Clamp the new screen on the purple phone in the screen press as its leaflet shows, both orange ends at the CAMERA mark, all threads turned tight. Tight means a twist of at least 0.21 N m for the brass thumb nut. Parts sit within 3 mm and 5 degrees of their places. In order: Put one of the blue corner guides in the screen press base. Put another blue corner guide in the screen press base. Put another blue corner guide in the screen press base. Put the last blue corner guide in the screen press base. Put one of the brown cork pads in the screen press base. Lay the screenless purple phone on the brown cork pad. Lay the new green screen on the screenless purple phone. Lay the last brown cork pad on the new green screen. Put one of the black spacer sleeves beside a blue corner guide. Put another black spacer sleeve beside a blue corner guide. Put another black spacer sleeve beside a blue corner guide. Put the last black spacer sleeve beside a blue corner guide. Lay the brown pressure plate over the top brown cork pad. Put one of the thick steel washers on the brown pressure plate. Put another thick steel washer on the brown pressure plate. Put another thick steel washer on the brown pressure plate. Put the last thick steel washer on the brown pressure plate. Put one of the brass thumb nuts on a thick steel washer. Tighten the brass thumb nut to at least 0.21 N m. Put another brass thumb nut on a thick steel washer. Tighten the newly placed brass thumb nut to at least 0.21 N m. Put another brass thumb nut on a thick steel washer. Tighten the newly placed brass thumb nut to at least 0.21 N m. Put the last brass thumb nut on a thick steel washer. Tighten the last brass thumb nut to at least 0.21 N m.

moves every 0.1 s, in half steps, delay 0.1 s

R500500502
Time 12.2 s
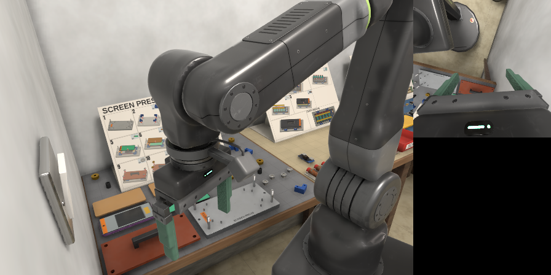C527 R493583334500600500434500424110e569483366

R497494518
R492486543502500502500
R489478571503500505500
R485472591505500505500
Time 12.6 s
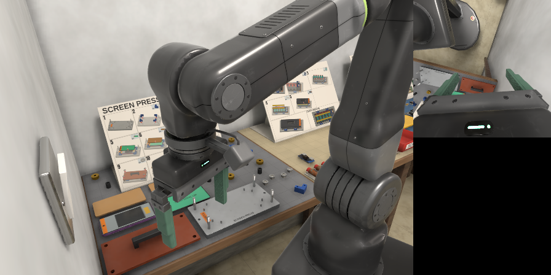C527 R491580343498600501434500425110e572483368

R485468601505500505500
R488468606505500505500
R492468606505500505500
R495468605507500507500
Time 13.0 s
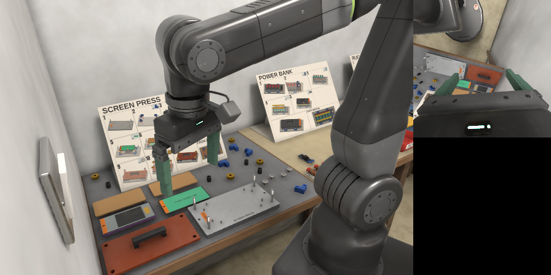C527 R488573365495600504434499424110e578483368

R497468605507500507500
R501468606507500505500
R502472596507500503500
R503476580506500503500
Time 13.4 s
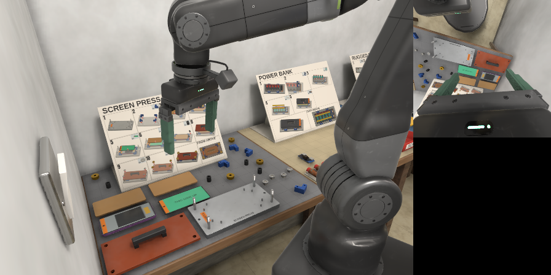C527 R488567387490599508435499424110e581484366

R504482556504500503500
R502490533
R501496514
R501498506
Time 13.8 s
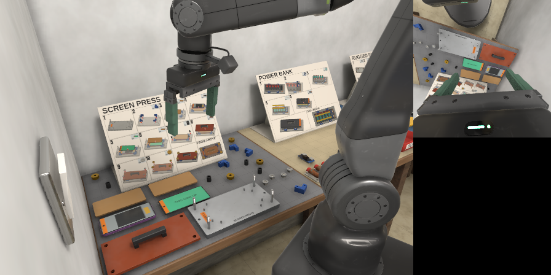C527 R489564395489599509435500424110e581484364

hold
hold
hold
B501503495
B505512482
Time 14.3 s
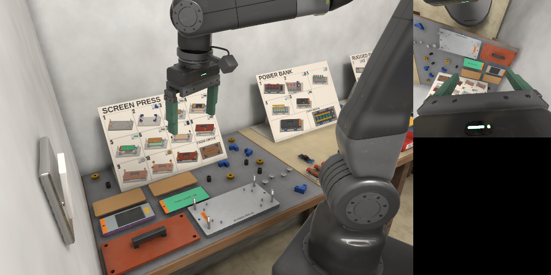C527 R489564396489599509434500425110e580484364

B510524466
B514534452
B517541441
B519544435
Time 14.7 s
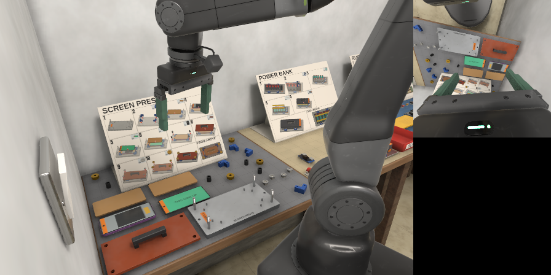C527 R482564402491599511424500434110e568484358

B519544434
B518542438
B516536446
B512527459
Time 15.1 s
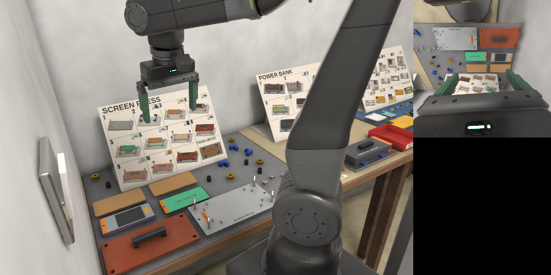C527 R473564411493599512413500450110e550484352

B507517475
hold
hold
hold
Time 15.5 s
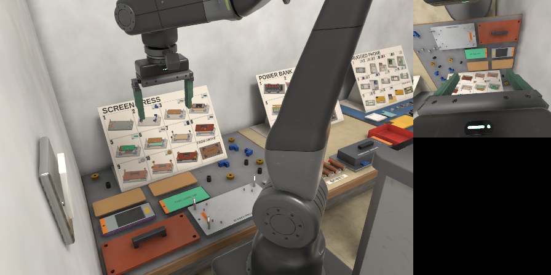C527 R472564414493599512411500454110e546484351

R500500500502500500500
hold
hold
hold
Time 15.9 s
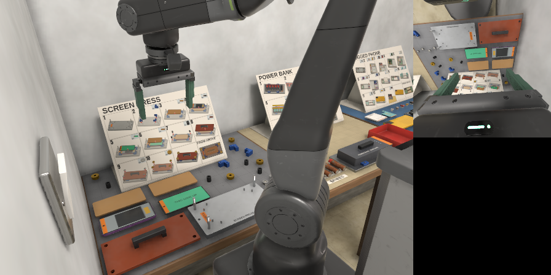C527 R472564414493599513411500454110e546484351

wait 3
R500504500
R500516500e500516500
R500532500e500534500
R502546500e500542500
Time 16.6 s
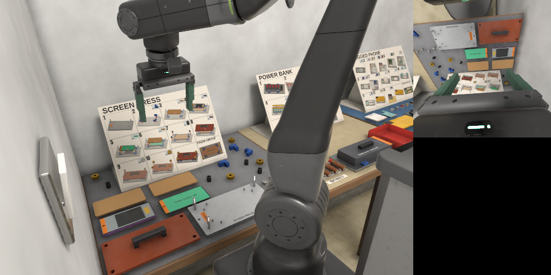C527 R472568414493599513411500454110e546487351

R500550500e498540502
R500544500e498540502
R500538500e500540500
R500538500e500540500
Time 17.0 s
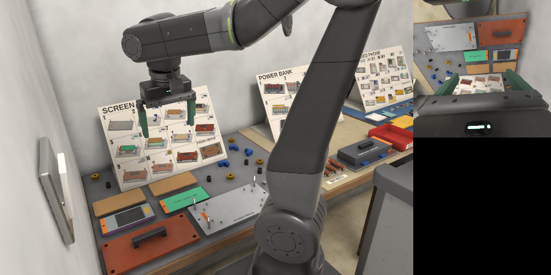C527 R472578414493599513411500454110e546496351

R500534500e502540498
R500520502e502534498
R502504500
hold
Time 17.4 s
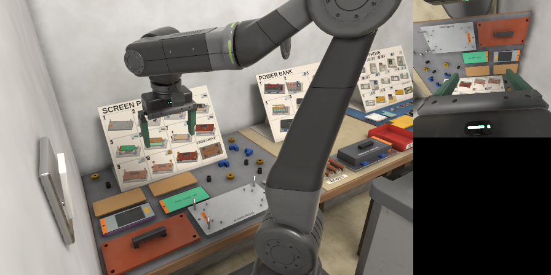C527 R472583414493599513411500454110e546503351

R500500500
hold
hold
R515508505500498500500
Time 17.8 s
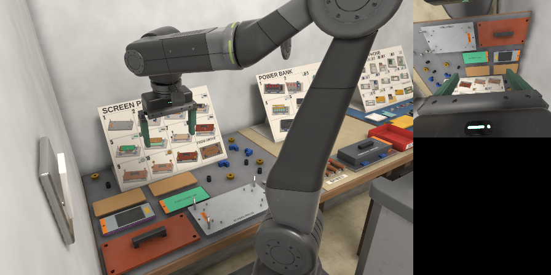C527 R472583414493599513411500454110e546503351

R537520509498494500460
R559532513498492500460
R576542520498490498460
R585548522496488497500
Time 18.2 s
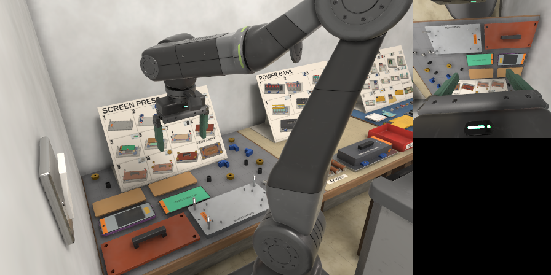C527 R484590417493599511414500449098e549503347

R587548522496488497460
R587548522499488496465
R589550523499488496500
R589550523497486495500
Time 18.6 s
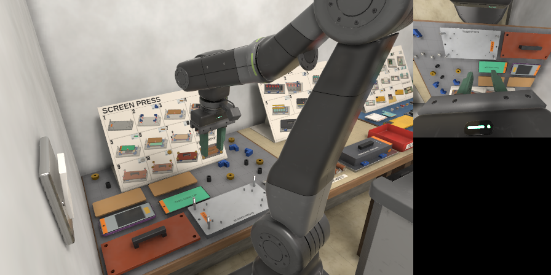C527 R503600422493599508420500441041e546503343

R587548522497486495500
R587548522499488496500
R589550523499488496500
R587550522497488495500
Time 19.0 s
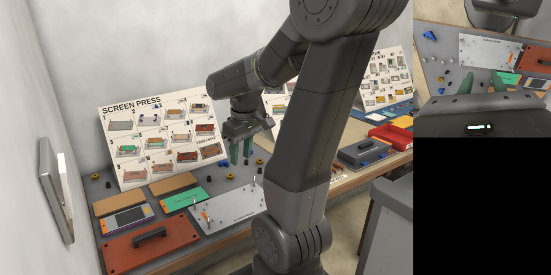C527 R523611427495600506426500433041e539502348

R587550522497488495500
R589548523497488495500
R589548523499488496500
R587550524499486496500
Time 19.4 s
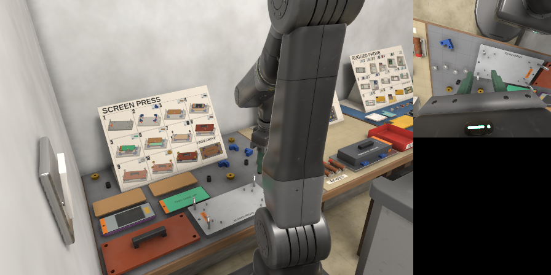C527 R542622432496600503432499426041e535502362

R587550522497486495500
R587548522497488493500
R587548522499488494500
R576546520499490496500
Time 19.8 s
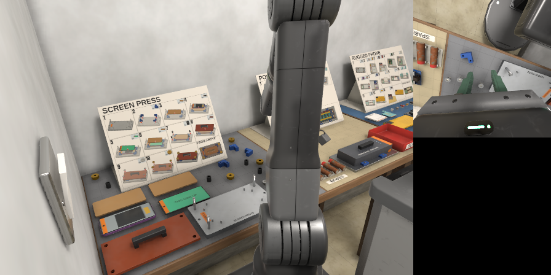C527 R561633437498600500440499420041e539505381

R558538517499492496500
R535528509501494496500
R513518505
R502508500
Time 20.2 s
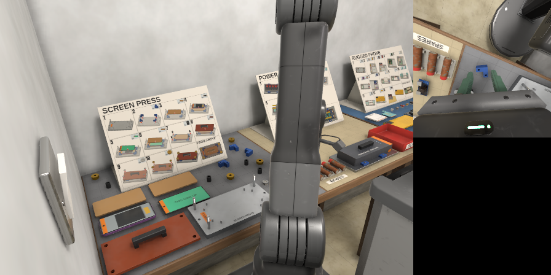C527 R570640439500600500443500418041e543507390

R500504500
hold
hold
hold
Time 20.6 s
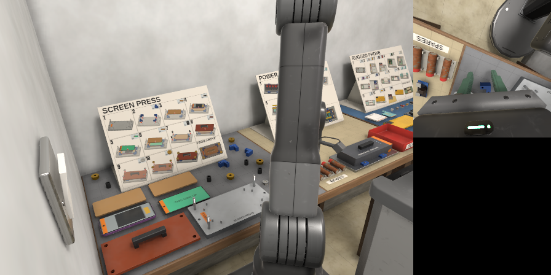C527 R570641439500600500443500418041e543508391

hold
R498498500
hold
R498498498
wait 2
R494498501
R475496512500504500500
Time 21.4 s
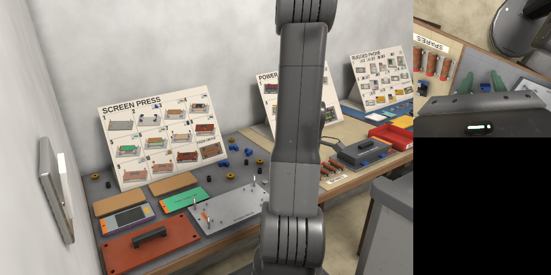C527 R570640439500600500443500418041e543507390

R455492524500508500500
R445492530498510500500
R446496529500510500500
R464502518500508500500
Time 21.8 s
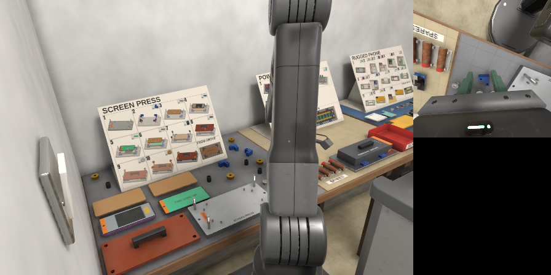C527 R560639444501600499439500421041e538508392

R486506508
R498506502
R498504498
hold
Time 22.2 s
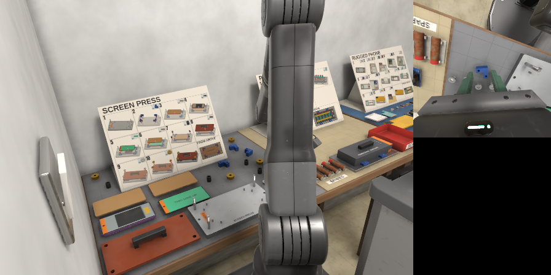C527 R557640446501600499436500423041e537508393

hold
hold
R500518498
R502536498
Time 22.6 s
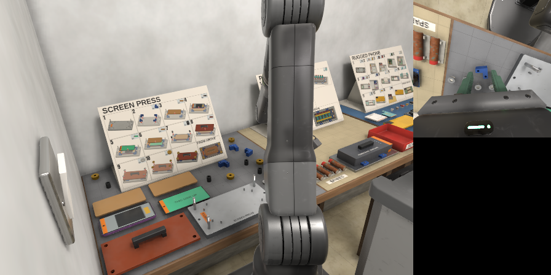C527 R557642446500600499437500423041e538509395

R500532500
R500518500
R498508498
hold
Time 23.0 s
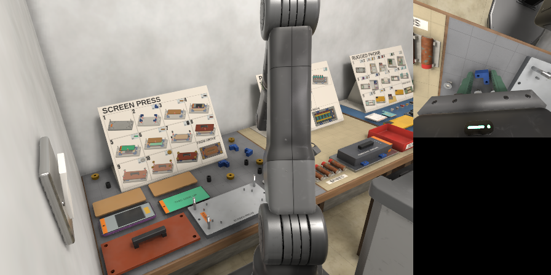C527 R557647446500600499437500423041e538511400

R500500498
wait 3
R498500500500500500460
hold
hold
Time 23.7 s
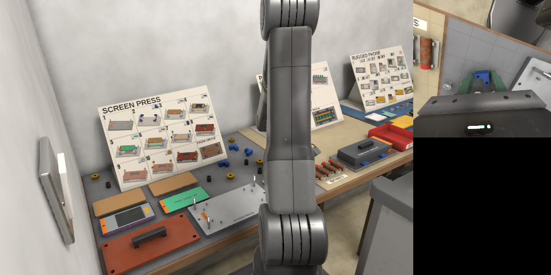C527 R557647446500600499437500423041e538511400

R500498498
hold
hold
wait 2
R492474490500488500500
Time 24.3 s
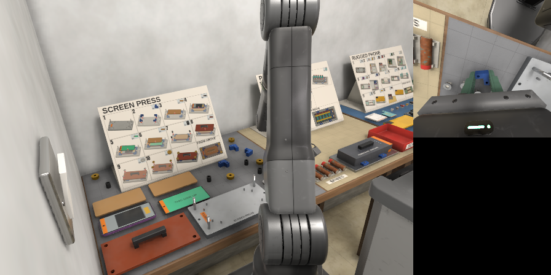C527 R557647446500600499437500423030e538511400

R481450480500474500500
R468438465500454500500
R458438453500438500500
R455442449500432502500
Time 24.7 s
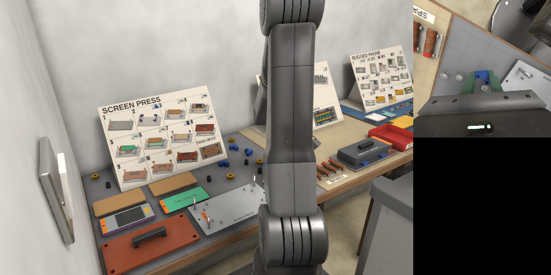C527 R552637441501600500459500409030e535505383

R454448451500432502500
R454456451500432500500
R452468450500432500500
R456502453500434502500
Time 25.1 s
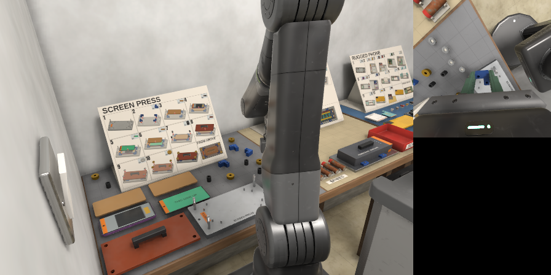C527 R542626430501600500511500401030e534502362

R463538458498442502500
R474558475498464500500
R488562490500484500500
R496544497
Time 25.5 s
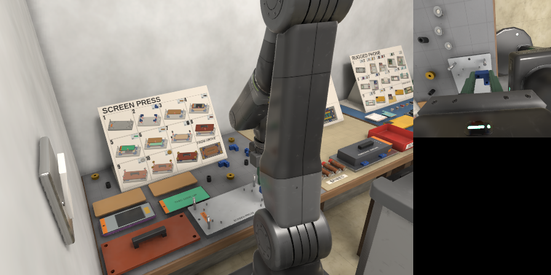C527 R535635422501600500545499411030e532503369

R500522498
R500508498
R500504500
hold
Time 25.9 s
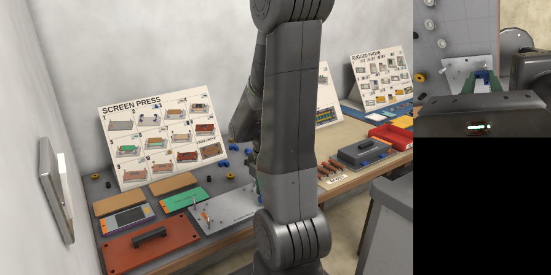C527 R535639422501600500546500411030e531503372

hold
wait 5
R500502500
R500504502
R500506502
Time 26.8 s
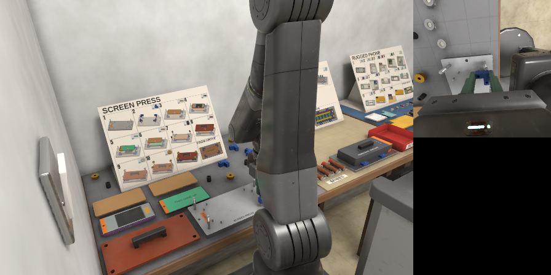C527 R535640422501600500545500411030e531503373

R500508500
R500508498
R500508498
R498508500
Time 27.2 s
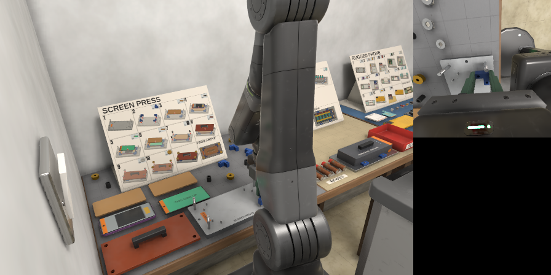C527 R535642422501600500545500411030e530504376

R500500500
hold
hold
hold
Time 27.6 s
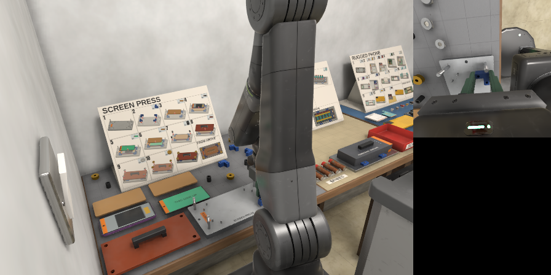C527 R535642423501600500546500411030e530504376

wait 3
R500498500
R500494500
hold
hold
R500504500
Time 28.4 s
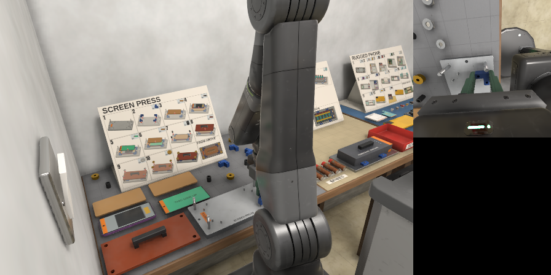C527 R535641423501600500545500411030e531503375

R500506500
R500508500
R500508500
R500506500
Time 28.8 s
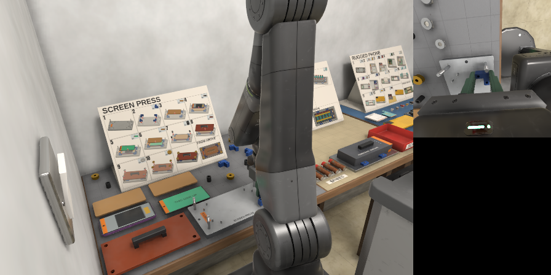C527 R535642423500600500546500411030e530504377

R500506498
hold
hold
R500500500500500500510
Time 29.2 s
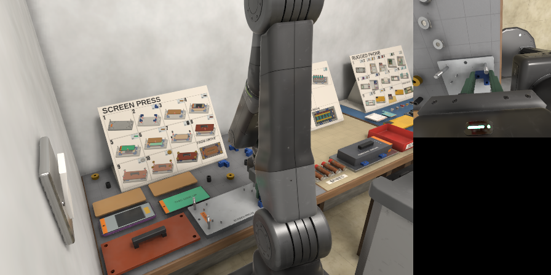C527 R535644422501600500546500411030e530504378

R500500500500500500508
hold
hold
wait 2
R500476500
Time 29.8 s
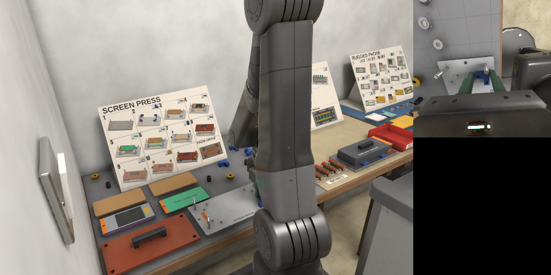C527 R535644423501600500545500411038e530504378

R497450504500502500503
R490434521500514500500
R479434545500530500500
R469460567500546500500
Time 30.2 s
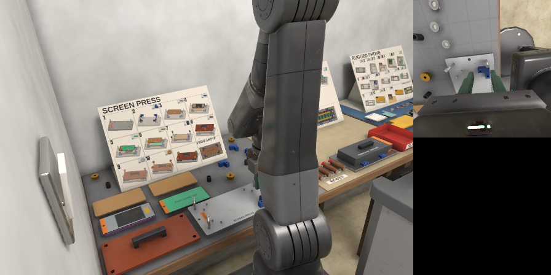C527 R534633426501600500538500408038e533502367

R460488584500556500500
R456508592500560500500
R459516590500560502500
R459518588502560502500
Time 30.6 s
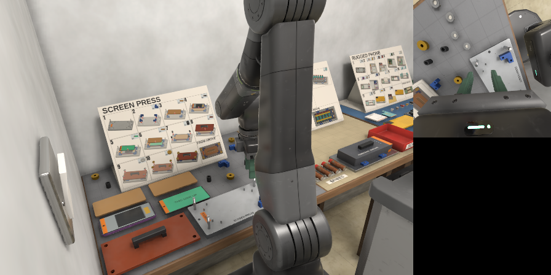C527 R525630444501600500497500400041e527505383

R459516590502560500500
R457516590500560500500
R457518588500560500500
R459518586502558500500
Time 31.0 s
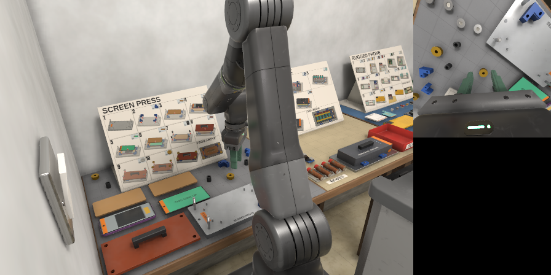C527 R516634464500600499453499412041e520512401

R463518580502554500500
R469516565502544500500
R479514545502532500500
R490512522502518500500
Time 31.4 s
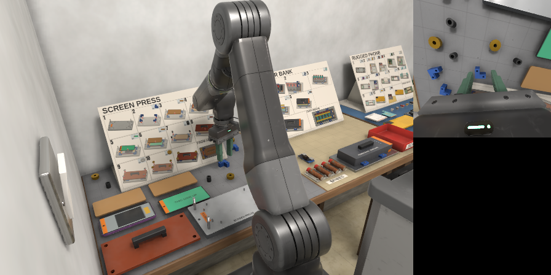C527 R508638481501600500424500435041e515519412

R497510506
hold
R500502498
hold
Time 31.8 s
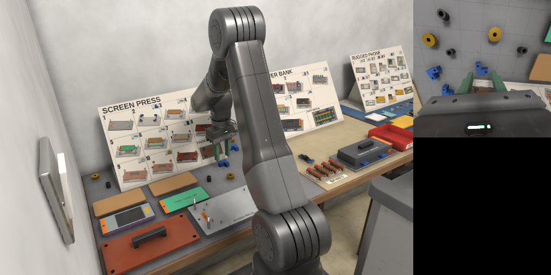C527 R507640483500600500420500439041e515520414

hold
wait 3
R501498496
hold
hold
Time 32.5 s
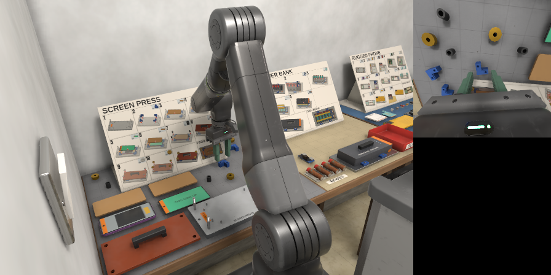C527 R507640483500600500421500439041e515520413

hold
R500518498
R500536498
R500532500
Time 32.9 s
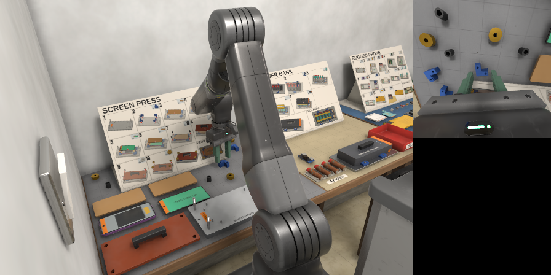C527 R507645483500600500421500439041e514522416

R500518498
R501508496
R500502498
hold
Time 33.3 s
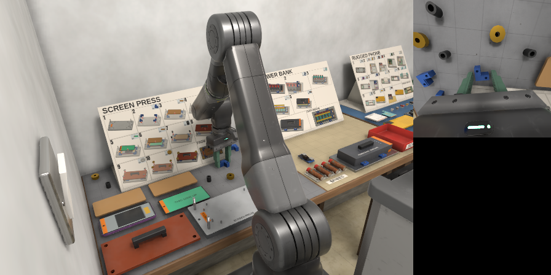C527 R507647483500600500421500439041e513523417

hold
hold
R500500498500500500460
hold
R500498498
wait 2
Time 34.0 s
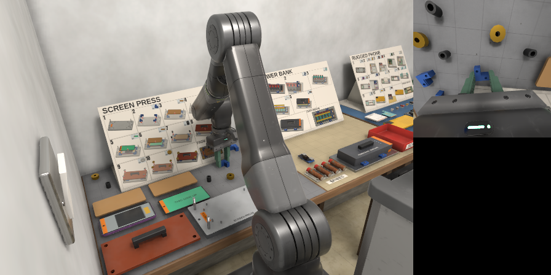C527 R507647483500600500421500439030e513523417

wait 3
R497482483500492500500
R490466466500480500500
R483466438500462500500
R478476412500446500500
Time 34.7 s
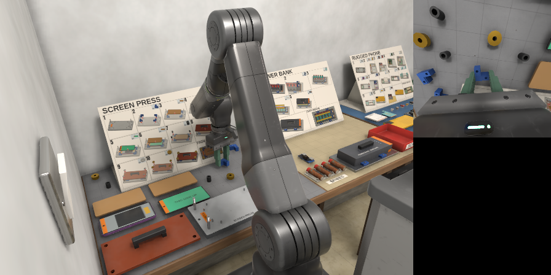C527 R506643477500600500428500431030e514518410

R472484401500440500500
R472490401500438502500
R474492401500438502500
R474492401500438500500
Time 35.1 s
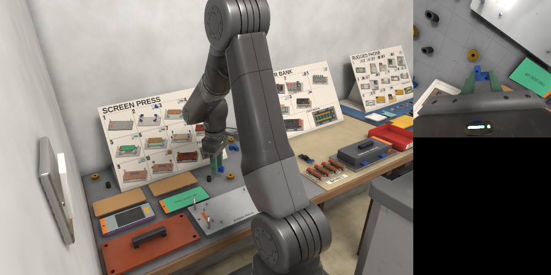C527 R500640456500600501466501406030e514511394

R472492399498438500500
R472492401498438500500
R473494403500440500500
R475496406500442502500
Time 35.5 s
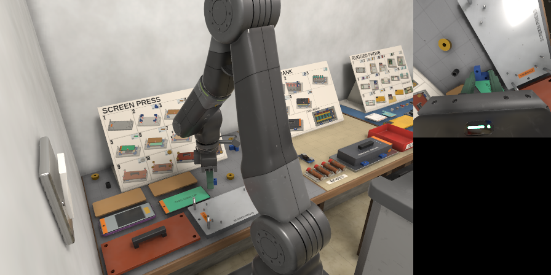C527 R494638435500600501514501401030e516506380

R480498423498452502500
R486502444498466500500
R491506470500482500500
R496508489500494502500
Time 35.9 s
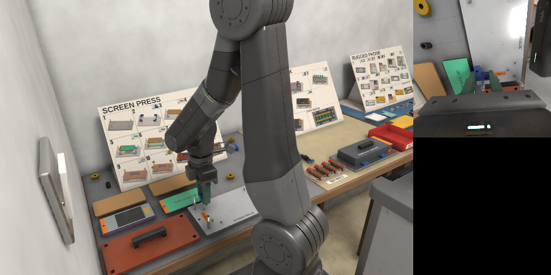C527 R490639419500600501544500410030e517505373

hold
R500502500
R500500500500500500500
hold
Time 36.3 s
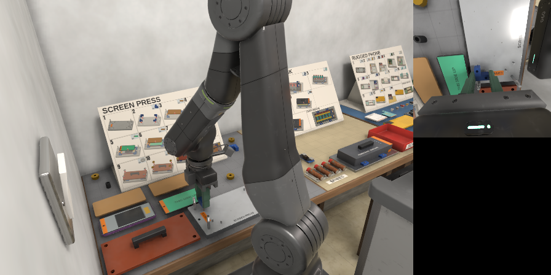C527 R489640419499600500546501411030e516505374

hold
hold
R502500500
hold
hold
R500500500
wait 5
R502500500
R502502500
R502504498
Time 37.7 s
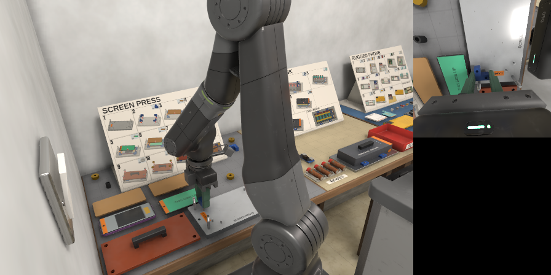C527 R490640419499600500546501411030e516505374

R502506498
R500508500500498500500
R500508500
R500508500
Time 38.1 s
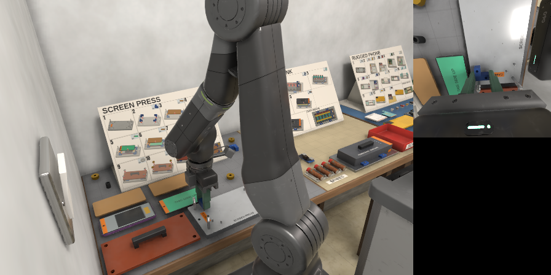C527 R490642419499600500546500411030e515505375

R502508500
R500508500
R500508500
hold
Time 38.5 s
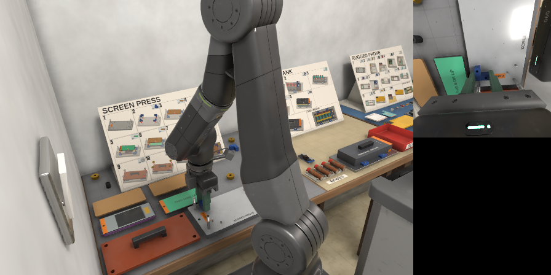C527 R490643419499600500546501411030e513506377

R502502500
hold
hold
R500500500
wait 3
R500500500500500500510
R500500500500500500508
hold
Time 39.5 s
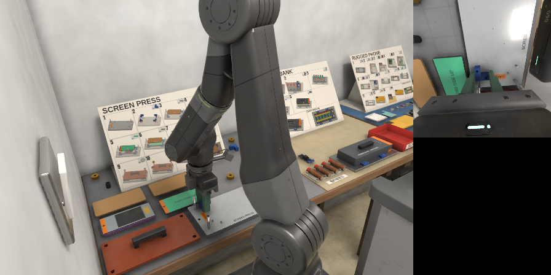C527 R490644419500600500546500411030e513506377

hold
hold
hold
hold
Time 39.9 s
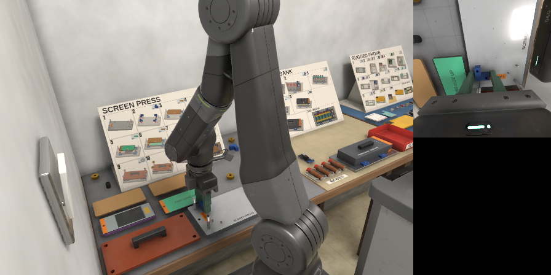C527 R490644419500600500546500411038e513506377

hold
R504472501
R506448509500502500503
R521450541
R537466574500504500500
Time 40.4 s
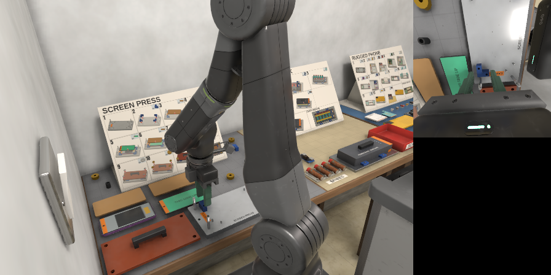C527 R492636423499600500546501411038e519504373

R546484592500506500500
R549498595500506498500
R549506597500506498500
R549508597
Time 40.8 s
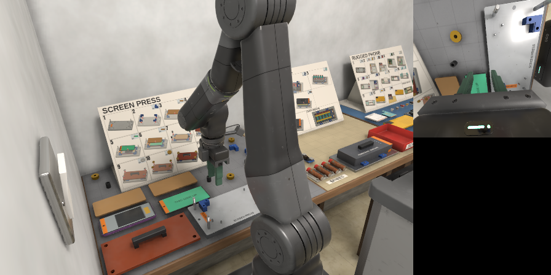C527 R502634444500600500542500409041e519507384

R549506597502506498500
R549506597502506498500
R549506597500506500500
R549506597500506500500
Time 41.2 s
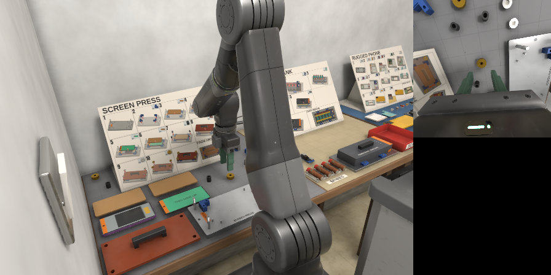C527 R513635465499600500538500407041e520512400

R549506595502506498500
R549506595502504498500
R545506596500504498500
R539506597500506500500
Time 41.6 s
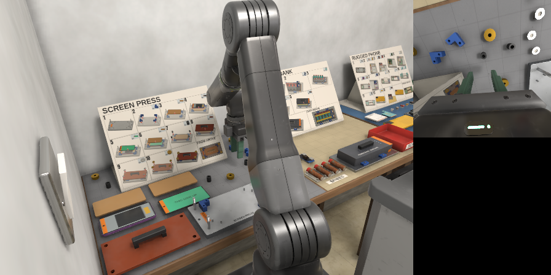C527 R523637487500600499534499406041e522520415

R524504600502504500500
R506502599502504498500
R487504581
R477506559
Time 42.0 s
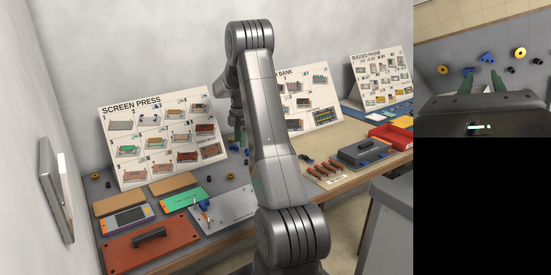C527 R525638508500600499531499405041e522530429

R482506531
R494508509
R498506500
R498504498
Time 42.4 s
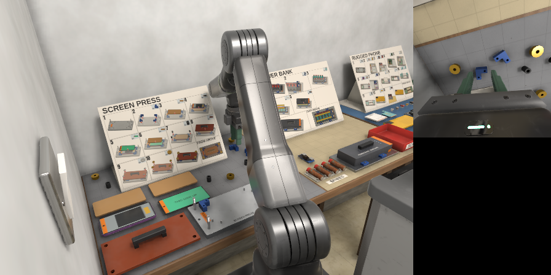C527 R523640512501600500531500405041e521534432

hold
R500498498
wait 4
R499498496
hold
hold
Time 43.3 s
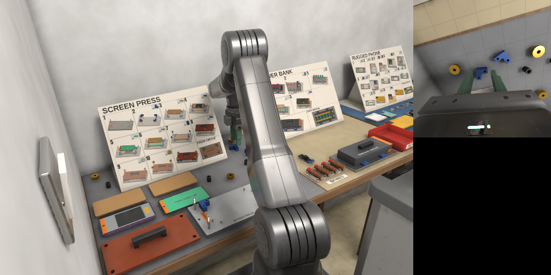C527 R523640512501600500531500405041e521534432

hold
R496514497
R494528497
R494528499
R498520500
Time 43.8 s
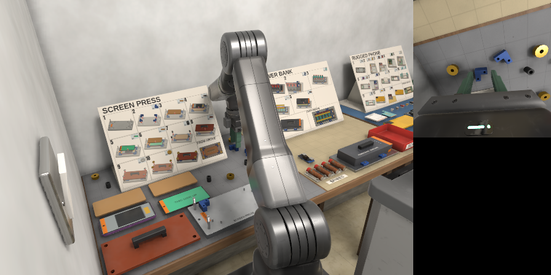C527 R522644512501600500531500405041e521535433

R500514498
R500506498
R498502498
hold
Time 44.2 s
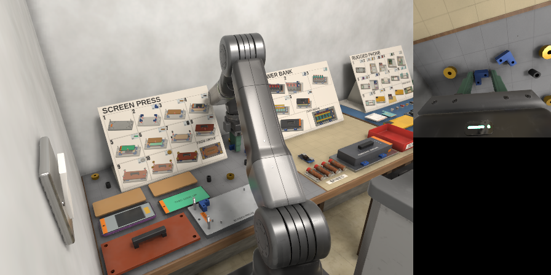C527 R522647512501600500531500405041e520537435

hold
hold
R500498498500500500460
hold
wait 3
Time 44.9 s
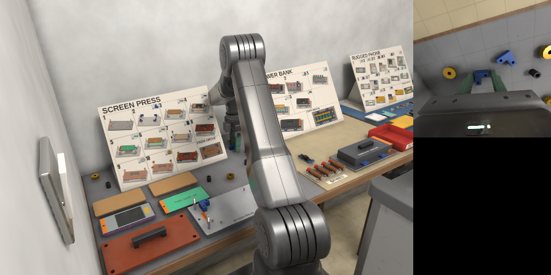C527 R522647512500600500531500405030e520537435

hold
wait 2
R501478484
R502458468500498500500
R503450440500496500500
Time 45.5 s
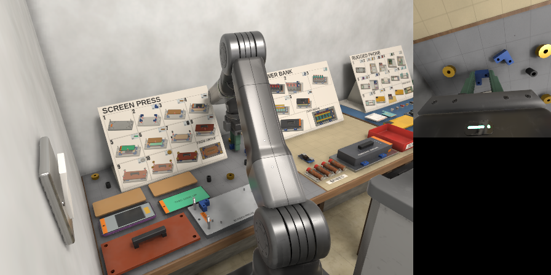C527 R522643509500600500532500405031e521533431

R504456415500496500500
R506460403500494500500
R506464401500494500500
R507466399498494500500
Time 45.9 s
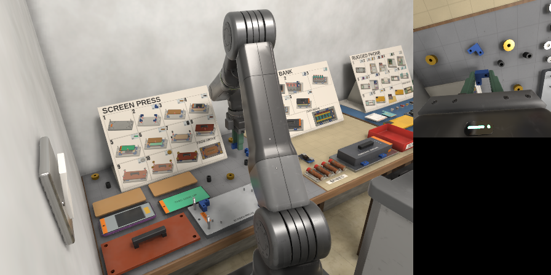C527 R523634489500600501536501407031e523519415

R507466399498494500500
R506466401500494500500
R504466401500494500500
R505466399498494500500
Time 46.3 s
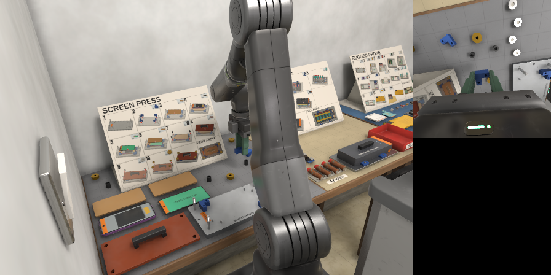C527 R525627467500600501540501408031e526509395

R507470399498494500500
R507482399498494500500
R506498403498496500500
R504534423500496500500
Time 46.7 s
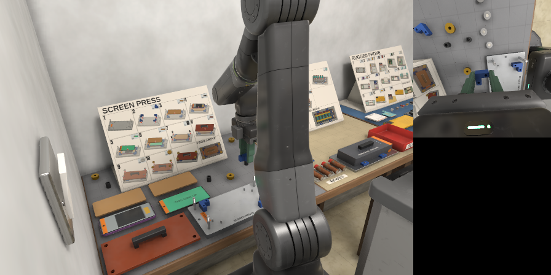C527 R526623446501600500544500410031e530504376

R504566446
R504570470498498500500
R500556488
R498536498
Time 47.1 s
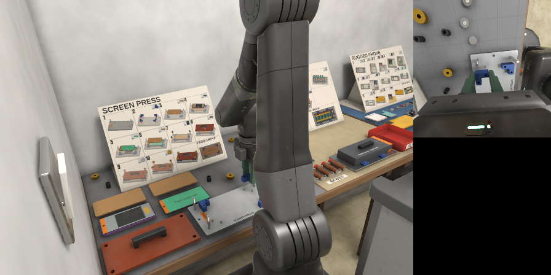C527 R527637438501600500545500411031e527505382

R500518498
R500506498
R500502500
hold
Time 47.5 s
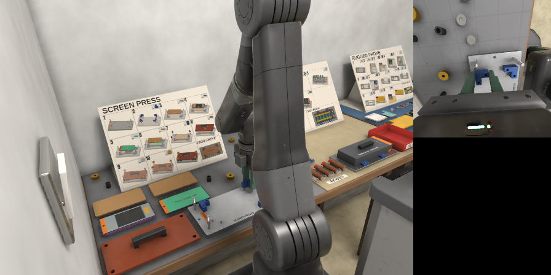C527 R527640438501600500545500411031e526506384

hold
hold
hold
hold
R500500500
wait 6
R502502500
R502506500
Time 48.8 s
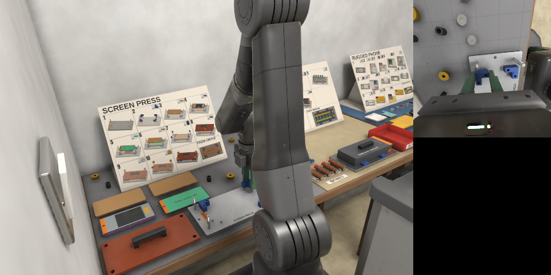C527 R527640438501600500545500411031e526506385

R500508500
R500510498
R500510498
R500510498
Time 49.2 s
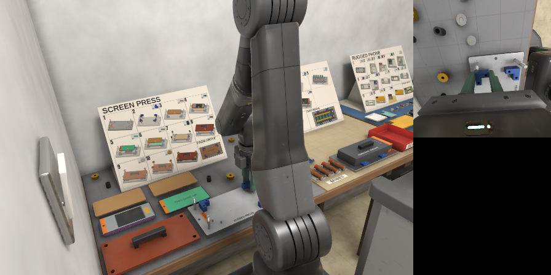C527 R527642438501600500545500411031e526507387

R500510500
R500508500
hold
hold
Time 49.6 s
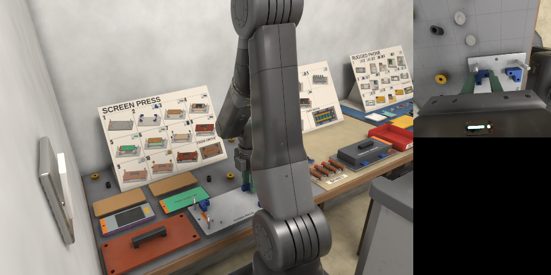C527 R527644438501600500545500411031e525507388

R500500500
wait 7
R500500500500500500510
R500500500500500500507
hold
hold
hold
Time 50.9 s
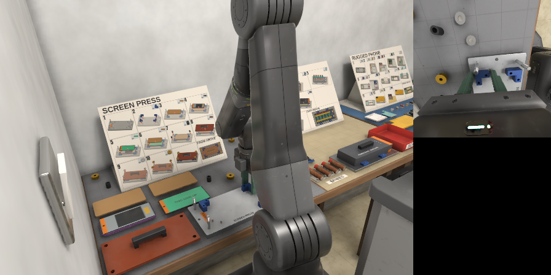C527 R527644438501600500545500411041e525507389

hold
hold
hold
R500472498
R501446504500504500503
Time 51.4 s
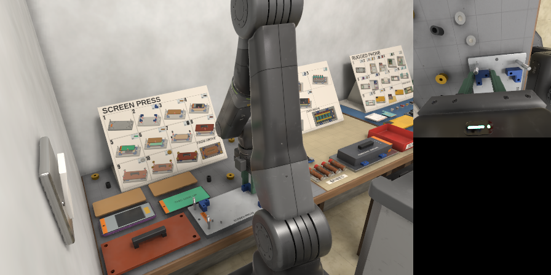C527 R527642438501600500545499411038e526506386

R505434529502518500500
R509438559500532502500
R513464584500546502500
R512494600500554500500
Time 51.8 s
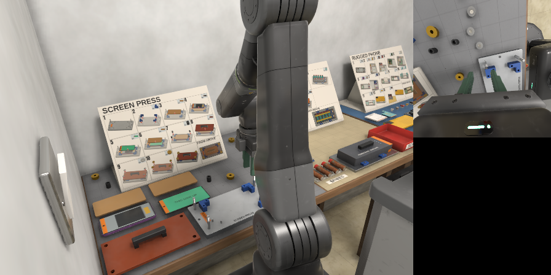C527 R529629450500600500524500403041e529506384

R513512606500558500500
R513518606500558500500
R515520603500558500500
R513520602502558498500
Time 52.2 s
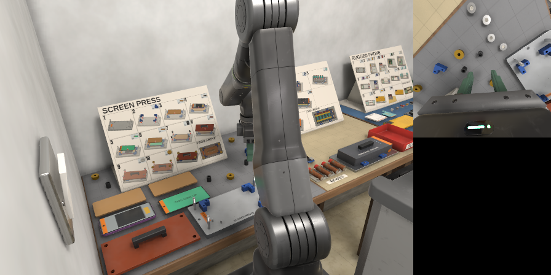C527 R532633474500600499480499402041e527513404

R513518602502556498500
R512518600502554500500
R510518585502548500500
R509518563502536500500
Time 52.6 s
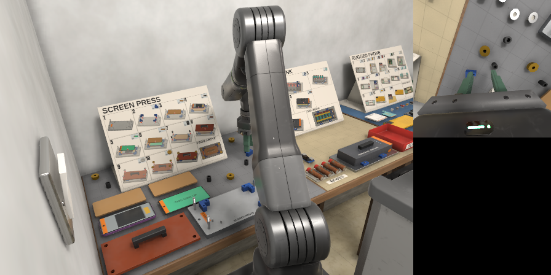C527 R534637495500600500442500418041e527523421

R506514534502520500500
R502510511500508500500
R500504502
R498502500
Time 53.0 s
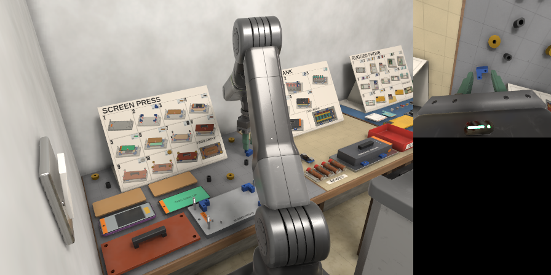C527 R535640500500600500434500425041e527527426

R498500498
hold
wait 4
R499498496
hold
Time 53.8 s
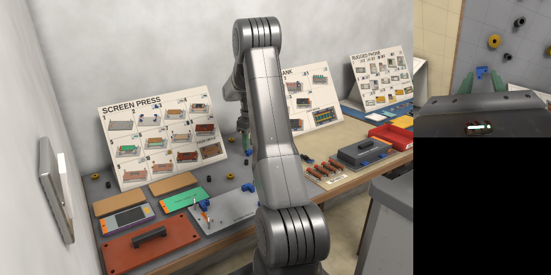C527 R535640500500600500435500424041e527527426

hold
R500498498
hold
R500508498
R498528500
R498536500500498500500
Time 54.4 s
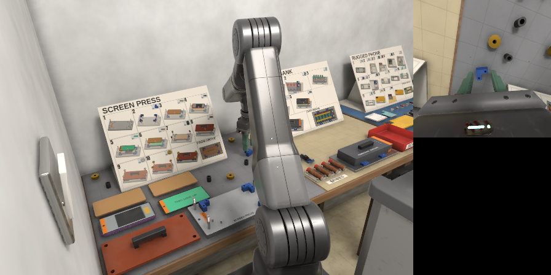C527 R535643500500600500435500424041e527528427

R498526500
R498512498
R498504498
hold
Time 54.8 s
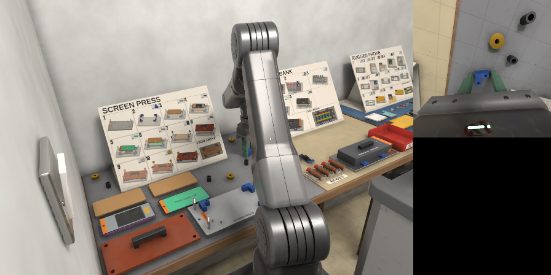C527 R535647500500600500435500424041e527530429

hold
R500498498
hold
hold
R500498498502500500460
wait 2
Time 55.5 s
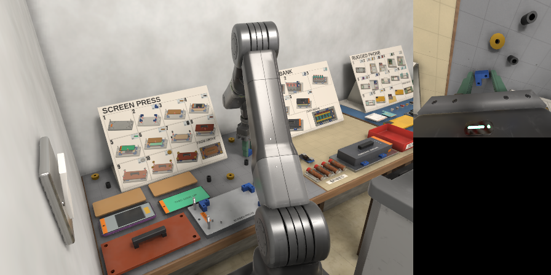C527 R535647500500600501435500424031e527530429

hold
hold
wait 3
R496472491500504500500
R492448478500512500500
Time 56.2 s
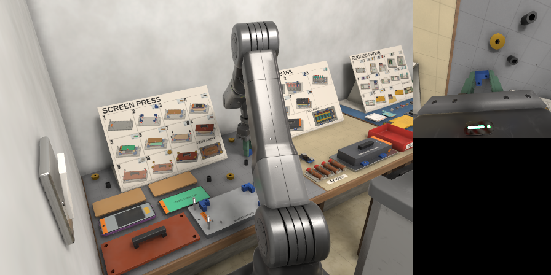C527 R534645500500600501434500425031e527528427

R479446447500528500500
R468460421500544500500
R461476405500554500500
R460490399498558500500
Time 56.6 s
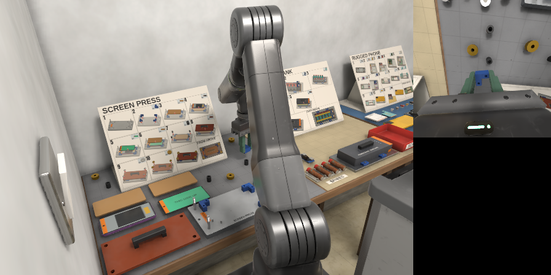C527 R528637485500600501415501448031e525518413

R460498397498558500500
R462500397500558500500
R462500397500560500500
R460498397500560500500
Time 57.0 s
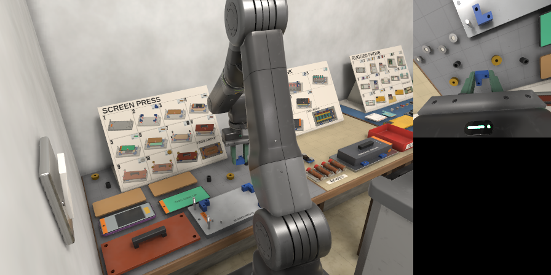C527 R520637462501600501400501490031e522511398

R460498399500558500500
R462500399500558502500
R462500399500558502500
R460500397498558502500
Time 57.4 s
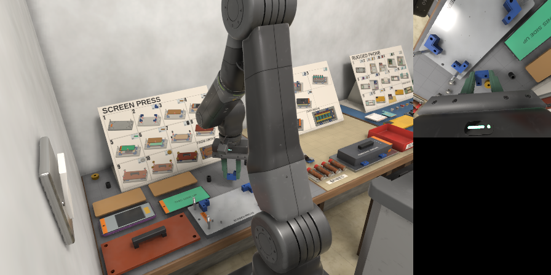C527 R511637440501600501406501534031e522506383

R460500397498560502500
R460500399500560500500
R460502399500558500500
R462502401498556502500
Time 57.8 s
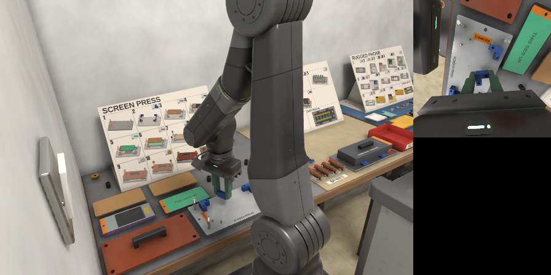C527 R502637417502600501430501572031e524503369

R469504417498548502500
R475506436500538502500
R484510465500522502500
R492510486498510502500
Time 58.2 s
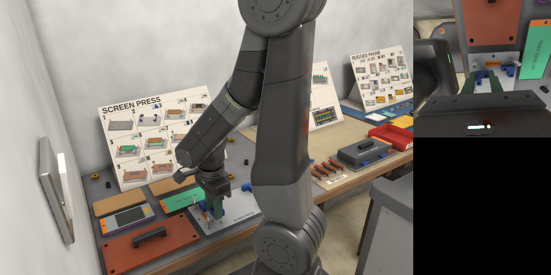C527 R497638403502600501453500588031e527502363

R496506497
R498502502
hold
R500500500
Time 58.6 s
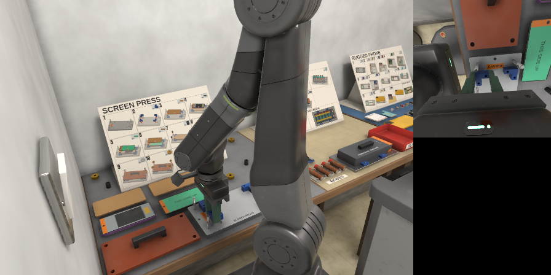C527 R497639403501600499455501589031e525503364

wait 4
R502502502
hold
hold
hold
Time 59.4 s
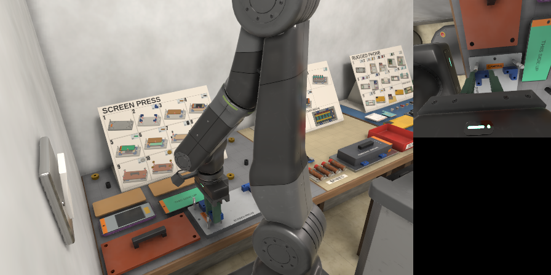C527 R497640403501600499455501589031e525503364

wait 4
R502502498
R504504499
R502506500
R500508500
R500508500
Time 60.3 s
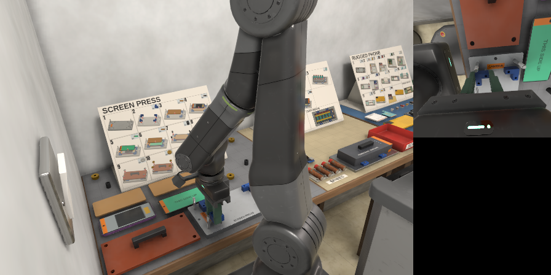C527 R497641403501600499455501589031e523503365

R500508500
R500508500
R500508500
R500508500
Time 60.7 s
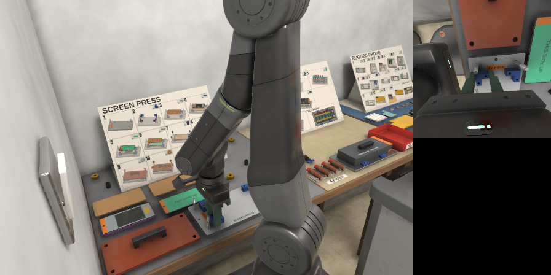C527 R497643403501600500455501589031e521503367

hold
R500502500
hold
hold
R500500500500498500510
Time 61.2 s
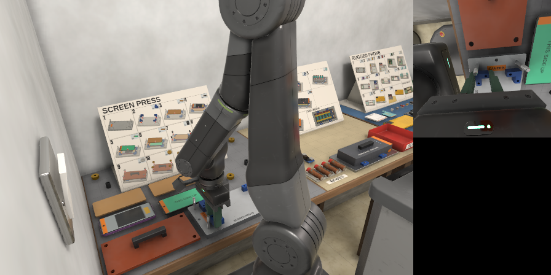C527 R497644403501600500455501589031e520503367

R500500500500498500507
R500500500500500500500
hold
hold
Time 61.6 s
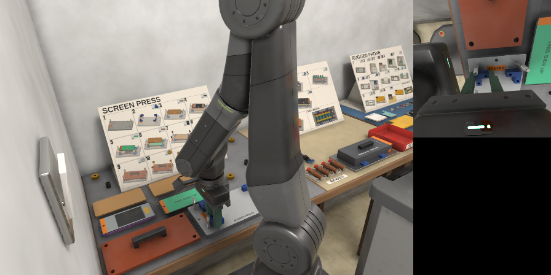C527 R497644403501600500454501589038e520503367

hold
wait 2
R502472500
R499444504500500500540
R485430526500500500540
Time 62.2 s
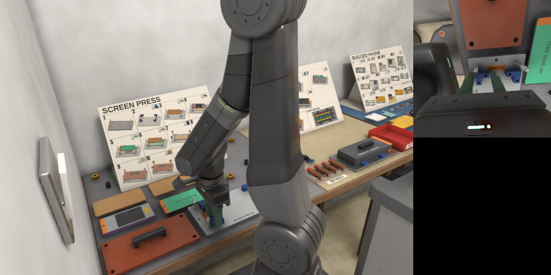C527 R497640403501600500454501589038e527502362

R466434551500500500540
R450462574500500500532
R443492587
R440508593
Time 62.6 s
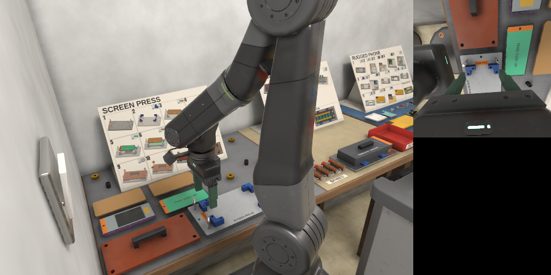C527 R489629416501600500454501589078e523503367

R440512591
R440514591502500502500
R440514591
R443518589
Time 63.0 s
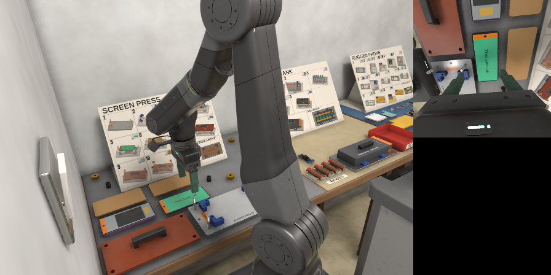C527 R475631436501600499454501589084e509508383

R446524583
R457534565
R469538545502502502500
R486530522
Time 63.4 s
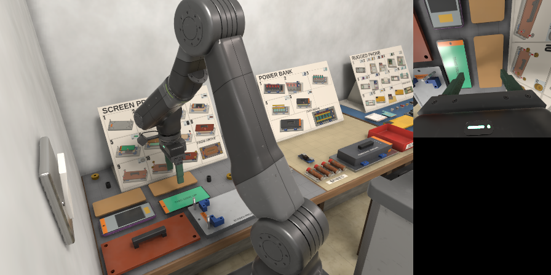C527 R464638452501600499454501589084e498516396

R497518506
R502508500
hold
R502500498
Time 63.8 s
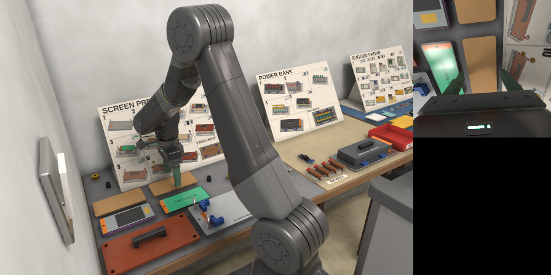C527 R463642454500600500455500589084e496518397

hold
hold
R500498498
hold
hold
R503496496
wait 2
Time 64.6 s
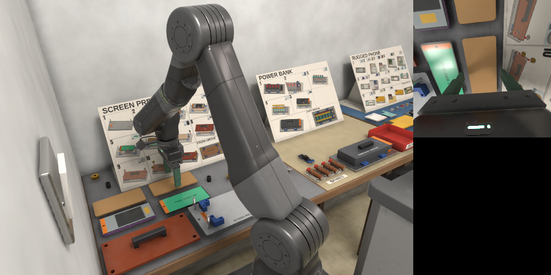C527 R463641454500600500455500589084e496517397

hold
R498514498
R498528498500498500500
R498526498
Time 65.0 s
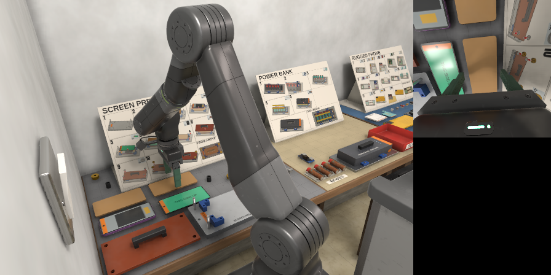C527 R463644454500600500455500589084e495519398

R500514498
R502506498
hold
hold
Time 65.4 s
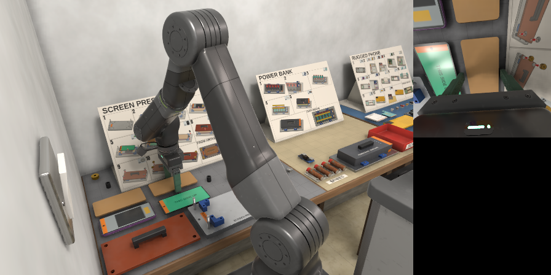C527 R463647454500600500454500589084e494520399

hold
R500498500500500500460
R500498500500500500460
R502500498500500500460
hold
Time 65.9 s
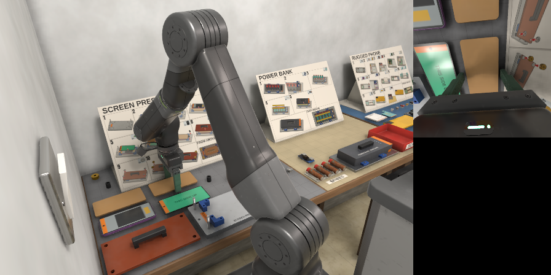C527 R463647454500600500454500589084e494520400

hold
R500498498500500500490
R500498500500500500490
R500498500500500500490
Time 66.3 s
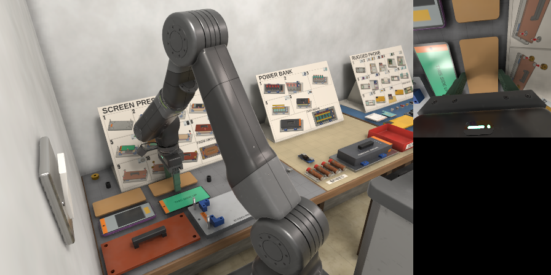C527 R463647454500600500454500589073e493520400

R502498498
hold
hold
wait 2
R507474495
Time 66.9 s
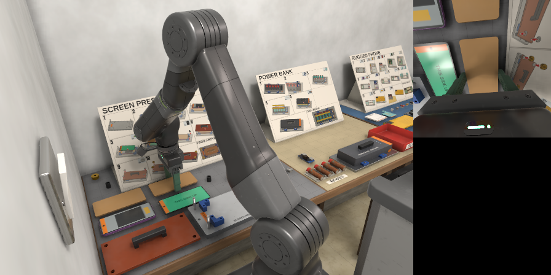C527 R463647454500600500454500589073e494520400

R516448489
R540438471
R565444455
R581458446
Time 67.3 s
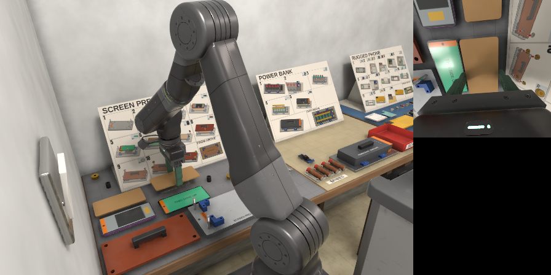C527 R469637450500600500454500589073e504512390

R586472443
R586480441
R587482439
R587484439
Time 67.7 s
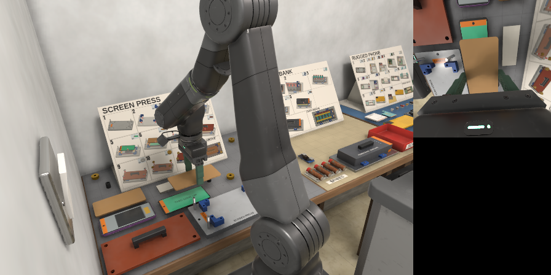C527 R488631437500600500454500589073e518505377

R589488439
R586504441
R577522447
R551540465
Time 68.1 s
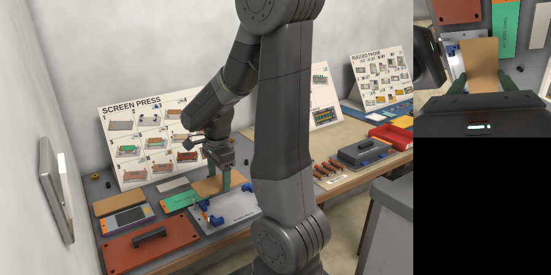C527 R507630424499600500454500589073e529502366

R528550483
R509538494
R502520498
R500508498
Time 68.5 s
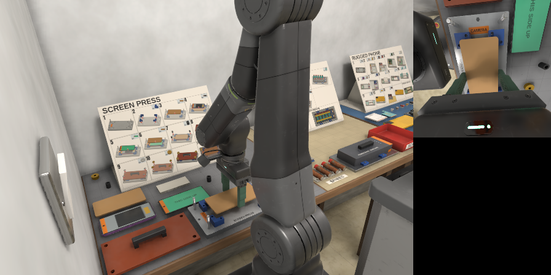C527 R512639420500600500454500589073e526503371

R500504500
hold
hold
hold
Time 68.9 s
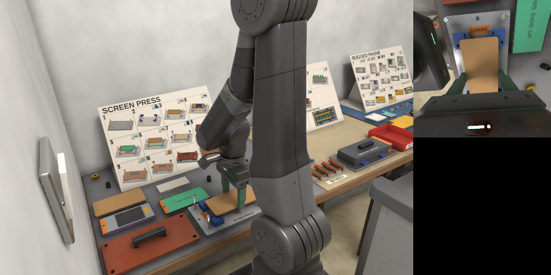C527 R512640421500600500454500589073e525503372

hold
hold
R500500500
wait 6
R502502500
R502504500
R502508500
R500510500
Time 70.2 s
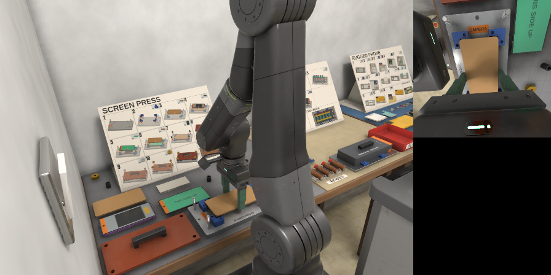C527 R512641421500600500454500589073e524504373

R500510500
R500508500
R500508500
R500510500
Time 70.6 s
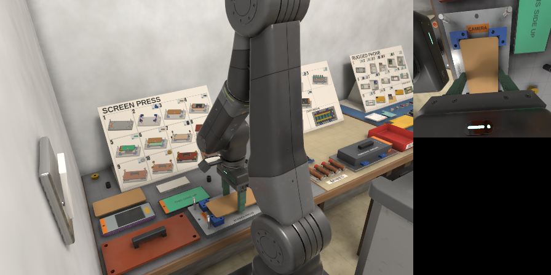C527 R512643421500600500454500589073e523504376

R500510500
R500508498
R500508498
R500506500
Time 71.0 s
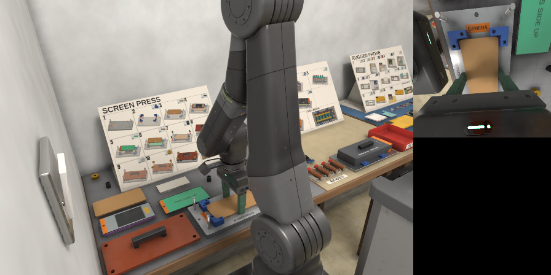C527 R512645421500600500454500589073e521505378

hold
hold
R500500500
hold
hold
hold
R500500500500500500510
R500500500500500500508
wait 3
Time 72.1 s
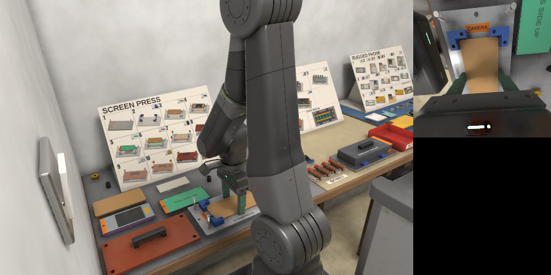C527 R512645420500600500454500589075e521505378

hold
hold
hold
R486484497
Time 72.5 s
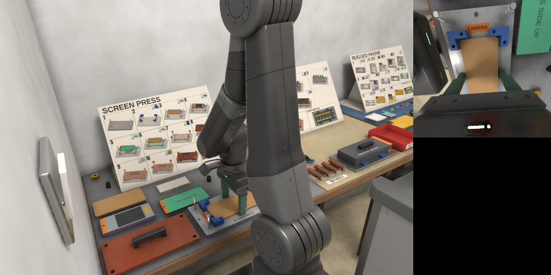C527 R512645421500600500454500589081e521505378

R466468498500500500503
R438468496
R412478494
R400484491500502500500
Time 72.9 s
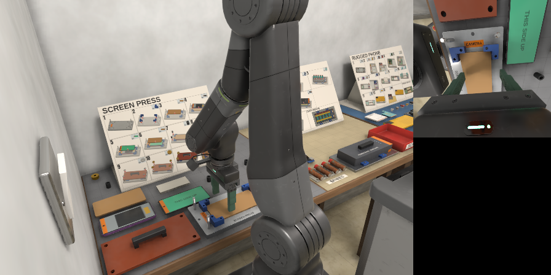C527 R499639420500600500454500589084e521504373

R398488491
R398492493
R398492493
R398492493
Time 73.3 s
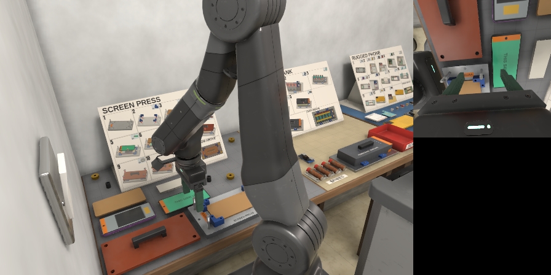C527 R476637418501600500455500589084e512506373

R398492493
R398492493
R399492493
R402498492
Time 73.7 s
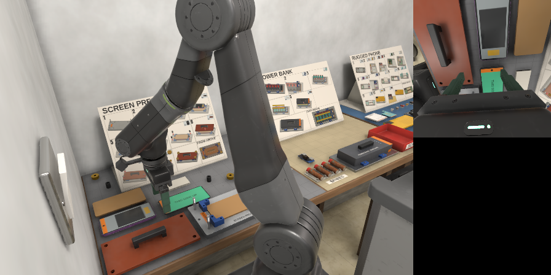C527 R454635417501600500455500589084e501509374

R406506493500502502500
R428518495
R456528496
R482524499
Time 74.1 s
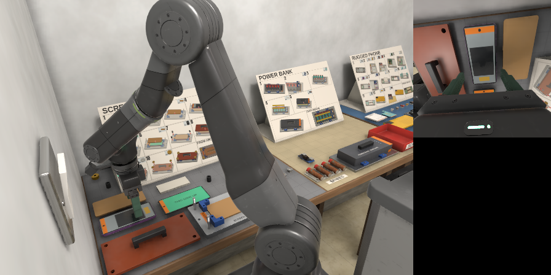C527 R437639415501600500456500590084e489514376

R496514499
hold
R504502501
hold
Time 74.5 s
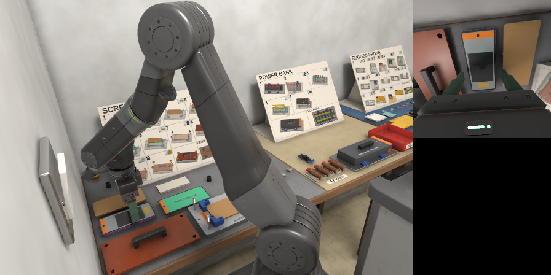C527 R437641415500600500456500590084e487515377

hold
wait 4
R504498499
hold
hold
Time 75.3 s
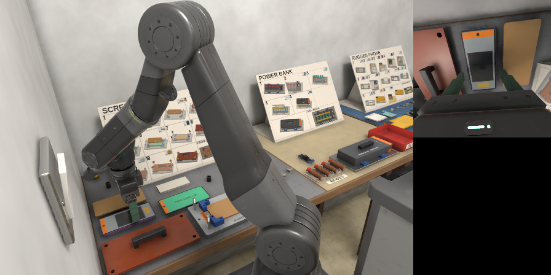C527 R437641415500600500456500590084e488515377

hold
R500514498
R499528496500498500500
R500526498
R502514500
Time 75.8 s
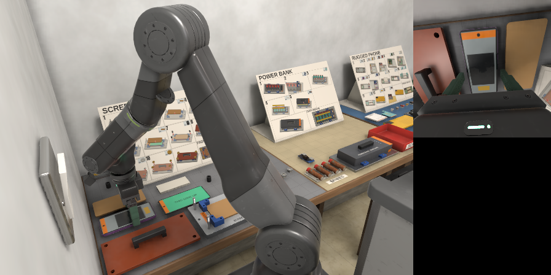C527 R437646415500600500455500589084e485517378

R502506500
R502502498
hold
hold
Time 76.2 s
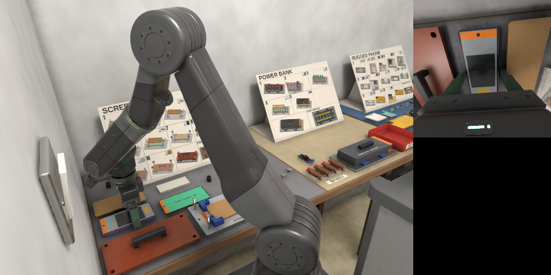C527 R437647415500600500455500589084e484517378

hold
R502498500500500500460
R502498500500500500460
R502498500500500500460
R502498500500500502460
R502500500500500502490
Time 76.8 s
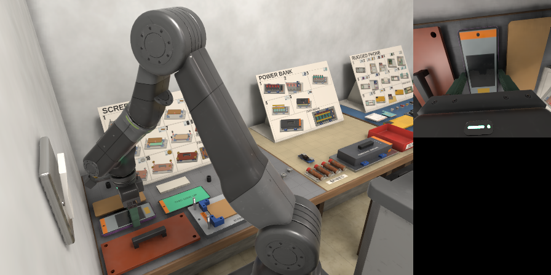C527 R437647415500600500455500589074e484517378

R502500498500500500490
R502500498500500500490
hold
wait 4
R504472499
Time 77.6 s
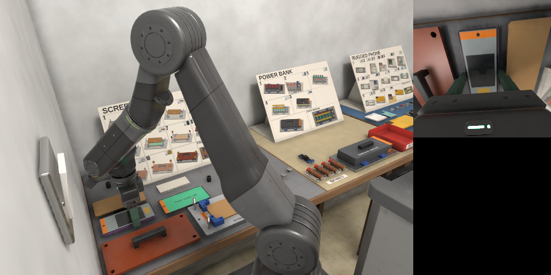C527 R437647415500600500455500589074e484517378

R512444500
R534426504
R558422505
R582442507
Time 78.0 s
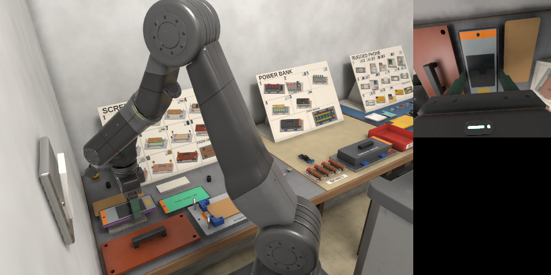C527 R442635415499600500455500589074e497510374

R598466508
R606484510
R608492510
R608494510
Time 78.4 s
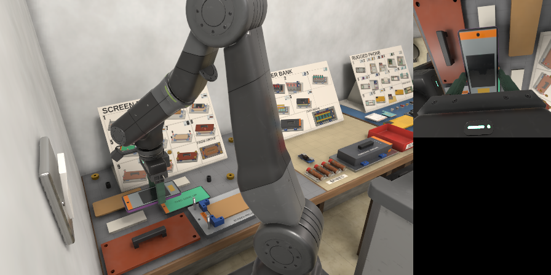C527 R463628417499600500455500589074e513505370

R608494510
R608496510
R608496510
R608496510
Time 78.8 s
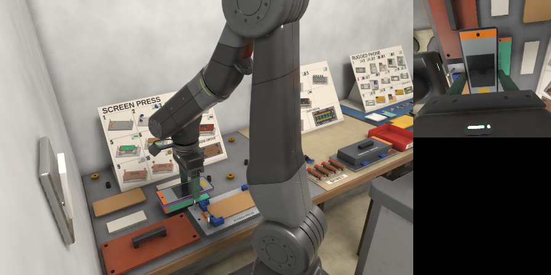C527 R487627420499600500455500589074e526503366

R606500510
R602516509500498498500
R592534509
R564548508
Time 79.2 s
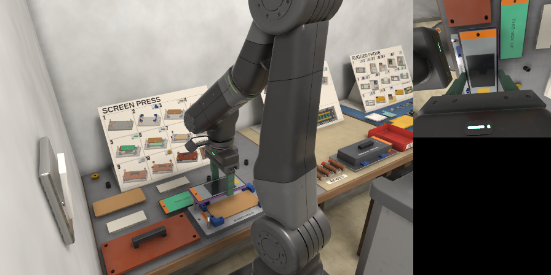C527 R510629421499600499454500589074e531502364

R532552504
R512538502
R504520501
R500508500
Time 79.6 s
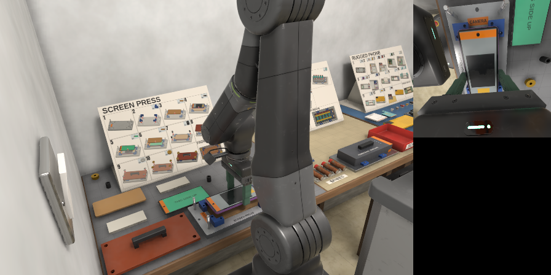C527 R516639422500600500454500589074e526503372

hold
R500500500
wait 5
R498500500
hold
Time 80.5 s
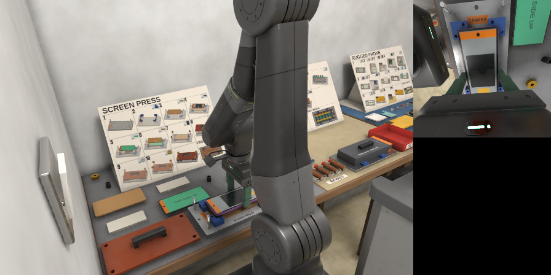C527 R516640422500600500454500589074e526504373

hold
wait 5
R500500498
R500504498
R500506500
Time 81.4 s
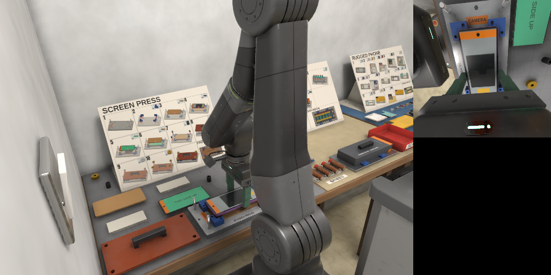C527 R516640422500600500454500589074e526504374

R500508500
R500508500
R500508500
R500506498
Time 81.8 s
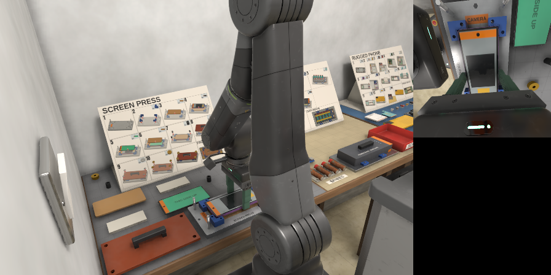C527 R516642423500600500454500589074e524504376

R500506498
R500508500
R500506500
hold
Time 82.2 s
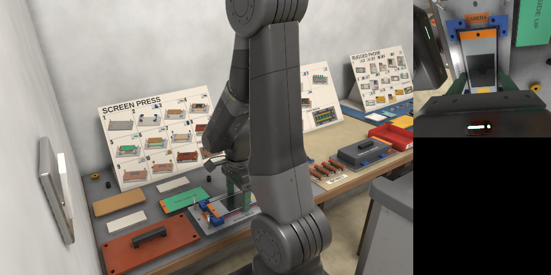C527 R516644423500600500454500589074e523505378

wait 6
R500500498500500500510
R500500498500500500507
hold
hold
hold
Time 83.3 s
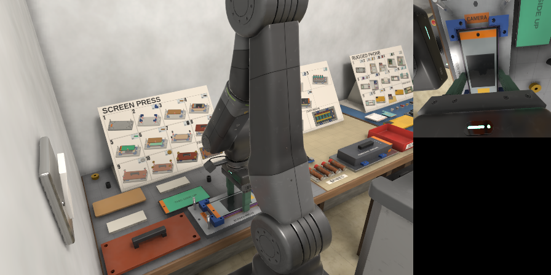C527 R516644422500600500454500589081e523505378

hold
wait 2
R489480502
R475460503500500500504
R450452507
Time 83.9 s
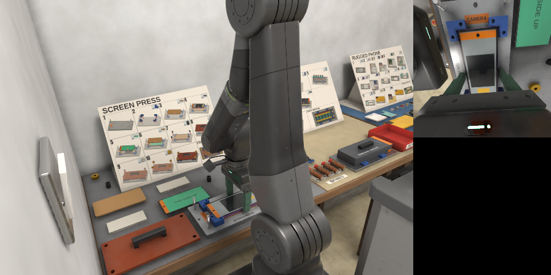C527 R514641423500600500454500589081e525504373

R426452513
R412458514
R410462514
R410464514
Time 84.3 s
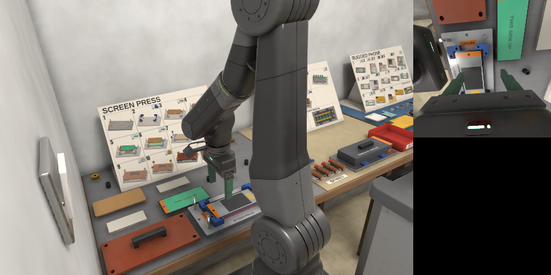C527 R498631425500600500454500589085e524503370

R410468514
R408482515
R412504514
R431540511
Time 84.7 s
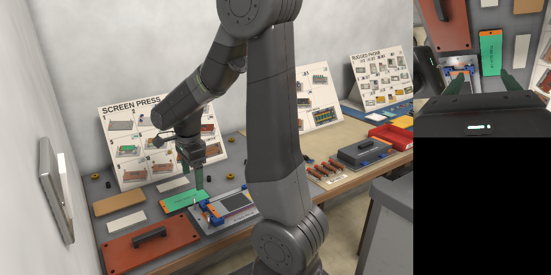C527 R477626428500600500454500589085e515505374

R456568508
R479568504
R494550501
R500530498
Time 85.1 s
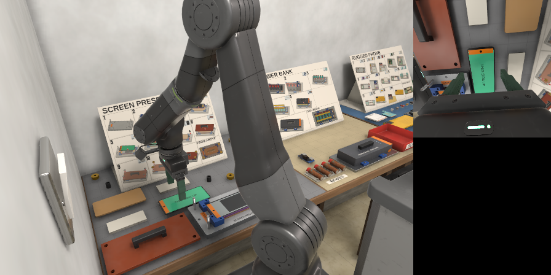C527 R469639430500600500454500589085e503510382

R502514498
R502506498
hold
hold
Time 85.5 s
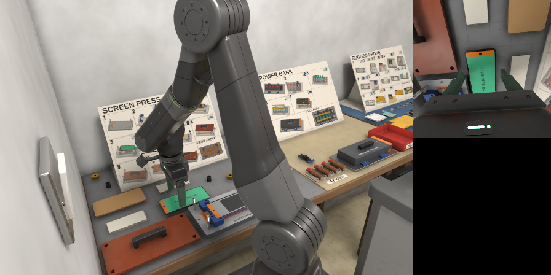C527 R469642430500600500454500589085e502511383

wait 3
R504498501
hold
hold
R500500498
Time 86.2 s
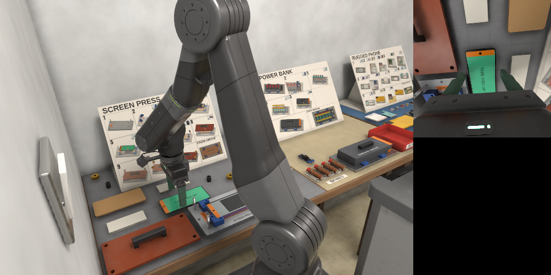C527 R469642430500600500454500589085e502510383

hold
R500502498
R500514498
R498524498500502500500
R498522500
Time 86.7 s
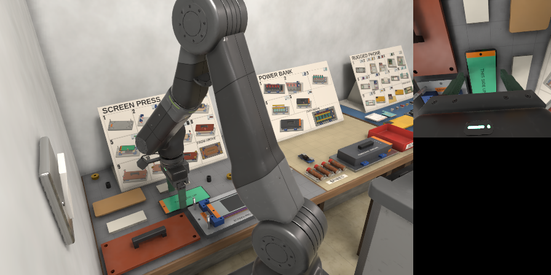C527 R469645430500600500455500589085e500512385

R500514498
R502506498
hold
hold
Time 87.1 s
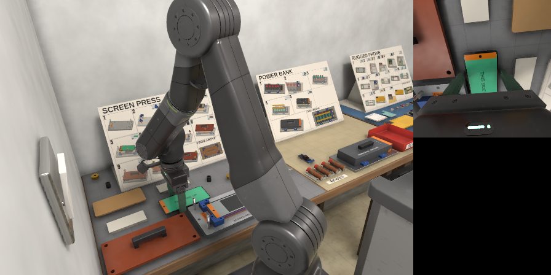C527 R469647430500600500455500589085e498512386

R500500500500500500460
R500500500500500500460
R502500498500500500460
R502498498
R502498498500500502490
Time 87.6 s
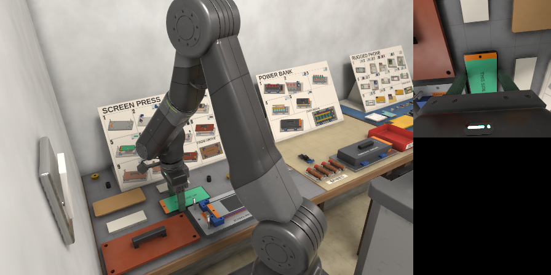C527 R469647430500600500455500589073e498513386

R500498500500500502490
R502498500500500500490
hold
hold
R500500498
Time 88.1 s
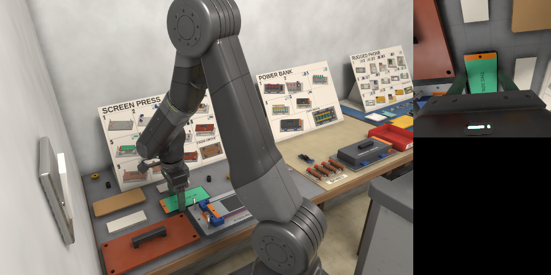C527 R469647430500600500455500589073e499513386

hold
hold
hold
R502472500
R506446499
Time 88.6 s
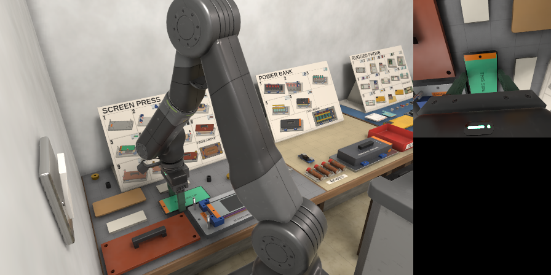C527 R468647429500600499455501589073e500512385

R526428491
R548424484
R571440477
R589464472
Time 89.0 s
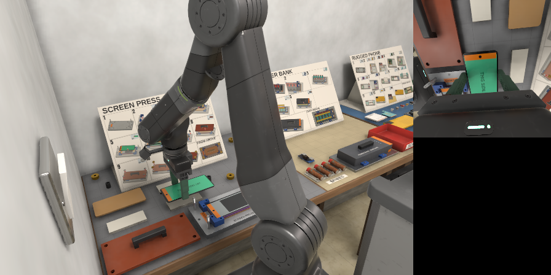C527 R476631427499600500455500589073e515505374

R597480471
R599494470
R595516471
R582536475
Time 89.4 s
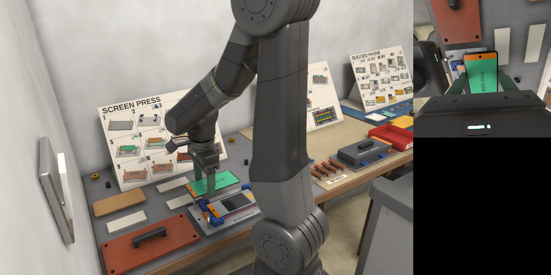C527 R497628421499600500455500589073e528502365

R554546484
R526548493
R509536498
R502520498
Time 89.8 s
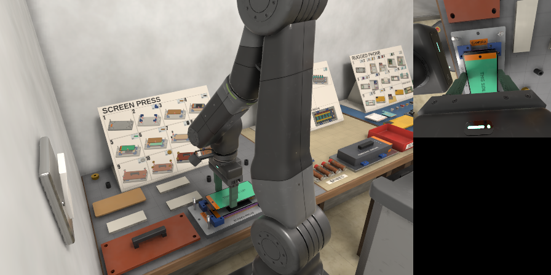C527 R507638418500600499455500589073e525503370

hold
R500502500
hold
hold
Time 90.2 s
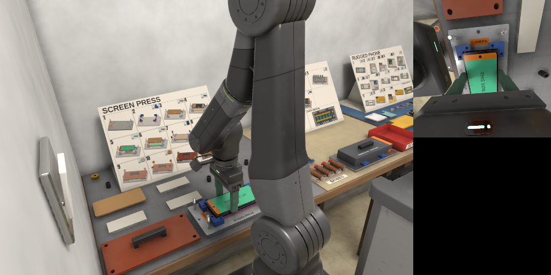C527 R507640418500600500455500589073e524503371

hold
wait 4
R500502500
R500504500
R500506500
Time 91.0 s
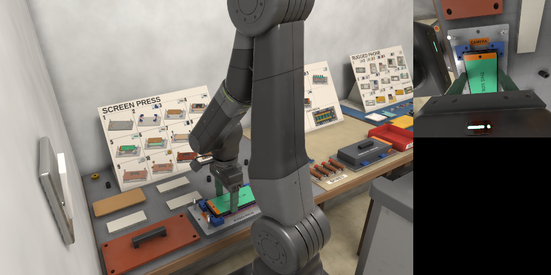C527 R507640418500600500455500589073e524503372

R500508500
R500508500
R500506498
R502506498
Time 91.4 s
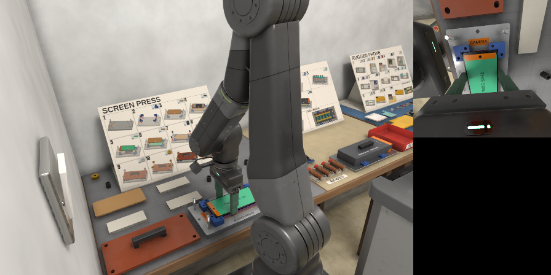C527 R507642418500600500455500589073e522504373

R502506500
R500504500
R500500500
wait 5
R500500500500500500510
R500500500500500500508
hold
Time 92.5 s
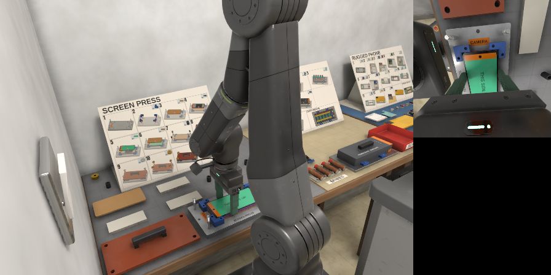C527 R507642418500600500455500589073e522504373

hold
hold
hold
hold
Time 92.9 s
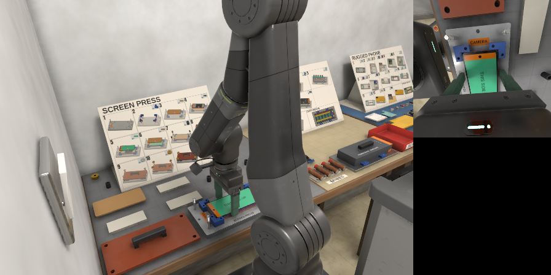C527 R507642418500600500455500589081e522504373

hold
R498474500
R491446502500500500503
R468434506
R443438512
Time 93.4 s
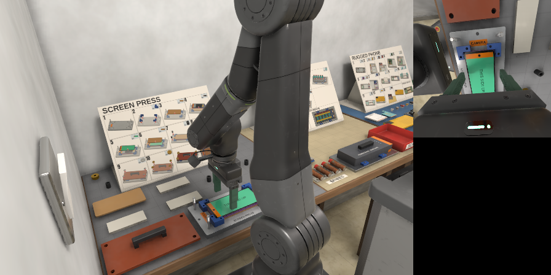C527 R504633419500600500455500589081e528502366

R420462516
R405490519
R398510522
R396516521
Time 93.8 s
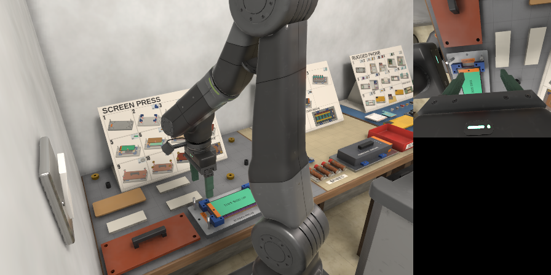C527 R484629423500600500455500589084e520504370

R398518522
R400518522
R400518522502498502500
R399518520
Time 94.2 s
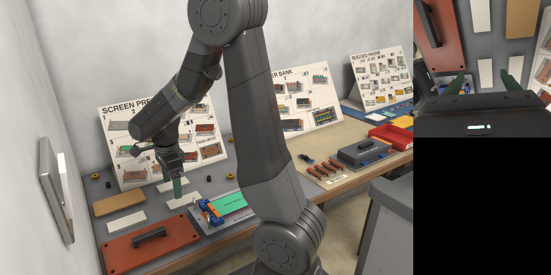C527 R461632427500600500454500589084e505509378

R399518520
R400518522
R402518522
R407518519
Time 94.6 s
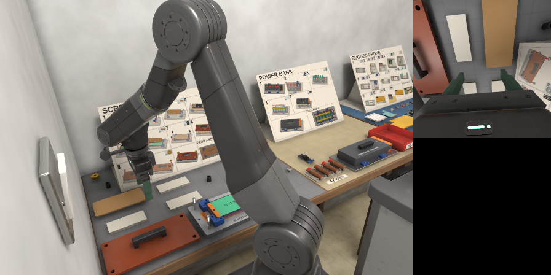C527 R439637432500600500454500589084e489516384

R422518514
R443516512
R470512507
R491510502
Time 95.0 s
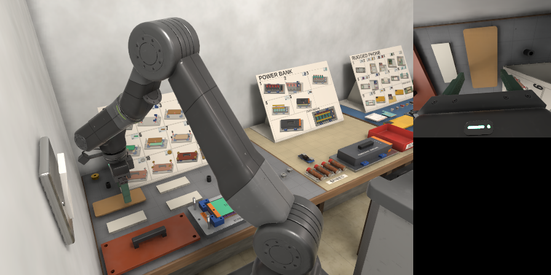C527 R425640435500600500454500589084e479523387

hold
R502502498
R502500498500500500500
hold
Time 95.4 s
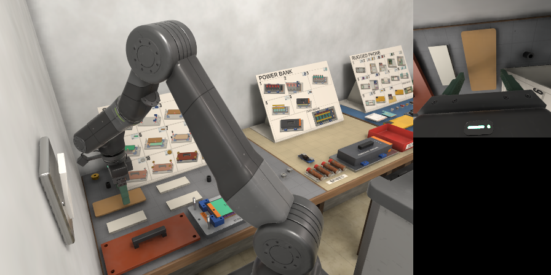C527 R425642435500600500454500589084e478523388

hold
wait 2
R502512500
R502526500
R502524500
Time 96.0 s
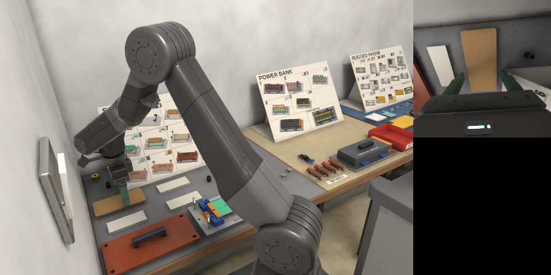C527 R425645435500600500454500589084e477525388

R502512498
R502504498
hold
R502500500
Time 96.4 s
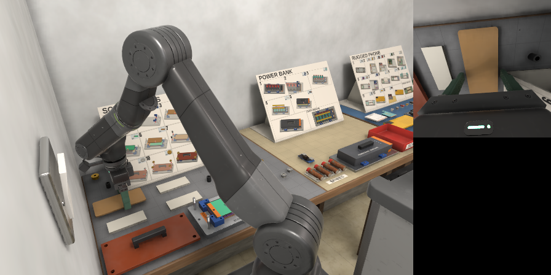C527 R425647435500600500454500589084e476525389

hold
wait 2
R502498498500500500460
R502498498500500500460
R502498498500500500460
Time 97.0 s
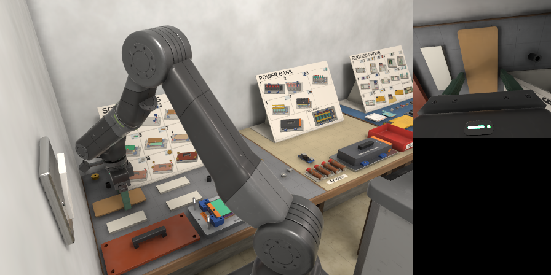C527 R425647435500600500454500589083e476526389

R502498498500500500460
R502498498500500500490
R502498500500500502490
R502498500500500502490
hold
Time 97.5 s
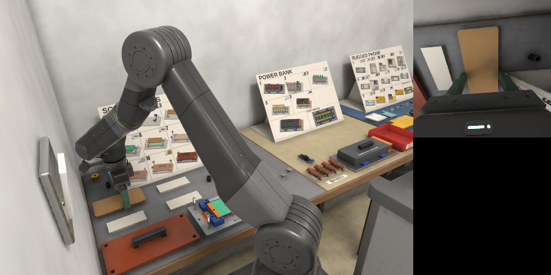C527 R425647435500600500454500589073e476525389

hold
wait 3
R509472498
R521448496
R550442493
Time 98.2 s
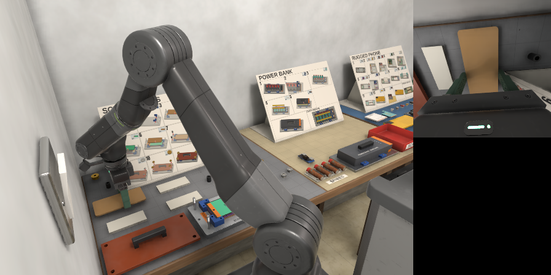C527 R426643435499600500454500589073e480522387

R576450488
R594462485
R603476485
R605486485
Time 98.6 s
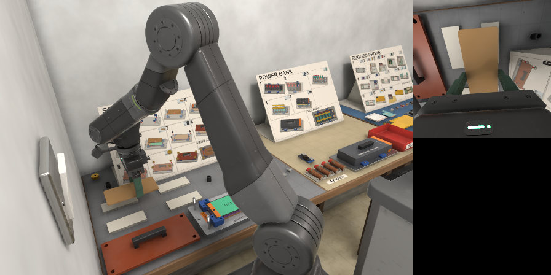C527 R443634432499600500454499589073e495513382

R605488485
R605488485
R603486485
R603486485
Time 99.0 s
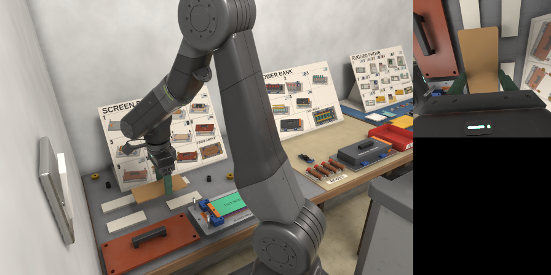C527 R466631429499600500454500589073e510507377

R605488485
R605488485
R603488485
R603490485
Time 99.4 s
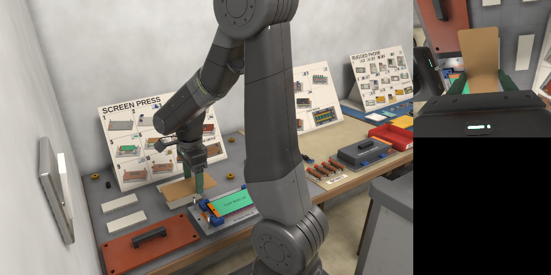C527 R489628426499600500454500589073e524503369

R603496485
R596512485
R585532490
R556546494
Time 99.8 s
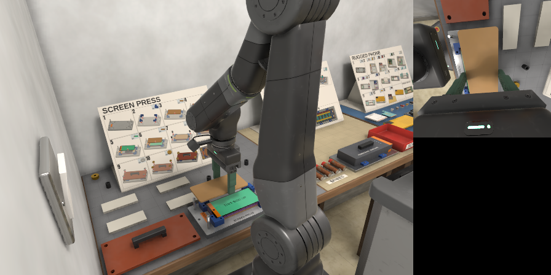C527 R510630422499600500454500589073e531502364

R527548497
R510536500
R502520500
R500508500
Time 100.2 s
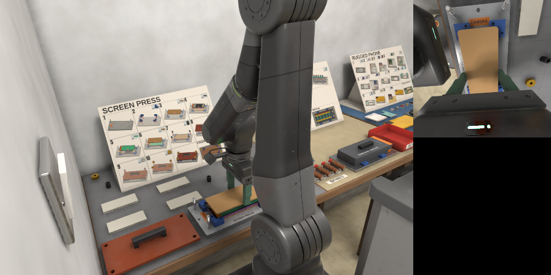C527 R516638422500600500454500589073e527503372

hold
R500500500
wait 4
R498500500
hold
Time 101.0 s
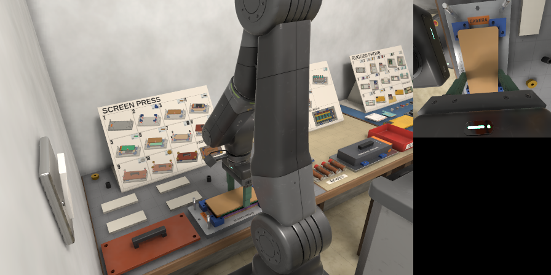C527 R516639422500600500454500589073e527503372

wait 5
R500500500
R500502502
R499504504
R500506502
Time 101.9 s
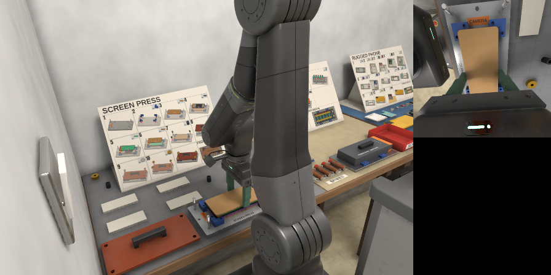C527 R516640422499600500454500589073e526503373

R502508500
R502510500
R500508500
hold
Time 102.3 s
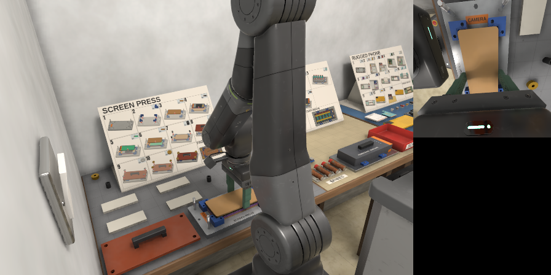C527 R516642423500600500454500589073e525504375

hold
R500500498500502500510
R500500498500502500508
hold
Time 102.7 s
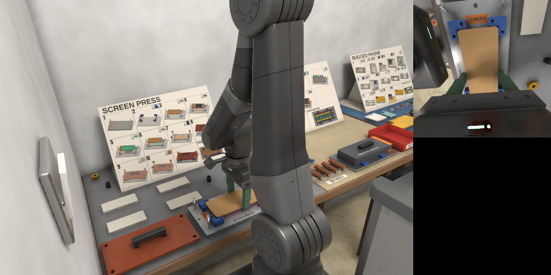C527 R516642422500600500455500589076e525504375

R500500500
hold
hold
hold
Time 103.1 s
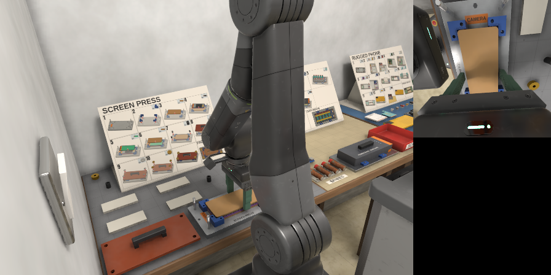C527 R516642423500600500455500589081e525504375

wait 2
R503474507500496500500
R509448518500490500460
R526442544502476500460
R540452571500464500460
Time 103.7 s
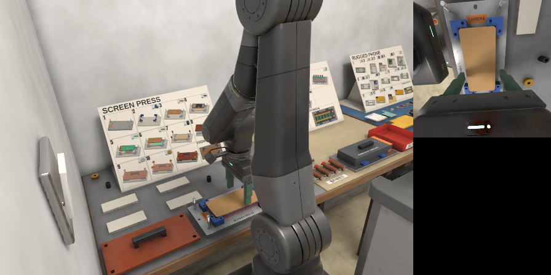C527 R518634426500600500449500586081e529503370

R548470590500456500500
R551484597500452498500
R553490597500450498500
R553496595500450498500
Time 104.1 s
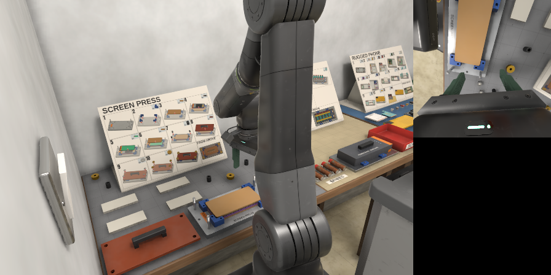C527 R528628445499600500424500564081e529505381

R552512593502452498500
R545528586502456500460
R531546561500470500479
R518554532500484498500
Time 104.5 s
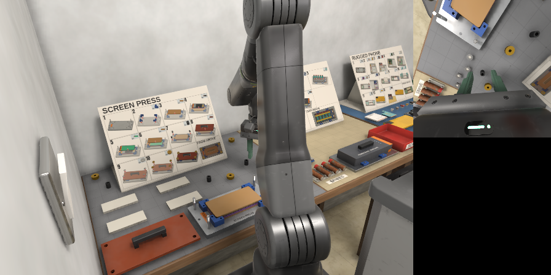C527 R539632465499600500406499535041e531511400

R506540511502492498500
R500522502
R498508498
R500504498
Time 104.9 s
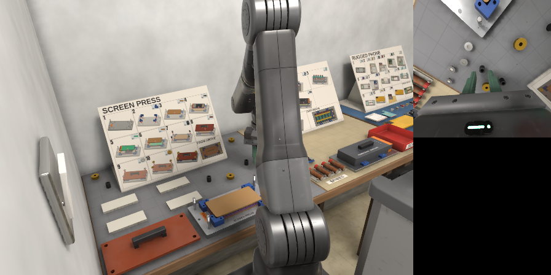C527 R540640468499600500405499530026e530513405

hold
hold
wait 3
R499498496
hold
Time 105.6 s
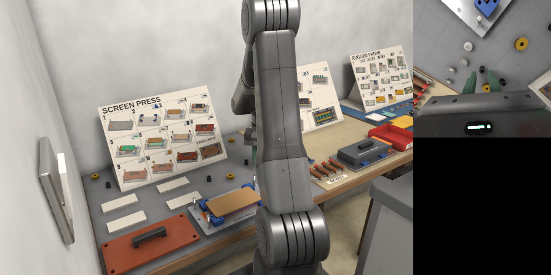C527 R540640467500600500405500530026e530513405

hold
hold
R498520498
R497538495500502500500
R499532496
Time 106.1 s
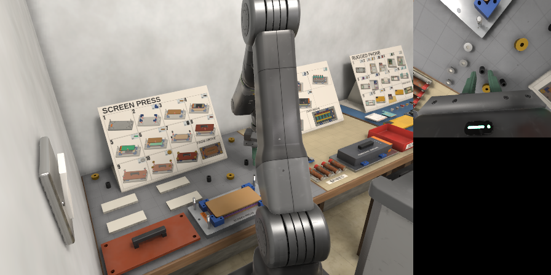C527 R540643467500600500405500530026e530515408

R500518498
R500508498
hold
hold
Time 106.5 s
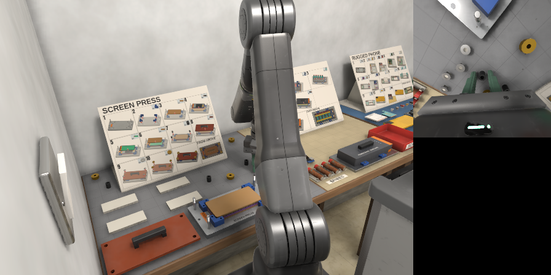C527 R540647467500600500405500531026e530516410

R500500500500500500474
hold
hold
hold
R498498498
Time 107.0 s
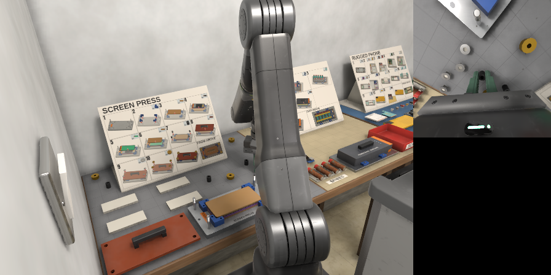C527 R540647467500600500405500531014e530516410

hold
hold
R500498498
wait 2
R500472490500502500500
R500446478500508500500
R502438447500522500500
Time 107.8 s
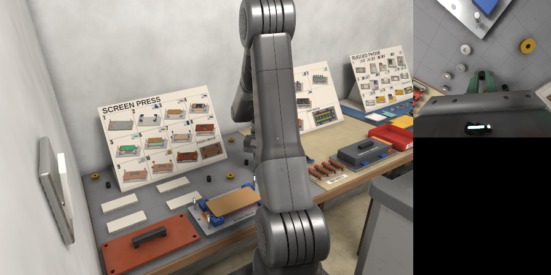C527 R540643466499600500405500532014e530513404

R503446419500536500500
R502458401500544500500
R502472392500548500500
R502480391500550500500
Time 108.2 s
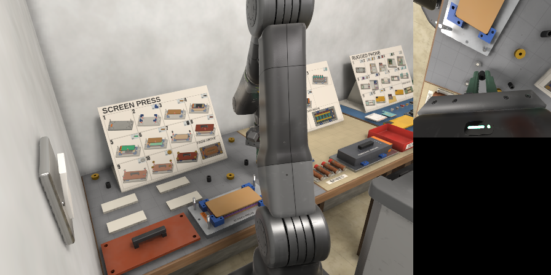C527 R540633448500600501418499557014e532505383

R503484395498548500500
R503488409498540500500
R501494427498532500500
R502502458498520500500
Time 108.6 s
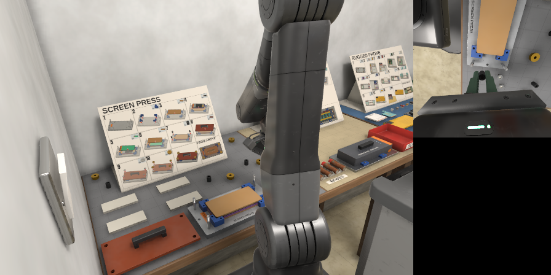C527 R541630426500600501442499581014e534502363

R501508484500508500500
hold
R498504500
hold
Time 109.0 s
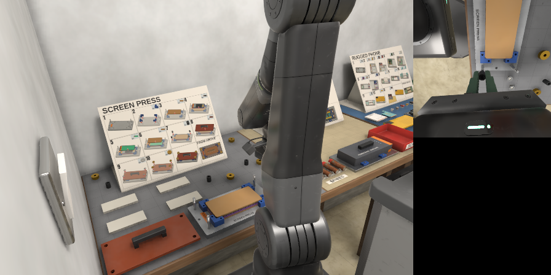C527 R541631423500600501447499585014e534502362

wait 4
R500500500
hold
hold
R500500500
hold
hold
R500500500
R500502500
R500504500
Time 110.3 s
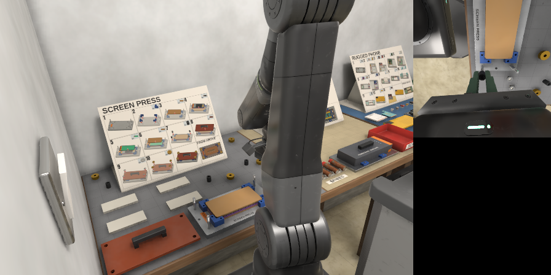C527 R541631423500600501447499585014e534502363

R498508500
R498510500
R500510500
R500508500
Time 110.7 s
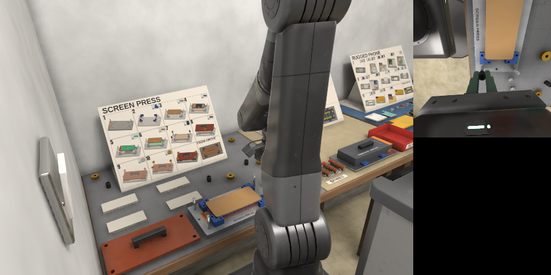C527 R541633423500600501447500585014e534502365

R500508500
R500510500
R500510500
R500510500
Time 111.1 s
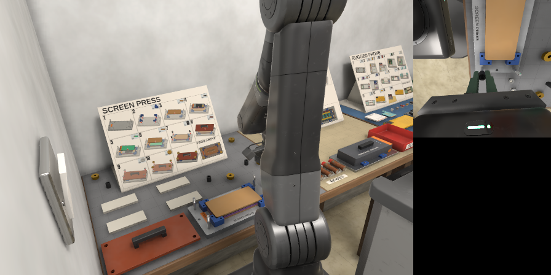C527 R541635423500600501447499585014e534502368

R500510500
R498510500
R498510500
R500500500
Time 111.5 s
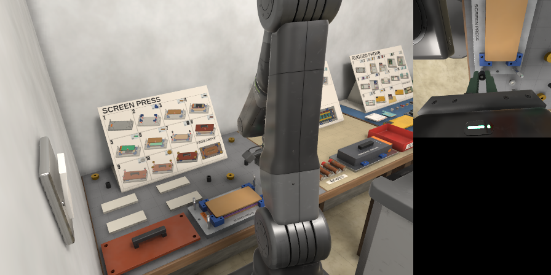C527 R541637423500600501447500585014e533503370

hold
hold
hold
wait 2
R500500498500498500500
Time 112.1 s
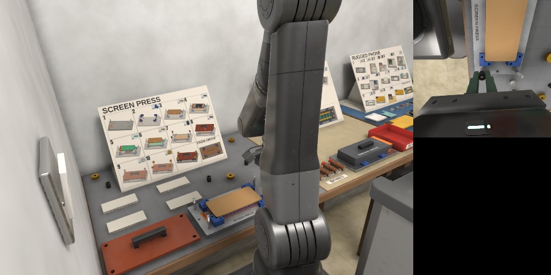C527 R541637423500600501447499585014e533503370

R498500498500488500500
R498500498500480500500
R498500498500498500500
R498502498500516500500
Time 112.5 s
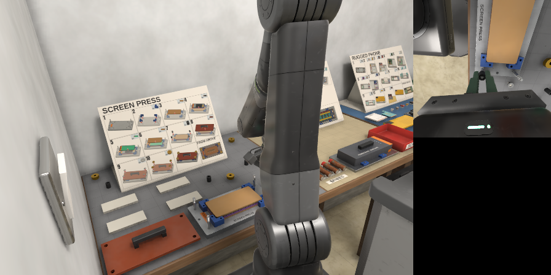C527 R541637423500600501442499581014e533503370

R498502498500502500500
R498500498500486502500
R498502498500498502500
R498504500498516500500
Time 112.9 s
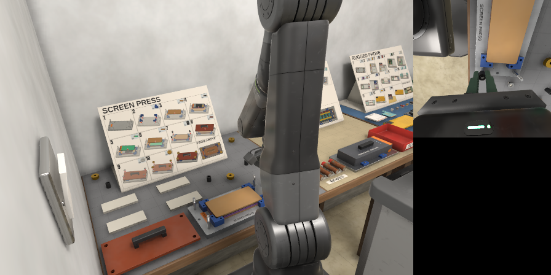C527 R541637423499600501442499581014e533503370

R498506500498514500500
R498508500500506500500
R500510498
R500510498
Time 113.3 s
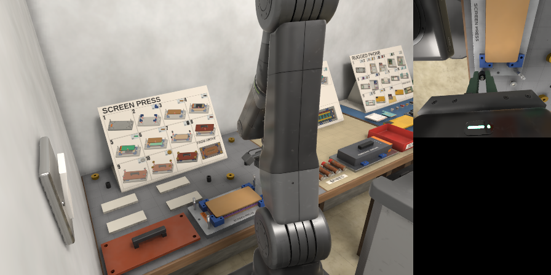C527 R541639423500600501448499585014e533503372

R498508500
R498508500
R498510498
R498510498
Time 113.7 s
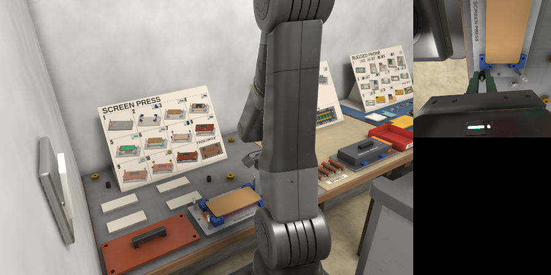C527 R541641423500600501448499585014e532503375

R498508498
R498508500
R498510500
R498510498
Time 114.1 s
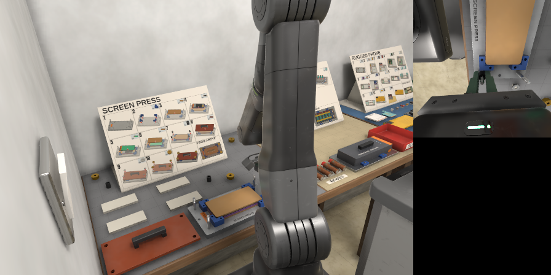C527 R541643423500600501448499585014e532504378

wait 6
R500500500500500500510
R500500500500500500509
hold
hold
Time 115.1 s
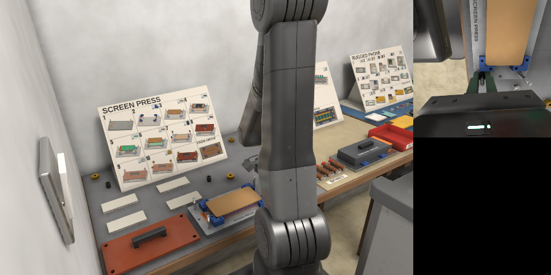C527 R541644423500600501448500585014e532504378

hold
hold
R498498498
hold
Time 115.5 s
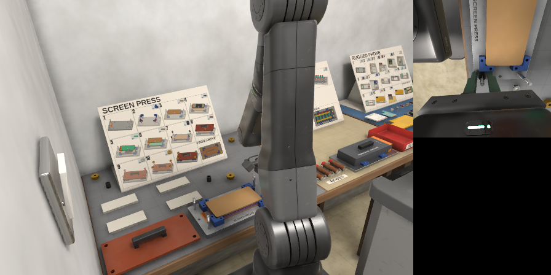C527 R541644423500600501448499585023e532504378

hold
R500500500
hold
R500498500
R500480500
R500458500500500500503
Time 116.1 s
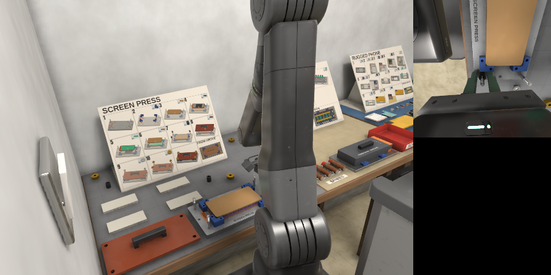C527 R541643423500600501448500585023e532504376

R498438512500494500500
R494428529500486500500
R490446555498474500500
R485476583498462500500
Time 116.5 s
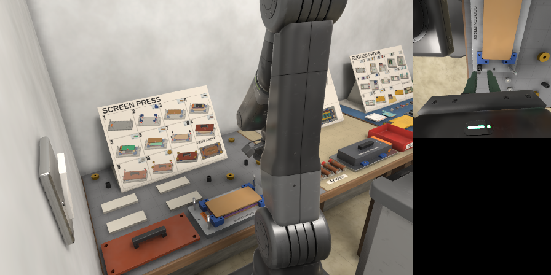C527 R540629427500600501441499581026e534502366

R482500598500456500500
R482510598500454500500
R482510596500454500500
R482510596500454502500
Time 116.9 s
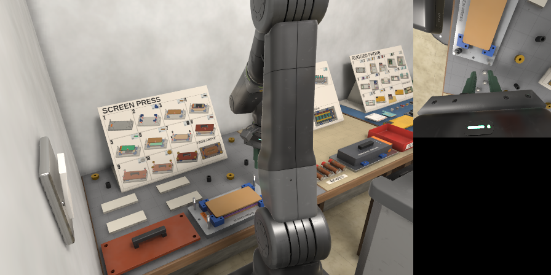C527 R536629448500600500418500557026e531506385

R482510596502456502500
R484512597502456500500
R483518592500456498500
R484524587500458500500
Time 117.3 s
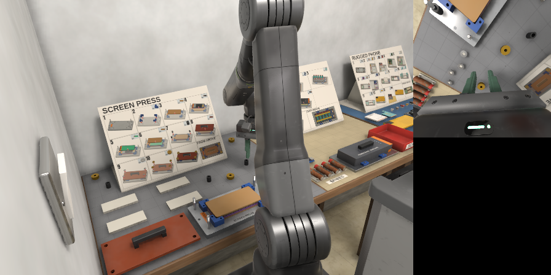C527 R533632470499600499403500525026e527513403

R488530565502470500500
R493534537502482500500
R497526516502490500500
R499514504
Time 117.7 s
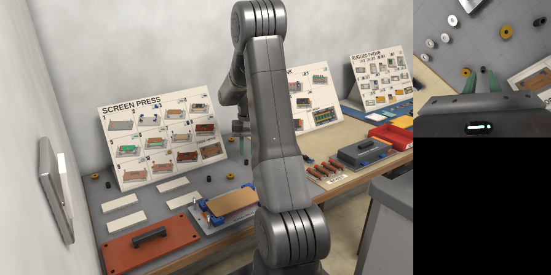C527 R530639482500600499400500505026e526519414

R500506498
hold
hold
hold
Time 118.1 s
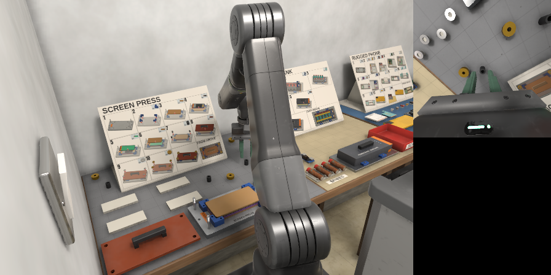C527 R530640483500600500400500505026e526519415

hold
hold
R499498496
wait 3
R498518498
R499534496
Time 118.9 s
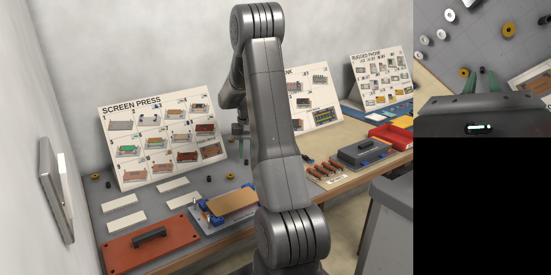C527 R530641483500600500400500505026e525520415

R499530496
R498518498
R498508498
R500502498
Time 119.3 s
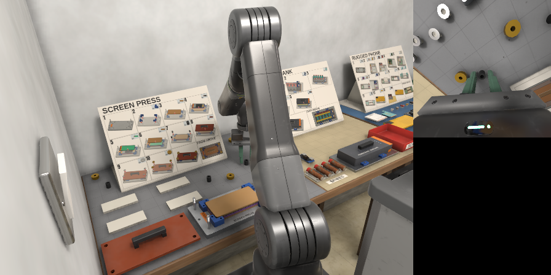C527 R530647482500600500400500505026e525522418

hold
hold
hold
R500498498500502500474
hold
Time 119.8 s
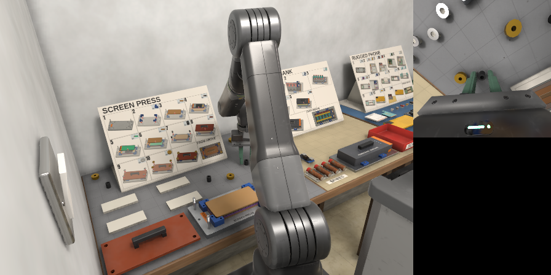C527 R530647482500600500400500505026e525522418

hold
hold
hold
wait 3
R500474492500502500500
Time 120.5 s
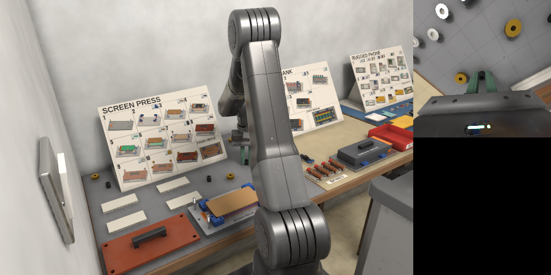C527 R530647482500600500400500505015e525522418

R499450482500508500500
R501440453500522500500
R501444427500536500500
R501454409500544500500
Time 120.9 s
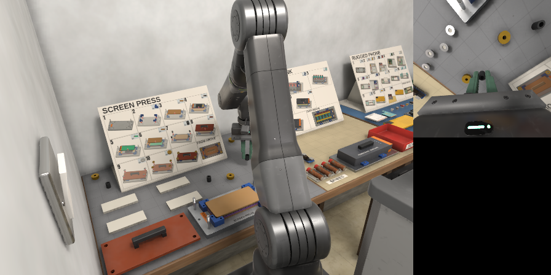C527 R530636473499600500402499522015e526514405

R502468401500550500500
R503478397498552500500
R502482401498548500500
R501488417500540500500
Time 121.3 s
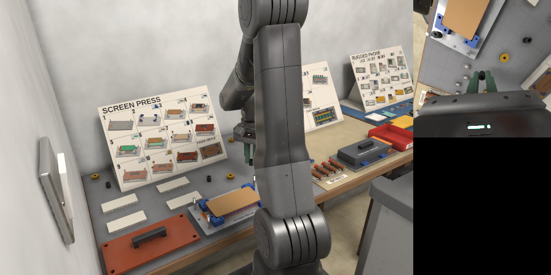C527 R531630451500600500417500556015e529506386

R501496439500530500500
R500504465498518500500
R500506488
R500506498
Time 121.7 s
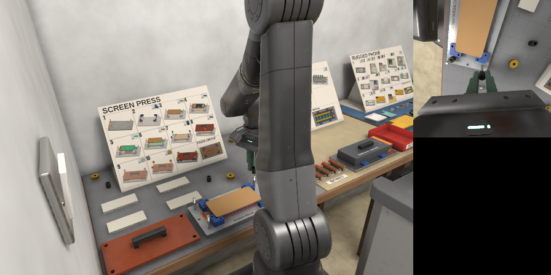C527 R531630443500600500427500568015e530504379

hold
hold
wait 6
R500502500
hold
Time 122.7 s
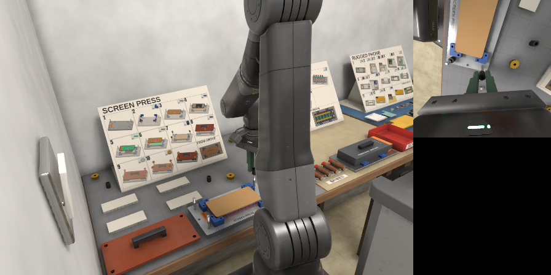C527 R531631443500600500427500568015e530504380

hold
hold
R500500498500502500500
hold
R498504500
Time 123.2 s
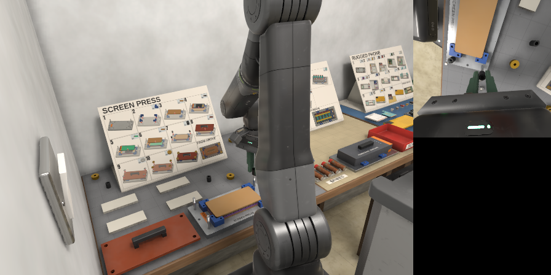C527 R531631443500600500427500568015e530504380

R498508500
R500510500
R500508500
R500508498
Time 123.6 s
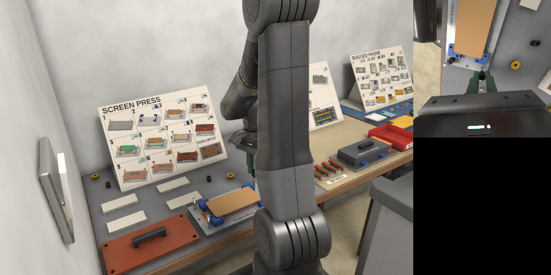C527 R531633443500600500427500569015e529505382

R500510498
R500510498
R500510498
R500510500
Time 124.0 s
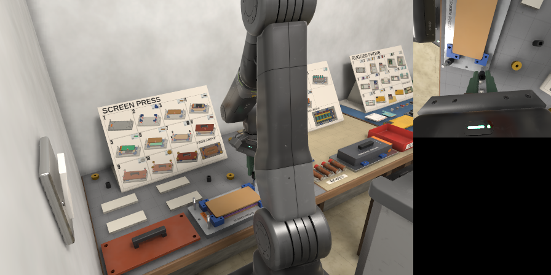C527 R531635443500600500427500569015e529505384

R500508500
R500508498
R500510498
R498510500
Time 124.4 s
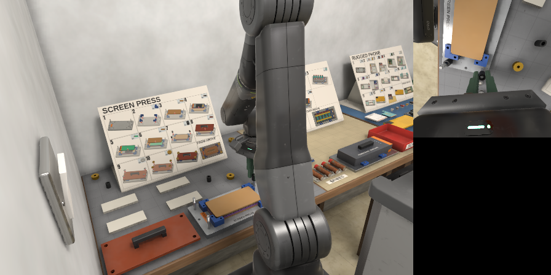C527 R531637443500600500427500568015e528506386

R498510500
R500510498
R500508498
R500508500
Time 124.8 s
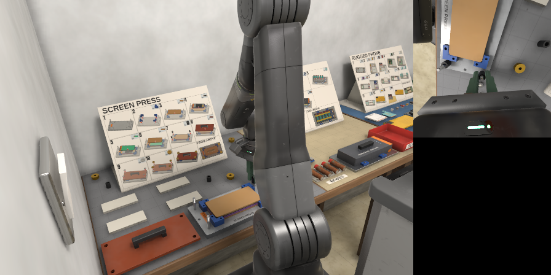C527 R531640443500600500427500569015e528507388

R500510500
R500510498
R500510498
R500508500
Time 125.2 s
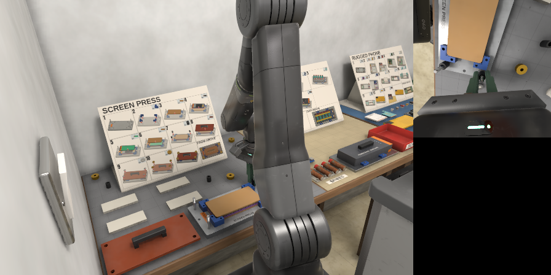C527 R531642443500600500427500569015e527507390

R500508500
R500506498
R500504498
hold
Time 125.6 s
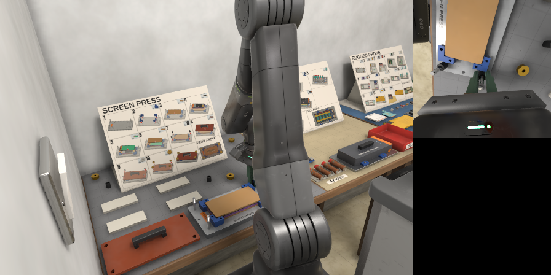C527 R531643443500600500427500568015e527508391

hold
R500500500
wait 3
R500500498500500500510
R500500498500500500508
hold
hold
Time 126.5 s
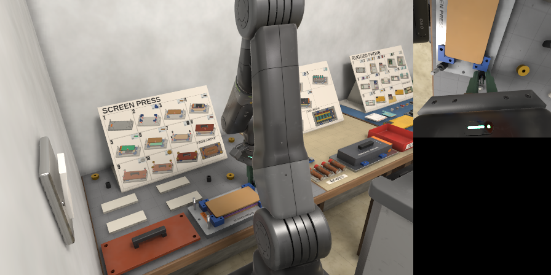C527 R531643443500600500427500569025e527508391

hold
hold
hold
hold
R500474500
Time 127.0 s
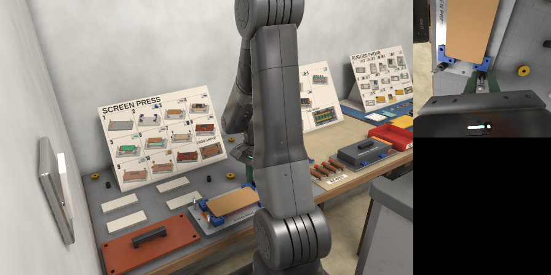C527 R531643443500600500427500569023e527508392

R496450499502500500503
R483434505502492500500
R465430514500482500500
R440456525500466500500
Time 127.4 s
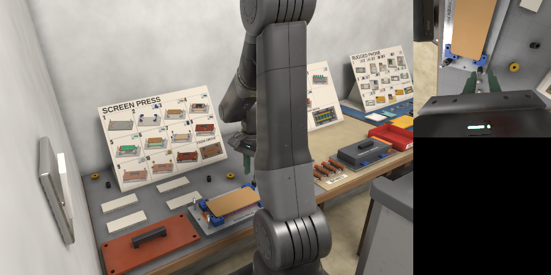C527 R527630444500600500423500564026e529505380

R418488536500454500500
R409508542500450500500
R409516540500450500500
R411524538500450502500
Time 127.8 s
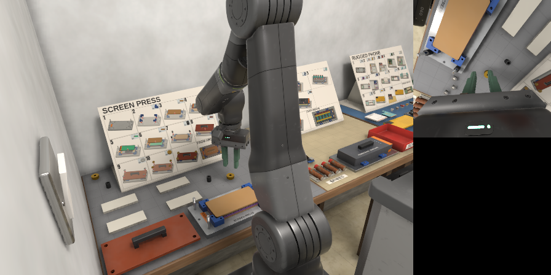C527 R508630453500600500405500532026e521507387

R418530536500454502500
R442536526502468502500
R467536514502482500500
R487526504500492500500
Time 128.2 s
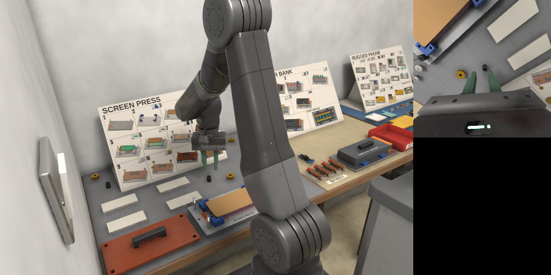C527 R495638459500600500400500507026e512512397

R496516499
R500506498
R500502498
hold
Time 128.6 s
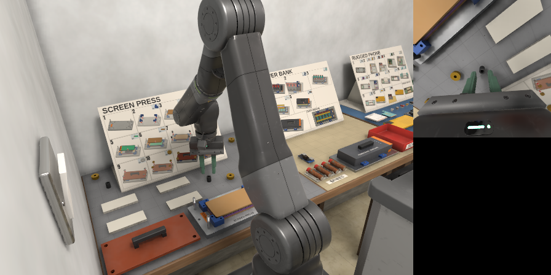C527 R494640459500600500400500506026e511513398

hold
hold
R502520498500498500500
R500538498
R500534498
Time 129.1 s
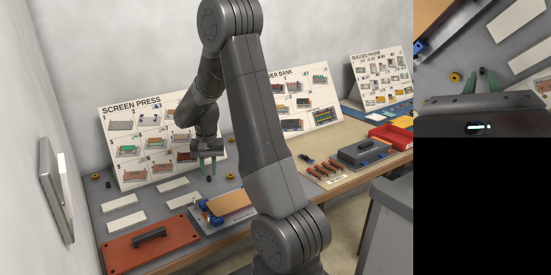C527 R494645459500600500400500505026e509515401

R500518498
R500508498
R500502498
hold
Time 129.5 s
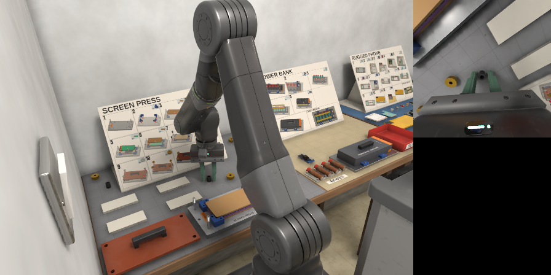C527 R494647459500600500400500505026e508516403

hold
hold
hold
R500498498502500500474
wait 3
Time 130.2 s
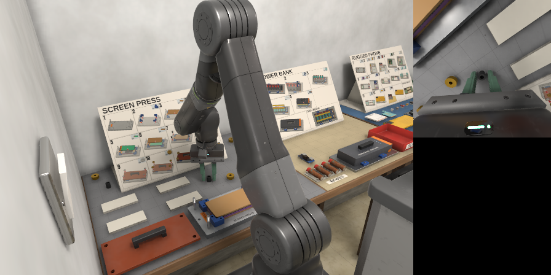C527 R494647459500600501400500505015e508516403

hold
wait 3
R501482486500504500500
R502464470500510500500
R501458441500518500500
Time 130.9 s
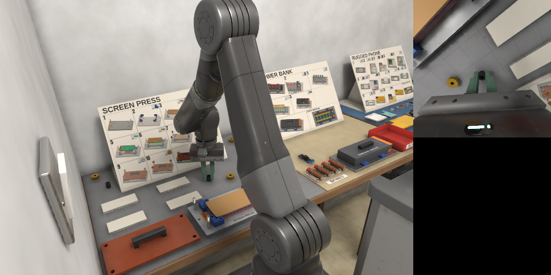C527 R494643456500600501400500508015e510513398

R499464420500526500500
R499470406498530500500
R500476404498532502500
R500478404500532502500
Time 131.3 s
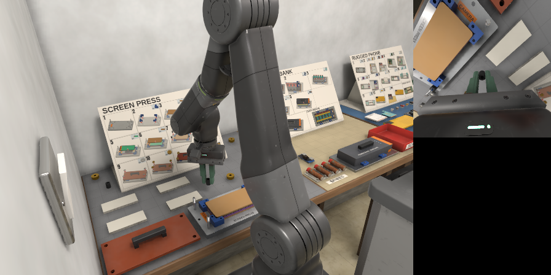C527 R494637437500600501405500530015e516507382

R500478402500532500500
R500478402498532500500
R500478404498532500500
R499480406498530500500
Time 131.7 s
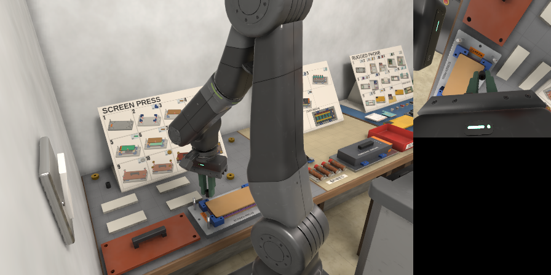C527 R493632415500600501415500553015e526503365

R500482411498528502500
R499488429498524502500
R499496449498518500500
R499504473
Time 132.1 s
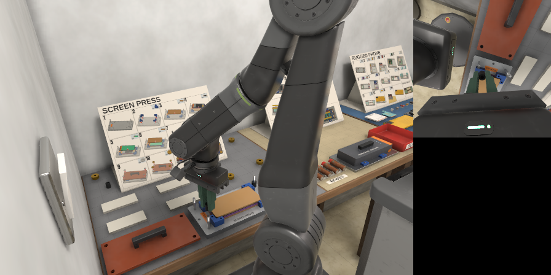C527 R494629399500600501426500567015e537502356

R500506492
R500506500
hold
hold
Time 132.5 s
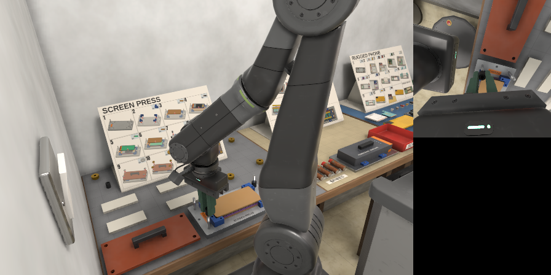C527 R493631398500600500426500567015e537502356

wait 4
R498500500500502500500
R498502500
R498506500
R498508500
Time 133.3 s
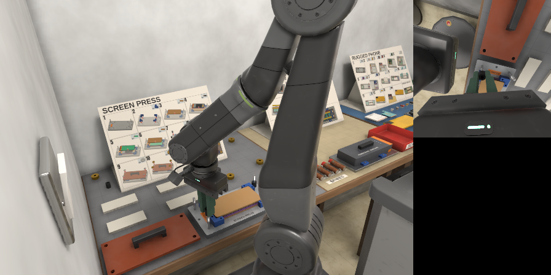C527 R493631398500600500427500568015e536502357

R500510500
R500510500
R500510500
R500510500
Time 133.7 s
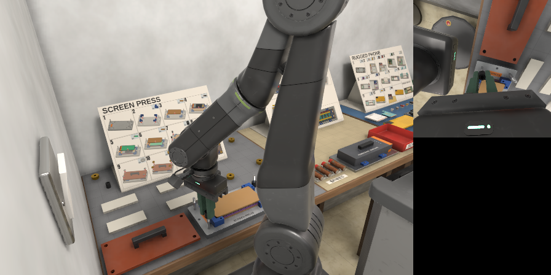C527 R493633398501600500427500568015e533502358

R500510500
R500510500
R500510500
R500510500
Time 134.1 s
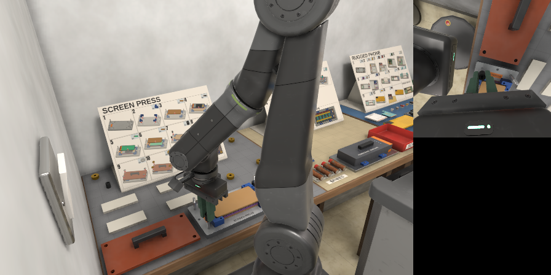C527 R493636398500600500427500568015e530502360

R500510500
R500510500
R500500500
hold
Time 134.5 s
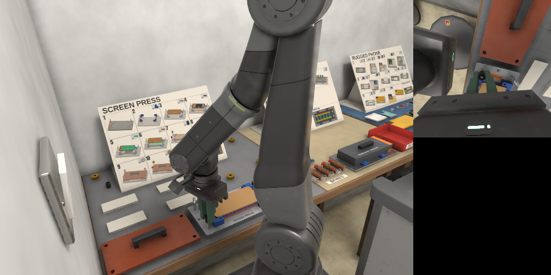C527 R493637398501600500427500568015e529502360

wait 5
R500500500500492500500
R502500500500478500500
R502502498500488500500
R502502498500514500500
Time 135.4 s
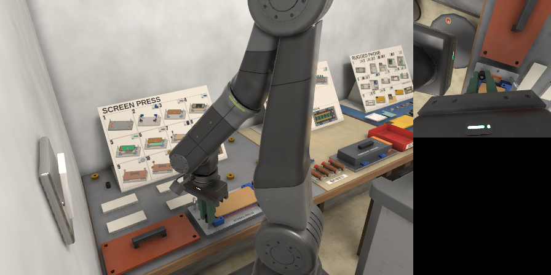C527 R493637398501600500421500561015e529502360

R502500500500510500500
R502500500500488500500
R500502500500492500500
R500504500500512500500
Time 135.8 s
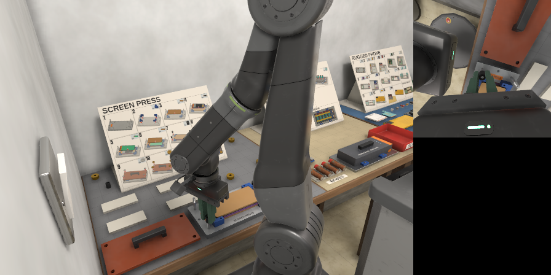C527 R493637398500600500421500562015e529502360

R500506500500518500500
R500508500
R500510500
R500510500
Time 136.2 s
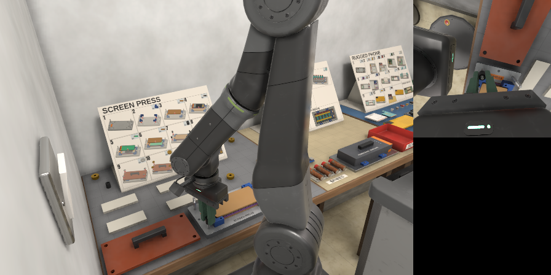C527 R493639398500600500427500568015e527502362

R500510500
R500510500
R502510500
R502510500
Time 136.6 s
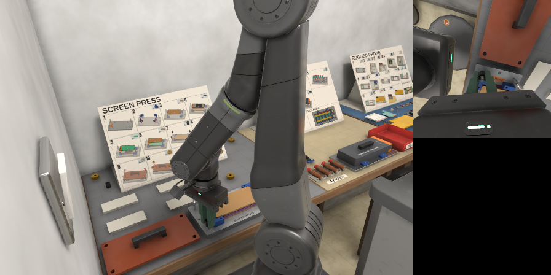C527 R493641398500600500427500568015e524503363

R500512500
R500510500
R500506500
hold
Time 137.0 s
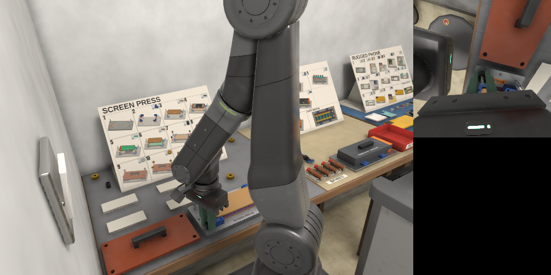C527 R493643398500600500427500568015e521503365

hold
R502500500500500500510
R500500500500500500508
R500500500
hold
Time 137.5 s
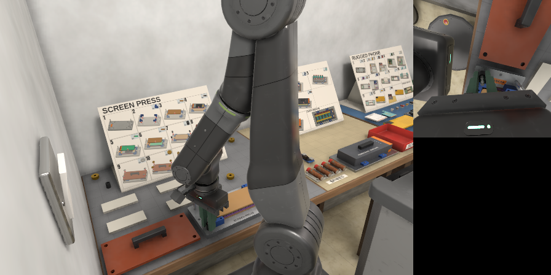C527 R493644398500600500427500568025e521503365

hold
hold
R500474500
R498446502500498500503
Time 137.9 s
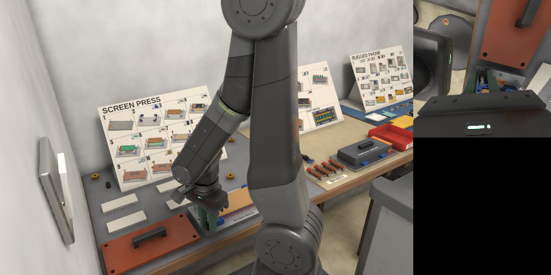C527 R493641398501600500427500568023e524503363

R489422506502494498500
R475414516503490496500
R454428528507480495500
R434450538510470492500
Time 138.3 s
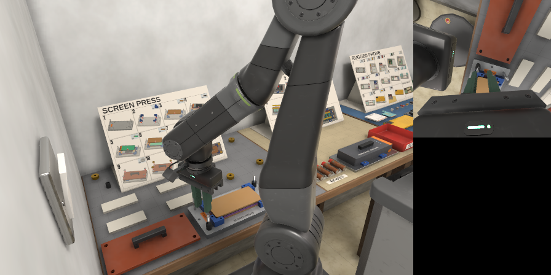C527 R487624401502600504421499562023e537502356

R420480546512466490500
R414506549514464492500
R414516549515464495500
R414518547517464495500
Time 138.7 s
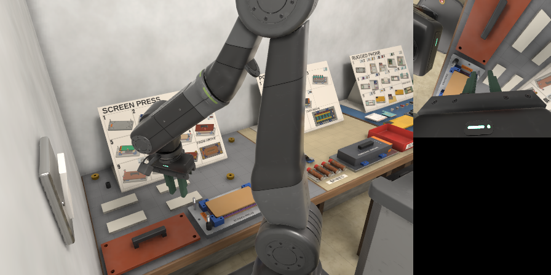C527 R469623412506599515408500538026e520503363

R416518547517464497500
R415518549517462497500
R414516549516462499500
R414516547516464501500
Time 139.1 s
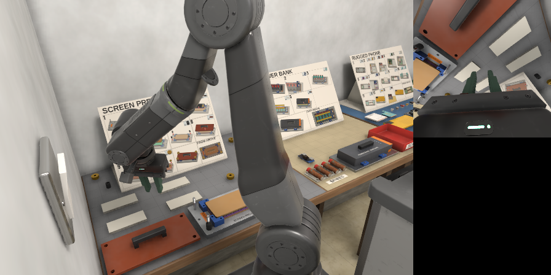C527 R450627422503596528401500511026e503507369

R416518547518464501500
R415518549518462503500
R415518549517462505500
R417516550517464505500
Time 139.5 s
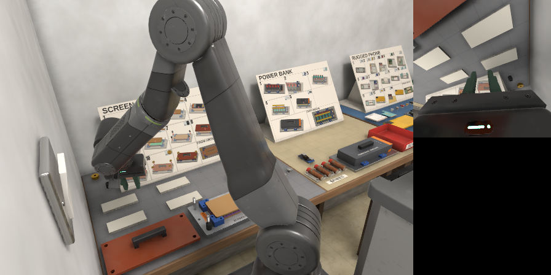C527 R431631433493591540401499483026e490513374

R419516552515466505500
R420518556515466507500
R427518564513472507500
R438518568509478506500
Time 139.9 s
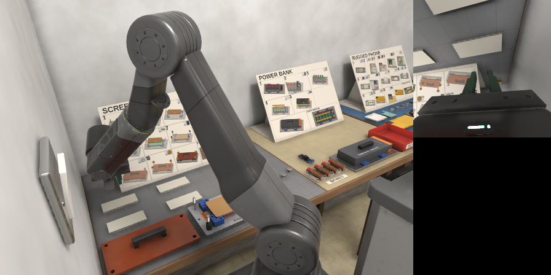C527 R413636445480586546408500460026e479521382

R456516563506486503500
R472510552
R486504532502498502500
R495502515
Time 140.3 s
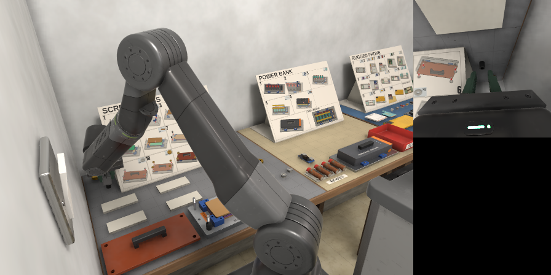C527 R406639457476585547411500454026e474527388

R499500506
hold
R502498500
hold
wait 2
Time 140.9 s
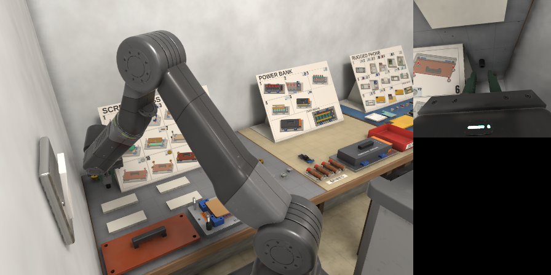C527 R405639458475585547411499454026e473527389

hold
R504496501
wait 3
R500516498
R500530500
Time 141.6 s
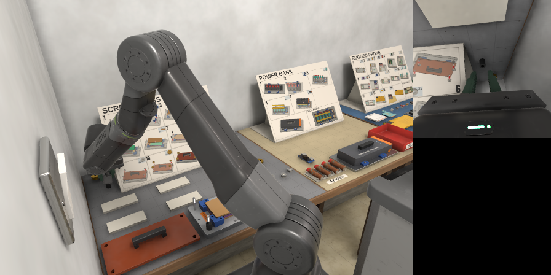C527 R405640458475585547411499454026e473528389

R500532500
R502522498
R502512498
R502506500
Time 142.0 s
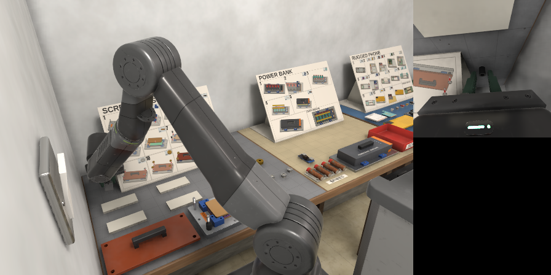C527 R405646458475585547411500454026e470531391

hold
R502500500
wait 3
R502498498500500500474
hold
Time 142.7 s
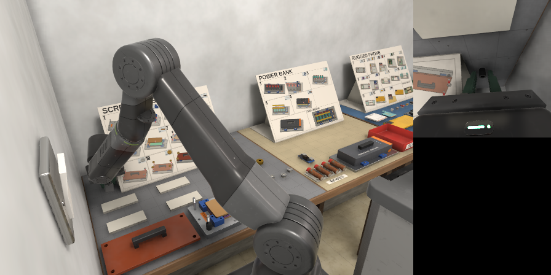C527 R405646458475585547411500454026e470531391

hold
hold
hold
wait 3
R504470499
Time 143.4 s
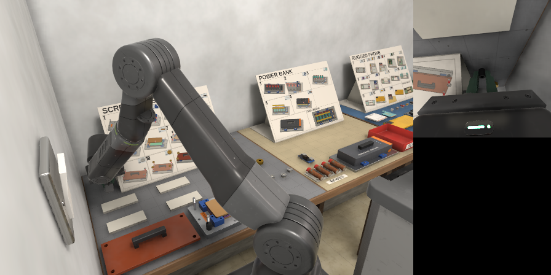C527 R405646458475585547411500454015e470531391

R504438499
R509412496500498500500
R516398491500494500500
R531396485500488500500
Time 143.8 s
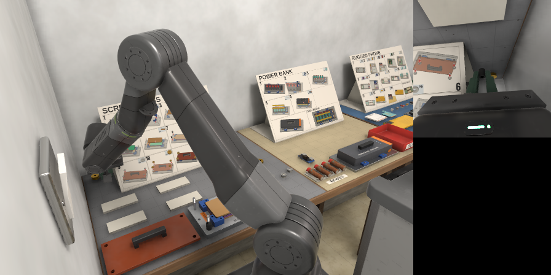C527 R406632457475585546412499453015e479522386

R547406478500484500500
R567438466500476500500
R586472455500468498500
R596498453500464500500
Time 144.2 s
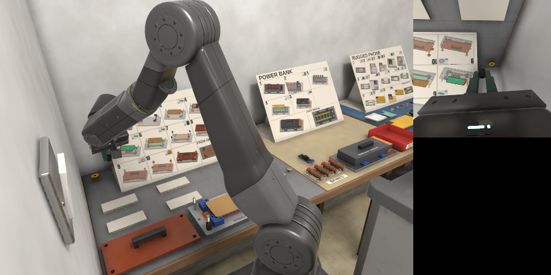C527 R418615451467585542420499440015e497511378

R599514451498462500500
R599520449498462500500
R597520449500462498500
R597518451500462498500
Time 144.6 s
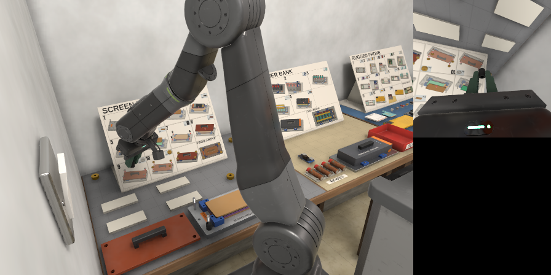C527 R439618440456585531441499419015e513505372

R597520451498462498500
R597520449498462498500
R597520449498462500500
R597520451498462500500
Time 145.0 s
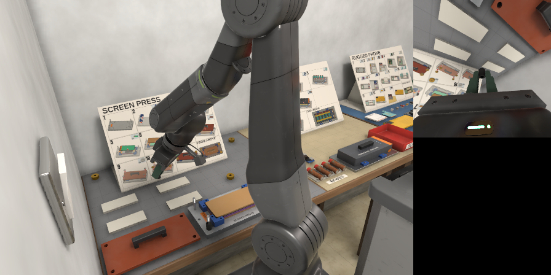C527 R461623429450585518466500406015e526503367

R592520452500462500500
R579522458500468498500
R561520467498476498500
R536518482498484498500
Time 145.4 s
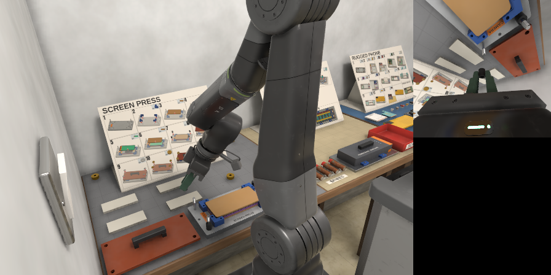C527 R479627420447585505490500400015e531502364

R513514494
R504510499
hold
hold
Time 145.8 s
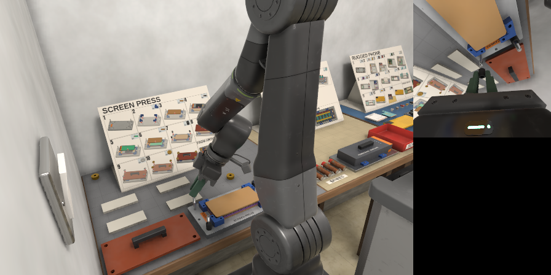C527 R483630418447585502495499400015e530502366

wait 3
R498502500
hold
R498500500
hold
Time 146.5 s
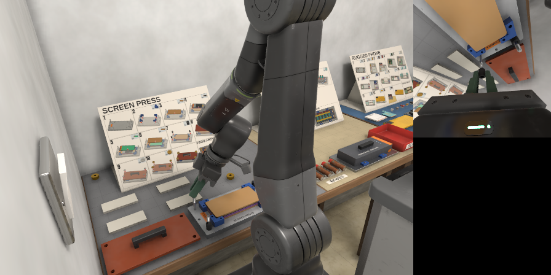C527 R482630418447585502495499400015e530502367

hold
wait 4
R502502500
R502504502
R500508502
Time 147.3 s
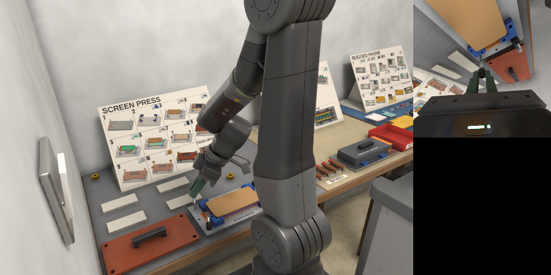C527 R482630418447585502495499400015e529503367

R500510500
R500510498
R500510498500498500500
R500510500
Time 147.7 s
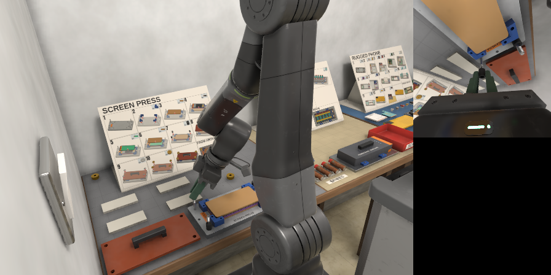C527 R482633418447585502496499400015e528503370

R500510500
R500510500
R500510500
R500510500
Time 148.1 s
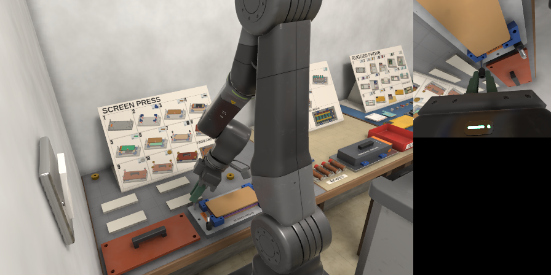C527 R482635418447585501496499400015e526503373

R500510498
R502510498
R502510500
R500508500
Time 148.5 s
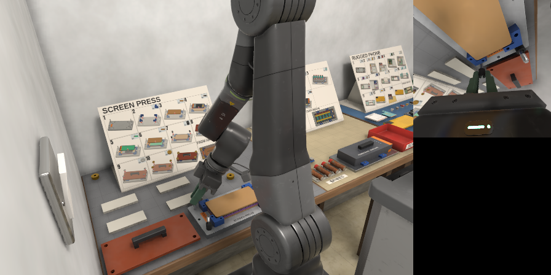C527 R482637418447585502496499400015e525504376

R500508500
R500510498
R500510500
R500510500
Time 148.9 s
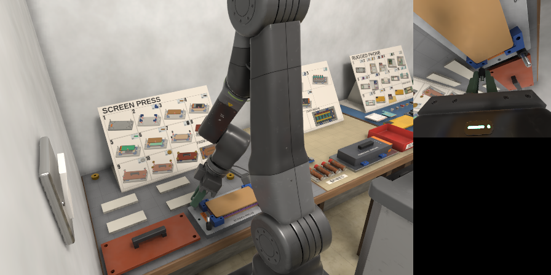C527 R482640418447585501496499400015e524505378

R500510500
R500510500
R500510498
R500510498
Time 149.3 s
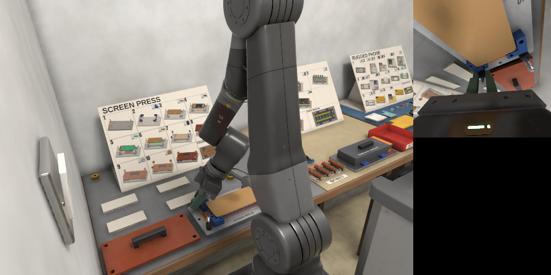C527 R482642418447585502496499400015e522505381

R500506500
hold
R502502500
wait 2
R500500500
hold
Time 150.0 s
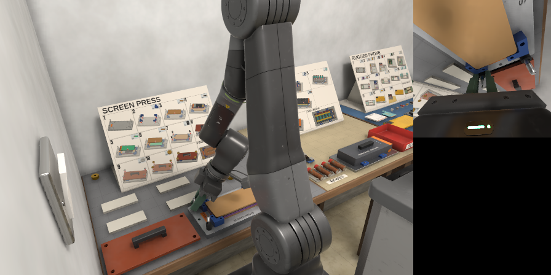C527 R482643418447585502496499400015e522506382

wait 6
R500500500500500500510
R500500500500500500508
hold
hold
hold
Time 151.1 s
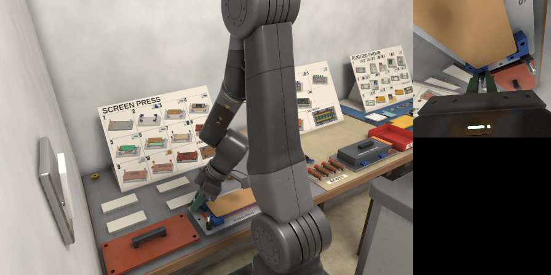C527 R482643418447585501496499400022e522506382

hold
hold
hold
R502476500
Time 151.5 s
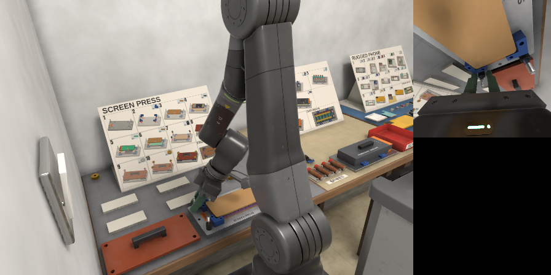C527 R482643418447585501496499400022e522506382

R500450500500500498504
R494428491501496496500
R483420481500490490500
R468434465501484482500
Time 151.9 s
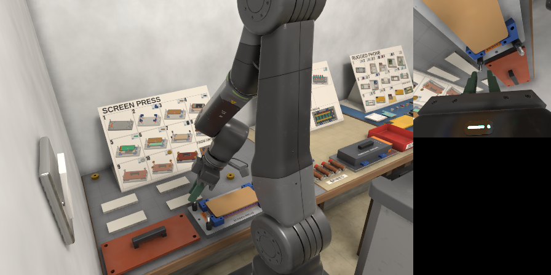C527 R480628416451587500500499400026e530502364

R456458453503476474500
R451488448504474470500
R449510448504474470500
R447522447505472472500
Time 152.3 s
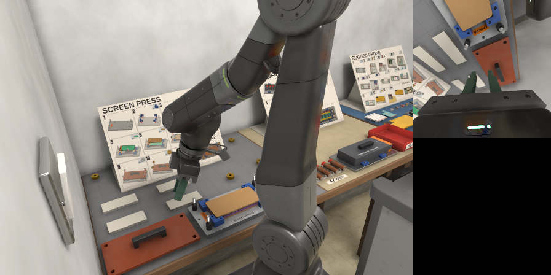C527 R470624405471596495519500402026e531502360

R449524448507472473500
R451526446507474473500
R453526448509474473500
R463526460508480479500
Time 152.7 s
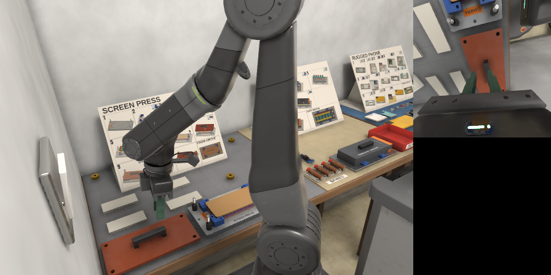C527 R459630394494600498539500408026e517504362

R475520473507486487500
R488514486503492494500
R497510493
R500506500
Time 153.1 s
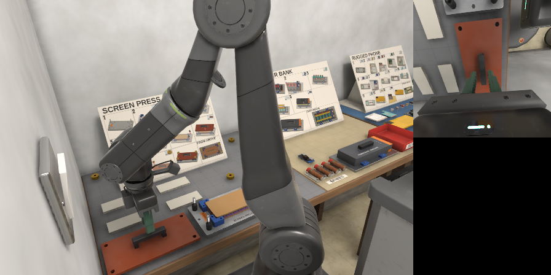C527 R455634390500600501545501411026e509505362

hold
R502500500
R502500500
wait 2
R500518498500498500500
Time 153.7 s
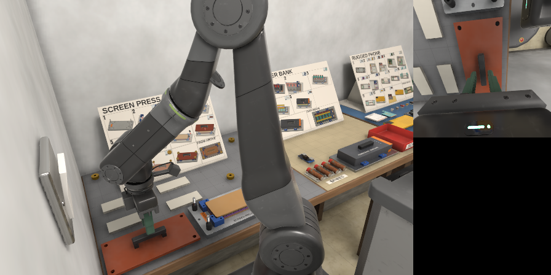C527 R455634390500600500545501411026e509505362

R500536498
R500536498
R502528498
R502518500
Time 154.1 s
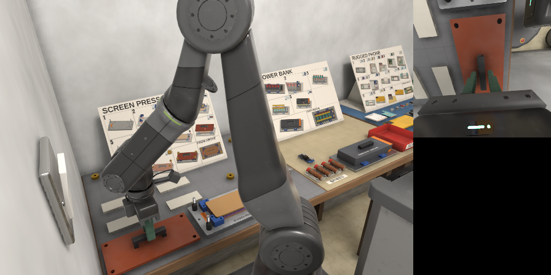C527 R454641389500600500546500411026e502507363

R500508500
R502502500
R502502500
hold
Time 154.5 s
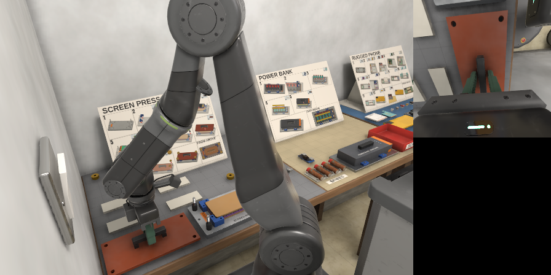C527 R454643389500600500546500411026e500508364

hold
hold
R502498500500500500474
hold
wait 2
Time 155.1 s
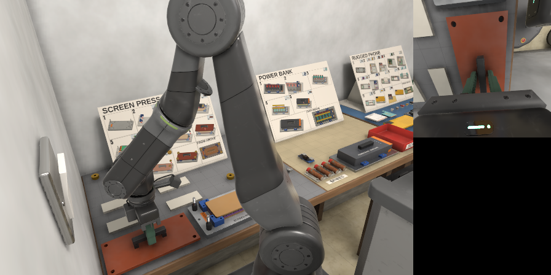C527 R454643389500600500546500411016e500508364

hold
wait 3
R502474500
R506444501
R515418507
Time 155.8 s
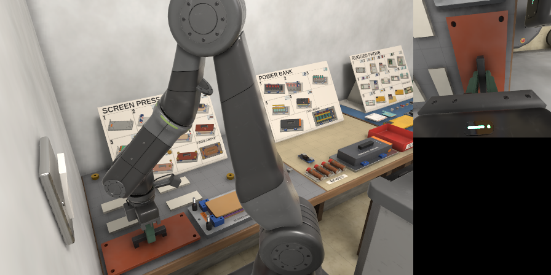C527 R455639389500600500546500411016e506506363

R528408515
R550420528
R570444538
R583474546
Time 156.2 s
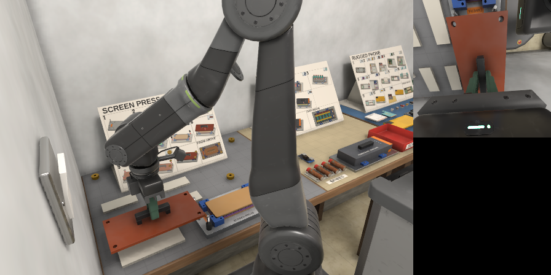C527 R463622394500600500546500411016e526502360

R588498549
R592510550
R594512550
R594512550500500498500
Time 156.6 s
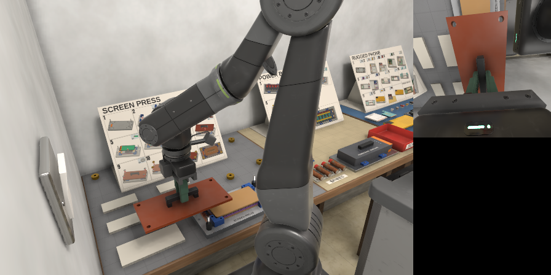C527 R482621404499600500546500411016e535502357

R592512550
R590512549
R589514547
R574514538
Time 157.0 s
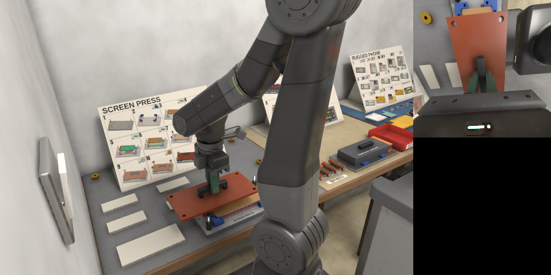C527 R502624415499600500546500411016e535502357

R554514528
R529512518
R511510506
R502506500
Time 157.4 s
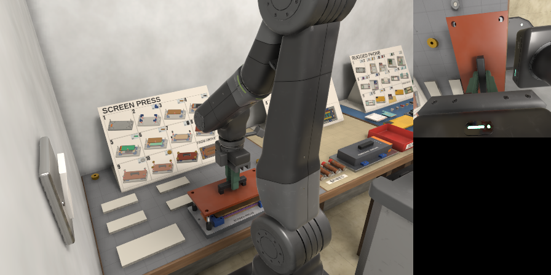C527 R512627421500600500546500411016e533502360

R502502500
hold
hold
hold
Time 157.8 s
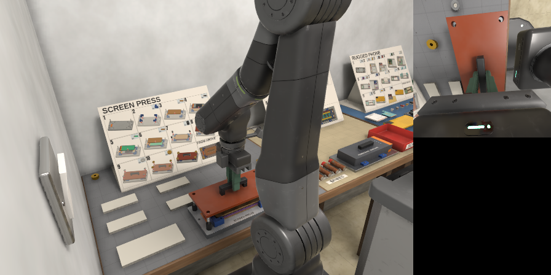C527 R512628421500600500546500411016e533502361

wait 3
R498498500
R498500500
R498504500
R500506498
R500506498
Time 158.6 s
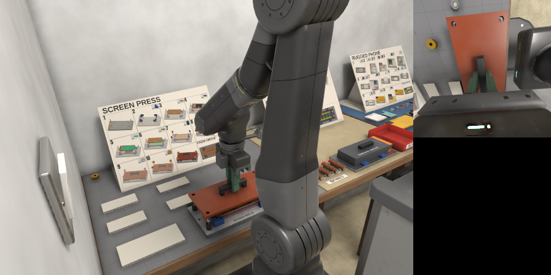C527 R512629421500600500546500411016e532502362

R500508500
R500508500
R500508500
R500508500
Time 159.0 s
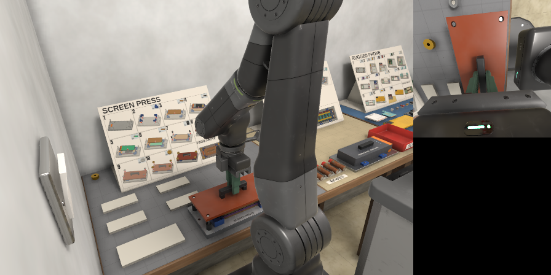C527 R512632421500600500546500411016e531502364

R500508500
R500508500
R500508500
R500506498
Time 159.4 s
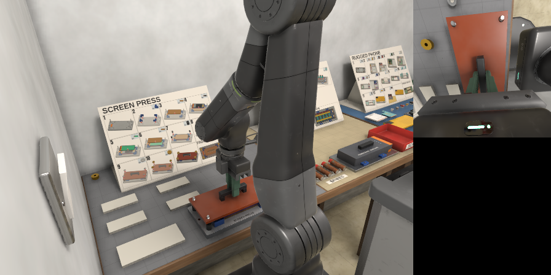C527 R512634421500600500546500411016e529502366

R500506498
R500508500
R500508500
R500506500
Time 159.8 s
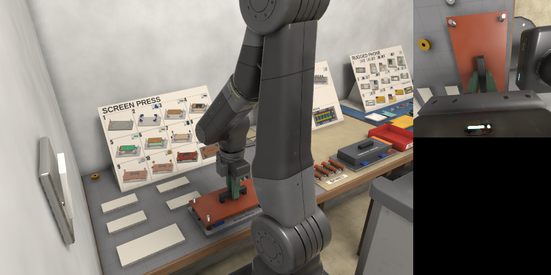C527 R512636421500600500546500411016e528503368

hold
R500498500
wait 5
R500500498500500500510
R500500498500500500507
hold
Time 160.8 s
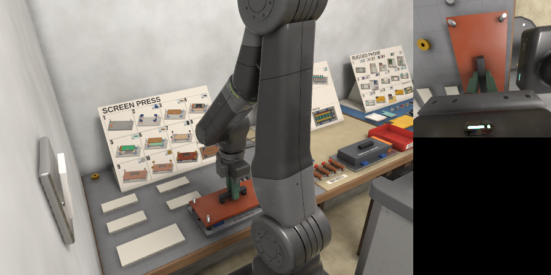C527 R512636421500600500546500411016e528503368

hold
hold
hold
R500470500
R505442505500506500507
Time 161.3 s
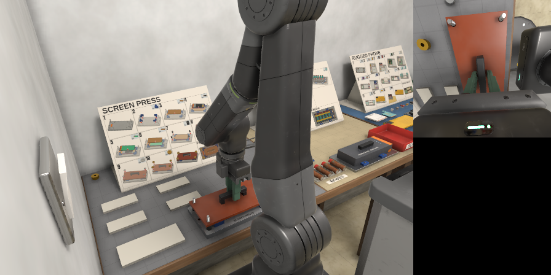C527 R512636421500600500546500411023e529502366

R525434521500524500500
R545442543500544500500
R558468560500558500500
R567498567500566500500
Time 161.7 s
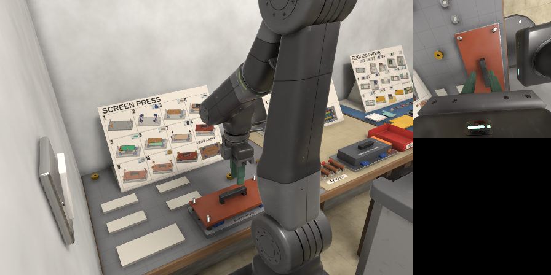C527 R519622427500600500524501403030e534502361

R570518570500570498500
R570528570500572498500
R567542567500568498500
R562556560500562498500
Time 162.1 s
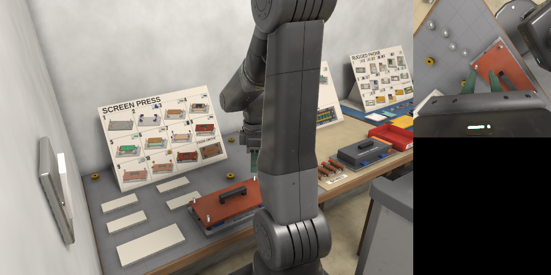C527 R534626442500600500471500404030e531504379

R543564541500544500500
R525564521500524500500
R511546508
R502524502502502498500
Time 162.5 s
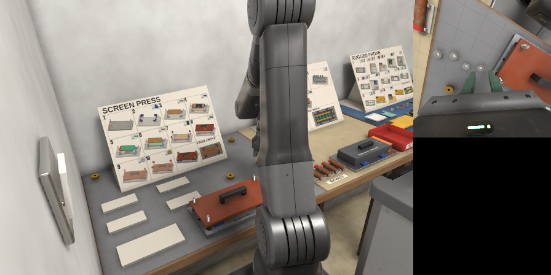C527 R542640450500600499446499416030e532509395

R498510498
R498504498
hold
hold
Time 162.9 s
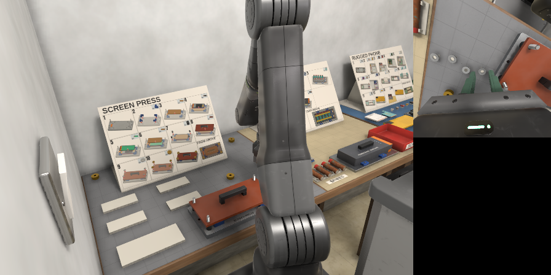C527 R542642450500600500446500416030e531509396

R500500498
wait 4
R498498498
hold
hold
hold
R498514498
R498526498
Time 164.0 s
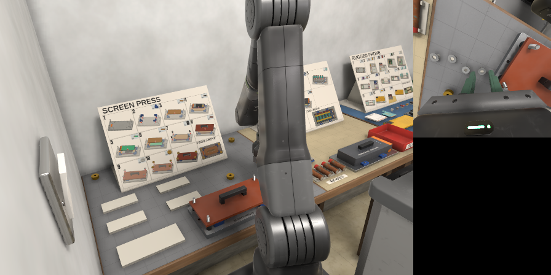C527 R542642450500600500446500416030e531509397

R498522500
R500512500
R500506498
hold
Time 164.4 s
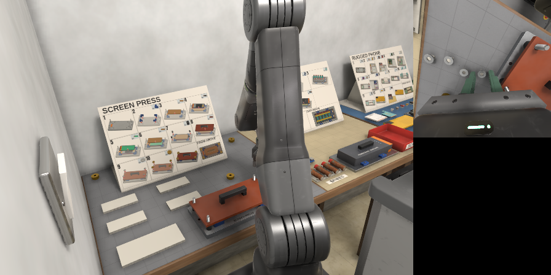C527 R542647450500600500446500416030e531511400

hold
R498500498500500500470
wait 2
R500498500
hold
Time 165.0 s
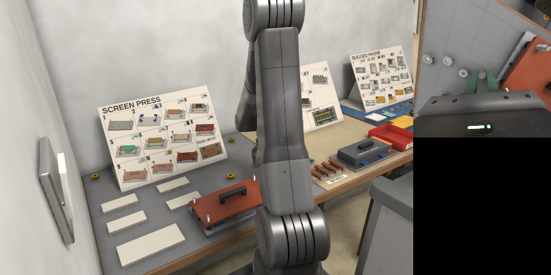C527 R542647450500600500446500416018e531511400

hold
hold
hold
R498478498
R495454495500504500500
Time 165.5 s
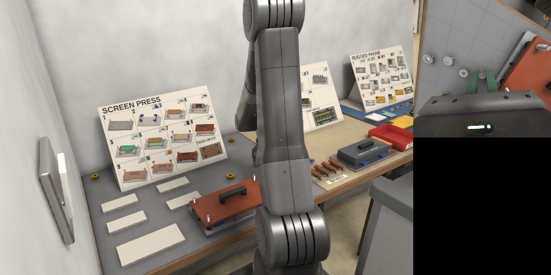C527 R542645450500600500446500416018e531510398

R486434487500514500500
R473426479500526500500
R459438470500538500500
R454460465500542500500
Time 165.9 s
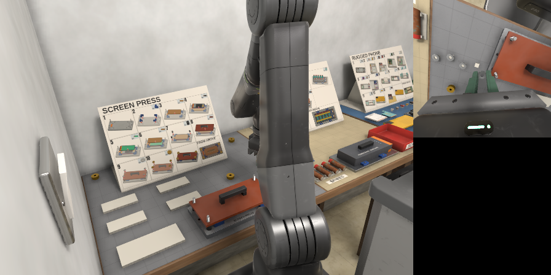C527 R536631446500600501431501428018e531505382

R466492475498532500500
R484516487498516502500
R494520497500506502500
R498512498
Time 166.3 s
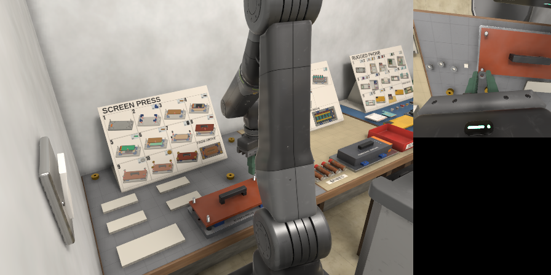C527 R531632443500600500420500440018e530505380

hold
R500502500
hold
hold
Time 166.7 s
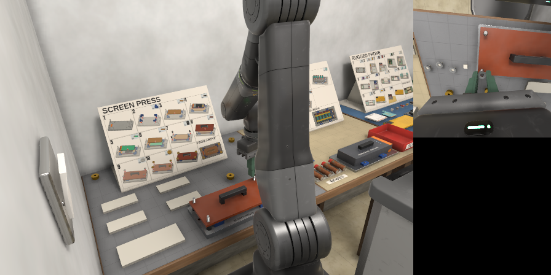C527 R531633443500600500420500440018e529505381

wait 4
R500500498
R500502498
R500504500
R500508500
R500510500
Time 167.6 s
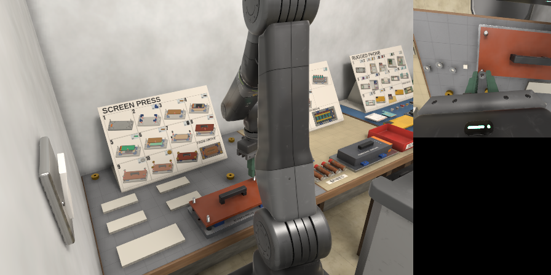C527 R531633443500600500420500440018e529505382

R500510498
R500510498
R500510498
R500508498
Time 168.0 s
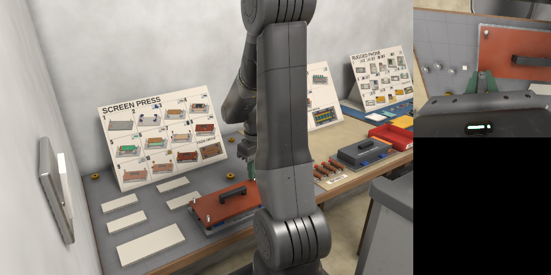C527 R531636443500600500420500440018e529506384

R500508498
R500510500
R500510500
R500508498
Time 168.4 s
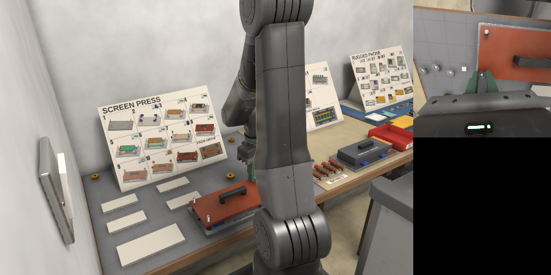C527 R531638443500600500420500440018e528506386

hold
R500500498
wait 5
R498500500
hold
hold
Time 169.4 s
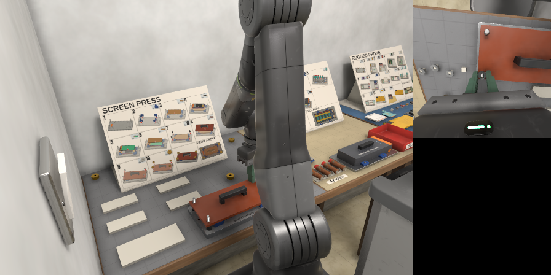C527 R531639443500600500420500440018e528506387

hold
hold
R498500500500500500510
R498500500500500500509
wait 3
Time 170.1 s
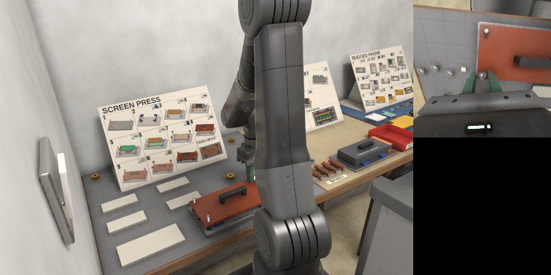C527 R531639443500600500420500440027e528506387

hold
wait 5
R504472501
R511448506500502500503
R540460526500506500500
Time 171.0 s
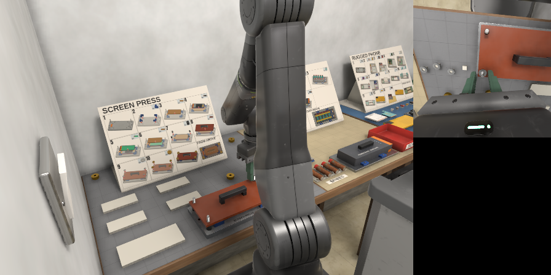C527 R532633444500600500420500440027e530505382

R572486548500510500500
R589510557500512500500
R589524557500512498500
R589530559500512498500
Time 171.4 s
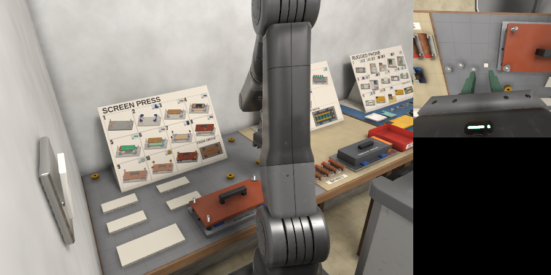C527 R550634455500600500415500447030e535508393

R585530557500512498500
R575528547500510498500
R556524537500508498500
R532520522
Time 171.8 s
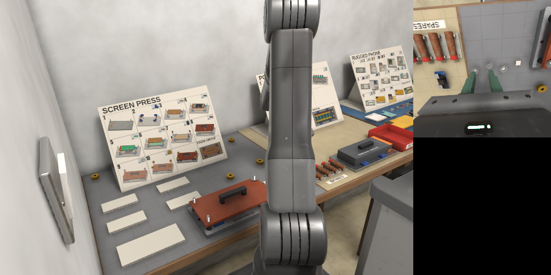C527 R566640466500600499411500454030e542514407

R511514506
R502506498
R500502498
hold
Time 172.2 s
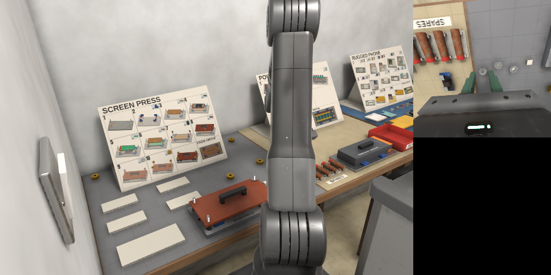C527 R568642467501600500411500454030e543516409

hold
hold
R496512497
R496524497
R496522499
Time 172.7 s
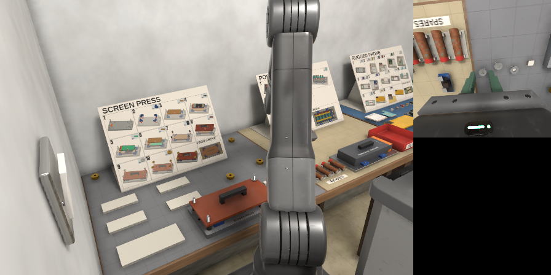C527 R567645467501600500411500454030e543517411

R498512498
R498504498
R500502498
hold
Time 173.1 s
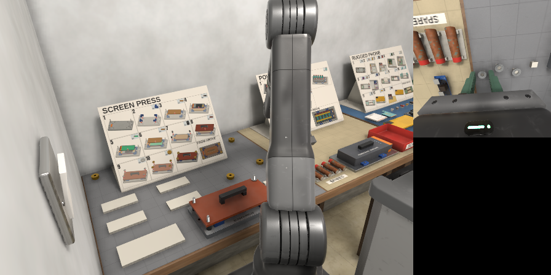C527 R567647467501600500411500454030e543517412

hold
R498498498
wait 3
R498498498500502500470
hold
hold
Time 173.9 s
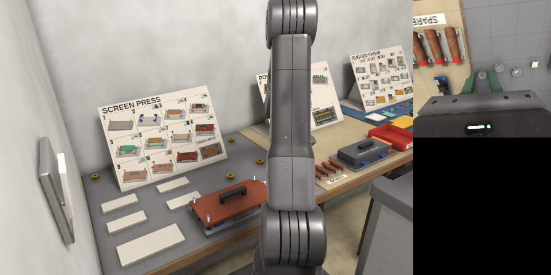C527 R567647467501600499411500455030e543517412

hold
hold
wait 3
R497474493
R491450484
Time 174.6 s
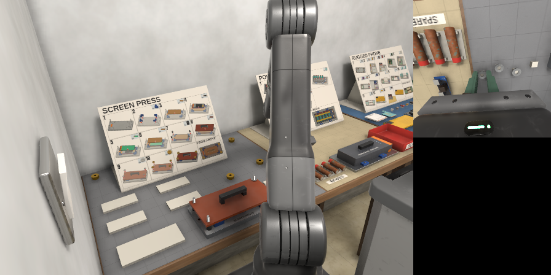C527 R567646467501600499411500455019e543516411

R475442459
R462448434
R454464418
R451478412
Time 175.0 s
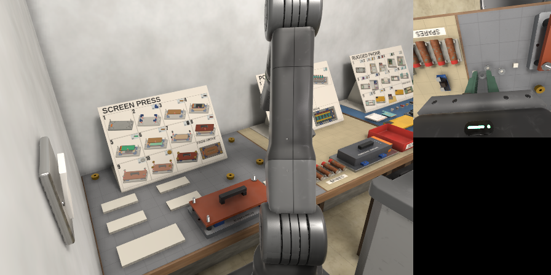C527 R561635457501600500411501455019e538508394

R450486409
R448488409
R447490411
R451492415
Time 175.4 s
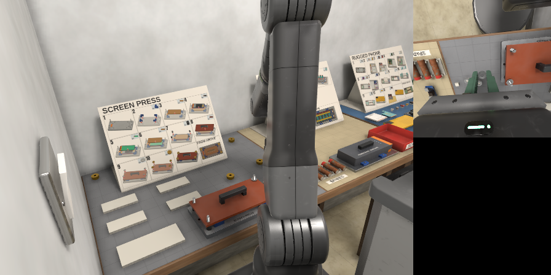C527 R550632437501600500411501455019e534503375

R460496429
R471500448
R483504472
R494508491
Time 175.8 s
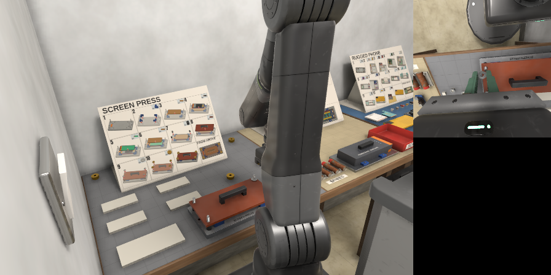C527 R542631423501600500411501455019e534502364

hold
R500504500
hold
hold
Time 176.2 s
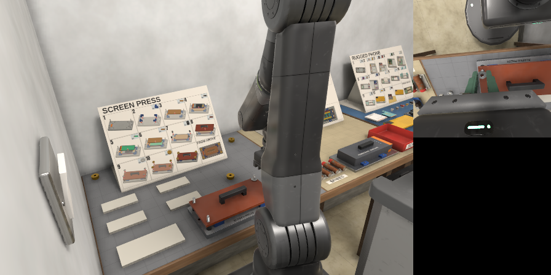C527 R542633422501600500411500455019e534502365

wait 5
R498502502
R498504502
R498506500
R500510500
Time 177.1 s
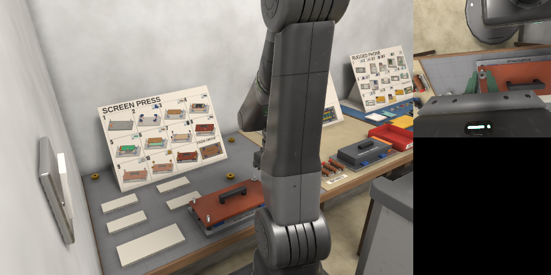C527 R541633423501600500411500455019e534502366

R500510500
R500510500
R500510500
R500510500
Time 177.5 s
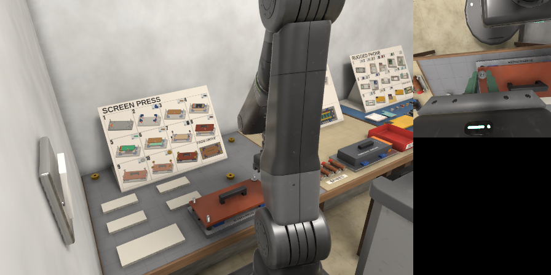C527 R542636423501600500411500455019e533503369

R500510498
R498510498
R498510500
R500506500
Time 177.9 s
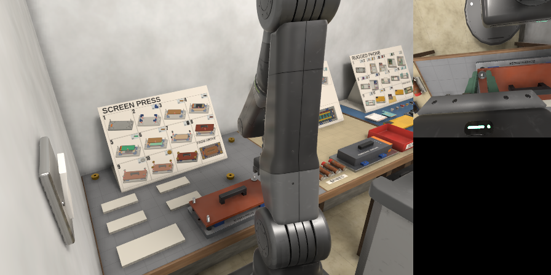C527 R541638423501600500411500455019e533503372

hold
hold
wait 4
R500500500500500500510
R500500500500500500508
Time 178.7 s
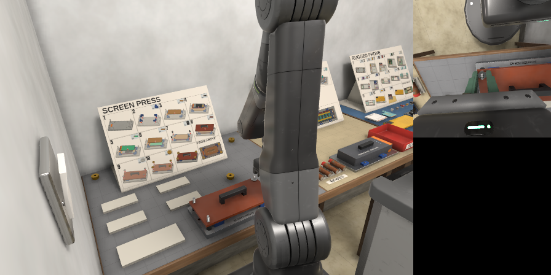C527 R542638423501600500411500455019e533503372

hold
hold
hold
hold
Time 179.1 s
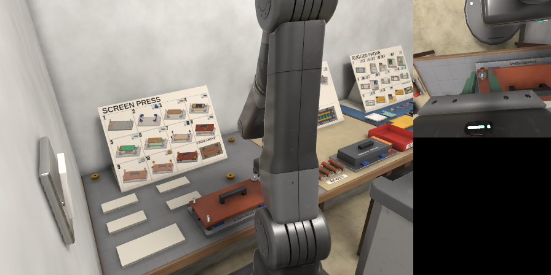C527 R542638423501600500411500455027e533503372

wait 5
R501478504
R503458515502498500503
R510464545
R516484576
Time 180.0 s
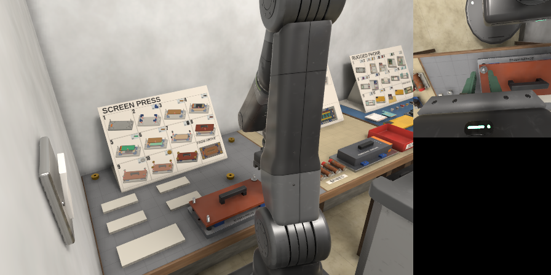C527 R543632427500600501411501454030e534503369

R520508591
R520524591
R518530589500500500500
R517530583
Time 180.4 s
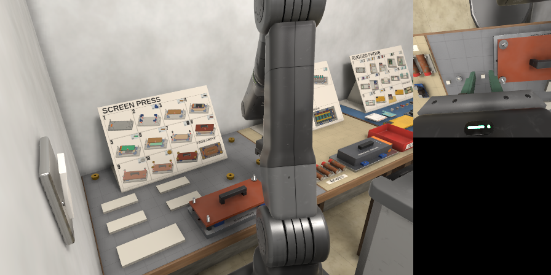C527 R547636448500600500411500454030e534507389

R513528563
R509522540
R505514519
R501510506
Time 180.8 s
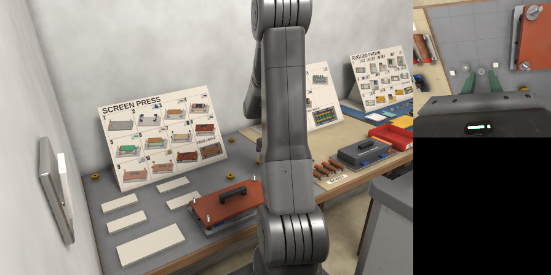C527 R549641458500600500411500454030e534511401

hold
R500502498
hold
hold
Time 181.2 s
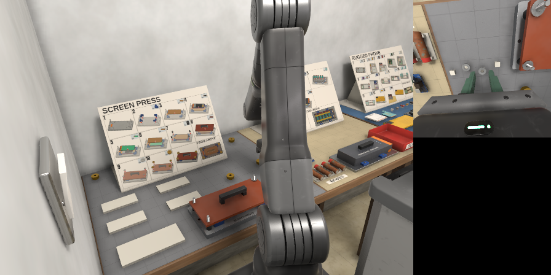C527 R549642458500600500411500454030e534512402

hold
R499512496
R499524496
R500520498
R500510498
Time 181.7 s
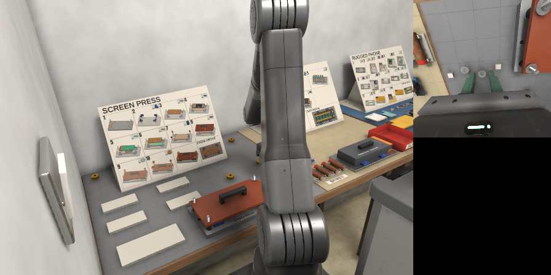C527 R549646458500600500411500454030e534513405

R500504498
R498502498
hold
hold
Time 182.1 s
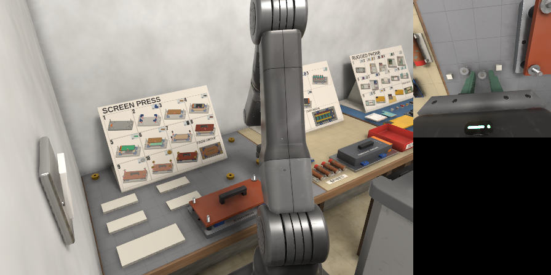C527 R549647458500600500411500454030e534513405

hold
R500498498500500500470
hold
hold
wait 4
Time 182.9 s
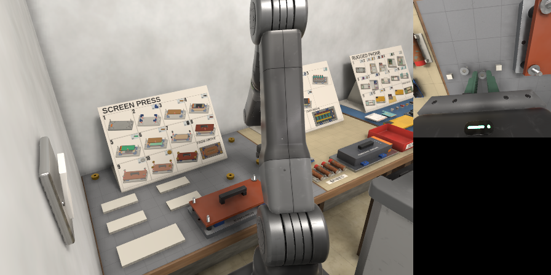C527 R549647458500600500411500454019e534513405

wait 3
R496472497
R491442494
R471426480
R447428468
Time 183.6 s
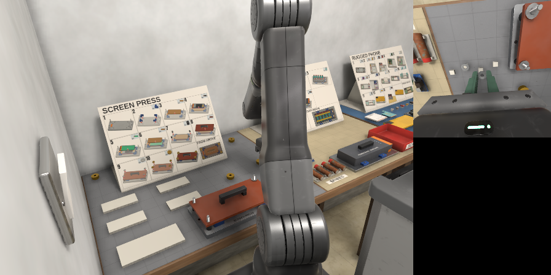C527 R546636456500600500411500454019e533509395

R425450453
R413476445
R407492444
R405498444500500502500
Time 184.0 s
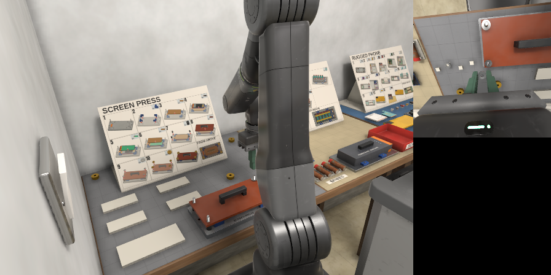C527 R528629445501600500411501454019e529505380

R405500442
R405502442
R405502444
R405502444
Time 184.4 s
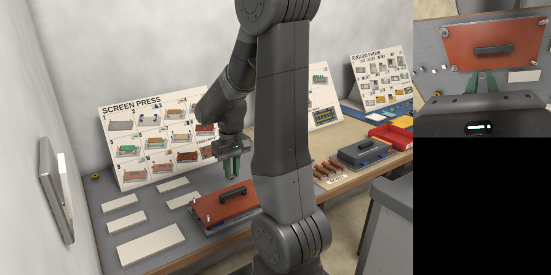C527 R507629433501600501411501454019e526503372

R407502442
R409502444
R421506453
R438508464
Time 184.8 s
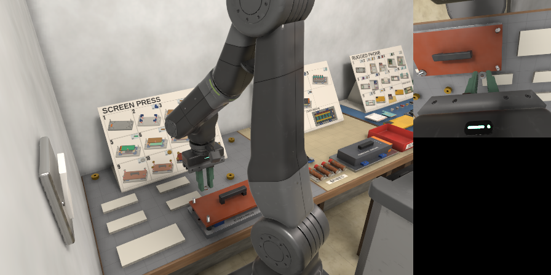C527 R488630421501600501411501454019e522503368

R463510479
R485510491
R496508499
hold
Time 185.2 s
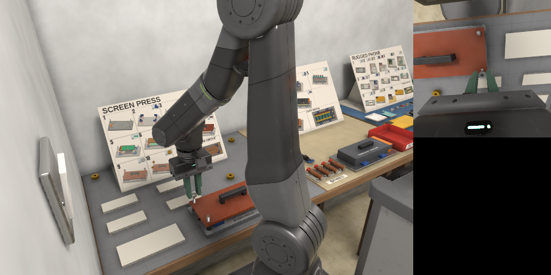C527 R483632418500600500411500454019e520504369

R500502500
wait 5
R502498500
hold
R502500500
hold
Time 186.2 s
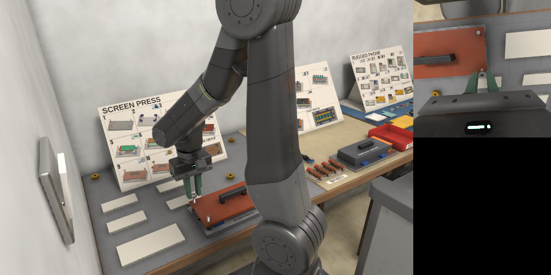C527 R483632418500600500411500454019e519504369

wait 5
R500502498
R501504496
R500508498
R500508500
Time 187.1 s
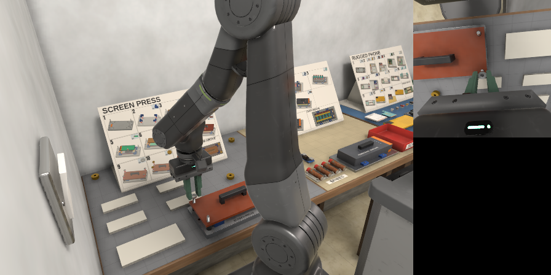C527 R483633418500600500411500454019e519504370

R500510500
R502510498
R502510498
R500510500
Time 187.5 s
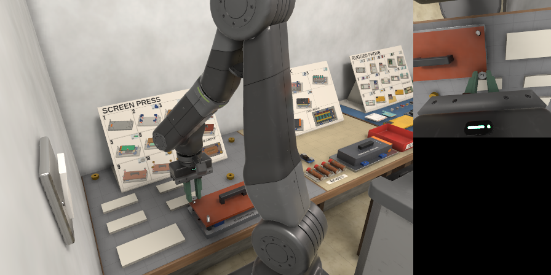C527 R483635418500600500411500454019e517504371

R500510500
R500508500
R502508500
R502506500
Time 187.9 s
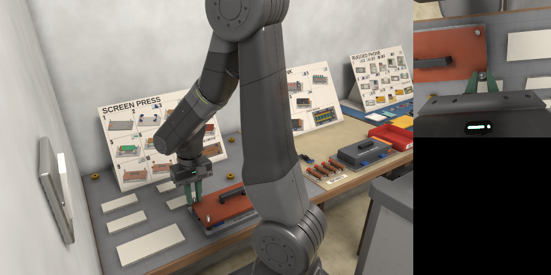C527 R483638418500600500411500454019e515505373

hold
R500500498
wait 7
R502502500
hold
hold
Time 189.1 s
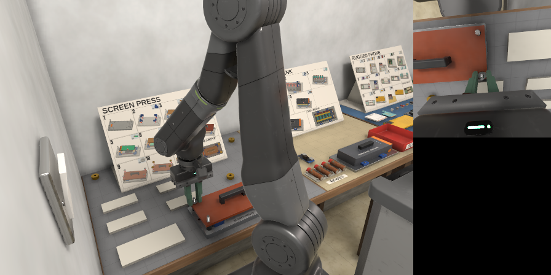C527 R483638418500600500411500454019e515505373

R500500500
hold
hold
hold
R502500500500500500510
R502500500500500500508
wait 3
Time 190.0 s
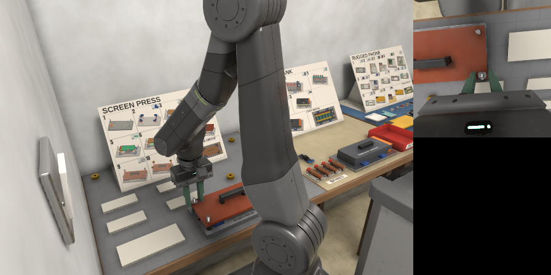C527 R483638418500600500411500454029e515505373

hold
hold
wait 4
R507474503
R519450510500500500503
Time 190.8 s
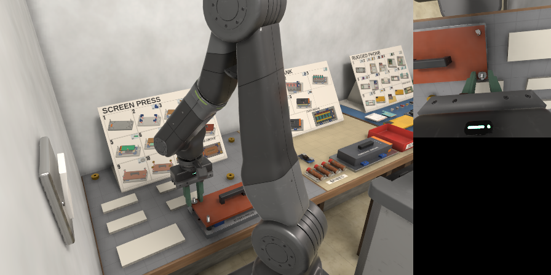C527 R484636418500600500411500454027e517505372

R548448525
R578460541
R592478550
R596494551
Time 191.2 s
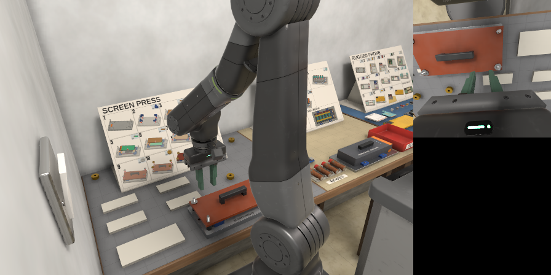C527 R499627426500600500411500454030e526503368

R596502553
R598502553
R598502553
R598502551
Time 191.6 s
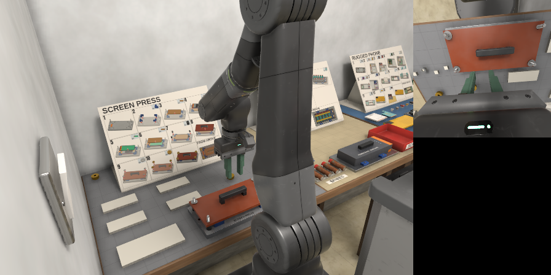C527 R520628438499600500411499454030e529503373

R598504551500500498500
R598504553
R598504553
R596506551
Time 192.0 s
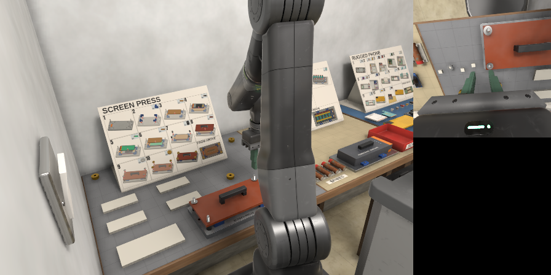C527 R541628449499600500411499454030e532505383

R593522548
R585538544
R559552531
R532558516
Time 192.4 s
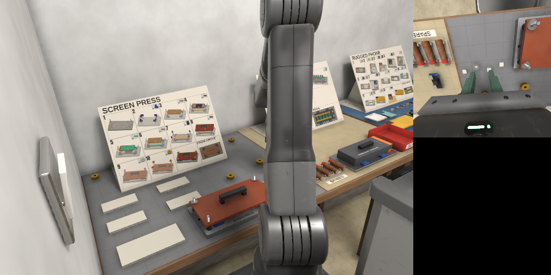C527 R559636458499600499411499454030e538510398

R511544506
R502522500
R498508498
R498504498
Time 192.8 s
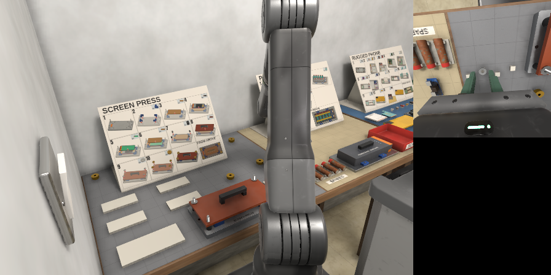C527 R560642459500600500411500454030e539513404

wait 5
R498498498
hold
hold
hold
R498512500
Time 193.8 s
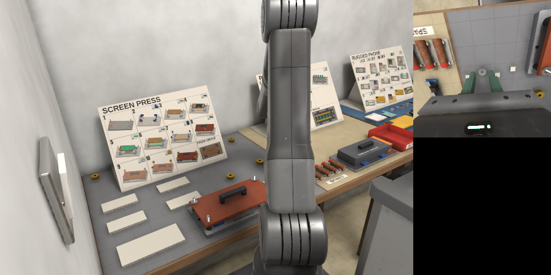C527 R560642459500600500411500454030e539513404

R496522499
R498520500
R498512498
hold
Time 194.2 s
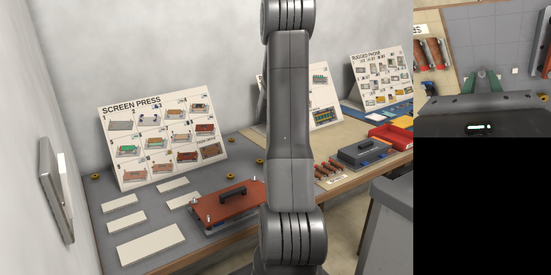C527 R559647459500600500411500454030e539514407

R500500498
hold
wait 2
R498498500500500500470
hold
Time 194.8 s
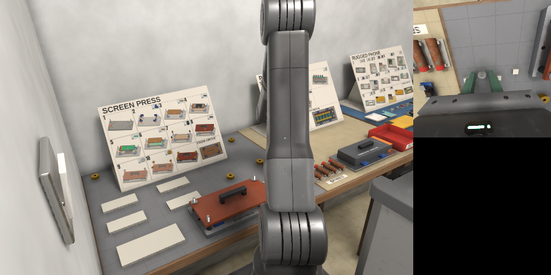C527 R560647459500600500411500454030e539514407

hold
hold
hold
hold
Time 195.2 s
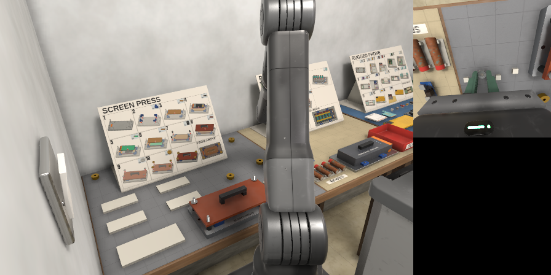C527 R559647460500600500411500454019e539514407

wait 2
R499474496
R493448493
R477428479
R462426464
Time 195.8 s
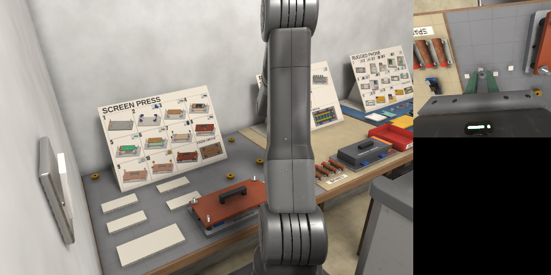C527 R557637458500600500411500454019e538510398

R443442447
R431466436
R425482431
R424490429
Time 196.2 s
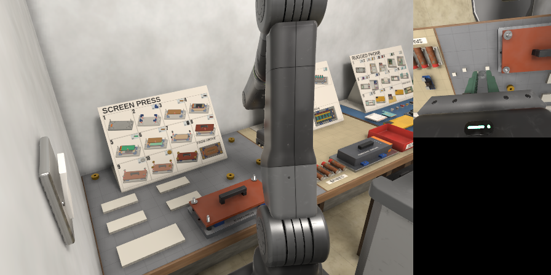C527 R543628445501600500411501454019e533504380

R424494429
R424496429
R424496429
R424496429
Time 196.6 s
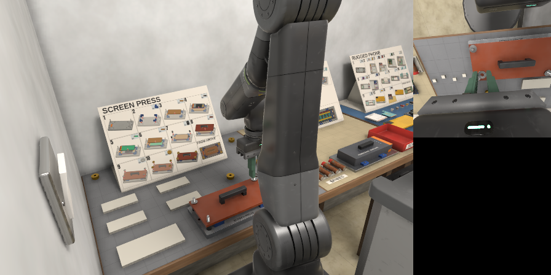C527 R527627429501600500411501454019e533502364

R424496429
R423496431
R423496431
R421496430
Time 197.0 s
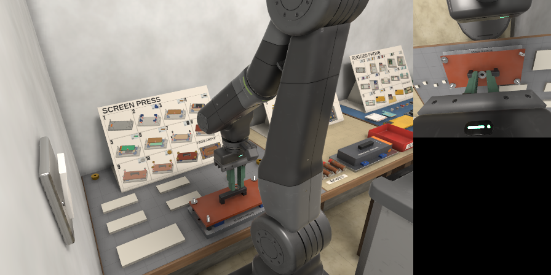C527 R510626414501600501411501454019e538502354

R423502431
R429510436
R444522451
R463530469
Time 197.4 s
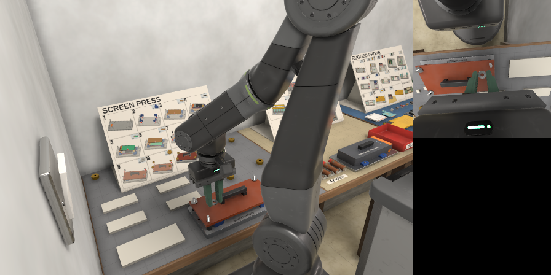C527 R495628400501600501411501454019e539502355

R483526485
R495516495
R500508500
R500504502
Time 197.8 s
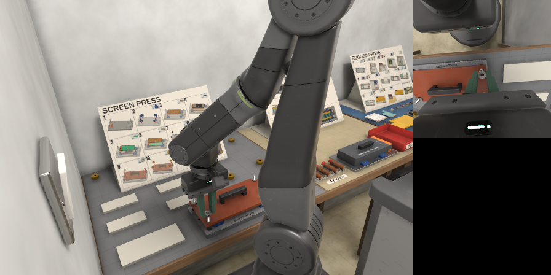C527 R493632398500600500411500454019e535502357

hold
hold
R500500500
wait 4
R502500502
hold
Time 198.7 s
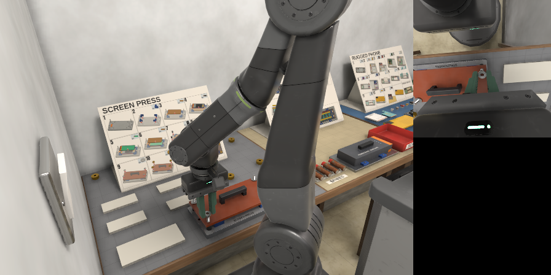C527 R493632398500600500411500454019e534502357

hold
R500500500
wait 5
R500502500
R500502498
R501504496
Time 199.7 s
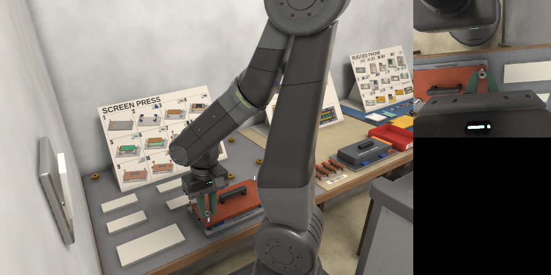C527 R493633398500600500411500454019e534502358

R502508498
R502510500
R500510500
R500510500
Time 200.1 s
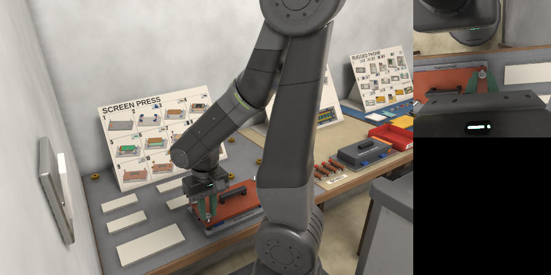C527 R493635398500600500411500454019e532502359

R500510500
R500510500
R500510500
R500510500
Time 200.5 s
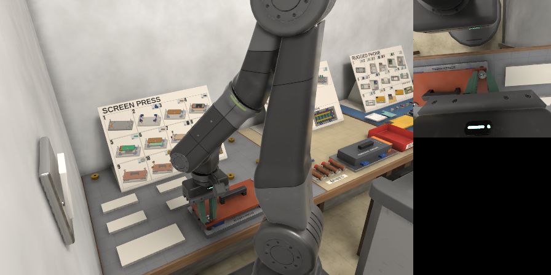C527 R493637398500600500411500454019e529502360

R500508500
R500506500
hold
hold
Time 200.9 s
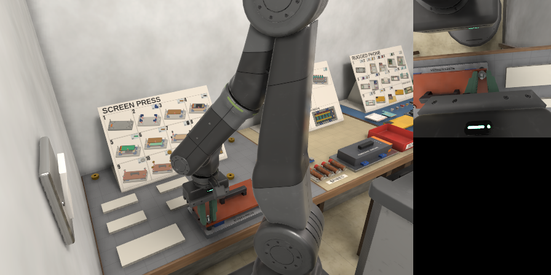C527 R493638398500600500411500454019e528502361

hold
hold
hold
R500502500500500500510
R500502500500500500508
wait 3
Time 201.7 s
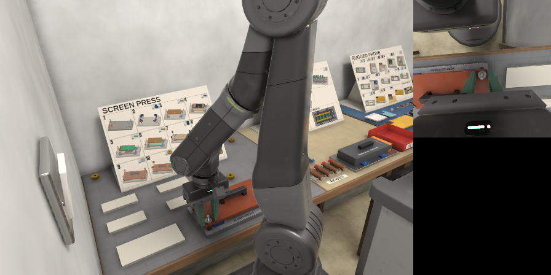C527 R493638398500600500411500454027e527502361

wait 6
R502498500
hold
R500498500
hold
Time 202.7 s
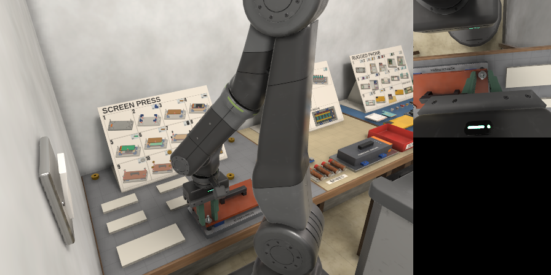C527 R493638398500600500411500454027e528502361

hold
hold
R500500500500500500473
hold
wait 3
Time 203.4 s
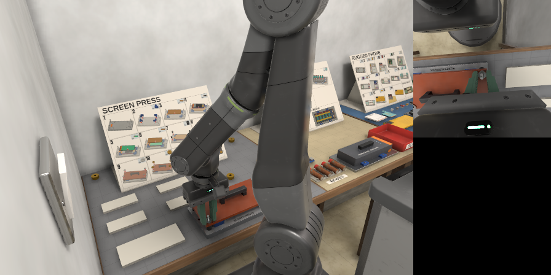C527 R493638398500600500411500454019e528502361

hold
hold
hold
R502500500
R502502500
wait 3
R502502500498500500510
R502502500498500500508
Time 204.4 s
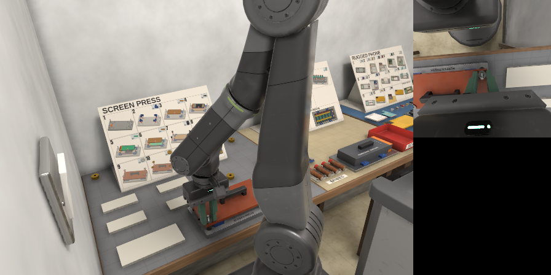C527 R493638398500600499411500454019e528502361

hold
hold
hold
hold
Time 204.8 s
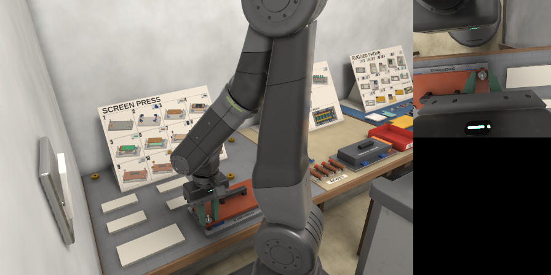C527 R494638398500600499411500454027e527502361

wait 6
R500476500500500500510
R500454500
R502450500
R500458500
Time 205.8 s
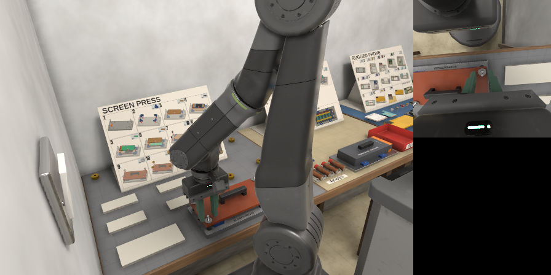C527 R494632398500600499411500454037e536502356

R500472500
R500486500
R500494502
hold
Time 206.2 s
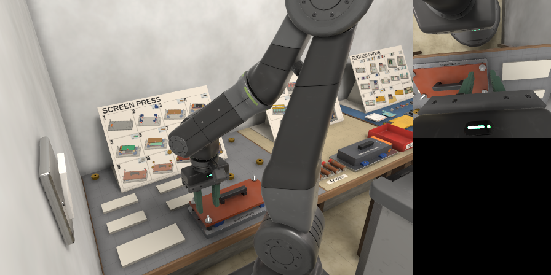C527 R494627398500600499411500454037e540502354

hold
hold
B500496500
B500483500
B500468500
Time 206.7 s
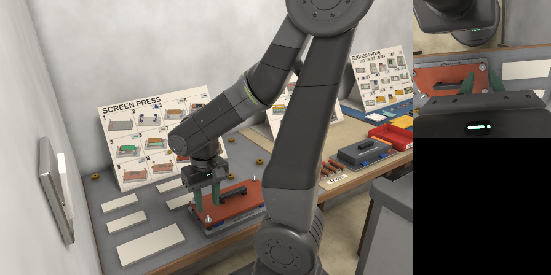C527 R494627399501600499411500454037e543502356

B500456499
B500453499
B500458500
B500470500
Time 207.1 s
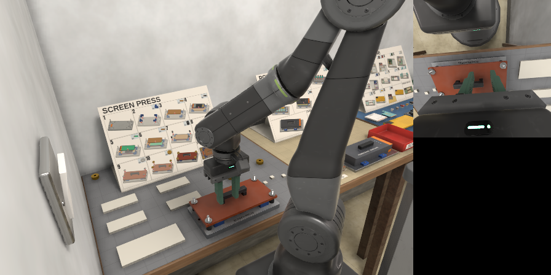C527 R512627408500600499411500454037e560502364

B500486500
R494500497
hold
hold
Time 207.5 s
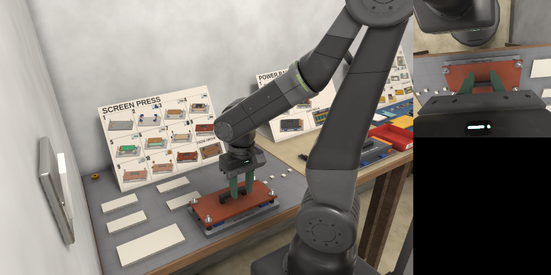C527 R516627410500600499411500454037e563502366

hold
hold
hold
R498504524
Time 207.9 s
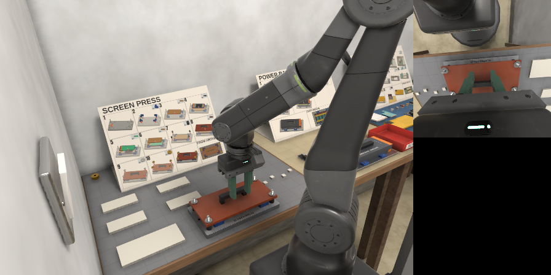C527 R516627410500600499411500454037e563502366

R497506550500498500500
R496510575500496500500
R495512591
R494514599502496500500
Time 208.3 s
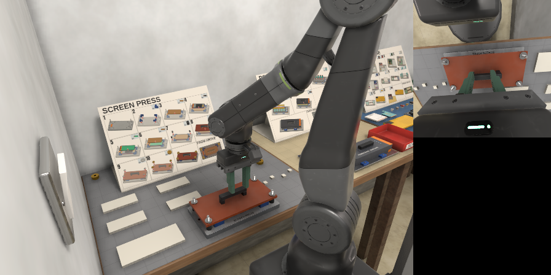C527 R516628422500600499412499453037e551502374

R494514599502494500500
R496514597
R496516597502496498500
R495522593502496498500
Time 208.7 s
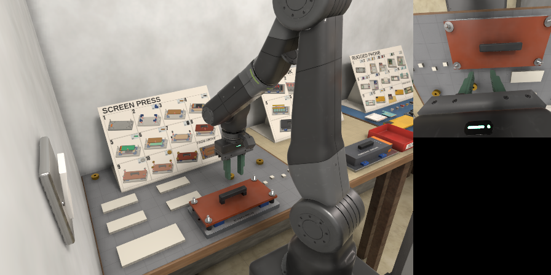C527 R514632444500600499413499450037e540505390

R494528584502496500500
R497534560
R500534535
R500524512
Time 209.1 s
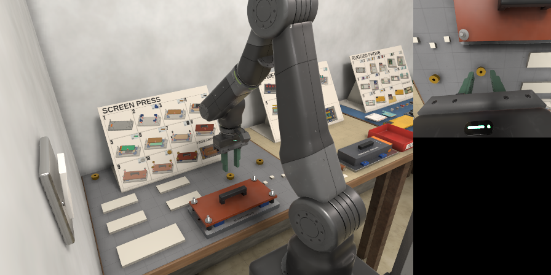C527 R513638460500600499414499448037e534511404

R500512502
R500504498
R500502498500498500500
hold
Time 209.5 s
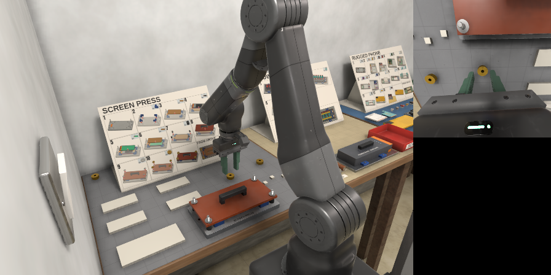C527 R513641461500600500415500448037e533511405

hold
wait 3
R501498496
hold
hold
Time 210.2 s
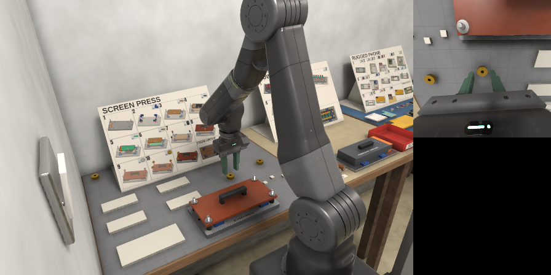C527 R513641461500600500415500447037e533511405

hold
R500518498
R500536498500498500500
R500534500
R500518500
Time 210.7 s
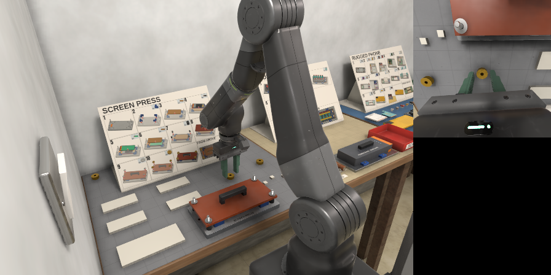C527 R513646460500600499415500447037e530514409

R500508498
hold
R500500498
hold
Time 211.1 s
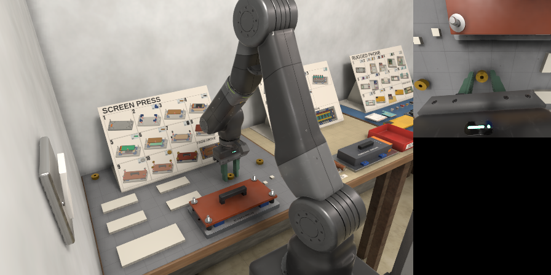C527 R513648460500600499415500447037e529514409

hold
R502498500500500500463
hold
R500500498
R500500498
hold
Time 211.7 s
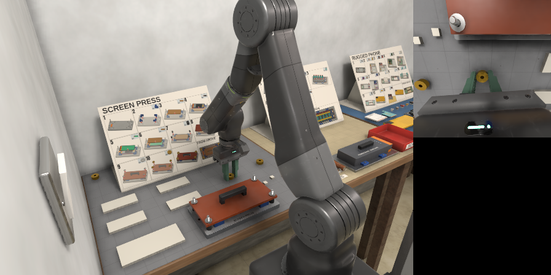C527 R513648461500600499415500447026e529514410

hold
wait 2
R505480493500488500500
R512460488502476500500
R520454479502460500500
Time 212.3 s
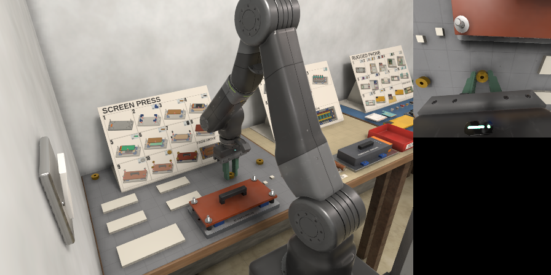C527 R514644459500600500421500439026e532512406

R527458475500446500500
R529462473498438500500
R528466471500436500500
R528470471500438498500
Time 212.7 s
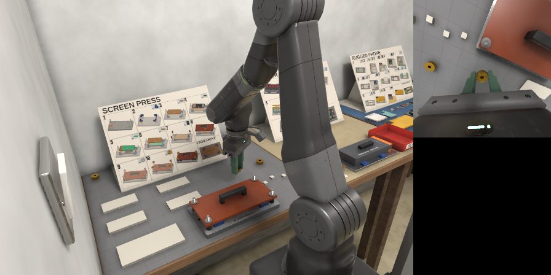C527 R520636454500600500455500411026e540507396

R530470471500438498500
R530472471500438500500
R529476473500438500500
R529482473498438500500
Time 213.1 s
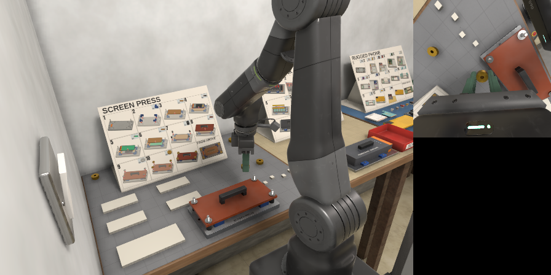C527 R527630448500600500501500400026e546504387

R525488474500442500500
R520502479500456500500
R515514486500470498500
R507518493500484498500
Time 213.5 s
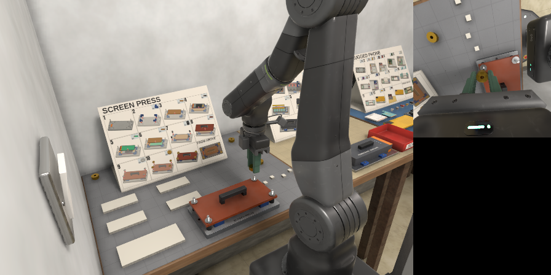C527 R531630443501600500535500406026e549503383

R500512498500496500500
R500506500
hold
hold
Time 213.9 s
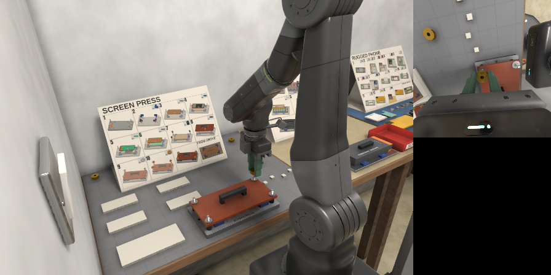C527 R531632443501600500537500407026e548503385

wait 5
R500502500
R500504500
R500506498
R500508498
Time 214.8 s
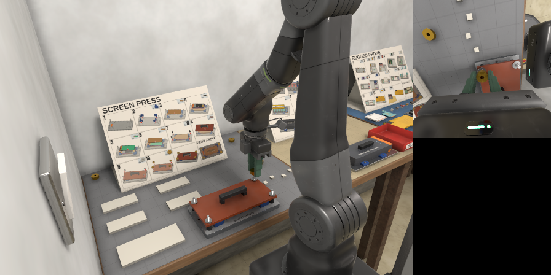C527 R531633443501600500537500407026e548504385

R500508500
R500508500
R500508500
R500508500
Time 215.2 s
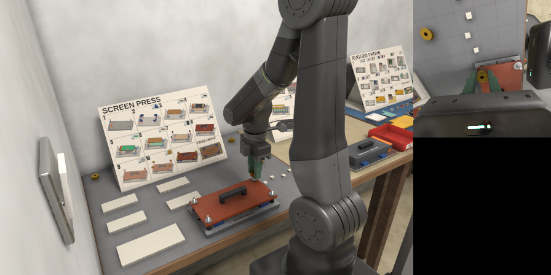C527 R531635443501600500537500407026e547504387

R500508500
R500508498
R500500500
hold
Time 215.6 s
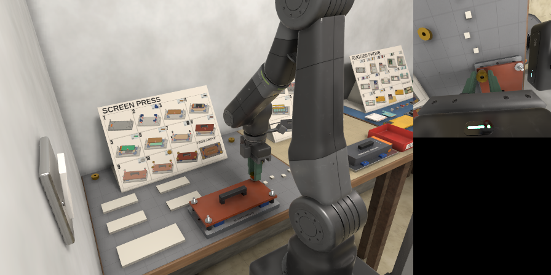C527 R531636443501600500537500407026e546504388

hold
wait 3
R500500500500522500500
R500500500500546500500
R500500500500572500500
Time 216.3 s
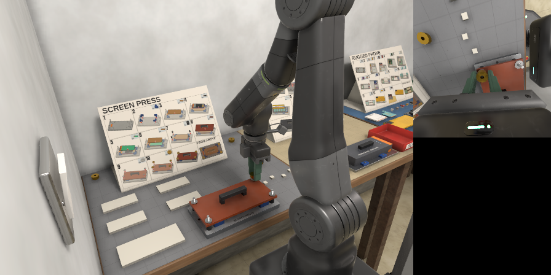C527 R531636443501600500521500402026e546504388

R500500500500592500500
R500500500500600500500
R500500500502602500500
R500500500502604500500
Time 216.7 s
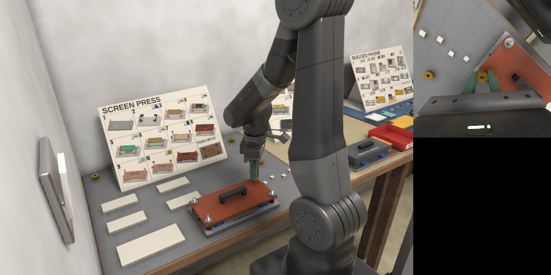C527 R531636443501600500449500414026e546504388

R500500500500602500500
R500500500500602500500
R500500500502602500500
R500500502502602500500
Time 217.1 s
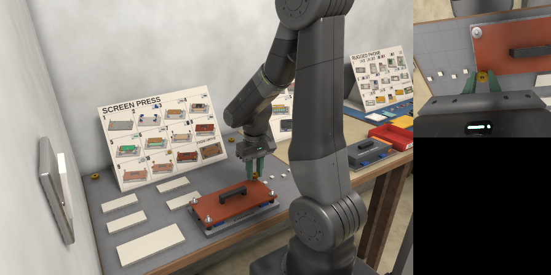C527 R531636443500600500403500475026e546504388

R500500500500604500500
R500500500500604500500
R500500500500602500500
R500500500500602500500
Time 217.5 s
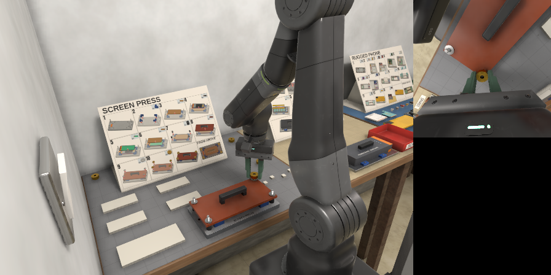C527 R531636443501600500414501551025e546504388

R500500500502602500500
R500500500502602500500
R500500500500602500500
R500500500500602500500
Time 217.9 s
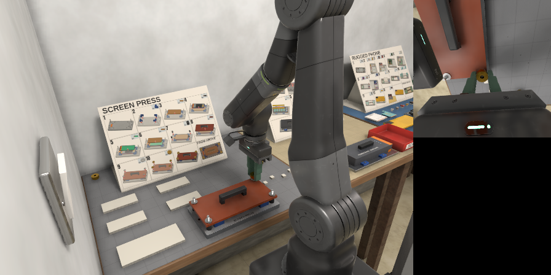C527 R531636443501600500475501597025e546504388

R500500500502602500500
R500500500502604500500
R500500498502600500500
R500500498502580500500
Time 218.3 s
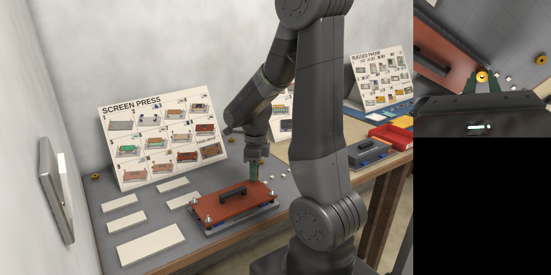C527 R531636443500600500550500587025e546504388

R500500498500558500500
R500500498500532498500
hold
hold
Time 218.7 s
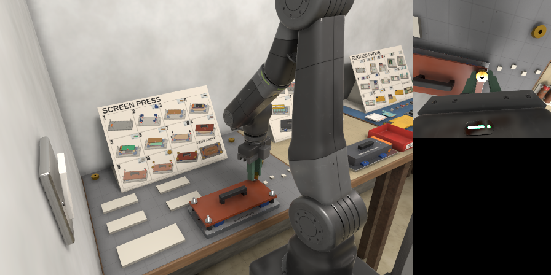C527 R531636443500600500572500570025e546504388

hold
R500500498500500500510
R500500498500500500508
hold
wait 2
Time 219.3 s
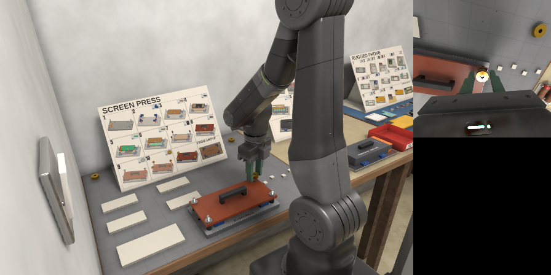C527 R531636443500600500572500570035e546504388

hold
R500498500500484500500
R500498500500460500500
R500500500500432500500
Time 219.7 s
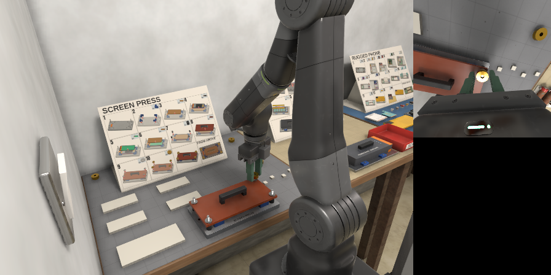C527 R531636443500600500561500579033e546504388

R500500500500408500500
R502500500500396500500
R502500500500392500500
R500500498498390500500
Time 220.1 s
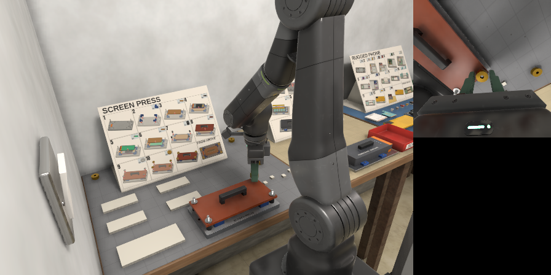C527 R531636443500600500490500599033e546504388

R500500498498390500500
R500498500500392500500
R500498500500392500500
R500500498500390500500
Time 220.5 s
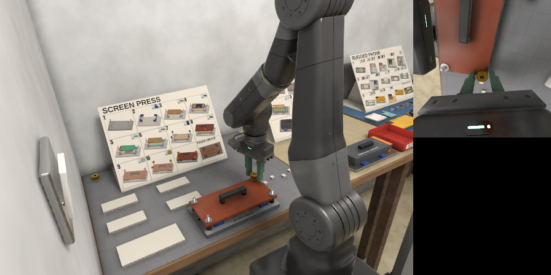C527 R531636443500600500419500559033e546504388

R500500500500390500500
R500500500500392500500
R500500500500392500500
R500500498500390500500
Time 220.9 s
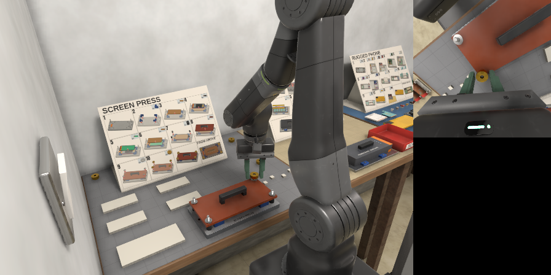C527 R531636443500600500402500480033e546504388

R500498498500390500500
R500498500500392498500
R500500500500392498500
R500500500498390500500
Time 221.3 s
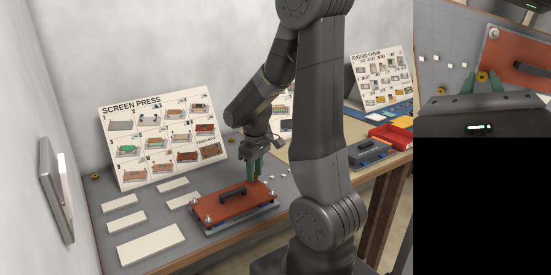C527 R531636443501600500449501414033e546504388

R502500500498390500500
R502500498500392500500
R500500498500392500500
R500498500500390500500
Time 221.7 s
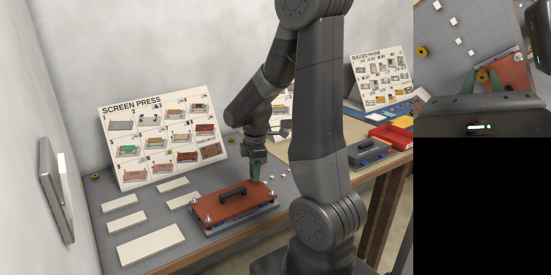C527 R531636443501600500530500405033e546504388

R500498500500390500500
R500500498500392500500
R500500498500392500500
R500500500500400500500
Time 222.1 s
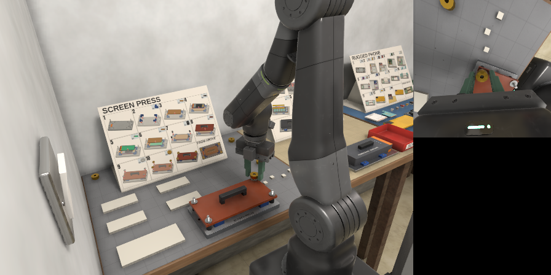C527 R531636443501600500591500458033e546504388

R500500500500420500500
R500500500500448500500
R500498500500476500500
hold
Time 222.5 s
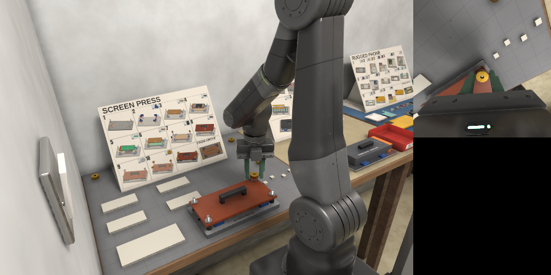C527 R531636443501600500600499499033e546504388

hold
R500500498500502500467
hold
hold
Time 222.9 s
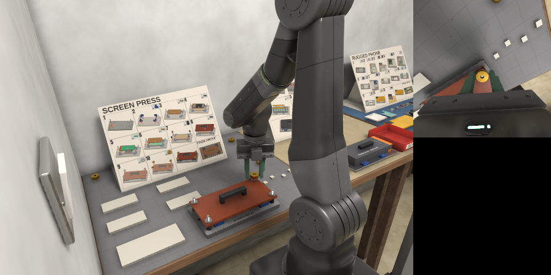C527 R531636443501600500600499499028e546504388

hold
hold
hold
R500500500500514500500
R500500500500540500500
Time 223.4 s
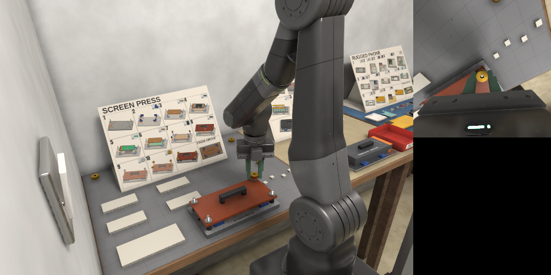C527 R531636443501600500600499495025e546504388

R500500500500568500500
R500500500500590500500
R500500500500604500500
R500500500502608500500
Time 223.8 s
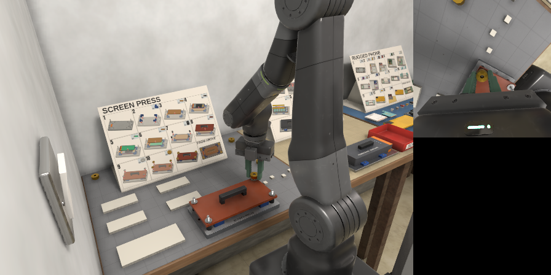C527 R531636443501600500577499436025e546504388

R500500500502610500500
R500500500500610500500
R502500500500610500500
R502500500502608500500
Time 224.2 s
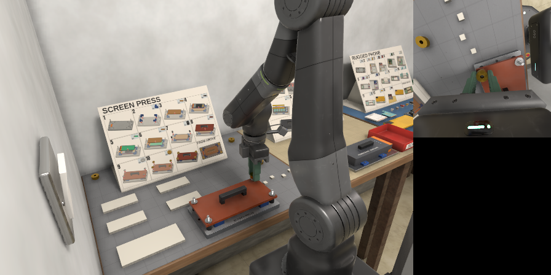C527 R531636443500600500503500400025e546504388

R502500498502608500500
R500500498500610500500
R500500498500610500500
R500500498500610500500
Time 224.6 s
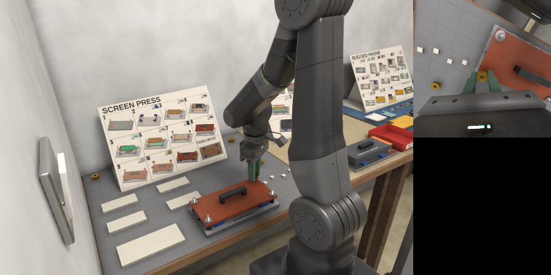C527 R531636443500600500428500430025e546504388

R500500498500610500500
R500500498500608498500
R500500498500608500500
R500500498500610500500
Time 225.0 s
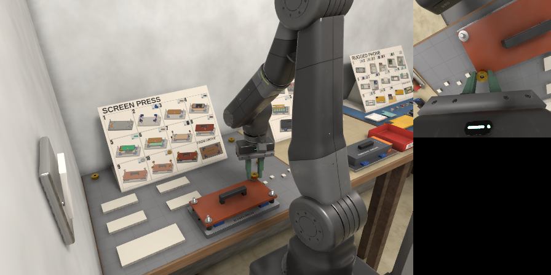C527 R531636443500600500400500506025e546504388

R500500498500610500500
R500500498500610500500
R500500498500610500500
R500500498500608500500
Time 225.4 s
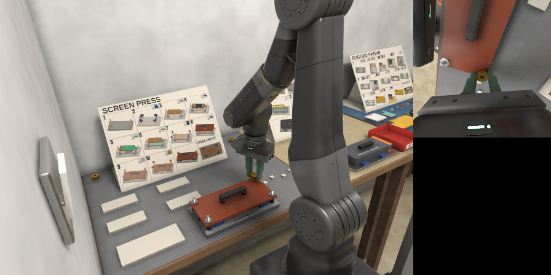C527 R531636443500600500438500579025e546504388

R500500498500608500500
R500500498500610500500
R500500498500610498500
R500500500500610498500
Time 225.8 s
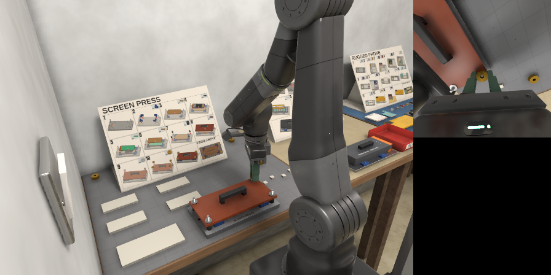C527 R531636443500600500517500599025e546504388

R500500500502598500500
R500500500502578500500
R500500500500552500500
R500500500500524500500
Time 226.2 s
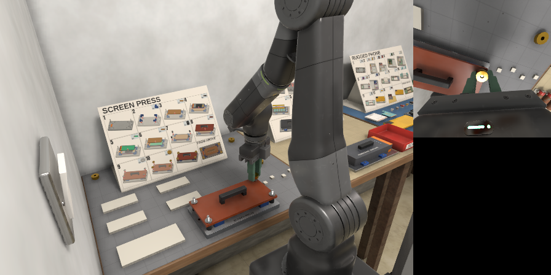C527 R531636443500600500567500574025e546504388

hold
hold
R500500500500500500510
R500500500500500500508
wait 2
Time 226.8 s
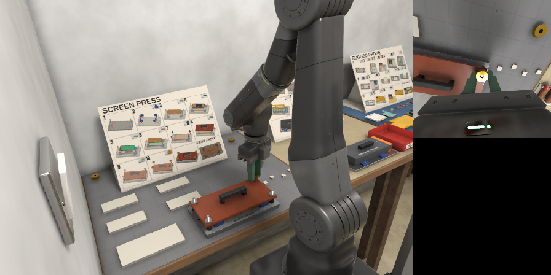C527 R531636443500600500571500570031e546504388

hold
hold
R500500498500494500500
R500500498500472500500
R500498500500446500500
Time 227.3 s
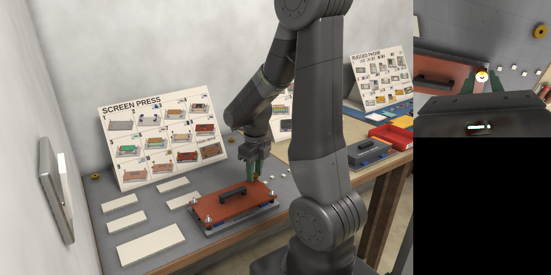C527 R531636443500600500568500573033e546504389

R500498500500420500500
R500500500500402500500
R500500498500394500500
R500500498500390500500
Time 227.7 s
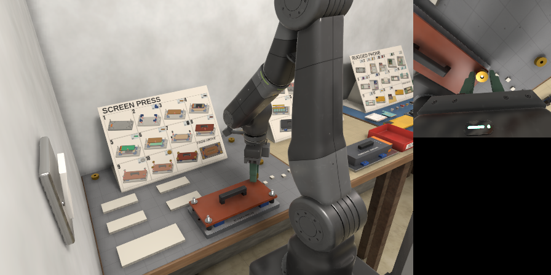C527 R531636443500600500510500599033e546504388

R500500500500390500500
R500500500500390500500
R500498500500390500500
R500498498500392500500
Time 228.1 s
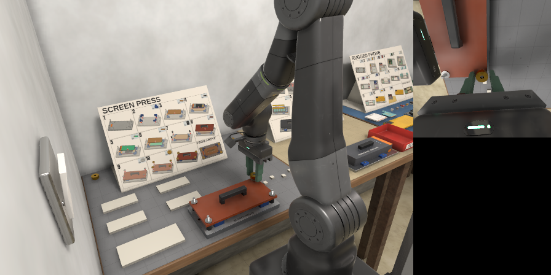C527 R531636443500600500433500574033e546504388

R500500498498392500500
R500500500498390500500
R502500500500390500500
R502500500500392500500
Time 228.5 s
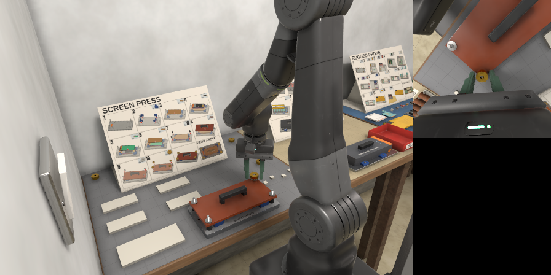C527 R531636443500600500400500499033e546504388

R500500498500392500500
R500500500500390500500
R500498500500390500500
R500498500500392500500
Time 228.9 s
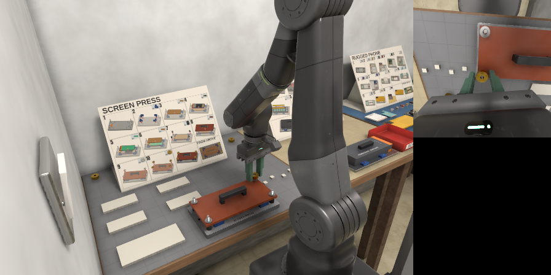C527 R531636443500600500433500425033e546504388

R500500498500392500500
R500500498500390500500
R500500500500390500500
R500498500500392500500
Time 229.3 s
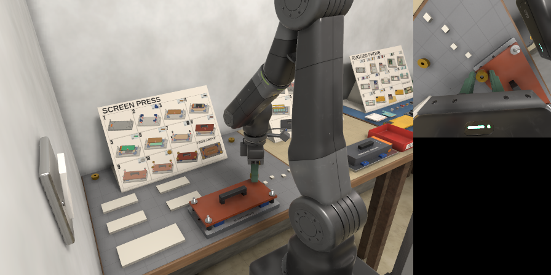C527 R531636443500600500511500401033e546504388

R500500500500392500500
R500500498500390500500
R500500498500390500500
R500498500500394500500
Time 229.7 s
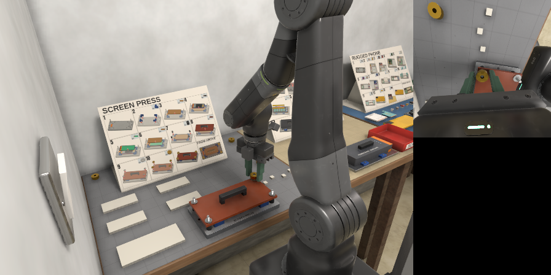C527 R531636443500600500581500441033e546504388

R500498500500412500500
R502500500500434500500
R502500498500462500500
hold
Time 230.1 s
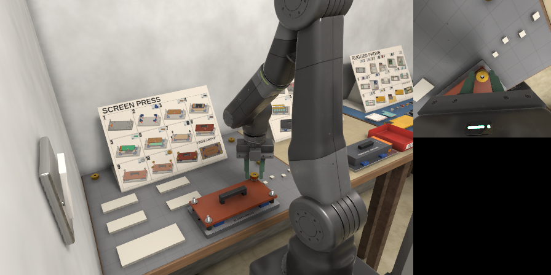C527 R531636443500600500600500497033e546504388

hold
R500500500500500500467
hold
hold
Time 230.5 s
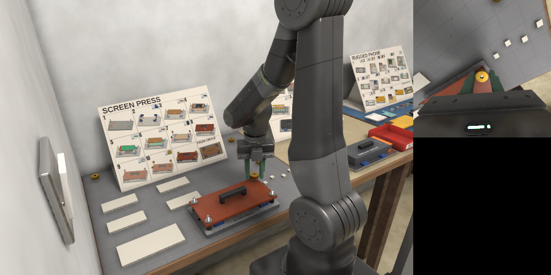C527 R531636443500600500600500500033e546504389

hold
hold
hold
R500498500500506500500
R500498500500528500500
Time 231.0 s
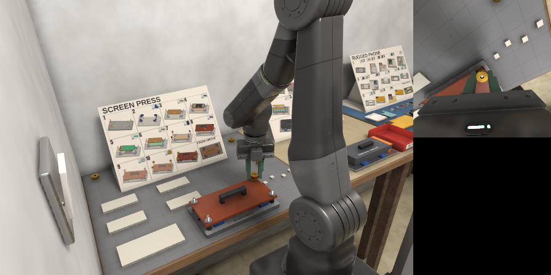C527 R531636443500600500600500498025e546504389

R500498500502554500500
R500498500502582500500
R500498500500600500500
R500500500500606500500
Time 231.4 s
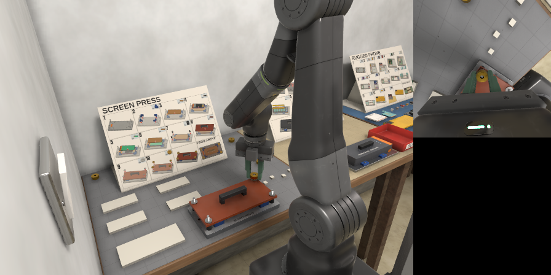C527 R531636443500600500583500444025e546504389

R500500500500608500500
R500500500500610500500
R500500498500610500500
R500500498500610498500
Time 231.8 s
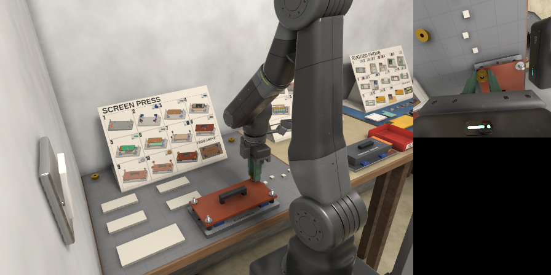C527 R531636443500600500524500403025e546504389

R500500500500610498500
R500500500502608500500
R500500500502608500500
R500500500500610500500
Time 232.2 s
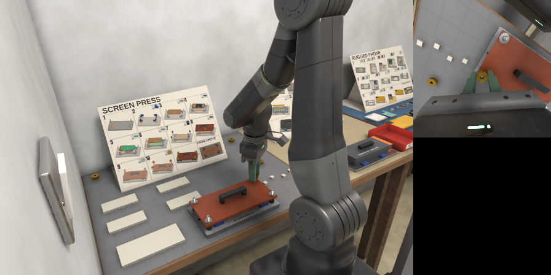C527 R531636443500600500436500423025e546504389

R500500500500610500500
R500500500500610500500
R500500500500610498500
R500500500500608498500
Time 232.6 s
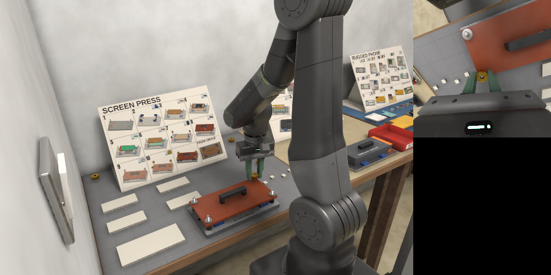C527 R531637443500600500400500497025e546504389

R500500500502608500500
R500500500502610500500
R500500500500610500500
R500500500500610500500
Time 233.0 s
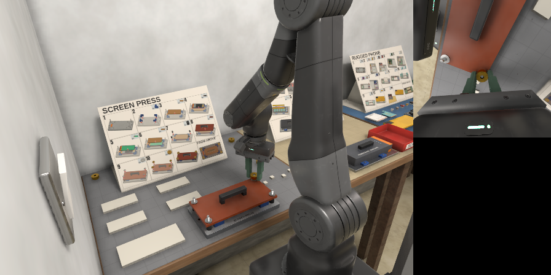C527 R531637443500600500430500572025e546504389

R500500500500608500500
R500500500500608498500
R500500500500610498500
R500500500502610500500
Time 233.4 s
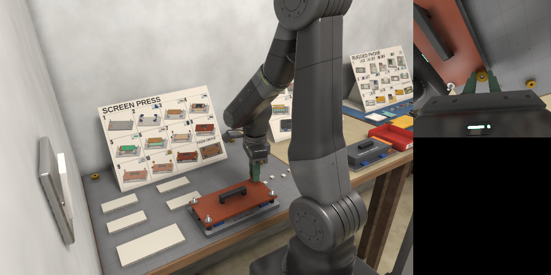C527 R531637443500600500506500600025e546504389

R500500500502606500500
R500500500502590500500
R500500500502568500500
R500500500500538500500
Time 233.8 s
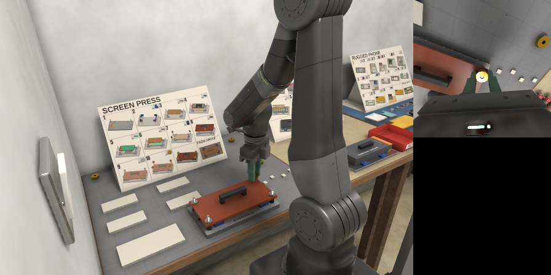C527 R531637443500600500568500574025e546504389

hold
hold
R500500500500500498510
R500500500500500498508
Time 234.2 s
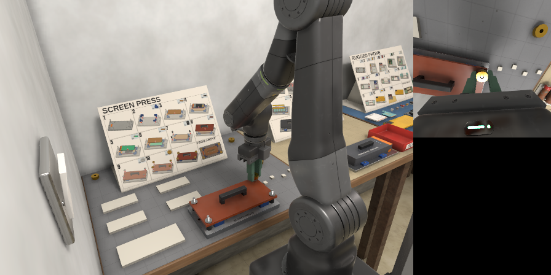C527 R531637443500600500572500570025e546505389

hold
hold
R500498498502496500500
R500498498500474500500
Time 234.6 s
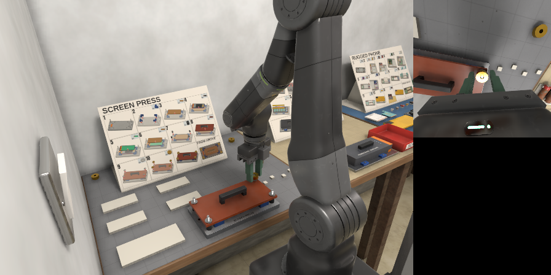C527 R531637443501600500571499570033e546504389

R500500498500446500500
R500500500500420500500
R502500500500400500500
R502500500500392500500
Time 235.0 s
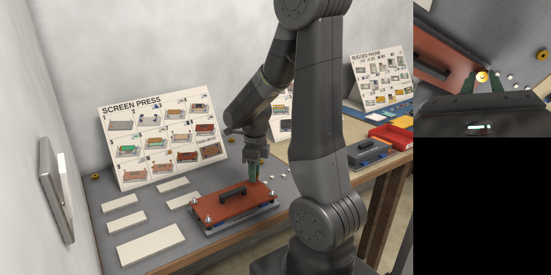C527 R531637443501600500521499598033e546504389

R500500498498390500500
R500498498498390500500
R500498500500392500500
R500500500500392500500
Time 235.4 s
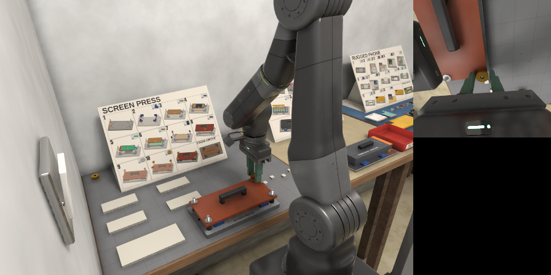C527 R531636443501600500442500581033e546504388

R500500498498390500500
R500500500498390500500
R500500500500392500500
R500500498500392500500
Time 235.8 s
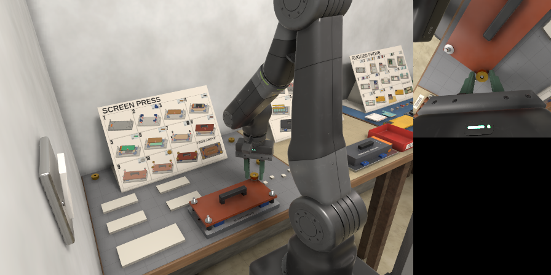C527 R531637443501600500401501511033e546504389

R500498498500390500500
R500498500500390500500
R500500500500392500500
R500500500498392500500
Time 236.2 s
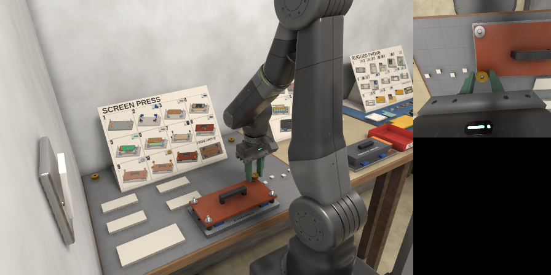C527 R531637443500600500425501434033e546504388

R502500498498390500500
R500500500500390500500
R500500500500392500500
R500498498500392500500
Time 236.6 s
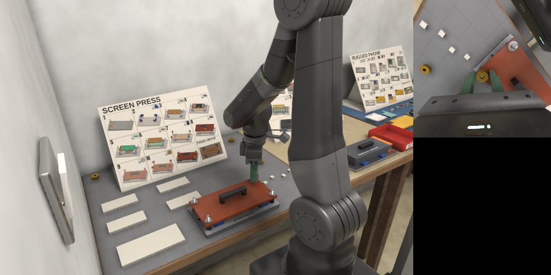C527 R531637443500600500499500400033e545505389

R500498498500390500500
R500500500500390500500
R500500500500392500500
R500500500500392500500
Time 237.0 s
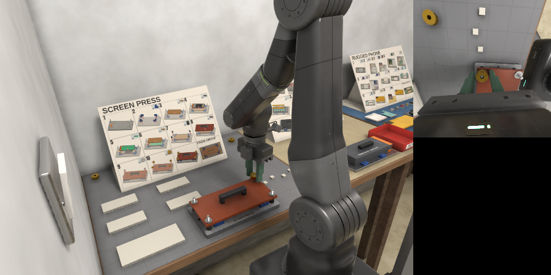C527 R531637443500600500573500432033e546504389

R500500498500394500500
R502500498500410500500
R502498500500432500500
R500498500500462500500
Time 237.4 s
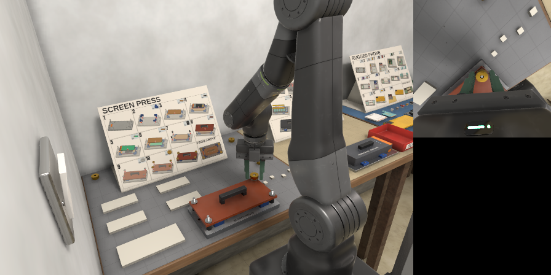C527 R531637443501600500600499493033e546504389

hold
hold
R500500500500502500467
hold
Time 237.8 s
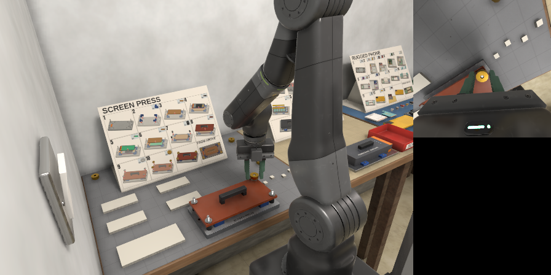C527 R531637443501600500600499498033e546504389

R500500500500500500500
hold
R500500498500504500500
R500500498500526500500
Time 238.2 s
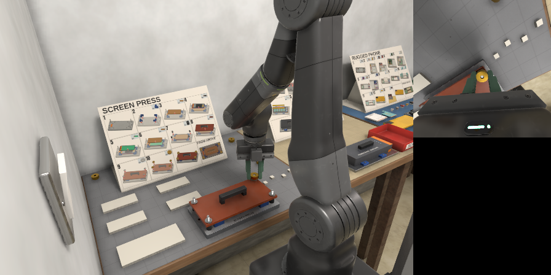C527 R531637443501600500600499497025e546504389

R500500498500554500500
R500500498500582500500
R500500498502600500500
R500500498502608500500
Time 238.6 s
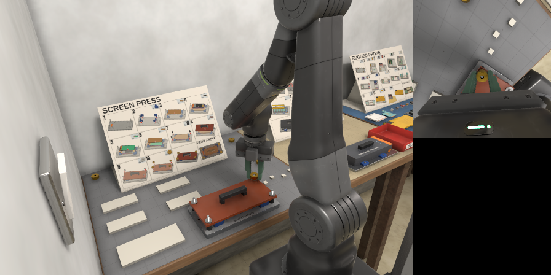C527 R531637443501600500582500443025e546504389

R500500498500610500500
R500500500500608500500
R500500500502608500500
R500500500502610500500
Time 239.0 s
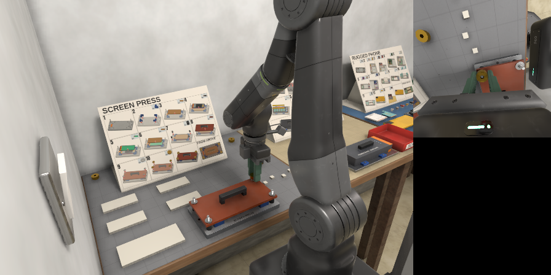C527 R531637443501600500513500401025e546504389

R500500500502610500500
R500500500502610500500
R500500500502610500500
R500500500502608500500
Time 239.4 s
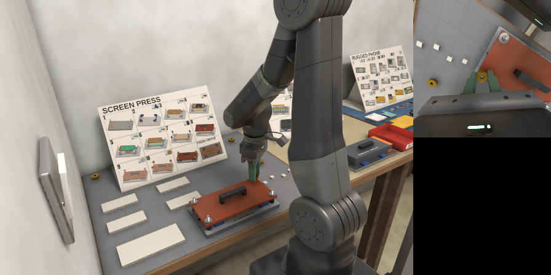C527 R531637443500600500435500424025e546505389

R500500500502608500500
R500500500502610500500
R500500500500610500500
R500500500500608500500
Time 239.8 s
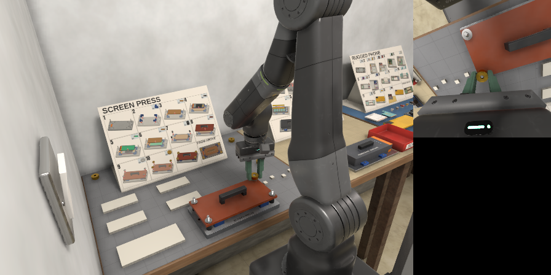C527 R531637443500600500400500497025e546505389

R500500500500608498500
R500500500500610498500
R500500500500610500500
R500500500500610500500
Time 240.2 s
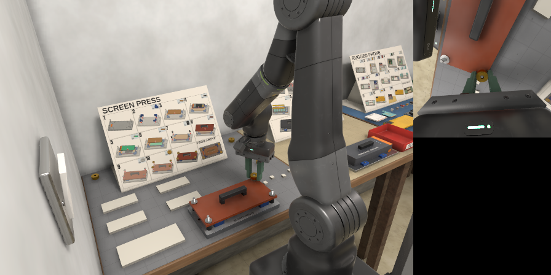C527 R531637443500600500431500572025e545505389

R500500500500610500500
R500500500500608498500
R500500500500608498500
R500500498502610500500
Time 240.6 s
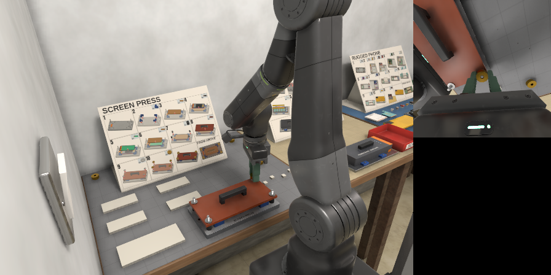C527 R531637443500600500507500600025e545505389

R500500498502606500500
R500500498500590500500
R500500500500568500500
R500500500500538498500
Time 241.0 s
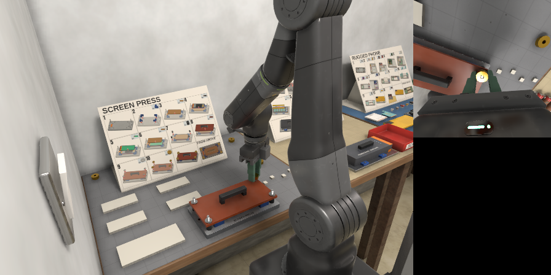C527 R531637443500600500568500573025e545505389

hold
R500500498500502500500
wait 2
R500500498500500500510
R500500498500500500508
hold
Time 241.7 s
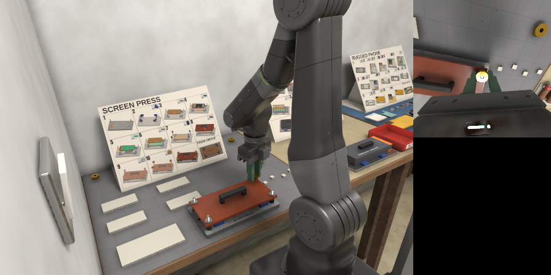C527 R531637443500600500572500569025e545505389

hold
hold
hold
R500498500502496500500
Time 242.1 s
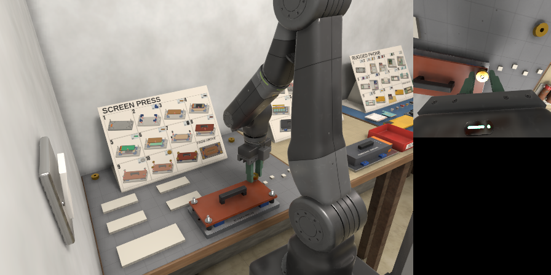C527 R531637443500600500572500569033e545505389

R500498500502472500500
R500500500500446500500
R500500500498420500500
R500500500500400500500
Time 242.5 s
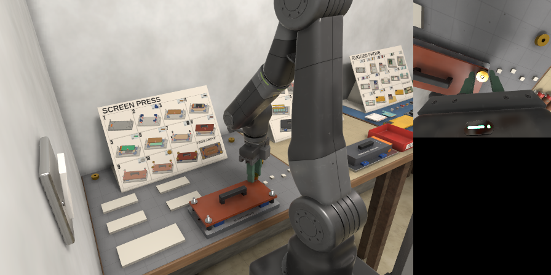C527 R531637443500600500549500587033e545505389

R502500500500392500500
R502500498500392500500
R500500498500392500500
R500498500500390500500
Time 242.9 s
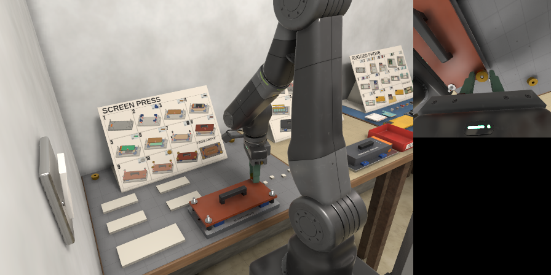C527 R531637443500600500470500596033e546504389

R500498500498390500500
R500500500498392500500
R500500500500392500500
R500500498500390500500
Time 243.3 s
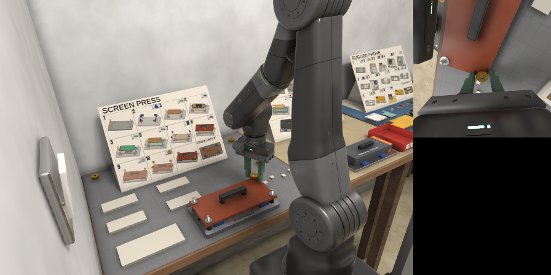C527 R531637443500600500409500542033e545505389

R500500498500390500500
R500500500500390500500
R500498500500392500500
R500498500500392500500
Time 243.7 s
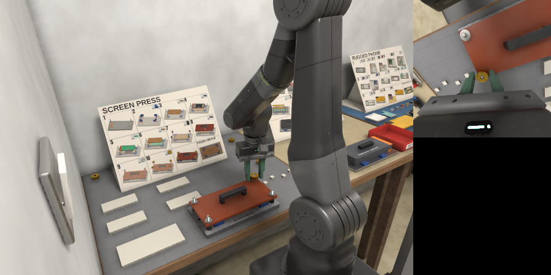C527 R531637443500600500408500460033e545505389

R500500498500390500500
R500500498500390500500
R500500500500392500500
R502500500500392500500
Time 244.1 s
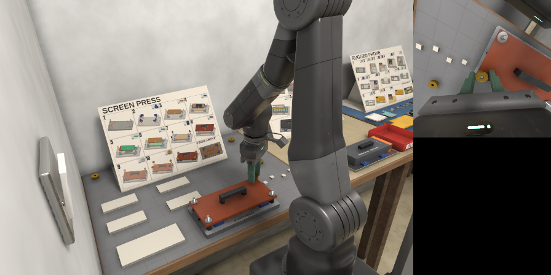C527 R531637443500600500468500405033e546504389

R502500500500390498500
R500498498500390498500
R500498498500392500500
R500500500500392500500
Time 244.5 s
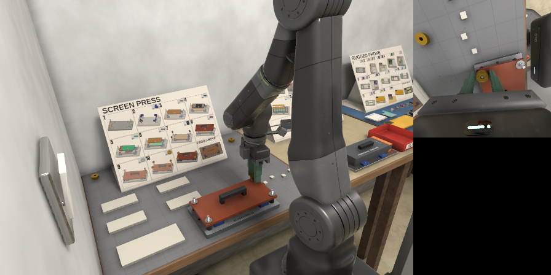C527 R531637443501600500549500413033e546504389

R500500500500390500500
R500500500498394500500
R500498500500410500500
R500500500500432500500
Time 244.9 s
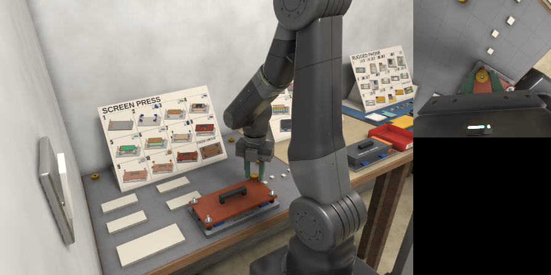C527 R531637443501600500597499474033e545505389

R500500498500464500500
R500500498500488500500
hold
R500498500500500500467
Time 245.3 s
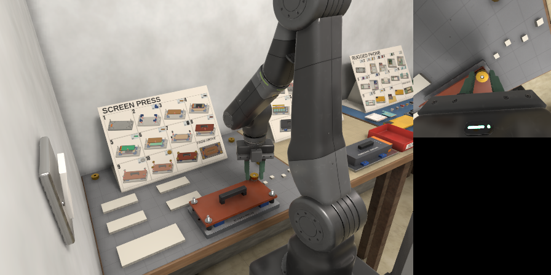C527 R531637443501600500600499499033e545505389

hold
hold
hold
hold
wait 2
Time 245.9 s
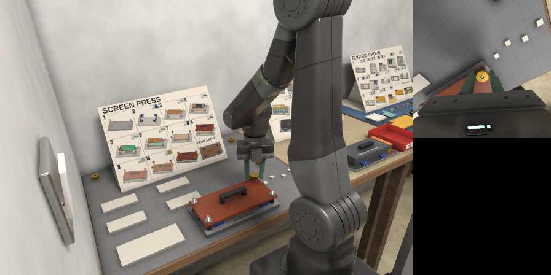C527 R531637443501600500600499498025e545505389

hold
R500500500500508500500
R500500500500542500500
R500500500500580500500
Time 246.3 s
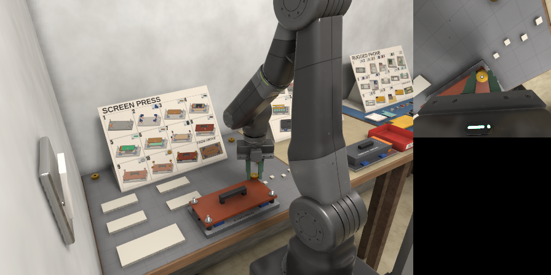C527 R531637443501600500599499484025e545505389

R500500500502596500500
R500500500502598500500
R500500500500598500500
R500500500500600500500
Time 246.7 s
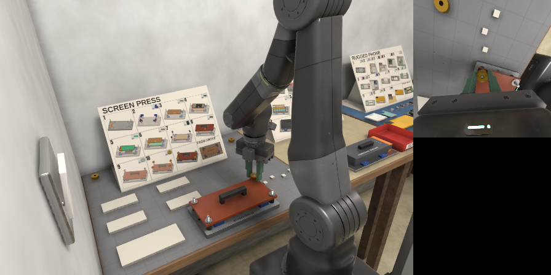C527 R531637443501600500562499422025e545505389

R500500500502600500500
R500500500502598500500
R500500500502598500500
R500500500502600500500
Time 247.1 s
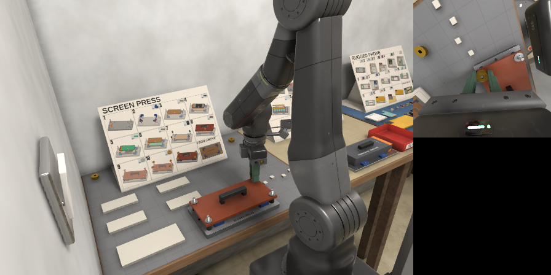C527 R531637443500600500491500400025e545505389

R500500500502600500500
R500500500502598500500
R500500500502598500500
R500500500502598500500
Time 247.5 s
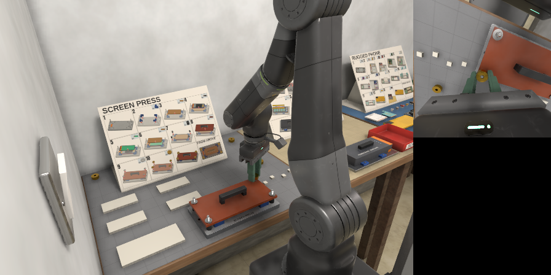C527 R531637443500600500425500434025e545505389

R500500500502600498500
R500500500500600498500
R500500500500598500500
R500500498500598500500
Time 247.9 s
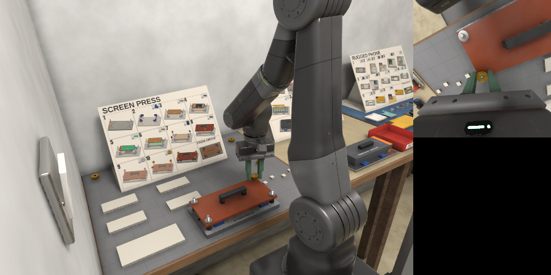C527 R531637443500600500400500503025e545505389

R500500498502600500500
R500500498502600500500
R500500500500598500500
R500500500500594500500
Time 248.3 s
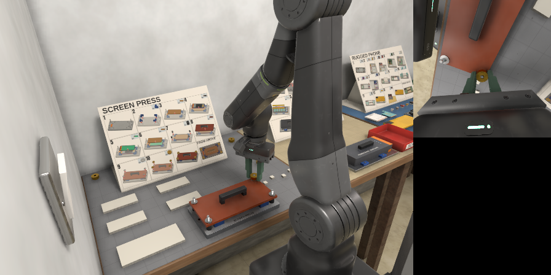C527 R531637443500600500430500571025e545505389

R500500500500576500500
R500500500500556500500
R500500498500546500500
R500500498500546500500
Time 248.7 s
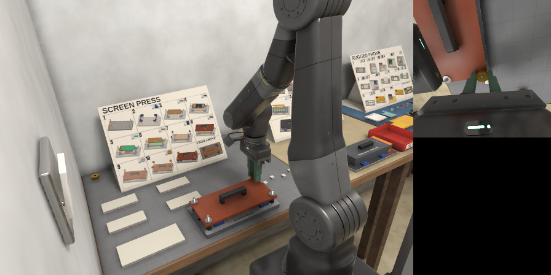C527 R531637443500600500470500595025e545505389

R500500500500546500500
R500500500500546500500
R500500500500546500500
R500500500500544500500
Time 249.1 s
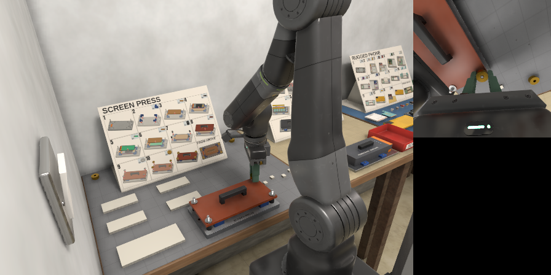C527 R531637443500600500503500600027e545505389

R500500498500534500500
R500500498502524500500
R500500498500518500500
R502500498500516500500
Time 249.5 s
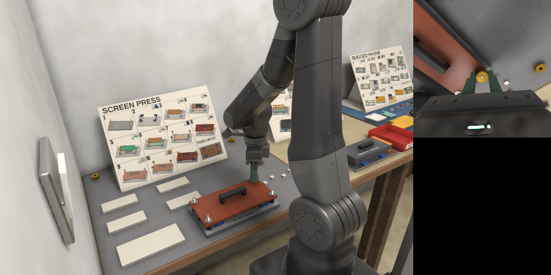C527 R531637443500600500523500597027e545505389

R502500498500516500500
R500500498500514500500
hold
R500500500500504500500
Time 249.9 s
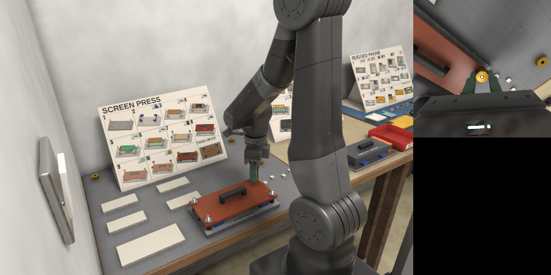C527 R531637443500600500531500595027e545505389

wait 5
R500502500
hold
hold
R500500500
hold
hold
hold
R500500500500500500510
R500500500500500500507
hold
hold
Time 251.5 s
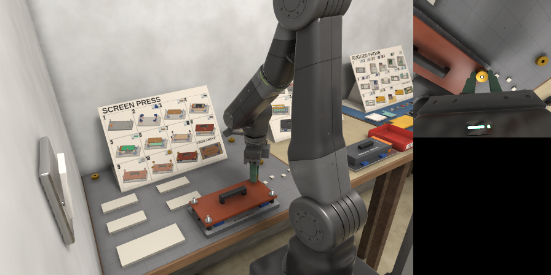C527 R531637443500600500532500595027e545505389

hold
hold
hold
hold
R500474500500498500500
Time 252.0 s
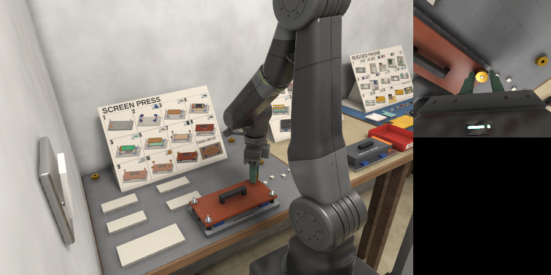C527 R531637443500600500532500595034e545505389

R501454504500492500503
R507460518500470500500
R512476533500448500500
R513492541500438500500
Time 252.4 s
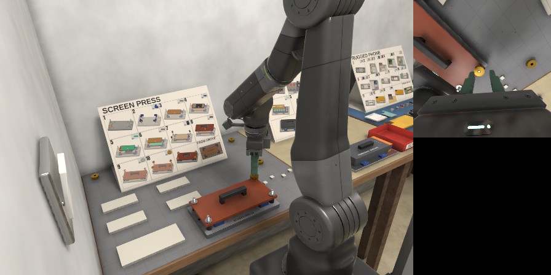C527 R532629447500600500510500599037e549504385

R513502541500436498500
R513506541500436498500
R513508541500436500500
R513512541500434500500
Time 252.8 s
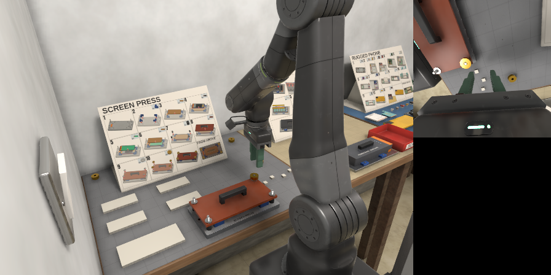C527 R535630456500600500462500593037e547505393

R513512541500434500500
R513512541502436500500
R511512539502436500500
R513512539500436500500
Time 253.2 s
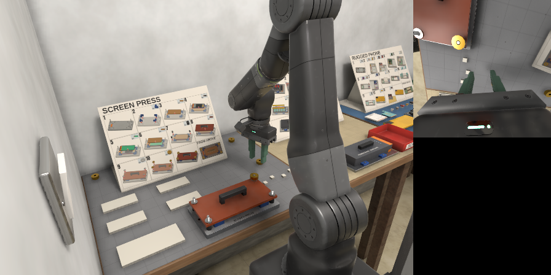C527 R538633466500600500422500563037e545508402

R513512541500434500500
R513514541500434500500
R511514539500436498500
R513514539502438498500
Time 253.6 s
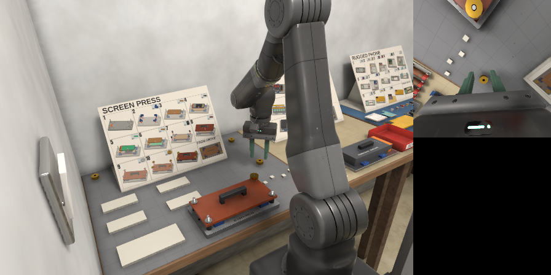C527 R540636475500600500402500518037e544511411

R511514537502440500500
R511514530500450500500
R508512522500462500500
R504510511500478500500
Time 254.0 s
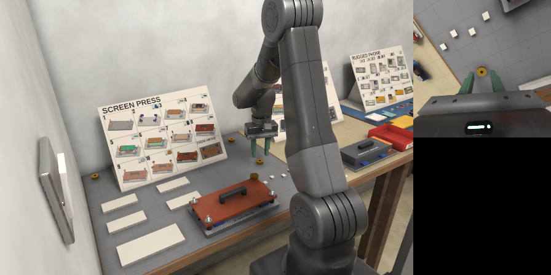C527 R543640482500600500402500480037e544514417

R502506502
R500504498
R500502498
hold
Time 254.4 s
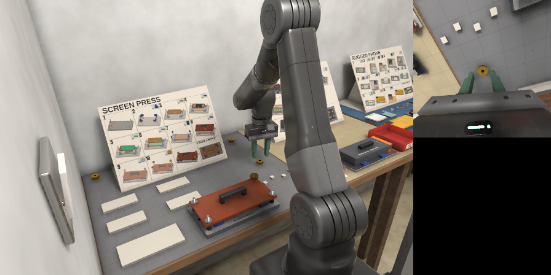C527 R543641483500600500403500477037e544515419

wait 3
R499498496
hold
R501498496
hold
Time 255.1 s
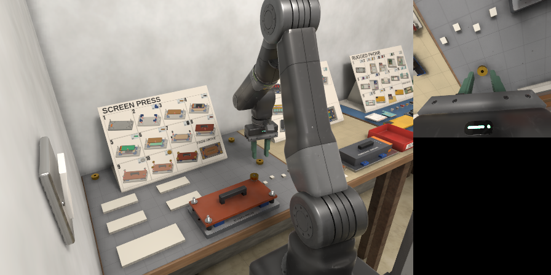C527 R543641482500600500403500477037e544515418

hold
hold
R498520498500498500500
R498538498
R500532500
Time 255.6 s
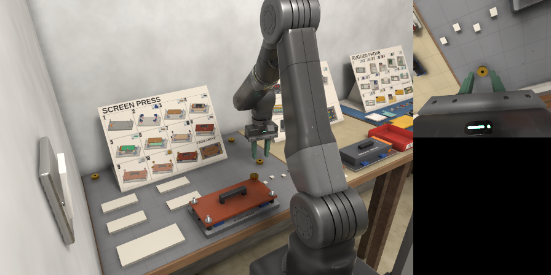C527 R543644482500600500403500476037e543517421

R500518498
R500508498
hold
R500500498
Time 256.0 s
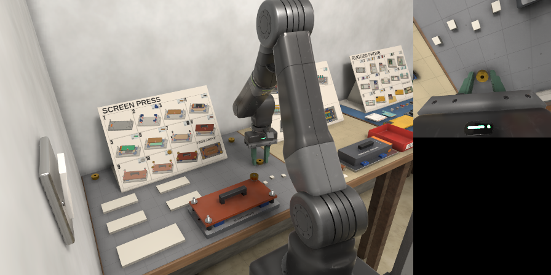C527 R543648482500600500403500476037e543518423

hold
hold
hold
R500498498500500500463
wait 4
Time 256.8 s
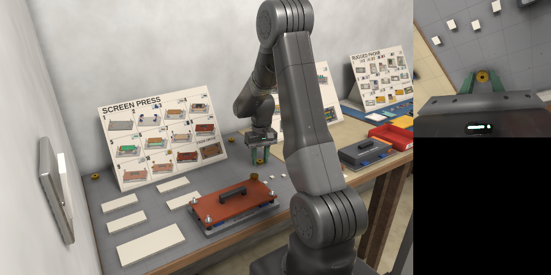C527 R543648482500600500403500476026e543518423

hold
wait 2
R499478486502488500500
R500460467502474500500
R500456445500456500500
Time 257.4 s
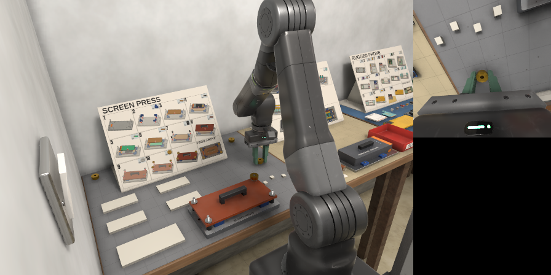C527 R543644479500600501406500467026e544515418

R499462431498442500500
R498466422500436500500
R499472420500434500500
R497474420500434500500
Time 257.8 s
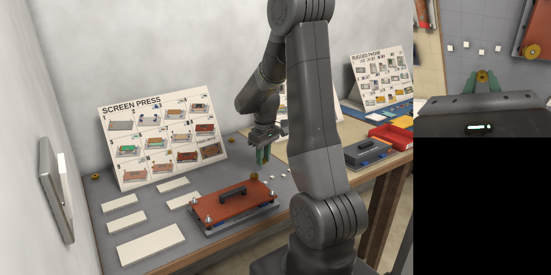C527 R542637463500600501432500427026e546508402

R499476420498434500500
R499476420498434500500
R498476422500434500500
R498476422500434500500
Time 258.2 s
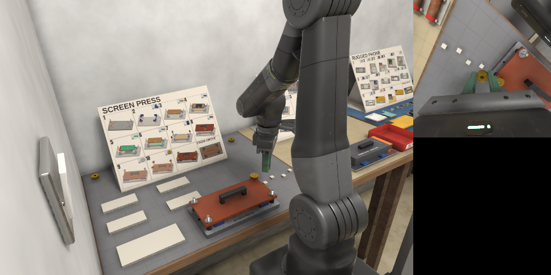C527 R542631446500600500476500403026e551503385

R499476420500434500500
R498482422498434500500
R499490427498436500500
R499506441500450500500
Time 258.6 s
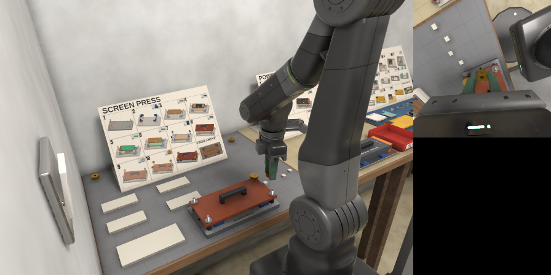C527 R542628429500600500526500403026e559502367

R500518457500466500500
R500520480498482500500
R499514494498494500500
R498508500
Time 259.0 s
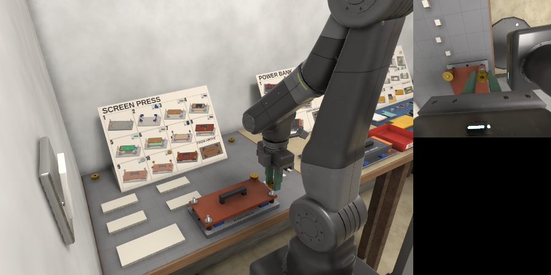C527 R542631423500600500542500409026e560502366

R500504500
hold
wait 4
R500500502
hold
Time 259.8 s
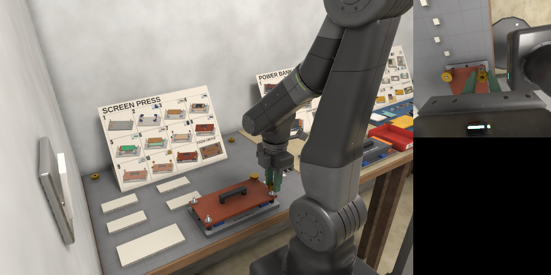C527 R542632423500600500542500409026e559502367

R500500502
hold
hold
hold
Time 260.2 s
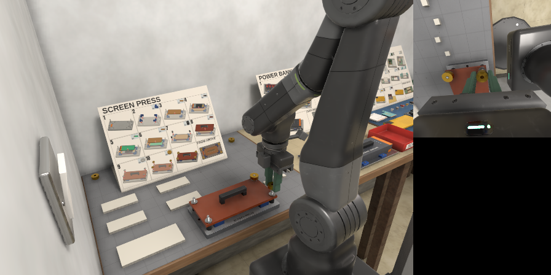C527 R542632423500600500542500409026e559502367

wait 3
R500502500
R500506500
R500508500
R500510500
R500510500
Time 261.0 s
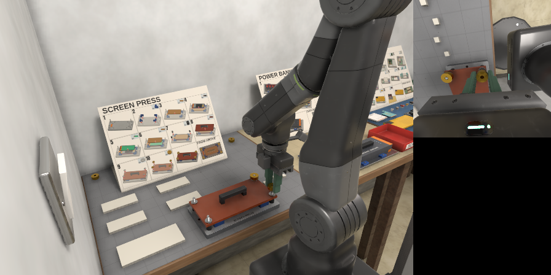C527 R542634423500600500542500409026e558502369

R500510500
R500510500
R500510500
R500510500
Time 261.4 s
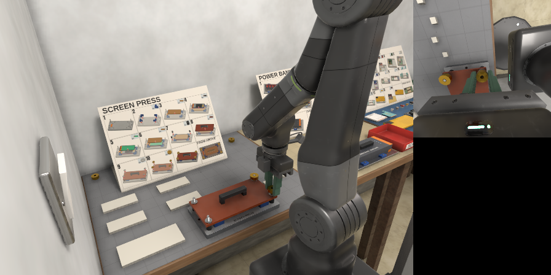C527 R542636423500600500542500409026e556502372

R500500500
R500498500
hold
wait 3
R500498500500522500500
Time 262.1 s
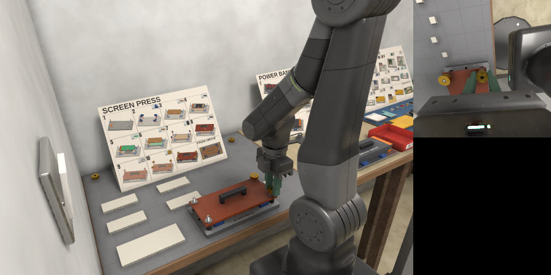C527 R542636423500600500542500409025e556502372

R500498500500546500500
R500498500500572500500
R498498500500594500500
R498498500502602500500
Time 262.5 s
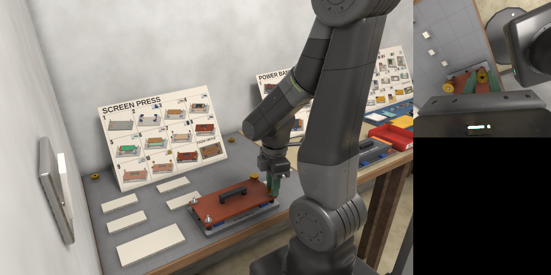C527 R542636423500600500500500400025e556502372

R498498500502602500500
R498498502500602500500
R500498502500602500500
R500498502502602500500
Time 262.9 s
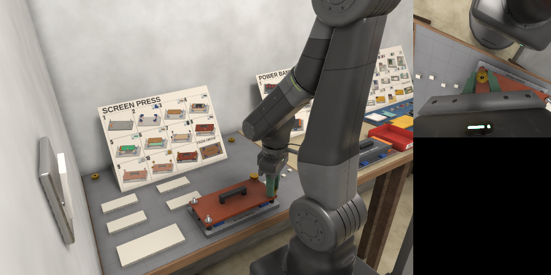C527 R542636423500600500430500429025e556502372

R500498502502604500500
R500498502502604500500
R500498502502602500500
R500498502500602500500
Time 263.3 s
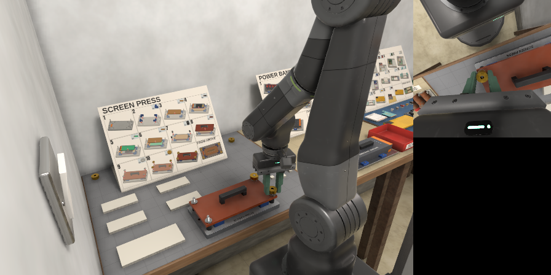C527 R541636423500600500400500500025e556502372

R500498502500604500500
R500498502502604500500
R500498502502602500500
R500498502500602500500
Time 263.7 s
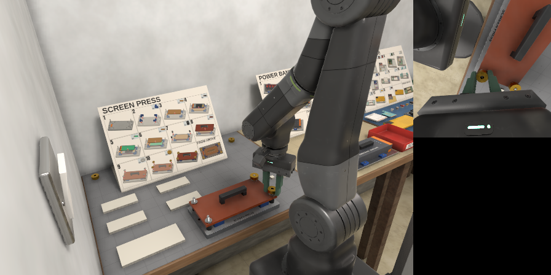C527 R541636423500600500430500571025e556502372

R502498500500602500500
R502498500500604498500
R502498500500604498500
R502498500500602500500
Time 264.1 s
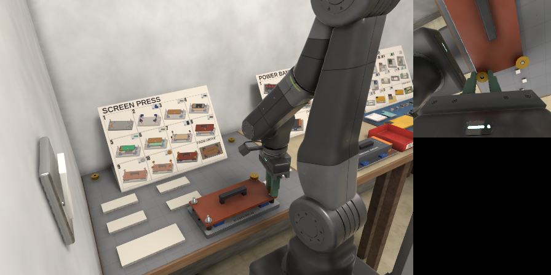C527 R541636423500600500501500600025e556502372

R502498500500598500500
R502498500500582498500
R500498498500558500500
R500498498500530500500
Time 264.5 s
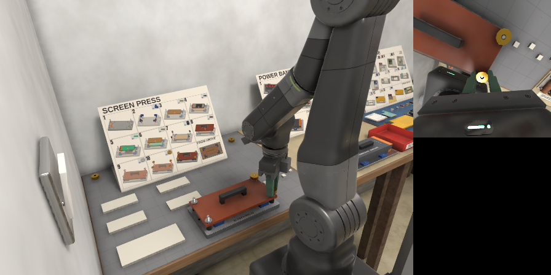C527 R541636423500600500563500578025e556502372

R500498498500510500500
hold
hold
R500500500
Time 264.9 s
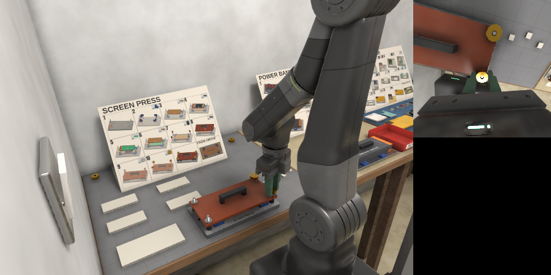C527 R541636423500600500569500572025e556502372

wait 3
R500500500500500500510
R500500500500500500508
hold
hold
R500500498500490500500
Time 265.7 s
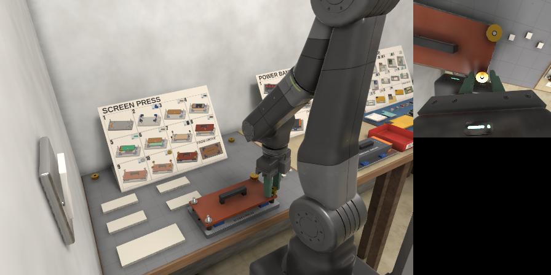C527 R541636423500600500569500572033e556502372

R500498498500466500500
R500498500500438500500
R500500500500412500500
R500500500500396500500
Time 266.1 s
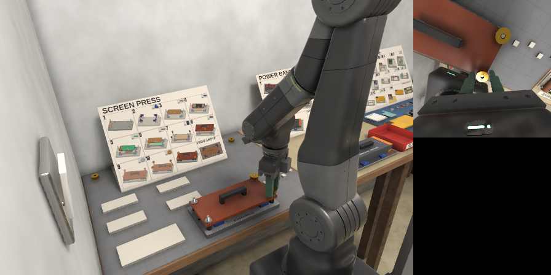C527 R541636423500600500541500591033e556502372

R500500500500392500500
R500500500500392500500
R500500500500390500500
R500500500500390500500
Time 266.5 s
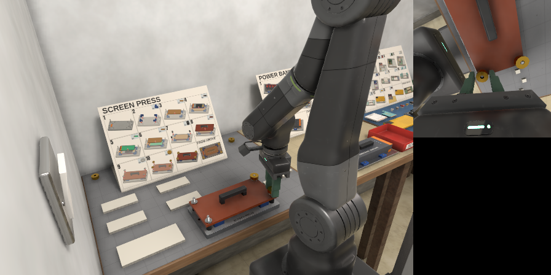C527 R541636423500600500460500592033e556502372

R500500500500392500500
R500500500500392500500
R500498500500390500500
R500498500500390500500
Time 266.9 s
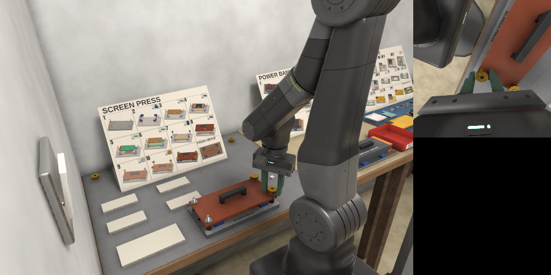C527 R541636423500600500405500532033e556502371

R500500500500392500500
R500500500500392498500
R500500500500390498500
R500500500500390500500
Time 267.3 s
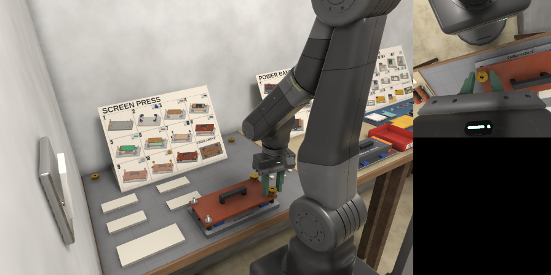C527 R541636423500600500413500451033e556502371

R500500500500392500500
R500500500500392500500
R500500500500390500500
R500500500500390500500
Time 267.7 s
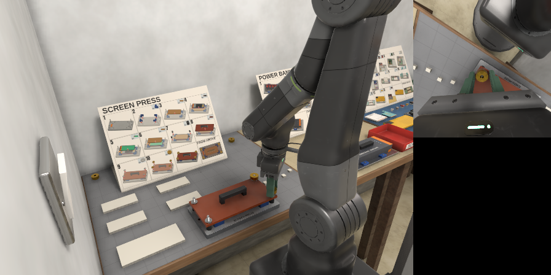C527 R541636423500600500477500403033e556502372

R500500500500392500500
R500500500500392500500
R500500500500390500500
R500500500500390498500
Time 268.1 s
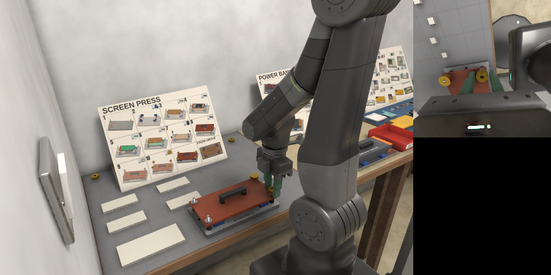C527 R541636423500600500557500418033e556502372

R500498500500392498500
R500498500500398500500
R500500500500416502500
R500500500500442500500
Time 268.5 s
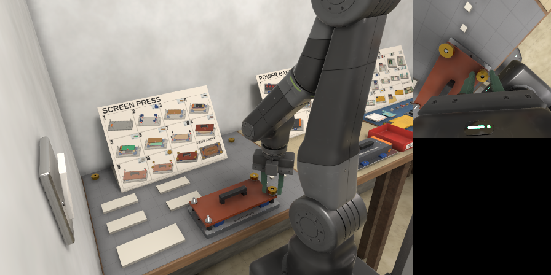C527 R541636423500600500599500483033e556502372

R500500500500472500500
R500500500500492500500
hold
R500500500500500500467
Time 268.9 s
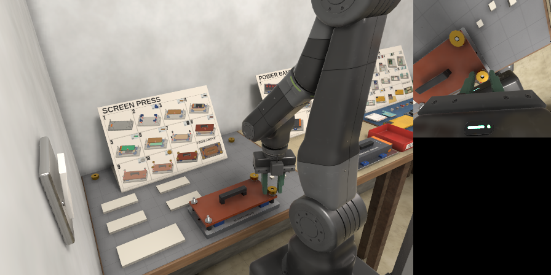C527 R541636423500600500600500502033e556502372

hold
hold
hold
hold
hold
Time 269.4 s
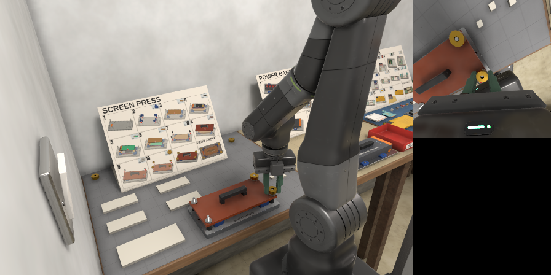C527 R541636423500600500600500502025e556502372

R500500500500510500500
R500500500500536500500
R500500500500564500500
R500500500500588500500
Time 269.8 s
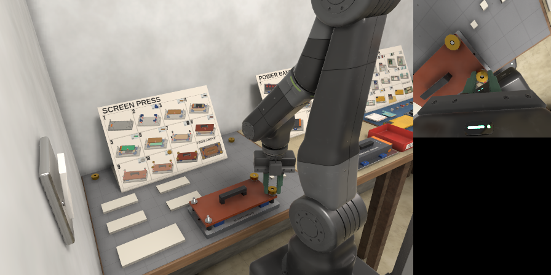C527 R541636423500600500597500476025e556502372

R500500500500602500500
R500500500500608500500
R500500500500610500500
R500500500500610500500
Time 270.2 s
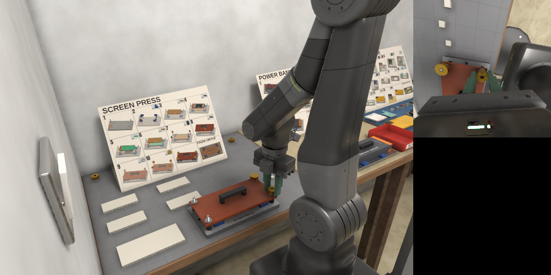C527 R541636423500600500550500413025e556502372

R500500500500608500500
R500500500500608500500
R500500500500610500500
R500500500500610500500
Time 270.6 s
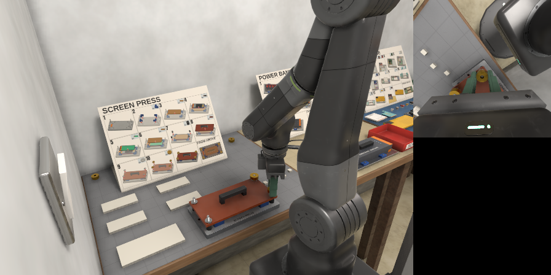C527 R541636423500600500469500405025e556502372

R500500500500610500500
R500500500500610500500
R500500500500608500500
R500500500500608500500
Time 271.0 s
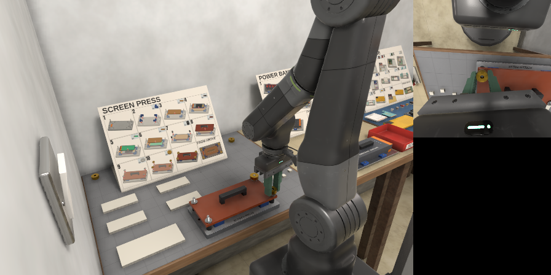C527 R541636423500600500409500459025e556502372

R500500500500610500500
R500500500500610500500
R500500500500608500500
R500500500500608500500
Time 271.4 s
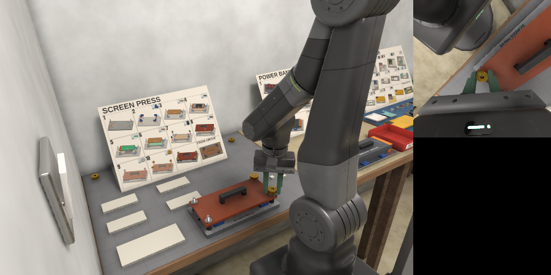C527 R541636423500600500408500540025e556502372

R500500500500610500500
R500500500500610500500
R500500500500610500500
R500500500500610500500
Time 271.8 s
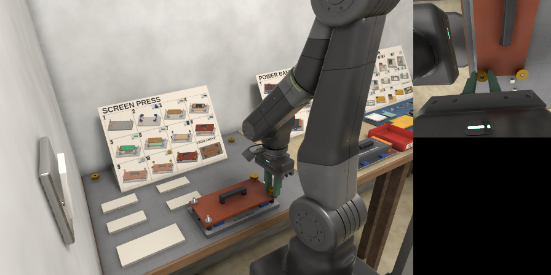C527 R541636423500600500469500595025e556502372

R500500500500608500500
R500500500500608500500
R500500500500602500500
R500500500500584500500
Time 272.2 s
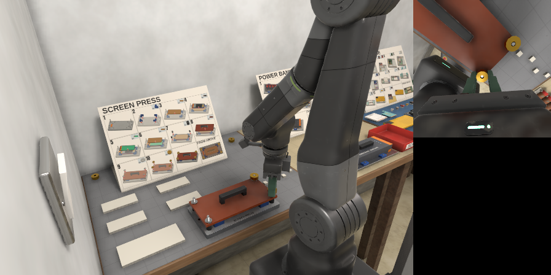C527 R541636423500600500547500588025e556502372

R500500500500560500500
R500500500500530500500
hold
hold
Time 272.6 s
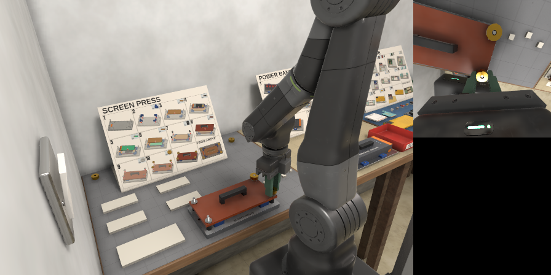C527 R541636423500600500570500572025e556502372

R500500500500500500510
R500500500500500500508
hold
hold
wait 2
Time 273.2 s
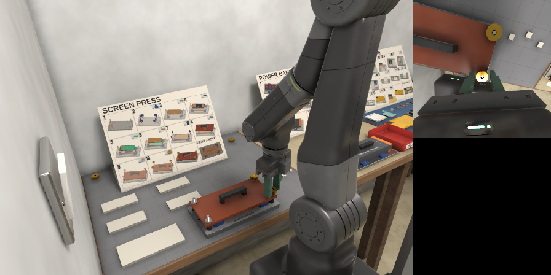C527 R541636423500600500570500572033e556502372

R500500500500498500500
R500500500500478500500
R500500500500452500500
R500500500500424500500
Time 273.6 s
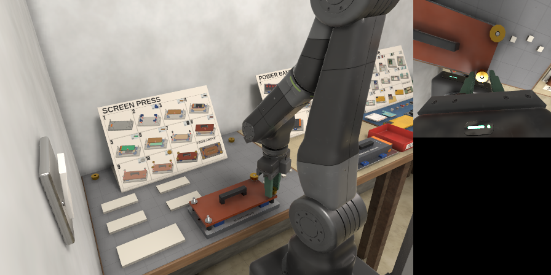C527 R541636423500600500556500583033e556502372

R500500500500402500500
R500500500500394500500
R500498500500392500500
R500498500500390500500
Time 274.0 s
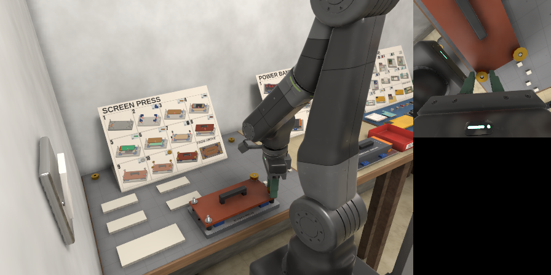C527 R541636423500600500481500598033e556502372

R500500500500390500500
R500500500500392500500
R500500500500392498500
R500500500500390498500
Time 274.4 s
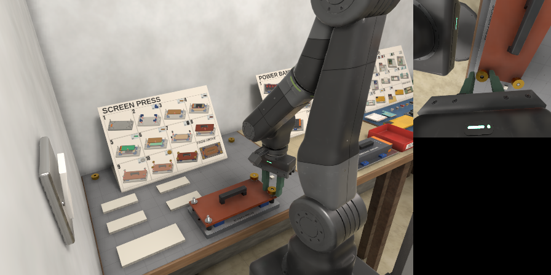C527 R541636423500600501414500552033e556502372

R500500498498390500500
R500500500498392500500
R500500500500392500500
R500500500500390500500
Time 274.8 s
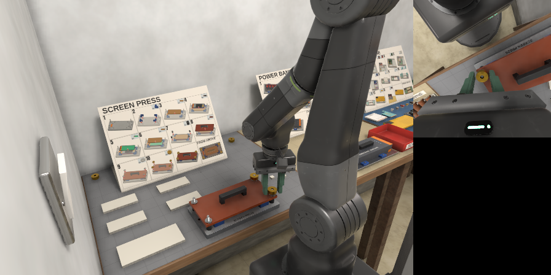C527 R541636423500600500404500471033e556502372

R500500500500390500500
R500500500500392500500
R500500500500392500500
R500500500500390500500
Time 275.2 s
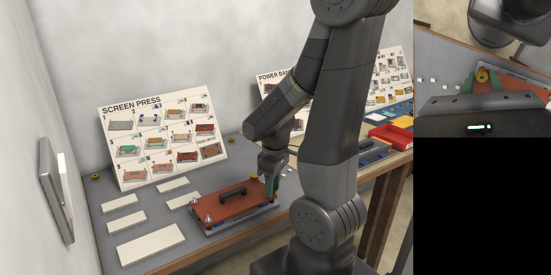C527 R541636423500600500457500410033e556502372

R500500500500390500500
R500498500500392500500
R500498500500392500500
R500500500500390500500
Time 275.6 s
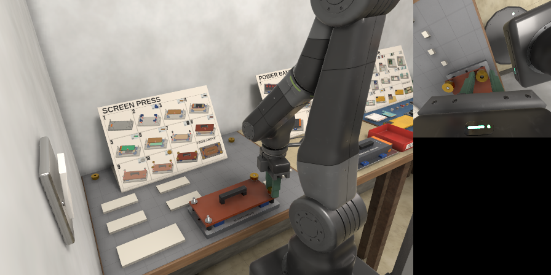C527 R541636423500600500538500408033e556502372

R500500500500390500500
R500500500500392500500
R500500500500392500500
R500500500500406500500
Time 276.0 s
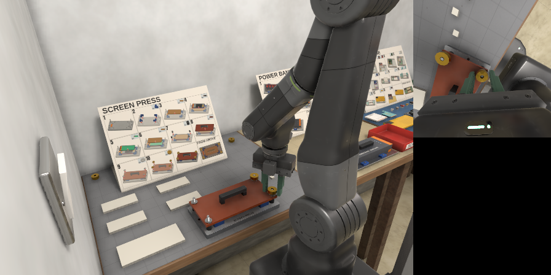C527 R541636423500600500594500467033e556502372

R500500500500428500500
R500500500500458500500
R500500500500484500500
hold
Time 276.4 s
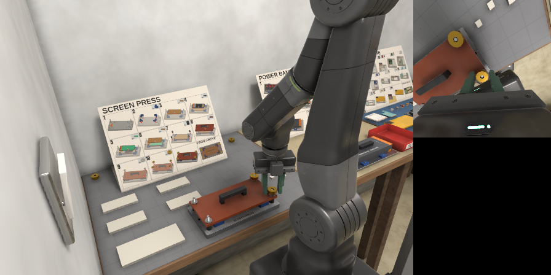C527 R541636423500600500600500502033e556502372

R500500500502500500467
hold
hold
hold
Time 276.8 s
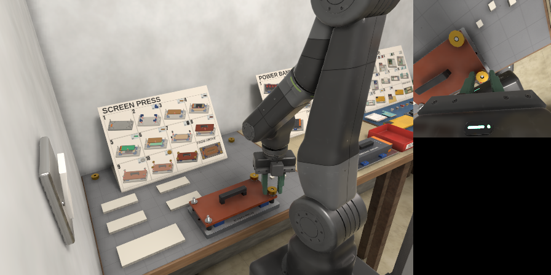C527 R541636423500600501600500502033e556502372

hold
hold
R500500500498502500500
R500500500498522500500
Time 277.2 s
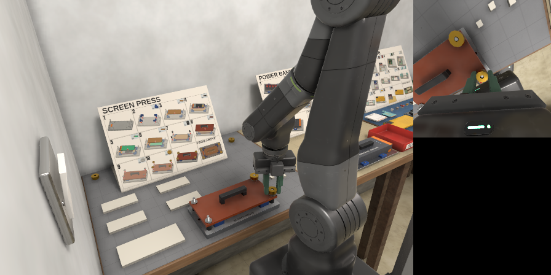C527 R541636423500600500600500501025e556502372

R500500500500548500500
R500500500500576500500
R500500500500596500500
R500500500500606500500
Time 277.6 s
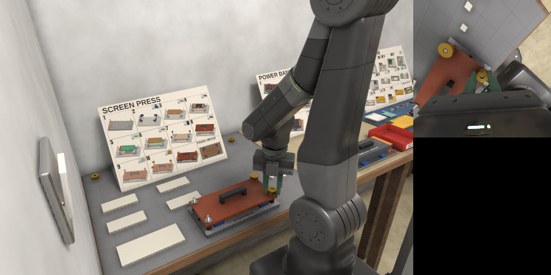C527 R541636423500600500586500450025e556502372

R500500500500610500500
R500500500502610500500
R500500500502608500500
R500500500500608500500
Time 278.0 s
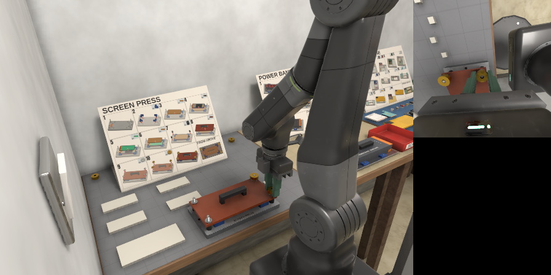C527 R541636423500600500521500402025e556502372

R500500500500610500500
R500500500500610500500
R500500500500610500500
R500500500500608500500
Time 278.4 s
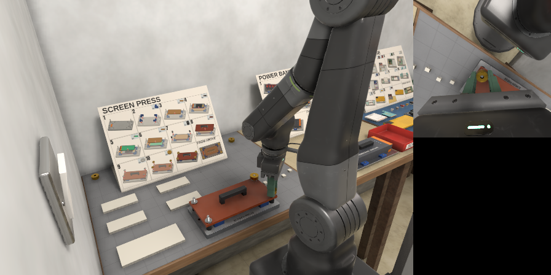C527 R541636423500600500441500419025e556502372

R500500500500608500500
R500500500500610500500
R500500500500610500500
R500500500500610500500
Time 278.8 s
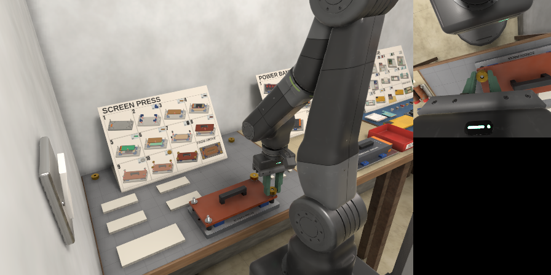C527 R541636423500600500401500489025e556502372

R500500500500610500500
R500500500500608500500
R500500500500608500500
R500500500500610500500
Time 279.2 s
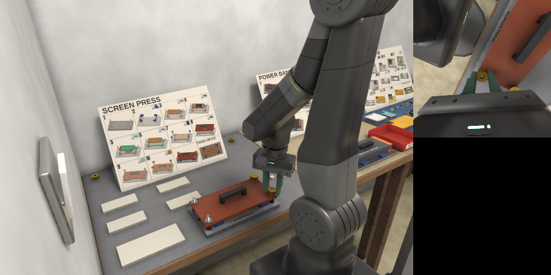C527 R541637423500600500425500566025e556502372

R500500500500610500500
R500500500500608500500
R500500500500608500500
R500500500500610500500
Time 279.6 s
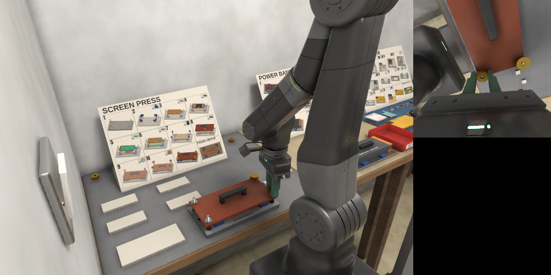C527 R541637423500600500499500600025e556502372

R500500500500608500500
R500500500500594500500
R500500500500572500500
R500500500500542500500
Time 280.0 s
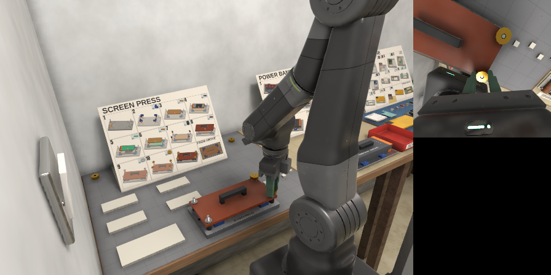C527 R541637423500600500564500577025e556502372

R500500500500516500500
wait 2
R500500500500500500510
R500500500500500500508
hold
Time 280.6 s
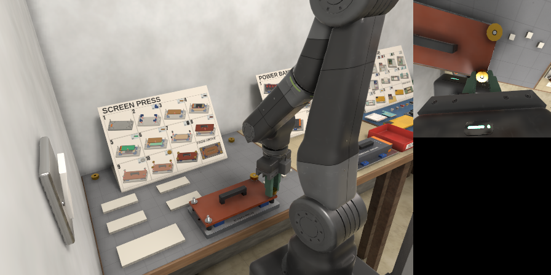C527 R541637423500600500569500572025e556502372

hold
hold
hold
R500500500500490500500
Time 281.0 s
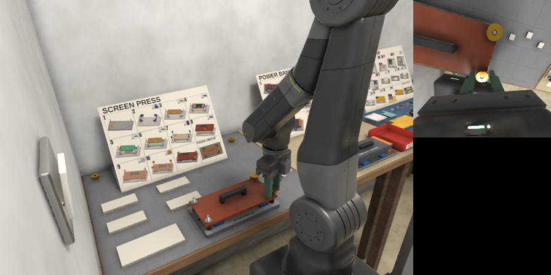C527 R541637423500600500569500572033e556502372

R500500500500466500500
R500500500500438500500
R500498500500412500500
R500498500500396500500
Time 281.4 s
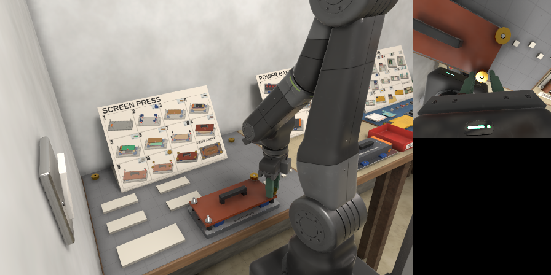C527 R541637423500600500541500591033e556502372

R500500500500392500500
R500500500500392500500
R500500500500390498500
R500500500500390498500
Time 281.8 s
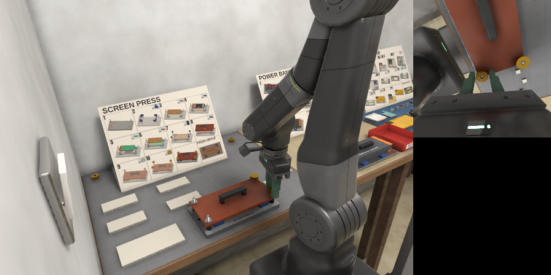C527 R541637423500600500460500592033e556502372

R500500500500392500500
R500500500498392500500
R500500500498390500500
R498500500500390500500
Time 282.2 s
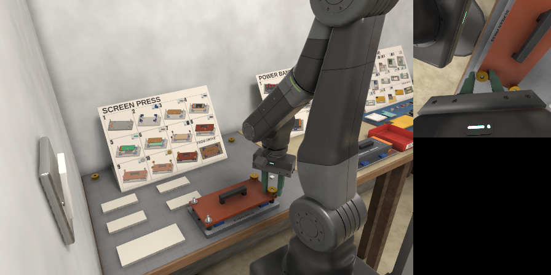C527 R541637423500600500405500532033e556502372

R500500500500392500500
R500500500500392500500
R500500500500390500500
R500500498500390500500
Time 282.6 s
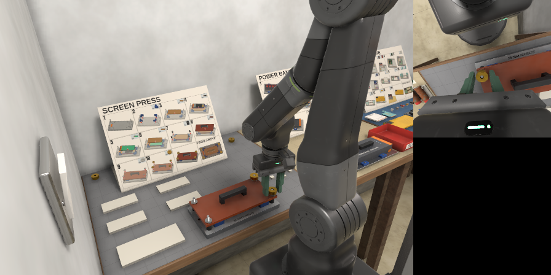C527 R541637423500600500413500451033e556502372

R500500500500392500500
R500498500500392500500
R500498500500390500500
R500500500500390500500
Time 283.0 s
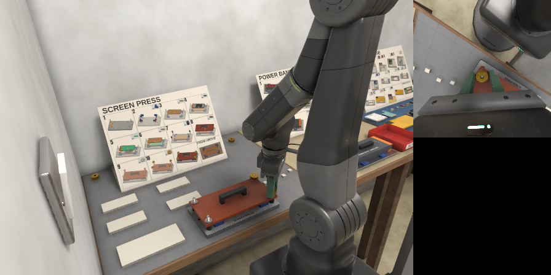C527 R541636423500600500478500403033e556502372

R500500500500392498500
R500500500500392498500
R500500500500390500500
R500500500500390500500
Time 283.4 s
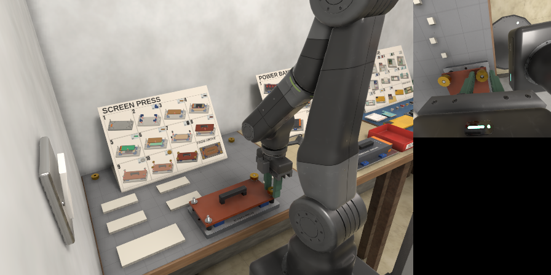C527 R541637423501600500557500418033e556502372

R500500500500392500500
R500500500500398500500
R500500500500416500500
R500500500500442500500
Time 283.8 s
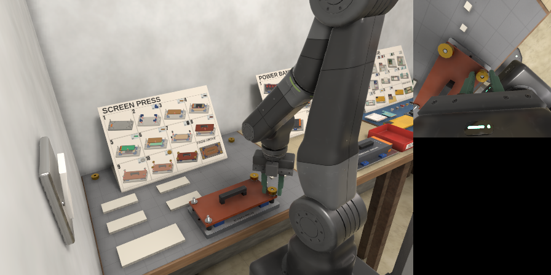C527 R541637423500600500599500483033e556502372

R500500500500472500500
R500500500500492500500
hold
R500500500500500500467
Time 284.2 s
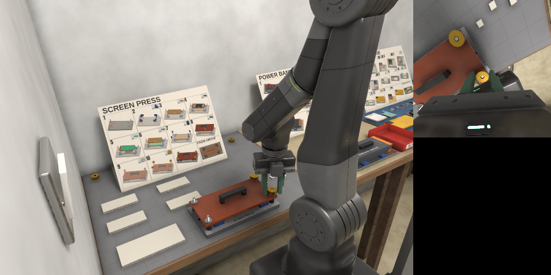C527 R541637423500600500600500503033e556502372

hold
hold
hold
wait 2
R500498500500510500500
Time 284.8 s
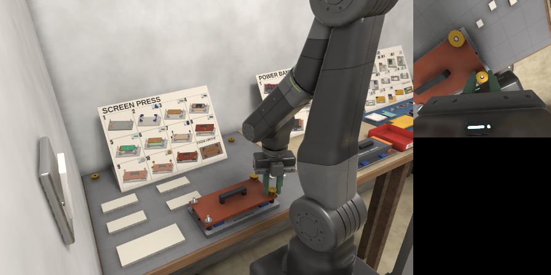C527 R541637423500600500600500503025e556502372

R500498500500536500500
R500498500500564500500
R500498500500588500500
R500498500500602500500
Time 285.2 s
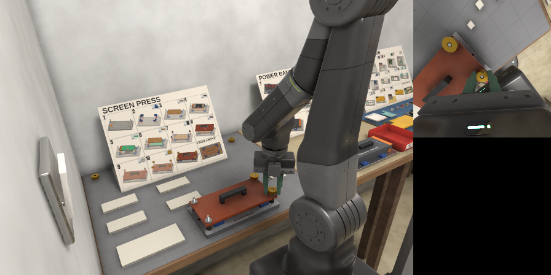C527 R541637423500600500595500468025e556502372

R500498500500608500500
R500498500500610500500
R500498500500610500500
R500498500500608500500
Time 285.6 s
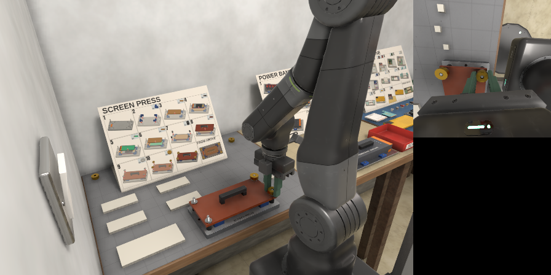C527 R541637423500600500540500409025e555502373

R500498500502608500500
R500498500502610500500
R500500500500610500500
R500500500500610500500
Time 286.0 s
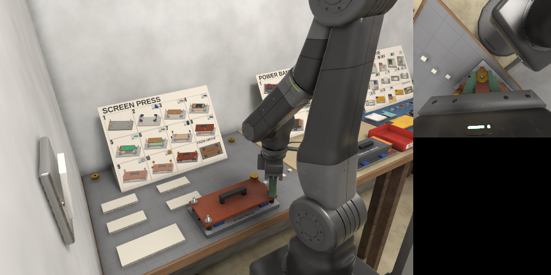C527 R541637423500600500459500409025e555502373

R500500500500608500500
R500500500500608500500
R500500500502610500500
R500500500502610500500
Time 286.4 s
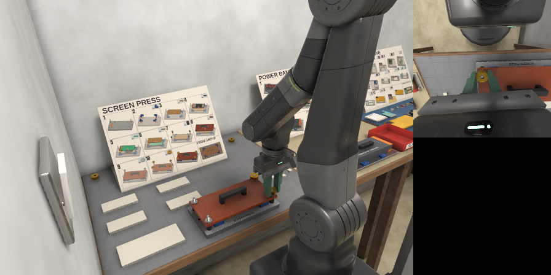C527 R541637423500600500405500469025e555502373

R500500500500610500500
R500500500500610500500
R500500500500608500500
R500500500500608500500
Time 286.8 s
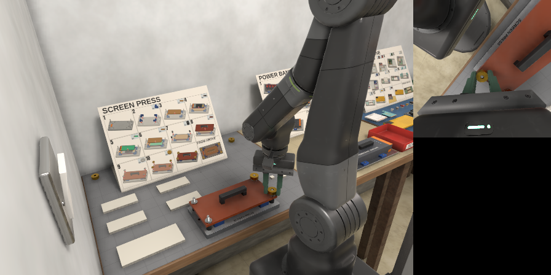C527 R541637423500600500413500550025e555502373

R500500500500610500500
R500500500500610500500
R500500500500610500500
R500500500500610500500
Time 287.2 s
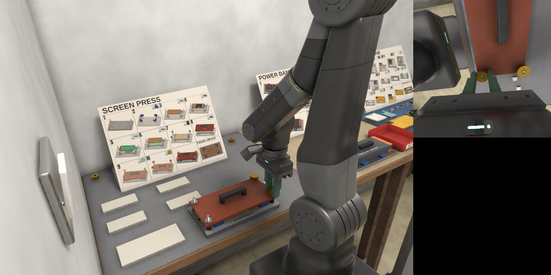C527 R541637423500600500479500598025e555502373

R500500500500608500500
R500500500500602500500
R500500500500584500500
R500500500500560500500
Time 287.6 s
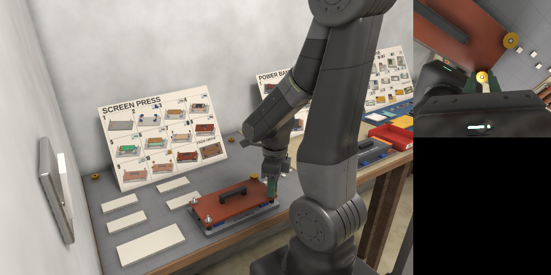C527 R541637423500600500554500584025e555502373

R500500500500530500500
hold
hold
R500500500500500500510
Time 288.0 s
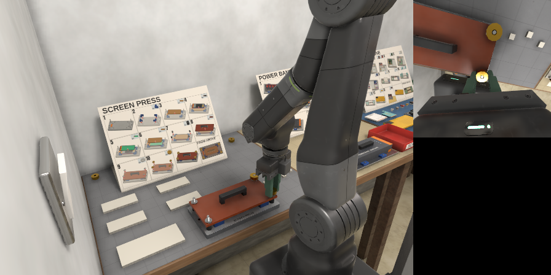C527 R541637423500600500570500572025e555502373

R500500500500500500508
hold
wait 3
R500498500500498500500
R500498500500478500500
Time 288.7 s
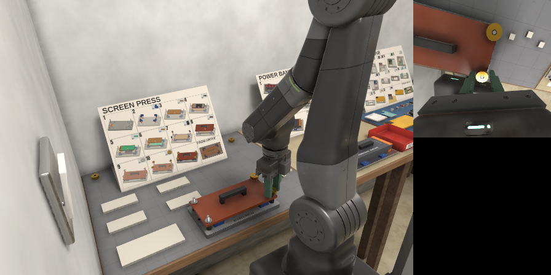C527 R541637423500600500570500572033e555502373

R500500500500452500500
R500500500500424500500
R500500500500402500500
R500500500500394500500
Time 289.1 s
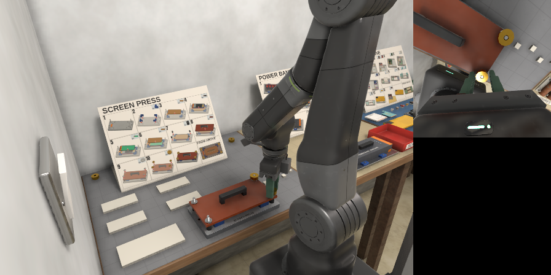C527 R541637423500600500532500595033e555502373

R500500500500392500500
R500500500500390500500
R500500500500390500500
R500500500500390500500
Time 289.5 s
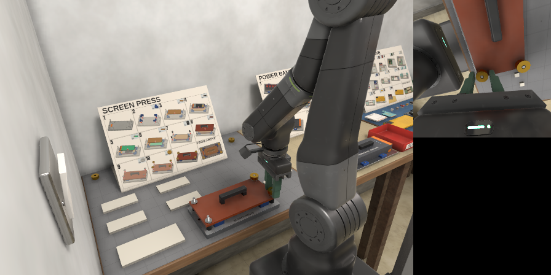C527 R541637423500600500451500587033e555502373

R500500500500392500500
R500500500500392500500
R500500500500390500500
R500500500500390500500
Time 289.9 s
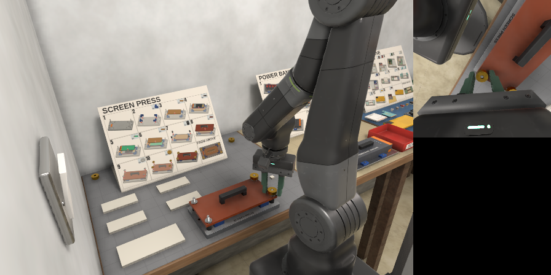C527 R541637423500600500406500533033e555502373

R500498500500392500500
R500498500500392498500
R500500500500390498500
R500500500500390500500
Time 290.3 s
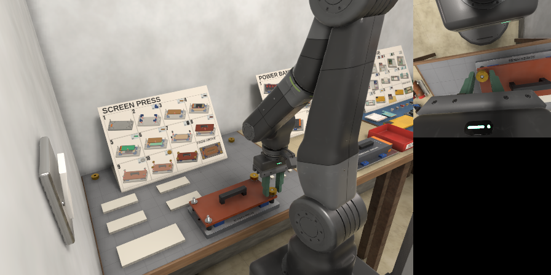C527 R541637423500600500418500443033e556502373

R500500500500392500500
R500500500500392500500
R500500500500390500500
R500500500500390500500
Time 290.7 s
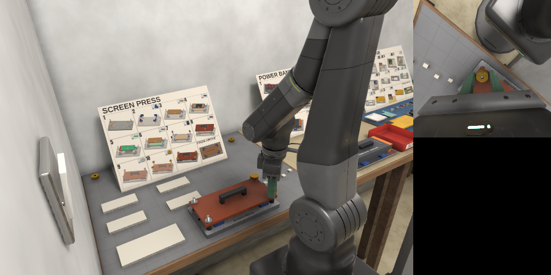C527 R541637423500600500487500401033e556502373

R500500500500392498500
R500500500500392498500
R500500498500390500500
R500500500500390500500
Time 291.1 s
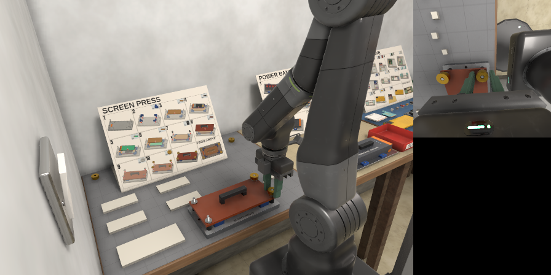C527 R541637423500600500565500424033e555502373

R500500500500392500500
R500500500500408500500
R500498500500428500500
R500498500500456500500
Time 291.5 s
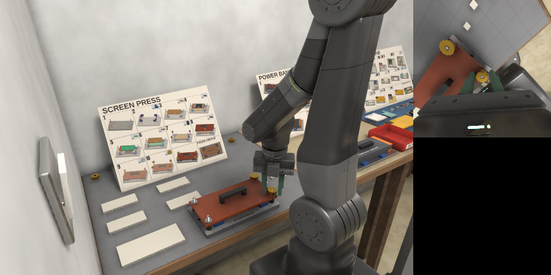C527 R541637423500600500599500488033e556502372

R500500500500484500500
hold
R500500500500500500467
hold
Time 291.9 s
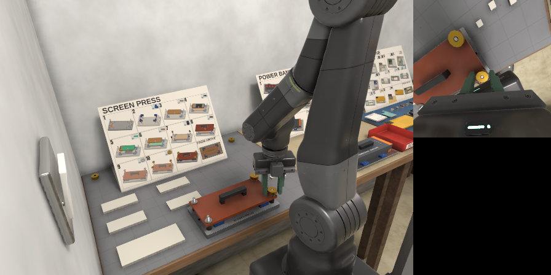C527 R541637423500600500600500502033e556502373

hold
hold
R500500500500504500500
R500500500500534500500
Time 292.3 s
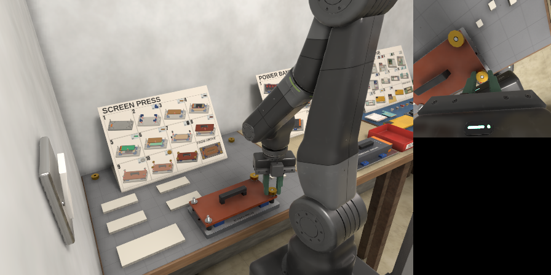C527 R541637423500600500600500502025e556502373

R500500500500574500500
R500500500500594500500
R500500500500598500500
R500500500500598500500
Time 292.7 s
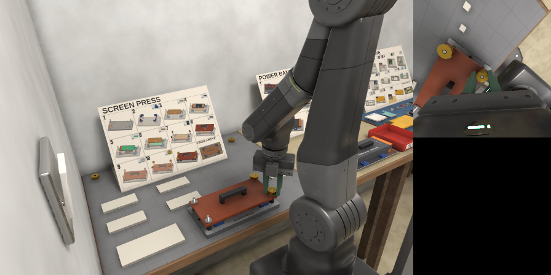C527 R541637423500600500586500448025e555502373

R500500500500598500500
R500500500500598500500
R500500500500600500500
R500500500500600500500
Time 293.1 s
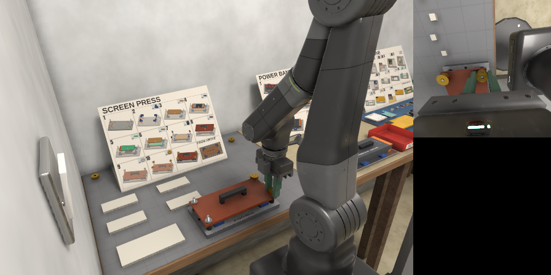C527 R541637423500600500527500404025e555502373

R500500500500598500500
R500500500500598500500
R500500500500598500500
R500500500500598500500
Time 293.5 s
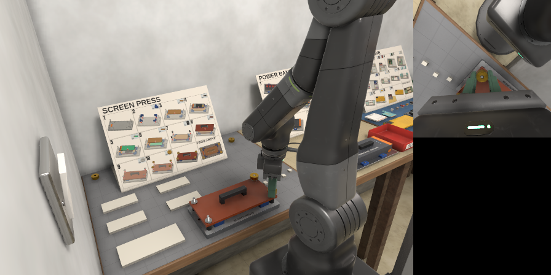C527 R541637423500600500454500411025e555502373

R500500500500600500500
R500500500502600500500
R500500500502598500500
R500500500500598500500
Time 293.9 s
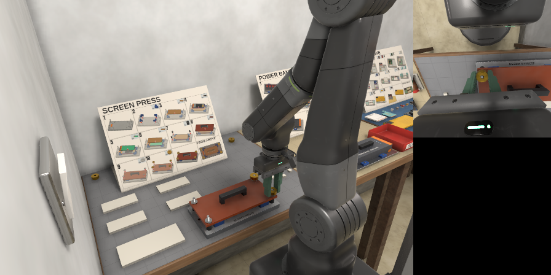C527 R541637423500600500405500467025e555502373

R500500500500598500500
R500500500500598500500
R500500500500598500500
R500500500500598500500
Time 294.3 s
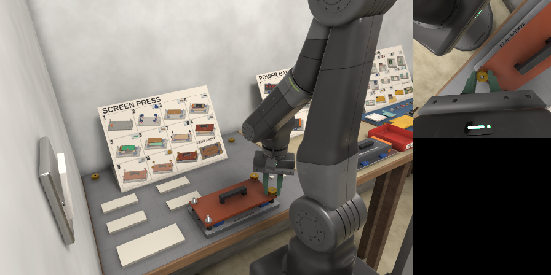C527 R541637423500600500409500541025e555502373

R500500500500598500500
R500500500500580500500
R500500500500558500500
R500500500500548500500
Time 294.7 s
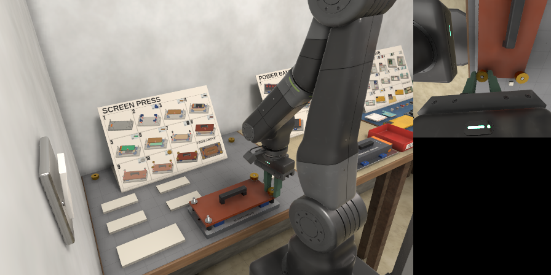C527 R541637423500600500452500588025e555502373

R500500500500546500500
R500500500500546500500
R500500500500546500500
R500500500500546500500
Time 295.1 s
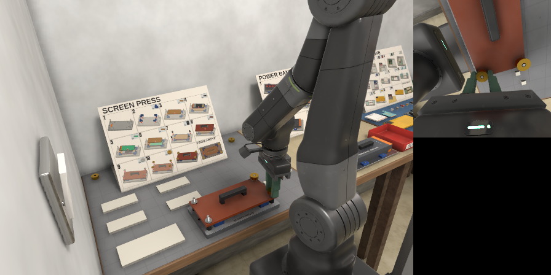C527 R541637423500600500484500599026e555502373

R500500500500546500500
R500500500500536500500
R500500500500524500500
R500500500500518500500
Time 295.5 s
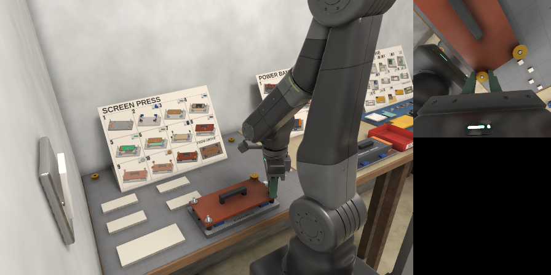C527 R541637423500600500512500599027e555502373

R500500500500516500500
R500500500500516500500
R500500500500516500500
R500500500500512500500
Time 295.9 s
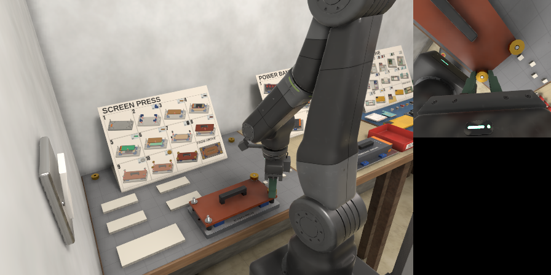C527 R541637423500600500524500597027e555502373

hold
hold
R500500500500500500510
R500500500500500500507
hold
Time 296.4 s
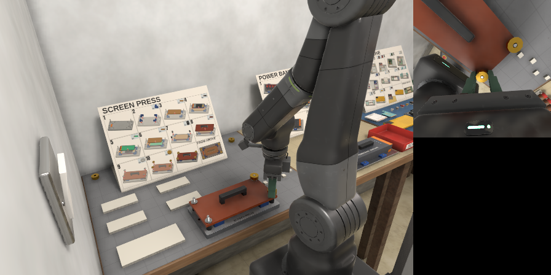C527 R541637423500600500527500596027e555502373

hold
hold
hold
hold
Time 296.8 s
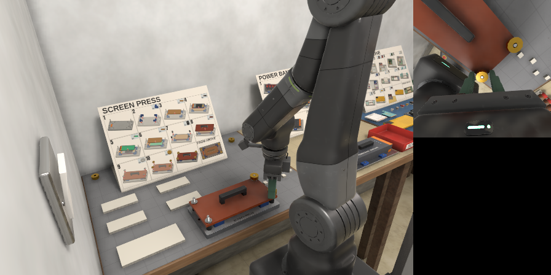C527 R541637423500600500527500596034e555502373

hold
R500474502
R498450510500498500503
R494452542502492502500
R490470577499486506500
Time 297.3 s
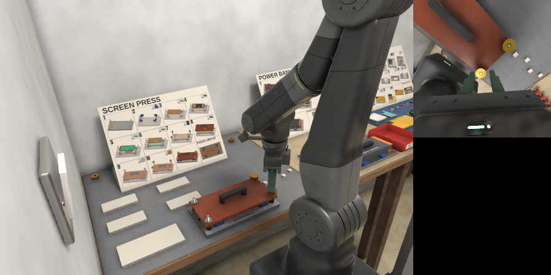C527 R541629427499600501524500597034e559502368

R486490597497484506500
R487504603499484506500
R487510603499482508500
R487510601499482508500
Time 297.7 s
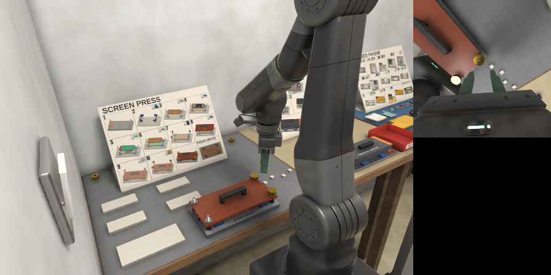C527 R538629449494600498512503599037e551504387

R487512601499482506500
R485512601499482506500
R485510601499484508500
R487510601499484508500
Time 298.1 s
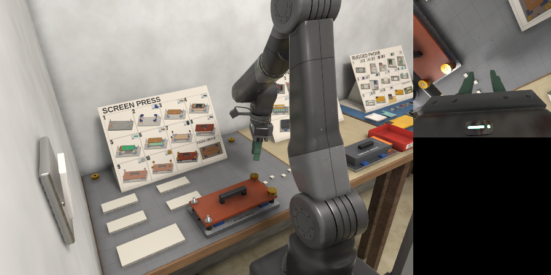C527 R535632472489599495498505600037e546510407

R488512599499482506500
R486512599497482506500
R486510599497484506500
R487510601499484506500
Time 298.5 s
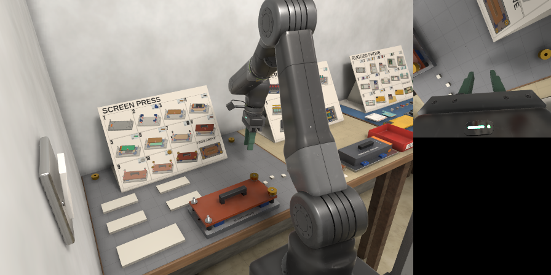C527 R531634495486598490484508598037e543520426

R484510599499486506500
R478512598501488504500
R472516594506492501500
R467516587508498500500
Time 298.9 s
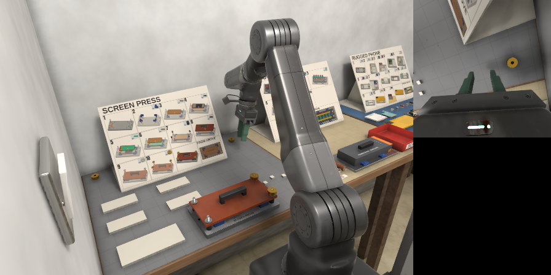C527 R527637517484598489475507597037e540533442

R464514571511504498500
R468512551511506496500
R478506529509506496500
R490502512
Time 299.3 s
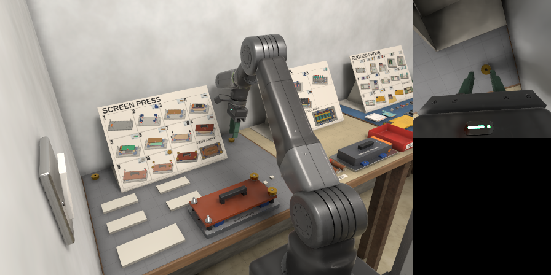C527 R520640529486599496478501598037e535540448

R497500504504502501500
hold
R500498498
hold
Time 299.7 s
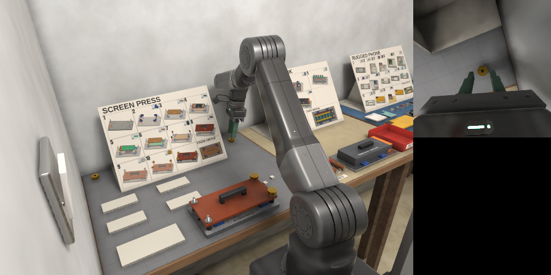C527 R520640530486599497479500598037e535540448

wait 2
R498498498
hold
R501496496
hold
R500498498
hold
R498500498500502500500
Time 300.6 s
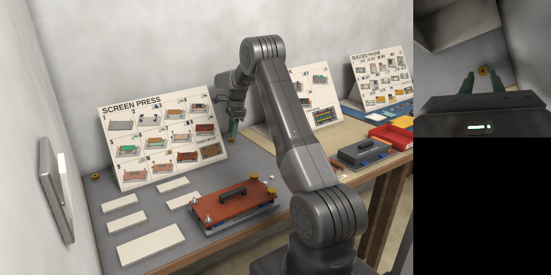C527 R520640530486599497479500598037e535540448

R498508498500512500500
R496520499500522500500
R496528499500518500500
R498530498500508500500
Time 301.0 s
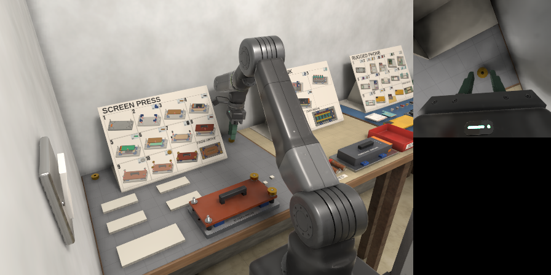C527 R519644530486599499491500600037e535542449

R500522498
R500510498
R500502498
R500500498
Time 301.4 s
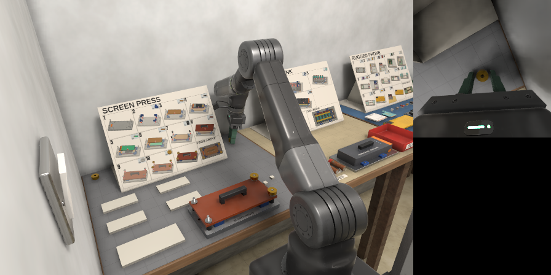C527 R519648530486599499492500600037e534543450

R500500498
hold
hold
R500498498500502498463
hold
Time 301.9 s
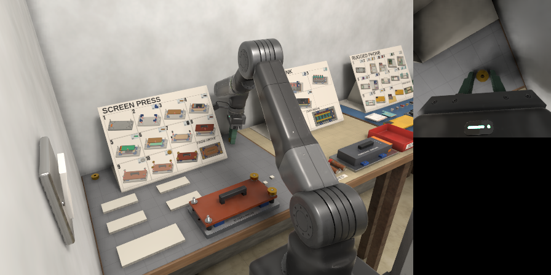C527 R520648530486599499492500600037e534543450

R498498498502500500500
hold
hold
hold
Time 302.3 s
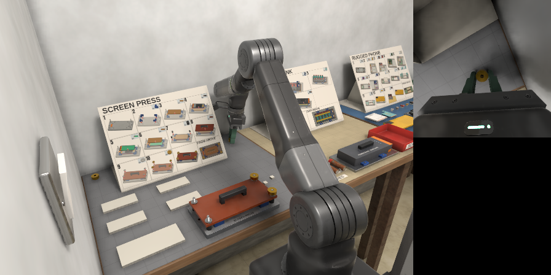C527 R519648530486599500492499600027e534543450

R508488479499500506500
R516476456498502512500
R527470434499504518500
R534474419498506522500
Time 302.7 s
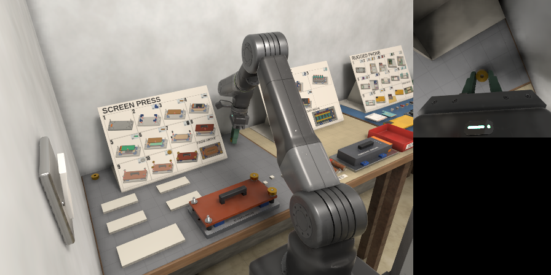C527 R523644521478598499494499600027e539535444

R531476408498502522500
R524476405499498518500
R508476402500490512500
R492476401499480506500
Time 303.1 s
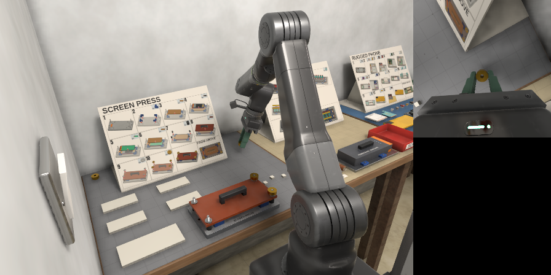C527 R528639501465594499492499600027e546523431

R478476400498474500500
R470478401499470496500
R467478402501468494500
R467478404501468494500
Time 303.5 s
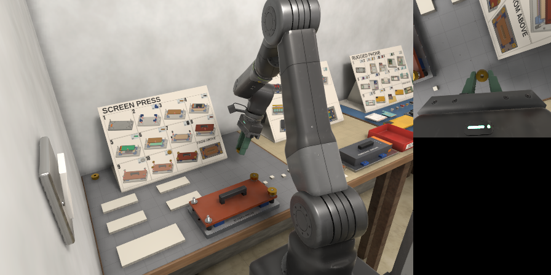C527 R522635479468594491471499596027e544514417

R467478404501468494500
R467478404501466494500
R467478402503466494500
R467478402503468494500
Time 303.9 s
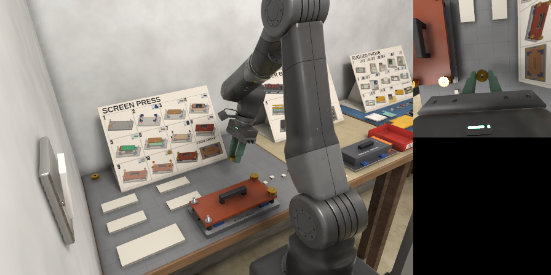C527 R515630458475596486448499585027e543508402

R467478404503468494500
R467478406503468494500
R467478404503468496500
R469478405503468496500
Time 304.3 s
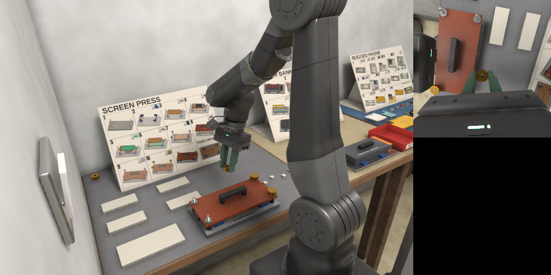C527 R507626437483597484428499570027e545504385

R469478407505468497500
R467480406505468497500
R465480404505468497500
R467484404505468497500
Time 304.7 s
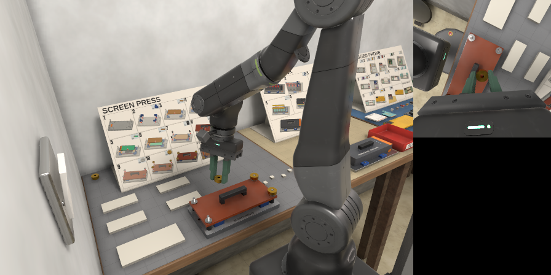C527 R500621416490598485413499550027e552502373

R468502409504470499500
R471524417502472498500
R480540445500482498500
R489546473500492500500
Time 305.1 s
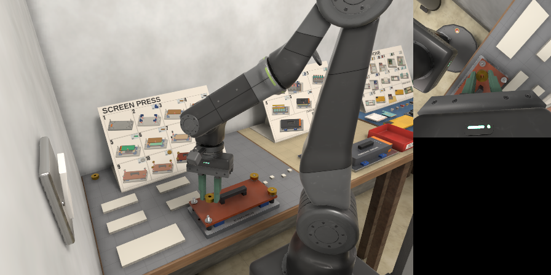C527 R494625399495599487405500532027e552502371

R496536491
R498518500
R502508502
R502502500
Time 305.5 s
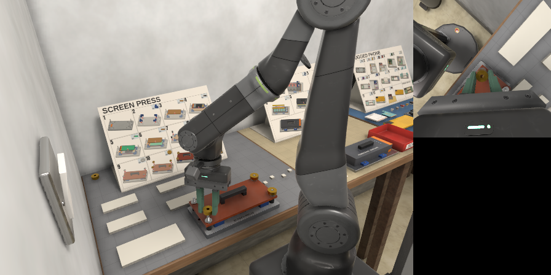C527 R494631398495599487405499531027e547502372

R500500500
R500500500
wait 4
R502500502
hold
hold
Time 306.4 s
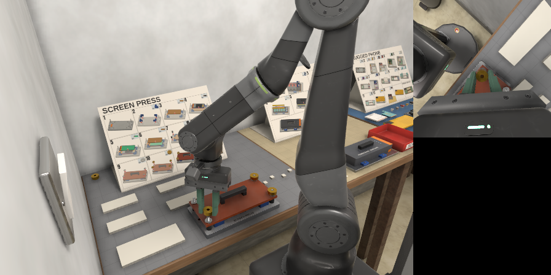C527 R494631398495599487405499531027e547503372

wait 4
R500500500
R498502500
R498504500
R500506500
R502508500
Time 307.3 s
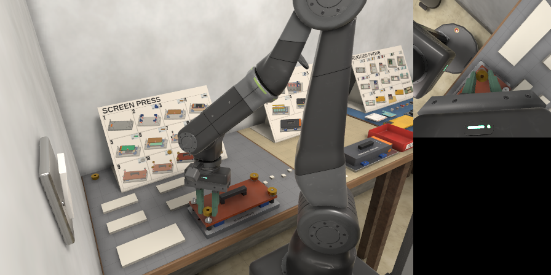C527 R493632398495599487405499531027e546503373

R500510500
R500510500
R500508500
R502508502
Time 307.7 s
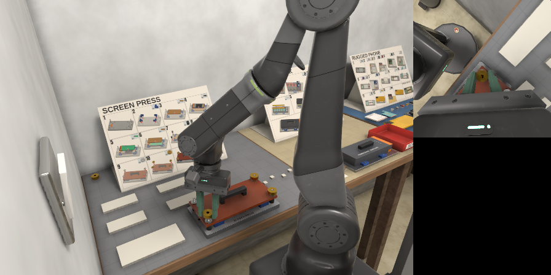C527 R493634398495599487405500531027e543503374

R502508500
R502510500
R500510500
R500500500
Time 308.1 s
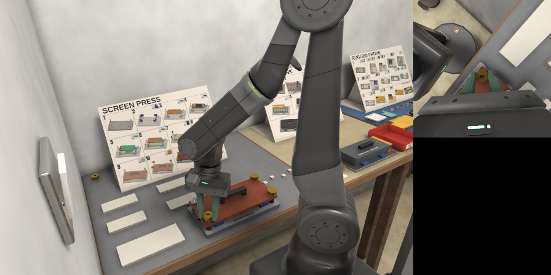C527 R493636398495599487405499531027e542503374

hold
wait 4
R502500500500500500510
R502500500500498500508
hold
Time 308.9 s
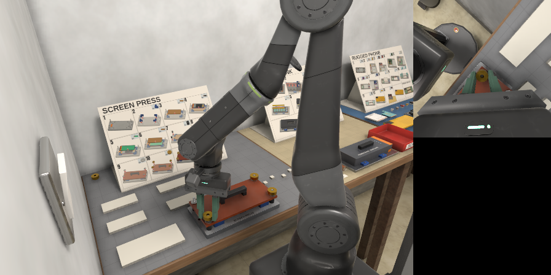C527 R493636398495599487405499530027e542503374

R500500500500500500500
hold
hold
hold
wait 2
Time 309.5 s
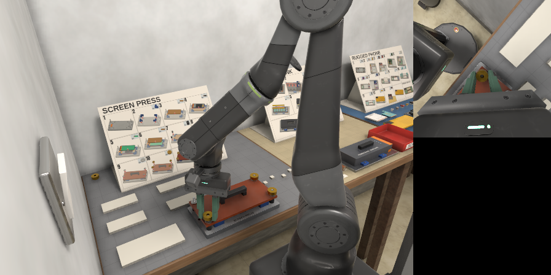C527 R493636398495599487405499530035e542503374

R502498500
hold
hold
hold
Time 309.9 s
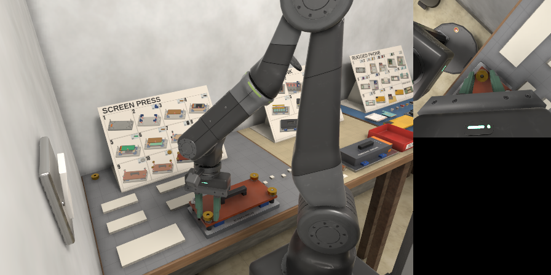C527 R493635398495599487405499530035e542503374

R500500500502484500500
R500500500502464500500
R500500500502450500500
R502500500502440500500
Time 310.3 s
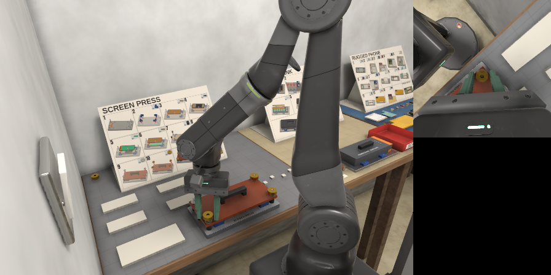C527 R493636398498599487400499507035e541503374

R502498500504434501500
R502498500504434501500
R502500500502434500500
R500500500502434500500
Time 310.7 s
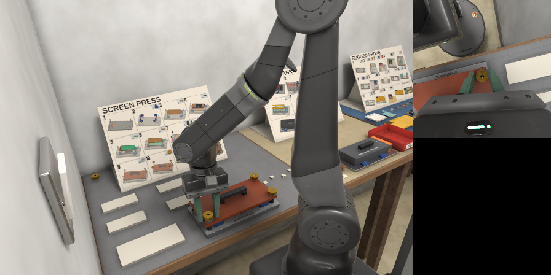C527 R493635398504599490409499458035e539504374

R500500500504434501500
R502500500504434503500
R502500500502434502500
R500500500502434502500
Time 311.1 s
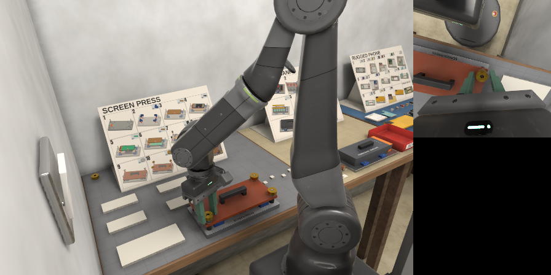C527 R493635398506600495442499419035e539504373

R500500502502434502500
R502500500502434502500
R502500500501434504500
R502498500501434504500
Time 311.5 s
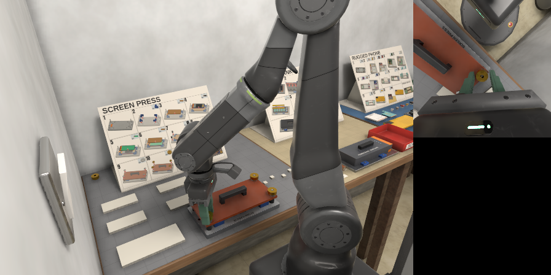C527 R493636398506600499489500401035e540504372

R502498500500434502500
R500500500500434502500
R500500500499434504500
R502500500499434504500
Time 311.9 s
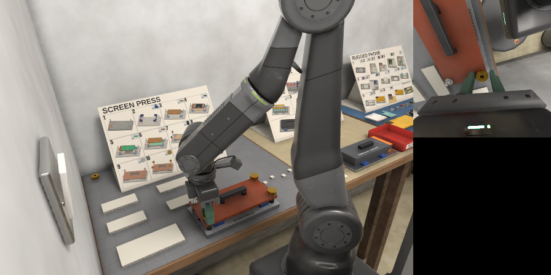C527 R493636398503600501539500408035e541503372

R502500502499434504500
R500500500500434502500
R500500500498434502500
R502500500498436502500
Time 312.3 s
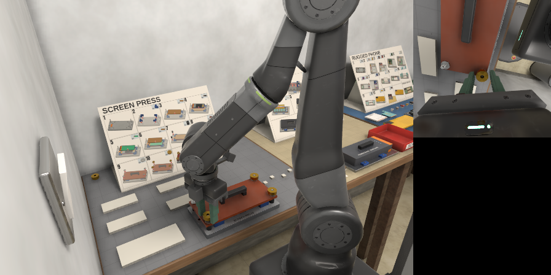C527 R493636398501600501579500439035e542503372

R502500502498446502500
R500500500498460502500
R500500500500476502500
R502500500500488500500
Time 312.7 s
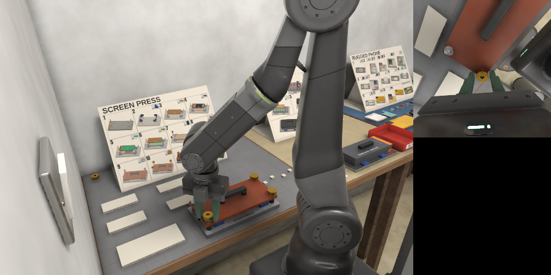C527 R493636398499600500594501467035e542503372

R502500500500494500500
hold
hold
R502500500500500500465
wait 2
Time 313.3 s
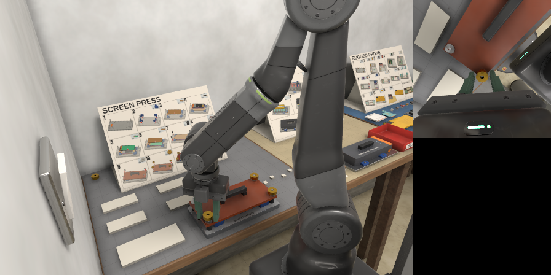C527 R493636398500600500595500470035e542503372

hold
hold
hold
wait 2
R500500500500522500500
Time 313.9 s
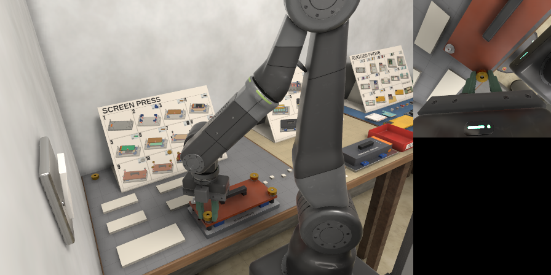C527 R493636398499600500595501470027e542503372

R500500500500548500500
R500500500500574500500
R500500500500594500500
R500500500498602500500
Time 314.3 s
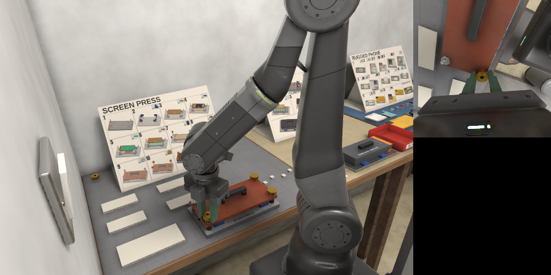C527 R493636398500600500567500425027e542503372

R500500500498604500500
R500500500500604500500
R500500500500604500500
R500500500500604500500
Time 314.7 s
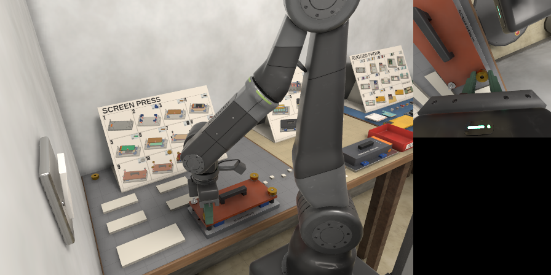C527 R493636398500600500493500400027e542503372

R500500500500604500500
R500500500498604500500
R500500502500604502500
R500500502500604502500
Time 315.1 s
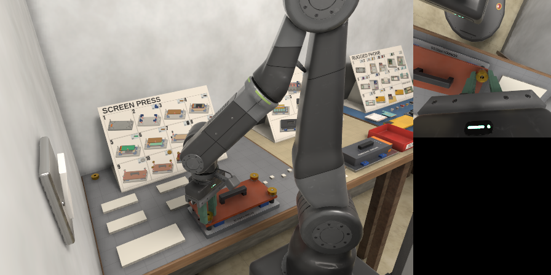C527 R493636398500600500424500435027e542503372

R500500502500604500500
R500500502500606500500
R500500502500606502500
R502500502500604502500
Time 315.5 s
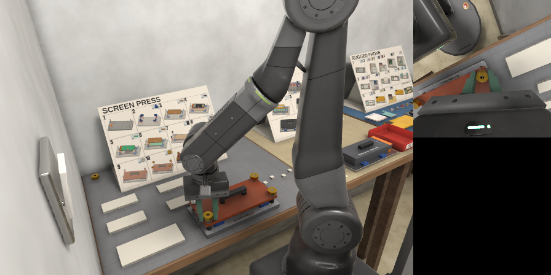C527 R493636398500600500400500510027e542503372

R502500502500604500500
R502500502500604500500
R502500502500604500500
R502500500500604500500
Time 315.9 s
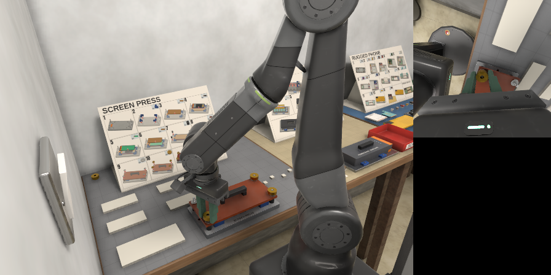C527 R493636398500600500437500578027e542503372

R502500500500600500500
R502500500500582500500
R502500500500560500500
R502500500500532500500
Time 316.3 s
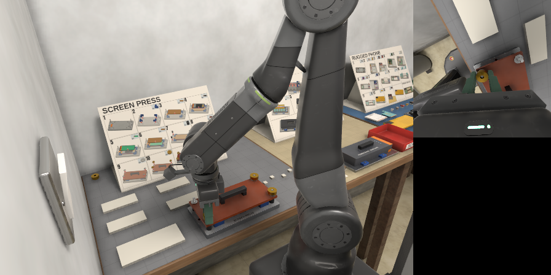C527 R493636398500600500495500600027e542503372

hold
hold
R502500500500500500510
R502500500500500500506
hold
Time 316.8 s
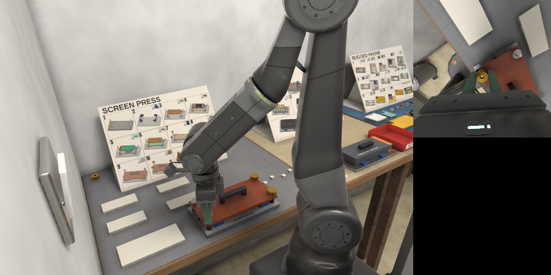C527 R493636398500600500499500600033e542503372

hold
hold
hold
R500498500500496500500
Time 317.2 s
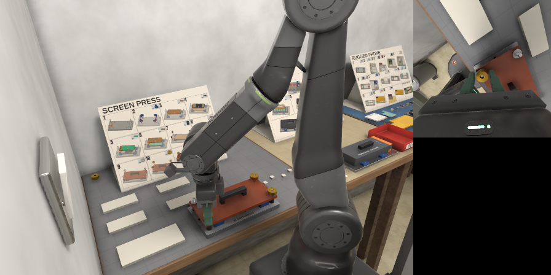C527 R493636398500600500499500600033e542503372

R500498500500478500500
R502500500500456500500
R502500502500430500500
R500500502500408500500
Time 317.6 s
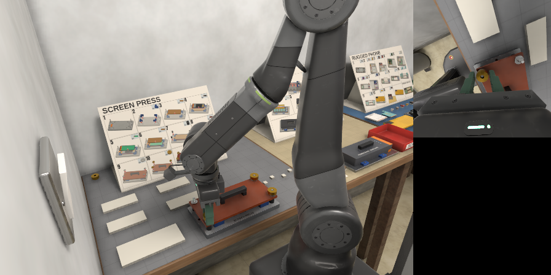C527 R493636398500600500467500594033e542503372

R500500500500398500500
R502500500500398500500
R502498500500398500500
R500498500500398500500
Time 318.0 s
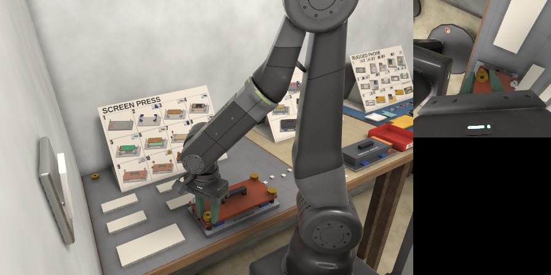C527 R493636398500600500410500544033e542503372

R500500500500398500500
R502500500500398500500
R502500500500396500500
R500500500500396500500
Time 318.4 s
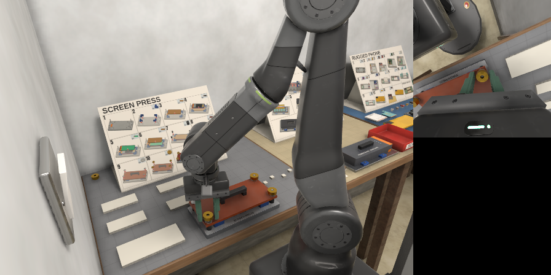C527 R493636398500600500406500467033e542503372

R500500500500398500500
R502500500500398500500
R502500500500398500500
R500500500500398500500
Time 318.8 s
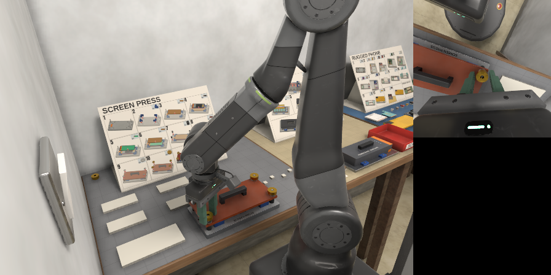C527 R493636398499600500457500410033e542503372

R500498500500398500500
R502498500500398500500
R502500502502398500500
R500500502502398500500
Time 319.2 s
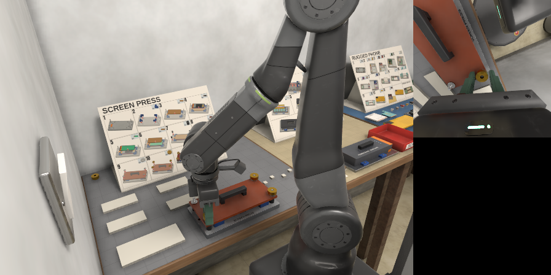C527 R493636398500600500533500406033e542503372

R500500500500398500500
R502500500500396500500
R502500500500396500500
R500498500500398500500
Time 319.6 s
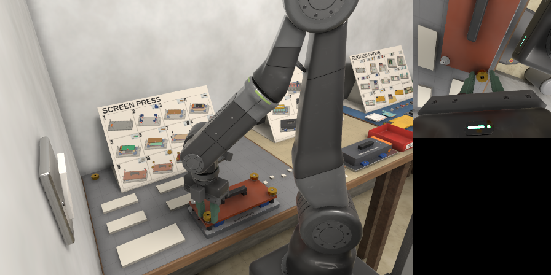C527 R493636398500600500590500457033e542503372

R500500500500398500500
R502500500500402500500
R502500500500420500500
R500498500500442502500
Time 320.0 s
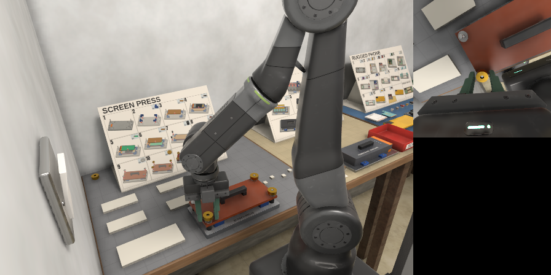C527 R493636398500600500597500526033e542503372

R500500500500468502500
R502500500
hold
R502498500500502500467
hold
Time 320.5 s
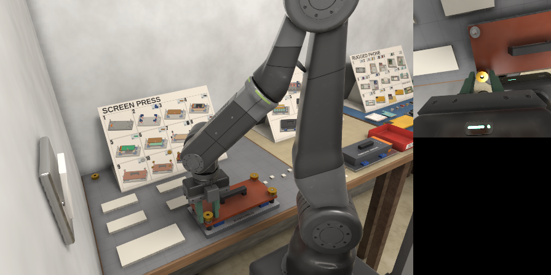C527 R493636398500600499592501539033e542503372

hold
hold
R500500500500504500500
R500500502500522500500
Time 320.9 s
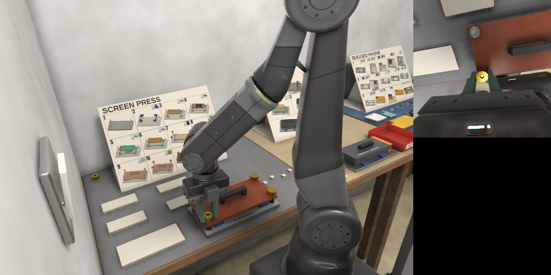C527 R493636398500600500593501538025e542503372

R502500502500544500500
R502500502500570500500
R502500500500592498500
R502500500500602498500
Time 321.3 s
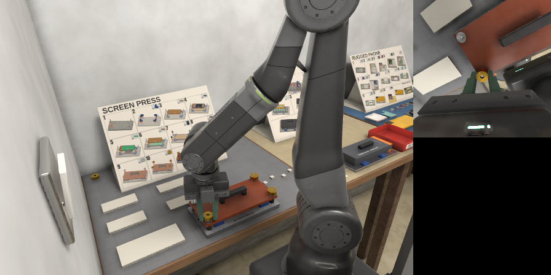C527 R493636398499600500600501498025e542503372

R502500500500604500500
R502500500500602500500
R502500500498602500500
R502500500498602500500
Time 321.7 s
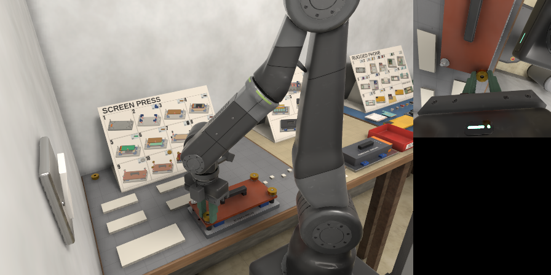C527 R493636398499600500562500422025e542503372

R502500500498602500500
R502500500498602500500
R502500500498604500500
R502500500498604500500
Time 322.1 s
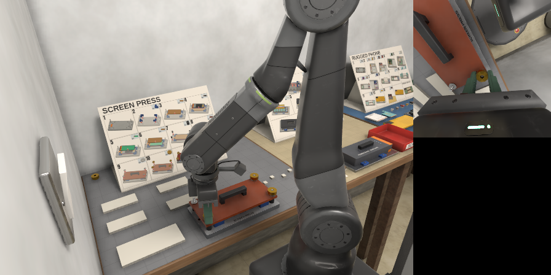C527 R493636398500600500488500401025e542503372

R502500500498602500500
R502500500498602500500
R502500500498602500500
R502500500498602500500
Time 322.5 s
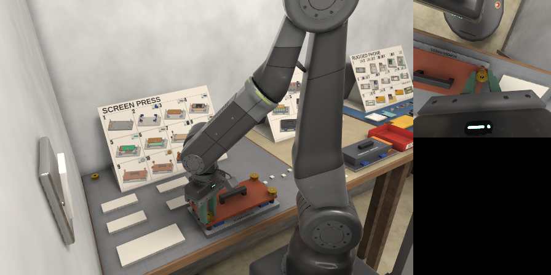C527 R493636398500600500422500438025e542503372

R502500500500604502500
R502500500500604502500
R502500500498602500500
R500502500500602500500
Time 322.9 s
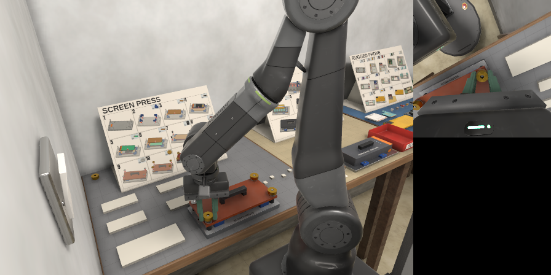C527 R493636398500600500401500512025e542503372

R500502500500602502500
R500502500500602502500
R500502500500602500500
R500502500500602500500
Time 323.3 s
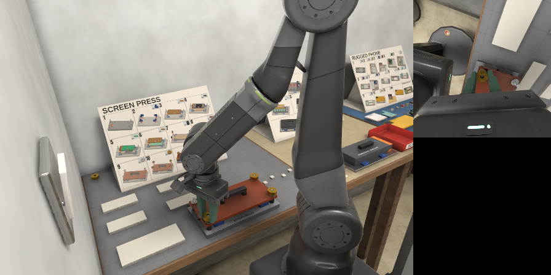C527 R493636398500600500438500578025e542503372

R500502500500600502500
R500502500500582500500
R500500500500558500500
R500500500500530502500
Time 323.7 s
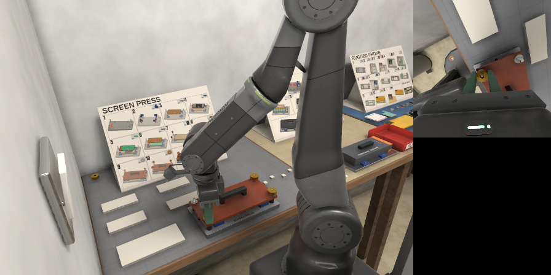C527 R493636398500600500494500600025e542503372

hold
hold
R500500500500500500510
R500500500500500500508
hold
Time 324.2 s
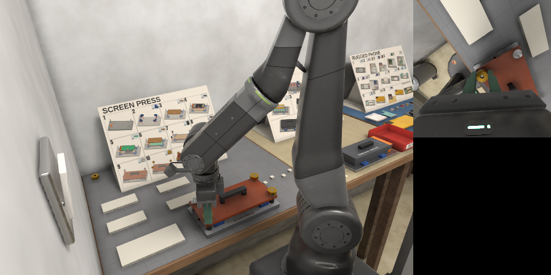C527 R493636398500600500499500600026e542503372

hold
R502500500500496500500
R502500500500474500500
R502500500500446500500
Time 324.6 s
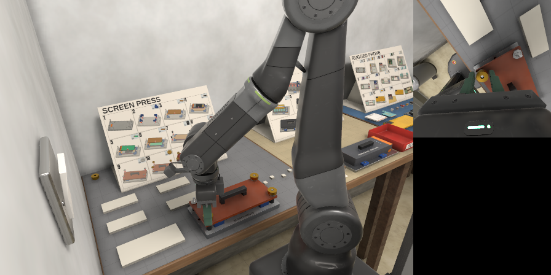C527 R493636398500600500495500600033e542503372

R500500500500418500500
R500500502500400500500
R500500502500394500500
R502500500500392500500
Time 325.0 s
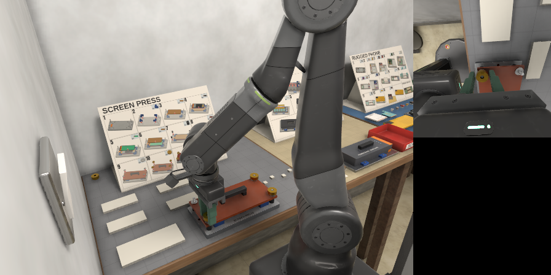C527 R493636398500600500435500576033e541503372

R502498500500390500500
R502498500500390500500
R500500500500390500500
R500500500500392500500
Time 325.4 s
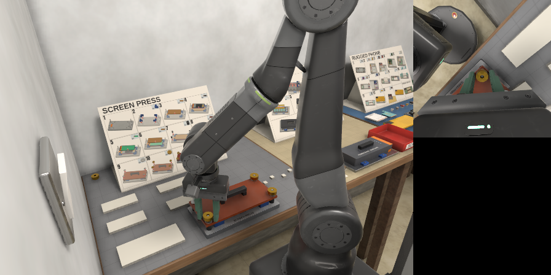C527 R493636398500600500400500503033e542503372

R500500500500392500500
R502500500500390500500
R502500500500390500500
R502500500500392500500
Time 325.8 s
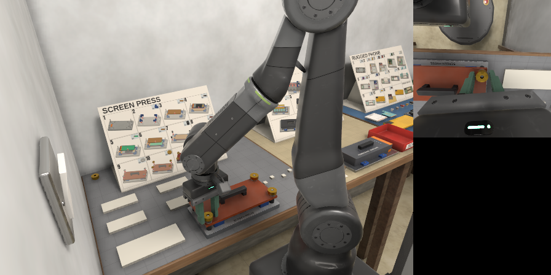C527 R493636398500600500431500428033e542503372

R500500500500392500500
R500500500500390500500
R500498500500390500500
R502498500500392500500
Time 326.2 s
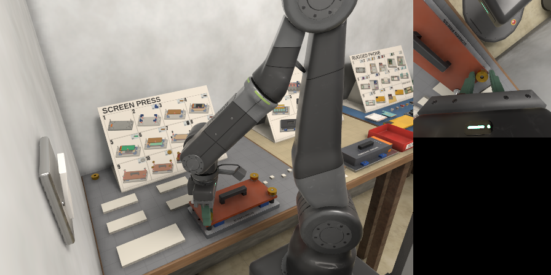C527 R493636398500600500508500400033e542503372

R502500502502392500500
R502500502502390500500
R500500500500390500500
R500500500500392500500
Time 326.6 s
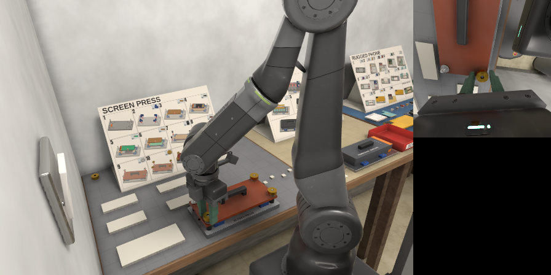C527 R493636398500600500579500439033e542503372

R502500500500392500500
R502500500500390500500
R500498500500390500500
R500498500500394500500
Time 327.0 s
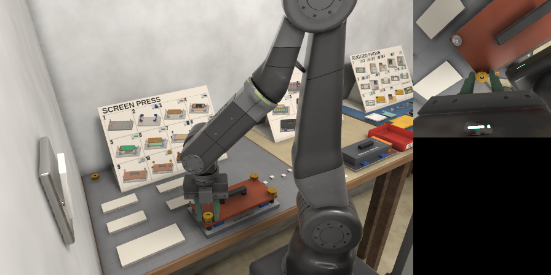C527 R493636398500600500598500518033e541503372

R502500500500410502500
R502500500500432502500
R502500500500464500500
hold
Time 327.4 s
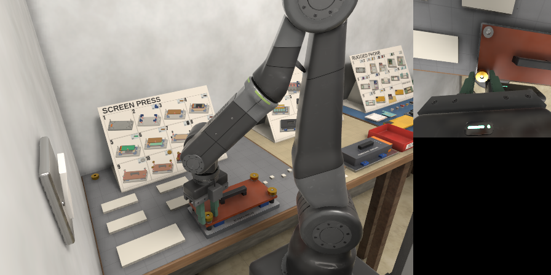C527 R493636398500600500571500571033e542503372

R500500500500498500500
R500498500500500500467
hold
hold
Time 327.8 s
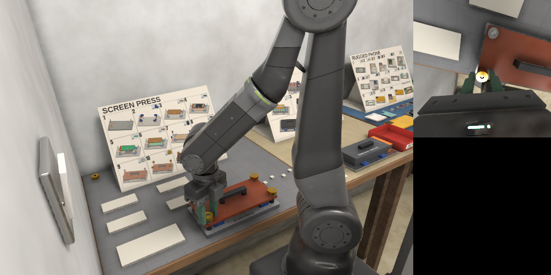C527 R493636398500600500570500572033e542503372

hold
hold
hold
R502500500500504500500
R502500500500526500500
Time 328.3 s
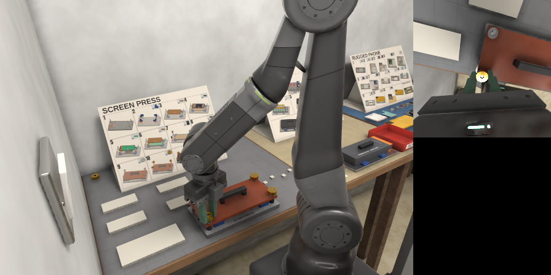C527 R493636398500600500570500571025e542503372

R502500500500554500500
R502500500500582500500
R502500500500600500500
R502500500500608500500
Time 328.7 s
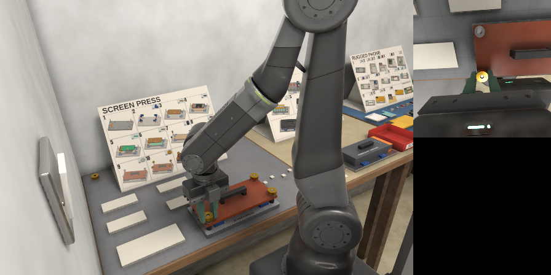C527 R493636398500600500595500531025e542503372

R502500500500608500500
R500500500500608500500
R500500500500610500500
R500500500500610500500
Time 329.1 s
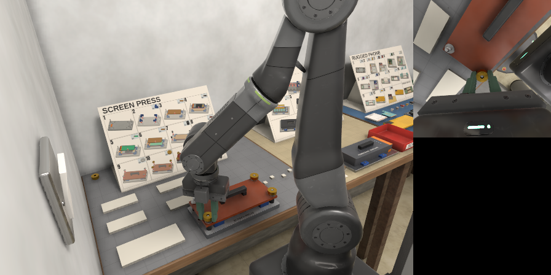C527 R493636398500600500587500451025e542503372

R500500500500610500500
R502500500500610500500
R502500500500608500500
R502500500500608500500
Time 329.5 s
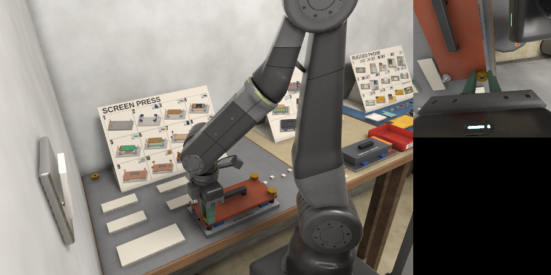C527 R493636398500600500521500402025e542503372

R500500500500610500500
R500500500500610500500
R500500500500608500500
R502500500500608500500
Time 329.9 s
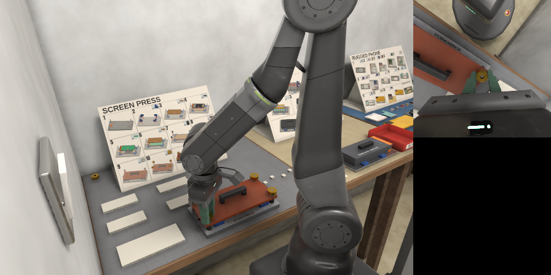C527 R493636398500600500442500419025e541503372

R502500500500610502500
R502500500500610500500
R502500500500610500500
R500500500500610500500
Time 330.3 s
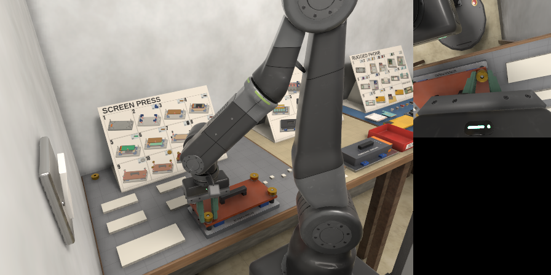C527 R493636398500600500401500489025e542503372

R500500500500608500500
R502502500500608500500
R502502500500610500500
R502502500500610500500
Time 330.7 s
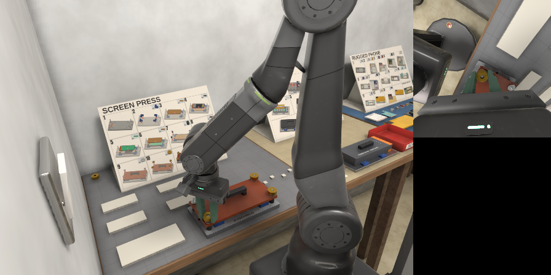C527 R493636398500600500425500566025e541503372

R502502500500606500500
R502500500500590502500
R502500500500568500500
R502500500500538500500
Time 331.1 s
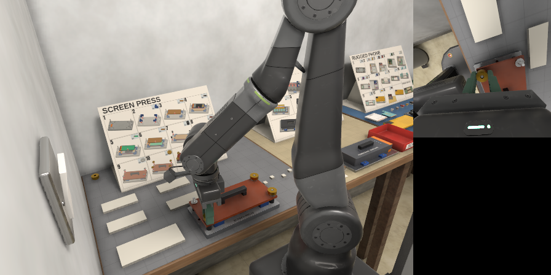C527 R493636398500600500488500599025e541503372

hold
hold
R502500500500500500510
R502500500500500500508
hold
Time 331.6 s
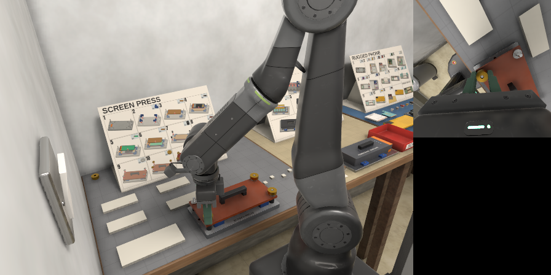C527 R493636398500600500499500600025e541503372

hold
hold
hold
R500500500500496500500
R500500500500474500500
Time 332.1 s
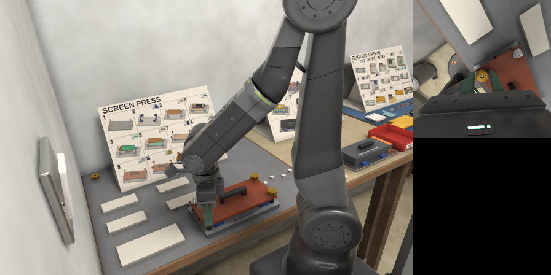C527 R493637398500600500499500600033e541503372

R500500502500446500500
R500500502500418500500
R500500500500400500500
R502498500500392500500
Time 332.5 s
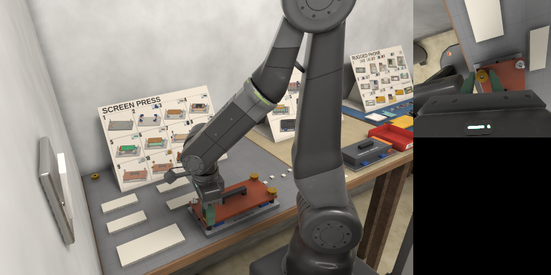C527 R493637398500600500452500588033e541503372

R502498500500392500500
R502500500500392500500
R500500500500390500500
R500500500500390500500
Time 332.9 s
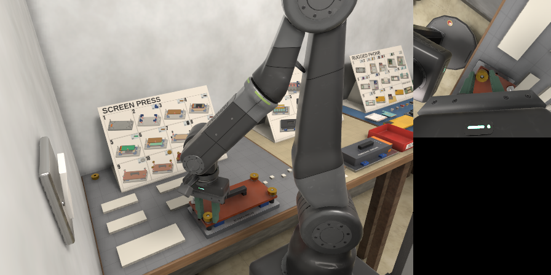C527 R493637398500600500403500524033e541503372

R500500500500392500500
R502500500500392500500
R502500500500390500500
R500500500500390500500
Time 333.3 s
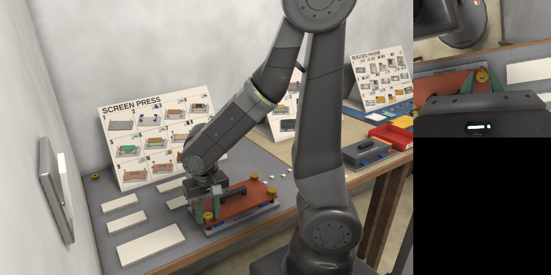C527 R493637398500600500417500444033e541503372

R500500500500392500500
R502498500500392500500
R502498500500390500500
R500500500500390500500
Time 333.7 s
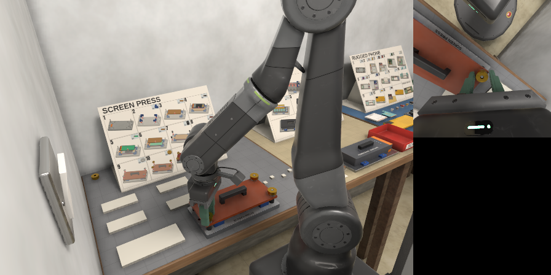C527 R493637398500600500486500401033e541503372

R500500502500392500500
R502500502502392500500
R502500500502390500500
R502500498500390500500
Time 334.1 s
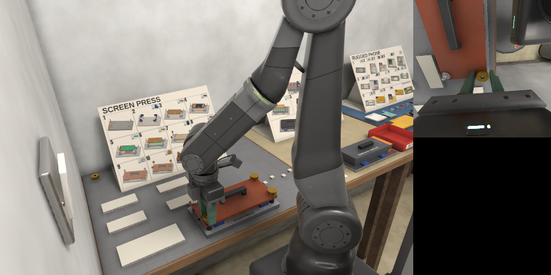C527 R493637398500600500564500423033e541503372

R500500500500390500500
R500498500500392500500
R500498500500392500500
R502500500500390500500
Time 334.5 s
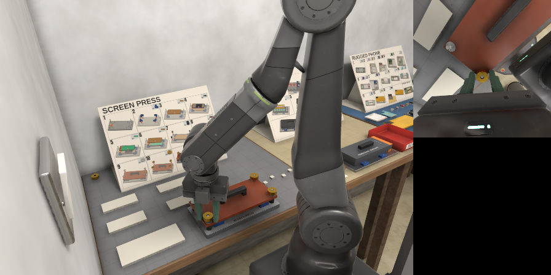C527 R493637398500600500600500496033e541503372

R502500500500394500500
R502500500500410500500
R500500500500432502500
R500500500500464502500
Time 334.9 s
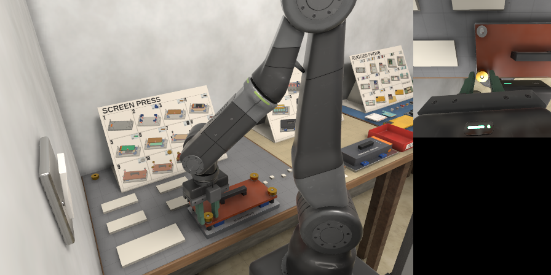C527 R493637398500600500577500564033e541503372

R502498502500488500500
hold
R500500500500500500467
hold
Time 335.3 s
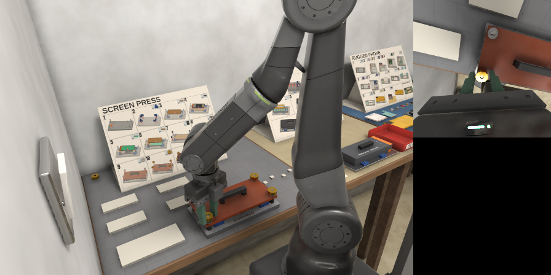C527 R493637398500600500569500572033e541503372

hold
hold
hold
hold
R502500500500506500500
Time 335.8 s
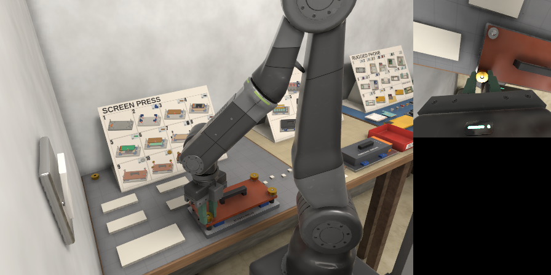C527 R493637398500600500570500572025e541503372

R502500500500528500500
R502500500500554500500
R502500500500580500500
R502500500500600500500
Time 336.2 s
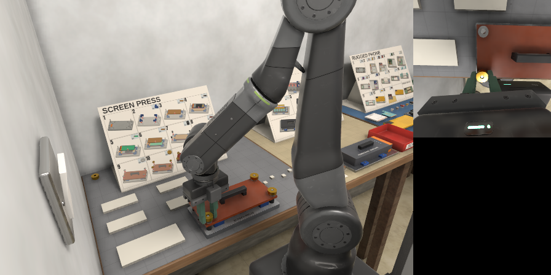C527 R493637398500600500592500540025e541503372

R502500500500608500500
R502500500500608500500
R500500500500608500500
R500500500500610500500
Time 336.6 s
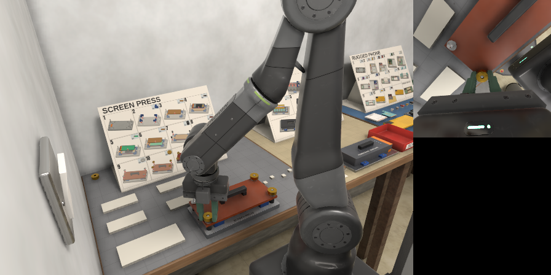C527 R493637398500600500592500460025e541503372

R500500500500610500500
R500500500500608500500
R500500500500608500500
R500500500500610502500
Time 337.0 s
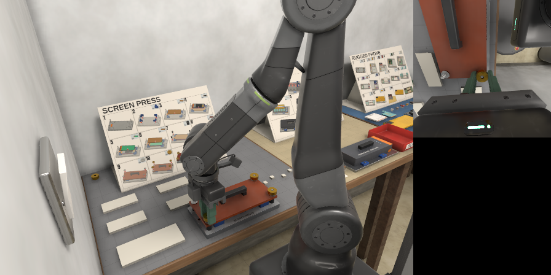C527 R493637398500600500532500405025e541503372

R500500500500610502500
R500500500500610500500
R500500500498610500500
R500500500500608502500
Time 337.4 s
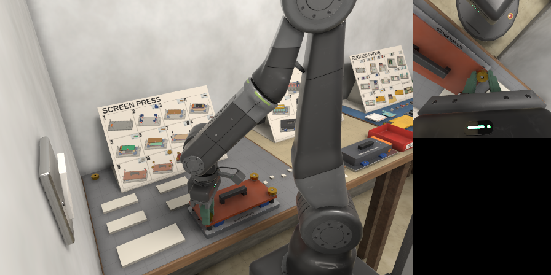C527 R493637398500600500450500413025e541503372

R500500500500608502500
R500500500498610500500
R500500500498610500500
R500500500500610502500
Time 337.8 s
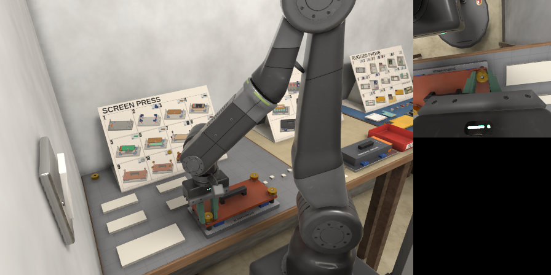C527 R493637398500600500402500478025e541503372

R502500500500608502500
R502500500500608502500
R502500500500610500500
R502500500500610500500
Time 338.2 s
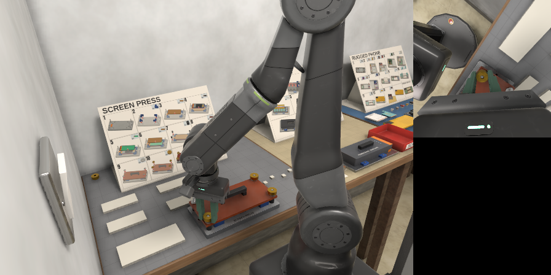C527 R493637398500600500418500558025e541503372

R502500500500610500500
R502500500500606500500
R502500500500588500500
R502500500500568500500
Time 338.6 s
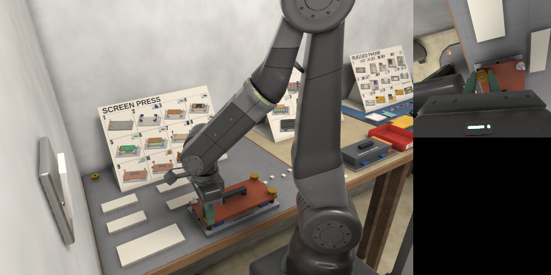C527 R493637398500600500482500598025e541503372

R502500500500538500500
hold
hold
R502500500500500500510
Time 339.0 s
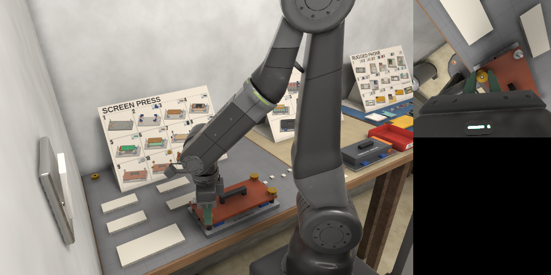C527 R493637398500600500499500600025e541503372

R502500500500500500508
hold
hold
R500498500500496500500
R500498500500474500500
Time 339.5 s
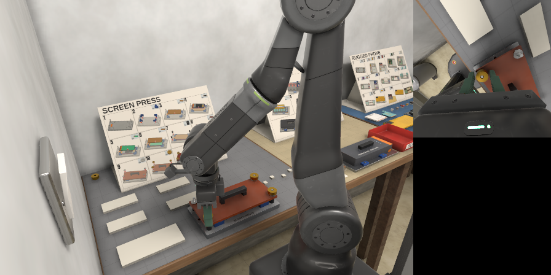C527 R493637398500600500498500600033e541503372

R500500502500446502500
R500500502500418502500
R502500500500400500500
R502500500500394500500
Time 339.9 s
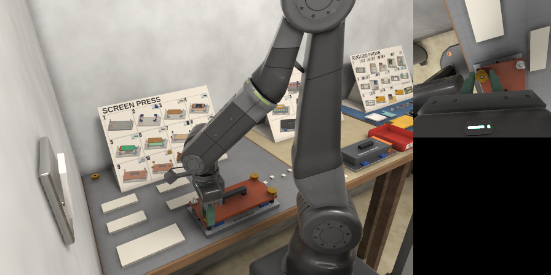C527 R493637398500600500452500588033e541503372

R500500500500392500500
R500498500502390500500
R500498500502390500500
R502500500500390500500
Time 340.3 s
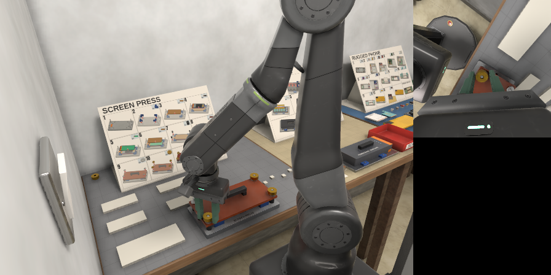C527 R493637398500600500403500524033e541503372

R502500500500392500500
R500500500500392500500
R500500500500390500500
R500500500500390500500
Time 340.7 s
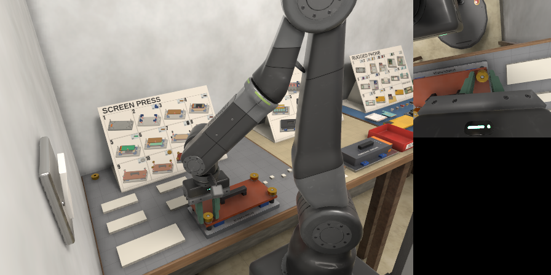C527 R493637398499600500417500444033e541503372

R502500500500392500500
R502500500500392500500
R502500500500390500500
R500498502502390500500
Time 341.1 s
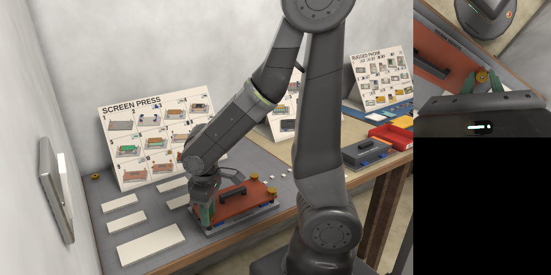C527 R493637398500600500486500401033e541503372

R500498502502392500500
R502500500500392500500
R502500500500390500500
R500500500500390500500
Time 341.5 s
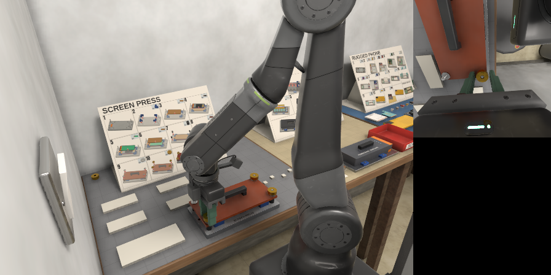C527 R493637398500600500564500423033e541503372

R500500500500392500500
R502500500500392500500
R502498500502390500500
R502498500502390500500
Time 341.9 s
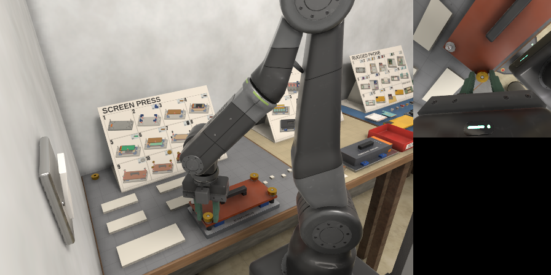C527 R493637398500600500600500496033e541503372

R500500500500394500500
R500500500500410500500
R500500500500432500500
R502500500500464500500
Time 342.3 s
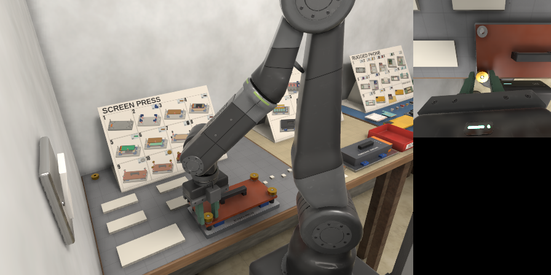C527 R493637398500600500577500564033e541503372

hold
R502498500500498502500
R500498500500500502467
hold
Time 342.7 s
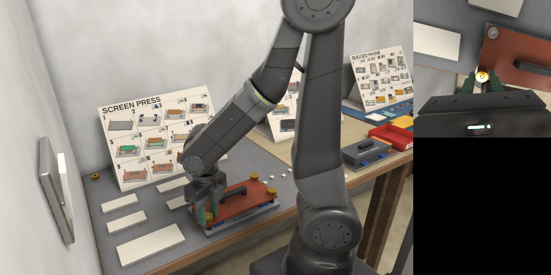C527 R493637398499600500569500572033e541503372

hold
hold
hold
hold
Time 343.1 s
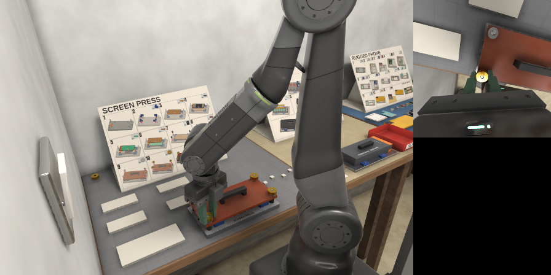C527 R493637398499600500570500572025e541503372

R502500500500506500500
R502500500500542500500
R502500500498580500500
R502500500498594500500
R502500500498596500500
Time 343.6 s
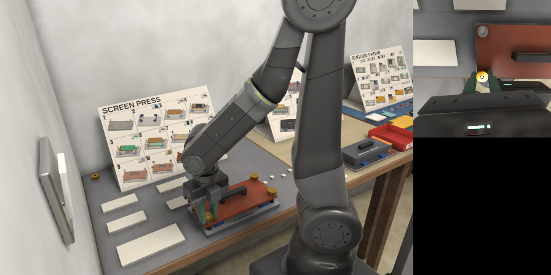C527 R493637398499600500592500538025e541503372

R502500500500598500500
R500500500500598500500
R500500500498598500500
R500500500498598500500
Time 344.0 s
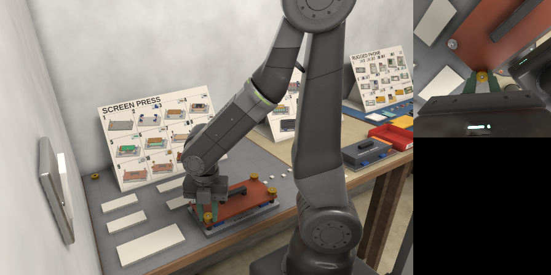C527 R493637398500600500594500465025e541503372

R502500500500598500500
R502500500500598500500
R502500500498598500500
R500500500498598500500
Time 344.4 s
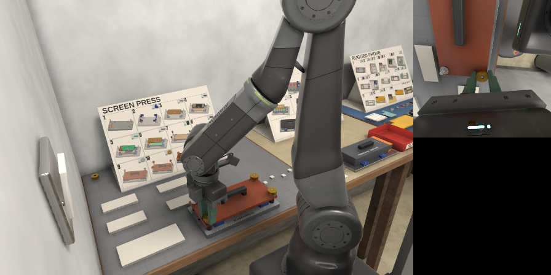C527 R493637398500600500545500411025e541503372

R500500500500598500500
R500500500500598500500
R502500500498598500500
R502500500498598500500
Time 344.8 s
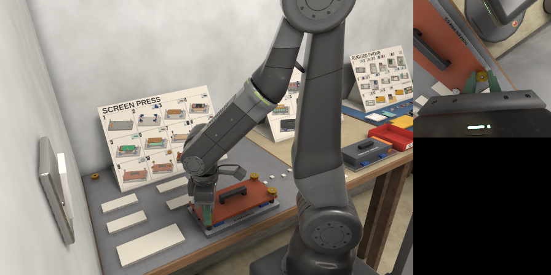C527 R493637398500600500472500404025e541503372

R502500500500598500500
R500500500500598500500
R500500500500596502500
R500500500500596502500
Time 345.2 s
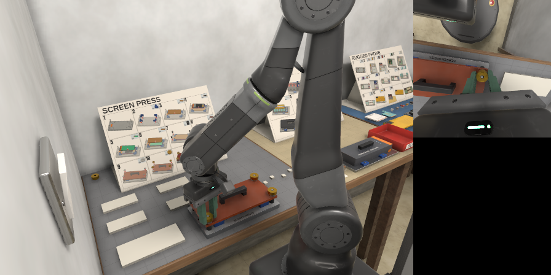C527 R493637398500600500414500449025e541503372

R502500500500598500500
R502500500500598502500
R502502500500598502500
R502500500500594500500
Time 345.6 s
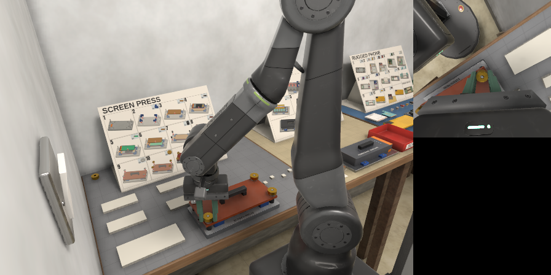C527 R493637398500600500402500521025e541503372

R502500500500576500500
R502500500500556502500
R502500500500546502500
R502500500500544500500
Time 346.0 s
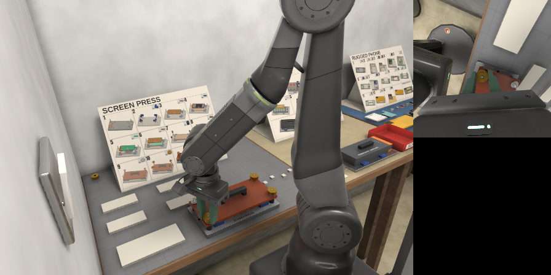C527 R493637398500600500426500567025e541503372

R502500500500544500500
R502500500500546500500
R502500500500546500500
R500500500500546500500
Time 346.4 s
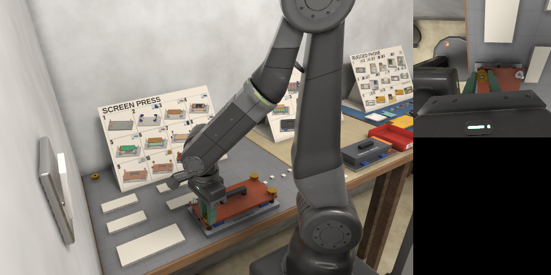C527 R493637398500600500452500588025e541503372

R500500500500546500500
R500500500500544500500
R502500500500528500500
hold
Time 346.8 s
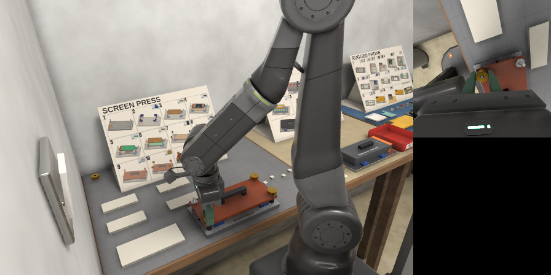C527 R493637398500600500482500598027e541503372

hold
R502500500500502500510
R502500500500502500507
hold
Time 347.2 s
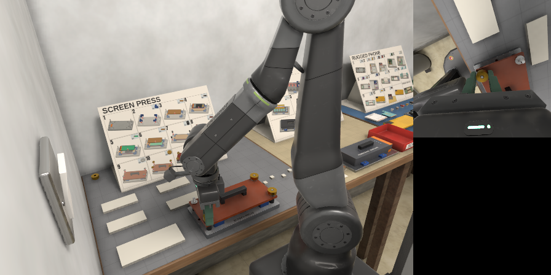C527 R493637398500600500483500599027e541503372

hold
hold
hold
R498472502500498500500
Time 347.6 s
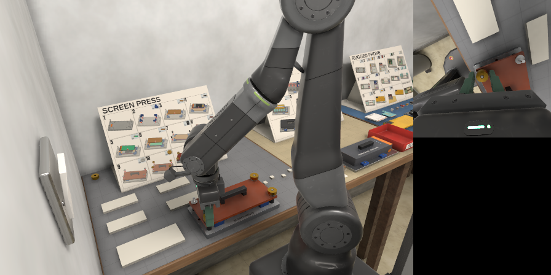C527 R493637398500600500484500599034e541503372

R493446503498490500500
R480444508496468499500
R462456517497446495500
R453472522497434493500
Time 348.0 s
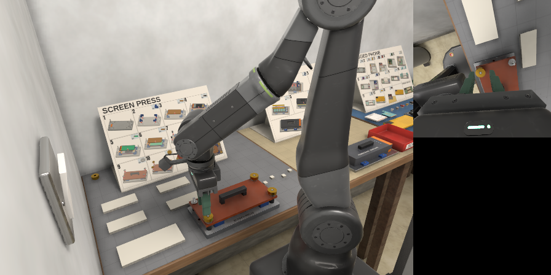C527 R489626400502600499462502592034e546503371

R453484522497432493506
R454492520497432493500
R454496520499432494500
R454498520499432494500
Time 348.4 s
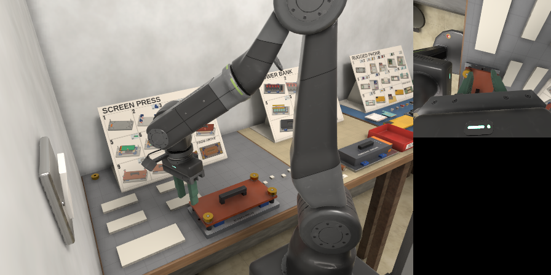C527 R478624405508600499421506560040e536504374

R456498520500432492500
R456498520501432492500
R454500520503432494500
R454500520503432494500
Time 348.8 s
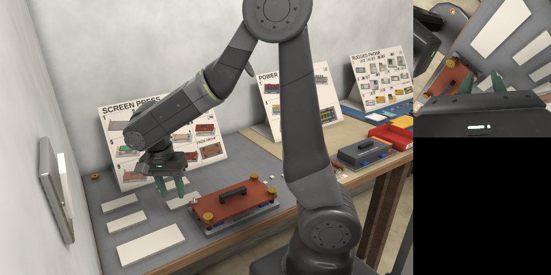C527 R468624409512599505402512513040e525507376

R454500520505432495500
R453500522505432495500
R453500524507432495500
R450502525507432495500
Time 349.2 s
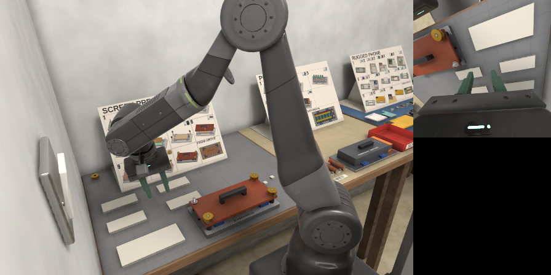C527 R457624414512598516409517462040e517510376

R449502525509434496500
R448502529511434496500
R445502532511434496500
R442506536513436494500
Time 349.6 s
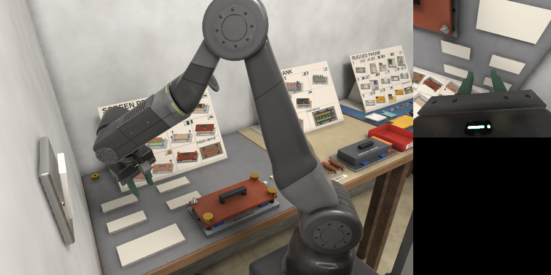C527 R444625420505596527440524424040e510513377

R440508538515436497500
R437508543517438497500
R434510551520442500500
R429514556524448500500
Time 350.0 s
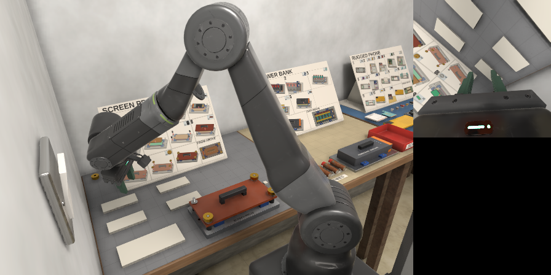C527 R430627430492592538481536409040e502518380

R428516560526454501500
R430518560526462503500
R436516559523468506500
R443514554517478509500
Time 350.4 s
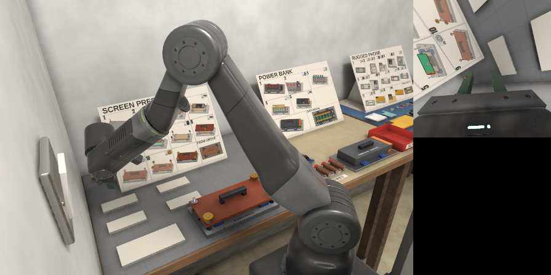C527 R414631443478583550508553416040e493525385

R452516552510488512500
R452516552506494513500
R451516554506494513500
R454514548504494513500
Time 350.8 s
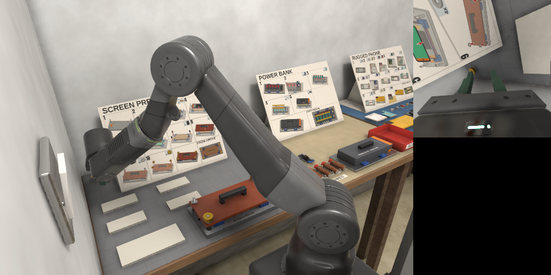C527 R402635455467578553510559420040e486533392

R460512541502496513500
R463508536502496513500
R465508532502496511500
R468508531500498510500
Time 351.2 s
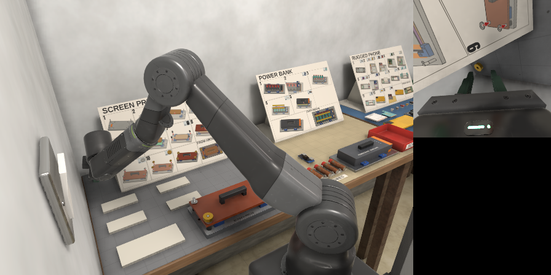C527 R393638463459575553508560421040e481540398

R472508529496500511500
R480506519496500509500
R490500508499500506500
R497498504
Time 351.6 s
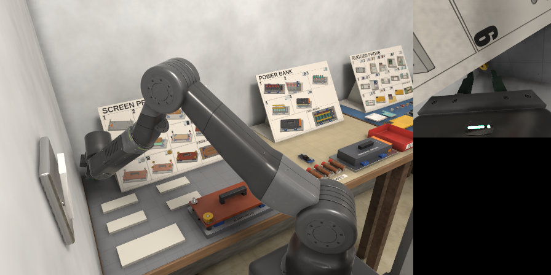C527 R388640468455573551504559419040e479543401

hold
hold
R502498498
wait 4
R504496499
hold
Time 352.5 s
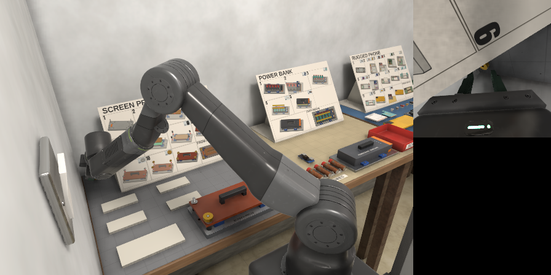C527 R388640468455573551504559419040e479544401

hold
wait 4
R500498500498500502500
R497500504495502503500
R495500507495502505500
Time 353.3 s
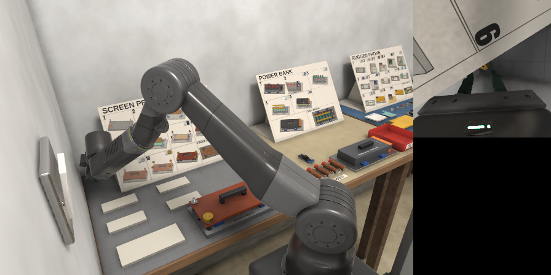C527 R388640468454573550503558419040e479544401

R495502507495502505500
R495500505495502507500
R495500505493504507500
R497502504491506506500
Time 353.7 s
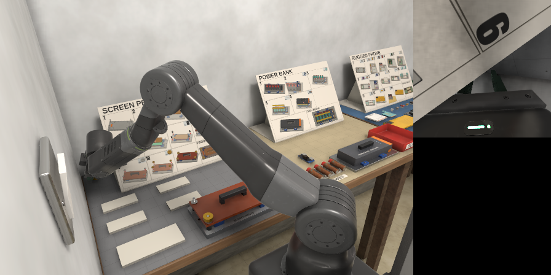C527 R386641469452573548499554416040e478545402

R500502502491506506500
R500500502493506507500
R500500502493506507500
R502502500491508506500
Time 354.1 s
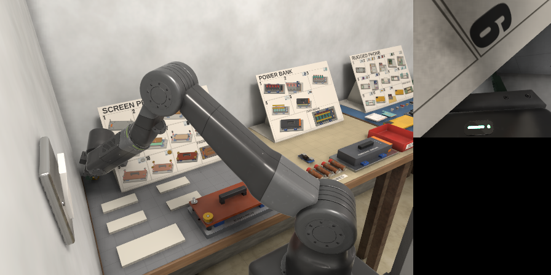C527 R385641470451574546493549413040e478546403

R504502501491508506500
R504500501491508506500
R504500501491510506500
R504500501493510505500
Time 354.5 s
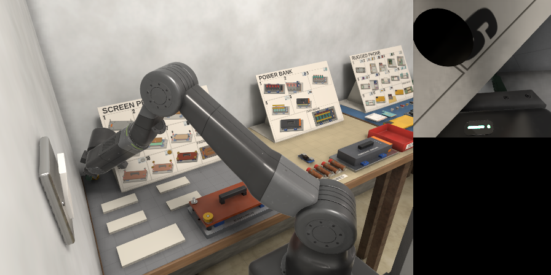C527 R386642471450575543485542410040e478546404

R504500501493510505500
R502500500493510505500
R504502503493510505500
R504502501493510505500
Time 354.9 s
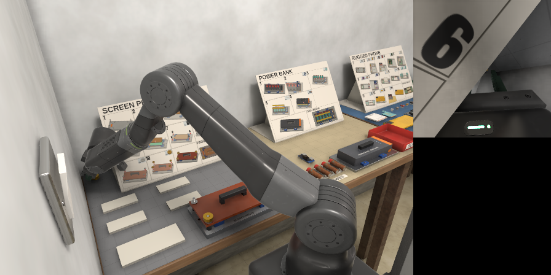C527 R386643471450576543476536410040e478547404

R504500501493510505500
R504500501493510505500
R504502501493510505500
R504500501493510505500
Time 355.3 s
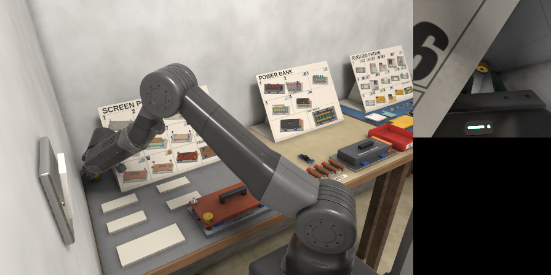C527 R386644472451576543468530410040e478547404

R504500501493510505500
R504500501493510505500
R504500501493510505500
R504500501493510505500
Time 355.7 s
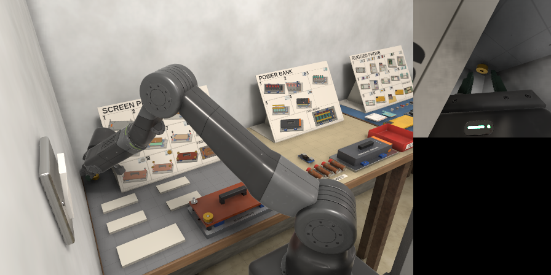C527 R386644472452577542460524411040e477547404

R504500499495510503500
R502500498495510503500
R502500498493508503500
R504500501493508503500
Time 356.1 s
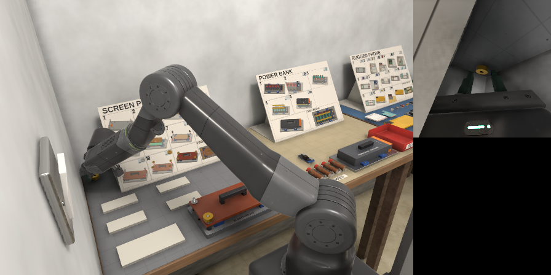C527 R387645472453577542453518414040e477548404

R504500501495508503500
R502502498495508503500
R502502498495508503500
R502500498495510505500
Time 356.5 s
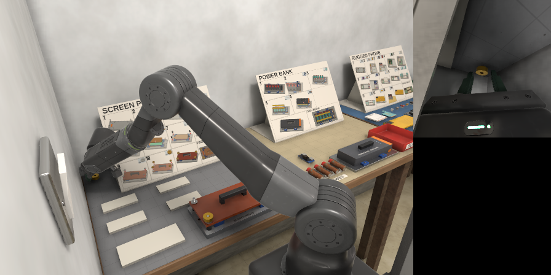C527 R387646472454578542447514416040e477548404

R504500499495508503500
R504500499495508503500
R502500500493508503500
R502500498493508503500
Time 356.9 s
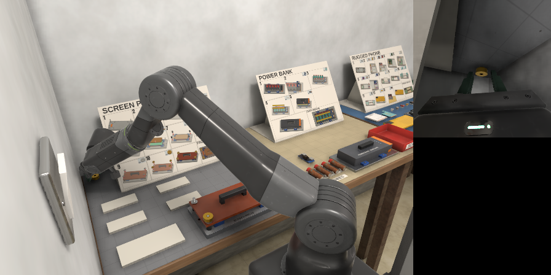C527 R387646472455579542442509419040e477549404

R504500499495508503500
R504500499495508503500
R502500498495508503500
R502500498495508503500
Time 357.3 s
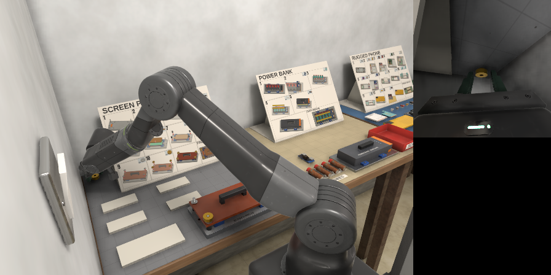C527 R387647472455579541436504423040e476549404

R502500498495506503500
R502500500495506503500
R502500500497504504500
R502498498500502502500
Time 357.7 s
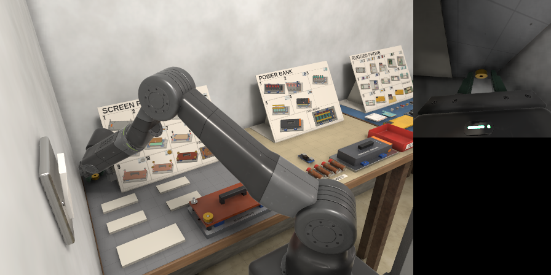C527 R387647472456580541433500426040e476549405

hold
hold
R502498500500500500460
hold
hold
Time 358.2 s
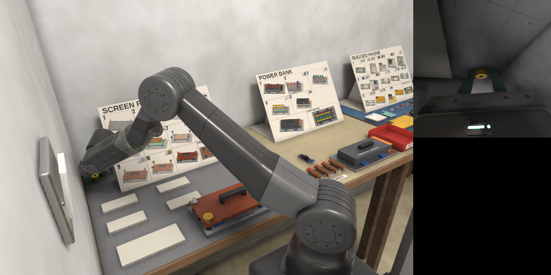C527 R387647472456580541432500426040e476549405

hold
hold
R502498498
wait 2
R502496498502498500500
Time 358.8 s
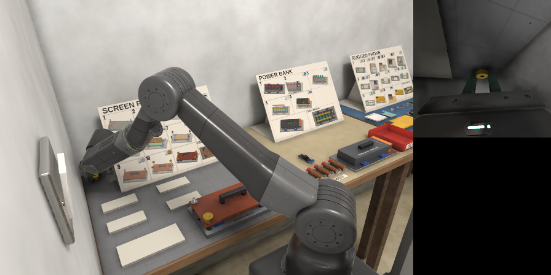C527 R387647472456580541432500426025e476549405

R502496500504494499500
R502494500505492497500
R502494500505492497500
R502494500505492497500
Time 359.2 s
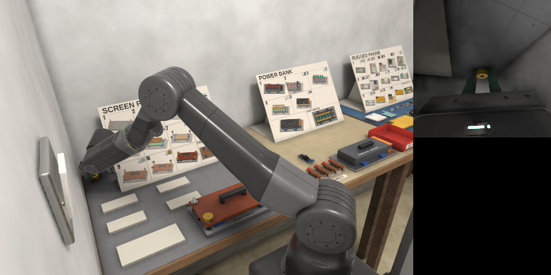C527 R387647472455579541436504423025e476549404

R502496500505492497500
R502496498505492497500
R502494498507492497500
R502494498507492497500
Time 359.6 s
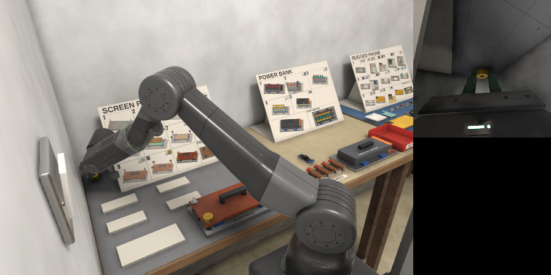C527 R387646472454579541441509419025e477548404

R502496500505492497500
R502496500505492497500
R502494500505492497500
R500494498506492499500
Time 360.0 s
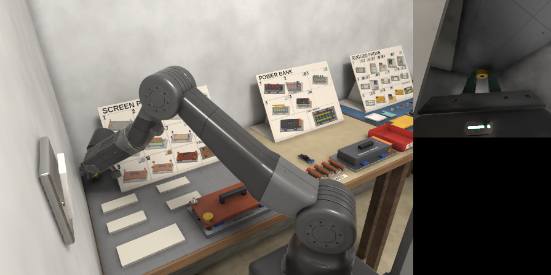C527 R387646472454578542447513416025e477548404

R500494498506492499500
R502494498505492497500
R502494500505492497500
R502494500507492497500
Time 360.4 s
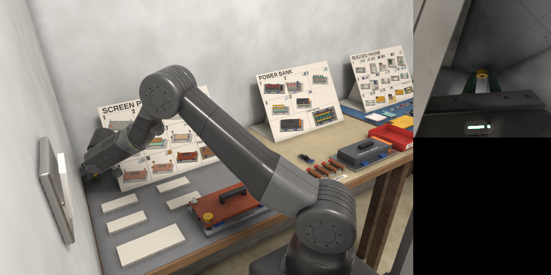C527 R387645472453578542452518414025e477548404

R502494498507490497500
R500494498507490497500
R500494498507490497500
R500494498507490497500
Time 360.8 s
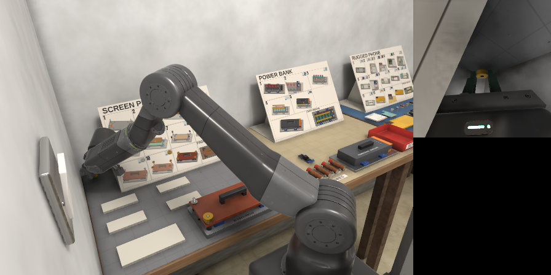C527 R386644472452577542460523412025e477547404

R502494498507490495500
R502494498507490495500
R500494498507490495500
R500494498507490495500
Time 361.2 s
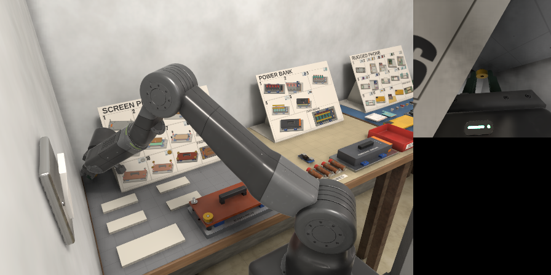C527 R386644472451576542467529410025e478547404

R500494498507490495500
R500494498509488496500
R501494496509488496500
R503494496507490495500
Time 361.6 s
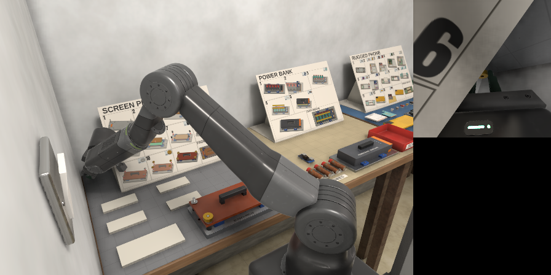C527 R386643471450576543477536410025e478547404

R500494498507490495500
R500496498507490495500
R501496496509490496500
R503494496509490496500
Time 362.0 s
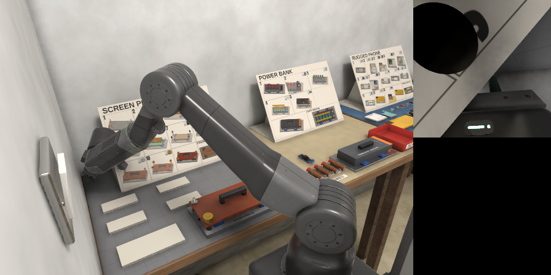C527 R386643471450575544485542410025e478546404

R503492496509490494500
R502494498509492494500
R503496496509492494500
R503496496509492494500
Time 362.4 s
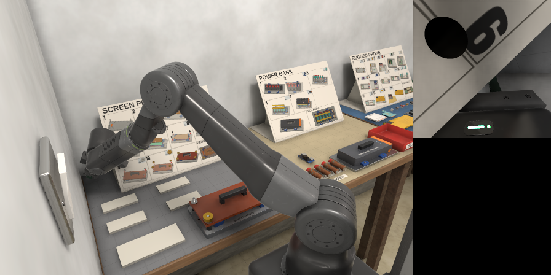C527 R386642470451574545493549413025e478546403

R505494495509494494500
R507494495509496494500
R509492494509496494500
R512492492509496494500
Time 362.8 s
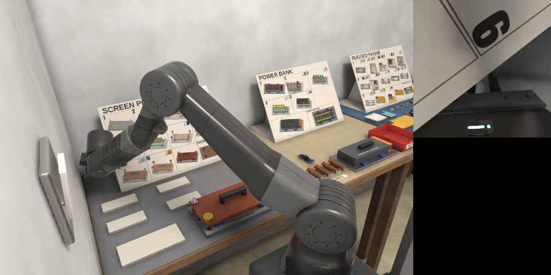C527 R387641469453574549500555417025e478545402

R516492489508496491500
R523490484508498491500
R529488477508500489500
R534486470504500489500
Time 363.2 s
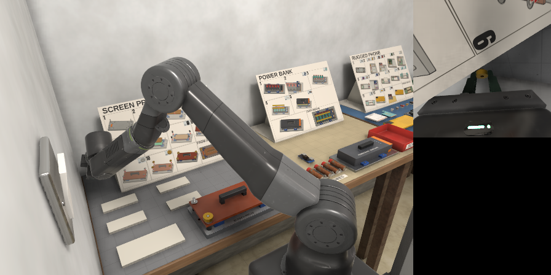C527 R391639466457574553505560420025e480542400

R539484467502502490500
R539484465500502490500
R539486465498504489500
R544484459498506489500
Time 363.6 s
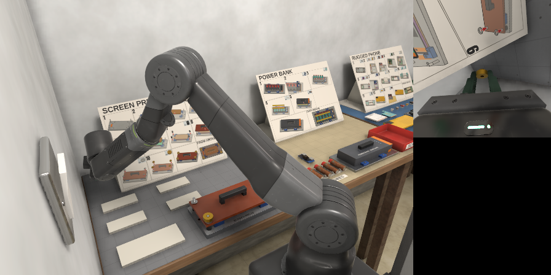C527 R399636458464577553509560420025e484535395

R550482452496506489500
R552480449494508489500
R553480447494508489500
R557480446490510490500
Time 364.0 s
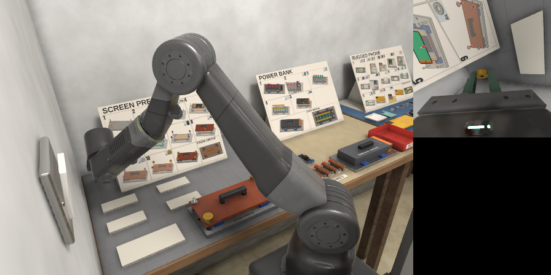C527 R410632448473581552509556418025e490528388

R559480444485512493500
R566478441479514494500
R575478437474514497500
R583478438473512501500
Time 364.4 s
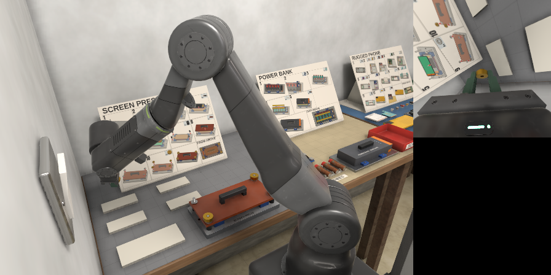C527 R424628435481589542503543410025e501519382

R586480443473508503500
R589482447472500507500
R592486454473494513500
R596488465476488520500
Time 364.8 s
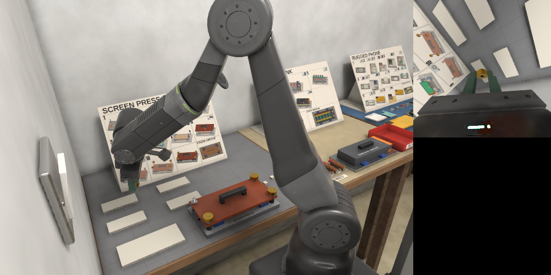C527 R443625423476594524500525403025e520509378

R599492474478482522500
R595496483479478523500
R589498490481476525500
R583502493481476525500
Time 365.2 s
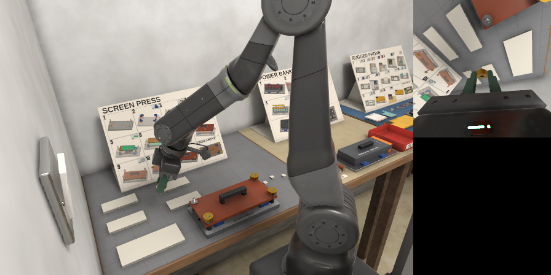C527 R464624419457590504513510401025e540504377

R578506494481476523500
R570514495482478521500
R558524497485482517500
R539528497490488510500
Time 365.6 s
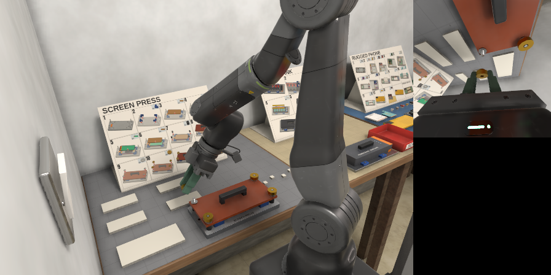C527 R479627418443581485527501404025e545503381

R516520499495494505500
R504512499
R502506500
hold
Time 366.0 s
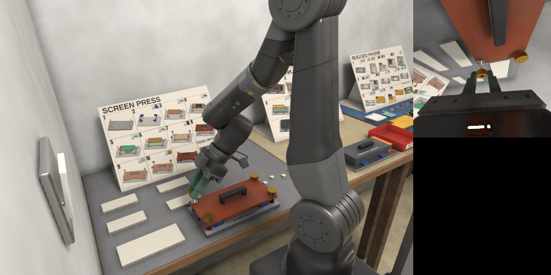C527 R481630417442579482530499404025e542504385

hold
R500500498
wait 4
R500500500
hold
R500500500
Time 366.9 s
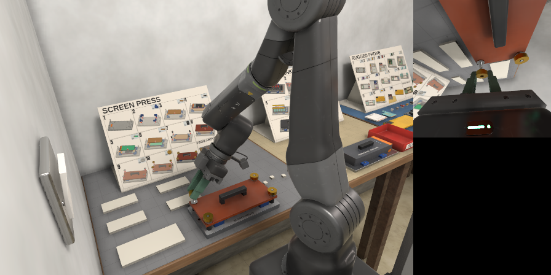C527 R481631417442579482529499404025e542504386

R500500500
hold
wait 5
R502502500
R502504502
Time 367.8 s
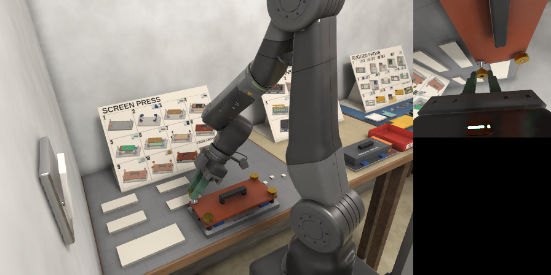C527 R481631418442579482530499404025e542504386

R500506500
R500508500
R500508500
R500508500
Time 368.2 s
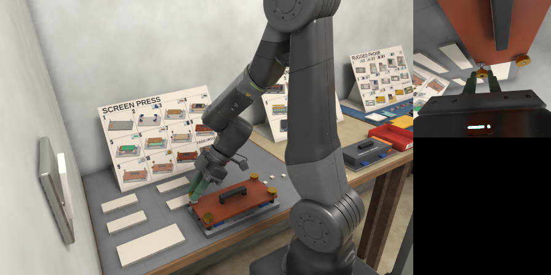C527 R481633418442579482530499404025e540505388

R500508500
R500508500
R500508498
R500508500
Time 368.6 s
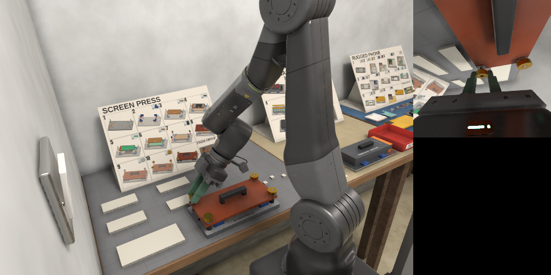C527 R481635418442579482530499404025e539506389

R500500500
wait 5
R500500500500500500510
hold
hold
hold
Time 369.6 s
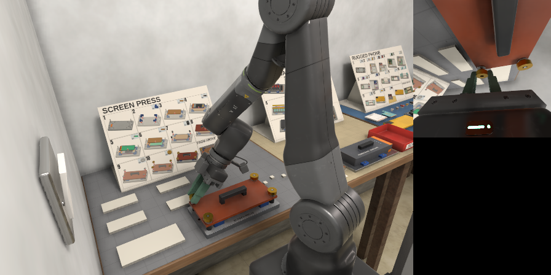C527 R481635418442579482530499404031e539506389

hold
R500498498
hold
hold
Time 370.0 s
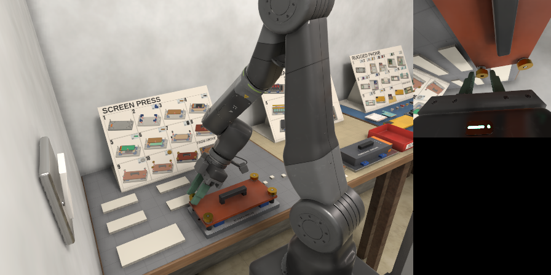C527 R481635418442579482530499404035e539506389

R502500500503492494500
R502500500505484487500
R502500500508476481500
R502500500511470476500
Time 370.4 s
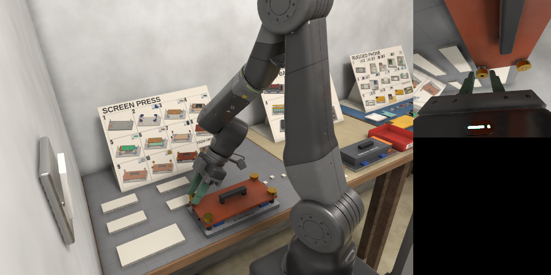C527 R481635418452585478540500408035e538506388

R502500500513466474500
R502502500517466477500
R504502501516466479500
R504500499518466479500
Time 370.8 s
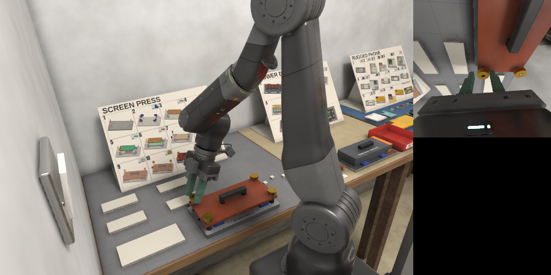C527 R482635418474594479562500422035e534506386

R504502499520468479500
R504502501520468481500
R504502501521468484500
R504502501521470484500
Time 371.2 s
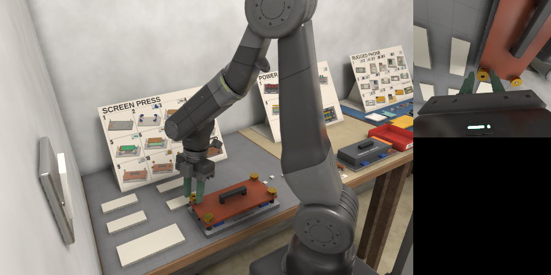C527 R483635418492599490580500440035e531506383

R502500498517474487500
R502500500512482492500
R502500500509490498500
R502500500504496499500
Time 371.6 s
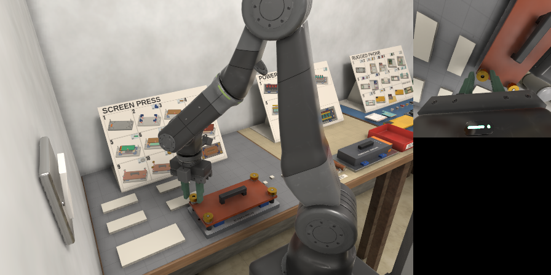C527 R483636418500600499588500452035e529506381

hold
R502500500500498500500
hold
hold
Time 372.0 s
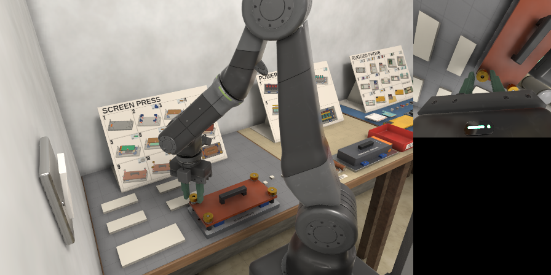C527 R483636418500600500589500454035e529506381

R500500498500500500465
hold
R502498500
hold
hold
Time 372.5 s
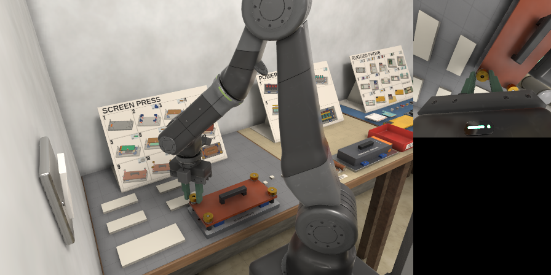C527 R483636418501600500589499454026e529506381

hold
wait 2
R502498500500524500500
R502498500502550500500
R502498500502574500500
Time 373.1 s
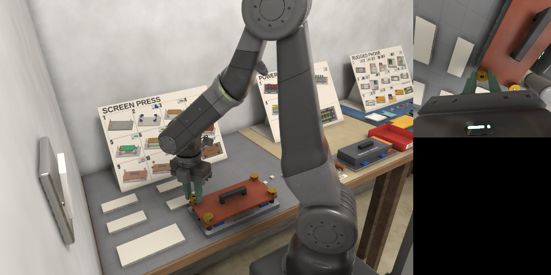C527 R483636418501600500578500438025e529506381

R502498500500594500500
R502498500500602500500
R502498500502604500500
R502498500502604500500
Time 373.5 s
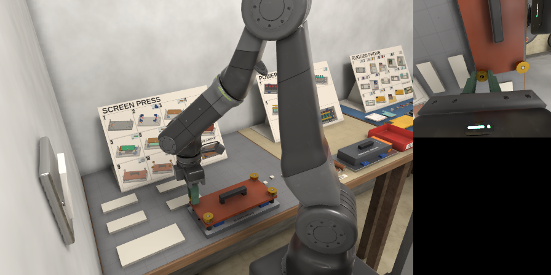C527 R483636418500600500515500401025e529506381

R502498500502606500500
R502498500502606500500
R502500498502604500500
R502500498500604500500
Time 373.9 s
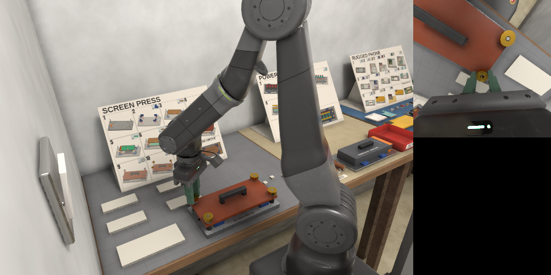C527 R483636418500600500439500421025e529506381

R502500498500606500500
R502500498500606500500
R500500498500604500500
R500500498500604500500
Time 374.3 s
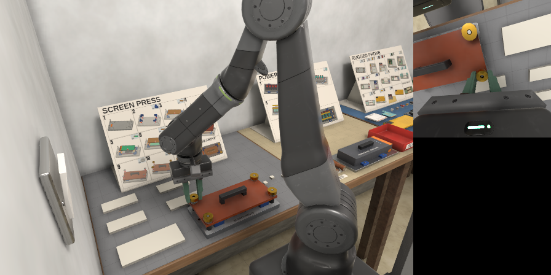C527 R483636419500600500401500489025e529506381

R500500498500606500500
R500500498500606500500
R500500498500604500500
R498500498500604500500
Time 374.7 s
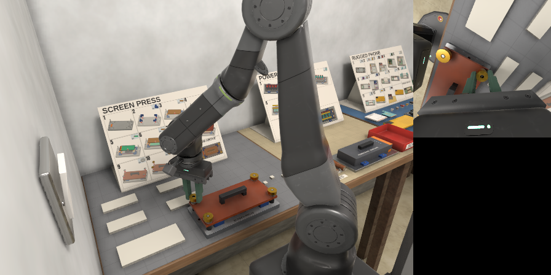C527 R483636418500600500417500556025e529506381

R498500498500606500500
R498500498502606500500
R498500498502600500500
R498500500500582500500
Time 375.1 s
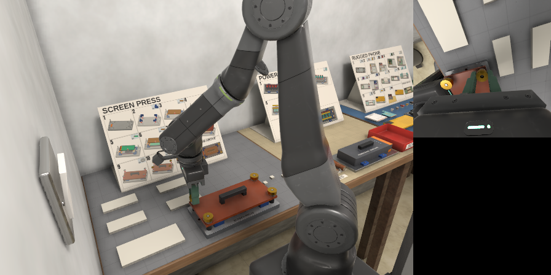C527 R483636418501600500491500600025e529506381

R498500500500560500500
R498500500502532500500
hold
hold
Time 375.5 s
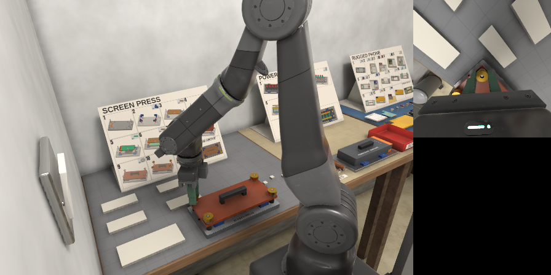C527 R483636418501600500519500598025e529507381

R500500500500500500500
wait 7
R500500500500500500510
R500500500500500500508
hold
hold
hold
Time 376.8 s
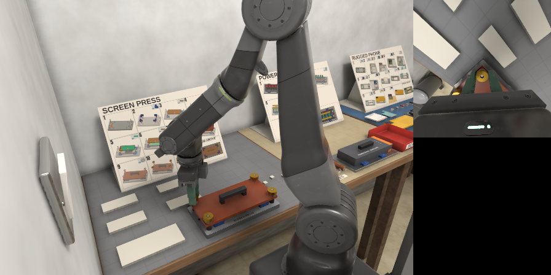C527 R483636418501600500520500598033e529507381

R502498500500482500500
R500498500500456502500
R500498500500430502500
R500500500500406500500
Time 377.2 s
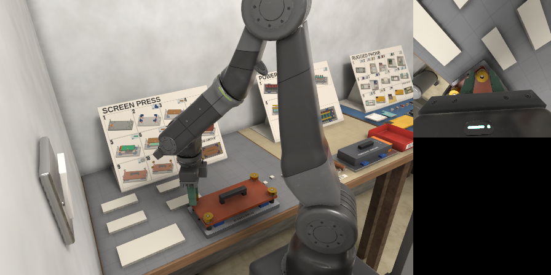C527 R483636418500600500497500600033e529506381

R502500500500394500500
R502500498500392500500
R502498498500392500500
R500498500500390500500
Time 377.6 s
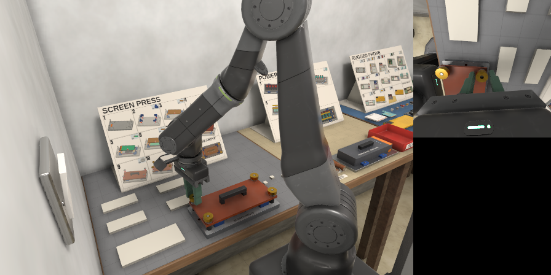C527 R483636418500600500426500567033e529506381

R502500500500390500500
R502500500500392500500
R502500500500392500500
R502498500500390500500
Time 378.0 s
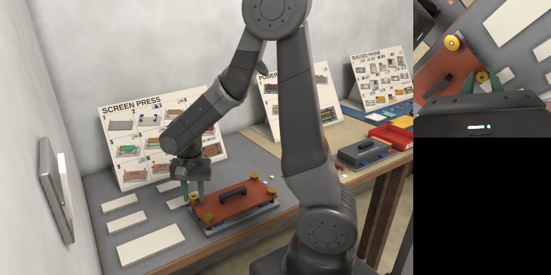C527 R483636418500600500400500490033e529506381

R502498500500390500500
R500500500500392498500
R500500500500392498500
R502500498500390500500
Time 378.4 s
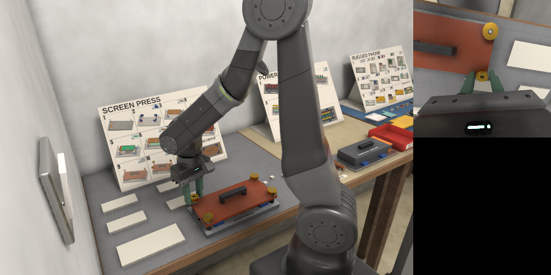C527 R483636418500600500440501420033e529507381

R502498500500390500500
R502498500500392500500
R500500500498392500500
R502500500500390500500
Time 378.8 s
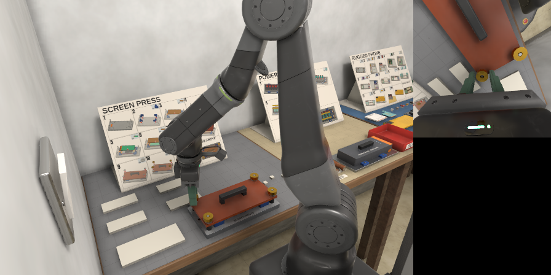C527 R483636418500600500520500402033e529507381

R502500500500390500500
R502498498500392500500
R500498500500392500500
R500500500500390500500
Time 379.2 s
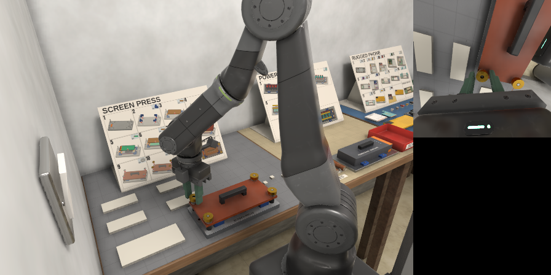C527 R483636418500600500586500449033e529506381

R502500500500390500500
R502500500500392500500
R502498500500404500500
R500498498500422500500
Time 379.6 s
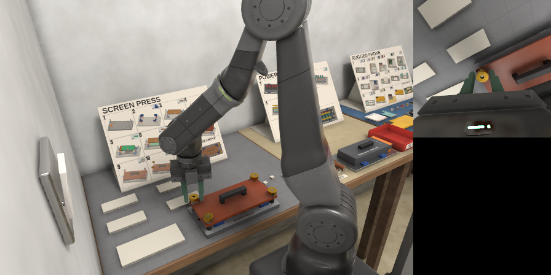C527 R483636418500600500596499528033e529507381

R500500498500450500500
R502500500500480500500
hold
R502498500500500500467
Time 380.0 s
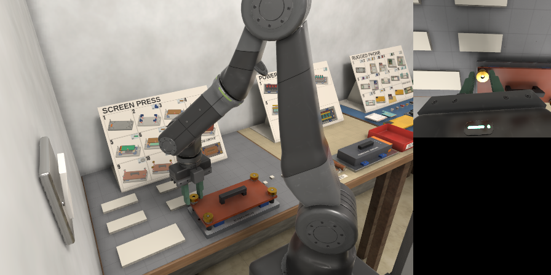C527 R483636418501600500583499556033e529507381

hold
hold
hold
hold
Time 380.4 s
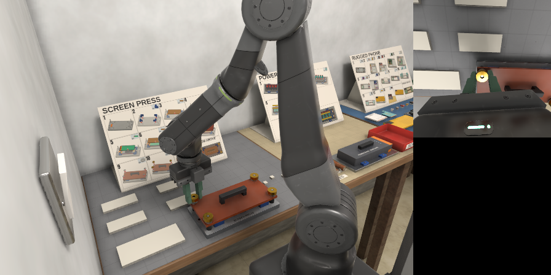C527 R483636418501600500583499556025e529506381

R500500500500518502500
R500500500500542502500
R500500500500570500500
R500500500500594500500
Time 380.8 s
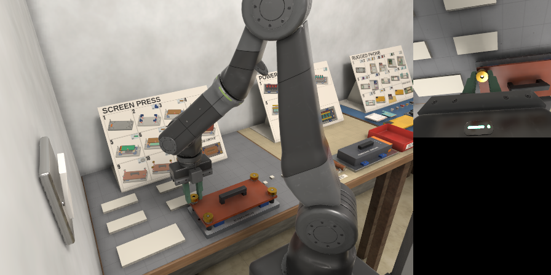C527 R483636418501600500596499528025e529507381

R500500500500606502500
R500500500502608500500
R500500500502608500500
R500500500500610502500
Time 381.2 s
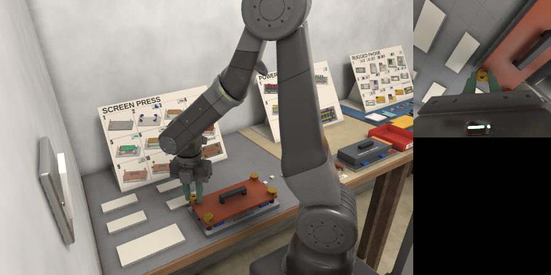C527 R483636418501600500586500449025e529507381

R500500500500610500500
R500500500502608500500
R500500500502608500500
R500500500502610500500
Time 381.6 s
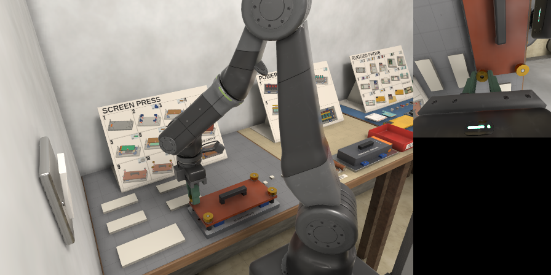C527 R483636418501600500520500402025e529507381

R500500500502610500500
R500500500502610500500
R500500500502610500500
R500500500502608500500
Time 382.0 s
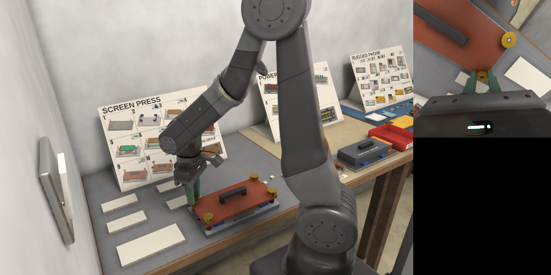C527 R483636418501600500440500420025e529507381

R500500500502608500500
R500500500502610500500
R500500500502610500500
R500500500502608500500
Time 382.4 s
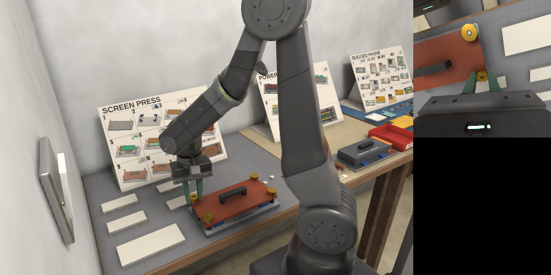C527 R483636418500600500400500490025e529507381

R500500500502608500500
R500500500500610500500
R500500500500610500500
R500500500502610500500
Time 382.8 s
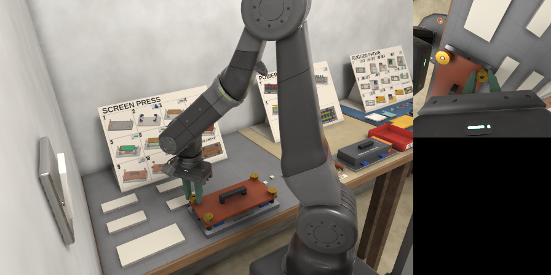C527 R483636418501600500426501567025e529507381

R500500500502610500500
R500500500502608500500
R500500500502596500500
R500500500502578500500
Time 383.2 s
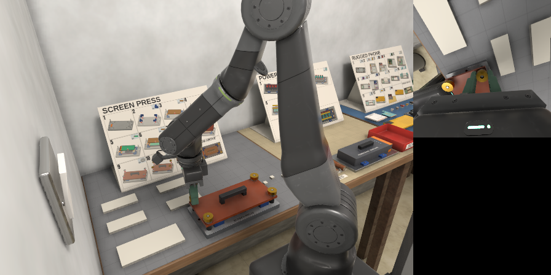C527 R483636418501600500496500600025e529507381

R500500500502550500500
hold
hold
R500500500500500500510
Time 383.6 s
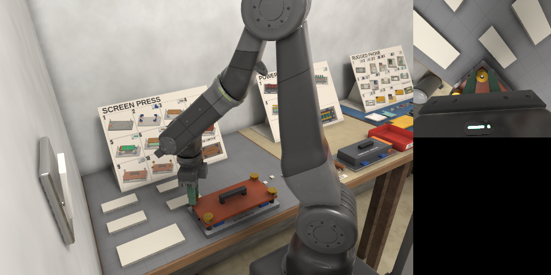C527 R483636418500600500518500598025e529507381

R500500500500500500508
hold
hold
hold
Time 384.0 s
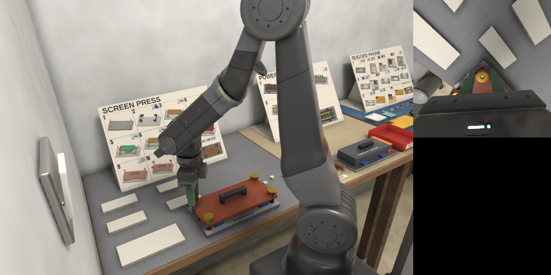C527 R483636418501600500519500598033e529507381

R502500498500482500500
R502500500500456500500
R502498500500430500500
R502498500500408500500
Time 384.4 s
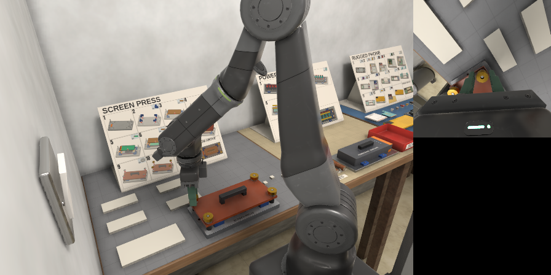C527 R483636418501600500488500599033e529507381

R502500498500394500500
R500500500500390500500
R502498500500390500500
R502498500498392500500
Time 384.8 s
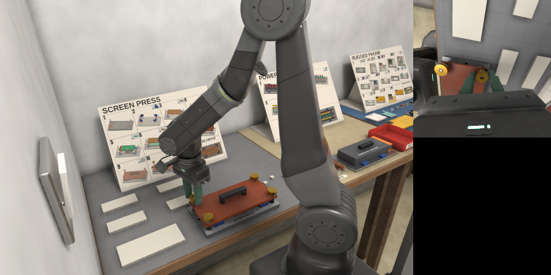C527 R483636418501600501425500566033e529507381

R502500500498392500500
R500500500500390500500
R502500500500390500500
R502500498500392500500
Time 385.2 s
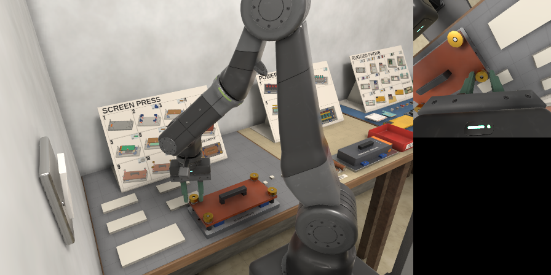C527 R483636418500600500402500479033e529507381

R502500500500392500500
R500498500500390500500
R502498500498390500500
R502498498500392500500
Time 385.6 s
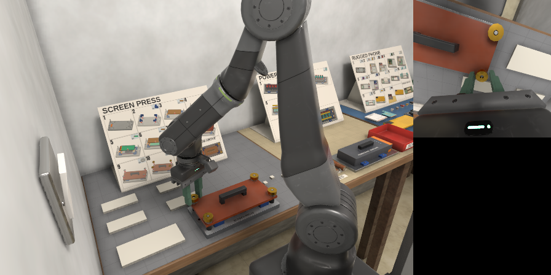C527 R483636418500600500450500413033e529507381

R502500500500392500500
R500500500500390500500
R500500500500390500500
R502498498500392500500
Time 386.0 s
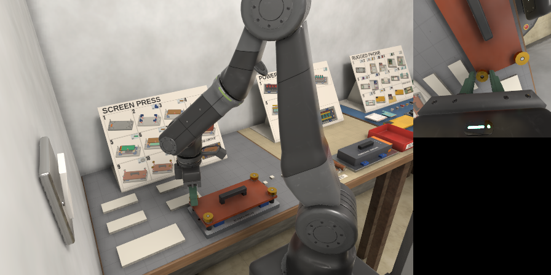C527 R483636418500600500531500405033e529507381

R502498500500392500500
R502500500500390500500
R502500500500390500500
R500500500500392500500
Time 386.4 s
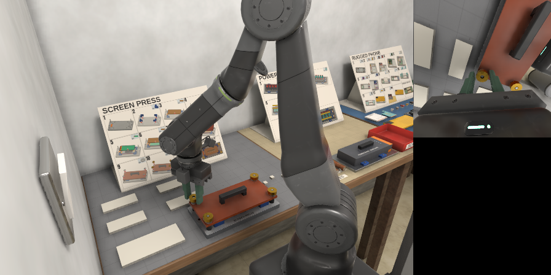C527 R483636418500600500591500459033e529507381

R500498500500392500500
R502498498500390500500
R502500500500402500500
R502500500500422500500
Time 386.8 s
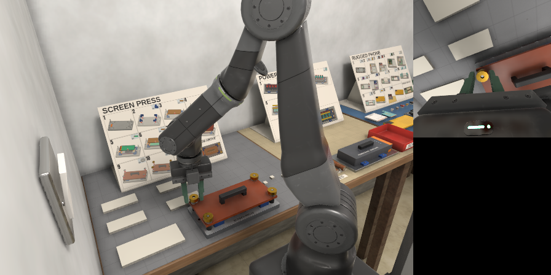C527 R483636418501600500593499537033e529507381

R500500500500452500500
R502498500500480500500
R502498500
R502500500500500502467
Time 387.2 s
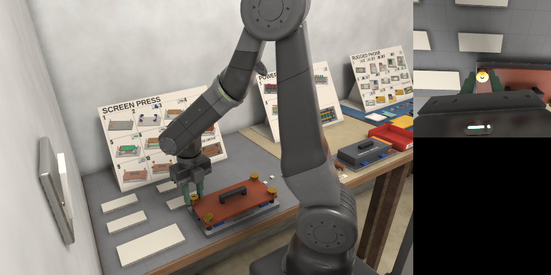C527 R483636418501600500582499557033e529507381

hold
hold
R500498498
hold
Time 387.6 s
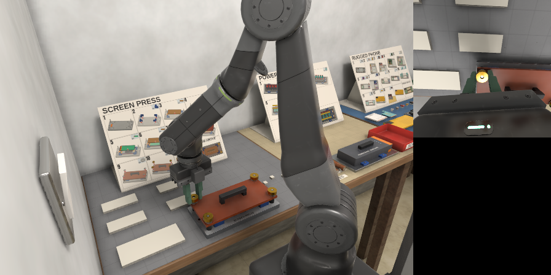C527 R483636418500600500582500557025e529507381

R500498498500518500500
R500498498500544500500
R500498498500572500500
R500498498500594500500
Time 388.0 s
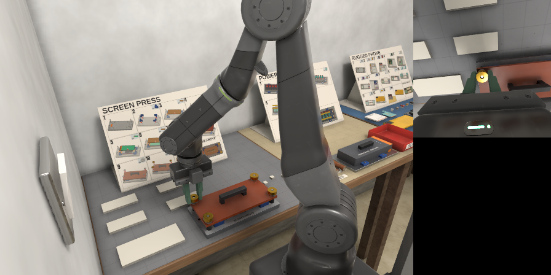C527 R483636418500600500596500529025e529507381

R500498498500606500500
R500498498500610500500
R500498498500612500500
R500498498500612500500
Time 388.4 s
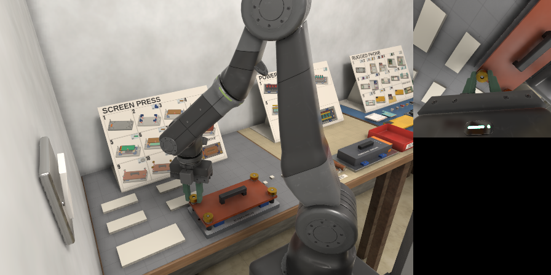C527 R483637418500600500586500450025e529507381

R500498498500610500500
R500498498500610500500
R500498500500610500500
R500498500500610500500
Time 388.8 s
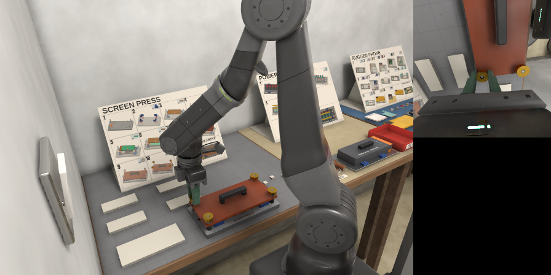C527 R483637418500600500521500402025e529507381

R500498500500610500500
R500498500500610500500
R500498500500610500500
R500498500500610500500
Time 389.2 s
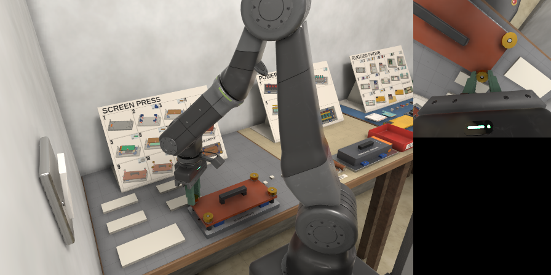C527 R483637418500600500441500419025e529507381

R500498500500610500500
R500498500500610500500
R500498500500608500500
R500498500500608500500
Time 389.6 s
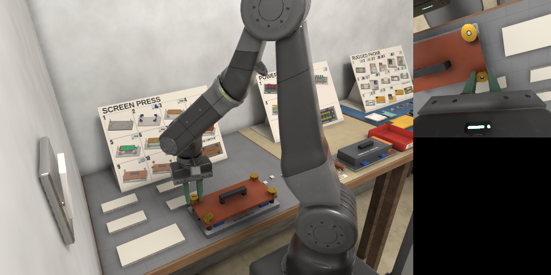C527 R483637418500600500401500490025e529507381

R500498500500610500500
R500498500500610500500
R500498500500610500500
R500498500500608500500
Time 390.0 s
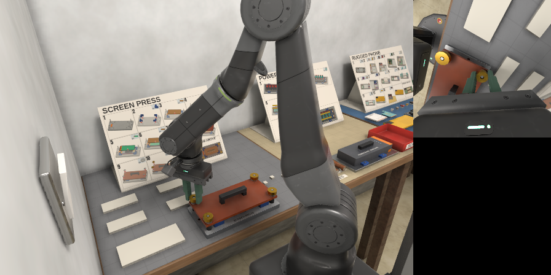C527 R483637418500600500426500567025e529507381

R500498500500608500500
R502498500500610500500
R502498500500598500500
R502498500500578500500
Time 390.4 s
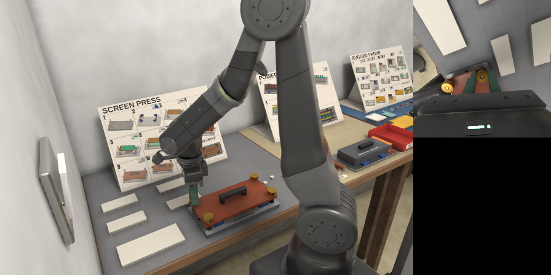C527 R483637418500600500496500600025e529507381

R502498500500550498500
R502498500500520498500
R500498500500504500500
hold
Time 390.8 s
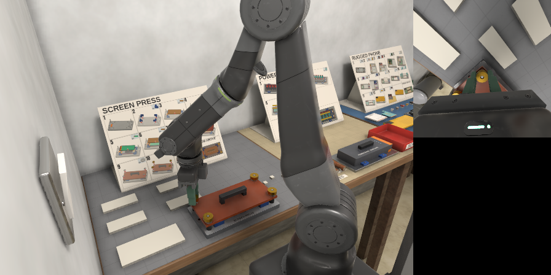C527 R483637418500600500519500598025e529507381

R500498500500500500510
R500498500500500500508
hold
hold
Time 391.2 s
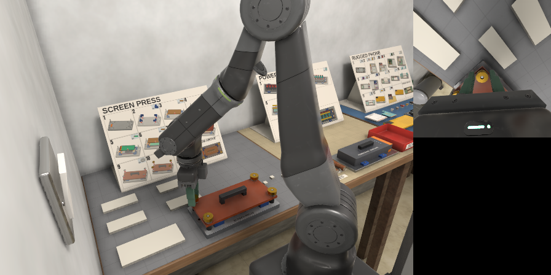C527 R483637418500600500519500598035e529507381

R502500498
R502500498500482500500
R502500500500456500500
R502500500500430500500
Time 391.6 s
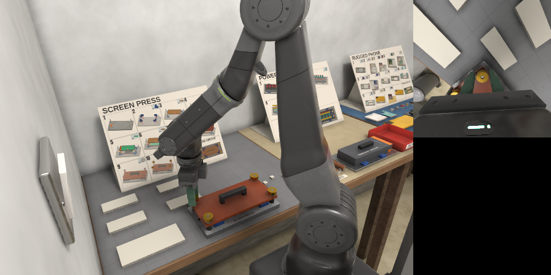C527 R483637418500600500509500600033e529507381

R502500500500408500500
R502498500500394500500
R502498500500390500500
R502500498500392500500
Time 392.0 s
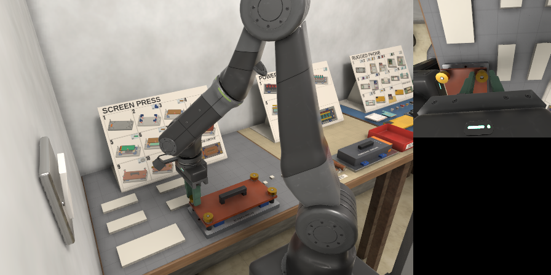C527 R483637418500600500433500574033e529507381

R502500498500392500500
R502498500500390500500
R502498500498390500500
R500500500498392500500
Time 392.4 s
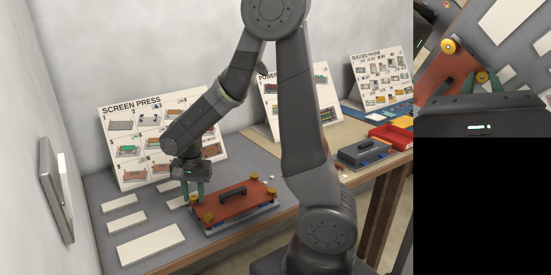C527 R483637418500600500400500500033e529507381

R500500500500392500500
R502498500500390500500
R502498500500390500500
R500500500500392500500
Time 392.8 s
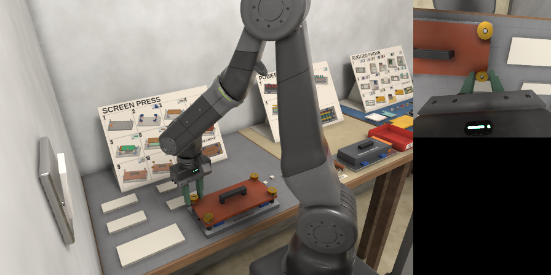C527 R483637418500600500433500426033e529507381

R500500498500392500500
R502500500500390500500
R502498500500390500500
R502498500500392500500
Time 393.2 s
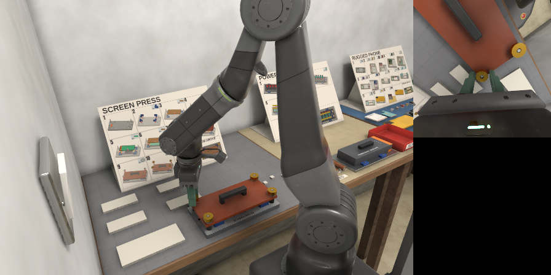C527 R483637418500600500510500400033e529507381

R502500500500392500500
R502500500500390500500
R500500498500390500500
R500498498500392500500
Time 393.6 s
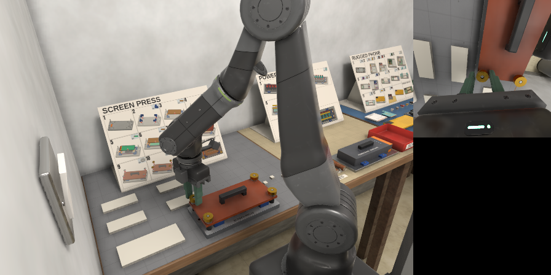C527 R483637418500600500580500441033e529507381

R502498500500392500500
R502500500500390500500
R502500500500390500500
R502500500500404500500
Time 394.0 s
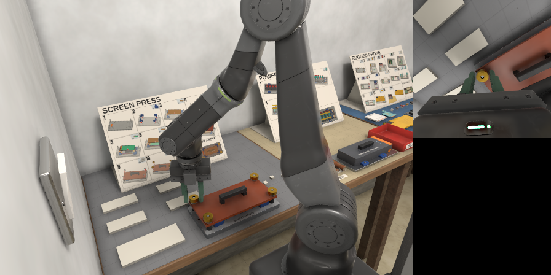C527 R483637418501600500598499520033e529507381

R502498500500424500500
R500498500500450500500
hold
R502500500500496500500
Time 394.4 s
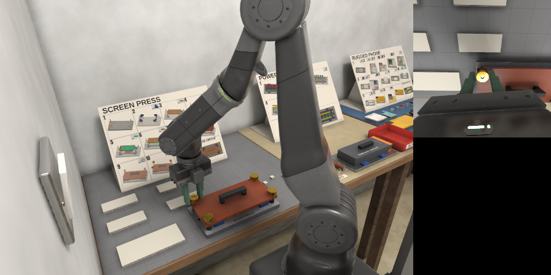C527 R483637418501600500583499556033e529507381

R502500500500500500467
hold
hold
hold
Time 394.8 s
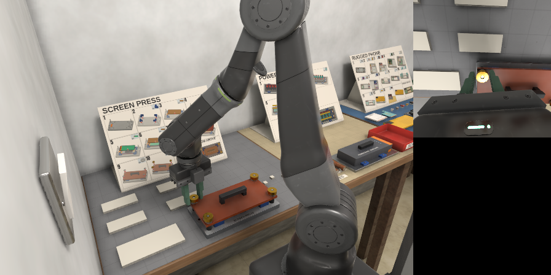C527 R483637418501600500583499556025e529507381

hold
R500500498500516502500
R500500498500542502500
R500500498500572500500
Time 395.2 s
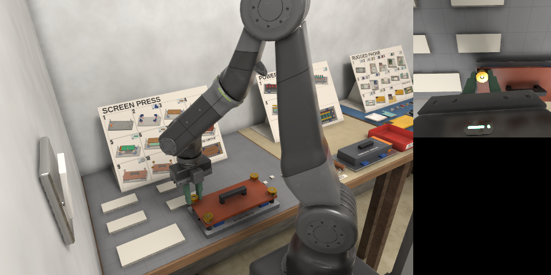C527 R483637418500600500590499543025e529507381

R500500498500596500500
R500500498500606500500
R500500498500610500500
R500500498500610500500
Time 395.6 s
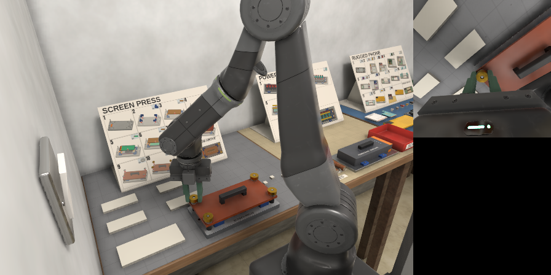C527 R483637418501600500595499468025e529507381

R500500498502610500500
R500500498502612500500
R500500498500610500500
R500500500500610502500
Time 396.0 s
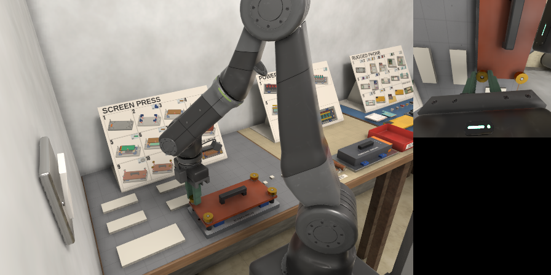C527 R483637418501600500541500409025e529507381

R500500500502612502500
R498500500502610500500
R498500500500608500500
R498500500502608500500
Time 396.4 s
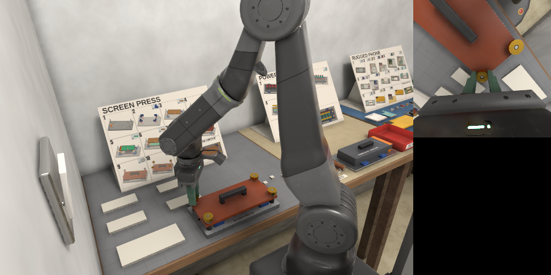C527 R483637418501600500459500409025e528507381

R500500500502610500500
R500500500502610502500
R500500500502610502500
R500500500502608500500
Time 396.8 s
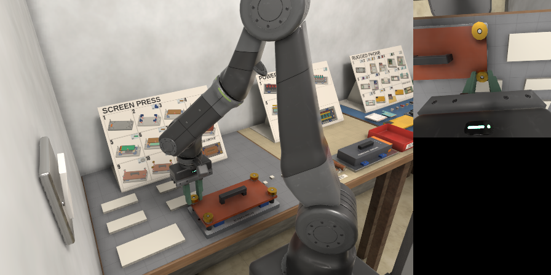C527 R483637418500600500405500470025e529507381

R500500500500608500500
R500500500500610500500
R500500500502610500500
R500500500502610500500
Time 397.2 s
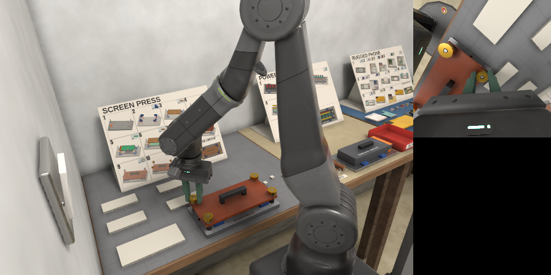C527 R483637418501600500414500550025e528507381

R500500500500610500500
R500500500500608500500
R502500500502608500500
R502500500502598500500
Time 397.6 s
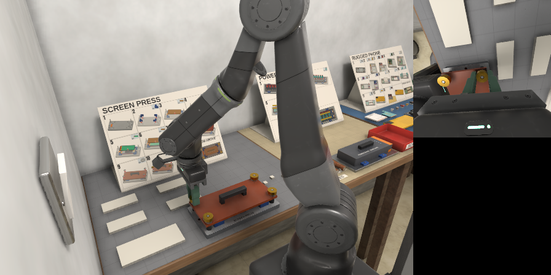C527 R483637418501600500479500598025e528507381

R502500500502578500500
R502500500502550500500
hold
R500500500502504500500
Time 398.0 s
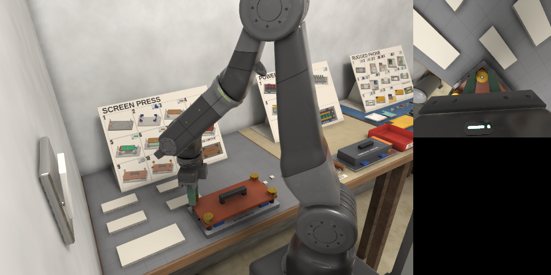C527 R483637418500600500519500598025e528507381

hold
R500500500500500500510
R502500500500500500508
hold
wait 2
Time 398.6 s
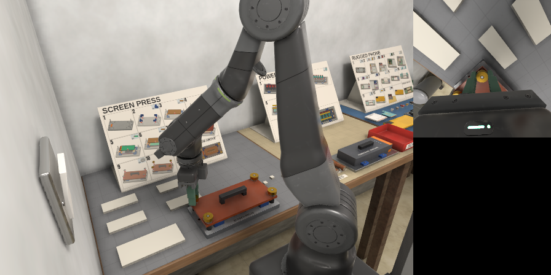C527 R483637418501600500519500598035e528507381

R500498498502482500500
R500498498500456500500
R502498500500430500500
R502500502500408500500
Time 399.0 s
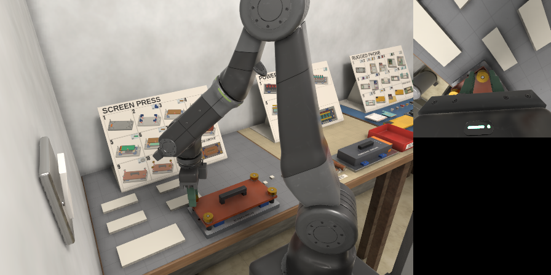C527 R483637418501600500496500600033e528507381

R502500500500394500500
R502500500500390500500
R502498498498392500500
R500498500498392500500
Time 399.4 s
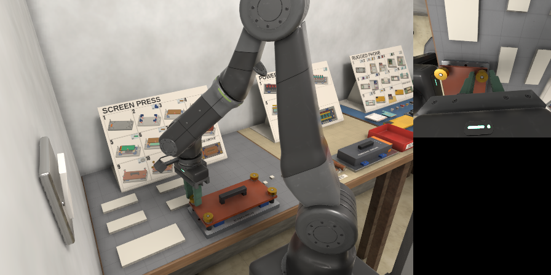C527 R483637418500600501426500567033e529507381

R500500500500390500500
R502500500500390500500
R502500500500392500500
R502498500500392500500
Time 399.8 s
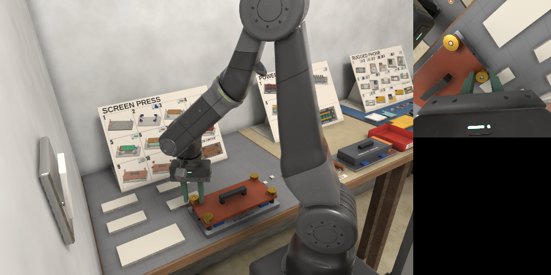C527 R483637418500600500401500490033e528507381

R502498498500390500500
R500500498500390500500
R500500500500392500500
R502500500500392500500
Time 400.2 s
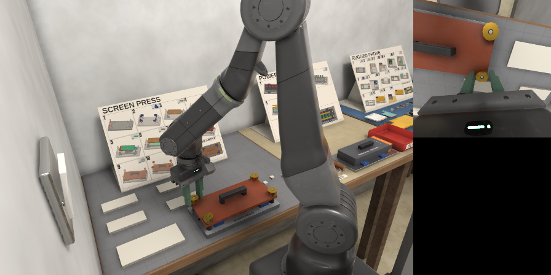C527 R483637418500600500441500419033e529507381

R502498500500390500500
R502498500500390498500
R500500500500392498500
R500500500500392500500
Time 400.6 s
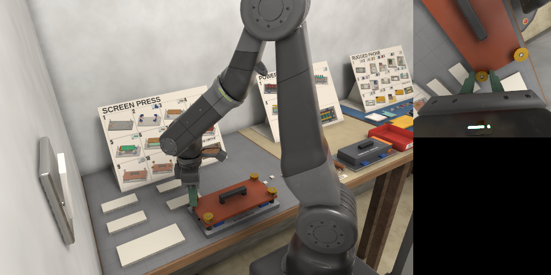C527 R483637418500600500520500402033e528507381

R502500500500390500500
R502500500500390500500
R502498500500392500500
R502498500500392500500
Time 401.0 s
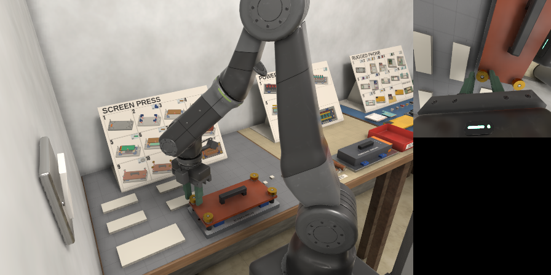C527 R483637418500600500586500449033e529507381

R502500498500390500500
R500500498500390500500
R500498500500404500500
R502498500500422500500
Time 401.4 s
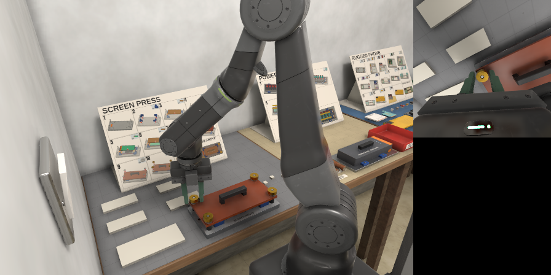C527 R483637418500600500596500529033e529507381

R502500500500450500500
R502500500500480500500
hold
R502498500500500500467
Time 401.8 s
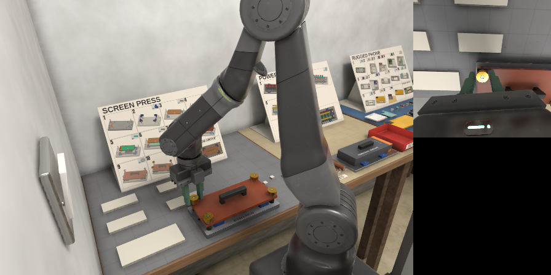C527 R483637418500600500583500556033e529507381

hold
hold
hold
hold
hold
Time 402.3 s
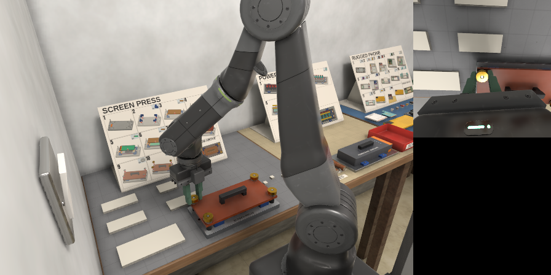C527 R483637418500600501583499556025e529507381

hold
R500500498500526500500
R500500498500566500500
R500500500500590500500
R500500500500598500500
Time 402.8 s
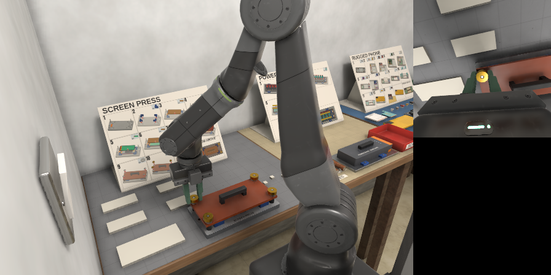C527 R483637418501600500598499518025e528507381

R500500500500598500500
R500500500500596500500
R500500500500596500500
R500500500500598500500
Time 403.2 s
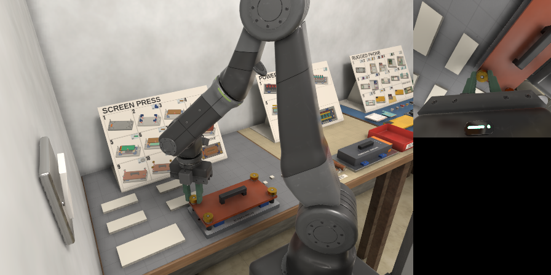C527 R483637418501600500585499447025e528507381

R500500500502598500500
R500500500502596500500
R500500500500596500500
R500500500500598502500
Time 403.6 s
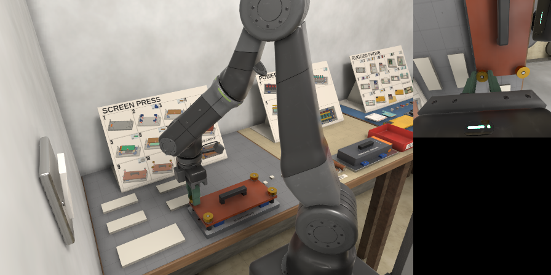C527 R483637418501600500526500404025e528507381

R500500500502596500500
R500500500502596500500
R500500500502596500500
R500500500502598500500
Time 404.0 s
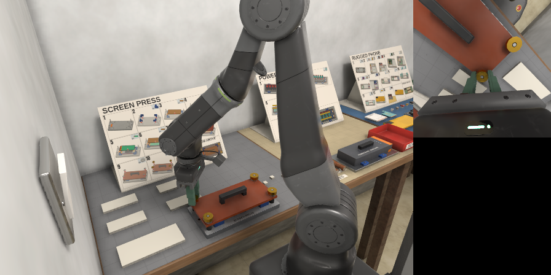C527 R483637418501600500455500411025e528507381

R500500500502598500500
R500500500502596500500
R500500500502596500500
R500500500502596500500
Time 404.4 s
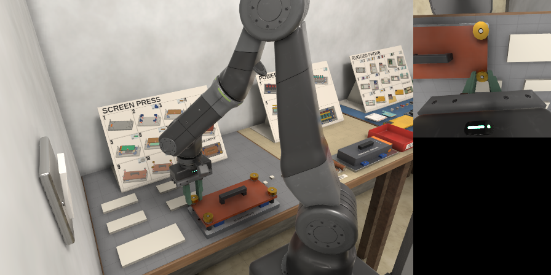C527 R483637418501600500406500465025e528507381

R500500500502596500500
R500500500502596500500
R500500500502584500500
R500500500500562500500
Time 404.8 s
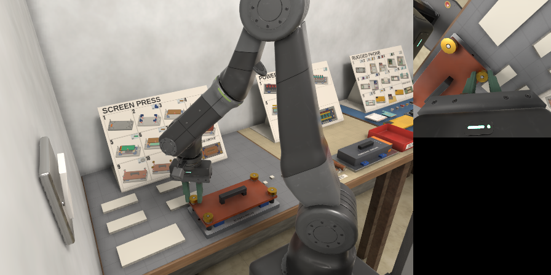C527 R483637418501600500406500534025e528507381

R500500500500548500500
R500500500500544500500
R500500500500544500500
R500500500500546500500
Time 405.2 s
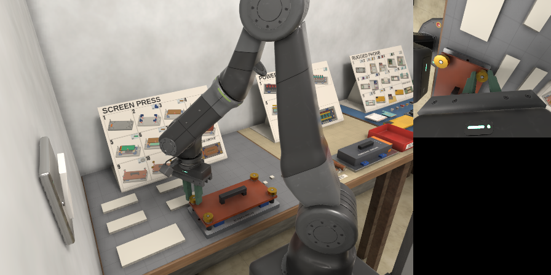C527 R483637418501600500423500564025e528507381

R500500500500546500500
R500500500502546500500
R500500500502538500500
R502500500500526502500
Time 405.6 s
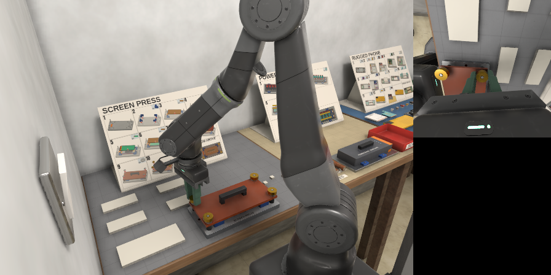C527 R483637418501600501446500584027e528507381

R502500500500520502500
R502500500500518500500
R502500500500516500500
R502500500500516500500
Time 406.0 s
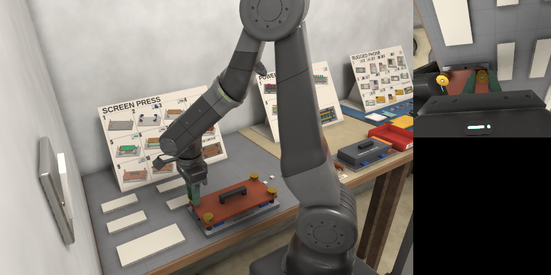C527 R483637418500600500458500591027e528507381

R502500500500512500500
R500500500500506500500
hold
hold
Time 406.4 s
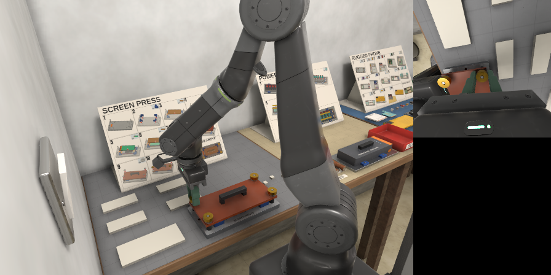C527 R483637418500600500462500593027e528507381

R500500500500502500510
R500500500500502500507
hold
hold
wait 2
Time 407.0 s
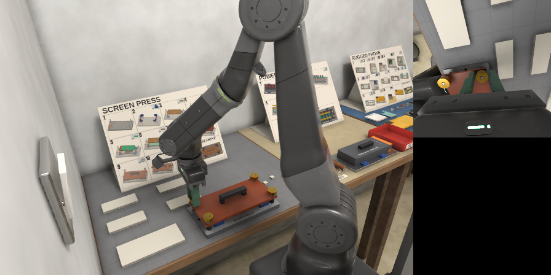C527 R483637418500600500463500593034e528507381

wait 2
R508478501500494500500
R515454505500484500536
R529432509500468500500
R542422514500452500500
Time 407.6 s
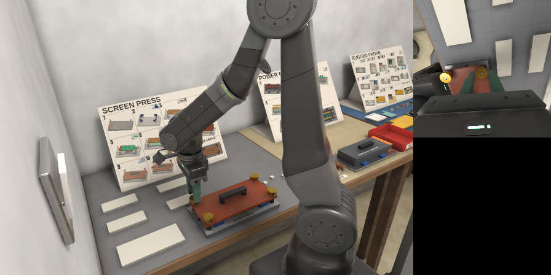C527 R485631419500600500455500589034e537504378

R552420516500444500500
R554424516500440500500
R554426518500438500500
R552426518500438500500
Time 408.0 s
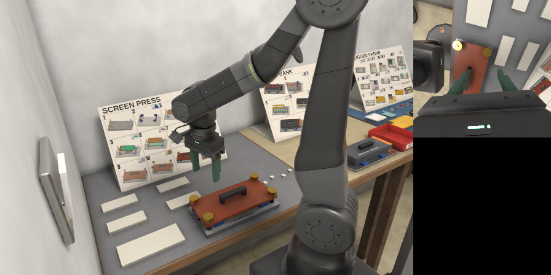C527 R496613423499600500421499562070e555502371

R550428517500440500500
R548434517500444498500
R538452515500456498500
R527470509500470498500
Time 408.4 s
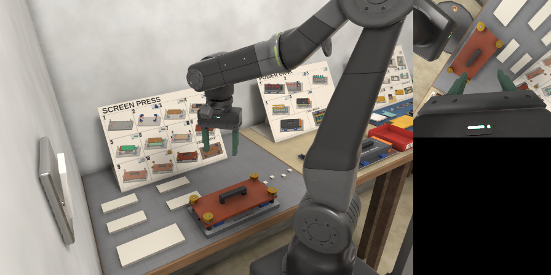C527 R507598426499600500403499522070e565502364

R513490505500484498500
R506502503
R502506502
R500504500
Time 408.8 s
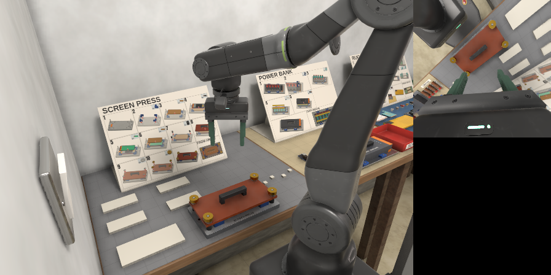C527 R509596427500600500401500512070e566502363

hold
hold
hold
hold
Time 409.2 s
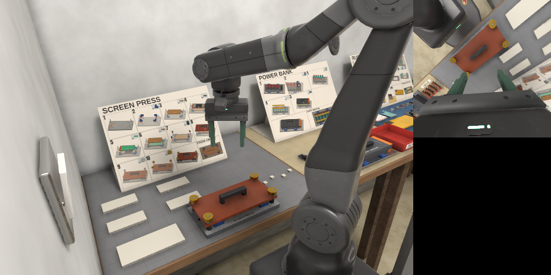C527 R509597427500600500401500512070e566502363

hold
hold
hold
hold
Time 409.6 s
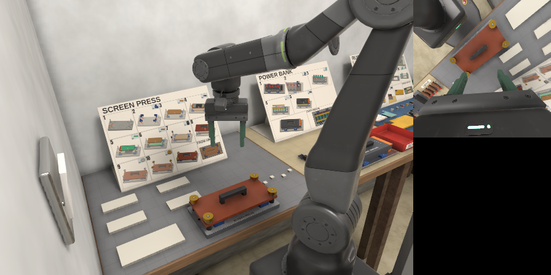C527 R509597427500600500401500512070e566502363

hold
hold
hold
hold
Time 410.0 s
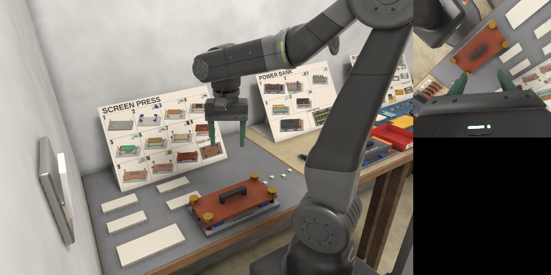C527 R509597427500600500401500512070e566502363

done
